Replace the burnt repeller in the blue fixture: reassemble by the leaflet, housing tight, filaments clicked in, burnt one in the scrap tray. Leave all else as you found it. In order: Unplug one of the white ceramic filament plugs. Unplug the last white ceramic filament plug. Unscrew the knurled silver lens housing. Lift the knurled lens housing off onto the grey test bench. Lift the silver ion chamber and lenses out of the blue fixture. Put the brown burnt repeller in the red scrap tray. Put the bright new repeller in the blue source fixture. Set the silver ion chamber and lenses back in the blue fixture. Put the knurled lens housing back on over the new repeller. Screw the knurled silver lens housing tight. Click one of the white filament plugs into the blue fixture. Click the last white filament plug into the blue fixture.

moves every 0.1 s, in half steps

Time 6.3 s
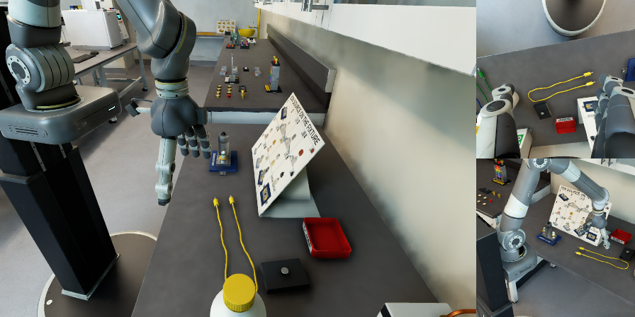C533 R472585368500600500521500598152t500408676i530590678m500590678r470590678e408455413

hold
Ri500503499r500503499
Ri500513494r500513494
Ri500520490r500520490
Ri500528482r500528482
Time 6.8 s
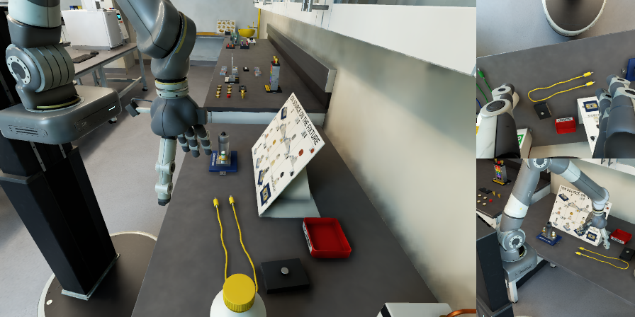C533 R472585368500600500521500598152t500408676i530605671m500590678r470605671e408455413

Ri500522485r500522485
Ri500515489r500515489
Ri500507494r500507494
hold
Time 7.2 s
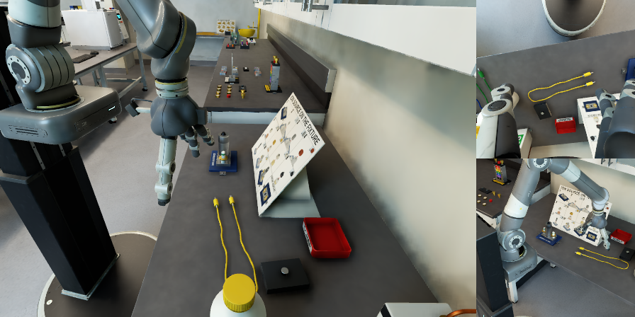C533 R472585368500600500521500598152t500407676i530623659m500590678r470623659e408455413

Rt500501500i500501499m500499500r500501499
R502500508500512500500t500509500m500491500
R506500519500530498500t500512500m500488500
R509500533499550496500t500511500m500489500
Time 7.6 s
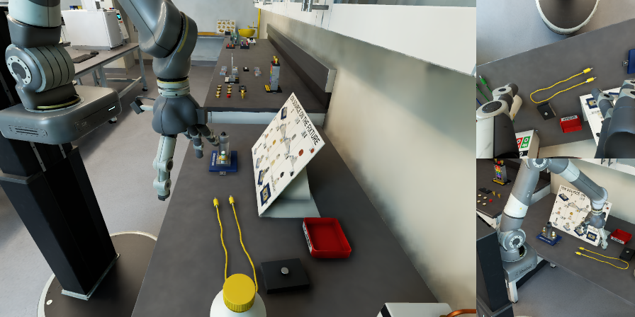C533 R473585371501600500537500593140t500417677i530622659m500580679r470622659e408455414

R512500545499568496500t500509499m500490499
R513500548499578496500t500508499m500489499
R512500546497580497500t500507500m500489500
R514500544497580497500t500507500m500488500
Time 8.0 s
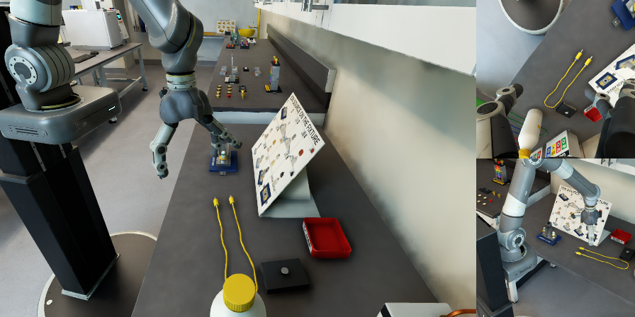C533 R476585381503600497582499557119t500426676i530623659m500567678r470623659e407454420

R514502546497578497500t500507500m500488500
R514502546498576498500t500508500m500488500
R515502548498576498500t500508500m500488500
R515502550496576499500t500508500m500488500
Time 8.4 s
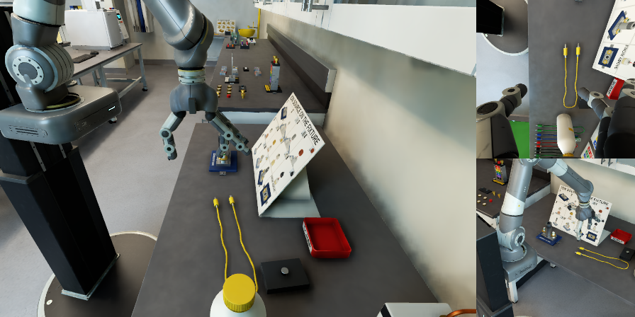C533 R479586391502600493600498501096t500434676i530623659m500553678r470623659e408454427

R515502552496576499500t500509500m500488500e514506544
R516502556496580499500t500509500m500488500e517510548
R517504560496582501500t500510500m500489500e521514549
R520506561496586501500t500510500m500495500
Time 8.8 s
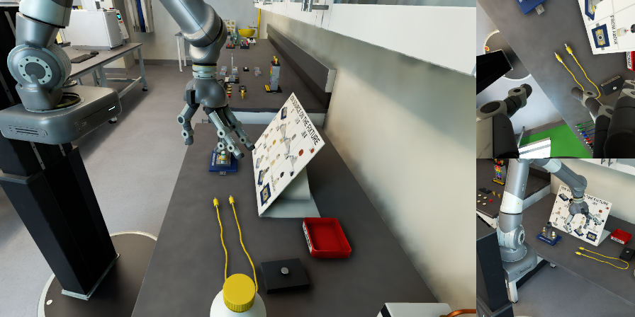C533 R483586404496599490582497443073t500443676i530623659m500539678r470623659e412456437

R520506565496592501500t500510500m500495500
R521506567497594503500t500511500
R521506567497594503500t500511500
R521508567497596505500t500511500m500499500
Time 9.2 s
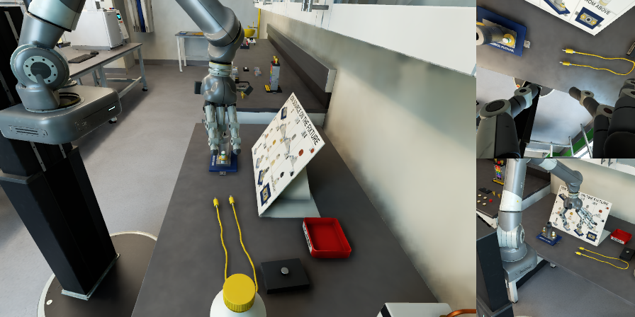C533 R487588419488599493523496403058t500455676i530623659m500536678r470623659e418461449

R520508565499596504500t500509498i500500499m500484496r500500499
R520510563499596504500t500503500i500502498m500499500r500502498
R518510562501596504500t500508498i500502498m500492498r500502498e525534548
R517512560501596504500t500501501i500505496m500508502r500505496
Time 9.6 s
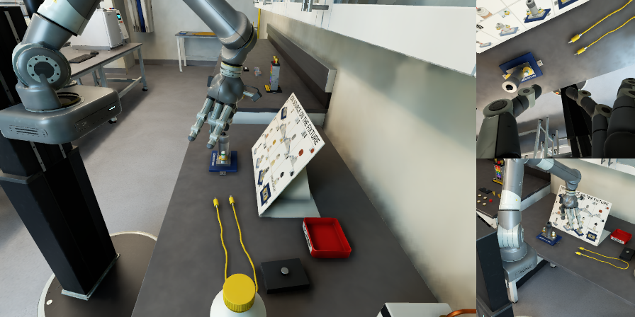C533 R491590433483598504451495413044t500462675i530621660m500529677r470621660e424469460

R517512558503596505500t500501500
R514514556505596505500
R514518554505596503500
R511520551502586502500
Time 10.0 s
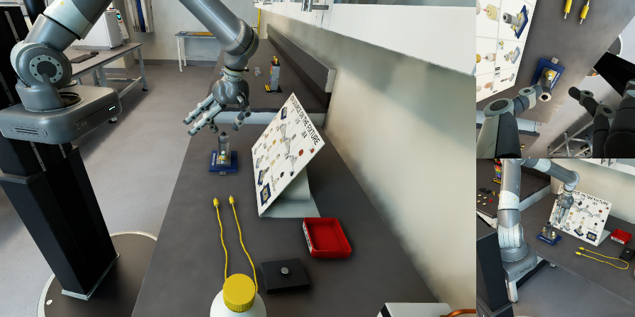C533 R495593446487598518406494468050t500462676i530625657m500536678r470625657e427475468

R508522545502570502500
R506524536502550500500
R503524522502528500500
R500516510502512500500
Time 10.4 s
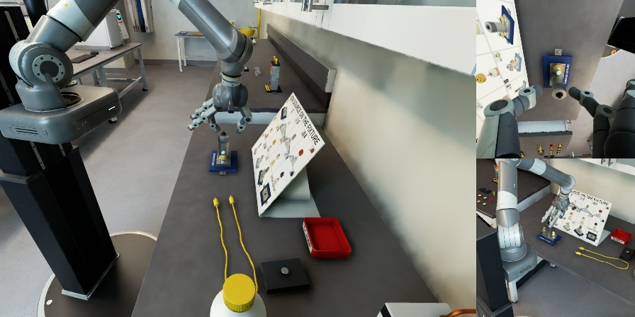C533 R496598453493597522400493500050t500462676i530625657m500536678r470625657e426479476

hold
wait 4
R500500500
hold
hold
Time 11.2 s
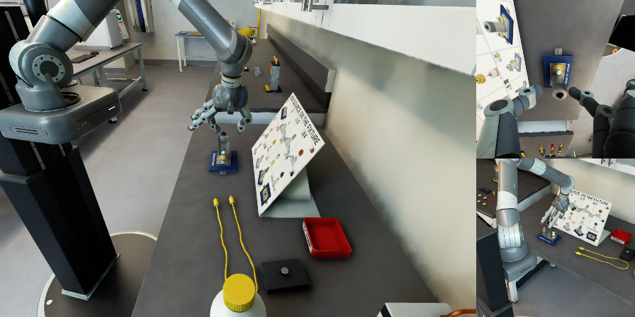C533 R496599453494597522400493500050t500462676i530625657m500536678r470625657e426479476

R489512496500498500500t500505500m500495500
R478526495
R480546502500498500500m500495500
R488564511t500505500m500495500
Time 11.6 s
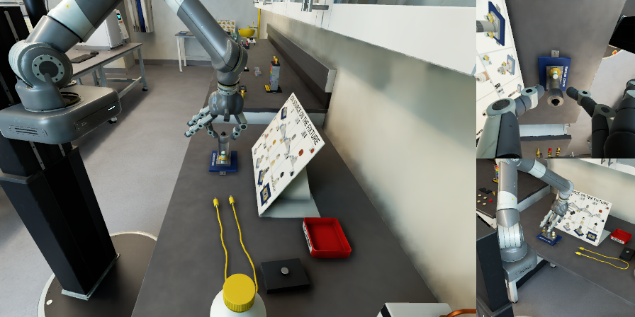C533 R492606453493597522400493499041t500466676i530625657m500531678r470625657e427480477

R493574516t500505500m500495500
R493574516m500495500
R495566513t500505500m500495500
R496554511t500505500m500495500
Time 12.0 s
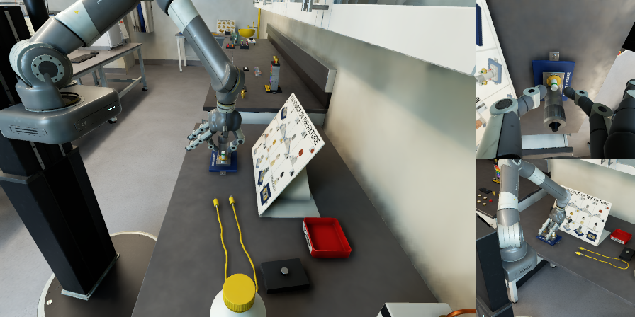C533 R491622456493597522400493499030t500472676i530625657m500525678r470625657e432489480

R498540511m500495500
R497528507t500505500m500495500
R498512502t500504500m500495500
Rt500504500m500495500
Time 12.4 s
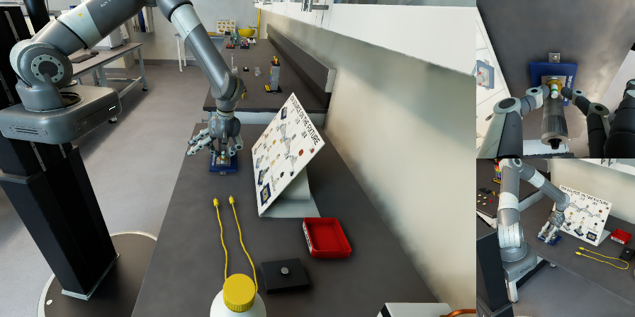C533 R491627458493597522400493499020t500477676i530625657m500519678r470625657e434493481

Rt500504500m500495500
Rt500504500m500494500
Rt500504500m500494500
Rt500499500m500494500
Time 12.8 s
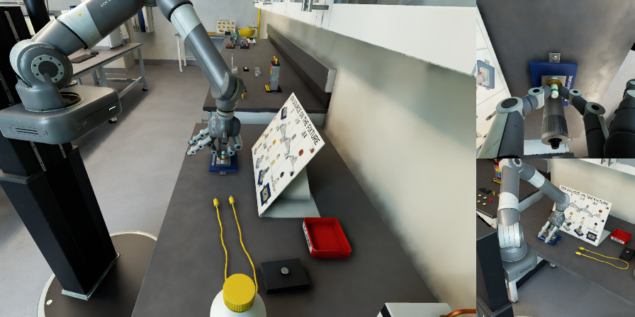C533 R491627458493597522400493499011t500479676i530625657m500514679r470625657e434493481

Rt500501500m500498499
Rt500516494i500497503m500476488r500497503
Rt500531484i500494506m500457471r500494506
R500500500t500540475i500493506m500446456r500493506
R500498500t500539476i500492506r500492506
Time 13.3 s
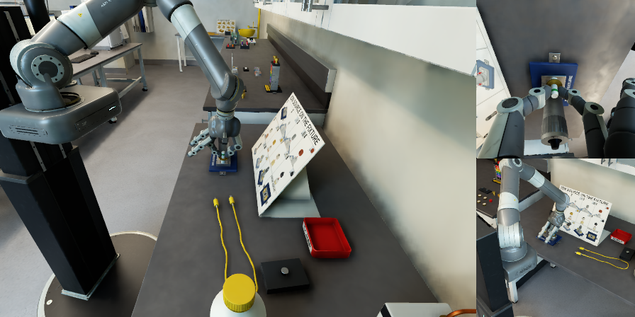C533 R491627458493597522400493499007t500481675i530620661m500511677r470620661e434493481

R498488500i500492506m500446457r500492506e495498503
R498478500i500492506r500492506e490492502
R498472498t500538477i500492505r500492505
R500476498t500534481i500492505m500451464r500492505
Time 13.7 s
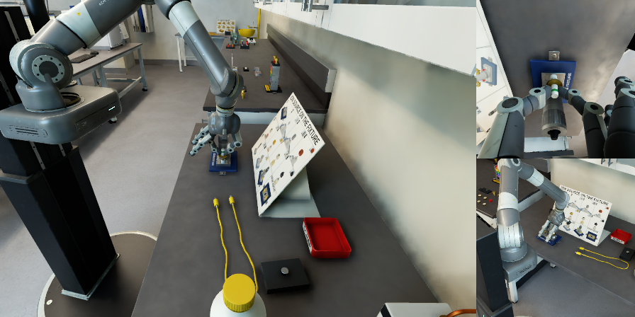C533 R491624458494597522400494499006t500482675i530611668m500511677r470611668e432491482

R499480496t500530485i500492505m500456472r500492505
R494484493496500501500t500525488i500492505m500463478r500492505
R487492487490500500500t500520492i500492505m500470484r500492505
R481500480484500500500t500518493i500492504m500472486r500492504
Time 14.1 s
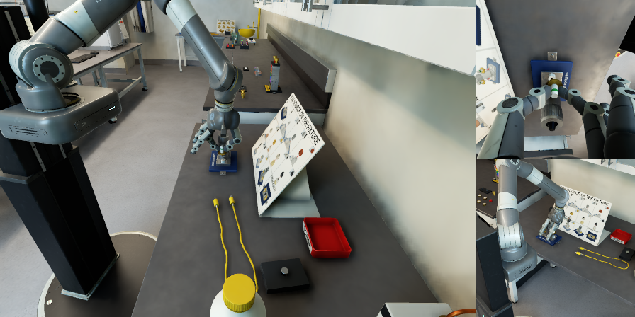C533 R489620456494598519400494499007t500481675i530601674m500512677r470601674e430489483

R476512473480500500500i500496502r500496502
R474520467480500500500
R478526472482500500500t500519492i500499500r500499500
R484526481485502499500
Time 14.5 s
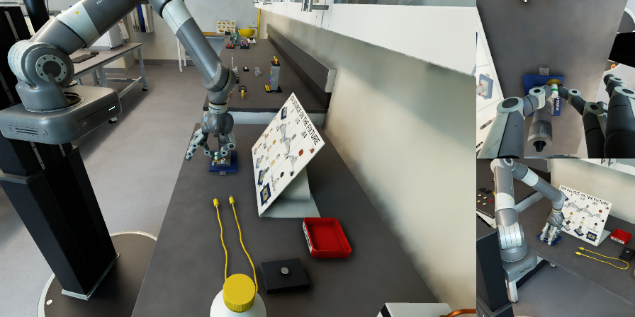C533 R484624449494600505400494500008t500481675i530597676m500512678r470597676e426492489

R489524488490500500500
R495520495i500498500r500498500
R498512498
hold
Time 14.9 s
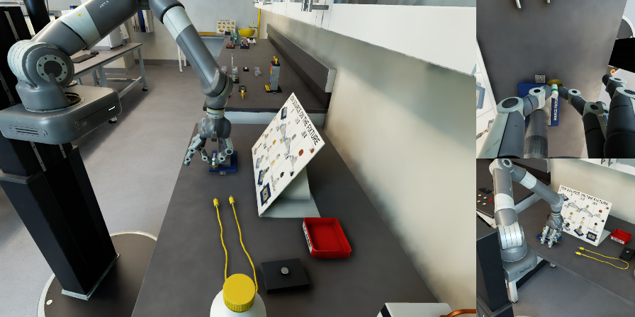C533 R483629448494600500400494501008t500481675i530594676m500512678r470594676e426495492

hold
hold
hold
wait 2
R500510500
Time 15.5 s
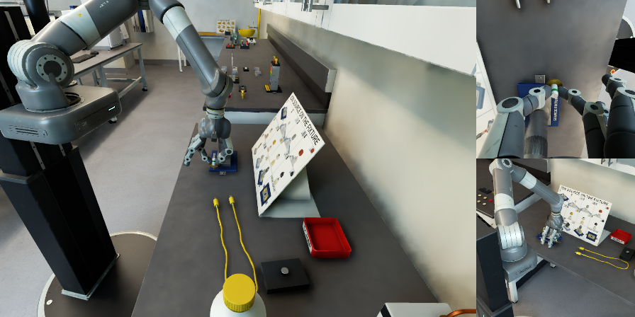C533 R483629448494600500400494501008t500481675i530594676m500512678r470594676e426495492

R498520500498502498500
R500522500
R500518502
R500514500
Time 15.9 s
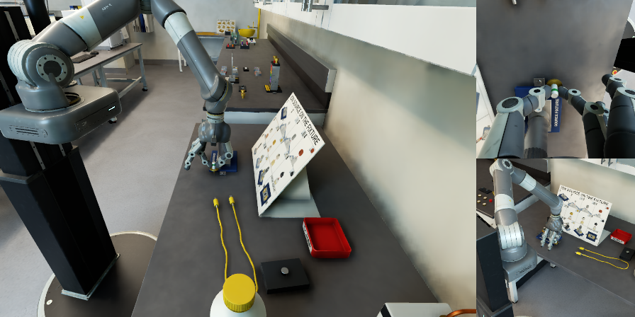C533 R483633448494600499400494501008t500481675i530594676m500512678r470594676e427498493

R500510500
hold
R500502500
hold
Rt500521490m500469483
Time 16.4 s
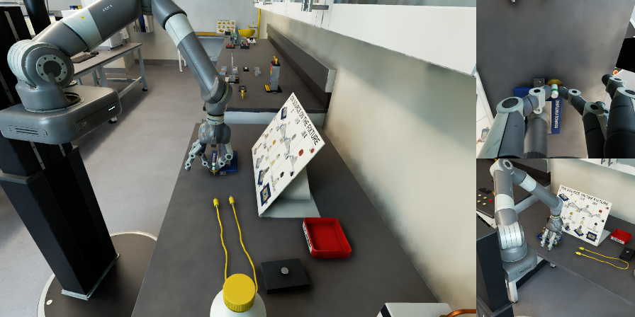C533 R483634448494600499400494501007t500481675i530594676m500512678r470594676e428499493

Rt500518492m500474487
R500500498t500506498m500491497
Rt500499500m500501500
R500498500t500497500m500502500
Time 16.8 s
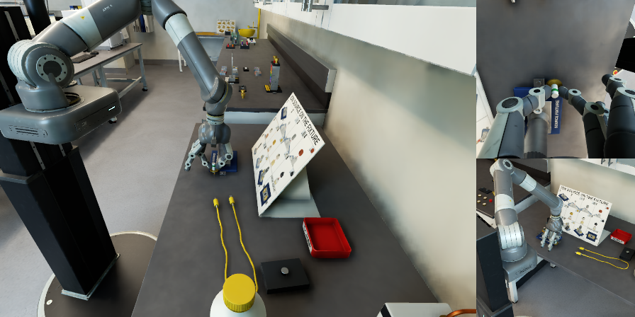C533 R483634448494600499400494501009t500481675i530594676m500513678r470594676e428499493

Rt500496500m500502500
Rt500496500m500503499
R500494500t500488500i500514493m500515499r500514493
R500480500i500520489m500515500r500520489
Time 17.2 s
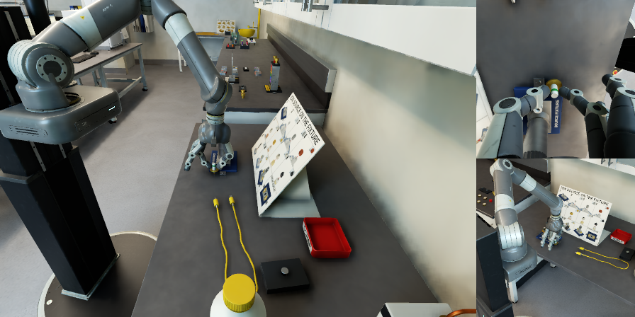C533 R483633448494600499400494501020t500475676i530596675m500518678r470596675e428499493

R500462500t500492500
R499440504i500518488r500518488
R502422508498500500500i500513491r500513491
R504414520496500501500i500509493r500509493
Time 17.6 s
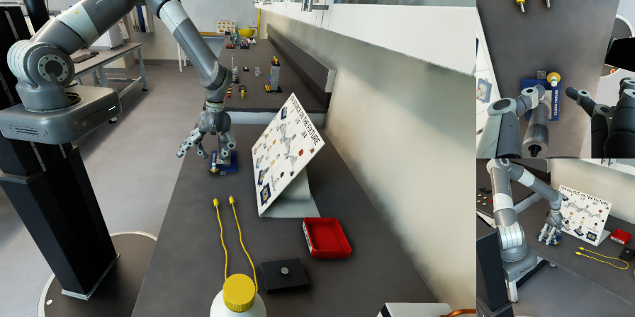C533 R483621449495600499400495501039t500467676i530621660m500529678r470621660e421491492

R509414531494498501500i500504497m500501500r500504497
R514418544492498502500i500502498r500502498
R517426558490500500500
R520442571488500501500
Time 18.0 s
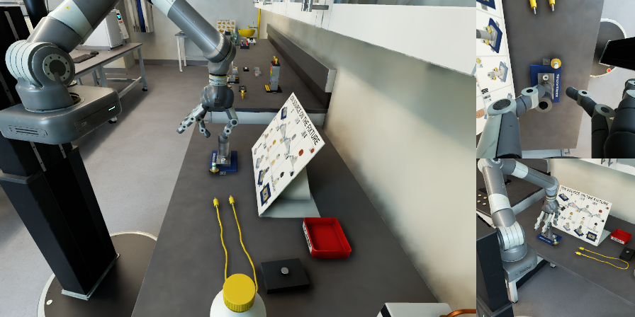C533 R485603458495600494400495501040t500467676i530624658m500530678r470624658e410485495

R522460583486500503500
R526488589486498503500
R525516585486498501500
R516548566486498501500
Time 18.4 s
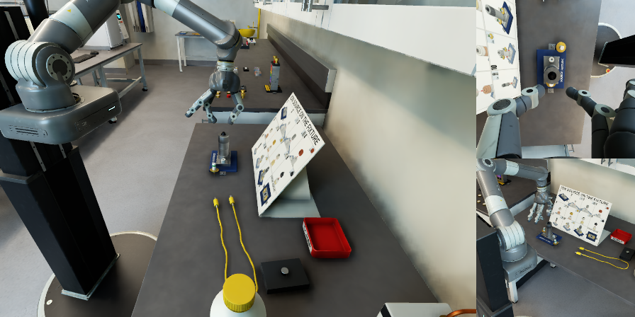C533 R491599476493598483400493501040t500467676i530625657m500530678r470625657e405493504

R511570543490500500500
R506572519494500499500
R500560502
R497542497
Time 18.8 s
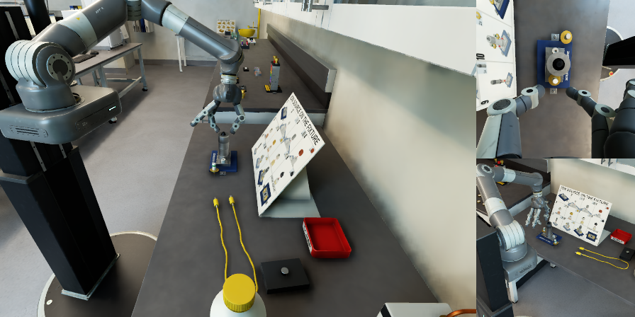C533 R492614482493597477400493501040t500467676i530625657m500530678r470625657e408506509

R499526494
R499512496
hold
hold
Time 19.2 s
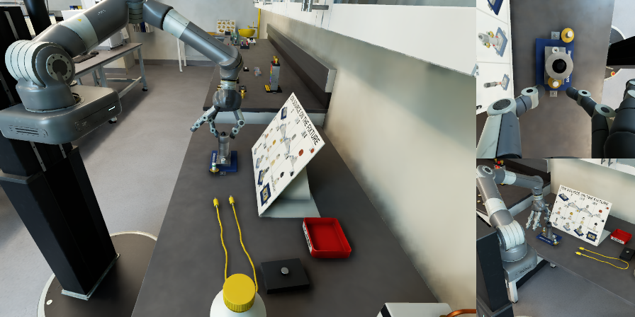C533 R492617481493597477400493501040t500467676i530625657m500530678r470625657e408507510

R500500500
hold
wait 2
R497512497500498500500t500505500m500495500
R496526493
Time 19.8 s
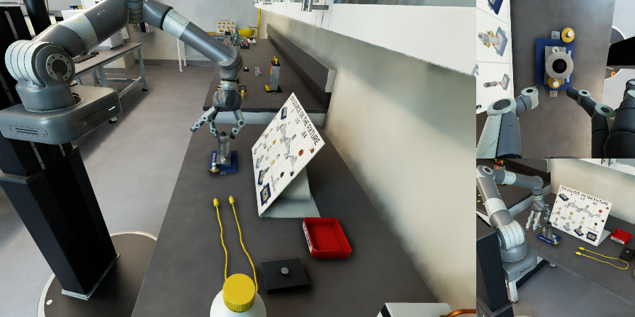C533 R492618481494597477400493500039t500468676i530625657m500530678r470625657e408508510

R496534491
R498536490t500504500m500495500
R498530492t500504500m500495500
R499522496t500504500m500495500
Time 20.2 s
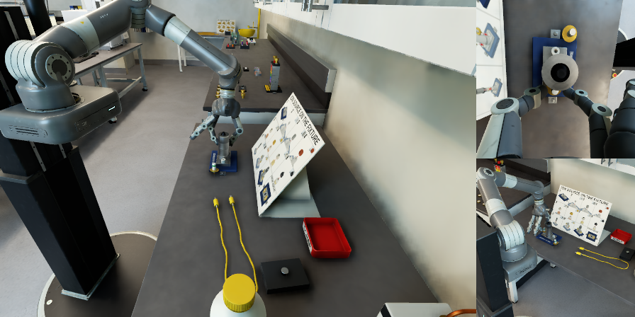C533 R491626479493597477400493500027t500473676i530625657m500523678r470625657e410511511

R500510498t500504500m500495500
Rt500504500m500495500
Rt500504500m500495500
Rt500504500m500495500
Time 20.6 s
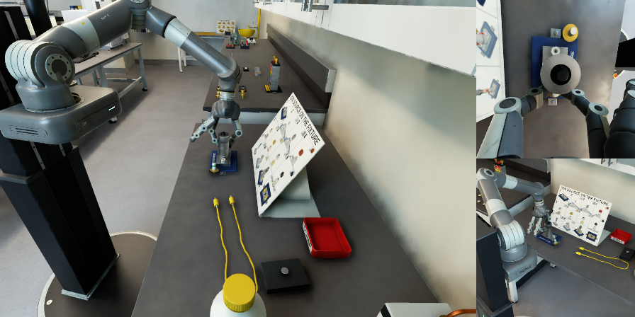C533 R491627479494597477400493500017t500478676i530625657m500518678r470625657e410512511

Rt500504500m500495500
Rt500504500m500495500
Rt500499500m500499500
Rt500514494i500497503m500478489r500497503
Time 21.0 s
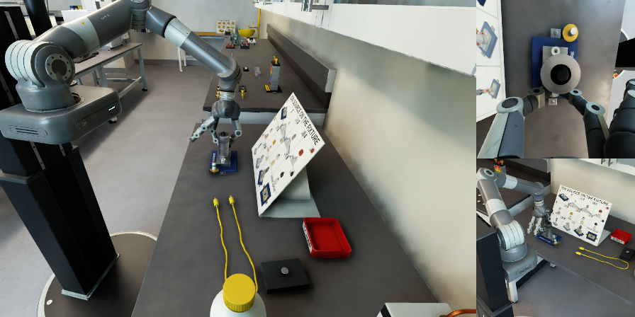C533 R491627479494597477400493500012t500480676i530625657m500514678r470625657e410512511

Rt500529485i500493506m500458472r500493506
Rt500539476i500493506m500446457r500493506
Rt500538477i500492506r500492506
Ri500492506m500447459r500492506
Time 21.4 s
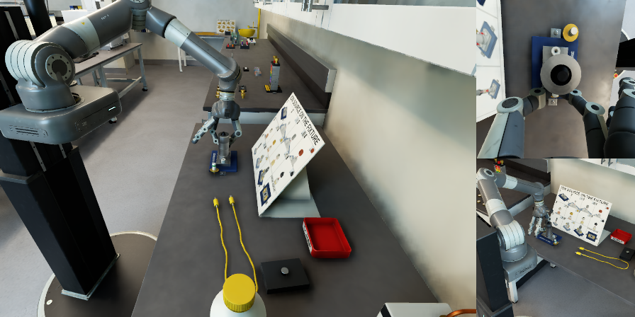C533 R491627479494597477400494500007t500482675i530618663m500512677r470618663e410512511

Ri500492506r500492506
Ri500492505r500492505
Ri500492505r500492505
R500496500i500492505r500492505
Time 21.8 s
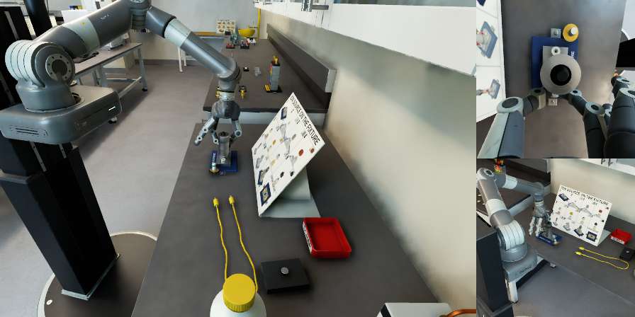C533 R491627479494597477400494500007t500482675i530607670m500512677r470607670e410512511

Ri500492505r500492505
hold
hold
hold
R500494500
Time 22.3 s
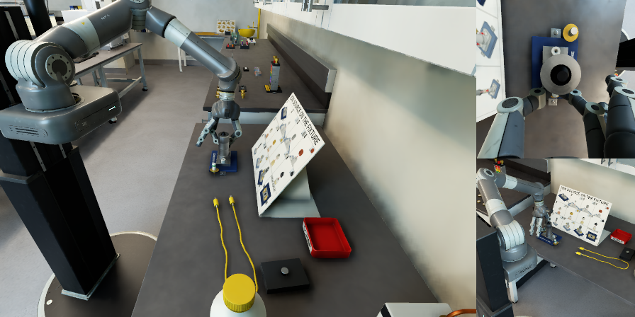C533 R491627479494597477400494500007t500482675i530600675m500512677r470600675e410512511

R498484500
R498476500
R498474500
R500478500
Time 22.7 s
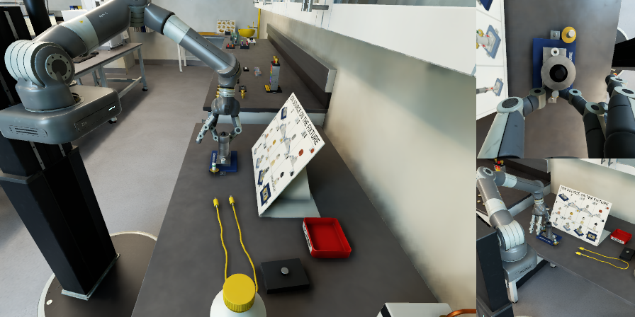C533 R491623479494597478400494500007t500482674i530600675m500512677r470600675e409510510

R498480502502500502500
R493484506504500501500
R486492511510500500500
R480502521515500501500
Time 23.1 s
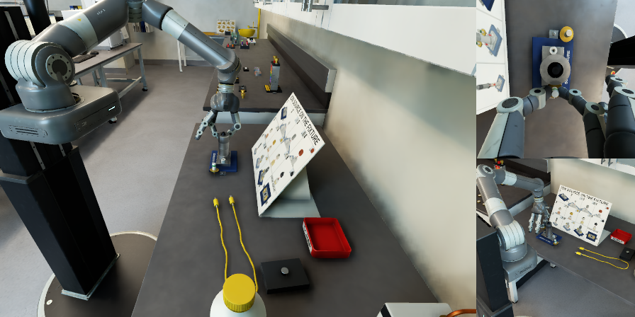C533 R489620480494598482400493500007t500482674i530600675m500512677r470600675e408506509

R475512528518500500500
R472520531520500500500
R475522526518498500500
R482526518515498501500
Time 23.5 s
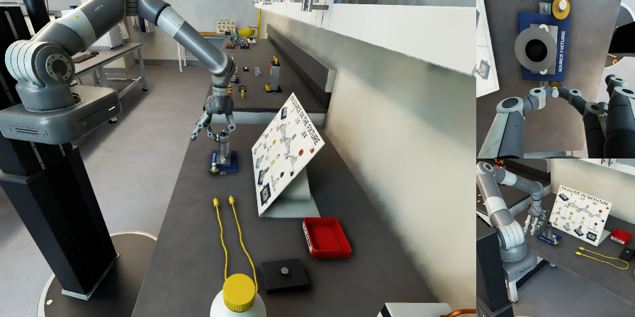C533 R484624487494600495400493498007t500482674i530600675m500512677r470600675e407501507

R492524510510500500500
R497520505
R498510500
hold
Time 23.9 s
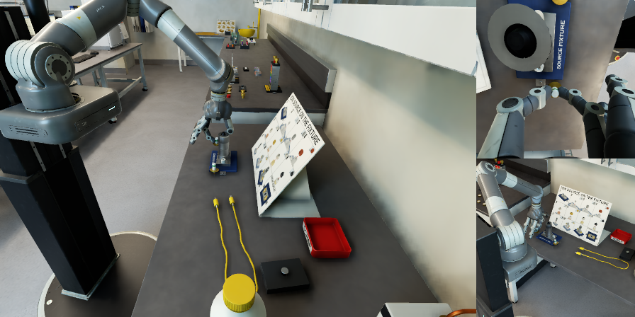C533 R483628488494600499400494498007t500482674i530600675m500512677r470600675e409501507

hold
hold
R500500500
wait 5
R500502500
hold
hold
hold
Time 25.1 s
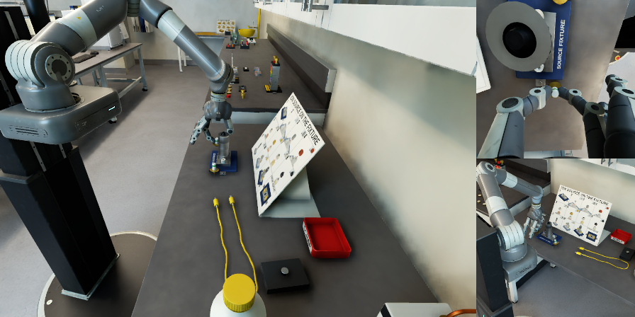C533 R483628488494600500400494498007t500482674i530600675m500512677r470600675e409502507

R500510498502502498500
R500520498501502496500
R498522498e496518511
R498518500500500498500e498516509
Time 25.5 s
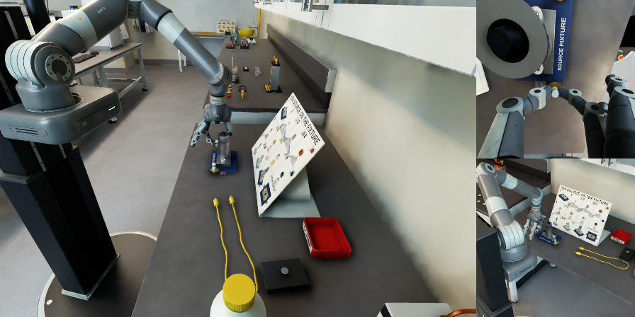C533 R483632488495600500400495499007t500482674i530600675m500512677r470600675e409504508

R500516500
R502512500
hold
hold
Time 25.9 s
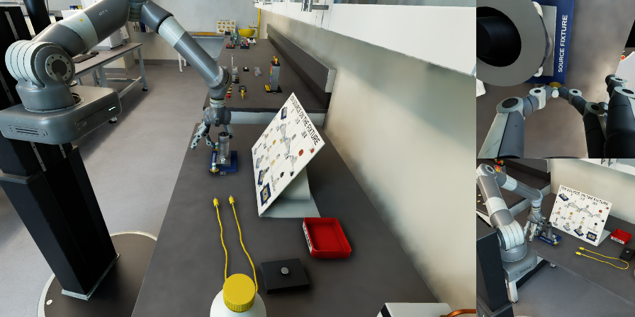C533 R483634488496600500400496499007t500482674i530600675m500512677r470600675e409505508

hold
Rt500520491m500469484
Rt500499500m500499500
Rt500498500m500501500
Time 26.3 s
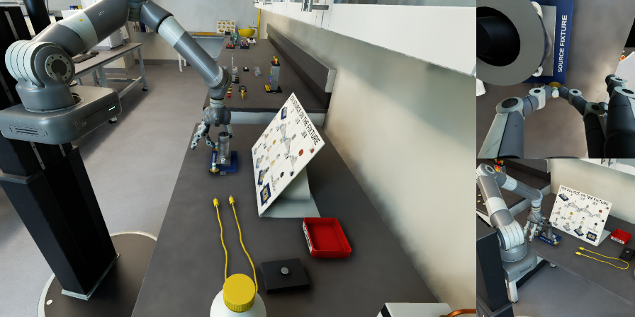C533 R483634488496600500400496499009t500481675i530600675m500513677r470600675e409505508

R500500500t500497500m500502500
R500498500t500497500m500503500
R500494500t500492500i500507496m500510500r500507496
R500480498t500482501i500514491m500520500r500514491
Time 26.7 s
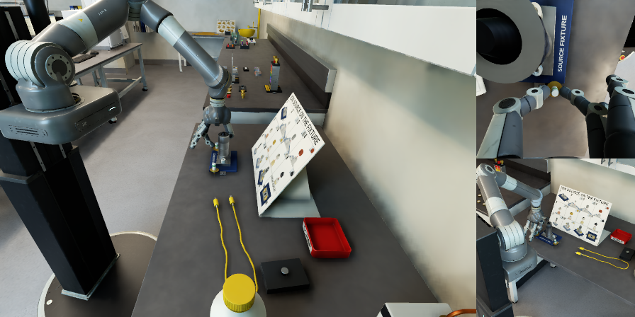C533 R483633488496600500400496499021t500476675i530603673m500520677r470603673e409505508

R500462498t500476501i500514491m500525501r500514491
R503438493t500480501i500513491m500521501r500513491
R503422487t500488500i500513490r500513490
R510416473500502500500i500510492m500506500r500510492
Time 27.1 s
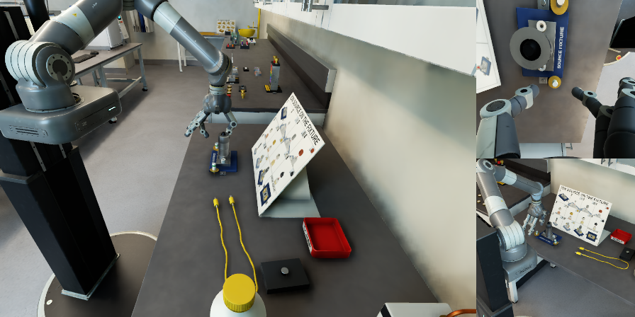C533 R483619486496600500400496499064t500455676i530620661m500543678r470620661e406497505

R516418460500504500500i500507494r500507494
R521426448500504498500
R524438442500504498500t500499500
R524460442500504498500
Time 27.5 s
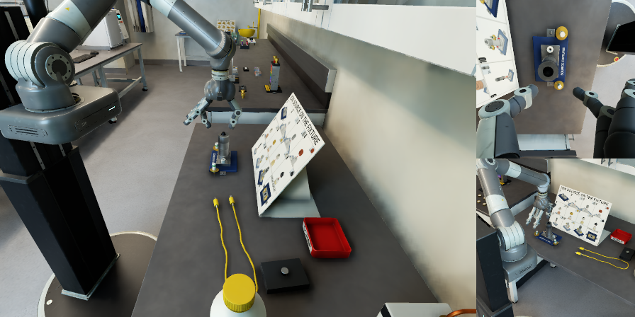C533 R487605476498600500400498502067t500454676i530624657m500544678r470624657e406487499

R521480448500504500500
R515498464
R508508482500502498500
R503510493
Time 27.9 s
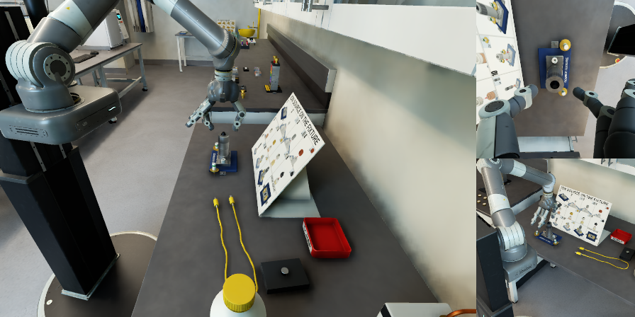C533 R491603468499600501400499504067t500454676i530624657m500544678r470624657e410486496

hold
hold
hold
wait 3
R498512500t500505500m500495500
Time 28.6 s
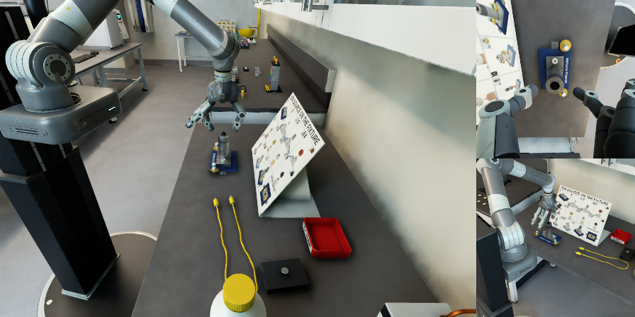C533 R491604468499600500400499504067t500454676i530624657m500544678r470624657e410486496

R498526502498500502500
R500534502t500505500m500495500
R502536500500500500500t500505500m500495500
R500530498t500505500m500495500
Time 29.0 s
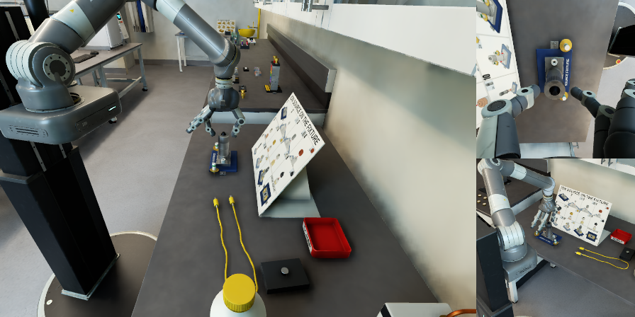C533 R491611468498600500400498504058t500458676i530624657m500539678r470624657e413490498

R498520498t500505500m500494500
R498512500t500505500m500494500
Rt500505500m500494500
Rt500505500m500494500
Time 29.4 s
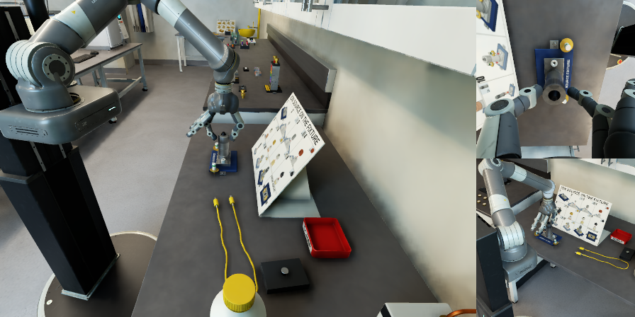C533 R491614468498600500400498504045t500464676i530624657m500532678r470624657e414492498

Rt500505500m500494500
Rt500501500m500494500
Rt500499500m500494500
Rt500509498i500499500m500487496r500499500
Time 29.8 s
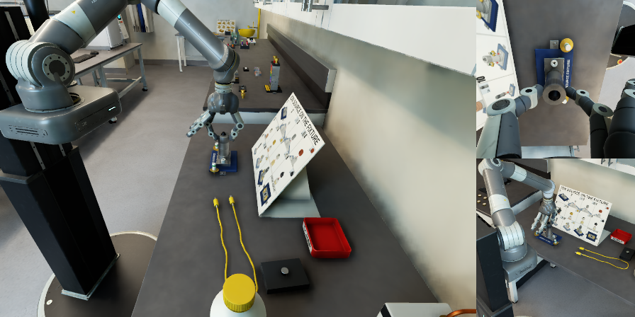C533 R491614468498600500400498504039t500465676i530624657m500527679r470624657e414492498

Rt500526491i500497503m500465484r500497503
Rt500540482i500493506m500447467r500493506
Rt500543479i500492506m500443462r500492506
R500498500500496500500t500543479i500491507m500442462r500491507
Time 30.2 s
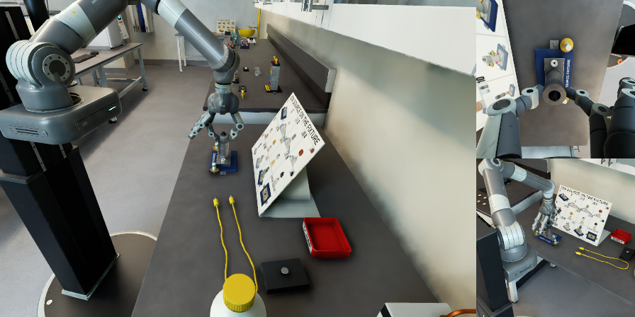C533 R491614468498600500400498504034t500468675i530618663m500525678r470618663e414492498

R500496498500480500500t500542480i500492506r500492506
R500496498500462500500i500492505r500492505
R500496498502454500500i500494504r500494504
R500496500502456500500i500495503r500495503
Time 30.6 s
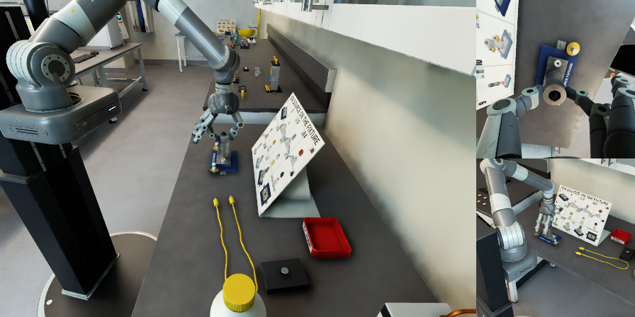C533 R491614468498600500403498477034t500468675i530607670m500526678r470607670e415489495

R500496500500474500500i500494503r500494503
R500496500500490498500
hold
Ri500495502r500495502
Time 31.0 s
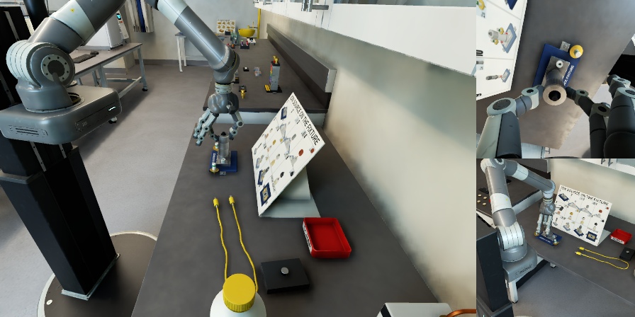C533 R491614468498600499405498469034t500468675i530601673m500526678r470601673e415488494

Ri500495502r500495502
R500496500500500500500i500495502r500495502
R500496500500476500500i500496502r500496502
R500498498502432500500
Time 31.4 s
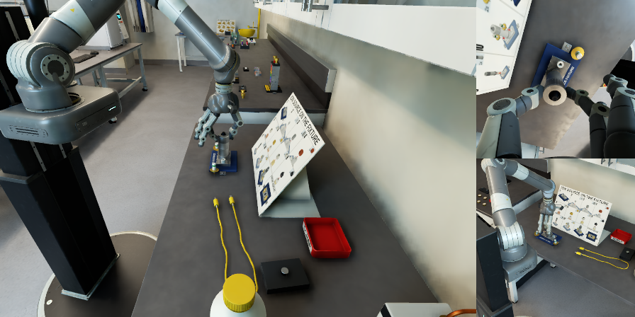C533 R491614468498600499410498456034t500468675i530596676m500526678r470596676e416487493

R500498498502402500500
R500496500502394500500
R500496500500394500500
R498496500502394500500e509470459
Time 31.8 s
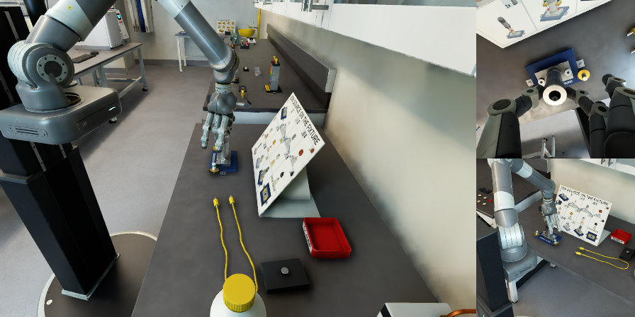C533 R491614468499600498469498405034t500468675i530595676m500526678r470595676e419480483

R498496500502394500500
R498498500502396500500
R498496502502396500500
R498496502502394502500
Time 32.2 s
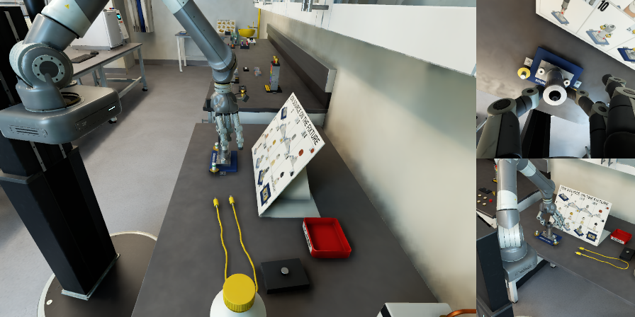C533 R491614468501600498548498412034t500469675i530595676m500526678r470595676e421474474

R498496502502394502500
R498496502502396502500
R496496501502396502500
R497496503502394502500
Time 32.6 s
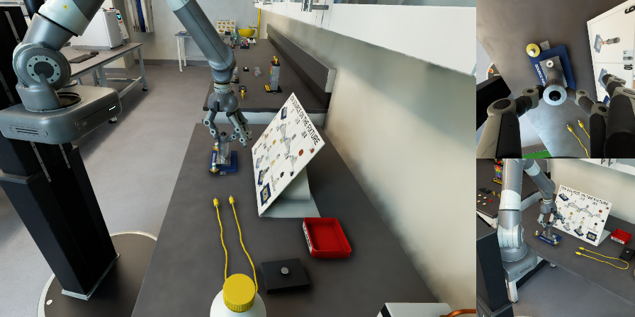C533 R492614468502600499597498475034t500469675i530595676m500526678r470595676e425471464

R496496501502394502500
R496496501500394502500
R496498501500394502500
R496496501501396504500e513498464
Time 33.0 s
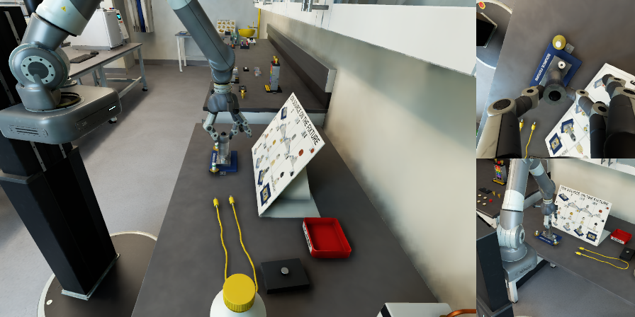C533 R492614468502600501585498553034t500469675i530595676m500526678r470595676e428469454

R496496501501396504500
R496498501500394502500
R496496501500394502500
R496496499500396502500
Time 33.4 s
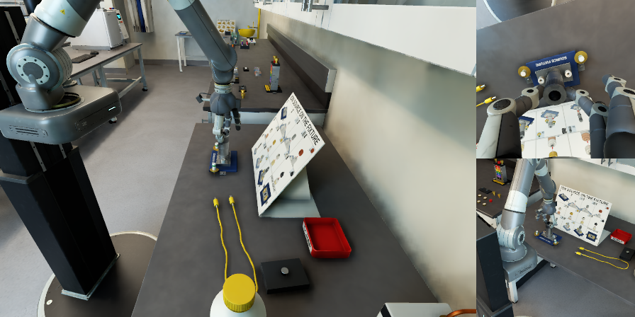C533 R491614468500600502520498598034t500469675i530595676m500526678r470595676e431469445

R496496499500420500500
R496496499498462500500
hold
hold
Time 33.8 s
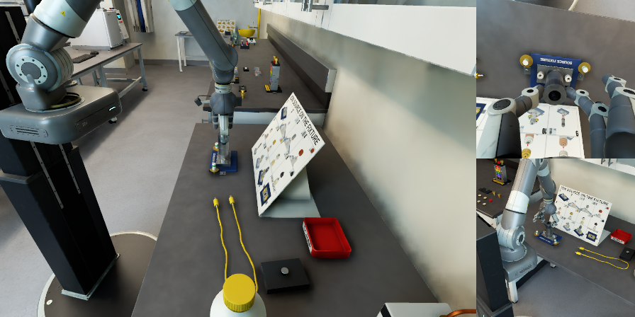C533 R491614468500600502492498600034t500469675i530595676m500526678r470595676e432469441

R496496499500500500500t500532487m500453475
R496498499500496500500t500511497m500482494
R498498498498500500500t500499500m500500501
R498498498498510500500t500498500m500502500
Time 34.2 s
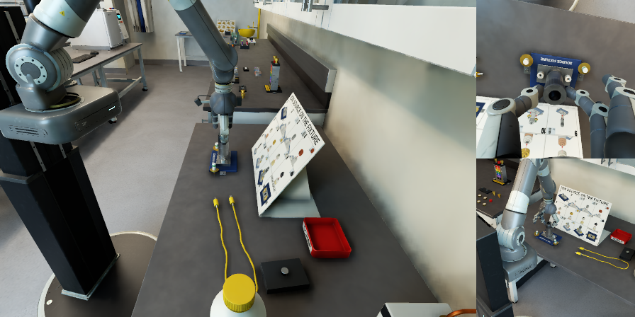C533 R491613468500600502491498600038t500467675i530595676m500528679r470595676e432469441

R498498498498530500500t500497500m500502500
R498500498498550500500t500496499m500503499
R500500500500574500500t500496500i500515492m500506499r500515492
R500500500500592500500t500499501i500520489r500520489
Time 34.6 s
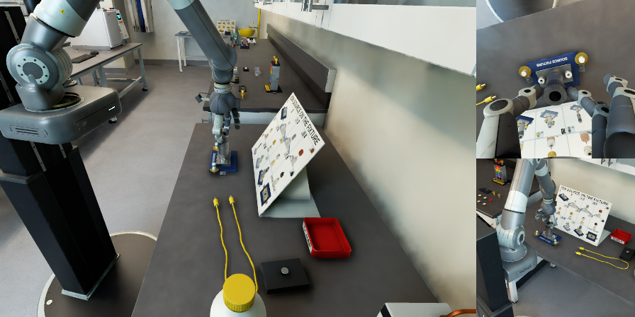C533 R491613468500600502536498593046t500463675i530601673m500532678r470601673e431469445

R500500500500600500500t500500501i500523485m500504500r500523485
R500500500498600500500i500516489r500516489e485502544
R500500500498600500500i500511491r500511491
R500500500500600500500r500506495
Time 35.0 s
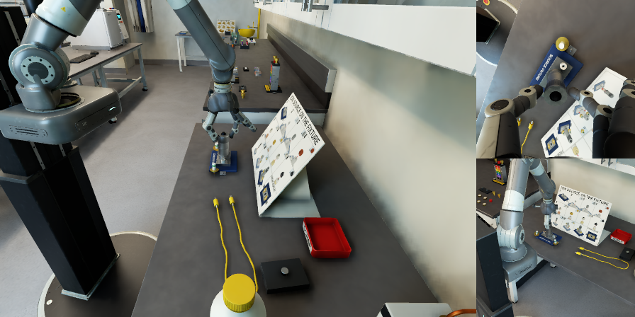C533 R491613468501600500591499541048t500463676i530622660m500535678r470622660e428469453

R500500498500602500500i500502498r500502498
R500500498498600500500i500505496r500505496
R500500500498600500500i500505496
R500500500500600498500i500504496r500504497
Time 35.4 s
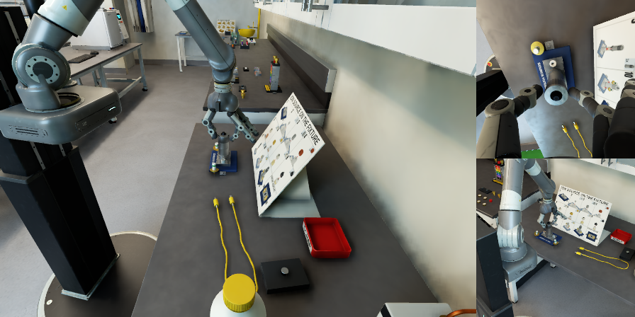C533 R491613468500600499594499465048t500463676i530624657m500535678r470624657e425471462

R500498498500600498500i500501499r500501499e484510547
R500498498500600500500i500501499
R500500502498600500500i500503497
R500502500498600500500
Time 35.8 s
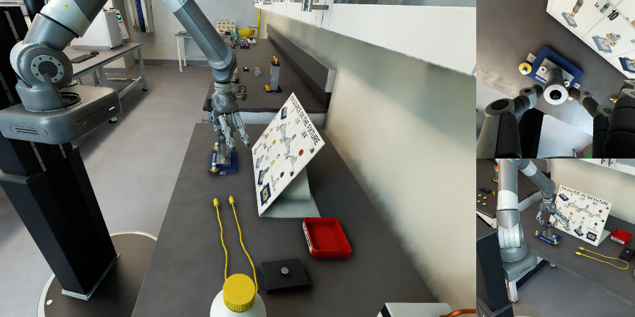C533 R491613468500600499542499409048t500463676i530623659m500535678r470623659e422473471

R498500498500600500500r500502498
R498500498500600500500
R500500500498600500500
R500500502498600500500
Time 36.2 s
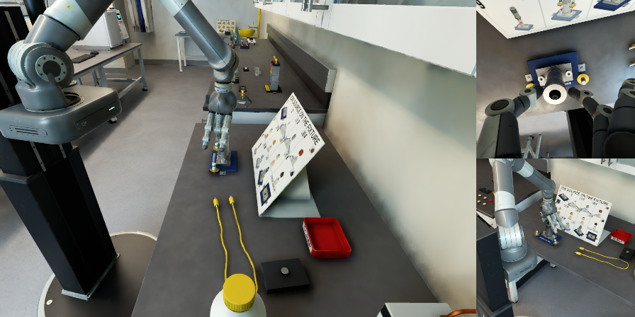C533 R491613468499600499467499406048t500463676i530622659m500535678r470623659e419478481

R498500500498600498500
R498500498498600498500r500503497
R500500498500600500500e486538548
R500502500500600500500
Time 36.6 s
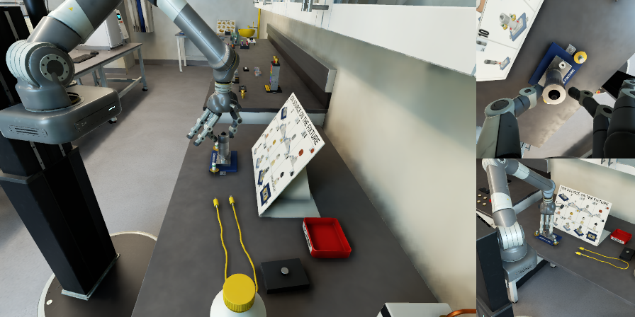C533 R491613468498600500410498456048t500463676i530622659m500535678r470623659e416485491

R500502500498600500500
R500500500498594500500
R500500500500558500500
hold
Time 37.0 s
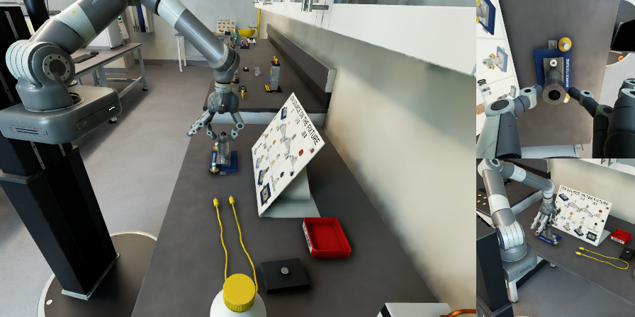C533 R491613468498600500401498510048t500463676i530622659m500535678r470622659e414493499

hold
hold
R500498500500496500500t500504500i500503498m500496500r500502498
R500500500500494500500t500512500m500489500
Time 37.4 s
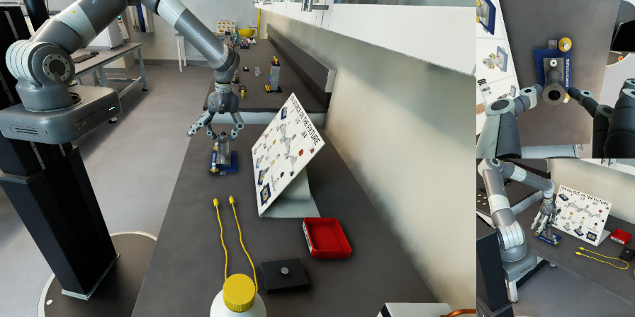C533 R491613468498600500400498508045t500465676i530623658m500533678r470622659e414493499

R500500500500494500500t500512500m500489500
R500500500500486500500t500503499i500501499m500496499
R498500498500450500500t500515494i500496503m500478491r500500499
R496500499500414500500t500530486i500493506m500456477r500497502
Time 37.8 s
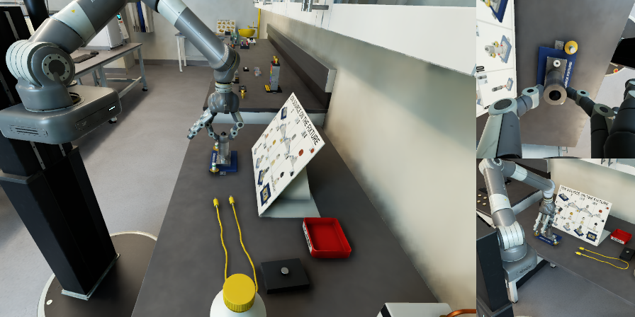C533 R491613468498600500402498481035t500469676i530622659m500527677r470619662e414490497

R498500498500398500500t500541480i500493506m500445466r500494505
R498498498500394502500i500492506m500447467r500494504
R498498498500394502500t500542479i500492506m500444465r500496503
R498498498502394500500i500492506r500496503
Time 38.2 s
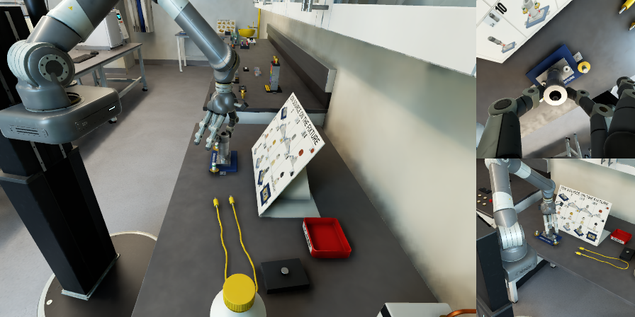C533 R491614468499600498445498417033t500470675i530613666m500526677r470612668e417482487

R498498498502392500500t500541480i500492505r500493504
R498498498500392500500i500492505r500496503
R498498500500394500500i500492505
R498498500502394502500i500492505r500497502
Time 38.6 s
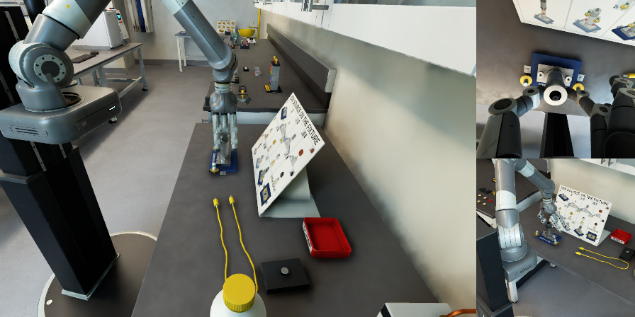C533 R491614468500600498522498403033t500470675i530604672m500526677r470608670e420476477

R498496500502394502500i500493504r500499500
R498496500502394500500
R498498500502394500500
R498498500500396502500
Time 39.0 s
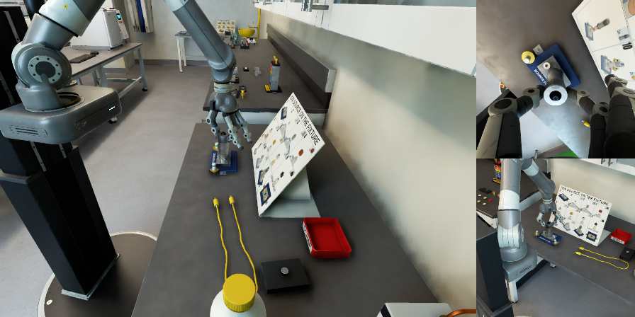C533 R491613468501600499586498449033t500470675i530599675m500527677r470601674e424471466

R498496500500396502500e512490461
R498496500502394502500i500498500r500507496
R498498500502394502500
R498498500502396502500i500498501
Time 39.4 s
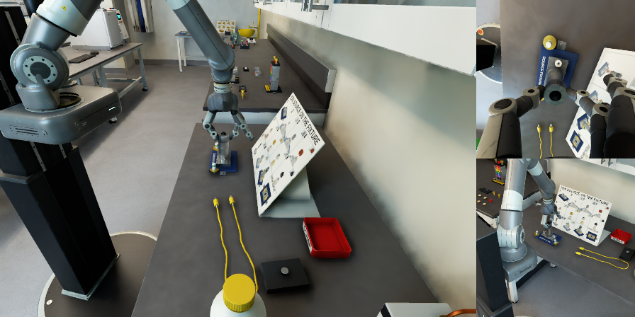C533 R491613468501600500596499526033t500470675i530596675m500527677r470605672e427470457

R498496500500396502500
R498496500500396502500
R498498500500396502500
R496496501500396502500e512500469
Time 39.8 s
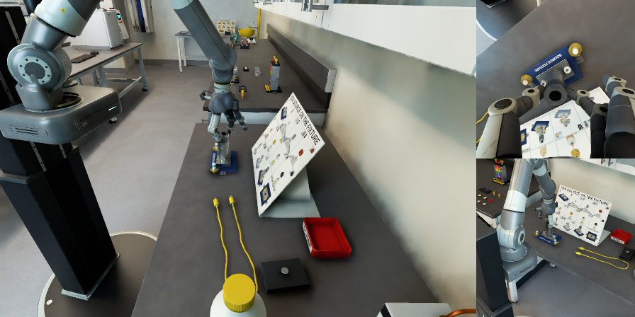C533 R491613468501600501557499582033t500470675i530596676m500527677r470607671e430469448

R496496501500396502500
R496498501500402500500
R496496501500440500500
R498496500500480500500
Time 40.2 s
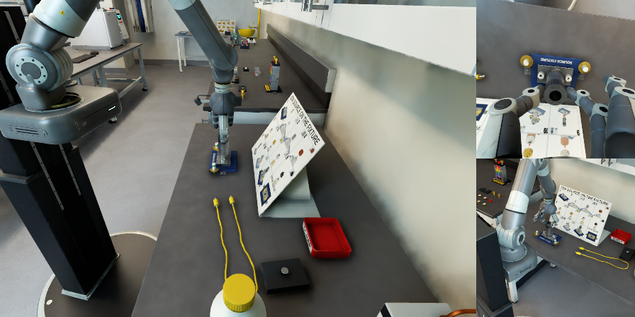C533 R491613468500600502493498600033t500470675i530596676m500526677r470607671e432469442

hold
hold
R496498501498498500500t500532487i500499500m500455477
Rt500511497i500499500m500483495r500501500
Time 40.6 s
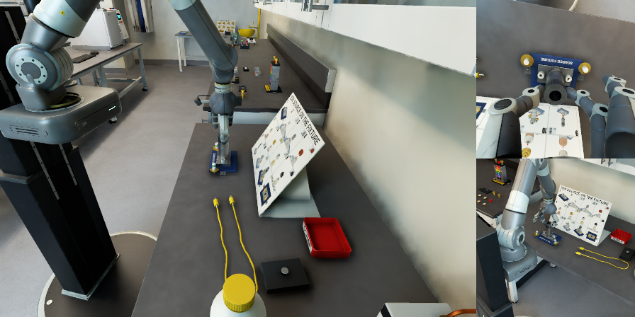C533 R491613468500600501491499600033t500470675i530595676m500527677r470607671e432469441

Rt500499500i500501500m500500501
R498498500500508500500t500498500i500501500m500502500
R498498500500528500500t500497500m500503500r500501500
R498500500500550500500t500497499m500503499
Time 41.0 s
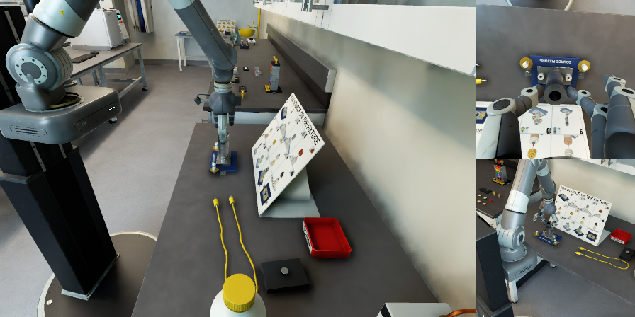C533 R491613468500600502505498600040t500466676i530596676m500530677r470608670e432469442

R500500500500576500500r500499501
R500500500498594500500
R500500500498600500500i500505497m500502500r500504498
R500500500500600500500t500499501i500515491m500502501r500508494
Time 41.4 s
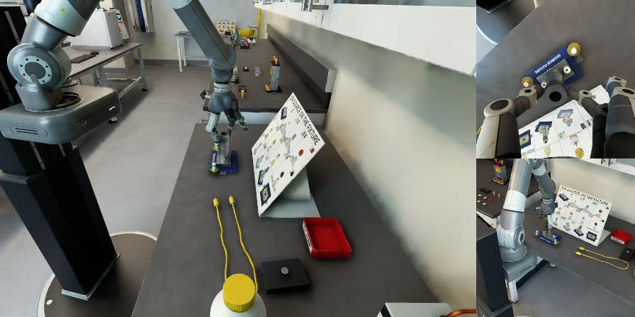C533 R491613468501600501569499573044t500465675i530598675m500532677r470608671e429469449

R502500498500600500500i500521487m500503501r500511492e484502540
R502500498500602500500t500499501i500516490r500508494
R500498502500600500500i500514489r500513489
R500500500498600500500i500509492r500509492
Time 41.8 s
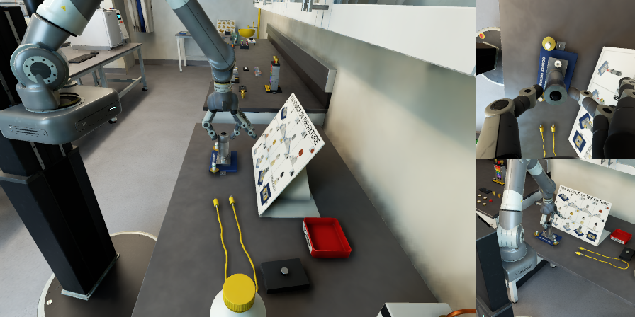C533 R491613468501600500600499504047t500464676i530618662m500534678r470616665e426469457

R500500498498600500500i500507494r500509492
R498500500500600500500i500504497
R500500500500600498500r500507494
R500500498498600500500r500507494
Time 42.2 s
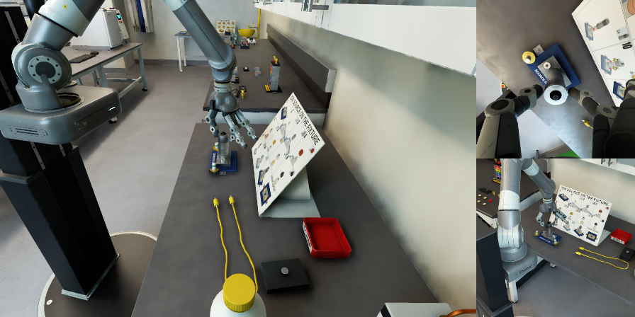C533 R491613468501600499574499432047t500463676i530624657m500534678r470620662e424471466

R498500498498600500500r500503497e484516549
R500500500500600500500r500505496
R498500500500600498500
R500500498498600500500
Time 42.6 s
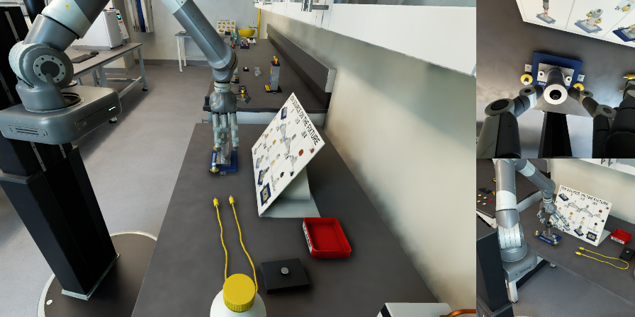C533 R491613468500600499505499400047t500463676i530624657m500534678r470622659e420475476

R500500500498600500500
R500500502498600500500i500501499
R498500500500600500500
R498500498500600498500e484534549
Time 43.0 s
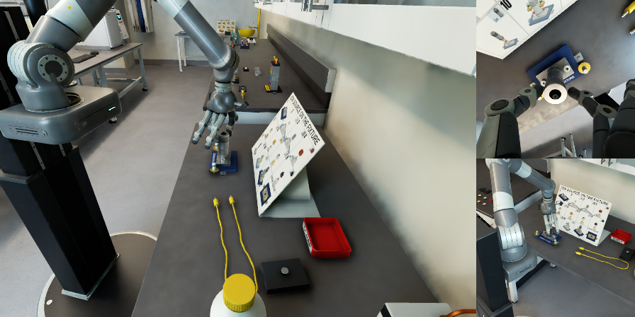C533 R491613468499600499434499425047t500463676i530625657m500534678r470623658e418481485

R500500498498600498500
R500502502498600500500
R500502500500600500500
R500500498500594500500
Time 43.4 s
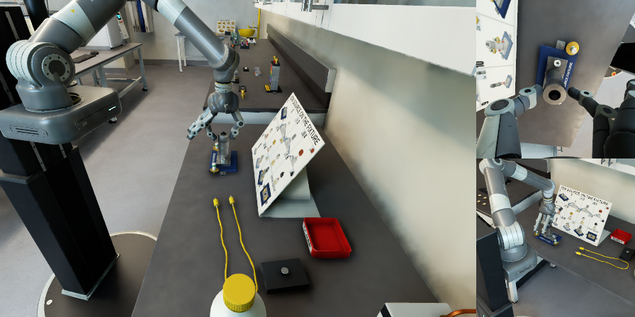C533 R491613468498600500400498493047t500463676i530625656m500534678r470623658e414489496

R500500500500558500500
R500500500
hold
hold
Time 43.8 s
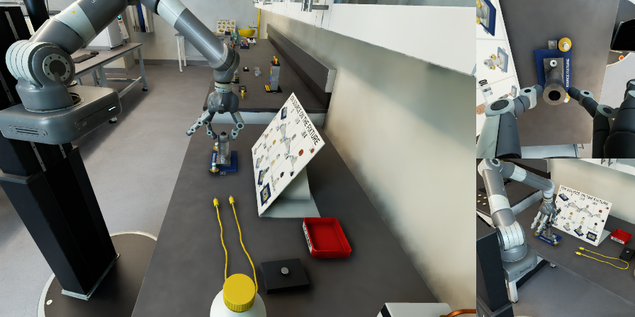C533 R491613468498600500400498509047t500463676i530625656m500534678r470623658e413492499

R500500500500496500500t500504500m500497500
R500500500500494500500t500512500m500489500
R500500500500494500500
R500500500500486500500t500503499i500499501m500496499r500501499
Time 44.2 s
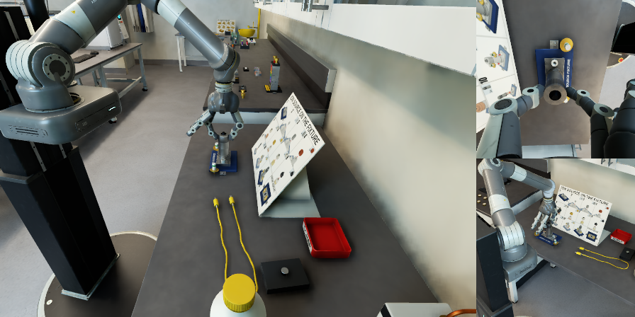C533 R491613468498600500400498505037t500468677i530625656m500528678r470623658e414492498

R498500498500450500500t500515494i500495505m500478491r500499501
R498500498500414500500t500530486i500493506m500456477r500495504
R498500498500398500500t500541480i500493506m500445466r500492506
R498498498500396500500i500492506m500447467r500491507
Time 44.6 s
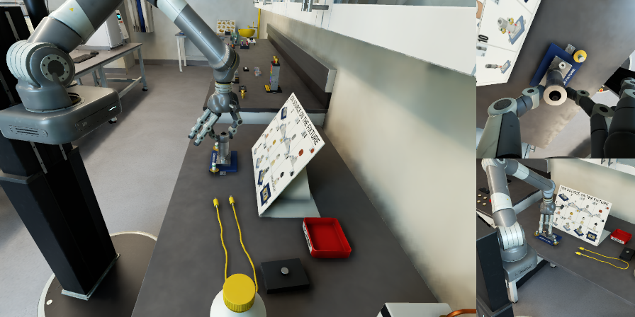C533 R491613468499600499417499444033t500470675i530618662m500526676r470617664e416486492

R498498498500396502500t500541480i500492506m500445466r500492506
R498496498500394502500i500492506r500492505
R498496498500394500500i500492505r500492505
R498498498502394500500i500492505r500492505
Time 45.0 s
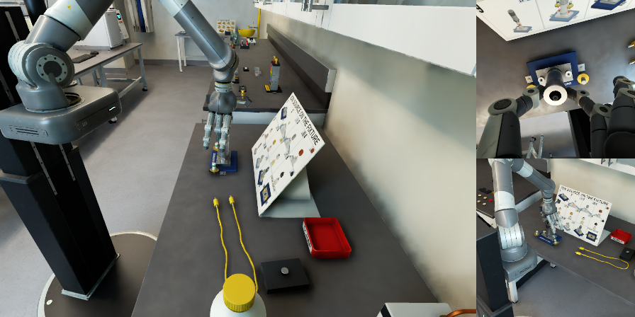C533 R491613468500600498483498401033t500470675i530609669m500526676r470607670e419478482

R498498498502396502500i500492505r500492505
R498496500500396502500i500492505m500444466r500492504
R498496500500394500500
R498498500502394500500
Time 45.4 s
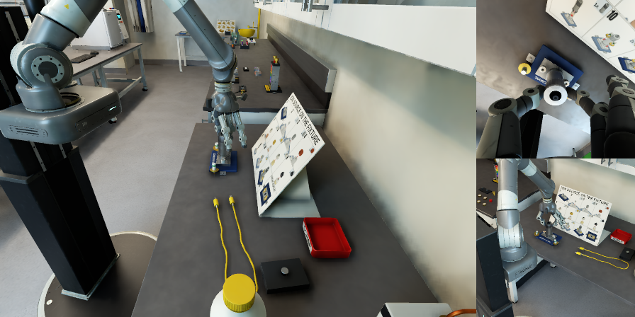C533 R491613468501600498559498420033t500470675i530600674m500527677r470598675e422473471

R498498500502396502500i500499500r500496502
R498496500502396502500e511486459
R498496500502396502500
R498498500502396502500i500498501
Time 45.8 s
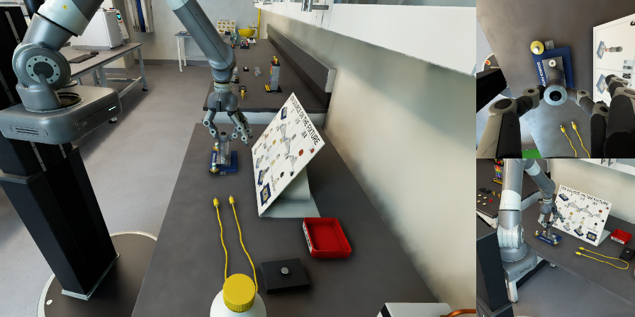C533 R491613468501600499599499487033t500470675i530600674m500527677r470595676e425470462

R498496500502396502500
R498496500500396502500i500496501
R498498500500396500500
R498496500502396502500
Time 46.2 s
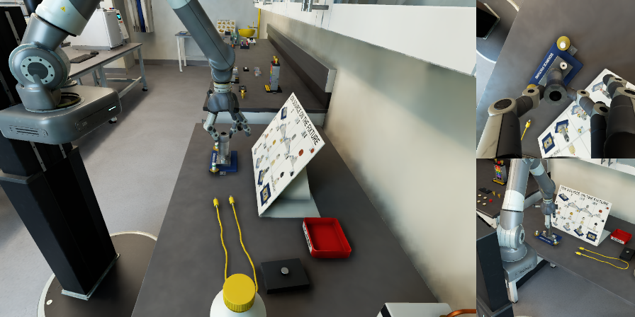C533 R491613468502600501578498562033t500470675i530595676m500527677r470595676e428469453

R498496500500396502500i500499501
R498498500500396502500
R496496501500396502500e512502469
R498496500500404502500
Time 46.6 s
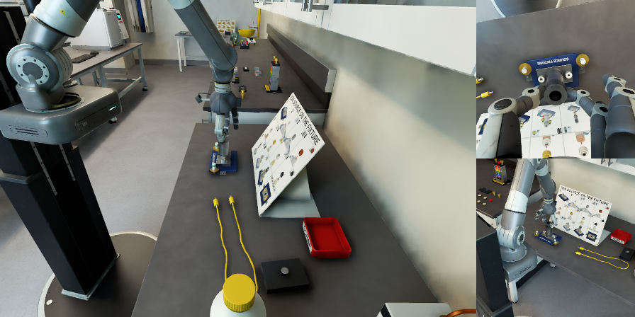C533 R491613468500600502510498599033t500470675i530595677m500527677r470595676e431469444

R498496502500440500500
R496496501500480500500
hold
hold
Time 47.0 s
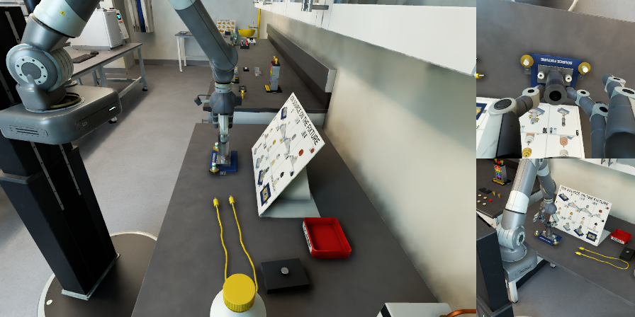C533 R491613468500600502492498600033t500470675i530595677m500527677r470595676e432469441

R498498500498498500500t500532487m500455477
Rt500511497m500483495
Rt500499500m500500501
R498498500500508500500t500498500m500502500
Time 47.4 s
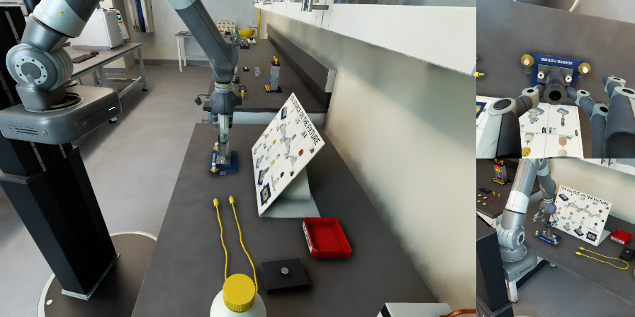C533 R491613468499600501492499600037t500468676i530595677m500528677r470595676e432469442

R498498500500528500500t500497500m500503500
R498500500500550500500t500498499m500503499
R500500500500574500500
R500500500498592500500t500499500m500501500
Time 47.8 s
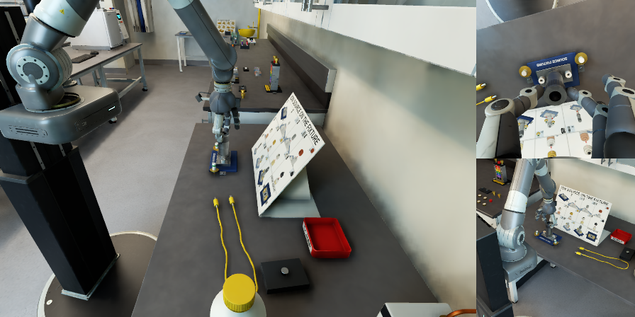C533 R491613468500600502536499593042t500466675i530595677m500531677r470595677e431469445

R500500500498600500500i500507496m500502500r500507497
R500500500500602500500t500499501i500517491m500502501r500517491
R502498500500602500500t500499501i500519489m500503501r500521487
R502498498498600500500t500499500i500518488r500518487
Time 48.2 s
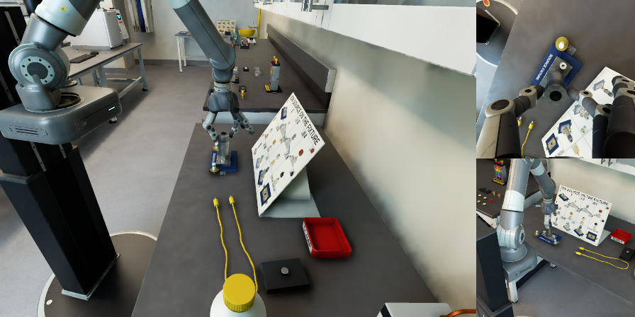C533 R491613468500600501591499541046t500464676i530611668m500533678r470612667e428469453

R500500500498600500500t500499500i500513490r500514489e484504547
R498500500500600498500i500511491r500509492
R500500498500600498500r500506495
R500500498498600500500
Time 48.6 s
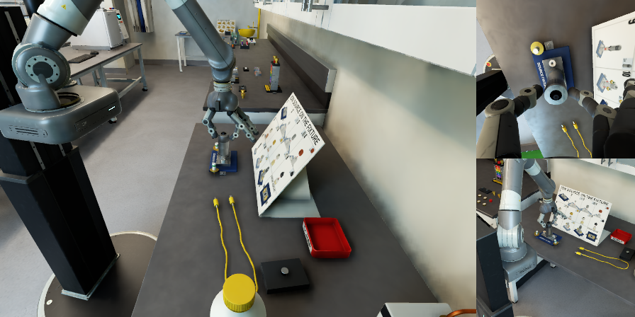C533 R491613468501600500594499465047t500464676i530623658m500534678r470623658e425470462

R500500500498600500500i500502498
R500500500500600500500
R498500498500600500500
R500500498498600500500
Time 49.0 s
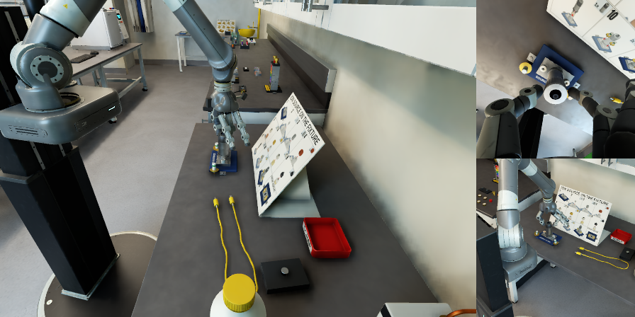C533 R491613468500600499542499409047t500464676i530624657m500534678r470624657e422473471

R500500500498600500500e484522550
R498502502500600498500
R498500500498600498500
R500500498498600500500
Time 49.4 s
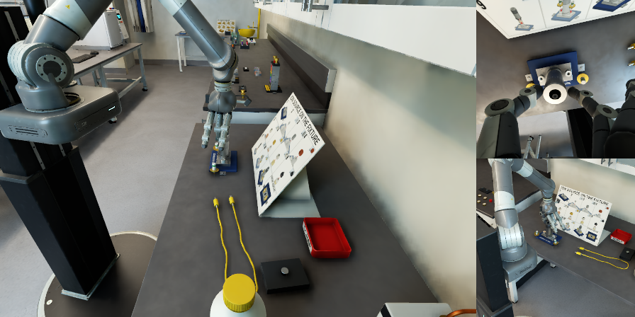C533 R491613468499600498467498406047t500464676i530624657m500534678r470624657e419478481

R500500500500600500500
R500502500500600500500
R498500498498600500500
R500500500498600500500
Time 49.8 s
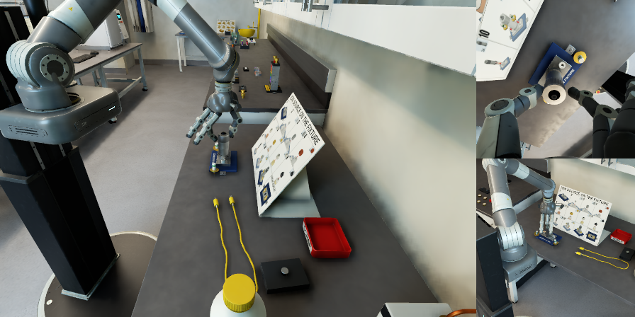C533 R491613468498600499410498456047t500464676i530625657m500534678r470624657e416485491

R500500502500600500500
R500500500500592500500
R500500498500556500500
R500500500500520500500
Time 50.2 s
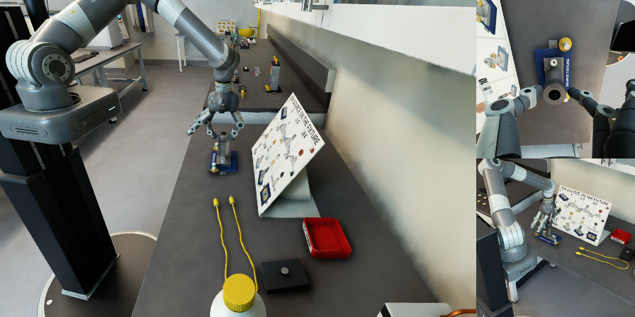C533 R491613468498600501400498509047t500464676i530625657m500534678r470624657e414492498

hold
hold
R500500498500494500500t500504500m500496500
R500500498500492500500t500512500m500489500
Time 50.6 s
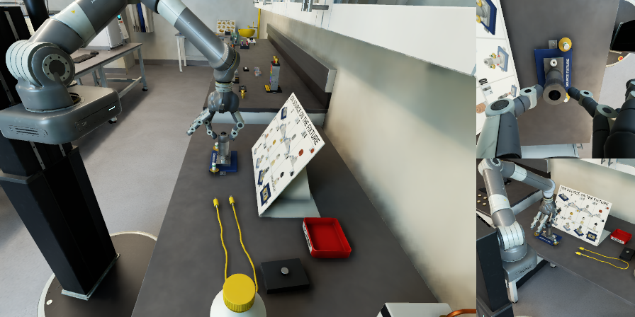C533 R491613468498600500400498508044t500465676i530625657m500532678r470624657e414492498

R500500500500494500500m500489500
R498500500500486500500t500503499i500499501m500496499
R496502501500450500500t500517493i500496504m500474489r500495504
R498502498500414500500t500532485i500494505m500453474r500493506
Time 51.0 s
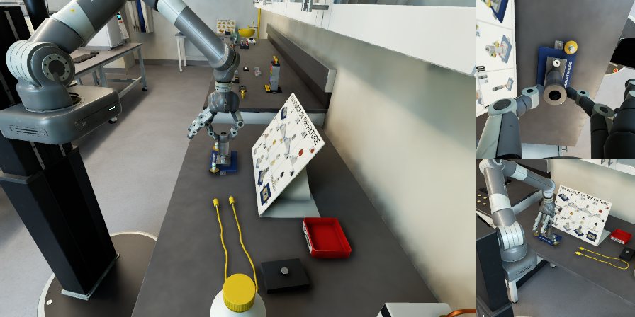C533 R491613468498600500402498481036t500468676i530623658m500527677r470622659e414489496

R498500498500398500500t500541480i500493506m500445466r500492506
R498498500500394500500t500539481i500492506m500447467r500492506
R498498500500394500500t500541480i500492506m500444466r500492506
R498498500502394502500i500492506r500492505e511468459
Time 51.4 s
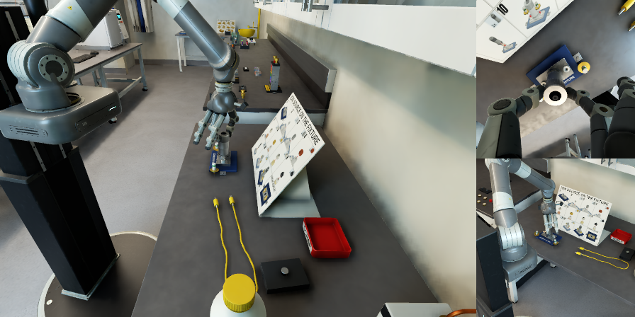C533 R491613468499600498445498416034t500470675i530614666m500527677r470613666e417481486

R498496498502394502500i500492505r500492505
R498496500500394500500i500492505r500492505
R498498500502394500500i500492505r500492505
R498498498502394500500i500492505r500492505
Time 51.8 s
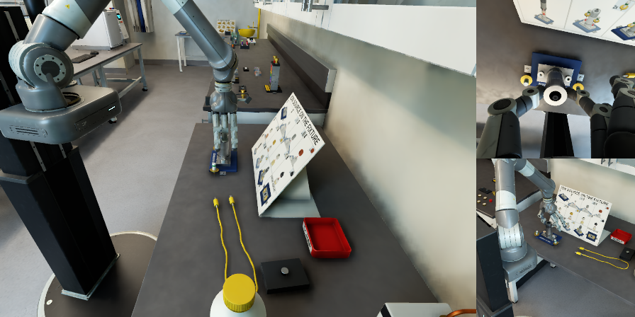C533 R491613468500600498522498403034t500470675i530604672m500527677r470603672e420476477

R498496500502394500500i500492504r500491504
R498496500502394500500
R498498500502394502500i500496502m500444465r500495502
R498496500500394502500i500496502
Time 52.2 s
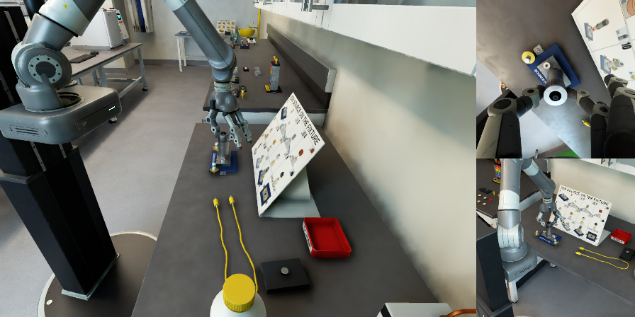C533 R491613468501600499586499448034t500470675i530597675m500527677r470595676e423471467

R498496500500394502500
R498496500502394502500
R498496500502396502500
R498496500502396502500
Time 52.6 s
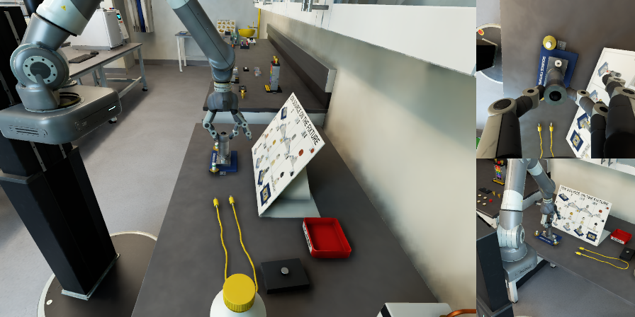C533 R491613468501600500597499526034t500470675i530595677m500527677r470595676e426469457

R498496500502394502500e512496463
R498496500500396502500
R498496500500396502500
R498496500500396502500
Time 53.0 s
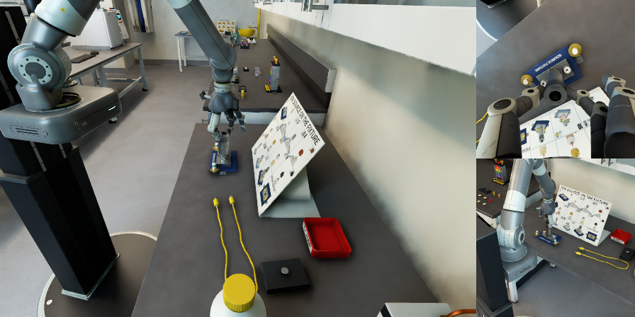C533 R491613468500600501548499588034t500470675i530595677m500527677r470595676e429469449

R498496500500396500500
R498496500500404500500
R500496500500440500500
R500496500500480502500
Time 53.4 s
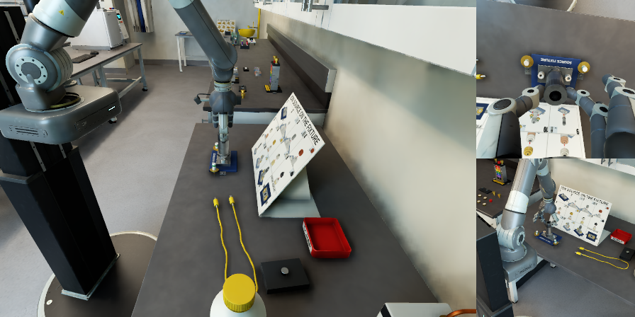C533 R491612468500600501493499600034t500470675i530595677m500527677r470595676e431469442

hold
hold
hold
R500482498500500500500
R500464500
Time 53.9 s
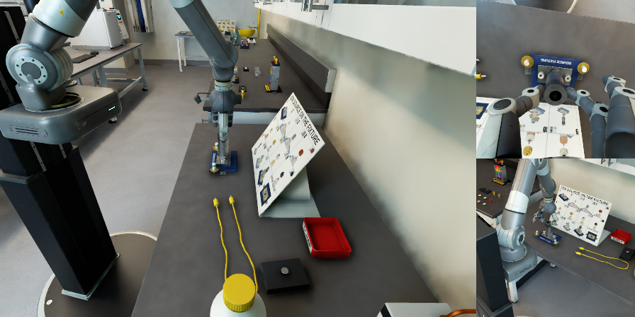C533 R491611468499600501493499600034t500470675i530595677m500527677r470595676e431468441

R500454500
R500454498
R500452500
R500452500
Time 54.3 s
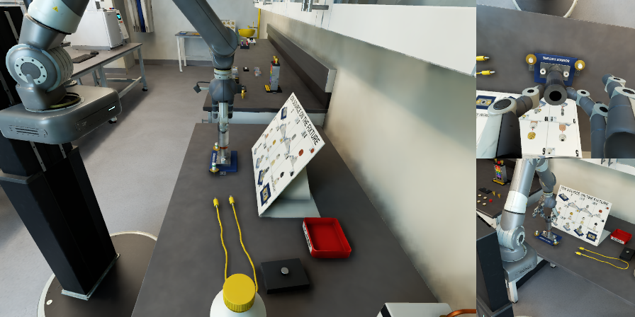C533 R491600468499600501493499600034t500470675i530595677m500527677r470595676e425463440

R500452500
R500452500
R500452500
R499452496
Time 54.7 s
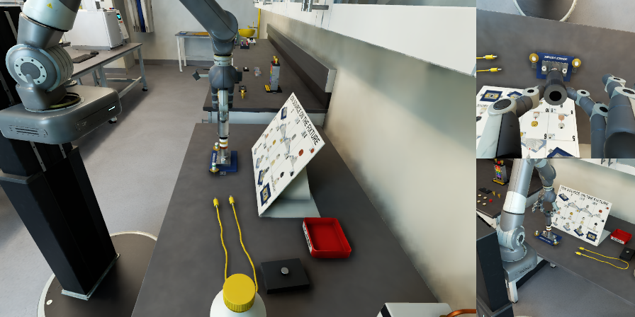C533 R491590468499600501493498600034t500470675i530595677m500527677r470595676e419460438

R489450480
R477456460
R464484436500498500500
R456516422500496500500
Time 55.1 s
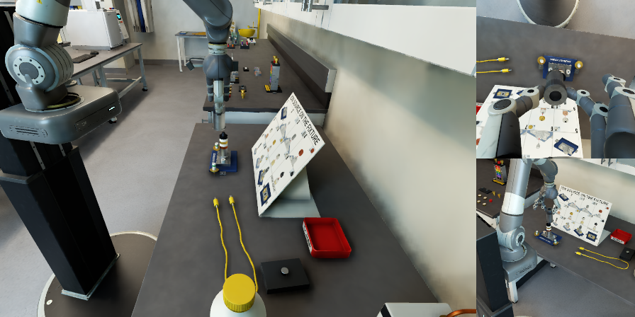C533 R486582460500600501492499600034t500470675i530595677m500527677r470595676e411455434

R456542422
R457556427
R461568435498498500500
R467576442
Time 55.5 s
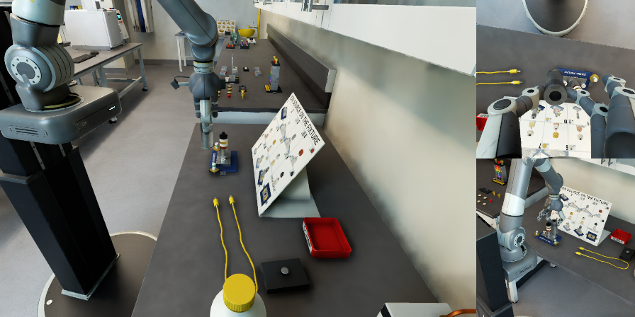C533 R477594444500600501490499600034t500470675i530595677m500527677r470595676e410454429

R473582453500498500500e541520493
R478584464
R485578477
R491566486
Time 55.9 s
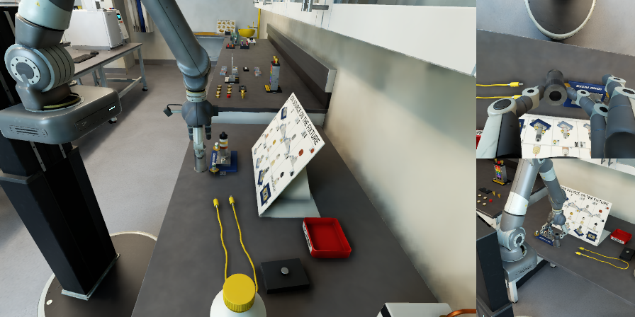C533 R472612435499600502490498599034t500470675i530595677m500527677r470595676e420460427

R496550493
R498538498
R498526500
R500518500
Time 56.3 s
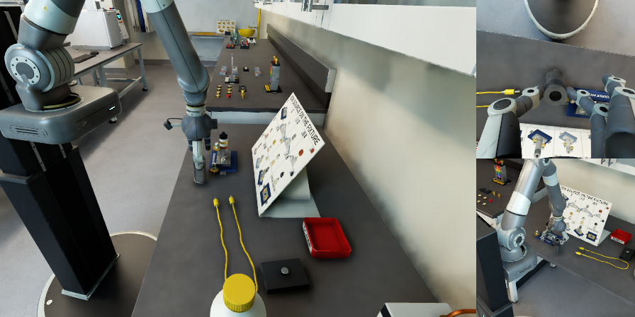C533 R472622435500600501490499599034t500470675i530595677m500527677r470595676e428464427

R500510500
hold
hold
hold
Rt500522492m500468487
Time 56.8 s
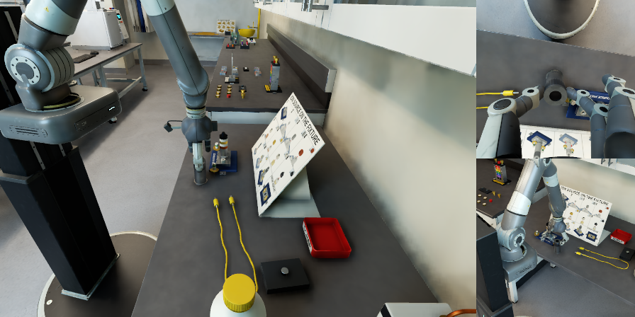C533 R472623435500600501490499599034t500470675i530595677m500527677r470595676e429465427

R500498500t500501500m500499500
Rt500499500m500501500
Rt500497500m500501500
R500498500t500496500m500502500
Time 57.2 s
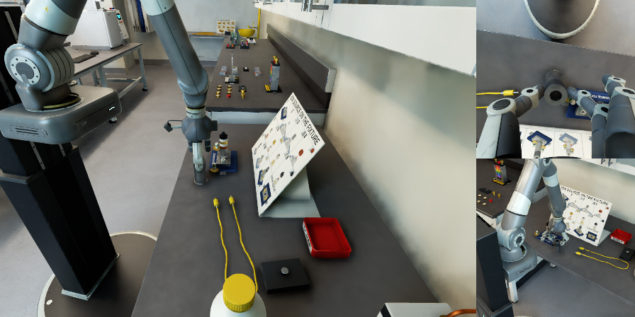C533 R472623435500600501490499599039t500467675i530595677m500530677r470595676e428465427

R500494500t500492500i500509496m500508500r500509496
R500480498t500487500i500517491m500513500r500519490
R500462500t500489501i500518489m500511501r500520489
R503440505500502500500t500494501i500515490r500517489
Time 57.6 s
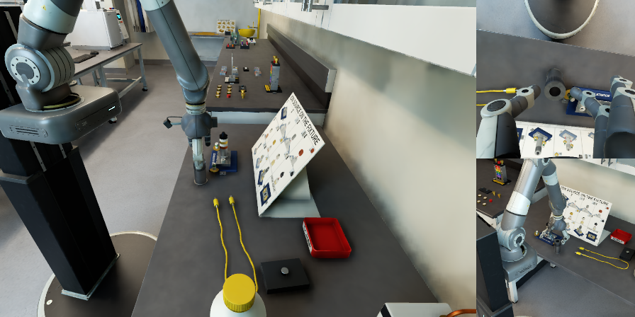C533 R472618435500600501490499599060t500457675i530608670m500540678r470611668e425462427

R509424514500506502500i500513490m500502500r500512491
R517420531500514502500i500511491r500507494
R526428545500520500500i500508493r500506495
R533442556498524500500
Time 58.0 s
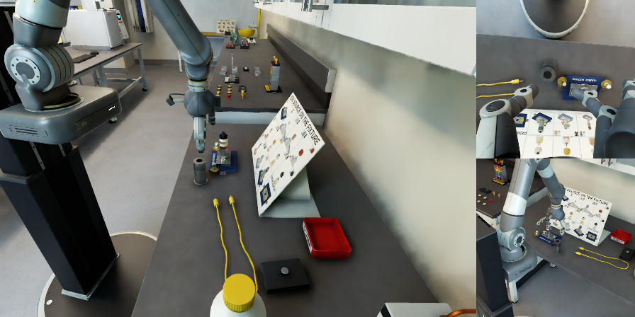C533 R475602441500600502499498600064t500455676i530622659m500542678r470621660e413456429

R536456564500526502500r500504496
R542472571500526502500i500501499
R542484571500526500500
R540498569500526500500r500504496
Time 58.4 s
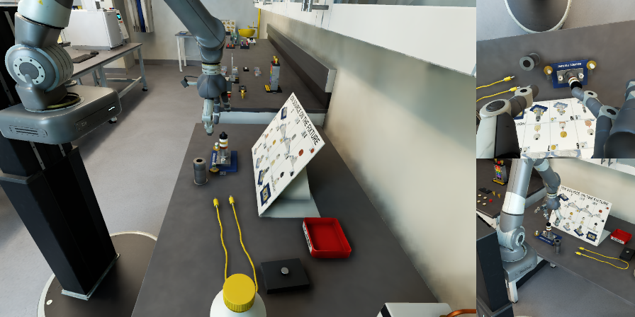C533 R484595456500600501519499598064t500455676i530624657m500542678r470621660e415457436

R536508564502526500500
R529522549502522500500e530522534
R520530537500516500500
R511530522500508498500
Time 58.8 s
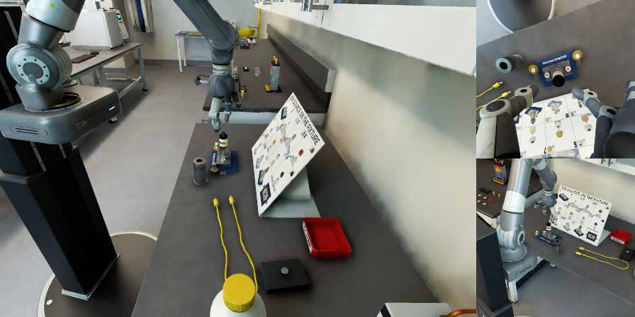C533 R490599467499600501536499593064t500455676i530624657m500542678r470621660e422462443

R506522507502504498500
R500512500
hold
hold
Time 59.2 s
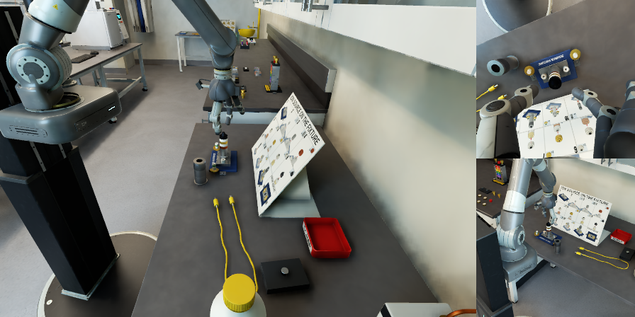C533 R491602468500600502537498593064t500455676i530624657m500542678r470621660e424464444

hold
hold
hold
hold
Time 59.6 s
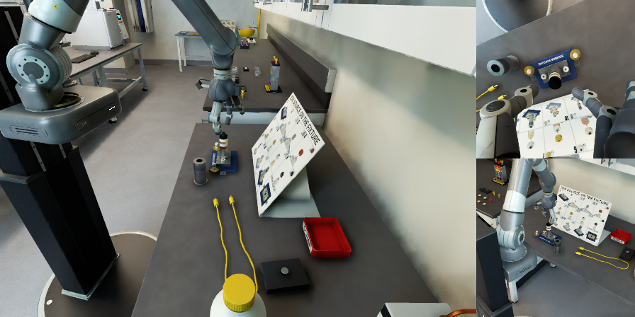C533 R491602468500600502537498593064t500455676i530624657m500542678r470621660e424464444

R502514498t500504500m500496500r500503497
R503530497t500505500
R502546498t500505500m500495500
R500556500t500505500m500495500r500504496
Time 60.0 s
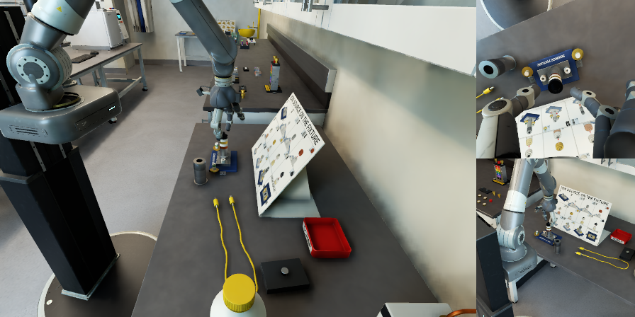C533 R491610468500600502537498593056t500459676i530624657m500538678r470620661e428466445

R498562500500500498500t500505500m500495500
R500562500t500505500m500495500
R500556500t500506500m500496500
R500546500t500506500m500496500
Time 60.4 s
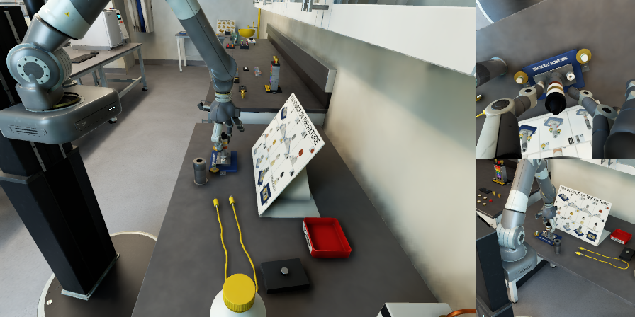C533 R491623468500600501537499593045t500465676i530624657m500533678r470620661e435473447

R500534500t500506500m500496501
R500522500t500506500m500496501
R500510498t500506500m500495500
Rt500506500m500494500
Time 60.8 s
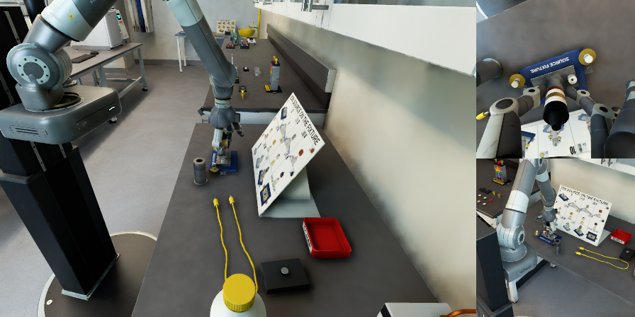C533 R492627468501600501537498593033t500472676i530624657m500528678r470620661e438476448

Rt500506500m500494500
Rt500506500m500494500
Rt500500499m500494500
Rt500507497i500498502m500489496r500503497
Rt500514494i500495504m500479491r500499500
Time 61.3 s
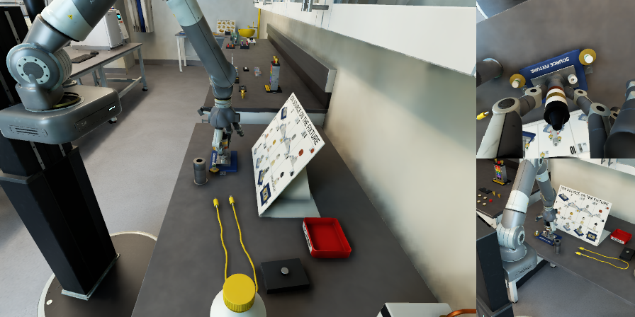C533 R491627468501600502537498593026t500474676i530624657m500523679r470620661e438476448

Rt500521492i500493506m500471486r500496503
R500498500i500492506m500472488r500494504
R500488500i500492506m500472488r500496503
R500476500i500492506r500497502
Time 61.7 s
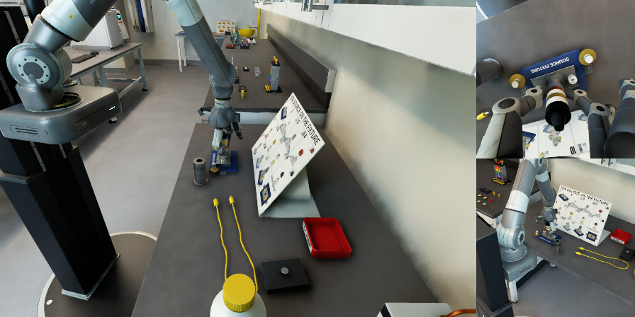C533 R491626468501600502537498593023t500476675i530616664m500522678r470609670e438476448

R498470500i500492505
R497468505i500492505
R495470522i500492505r500502499
R491474541i500492505
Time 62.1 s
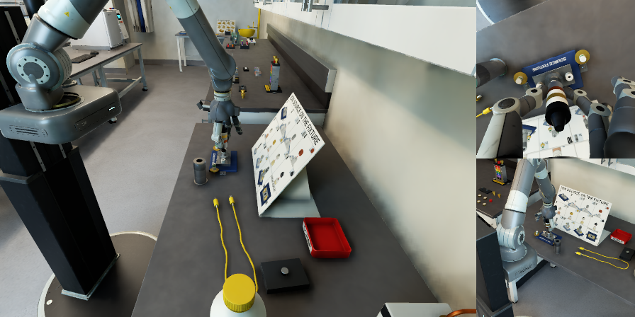C533 R491620470501600502537498593023t500476675i530606670m500522678r470605672e434472448

R483482561i500492504
R479490574i500492504
R479500580502500500500i500493503
R477508581
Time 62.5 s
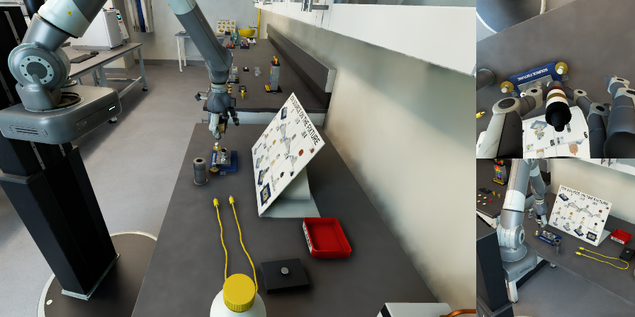C533 R487618485501600502537498593023t500476675i530597675m500522678r470608670e431472455

R476516579
R478522578
R479532574502498500500
R482540567
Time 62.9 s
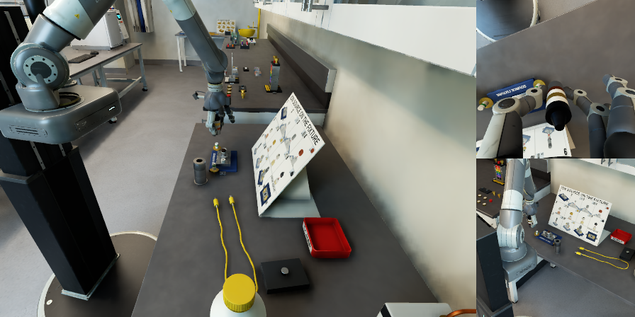C533 R482622501501600502537498593023t500476675i530595676m500522678r470608670e431477465

R484546550502500500500
R487550536
R494544520
R497534507e508524519
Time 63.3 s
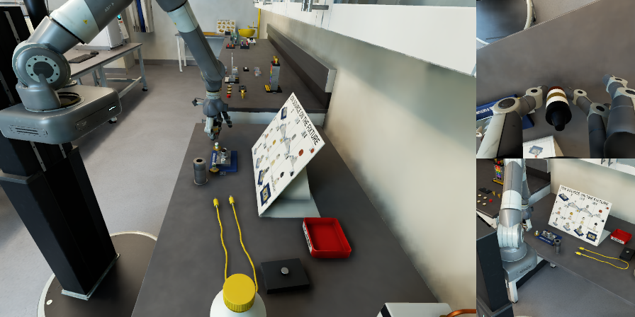C533 R479634511501600503537497593023t500476675i530595676m500522678r470608670e434485473

R500524500
R500518498
hold
R500502500
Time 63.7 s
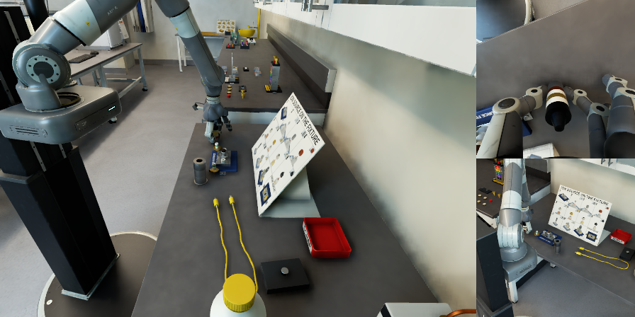C533 R479638511501600503537497593023t500476675i530595676m500522678r470608670e435488475

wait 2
Rt500509497m500485495
R500500500t500500501m500499500
Rt500498500m500501500
Rt500497500m500502500
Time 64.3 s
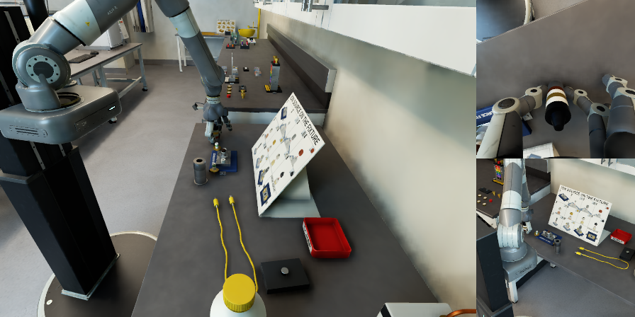C533 R480638512501600503537497593026t500475676i530595676m500524679r470608670e435488475

R500500498t500496499m500503499
R500494498t500492500i500509496m500508500r500505497
R500478498t500488500i500516492m500513499r500509494
R500458500t500491501i500521488m500509500r500507495
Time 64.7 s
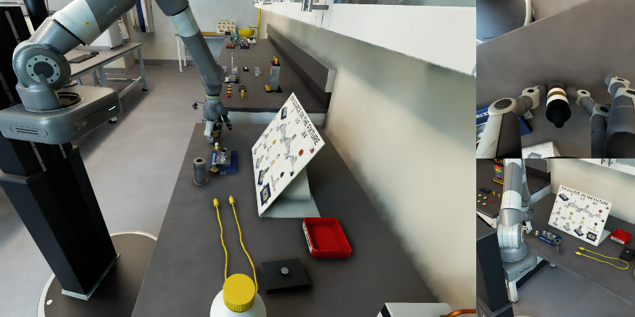C533 R479637511501600503537497593040t500468675i530602673m500531678r470612668e434486474

R500432500i500519488r500506495
R500412498i500514489r500508493
R501402496t500499500i500509493r500505496
R502400489500500500500r500510491
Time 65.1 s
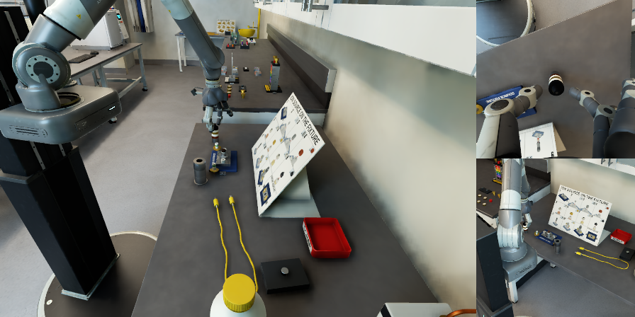C533 R480619511502600504537496593050t500463676i530622659m500536678r470617664e427475468

R508404472i500503498
R514418450502500500500r500505496
R521450426r500505496
R525484407502500502500
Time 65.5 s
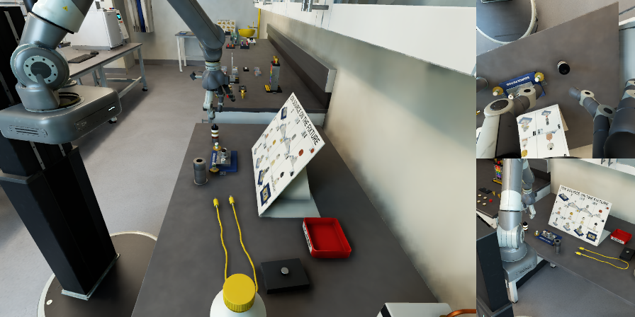C533 R482602501503600505536494593051t500462676i530624657m500536678r470623658e420465457

R526514404502500502500r500501499
R527532406502502500500r500501499
R523548411502502500500
R521552420504500499500r500502498
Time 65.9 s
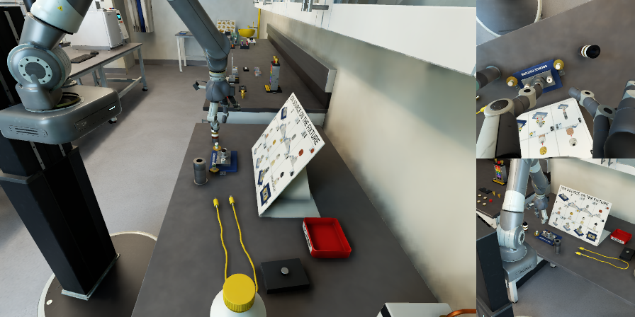C533 R488608480503600507537492593051t500462676i530624657m500536678r470623659e426466448

R516552435
R514546450502500498500e530520485
R507536468
R504524483r500503497
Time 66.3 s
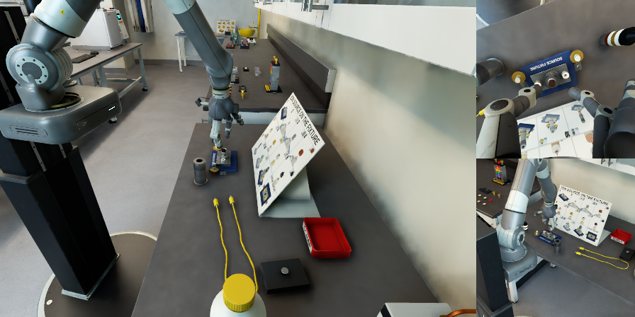C533 R491618469503600509537490593051t500462676i530624657m500536678r470623659e433470443

R501512494
hold
hold
hold
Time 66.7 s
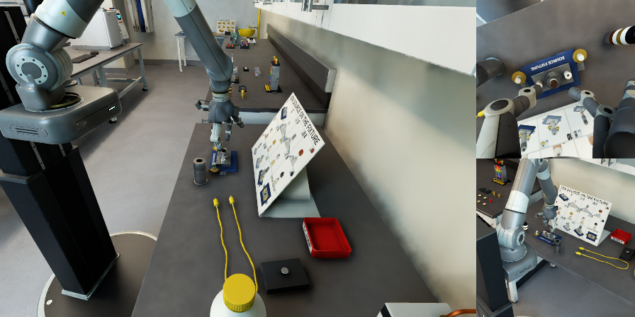C533 R491619468504600509537491593051t500462676i530624657m500536678r470622659e434471443

hold
hold
hold
R500510500t500505500m500495500r500502498
R500524500
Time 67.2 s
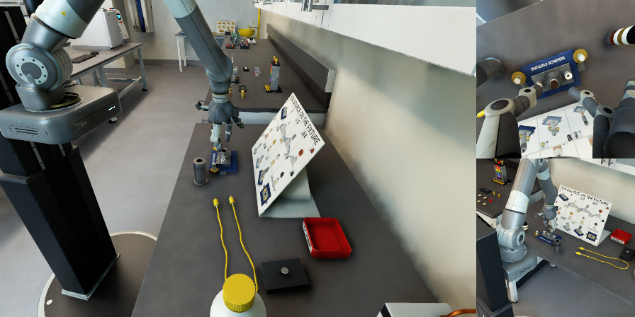C533 R491621468504600509537491593047t500464676i530624657m500534678r470622659e434471443

R500532500t500505500m500495500
R500532500t500505500m500495500
R500526500t500505500m500495500
R500518500t500505500m500495500
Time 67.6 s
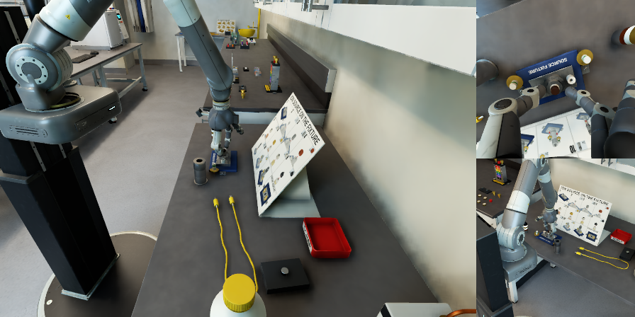C533 R491627468503600509537491593035t500470676i530624657m500528678r470621660e438475444

R500508500t500505500m500495500
R500502500t500505500m500495500
Rt500505500m500495500
Rt500505500m500495500
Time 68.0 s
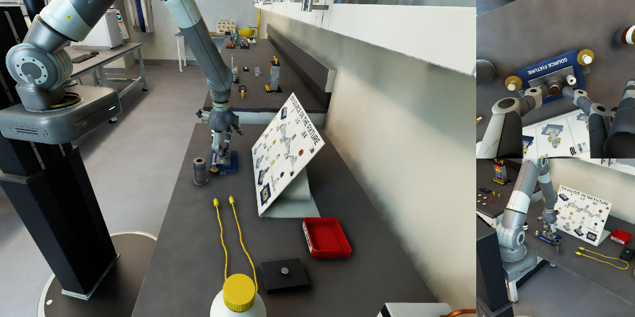C533 R491628468504600509537491593024t500475676i530624657m500522678r470621660e439476444

Rt500505500m500495500
Rt500502500m500495500
Rt500499500m500495500
Rt500499500m500495500
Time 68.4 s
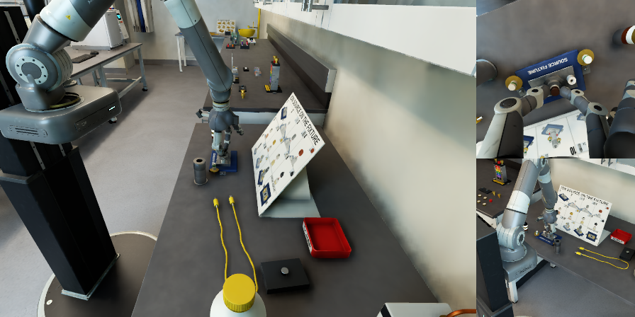C533 R491628468504600509537491593017t500477676i530624657m500517678r470621660e439476444

Rm500495500
Rt500503499m500498499
Rt500507498i500498502m500494497r500501499
Ri500495504m500493497r500499501
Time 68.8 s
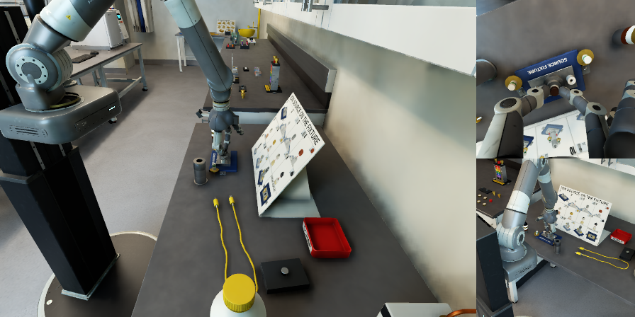C533 R491628468504600509537491593014t500478676i530624658m500515678r470621661e439476444

Rt500507498i500493506m500491496r500497503
Rt500507498i500493506m500489496r500496503
Rt500507498i500492506m500488495r500495504
Rt500508498m500486495r500495504
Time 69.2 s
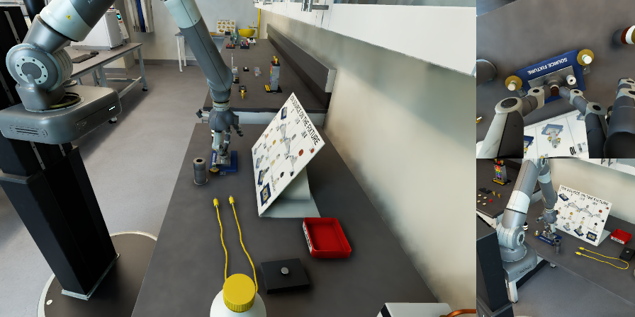C533 R491628468504600509537491593013t500479675i530615665m500515678r470616664e439476444

R500498500t500508497m500485494r500494505
R500486500t500509497i500494504m500484493r500496503
R500474500t500510497i500492505m500482493r500497502
R500466500t500510496i500492505r500497502
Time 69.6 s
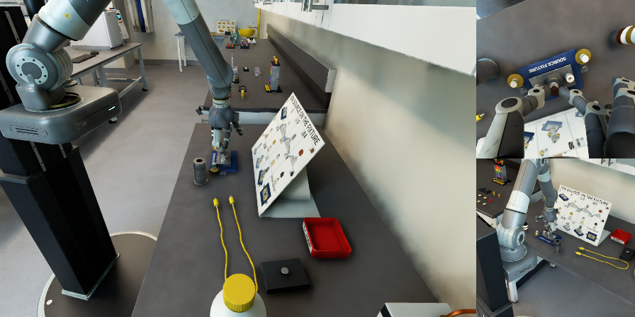C533 R491624468504600509537491593012t500480676i530607670m500514678r470611668e437474444

R500462498500502500500i500493504m500483493
R501460487502506500500t500511496i500494503r500496502
R500462473502512500500
R502470452502522498500i500495502r500496502
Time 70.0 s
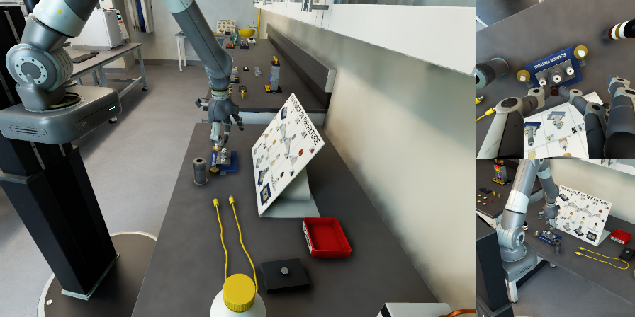C533 R491616464505599509543489590011t500480675i530600674m500514678r470606671e432469441

R505482438503530497500i500495502r500494503
R505488429503532497500i500495502r500493504
R504490425503532497500
R502490426505534495500r500495502
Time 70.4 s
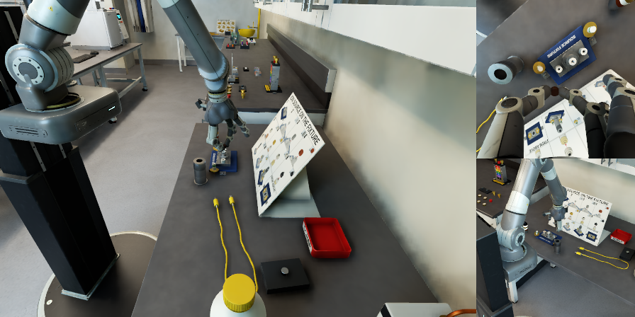C533 R493613448510599510563485576011t500480675i530595676m500514678r470600674e428465434

R505490427505534495500
R505490429505532497500
R505490429505532497500r500497501
R505488429505534497500
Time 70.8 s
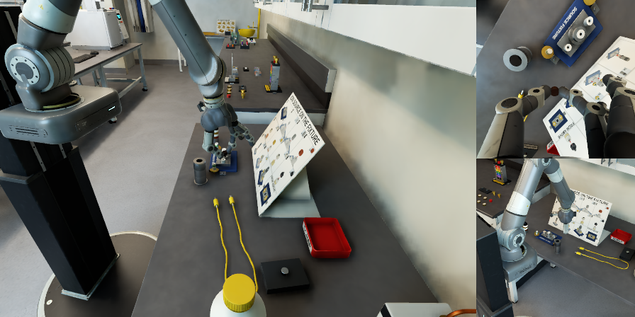C533 R494611433516598511580480557011t500480675i530595676m500514678r470596676e425463426

R505486429507534496500
R505486431507532496500
R505488431507532496500e488496472
R505488431507532496500e490496472
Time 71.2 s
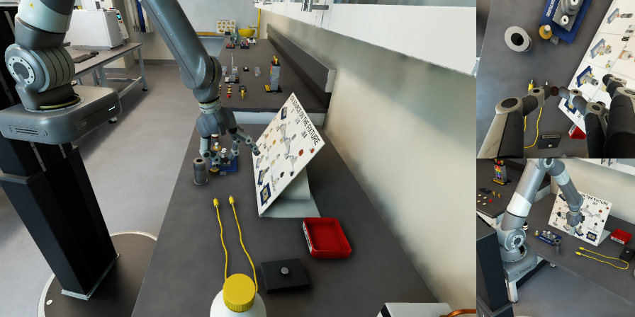C533 R495608417522597512591475533011t500480675i530595676m500514678r470595676e422461418

R505488431510532498500e489498470
R507488431510532498500
R508488433510532498500
R510488434510532498500
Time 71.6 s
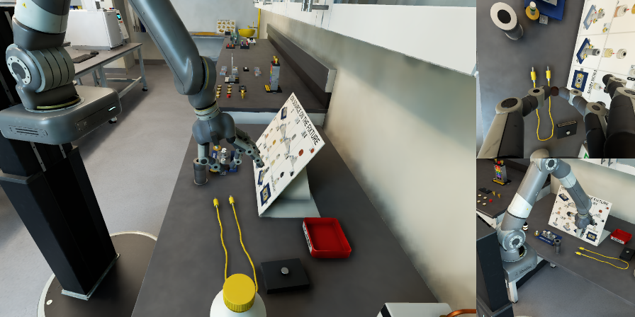C533 R497605402527595514596472508011t500480675i530595676m500514678r470595676e420461412

R513490436510530498500
R517494437510530498500
R521496436510532500500
R526498439512532499500
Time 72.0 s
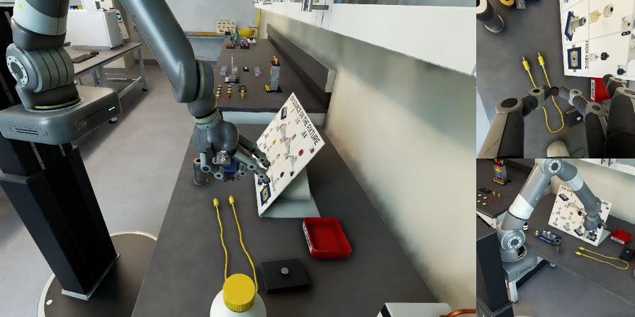C533 R501604388531594514594472483011t500480675i530595676m500514678r470595676e421463406

R535500443512530499500
R543506445511530502500
R554512449511528504500
R563516453509528504500
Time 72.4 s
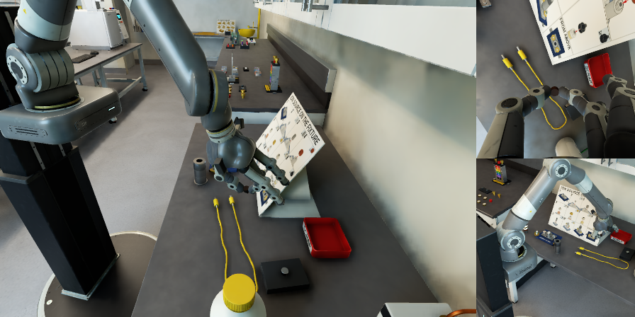C533 R512606376532593516588477460011t500480675i530595676m500514678r470595676e428470401

R569518458509528504500
R573522461509526504500
R578524464507526505500
R583526468507526505500
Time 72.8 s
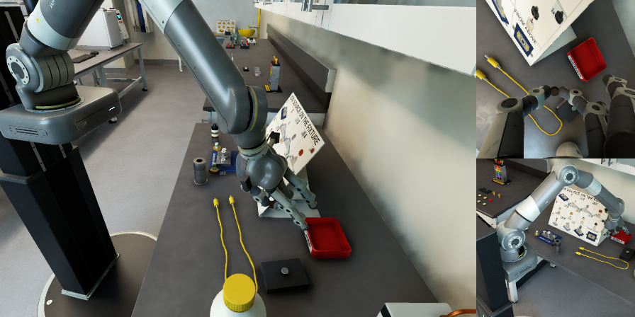C533 R526610369531594516580483443011t500480675i530595676m500514678r470595676e440482399

R587526475507524503500
R590528480505524503500
R594528490503524503500
R597526501501522504500
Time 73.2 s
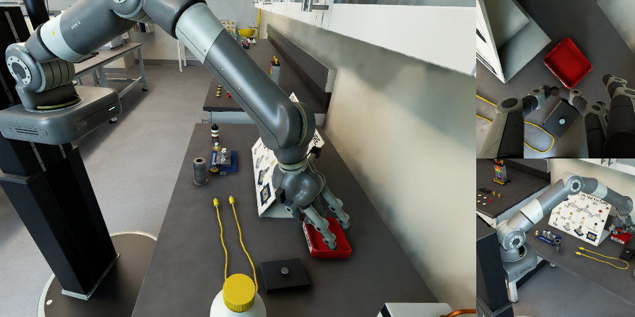C533 R548617364529595514568490427011t500480675i530595676m500514678r470595676e453501399

R592526510501520504500
R581526515498516502500
R565526515498512500500
R539522512498508498500
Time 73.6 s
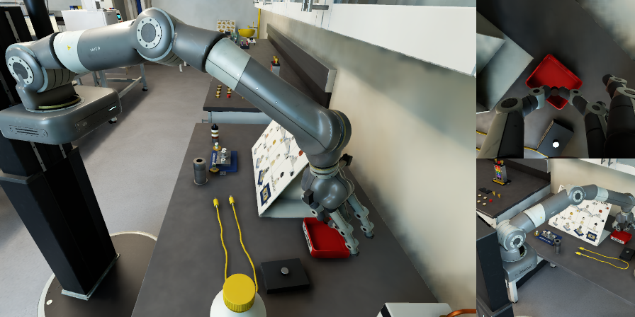C533 R564623367528595511559492420011t500480675i530595676m500514678r470595676e462522402

R520520506
R507510503
R502504500
hold
hold
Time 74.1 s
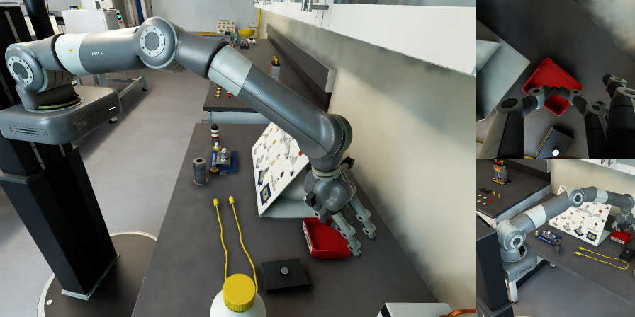C533 R566625368529595510559491420011t500480675i530595676m500514678r470595676e462526402

hold
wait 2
R500516498500502500500
R499532496
R498544498
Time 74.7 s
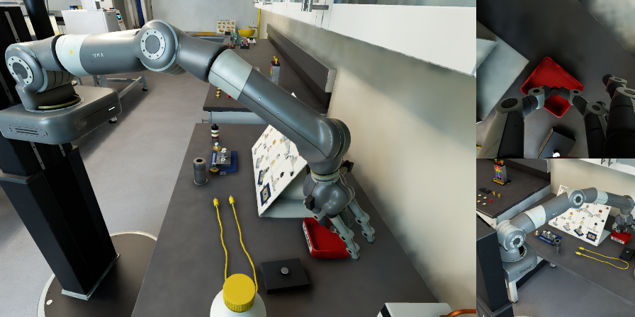C533 R566628367529595510558491419011t500480675i530595676m500514678r470595676e463528402

R500544500
R500536500
R500526500
R500512500
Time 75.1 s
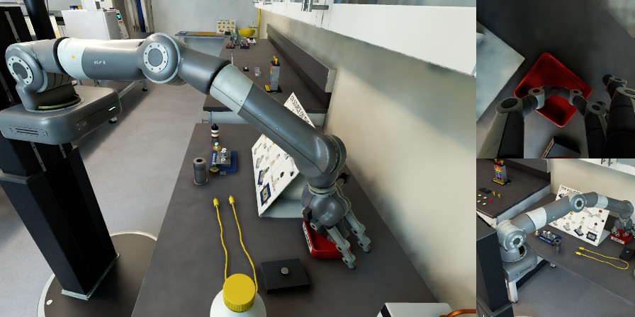C533 R566636367529595510558491419011t500480675i530595676m500514678r470595676e463534401

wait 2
R500500500
Rt500508497m500487494
R500498500t500503499m500495498
Rt500499500m500501500
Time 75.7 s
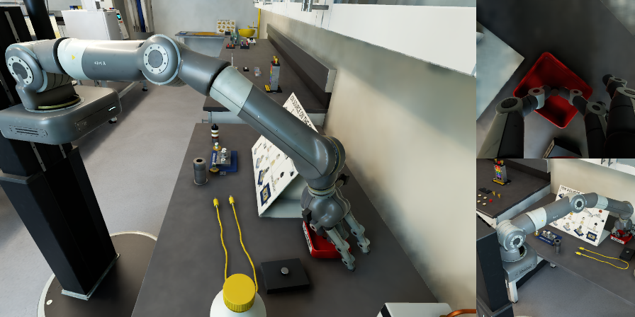C533 R566637367529595510558491419012t500480675i530595676m500515678r470595676e463534401

Rt500498500m500502500
Rt500496500m500503500
R500498500t500496500m500504500
R500494500t500495500i500514493m500506500r500514493
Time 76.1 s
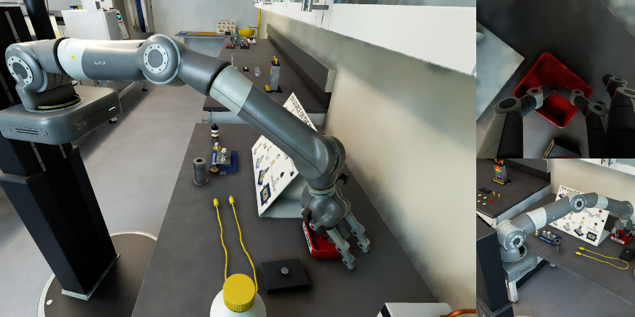C533 R566636367529595510558491419019t500476676i530595676m500518678r470595676e463534401

R500480500t500498500i500520489r500517491
R498466498500500502500i500522486r500517490
R493452495500496502500i500516489r500516489
R488446490498490502500i500511491m500501500r500514490
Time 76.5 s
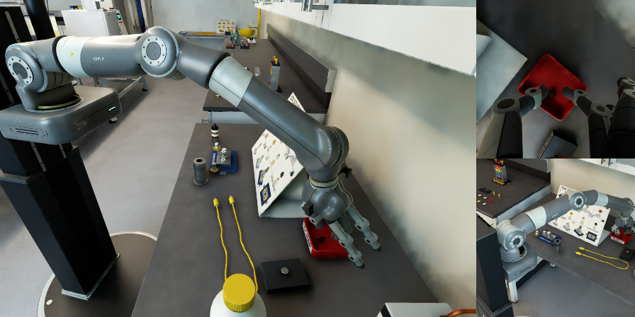C533 R565630367528595510559491420026t500474676i530617663m500523678r470613666e463529401

R477458480499484506500i500507494r500511492
R467478472498476509500
R466494468496476509500i500503497r500502498
R470496474497478507500i500503497
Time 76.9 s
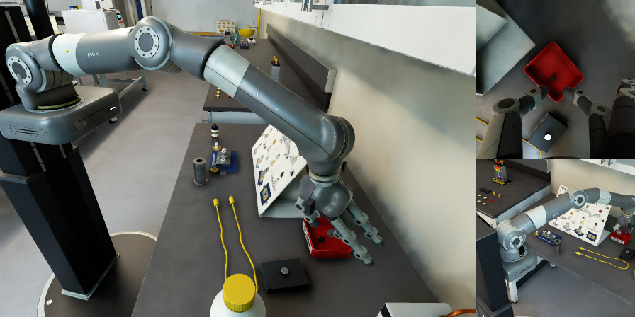C533 R559624362522597512571493430026t500474676i530620661m500523678r470623659e461526397

R476502483497482507500r500502498
R482504485497488505500i500503497r500503497
R492504493498494502500i500503497
R498502498i500503497
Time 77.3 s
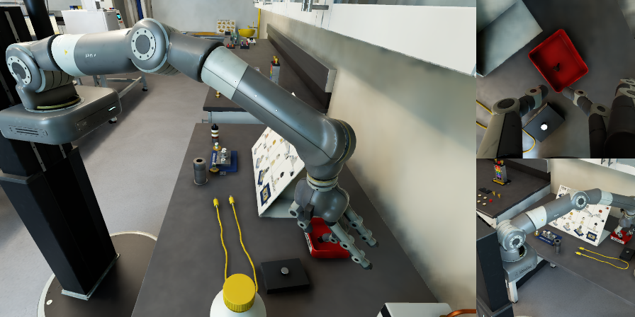C533 R555624358518598512578494438026t500474676i530618662m500524678r470622659e460526395

Ri500503497
R500500500i500503497
Ri500506495
Rt500491504m500510503
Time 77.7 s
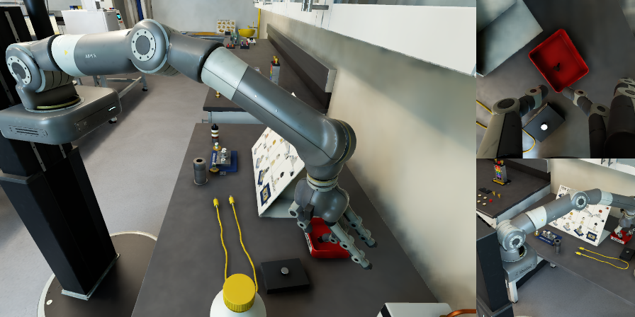C533 R555624359517598512578494438027t500474676i530618663m500524678r470622659e460527395

Rt500469507i500506495m500531506
Rt500448504i500505495m500553503
Rt500443497m500556497
Ri500503497m500539494
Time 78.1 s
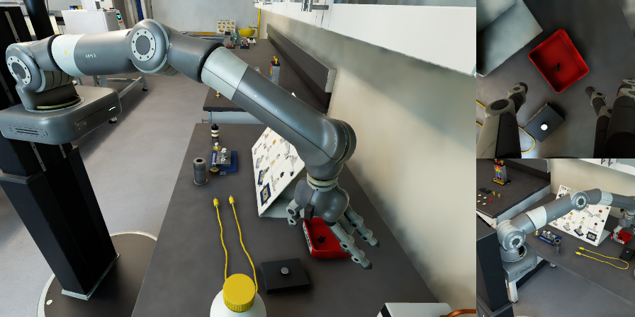C533 R555624359517598512578494438132t500424681i530621661m500579682r470622659e460527395

Rt500475494i500505496
hold
Rt500495498i500504496
R498500498500498500500t500503499i500501499m500497500r500503497
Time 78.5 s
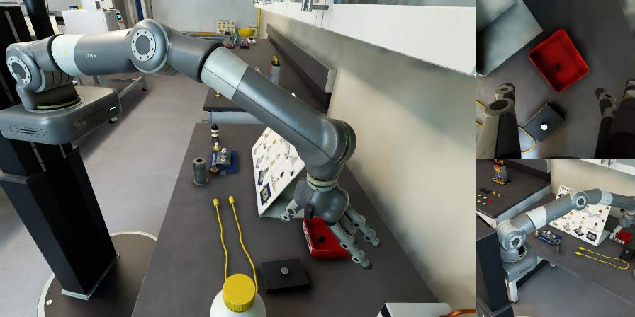C533 R555624359517598512578494438152t500408677i530625657m500590678r470622659e460527395

R492498493498494502500t500512499m500489499
R484496485497488505500
R474496477497480505500t500510499m500490499r500503497
R465496471495472505500t500508499m500489500
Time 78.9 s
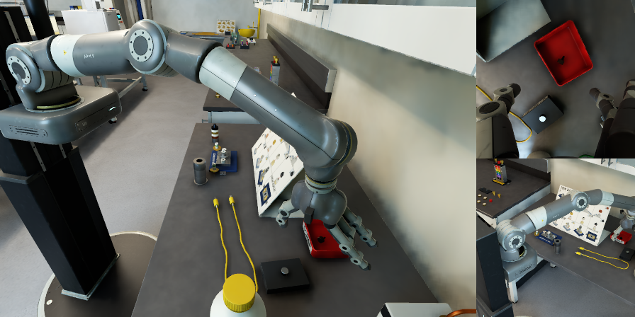C533 R551624355513598512585495448133t500421676i530625657m500577678r470621660e460527394

R460496466493470508500t500507500m500488500
R457496464492468508500t500506500m500488500
R455496463492468508500t500507500m500488500e493482497
R453496461491468506500t500507500m500488500e496478501
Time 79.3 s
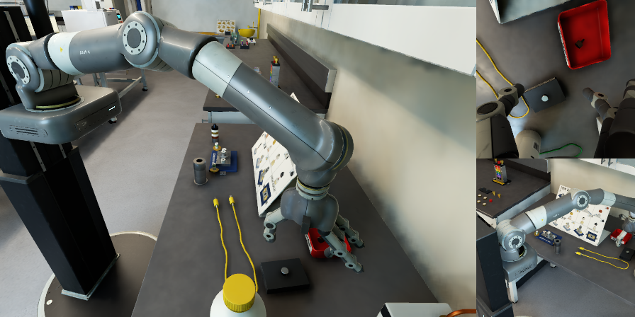C533 R541623347505600508595497470110t500428676i530625657m500562678r470621660e458523392

R455502465491468506500t500508499m500488500e492478500
R458504468489470506500t500508499m500488500
R465506473491474506500t500509500m500488497
R475508479493480504500t500509500m500488491
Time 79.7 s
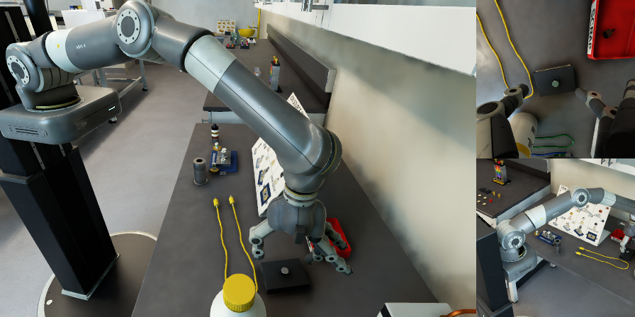C533 R532624340501600502600499492086t500437676i530625657m500547676r470621660e457518391

R482512485495486503500t500510500m500487486
R488514492t500510500m500488485
R495510497498498500500t500510500m500489490
Rt500511494m500490495
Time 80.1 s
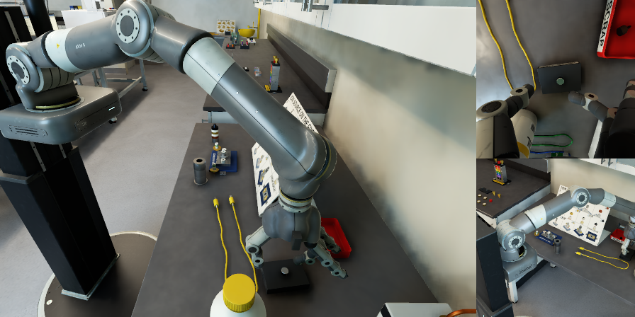C533 R530626338500600500600500497060t500448676i530625657m500531661r470621660e457518391

Rt500512490m500494499
Rt500512485m500495500
Rt500513486m500497500
Rt500510491
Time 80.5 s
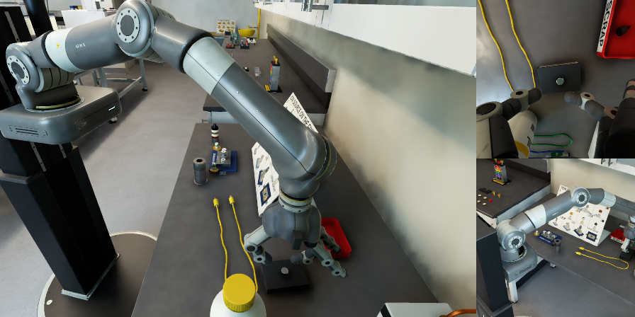C533 R530626338500600500600500497038t500464660i530625657m500525660r470621660e457518391

Rt500508496
Rt500506499
Rt500505500
Rr500505496
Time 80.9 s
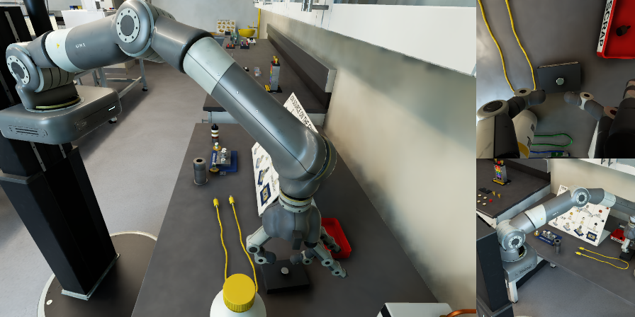C533 R530626338500600500600500497030t500472657i530625657m500525660r470621660e457518391

hold
R507498505
R514498509502500500500r500501499
R514500509
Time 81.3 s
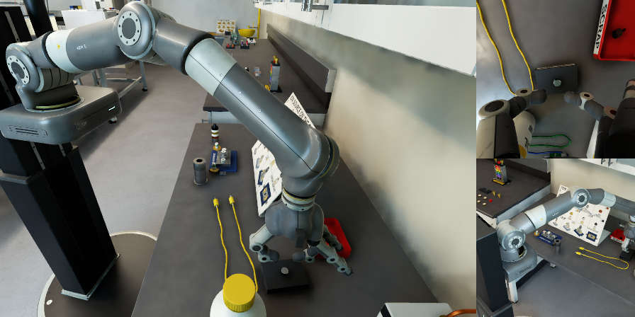C533 R532626339500600500600500497029t500473658i530625657m500525660r470625657e457519391

R509500504
R506500501
R502500502
hold
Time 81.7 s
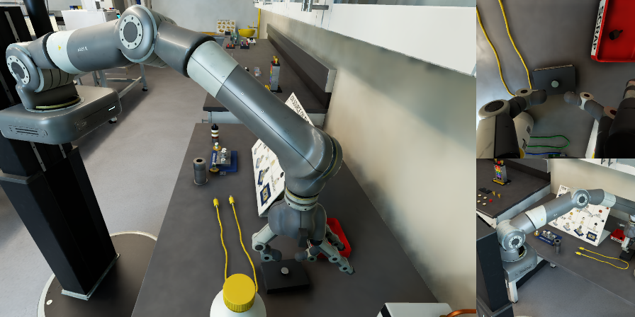C533 R533626340500600501600500497029t500473658i530625657m500525660r470625657e458521391

hold
hold
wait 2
R500516498
R500532498498498500500
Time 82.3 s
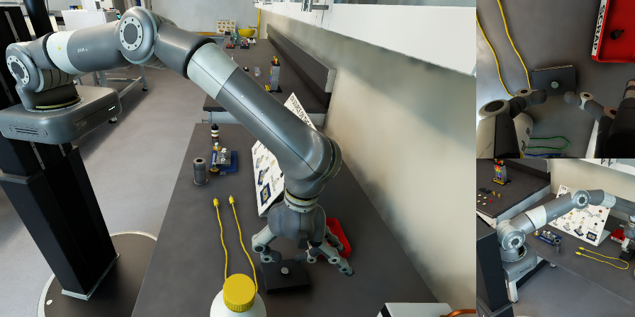C533 R533628340500600500600500497029t500473658i530625657m500525660r470625657e458521391

R500544498
R502544500
R500538500
R500526500
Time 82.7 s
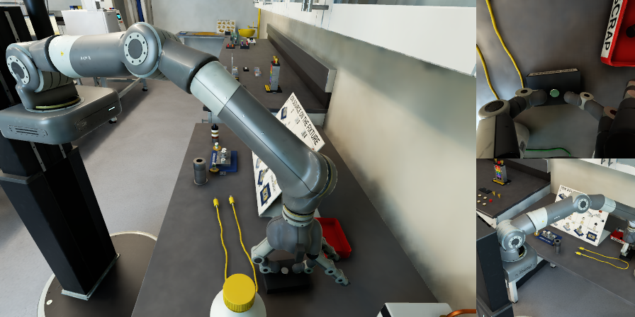C533 R533637339500600500600500498029t500473658i530625657m500525660r470625657e459528390

R500512500
R500502500
hold
hold
Rt500504500m500496500
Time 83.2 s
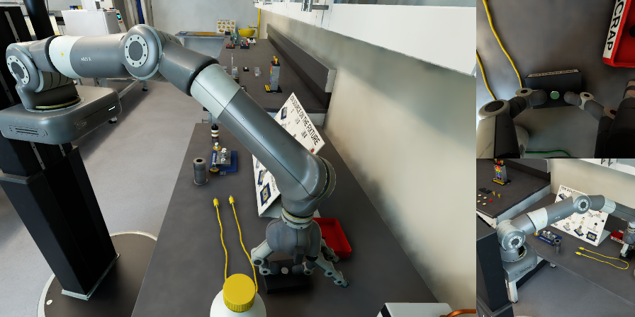C533 R533638339500600500600500498029t500473658i530625657m500525660r470625657e459528390

Rm500495500
Rt500504500m500495500
Rt500504500m500495500
Rm500495500
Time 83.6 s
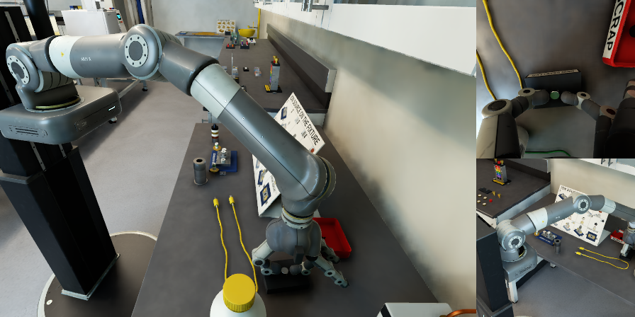C533 R533638339500600500600500498018t500477658i530625657m500519660r470625657e459528390

Rt500503500m500495500
Rt500503500m500495500
Rt500504500m500495500
Rt500499500m500499500
Rt500502498i500497502m500496497r500497502
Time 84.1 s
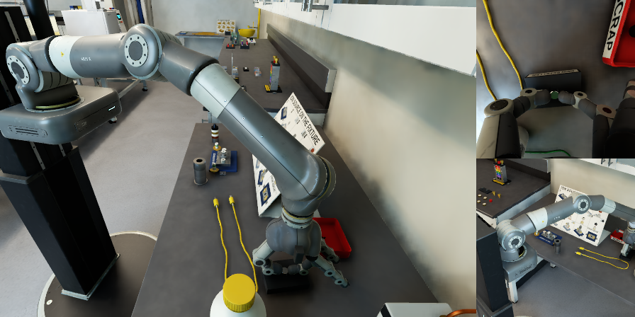C533 R533638339500600500600500498012t500480659i530625657m500515661r470625657e459528390

Rt500504497i500493506m500492495r500494506
Rt500507496i500493506m500489494r500493506
Rt500504498i500492506m500495498r500492506
Ri500492506m500494498r500492506
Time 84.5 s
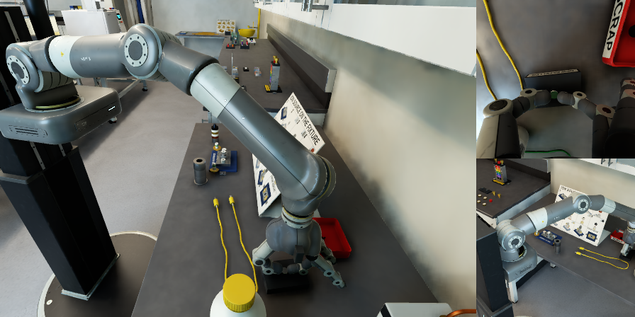C533 R533638339500600500600500498010t500480657i530618663m500513659r470618663e459528390

Rt500505498i500492506r500492506
Ri500492505m500492497r500492505
Rt500506497i500492505m500491496r500492505
R500500500t500507497i500493504m500490495r500493504
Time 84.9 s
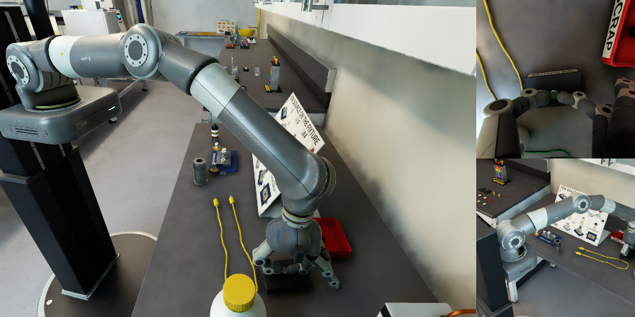C533 R533638339500600500600500498010t500480657i530607670m500513659r470608670e459528390

R500488500i500492504m500489495r500492505
R498474500t500508497i500492504r500492504
R493460506i500493504r500493503
R484456512502496498500i500494503m500489494r500495502
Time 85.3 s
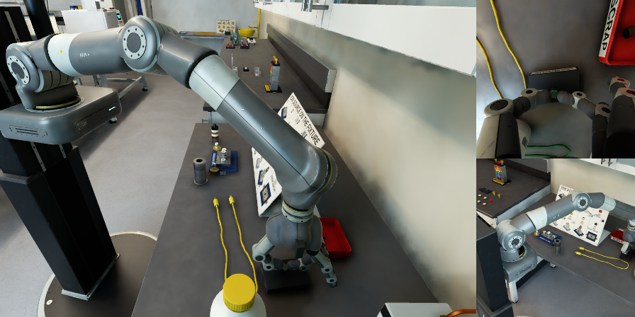C533 R533633340500600500600500498009t500481658i530599674m500513660r470598674e458523391

R468458521501488496500r500496502
R446462534501484496500
R432462546503480495500
R425464551503478495500
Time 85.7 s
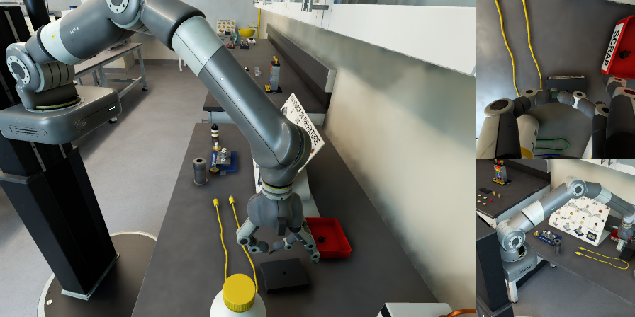C533 R522624347504600501599496509009t500481658i530595676m500513660r470595676e452502395

R424468554503476495500e452406525
R425468557503476495500
R427470561501476496500
R430472564501478496500
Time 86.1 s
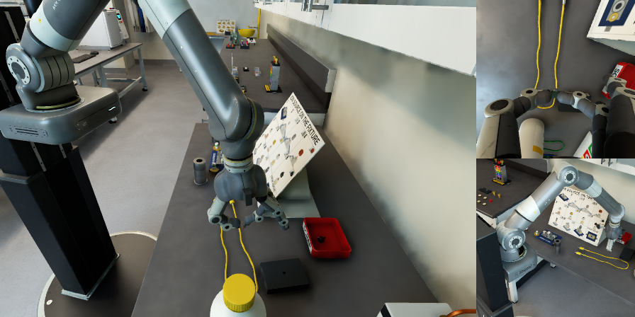C533 R506617359509600503596490527009t500481658i530595676m500513660r470595676e440482400

R438476573502478498500
R446482579500476498500
R458490589498476500500
R470494595498476502500
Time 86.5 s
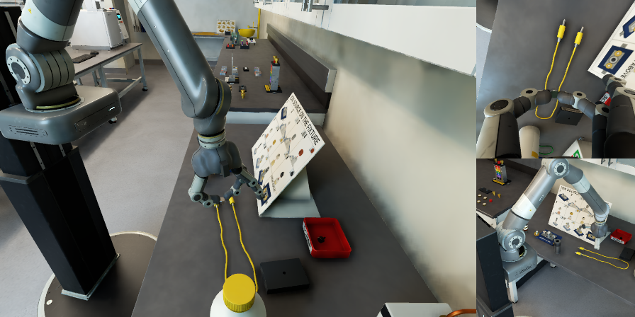C533 R494613377511599504589488544009t500481658i530595676m500513660r470595676e430470406

R480500596498478502500
R489504599497478503500
R493506600497478505500
R497506601497480505500
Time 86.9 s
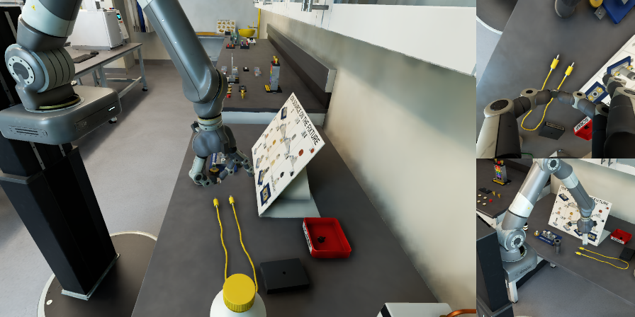C533 R491613399509600503580491559009t500481658i530595676m500513660r470595676e428466416

R499510600499480504500
R501510600499478504500
R501510600499480504500
R502510602497480503500e509506561
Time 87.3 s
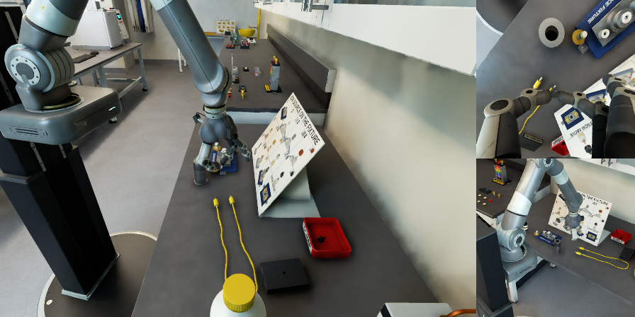C533 R491616421505600503570495571009t500481658i530595676m500513660r470595676e430466427

R502510602497480503500
R502510602498480502500
R499510600498480502500
R499510600499480504500
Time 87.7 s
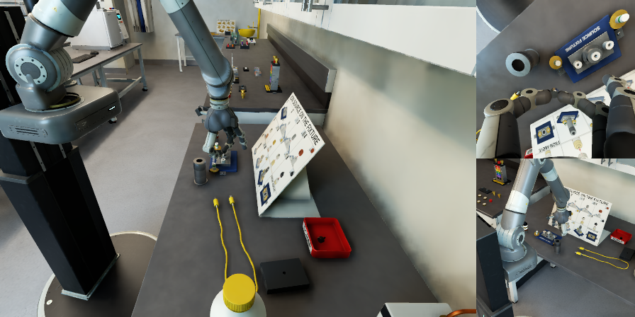C533 R491618443503600501559498581009t500481658i530595676m500513660r470595676e432468440

R499508598498482502500
R499506588500484502500
R499508572500486502500
R500512555500488502500
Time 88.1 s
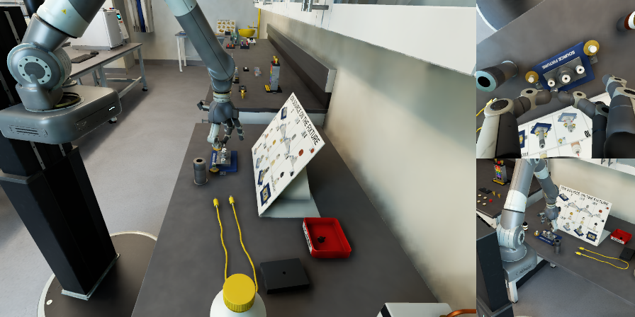C533 R491620463501600500548500588009t500481658i530595676m500513660r470595676e433472449

R499518535
R500518516500498500500
R501510506
R500504500
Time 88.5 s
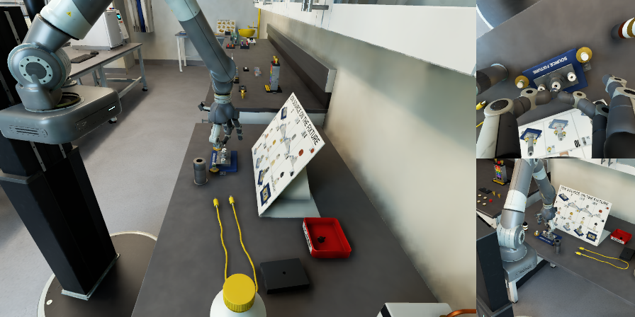C533 R491623468500600500545500589009t500481658i530595676m500513660r470595676e435474452

hold
hold
hold
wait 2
R503506503498498500500
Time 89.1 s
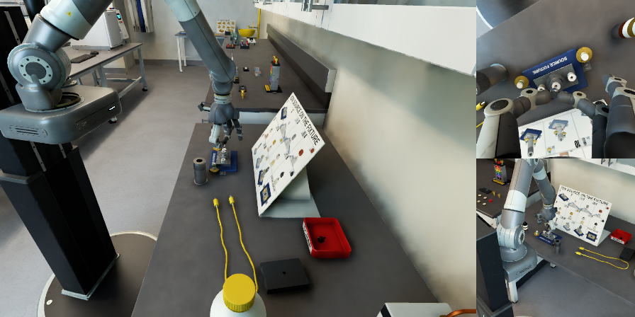C533 R491623468500600500545500589009t500481658i530595676m500513660r470595676e435474452

R507514505
R505516503498500498500
R502516500
R498514500
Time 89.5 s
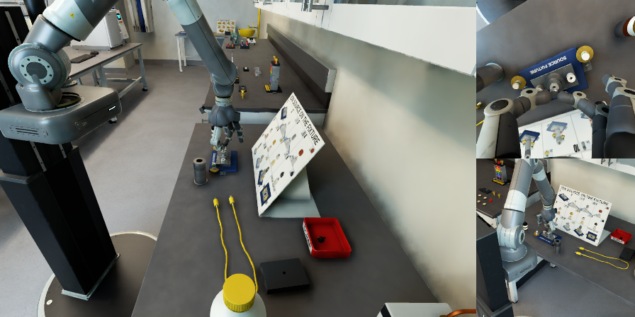C533 R492627469501600498545501590009t500481658i530595676m500513660r470595676e436477454

R500514500
R500514500
R500512500
R500506500
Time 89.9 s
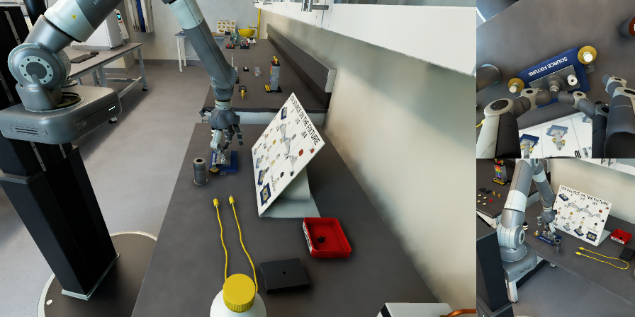C533 R492630469501600498545501590009t500481658i530595676m500513660r470595676e438479455

R500502500
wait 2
Rt500504498m500494497
R500498500t500500501m500499500
Rt500498500m500502500
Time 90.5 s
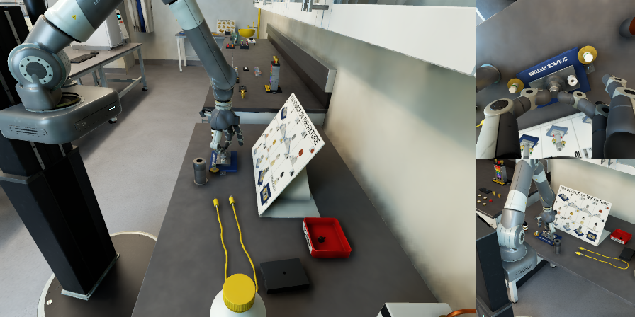C533 R492630469501600498545501590009t500481658i530595676m500513660r470595676e438479455

Rt500497500m500503500
R500498500t500495500m500505500
R500494500t500492500i500511494m500511500r500511494
R500482500t500494500i500519489m500509500r500517491
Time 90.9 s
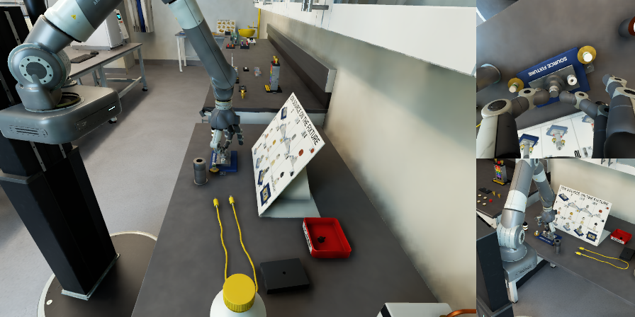C533 R492629469501600498545501590019t500476659i530597675m500518660r470596676e438478455

R498468500t500497499i500520488r500517490
R496454509i500518488r500516489e472476504
R494450520500498502500i500511492r500514489
R492464530i500508493r500511492
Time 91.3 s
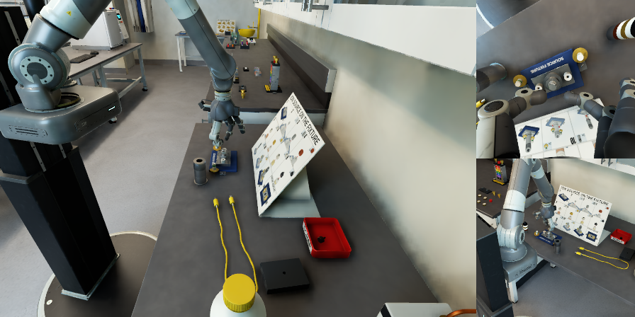C533 R491620471501600499544501590028t500473657i530620661m500524660r470617663e432473455

R490480531500498500500i500505496r500507495
R494492518r500503497
R497498507
Rr500501499
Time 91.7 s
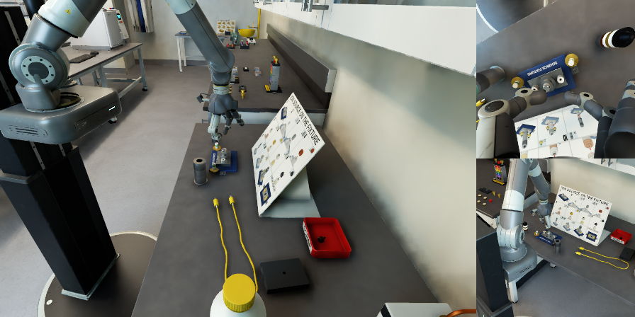C533 R490617475501600499543501590028t500473658i530625657m500524660r470622660e430472456

Rr500505496
Rt500500501r500505496
Rt500493508m500508507r500502498
Rt500475518m500528517
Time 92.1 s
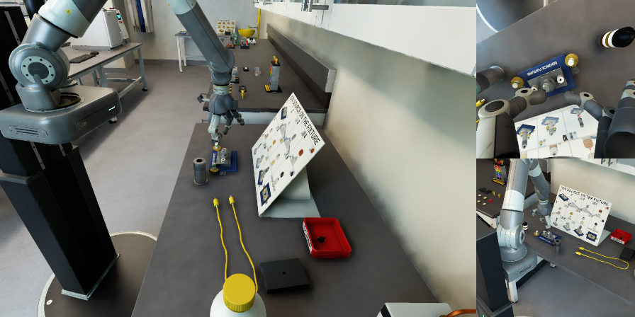C533 R490617475501600499543501590030t500472659i530625657m500526662r470625657e430472456

Rt500453520m500551519r500500499
Rt500447512m500556510r500503497
Rt500456502
Rt500473497m500519497
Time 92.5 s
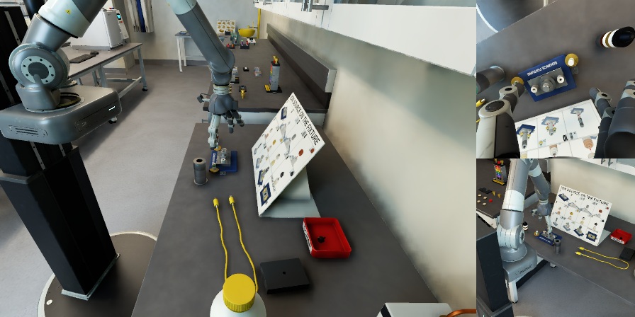C533 R490618475501600499543501590141t500420679i530625657m500584680r470622660e430472456

hold
hold
R496488511t500503500m500496500r500502498
R493476526t500512500m500488500
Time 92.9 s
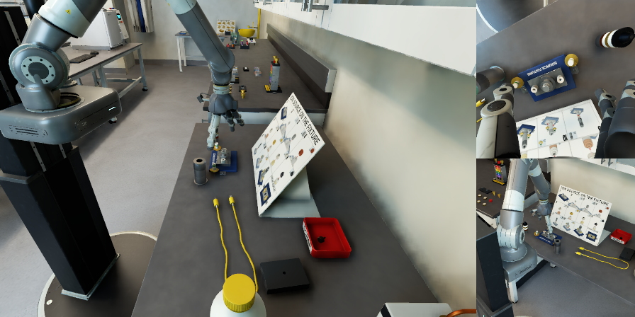C533 R490617476501600499543501590152t500408676i530625657m500589678r470622659e429471456

R486472548502498500500m500488500
R480472568502496500500t500509499m500489500r500503497
R477476581502496500500t500508499m500489500
R476482587502496502500t500507499m500489499
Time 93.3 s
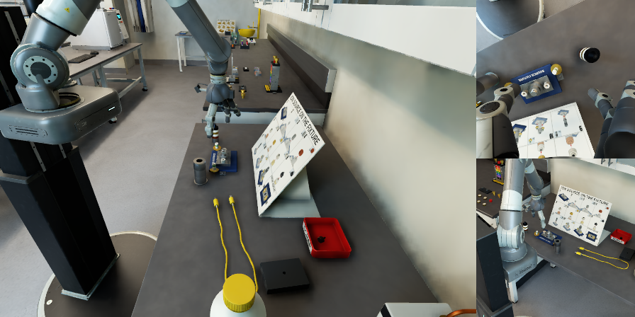C533 R486611487501600500542500591132t500420677i530625657m500575678r470621660e424469460

R476488585502494502500t500507499m500489499
R477496581t500507500m500489500
R478506568502496500500t500508500m500487500
R485514552t500508500m500487500
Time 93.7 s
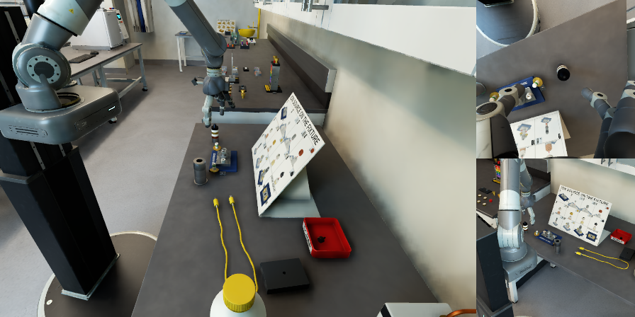C533 R480610507500600501538499592107t500429676i530625657m500560678r470621661e422471467

R492518530502498500500t500509500m500488500
R497518513t500509500m500488500
R499510504t500509500m500495500
Rt500510500m500495500
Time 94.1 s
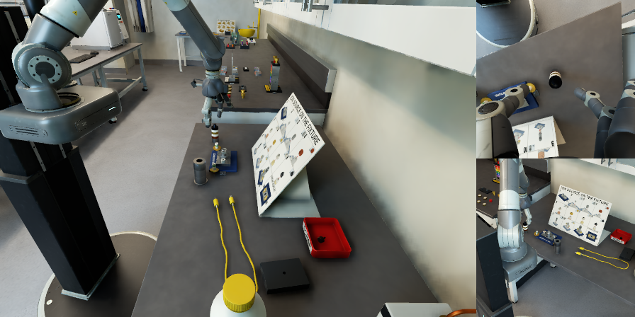C533 R479613512501600502537498593084t500438676i530625657m500546678r470621661e423473470

Rt500510500m500496500
Rt500510500
Rt500511500
Rt500501500m500497500
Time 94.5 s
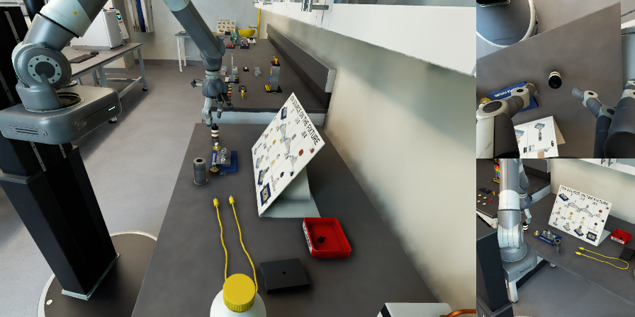C533 R479613512501600502537498593072t500448676i530625657m500543678r470621661e423473470

Rt500504500i500498502m500491499r500502498
Rt500500499i500500499m500499500r500504496
Rt500506499i500499501m500495499r500503497
Rt500504500i500502498m500505501
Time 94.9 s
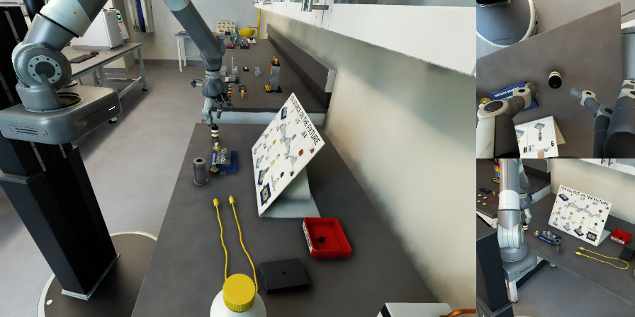C533 R479613512501600502537498593063t500452676i530622659m500538678r470620661e423473470

R500502500t500504500i500503497m500496500r500505496
R500514500t500505500
R500530500t500505500m500495500
R500546500t500505500m500495500
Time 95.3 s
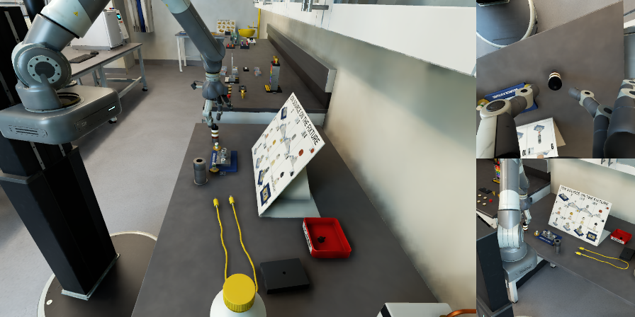C533 R479617512501600502537498593055t500457676i530621660m500535678r470622659e425475471

R500556500t500505500m500496500e518532525
R500564498t500505500m500495500e520536526
R500564500t500505500m500496500e525538521
R500556500t500505500m500496500e524534515
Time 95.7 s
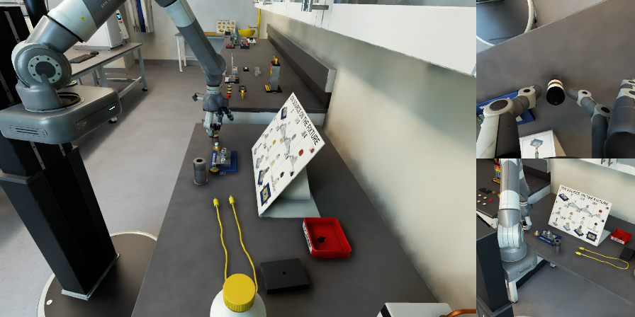C533 R479630512500600502537499593045t500462676i530621660m500530678r470623659e430483476

R500546500t500505500m500496500e519528510
R498534500t500505500m500496500
R500522498t500505500m500496500
R500510498t500505500m500496500
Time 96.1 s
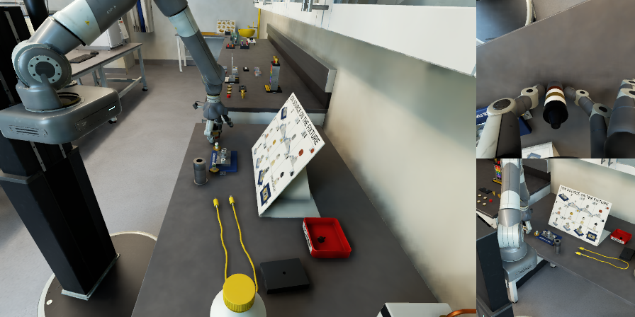C533 R479638512500600502537498593035t500468676i530621660m500526678r470623659e433488478

Rt500505500m500496500
Rt500505500m500496500
R500500500t500505500m500501500
Rt500501500m500501500
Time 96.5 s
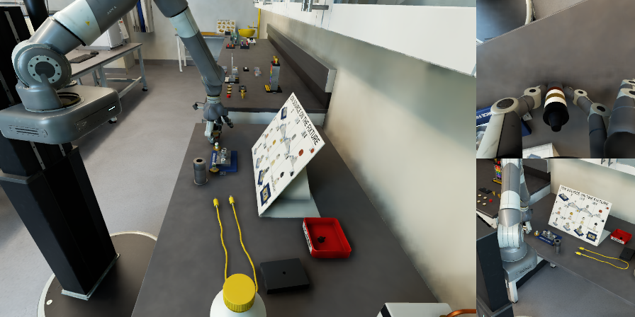C533 R479638512501600502537498593028t500472676i530621660m500523678r470623659e433488478

Rt500506498i500502498m500489496r500500499
Rt500513495i500499501m500478492r500497503
Rt500519493i500495504m500471488r500493506
R500496500i500492506r500492506
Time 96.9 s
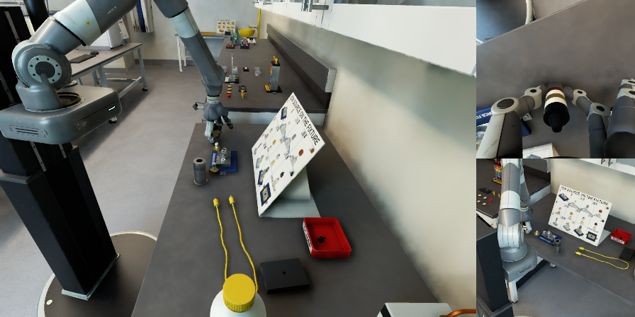C533 R479639512501600502537498593024t500474675i530618663m500521677r470618663e433488478

R500484498i500492506r500492506
R501468496i500492506r500493505
R503450487i500492505r500493505
R509438474i500495503r500494504
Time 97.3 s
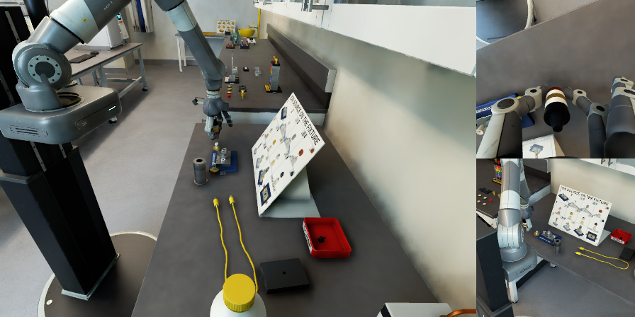C533 R480631510501600502537498593023t500475675i530607670m500521677r470609670e431484476

R513440454
R515450439i500496502r500499501
R519462428500500500500i500495503r500499501
R520472424
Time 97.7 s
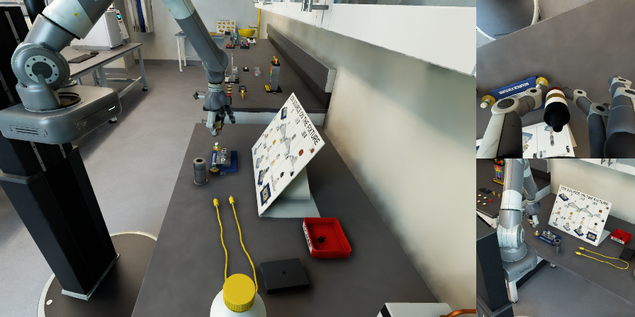C533 R484621496501600502537497593023t500475675i530603673m500521677r470607671e429475465

R520482422i500495502r500501499
R521486420502500500500
R522492422
R520496424i500496502
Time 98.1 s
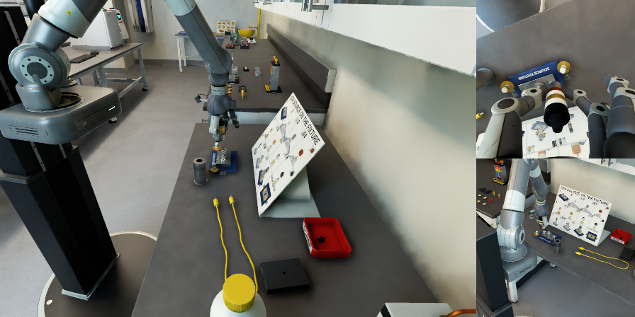C533 R488619479502600504537496593023t500475675i530599674m500521677r470603673e431472454

R516500435
R513502448
R509504465
R505504478
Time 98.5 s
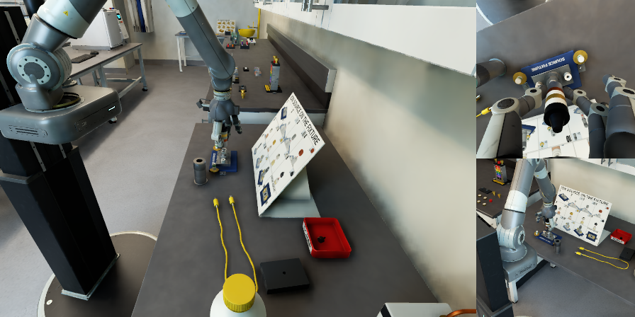C533 R491620469501600504537496593023t500475675i530595676m500521677r470603674e433472448

R502502491
hold
hold
hold
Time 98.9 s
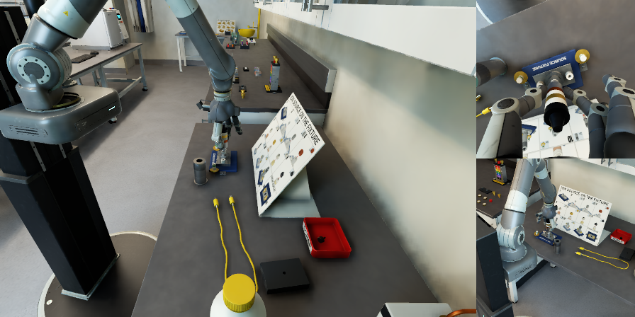C533 R491620468501600503537497593023t500475675i530595676m500521677r470603674e434472448

hold
hold
R500496498
hold
hold
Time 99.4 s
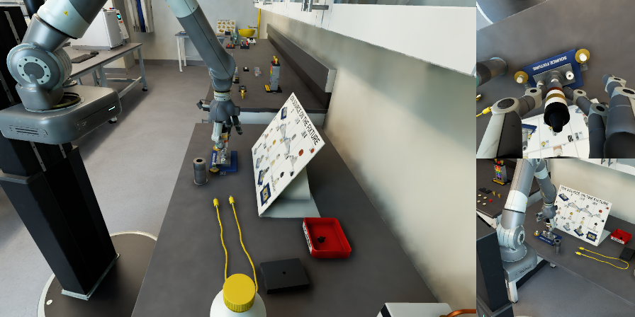C533 R491620468501600503537497593023t500475675i530595676m500521677r470603674e434472448

hold
R500508500502500502500
R500516500
R502516500502500500500
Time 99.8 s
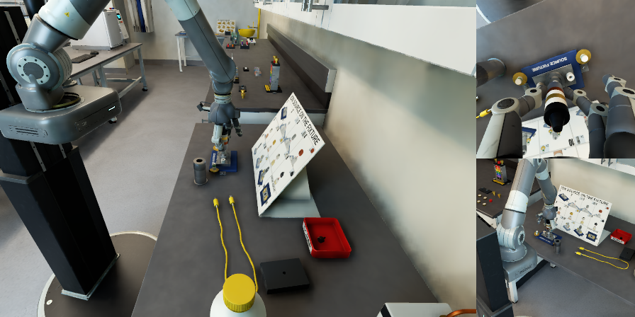C533 R491623468501600504537496593023t500475675i530595676m500521677r470603674e435473447

R500514502
R498514500
R500514498
R502512500e506508509
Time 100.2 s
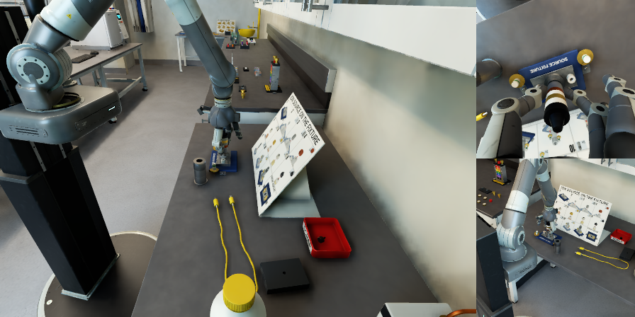C533 R491626468501600505537495593023t500475675i530595676m500521677r470603674e437475447

R500510500
hold
hold
hold
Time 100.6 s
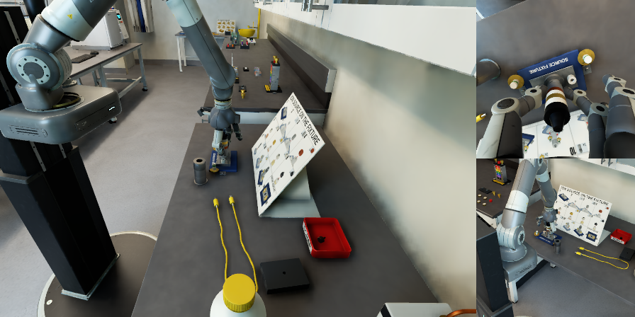C533 R491627468501600505537495593023t500475675i530595676m500521677r470603674e438476448

R500500500
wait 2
Rt500509497m500486495r500503498
Rt500499500m500499500r500501500
Rt500498500m500501500
Rt500497500m500502500
R500498500t500497500m500503500
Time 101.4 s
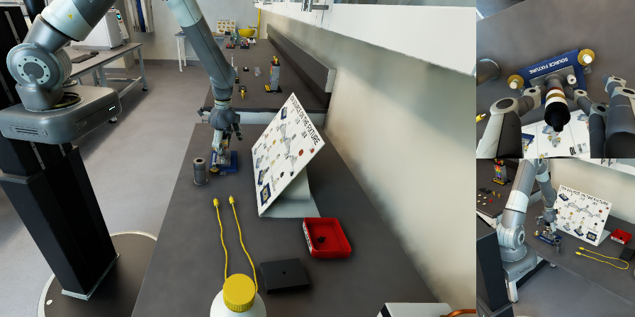C533 R492627468501600505537495593028t500472675i530595676m500523678r470603673e438476448

R500494500t500492500i500508496m500509500r500506496
R498476498t500484500i500517491m500518500r500513491
R498456498t500484500i500517490m500518500r500513491
R500432500i500515490m500513500r500512491
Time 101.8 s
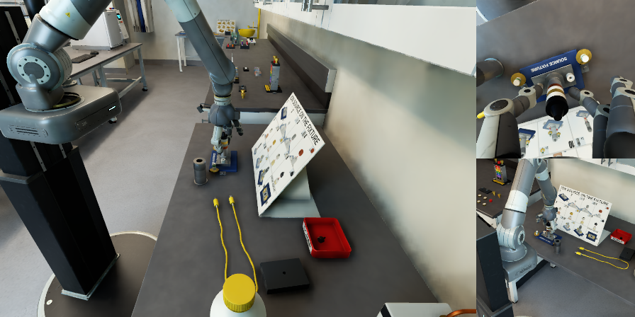C533 R491622468501600505537495593055t500460676i530609669m500538678r470613667e435473447

R500412498t500493500i500511492r500510491
R497400495500498502500i500512491r500508493
R494398489500496502500i500508493
R486410474498488500500
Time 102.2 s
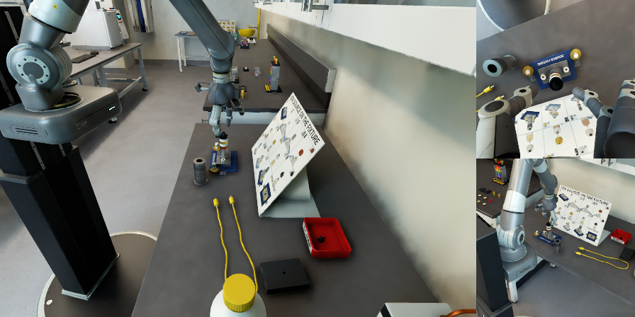C533 R491601467501600505536495593067t500454675i530622660m500544678r470623658e423463443

R474428457498480500500i500504496
R464462440498476502500i500503497r500501499
R457496427498472502500i500503497
R457526425496472501500i500503497
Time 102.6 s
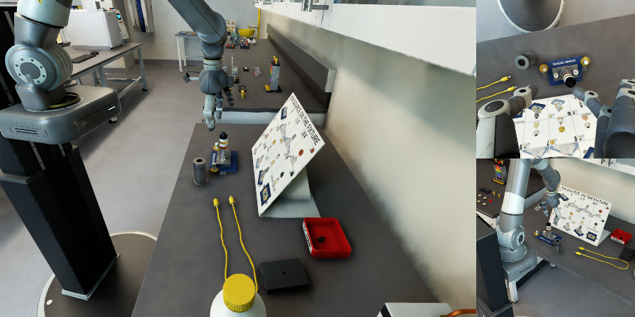C533 R483592455501600504518496598067t500454675i530620661m500544678r470624657e412456435

R458544429496472501500i500503497
R461556435498474500500i500503497
R467560442498476500500
R471558453498480500500i500506494e526514490
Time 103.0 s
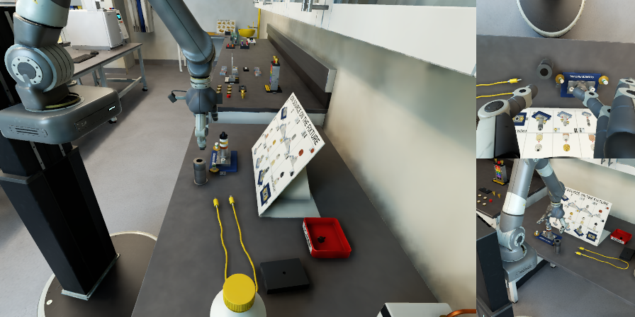C533 R475603440500600503498497600067t500454675i530618663m500544678r470625657e415457430

R478552466498484500500i500507494
R487540480500490498500
R494528489500496498500i500503497
R497512495i500503497
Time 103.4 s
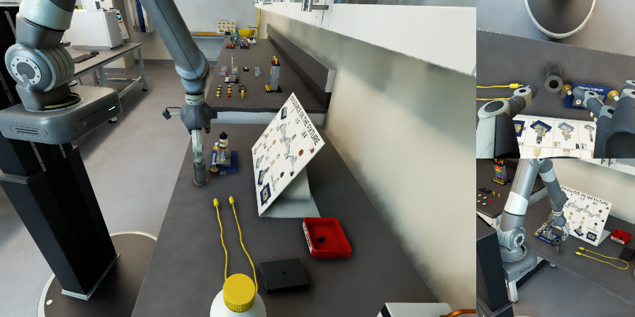C533 R472613435500600502490498599067t500454675i530623659m500544678r470625657e420459429

hold
Ri500505496
R500500500
hold
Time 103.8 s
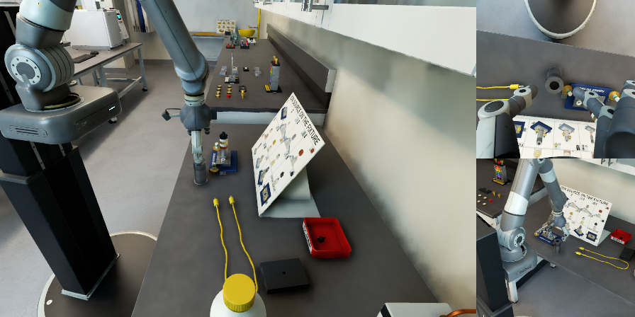C533 R471613435500600502490498599067t500454675i530623659m500544678r470625657e420460429

Ri500501499
hold
hold
R500512498t500505500m500495500
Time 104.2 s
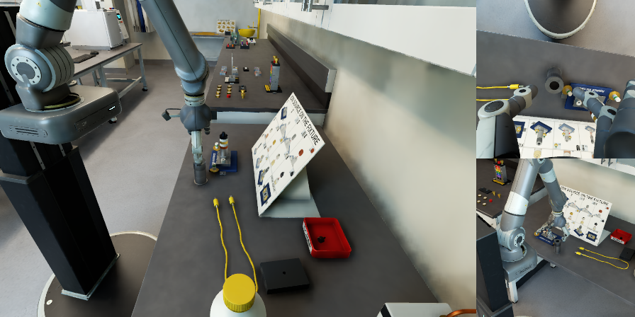C533 R472613435500600502490498599067t500454675i530625657m500544678r470625657e420460429

R500526498498498502500
R500536498
R500536500500500500500t500505500m500495500
R500530500t500505500m500495500
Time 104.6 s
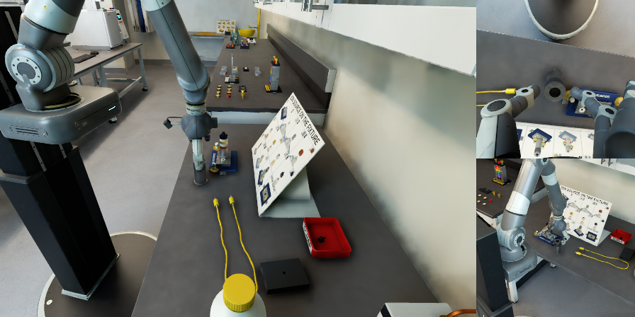C533 R471621434499600501489498599056t500459676i530625657m500538678r470625657e426463429

R500520500m500495500
R500510500t500505500m500495500
Rt500505500m500495500
Rm500495500
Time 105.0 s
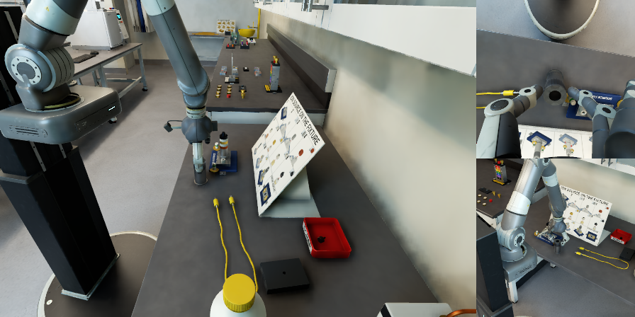C533 R471623434499600501489498599045t500464676i530625657m500532678r470625657e428465429

Rt500505500m500495500
Rt500505500m500495500
Rm500495500
Rt500506498i500499501m500490497r500499501
Rt500522492i500495504m500466486r500494505
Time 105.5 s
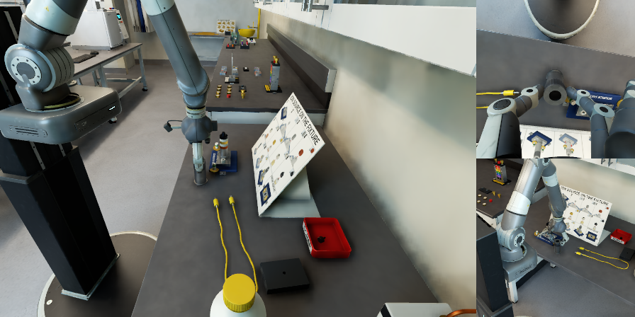C533 R471623434500600501489498599038t500467676i530625657m500528678r470625657e428465429

Rt500537484i500493506m500448470r500493506
Rt500541481i500493506m500443464r500492506
R500496500t500541480i500492506m500443463r500492506
R500484500i500492506r500492506
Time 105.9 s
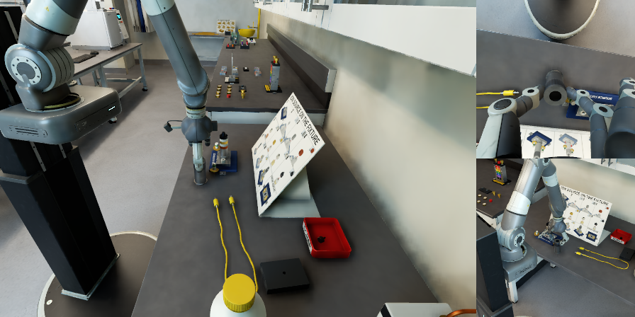C533 R471623434499600501489498599033t500470675i530617663m500527677r470616664e428465429

R500466500i500492506m500442463r500492505
R501446504i500492505r500492505
R504430507t500539481i500492505r500492505
R512418518i500493504r500492505
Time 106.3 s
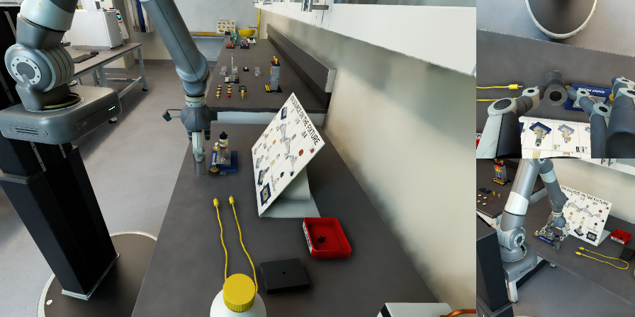C533 R472612435500600502489498599033t500470675i530607670m500527677r470607670e419459429

R519410531500502500500i500493504r500492505
R526412543i500494503r500491504
R532422554500502502500
R539436567i500496502r500495502
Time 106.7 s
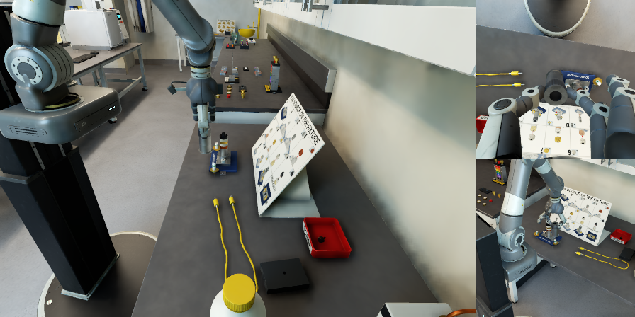C533 R477593444500600502490498599033t500470675i530600674m500527677r470596675e409454431

R545448574500502500500i500496502
R545464574498504500500e517510531
R543476573
R536492562
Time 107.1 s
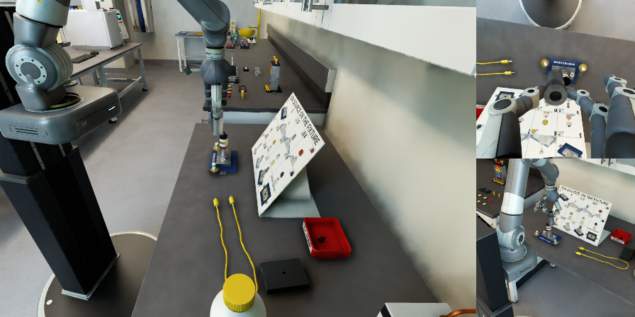C533 R487584461499600501492499600033t500470675i530596676m500527677r470594676e412456437

R527504547502502500500
R517512529
R509514514
R503508505
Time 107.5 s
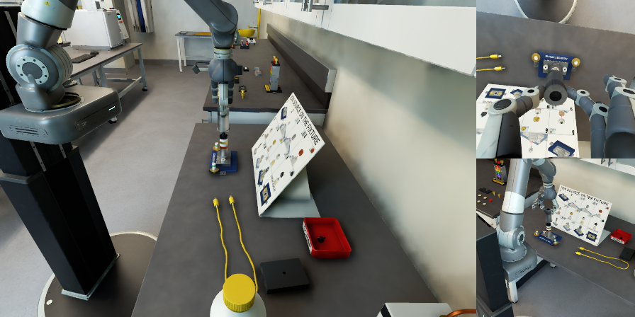C533 R491586468499600501493499600033t500470675i530596676m500527677r470594676e417459440

hold
hold
hold
hold
hold
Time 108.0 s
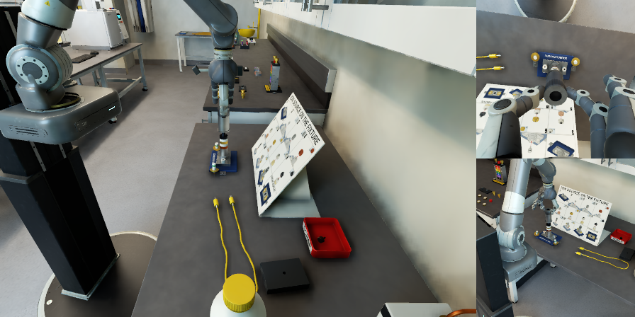C533 R491587468500600501493499600033t500470675i530596676m500527677r470594676e417459440

hold
R500508498502500500500
R500516498504500499500
R500520500
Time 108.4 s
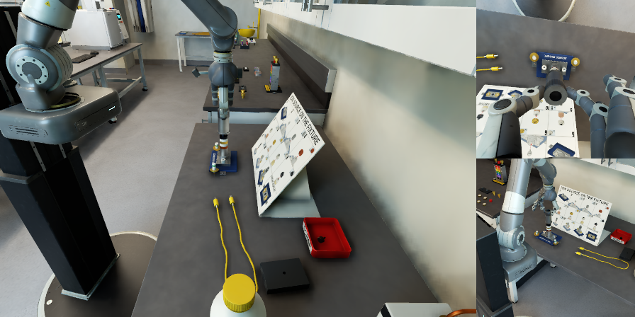C533 R491589468500600503493497600033t500470675i530596676m500527677r470594676e418459440

R500518500
R498518500
R500518500
R500524500
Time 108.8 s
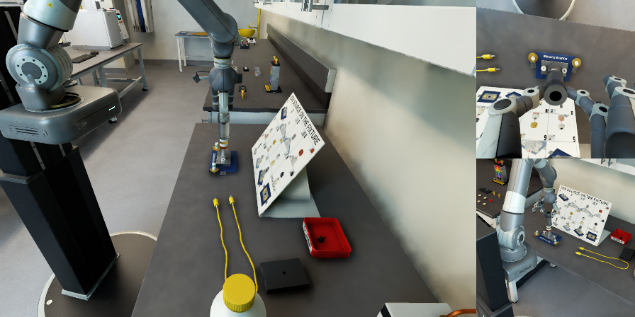C533 R491593468500600503493497600033t500470675i530596676m500527677r470594676e420460440

R498530500
R498536500
R500542500
R500546498
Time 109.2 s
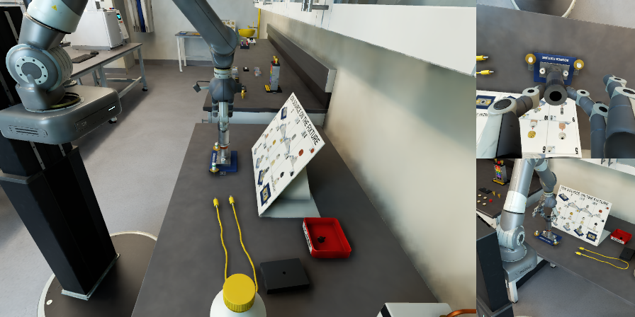C533 R491602468500600503493497600033t500470675i530596676m500527677r470594676e424463441

R500544498
R500540500
R500532500
R500524500
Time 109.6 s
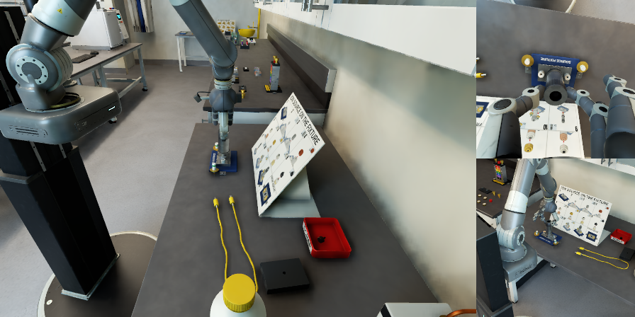C533 R491611468500600503493497600033t500470675i530596676m500527677r470594676e430467442

R500516500
R498508498
hold
R500498500
hold
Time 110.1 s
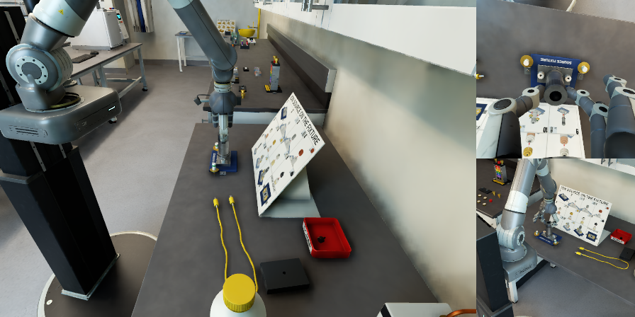C533 R491612468500600503493497600033t500470675i530596676m500527677r470594676e431468443

hold
R500500500
R500502500
R500504500
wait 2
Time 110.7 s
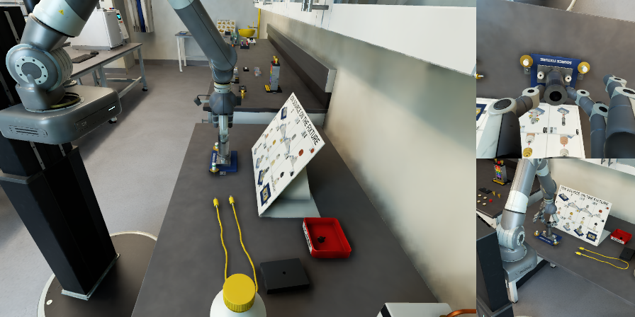C533 R491613468500600503493497600033t500470675i530596676m500527677r470594676e431469443

R500500500500508500500
R500500500500544500500
R500500500500584500500e485498536
R500500500500602500500
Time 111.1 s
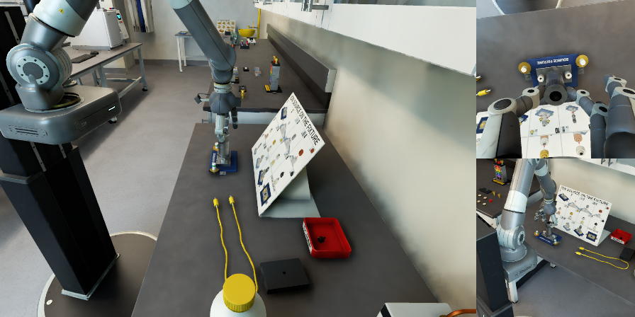C533 R491613468501600503526497597033t500470675i530596676m500527677r470594676e430468446

R500500500500604500500
R500500500500604500500
R500500500500604500500
R500500500498604500500
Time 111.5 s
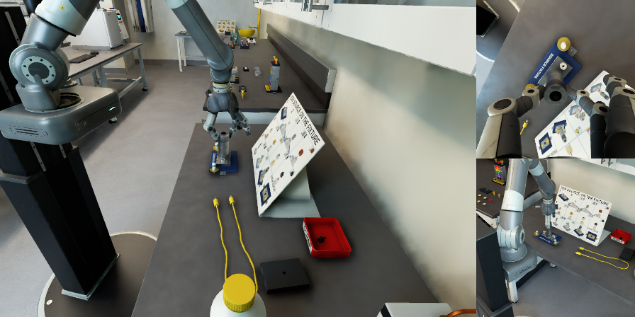C533 R491613468503600502587497548033t500470675i530596676m500527677r470594676e426469455

R500500498498604500500
R500500498500606500500e483510553
R500500498500604500500
R500500498500604500500
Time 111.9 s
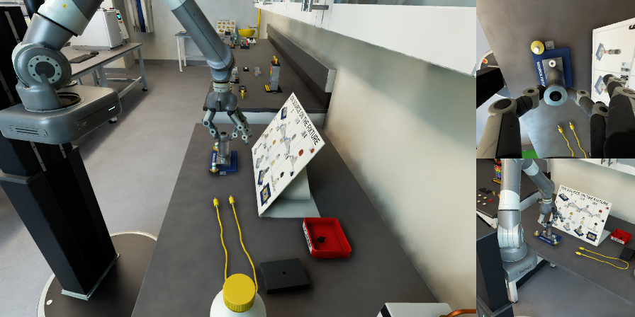C533 R491613468503600499596497471033t500470675i530596676m500527677r470594676e423471466

R498500498500604500500
R498500498498604500500
R500500498498604500500
R498500498500604500500
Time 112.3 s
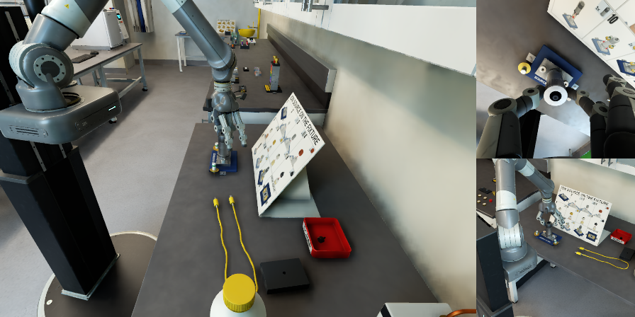C533 R491613468501600497545497411033t500470675i530596676m500527677r470594676e420475477

R498500498500604500500
R498500498500604500500e487534552
R498500498500604500500
R498500498500604500500
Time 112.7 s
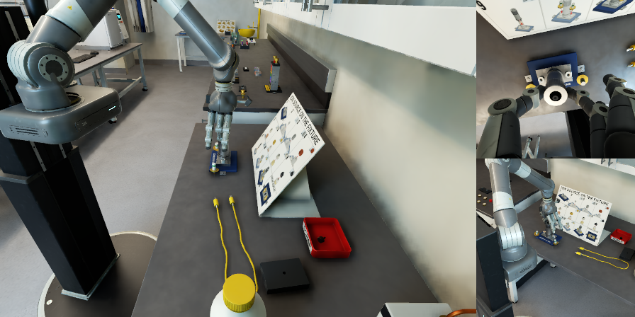C533 R491613468499600497467497406033t500470675i530596676m500527677r470594676e417482487

R500500498500604500500
R498500498500604500500
R498500498500604500500
R500500500500604500500
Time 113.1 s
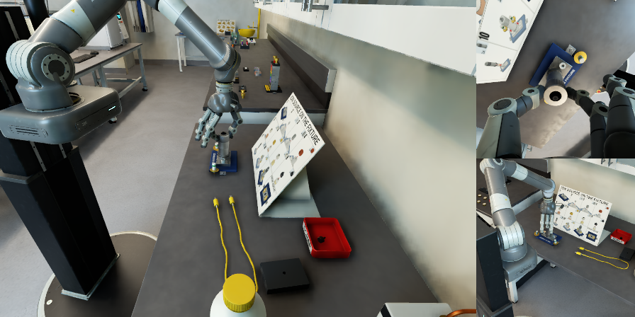C533 R491613468498600499409497458033t500470675i530596676m500527677r470594676e415490496

R500500500500596500500
R500500500500560500500
hold
hold
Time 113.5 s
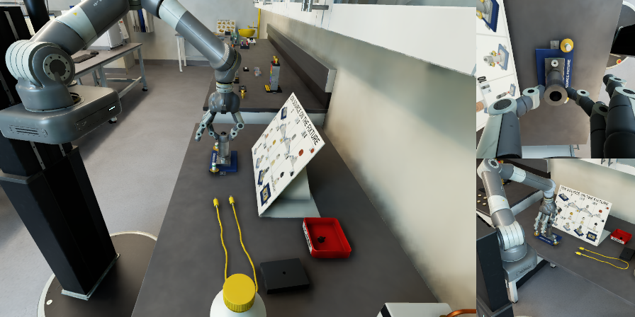C533 R491613468497600500400497504033t500470675i530596676m500527677r470594676e414496501

hold
R500500500500504500500t500521493i500499500m500466486
R500500500500506500500t500499500i500501500m500499500
R500500500500500500500t500499500i500501500m500501500
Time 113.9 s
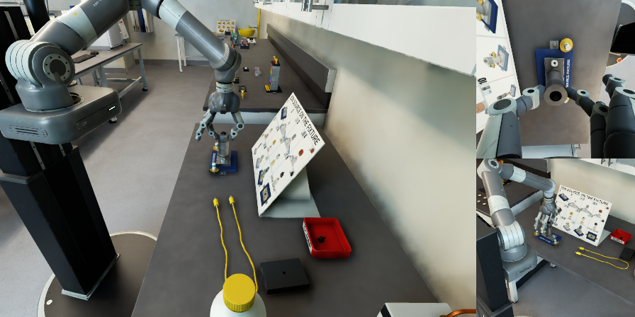C533 R491613468497600500400497506035t500469675i530596676m500528678r470594676e414496501

R500500500500492500500t500498500m500502500
R500502500500472500500t500497500i500499500m500502500
R498502498500452500500t500497500m500502500
R500498498500428500500t500497500m500502500
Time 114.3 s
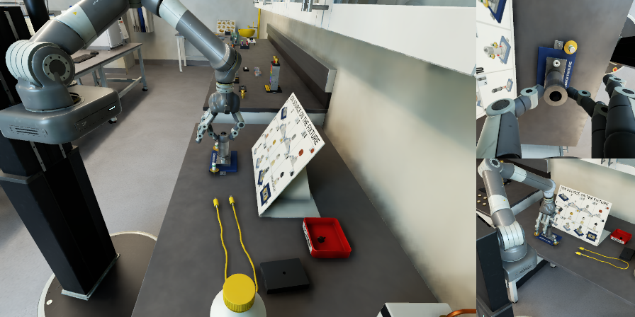C533 R491613468497600500401497485041t500466675i530596676m500531678r470594676e414494499

R500498498500408500500i500508496m500503500r500509496e506466470
R500500500500400500500i500510495r500510495
R498500500500398500500i500517490m500502500r500518490
R500498500502400500500t500499501i500516489r500516490
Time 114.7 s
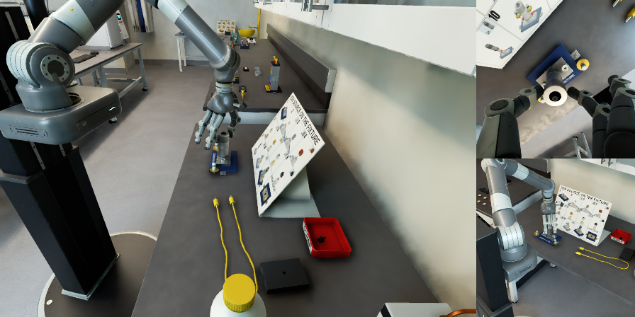C533 R491613468498600497437497423046t500465675i530606671m500533678r470605671e416486492

R500498500502400500500i500515489m500501500r500517488
R500500500500400500500i500512491r500512491
R500500500500400500500i500508494r500508493
R500500500500400500500i500505496r500505496
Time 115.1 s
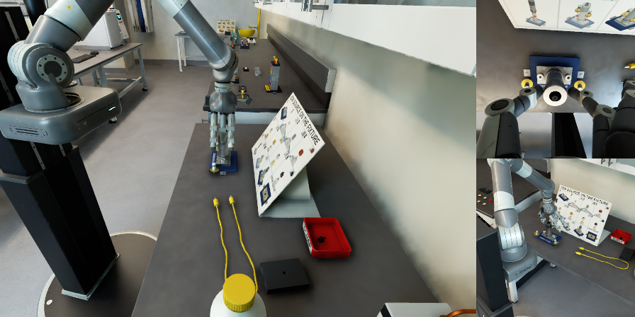C533 R491613468500600497509497400047t500464676i530623659m500534678r470622659e419478481

R500498498500400500500
R500498500500400502500
R500500500502400502500e515482458
R500500500502400500500
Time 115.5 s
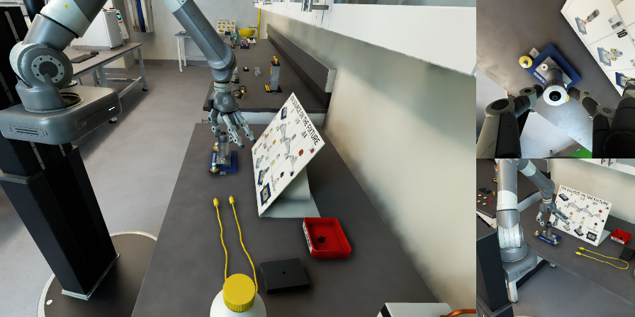C533 R491613468502600498576498435047t500464676i530624657m500534678r470625657e422473471

R500500500500400500500
R500498500500400502500
R500500500500400502500
R500500498500400500500
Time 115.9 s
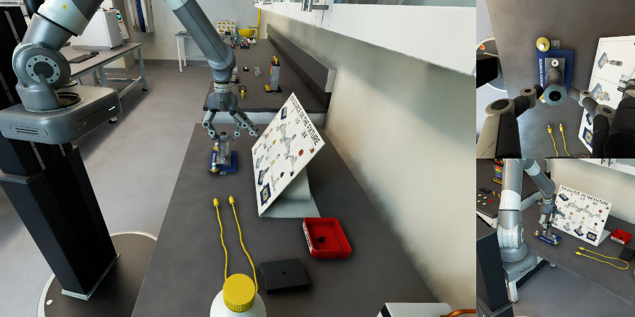C533 R492613468502600500600498508047t500464676i530624657m500534678r470625657e425470462

R500498500500400500500
R500500500500400502500
R500500500500400502500
R500500500500400500500
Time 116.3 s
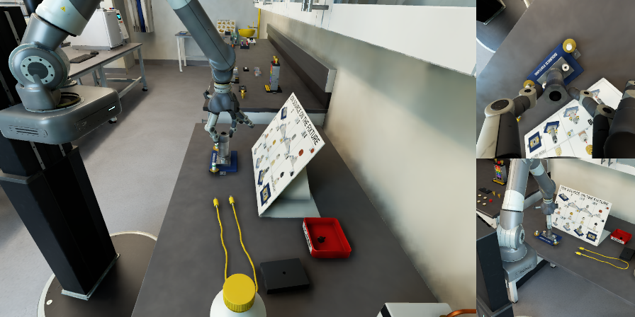C533 R491613468501600501566499576047t500464676i530624657m500534678r470625657e428469452

R498500500500400500500e512500469
R498500500500400500500
R500500500500408500500
R500498498500442502500
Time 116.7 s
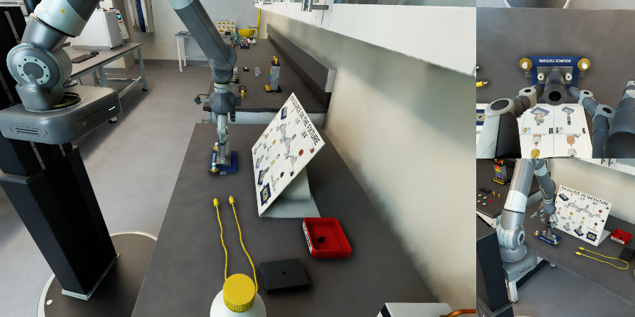C533 R491613468501600501496499600047t500464676i530624657m500534678r470625657e431469445

hold
hold
hold
R500500500500504500500t500504500m500496500
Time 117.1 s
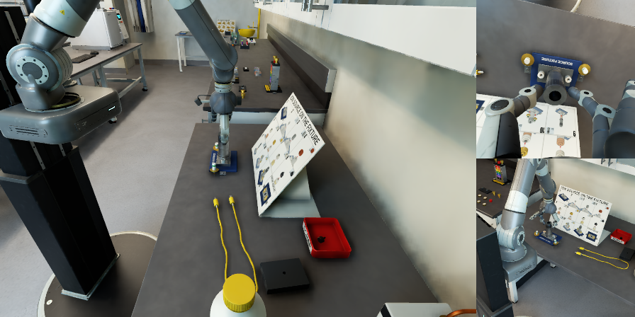C533 R491613468500600501487499599047t500464676i530624657m500534678r470625657e431469444

R500500500500506500500t500512500m500488500
R500500500500508500500t500512500
R500500498500514500500t500504499m500494498
R500502500500548500500t500518493i500497503m500472488r500497503
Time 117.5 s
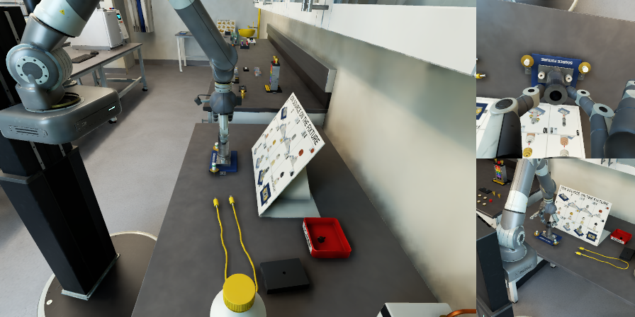C533 R491613468500600501495499600037t500469677i530624657m500529679r470625657e431469444

R500502502500586500500t500532484i500493506m500451472r500493506
R500500500500602498500t500539480i500493506m500443464r500491507e485498542
R500498500500604498500i500492506m500444465r500492506
R502498500500604500500t500540480i500492506m500442464r500492506
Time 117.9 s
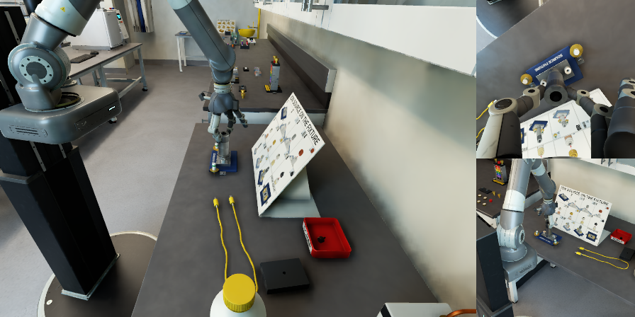C533 R491614468501600501562498579033t500471675i530617663m500527677r470616664e428469452

R502498500500604500500i500492506r500492505
R502498500500604500500i500492505r500492505
R502498500500604500500i500492505r500492505
R502498498498604500500i500494504r500492505e482510549
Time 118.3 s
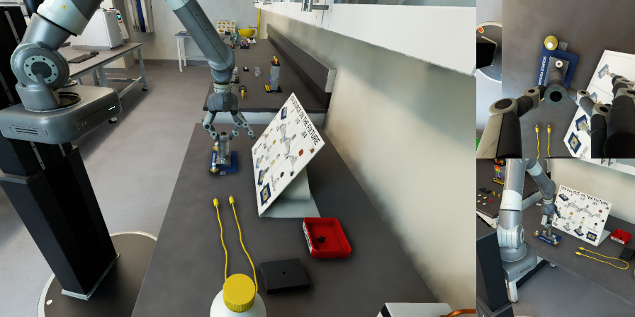C533 R491614468501600501599499510033t500471675i530607670m500527677r470607670e426470460

R502498498498604500500i500493504r500492505
R502498498500604500500r500493504
R502498498500604500500i500497501
R501498496498604500500i500497501
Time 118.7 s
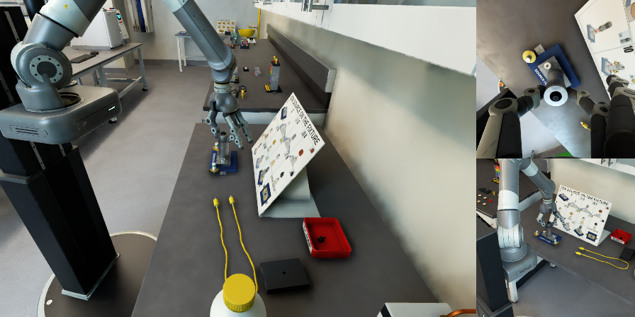C533 R491614468501600500576499435033t500471675i530601674m500527677r470599675e422473470

R499498496498604500500i500497501e482522551
R499498496500604500500i500496502r500499500
R499498496500604500500i500495502
R499498496500604500500
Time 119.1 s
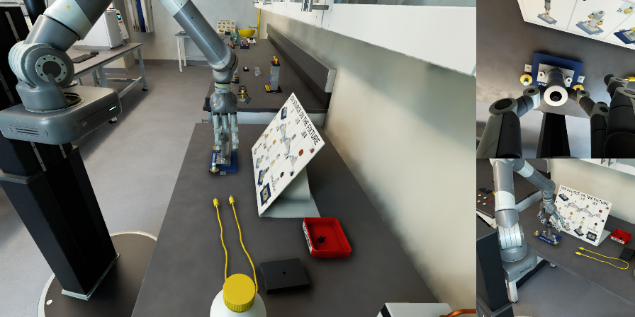C533 R491614468500600499507499400033t500471675i530597675m500527677r470597675e419478481

R499498496500604500500r500497501
R497498497498604500500
R497498497498606500500e485540552
R497498497500606500500
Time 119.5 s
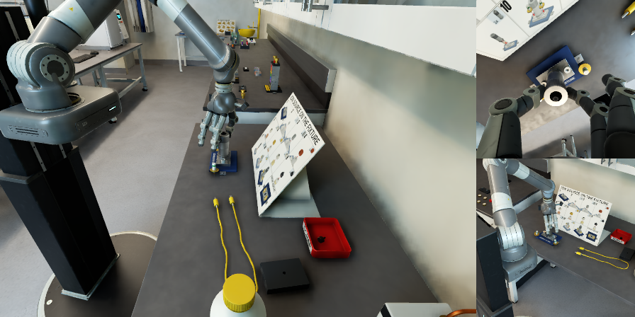C533 R491614468499600499432498426033t500471675i530594676m500527677r470595676e416486492

R497498497500604500500
R497498497500604500500
R498498498500596500500
R498498498500560500500
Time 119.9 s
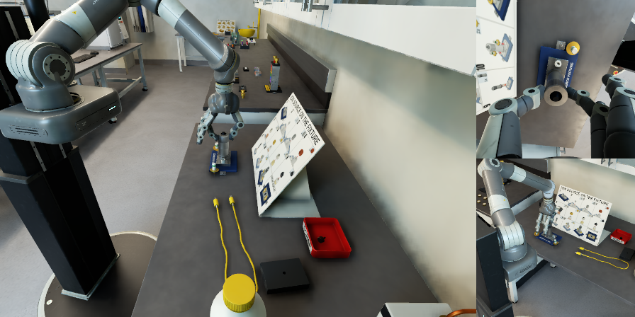C533 R491614468499600500400499495033t500471675i530594676m500527677r470595676e413495500

hold
hold
hold
R498498498500502500500t500521492m500467486
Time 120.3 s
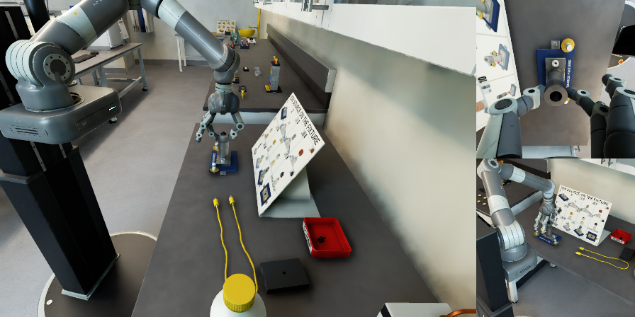C533 R491614468499600500400499504033t500471675i530594676m500527677r470595676e413496501

R498498498500504500500t500501500m500499500
Rt500499500m500501500
R498498498500492500500t500498500m500502500
R498498498500472500500t500497500m500503500
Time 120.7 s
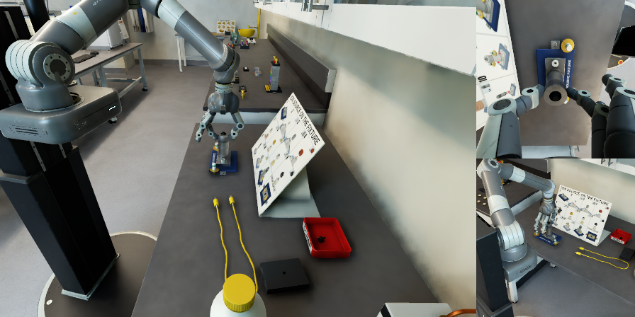C533 R491614468499600500400499500039t500468675i530594676m500530677r470595676e413496501

R500500498500452500500m500503500
R500500500500428500500t500498499
R500500500500408500500t500498499
R500498500500400500500e510464463
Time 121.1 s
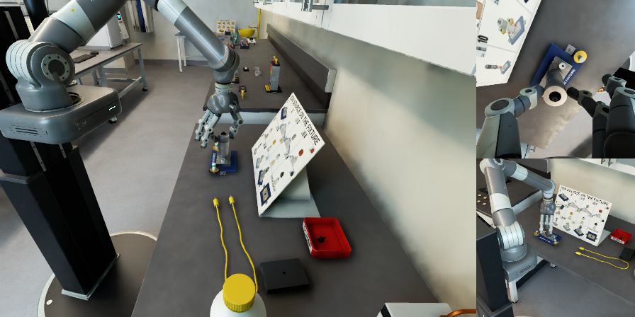C533 R491614468499600499417499444044t500465675i530594676m500532678r470595676e415489495

R500498500500398500500t500499500i500514492m500501500r500515492
R500500500500400500500t500499501i500520489m500502500r500517491
R500500498500400500500t500499501i500520488r500517490
R500498498500400500500i500514491r500516489
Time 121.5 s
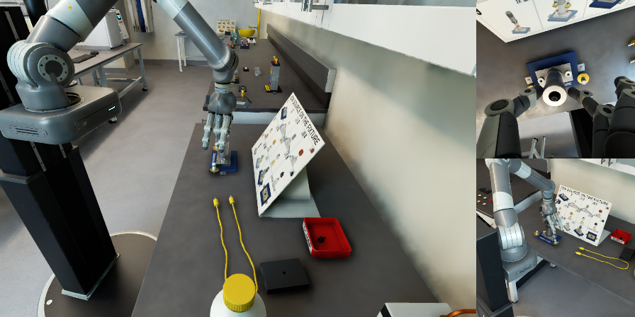C533 R491614468500600498480498402047t500464675i530613666m500534678r470611667e417481486

R500498500500400500500i500512491r500514490
R500500502500400502500i500509493
R500500500500400502500i500506495r500505496
R502498500500400500500r500502498
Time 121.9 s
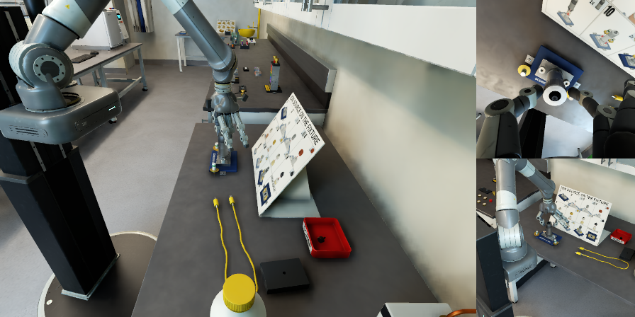C533 R491614468501600498555498416048t500464676i530623658m500534678r470623659e421475476

R500498500502400500500e511482459
R500500500502400500500i500501499
R500500500500400500500
R500498500500400500500
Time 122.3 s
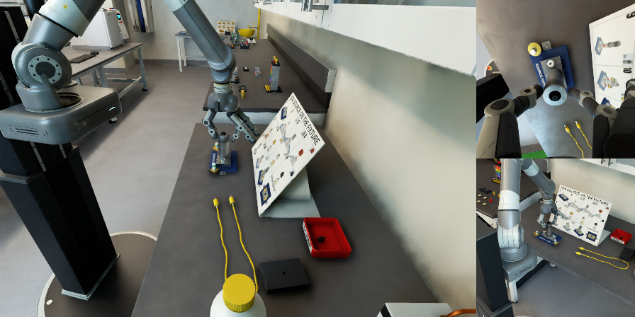C533 R492614468502600500598498479048t500464676i530624657m500534678r470625657e424472466

R500498500500400502500
R498500500500400502500
R500500500500400500500
R500500500500400500500
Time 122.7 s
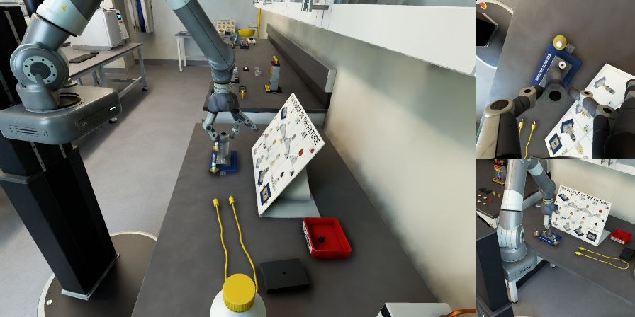C533 R491613468501600500584499553048t500464676i530625657m500534678r470625657e427470457

R500500500500400500500
R500500500500400500500e511498467
R498500498500400500500
R498500500500400502500
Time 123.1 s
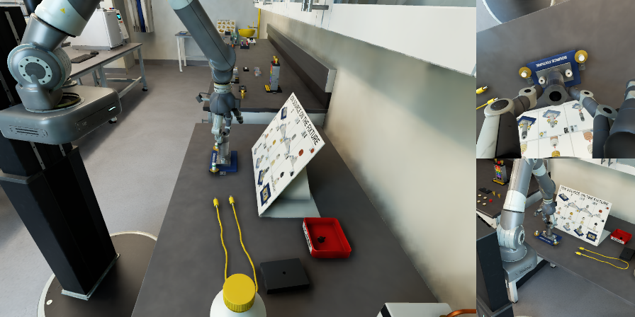C533 R491614468501600501523499597048t500464676i530625657m500534678r470625657e429469449

R500500500500406502500
R502500500500442500500
hold
hold
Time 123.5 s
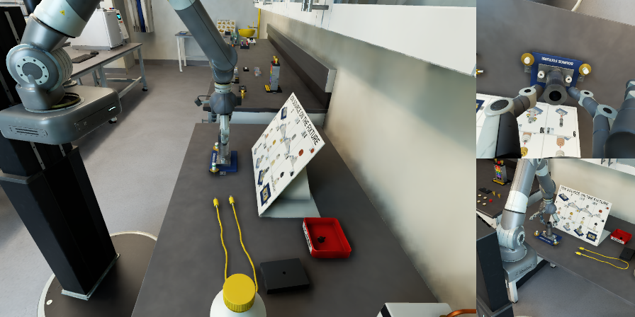C533 R491613468500600501487499599048t500464676i530625657m500534678r470625657e431469444

hold
R500500498500504500500t500504500m500497500
R500500498500506500500t500511500m500489500
R500500500500506500500t500511500
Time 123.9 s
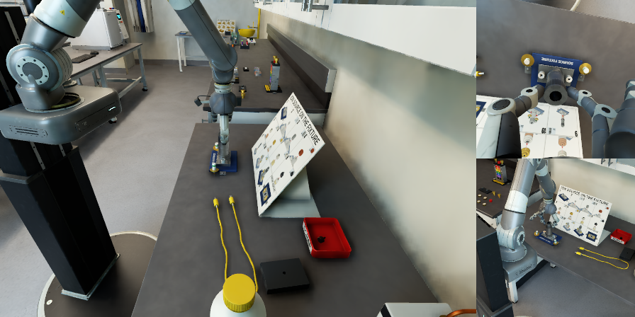C533 R491614468500600501490499600038t500468676i530625657m500530678r470625657e431469444

R500500500500514500500t500501500m500499500
R500500500500550500500t500514495i500496503m500478492r500496503
R500500502500586500500t500529487i500493506m500456477r500493506e489498533
R500500500500602500500t500540480i500492506m500443464r500493506
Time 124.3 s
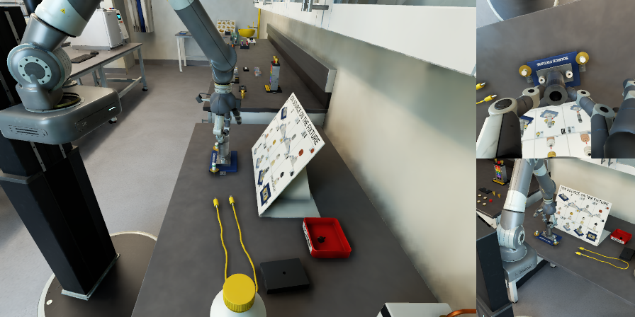C533 R491614468500600501536499593034t500470675i530620661m500527677r470620661e430469448

R500498500500604500500i500492506m500445466r500492506
R500498500500604500500t500540480i500492506m500443465r500492506
R502498500500604498500i500492505r500492506e483502545
R502496500500604498500i500492505r500492505
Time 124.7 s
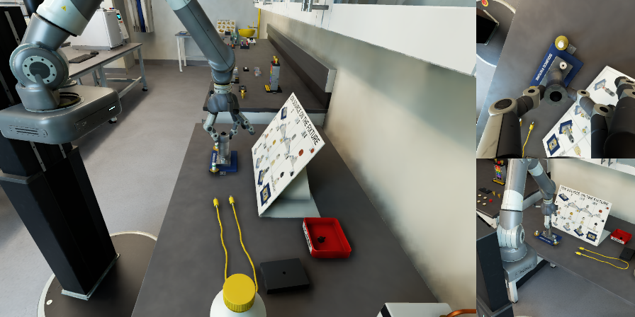C533 R491614468501600500592499539033t500471675i530610667m500527677r470611668e427470457

R502498500500604500500i500492505r500492505
R502498500500604500500i500492505r500492505
R502496498500604500500i500492504r500492505
R502498498500604500500i500492504r500493504
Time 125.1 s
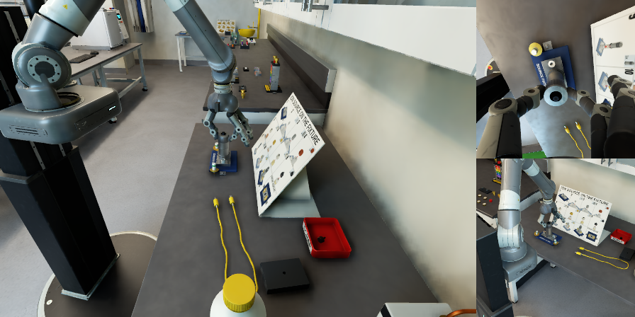C533 R491614468501600500592499461033t500471675i530601673m500527677r470602673e424471465

R502498498498604500500i500493504e481516551
R502496498498604500500
R502498498498604498500
R499498496500604498500i500498501r500498501
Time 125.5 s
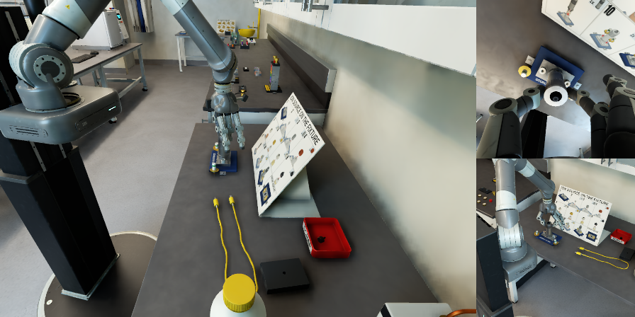C533 R491614468501600499536498407033t500471675i530596676m500527677r470599675e421476476

R499496496500604500500
R499498496500604500500
R499498496500604500500e483534553
R499498496498604500500
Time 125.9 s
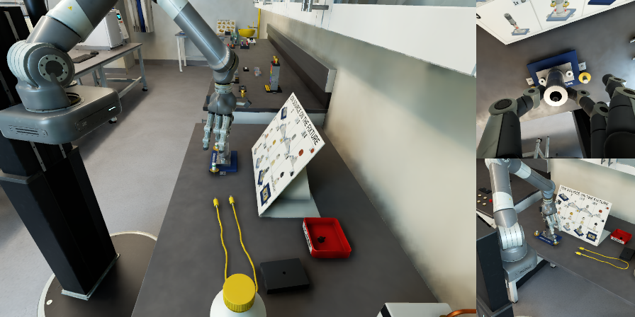C533 R491614468500600499458499409033t500471675i530595676m500527677r470597676e418482487

R499498496498604500500
R497498497500604500500
R497498497500604500500
R497498497500604500500
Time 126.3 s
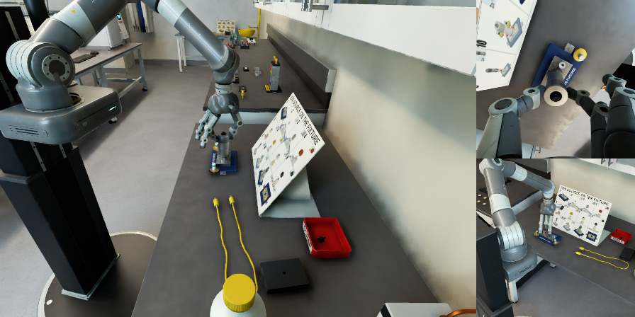C533 R491614468499600500405499467033t500471675i530595676m500527677r470597676e414491497

R498496498500598500500
R498496498500560500500
R498496498500520500500
hold
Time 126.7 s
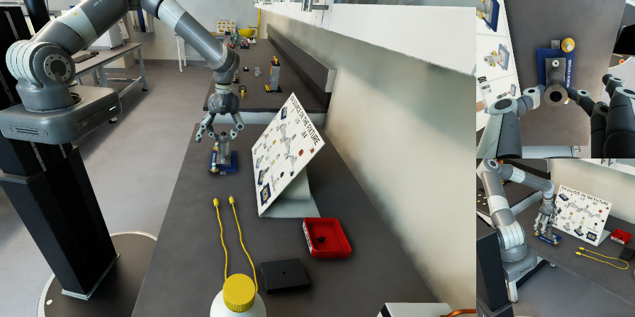C533 R491614468499600500400499504033t500471675i530595676m500527677r470597676e413496502

hold
R498496498500502500500t500531487m500454477
R498496498500504500500t500511497m500483495
R498496498500500500500t500499500m500501500
R498498498500492500500t500498500m500502500
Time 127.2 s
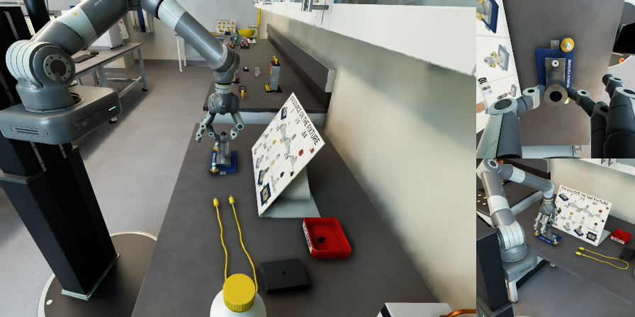C533 R491614468499600500400499505036t500470675i530595676m500528677r470597676e413496502

R498498498500474500500t500497500m500503500
R498498498500452500500t500497500m500503500
R500500500500426500500
R500500500500408500500
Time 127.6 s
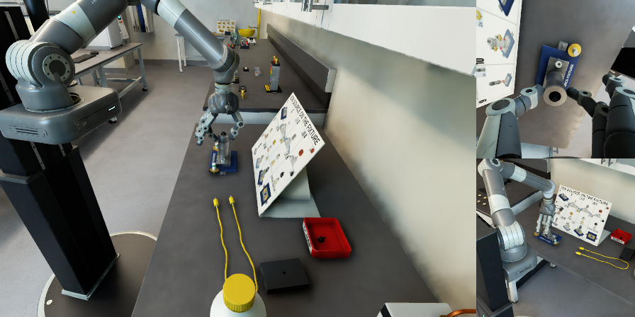C533 R491614468499600500405499470043t500466675i530595676m500532677r470597676e414492498

R500500500500400500500t500499499
R500498498500400500500t500499500i500514492m500501500r500513492
R500498498500400500500t500499500i500517491r500516490
R500500500500400500500i500517490m500501500r500516490
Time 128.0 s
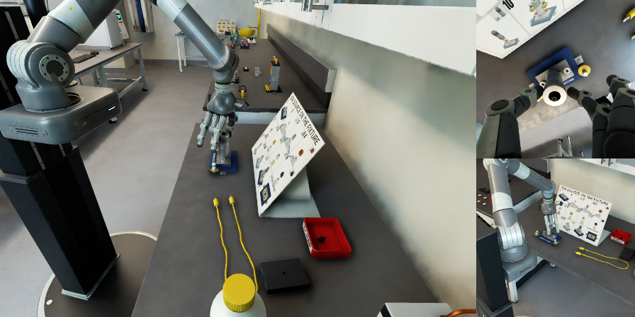C533 R491614468500600499453499412045t500465675i530605671m500533678r470606671e417483488

R500500500500398500500t500499500i500514491m500501500r500513491
R500498500500398500500i500510493r500510493e512474461
R500498500500400500500i500509493m500501500r500508494
R500500500500402500500t500499501i500506495r500506495
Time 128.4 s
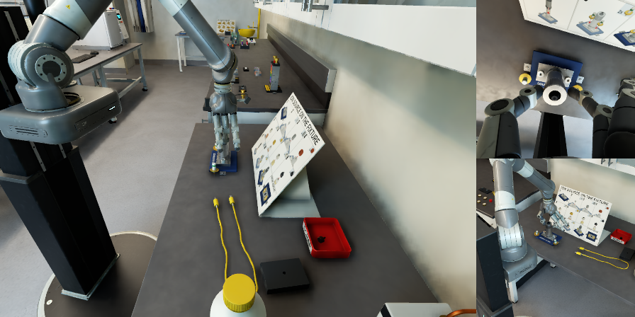C533 R491614468501600498529498404046t500464675i530620661m500534678r470621661e420477479

R502500500500400500500
R502498500500400502500i500504496
R500498500500400502500r500502498
R500500500500400500500
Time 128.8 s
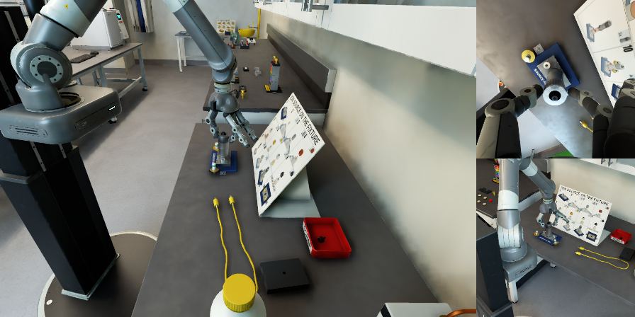C533 R491614468501600499588499452048t500463676i530622660m500534678r470624658e423472469

R500500500500400500500i500504496
R500498500500400500500
R500500500500400502500
R498500500500400502500e513494464
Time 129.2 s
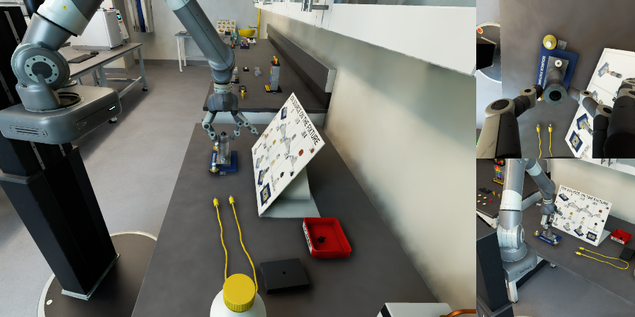C533 R491614468501600500596499527048t500463676i530621660m500534678r470625657e426470459

R500500500502400500500
R500500500502400500500
R500500498500400500500
R500500500500400500500
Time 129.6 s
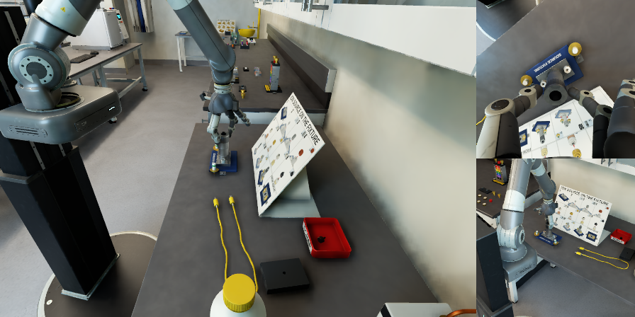C533 R491614468501600501558498582048t500463676i530621660m500534678r470625657e429469450

R498500500500400500500
R498498500500408502500e510502473
R500498500500444502500
R500500500500482500500
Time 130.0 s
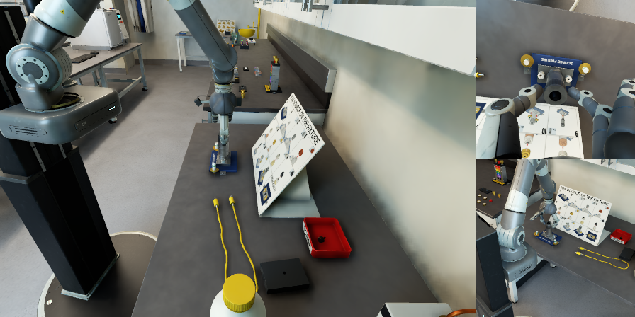C533 R491614468500600501489499599048t500463676i530621660m500534678r470625657e431469444

hold
hold
R500500500500504500500t500505500i500503497m500497501
R500500500500506500500t500513500m500489501
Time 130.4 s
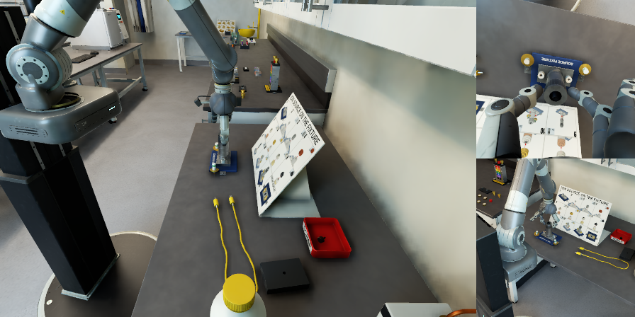C533 R491614468500600501489499599047t500464676i530621660m500534678r470625657e431469445

R500500500500506500500
R500500500500514500500t500505498m500494498r500499501
R500500500500546500500t500518493i500501499m500472488r500495505
R500502502500582500500t500533484i500498502m500451473r500493506
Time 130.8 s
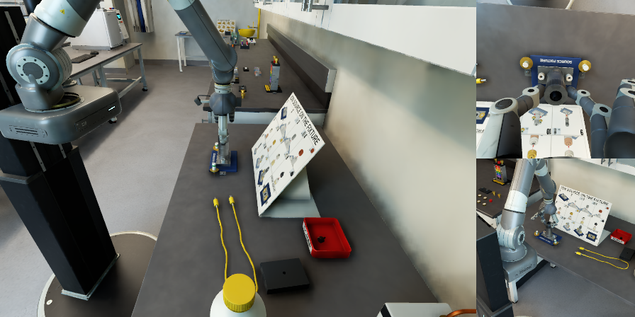C533 R491614468500600501506499600036t500470676i530620661m500529678r470624658e431469446

R500500500500598500500t500540479i500494505m500443464r500493506
R500498500500598500500i500493505r500492506
R502498500500598500500t500541480i500492506m500442464r500492506
R502496500500600500500i500494504r500492506
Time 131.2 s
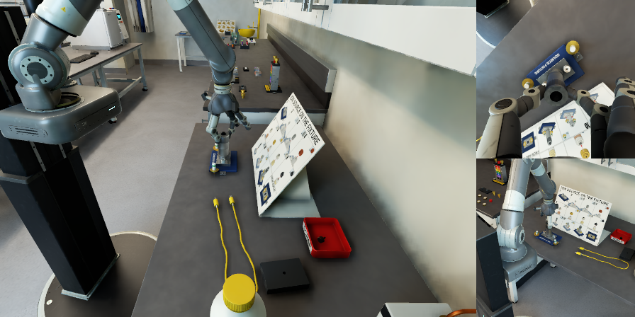C533 R491614468501600501566499575033t500471675i530613666m500528677r470616664e429470453

R502496500498600500500i500494504r500492505
R502498500498598500500r500492505e482506547
R502496500500598498500i500495503r500493504
R502496500500598498500r500492504
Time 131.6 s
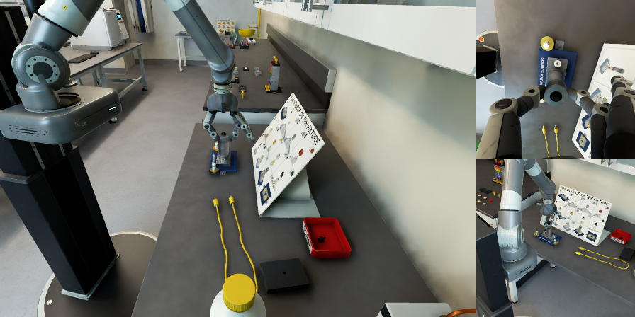C533 R491614468502600500600498499033t500471675i530607671m500528677r470605671e425471462

R502498498500598500500
R502498498500600500500i500497502r500494503
R502496498498600500500i500497502r500494503
R501498496498598500500e484520550
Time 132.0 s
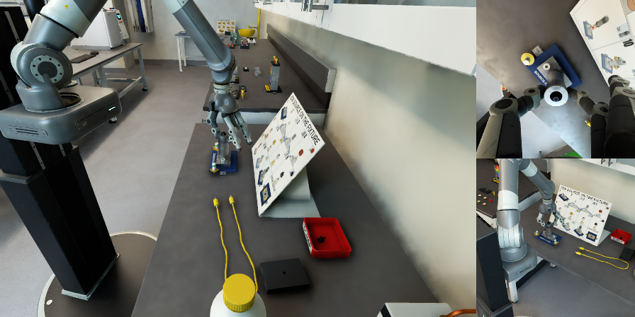C533 R491614468501600499571498430033t500471675i530603673m500528677r470598675e422474472

R501498496500598500500i500499500
R501498496500598500500
R501498496500600500500
R499498496500600500500i500498501
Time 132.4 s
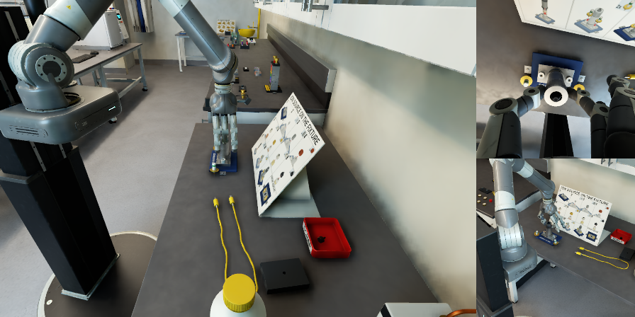C533 R491614468500600499503499400033t500471675i530602673m500528677r470595676e419479482

R499498496500598500500i500496502
R499496494500598500500e484534549
R497496497500600500500
R497498497500596500500
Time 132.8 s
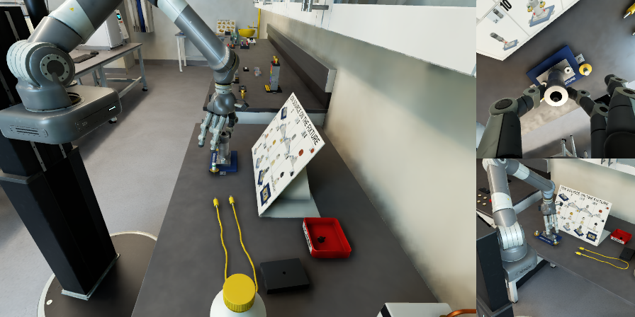C533 R491614468499600499434499425033t500471675i530598675m500528677r470595676e416486492

R497498497500580500500i500498501
R497496497500564500500
R497496497500556500500
R497496497500550500500
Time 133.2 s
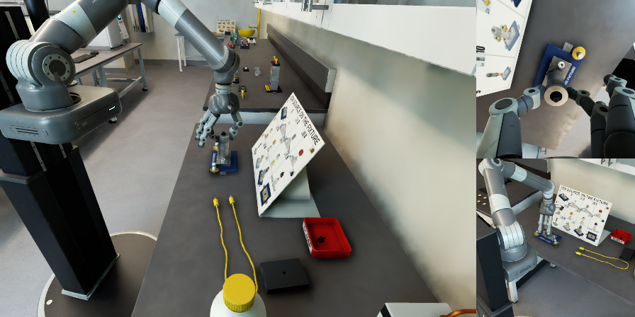C533 R491614468499600500405499469033t500471675i530597676m500528677r470595676e414492498

R497496497500532500500
hold
hold
R497498497500524500500
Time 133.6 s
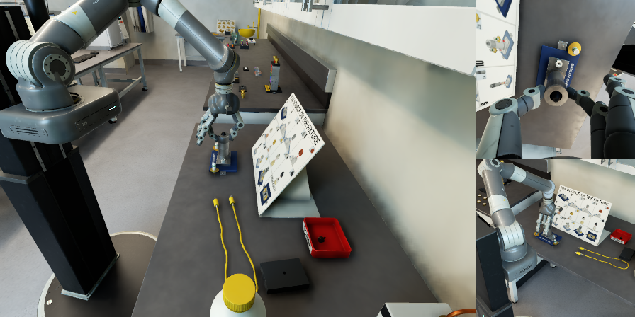C533 R491614468499600500402499482033t500471675i530597676m500528677r470595676e414494500

R497498497500546500500
R496498499500552500500
R497498497500550500500
R497498495500534500500
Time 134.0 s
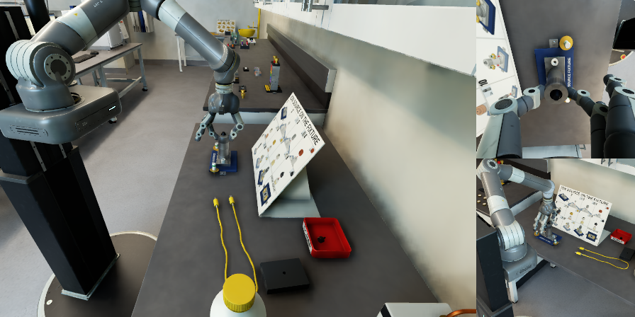C533 R492614469499600500401499515033t500471675i530597676m500527677r470595676e412498503

R496498491
hold
hold
Rt500522492m500467487
R495496489t500499500m500499500
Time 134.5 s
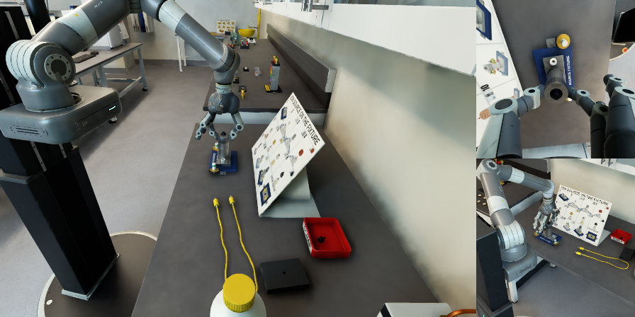C533 R492614469499600501402499519033t500471675i530597676m500527677r470595676e412499503

Rt500498500m500501500
Rt500498500m500502500
R497498495t500498500m500502500
R498496498t500493500i500508496m500507500r500508496
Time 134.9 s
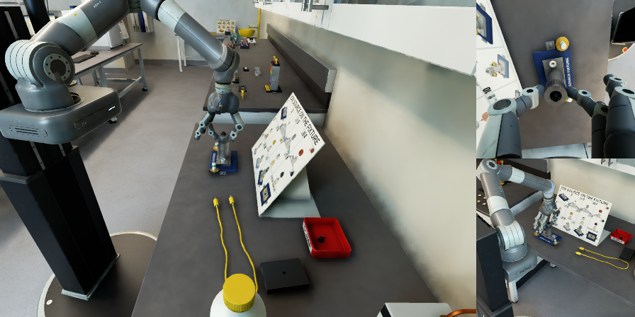C533 R491613468499600500402499521040t500468676i530597676m500531678r470595676e412498503

R498480500t500488500i500516491m500512500r500517491
R498462502t500490500i500521487m500509500r500523486
R493450516500494502500t500494500i500517487r500519487
R485450536501488504500i500512490m500501500
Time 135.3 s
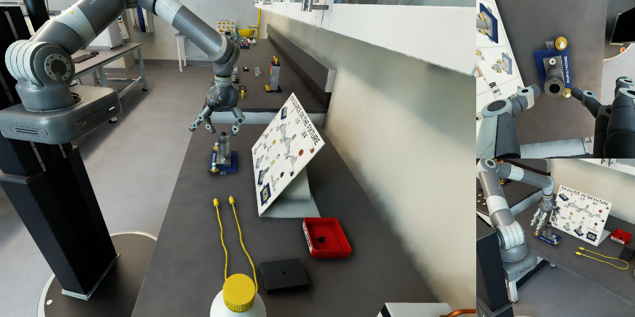C533 R491606469499600500402499519059t500458676i530616664m500540678r470616664e409494502

R476484559501484504500i500508493r500508493
R472526568501480506500
R475556565499480506500i500503498r500504497
R481568553499482504500
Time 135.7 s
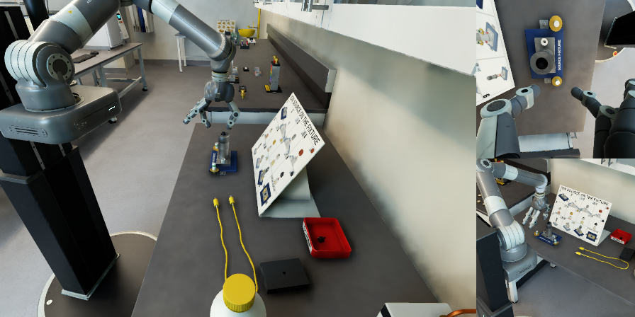C533 R485609483495600500400495505060t500457676i530624657m500540678r470624658e404495505

R485568534500488502500
R492558518502494502500
R498542509
R498528502
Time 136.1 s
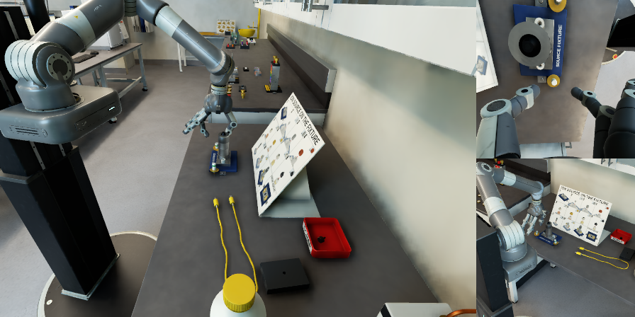C533 R483622488493600500400493499060t500457676i530625657m500540678r470625657e406502508

R498514500
hold
hold
hold
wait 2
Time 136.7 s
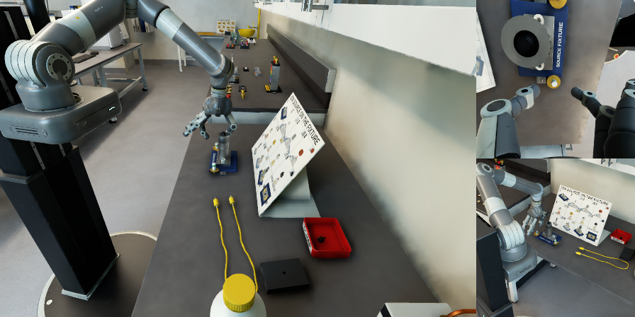C533 R483624488493600500400493499060t500457676i530624657m500540678r470625657e406503509

hold
R500512498500500498500t500505500m500495500
R498526498
R498534500m500495500
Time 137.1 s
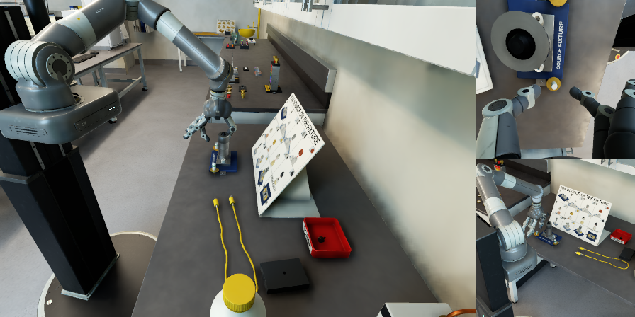C533 R483628488494600500400494499053t500461676i530624657m500537678r470625657e406504509

R500536500500500498500t500505500m500495500
R500530498t500505500m500495500
R500520498t500505500m500495500e503518505
R500510500t500505500m500495500e501512504
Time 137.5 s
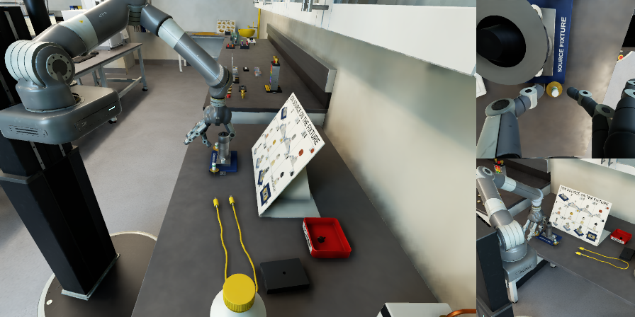C533 R483634488495600500400495499043t500466676i530624657m500531678r470625657e408509511

Rt500505500m500495500e500506502
Rt500505500m500495500
Rt500505500m500495500
Rt500505500m500495500
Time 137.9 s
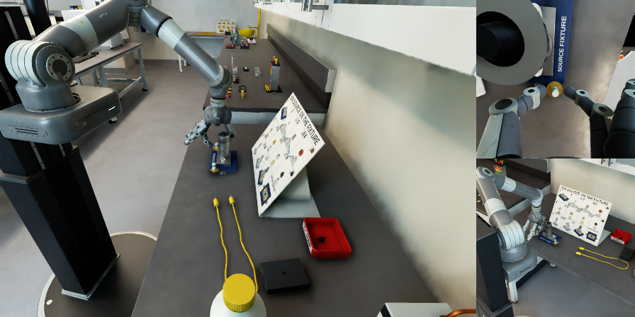C533 R483634488495600500400495499031t500471676i530624657m500526678r470625657e408510511

Rt500505500m500495500
Rt500505500m500495500
Rt500504500m500495500
Rt500504500m500495500
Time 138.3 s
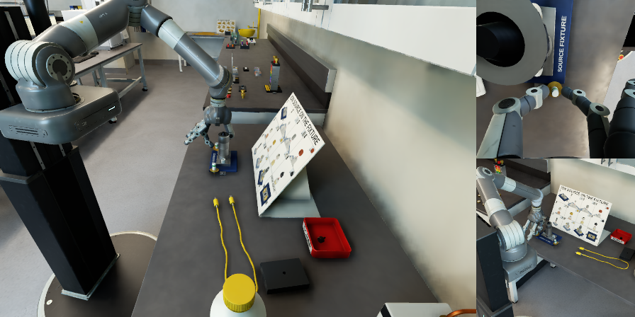C533 R483634488495600500400495499021t500476676i530624657m500520678r470625657e408510511

Rt500504500m500495500
Rt500504500m500495500
Rt500504500m500495500
Rt500504500m500495500
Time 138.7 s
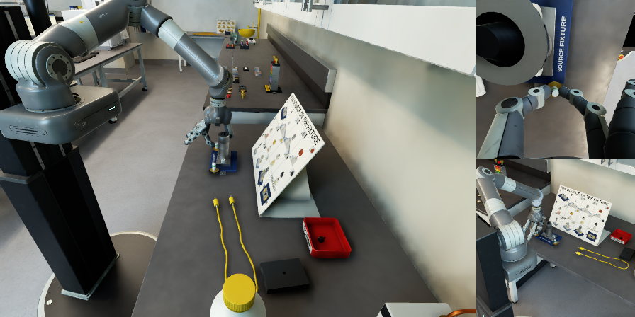C533 R483634488495600500400495499012t500480676i530624657m500515678r470625657e408510511

Rt500500501m500499500
Rt500514494i500498502m500477489r500498502
Rt500529485i500495504m500457472r500495505
Rt500539476i500491507m500446457r500492507
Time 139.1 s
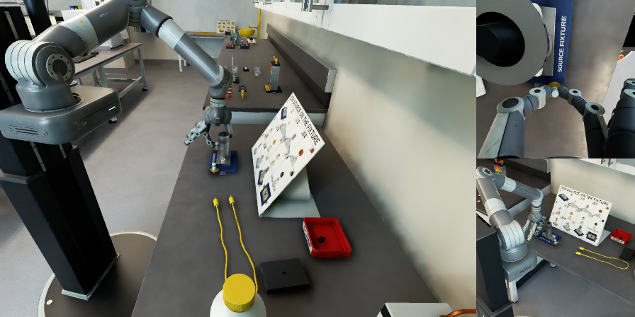C533 R483634488495600500400495499007t500482675i530621660m500512677r470622660e408510511

Ri500492507m500447458r500492507
R500498498t500538477i500492506r500492506
R500484500t500533481i500492506m500451465r500491506
R502466500t500529485i500492505m500457472r500492506
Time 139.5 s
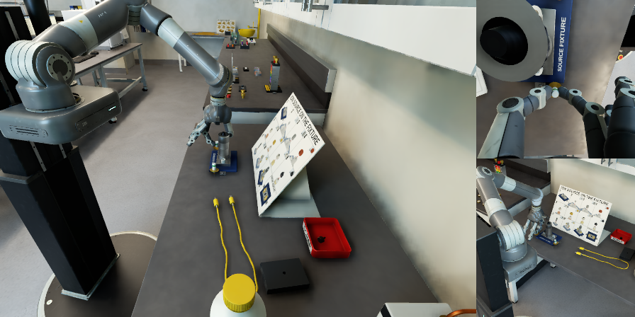C533 R483631488495600500400495499006t500483675i530611668m500512677r470611668e407509511

R507452494494500501500t500524489i500492505m500463479r500492505
R514448489486500501500t500519492i500492505m500470485r500492505
R524452487482500500500i500492505m500470484r500496502
R527464484478500503500t500524488i500493504m500464479r500503498
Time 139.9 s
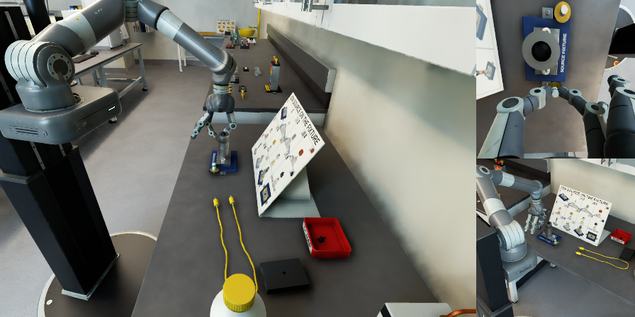C533 R487621485495599489400495500007t500482675i530602674m500513677r470599676e405506511

R527478484480500502500t500528486i500496502m500459474r500508495
R522488487484500501500t500531483i500499500m500454469
R514496491488500501500i500499500
R509500494492500500500t500526487i500496502m500461476r500503498
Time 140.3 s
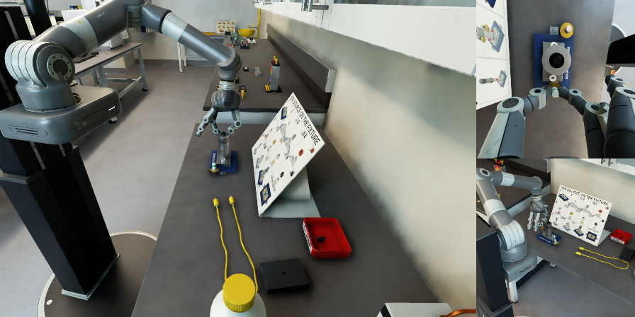C533 R491618483493597478400493501007t500482675i530599675m500512677r470602674e406511512

Rt500521490i500494503m500468482
Rt500518492i500495502m500473486r500503498
R500498498i500498500r500505497
hold
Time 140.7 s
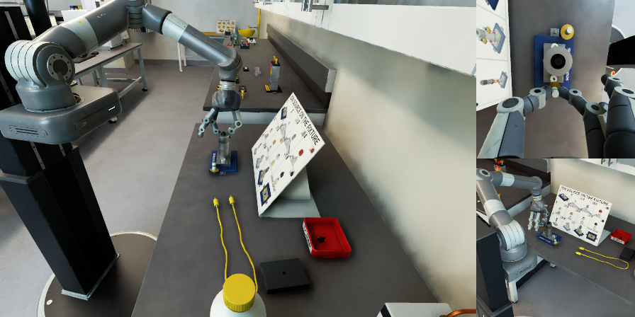C533 R491618482493597477400493501007t500482675i530593677m500513677r470602674e406512513

hold
Rm500472486r500504497
hold
hold
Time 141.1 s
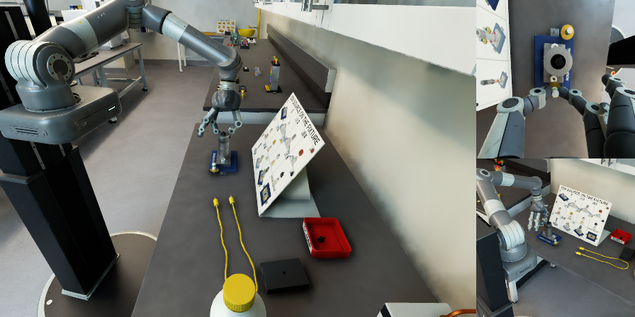C533 R491618482493597478400493501007t500482675i530594676m500513677r470602674e406512512

R499510488
R499518476
R499524478502500498500
R500526490
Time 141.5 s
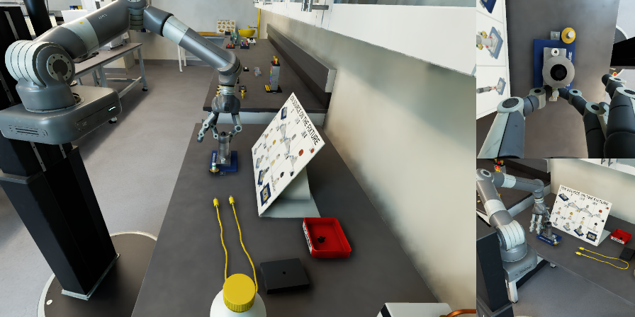C533 R491623479494597478400494501007t500482675i530594676m500513677r470601674e407513512

R499524496
R500520500
R500520500
R500522500
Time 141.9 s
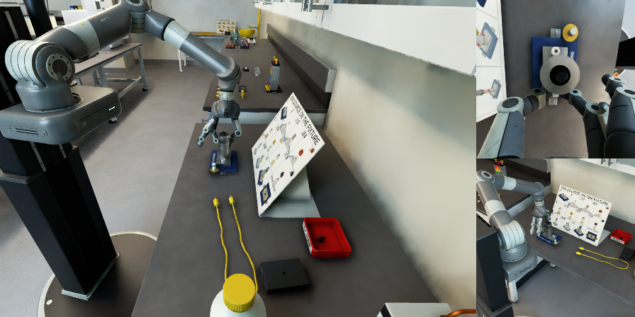C533 R491627478494597478400494501007t500482675i530594676m500513677r470601674e408516513

R500524500
R500532500t500521490i500501500m500466481r500507496
R500530500t500525488m500461477
R498530500t500528486m500455473
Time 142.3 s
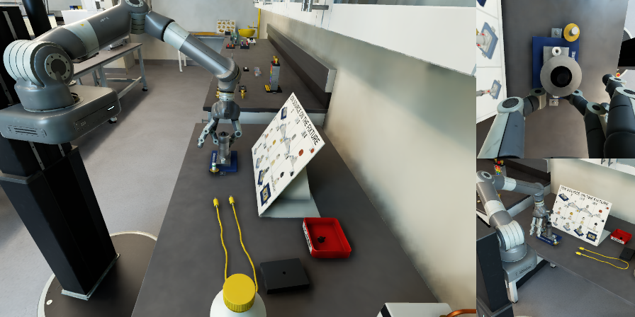C533 R491628478495597478400495501007t500484674i530595676m500514676r470605672e409516513

Rt500531483m500451468
Rt500535480m500447462
R498528500t500536478m500445459
R498518500
R498506500m500445460
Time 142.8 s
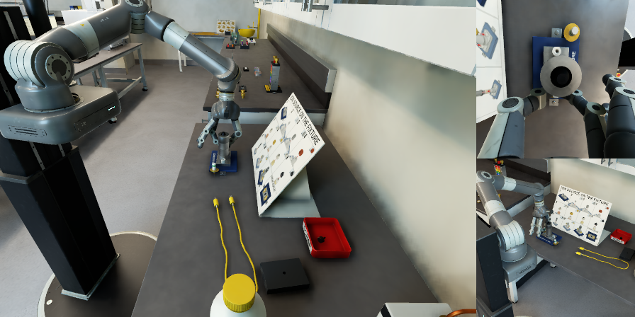C533 R491628478495598478400495500007t500484674i530595676m500513676r470607671e409516513

R498500500
R498494500
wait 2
Rt500529485m500456472r500501499
R500498500t500510496m500483493r500501500
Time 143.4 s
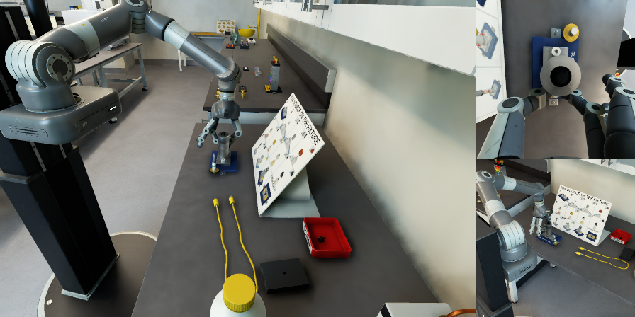C533 R491627478495597478400495501007t500483674i530595676m500513677r470606671e408516513

R500500500t500499500m500501500
Rt500498500m500502500r500501499
Rt500497500m500502500
R498496500t500496500m500503500r500499501
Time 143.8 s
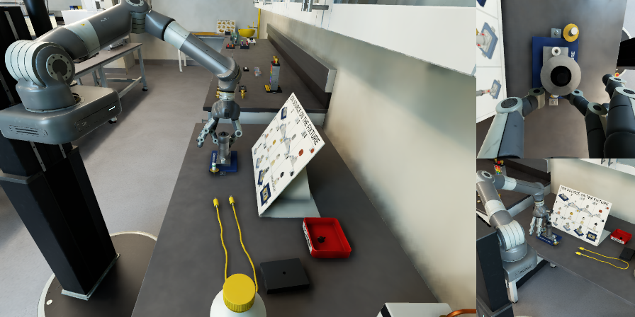C533 R491627478495597478400495501012t500481675i530595676m500516677r470606671e409516513

R499480504t500486500i500514492m500515500r500509494
R502462508t500485501i500517491r500513491
R504438509t500490501i500520488r500513490
R502420508502500502500t500496501i500516489m500504501r500509492
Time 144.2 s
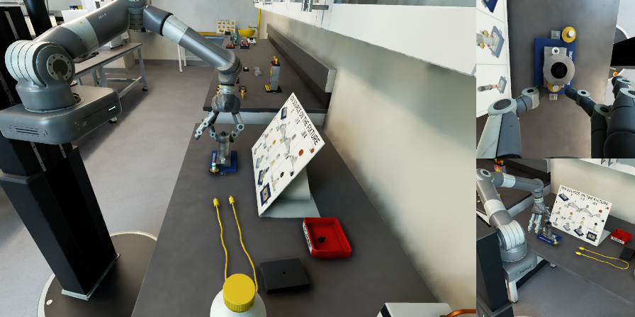C533 R491619480495597478400495501038t500468675i530611668m500529677r470616665e407511512

R499410496504500501500i500513490r500508493
R495408479506500501500r500505496
R488422455511502502500i500505496r500507494
R484442434513502501500r500505496
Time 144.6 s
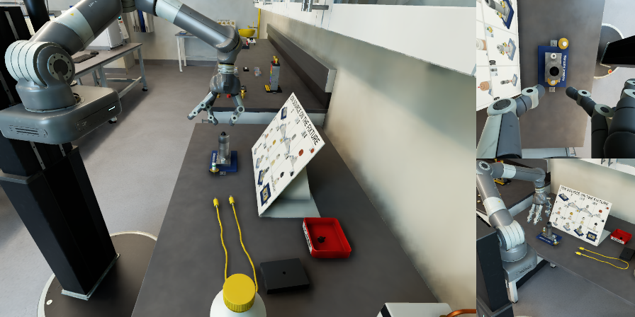C533 R490600476494599484400494501040t500467676i530624658m500530678r470622660e404496506

R480476416513500501500r500503497
R476508411515500501500i500501499
R478538419513502501500
R483560430511502502500
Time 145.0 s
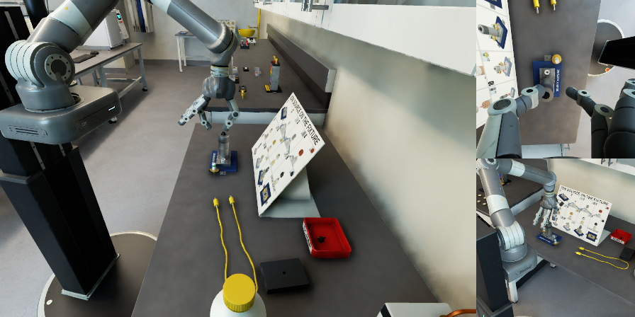C533 R485600457494600494400494501040t500467676i530623658m500530678r470624657e409487497

R486576446508500500500
R489580459506500501500
R492574475i500502498
R497560488502500500500
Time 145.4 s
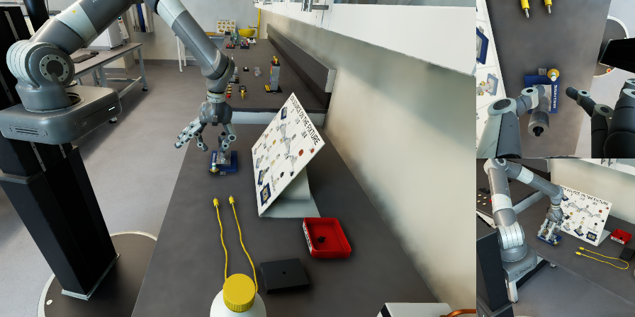C533 R483617448493600499400493500040t500467676i530623658m500530678r470624657e420492494

R497542497
R498528498
R500514498
hold
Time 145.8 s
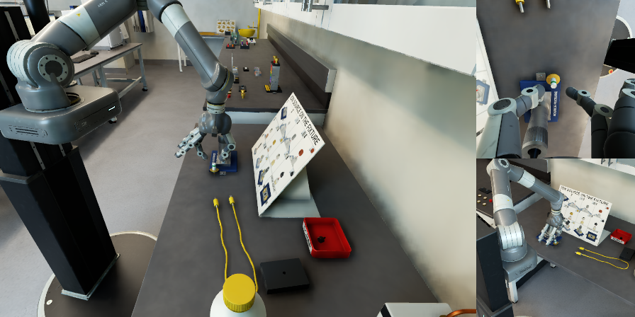C533 R483624448493600500400493500040t500467676i530623659m500530678r470624657e424496494

hold
hold
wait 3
R500512500500502498500t500505500i500502498m500494500
R500526500501502496500e506518509
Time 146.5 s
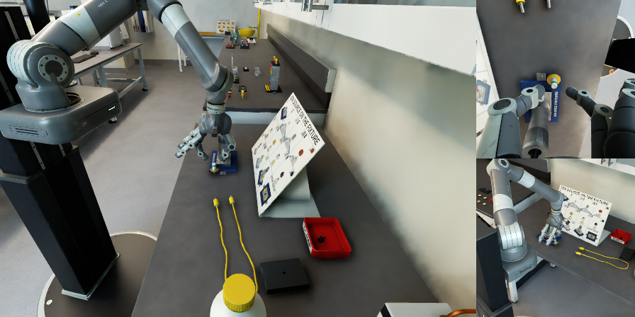C533 R483625448494600500400494501038t500468676i530623659m500529678r470625657e424497494

R500534500t500505500m500494500
R500536498t500505500m500494500
R500530500t500505500m500494500
R500522500t500505500m500494500
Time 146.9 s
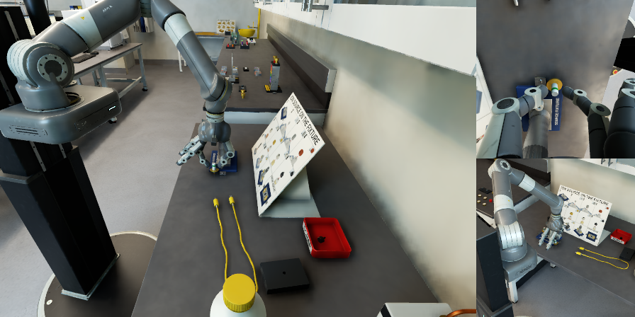C533 R483633448495600500400495501024t500474676i530622660m500521678r470625657e426501496

R500510500t500505500m500494500
Rt500505500m500494500
Rt500505500m500494500
Rt500505500m500494500
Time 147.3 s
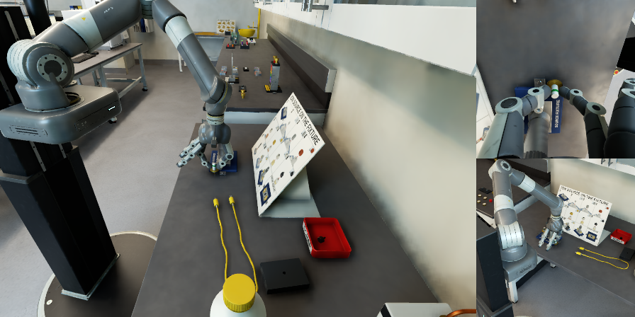C533 R483634448495600500400495501013t500479676i530622660m500515679r470625657e427502496

Rt500501500m500498499
Rt500514494i500501499m500476488r500497503
Rt500529485i500497502m500456471r500493506
Rt500539476i500494505m500445456
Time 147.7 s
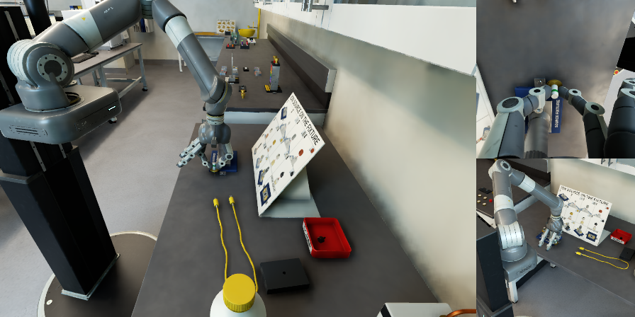C533 R483634448495600500400495501008t500481676i530621660m500513678r470624658e427502496

Ri500492506m500446457r500492506
Rt500538477i500494504r500492506
R500496500i500496503m500446458r500492506
R500484500i500499501r500492505
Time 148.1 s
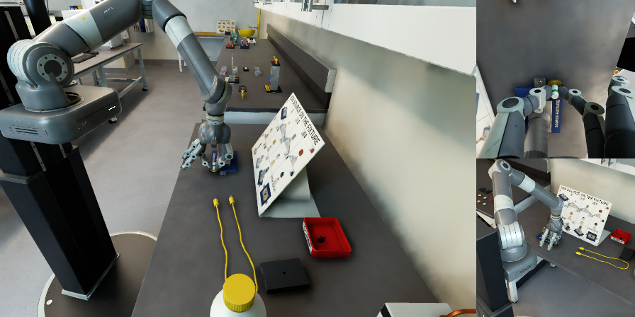C533 R483634448495600500400495501007t500482675i530607671m500512677r470613667e427502496

R500468502r500492505
R508454507506500501500r500492505
R514450515513500501500r500492505
R524460524519500502500i500499500r500493504
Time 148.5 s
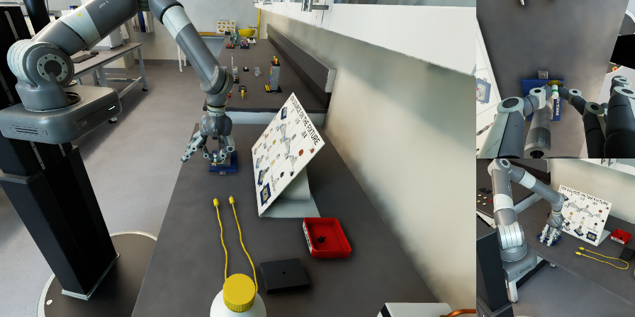C533 R485625450495600505400495501007t500482675i530609670m500512677r470603673e425495493

R529472529521500502500
R526482525519500502500
R521490520516500500500i500495503r500498501
R513498513512500499500i500493504r500498501
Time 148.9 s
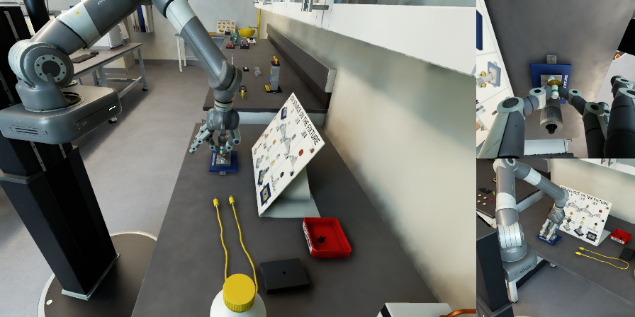C533 R490620455494598519400494500007t500482675i530607671m500512677r470599675e429492486

R508500508508500500500
R503500503
R500500502502500500500i500497501r500499500
R500500500
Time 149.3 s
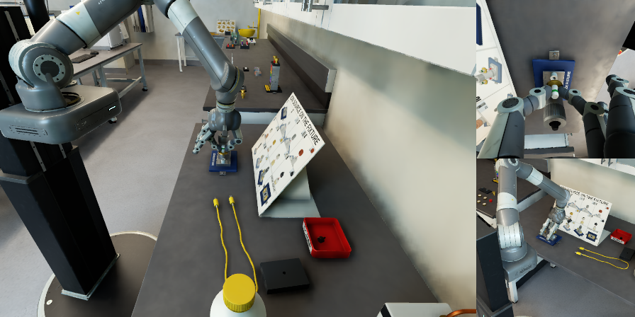C533 R491620457494597522400494500007t500482675i530600674m500512677r470597676e431492484

hold
Ri500497501r500498501
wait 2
R498510502500500498500
R497522503499498496500
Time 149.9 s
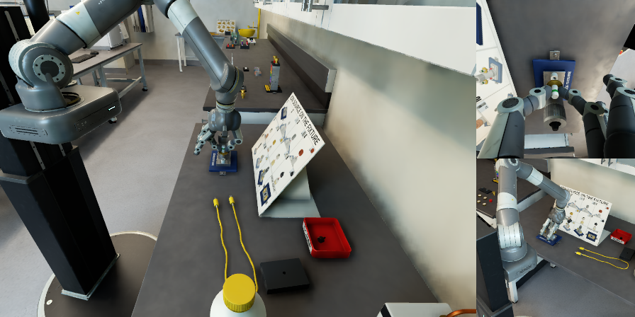C533 R491621457495597522400494500007t500482675i530596676m500512677r470595677e431492484

R497524503
R500518500
R502514500
R500514500
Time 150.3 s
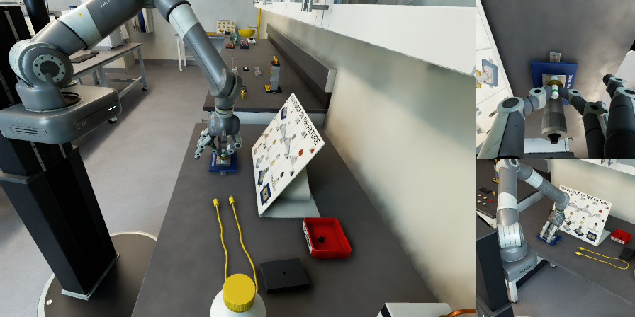C533 R491626457495597522400495499007t500482675i530596676m500512677r470595677e432494485

R500518500
R500522500
R500526498
R500532500
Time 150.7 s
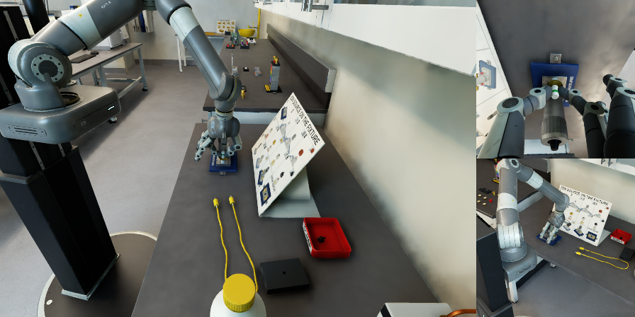C533 R491628457496597523400496499007t500482675i530596676m500512677r470595677e434496485

R500532500
hold
hold
R500518500
R500506500
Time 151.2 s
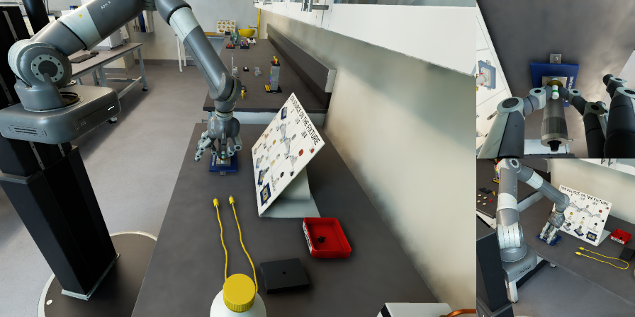C533 R491628457496597523400496499007t500483674i530596676m500512676r470595677e433496485

R500500500
R500494498
R500494498
hold
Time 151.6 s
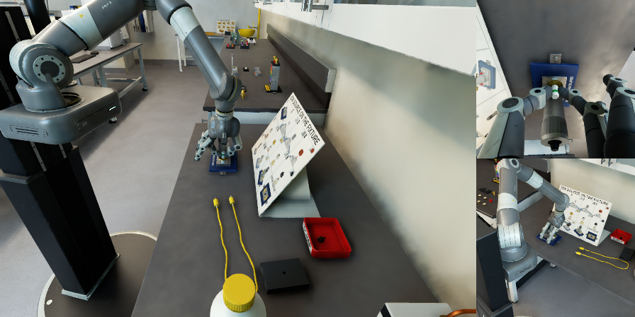C533 R491627457495597522400495499007t500482675i530596676m500512677r470595677e433495485

hold
R500496498t500520491m500468483
Rt500501500m500499500
R500498500t500498500m500501500
R500502500t500497500m500502500
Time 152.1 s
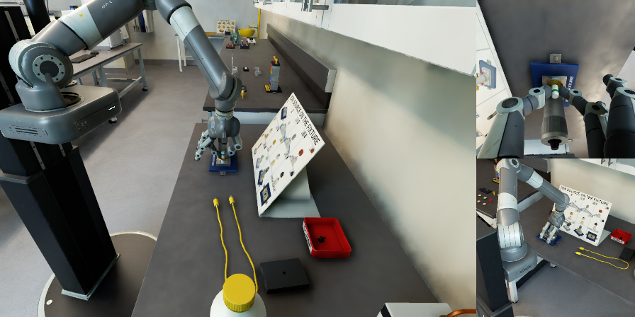C533 R491627457495597522400496499011t500480675i530596676m500515678r470595677e433495485

R498500500t500497499m500502499
R500496498t500492500i500508496m500510500r500509496
R501482496t500481500i500518490m500521500r500517491
R500466492t500478501i500520488m500524501r500517490
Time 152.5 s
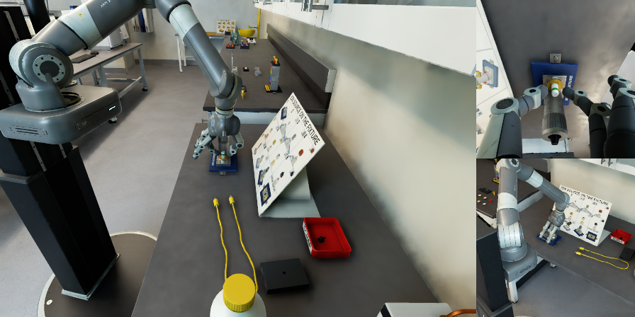C533 R491625457495597522400496499035t500469675i530607670m500527678r470606671e432494485

R502448489498500500500t500484501i500518488r500514491
R503432485496500499500i500513490m500509500r500511491e469466499
R500422484491500498500t500497500r500511491
R499422484485500497500i500505496r500505495
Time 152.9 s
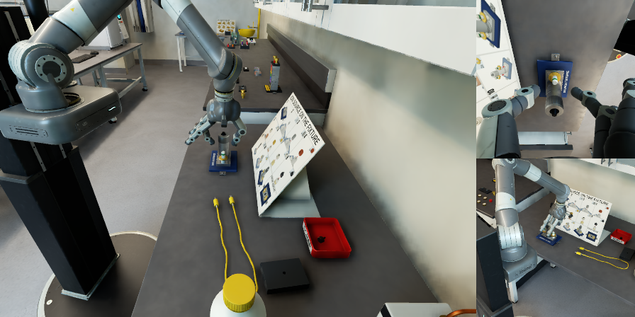C533 R491609453497598517400497499060t500458676i530622659m500540678r470617664e426486484

R499430486481500498500
R499440488481500498500r500505496
R498458492483500498500
R499472494485500497500
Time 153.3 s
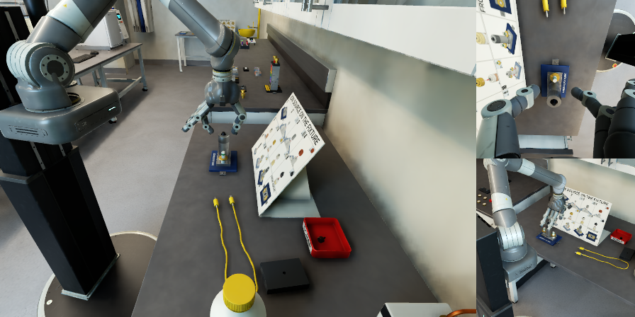C533 R491598451499600504400499500060t500457676i530624657m500541678r470621661e416481488

R499484496489500498500r500505496
R500492498494500499500
hold
Rr500503497
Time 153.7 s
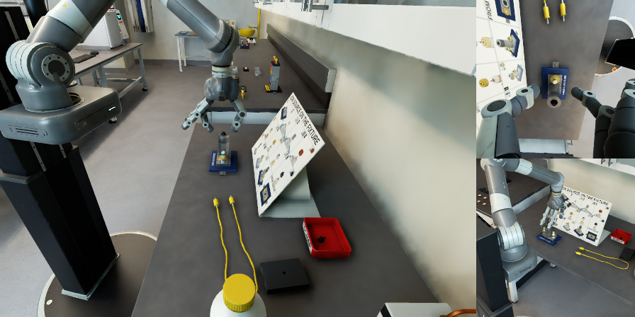C533 R491596450500600500400500500060t500457676i530624657m500541678r470622659e413482490

hold
hold
hold
hold
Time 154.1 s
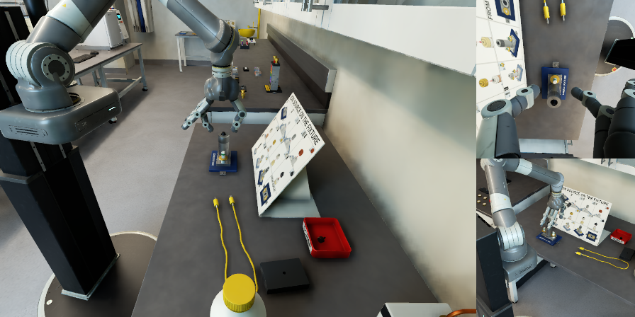C533 R491596450500600500400500500060t500457676i530624657m500541678r470622659e413482490

hold
hold
hold
hold
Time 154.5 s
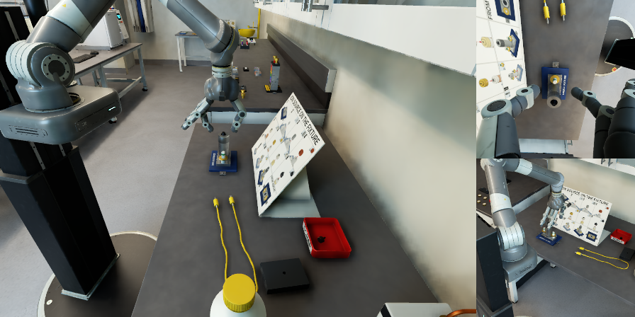C533 R491596450500600500400500500060t500457676i530624657m500541678r470622659e413482490

done
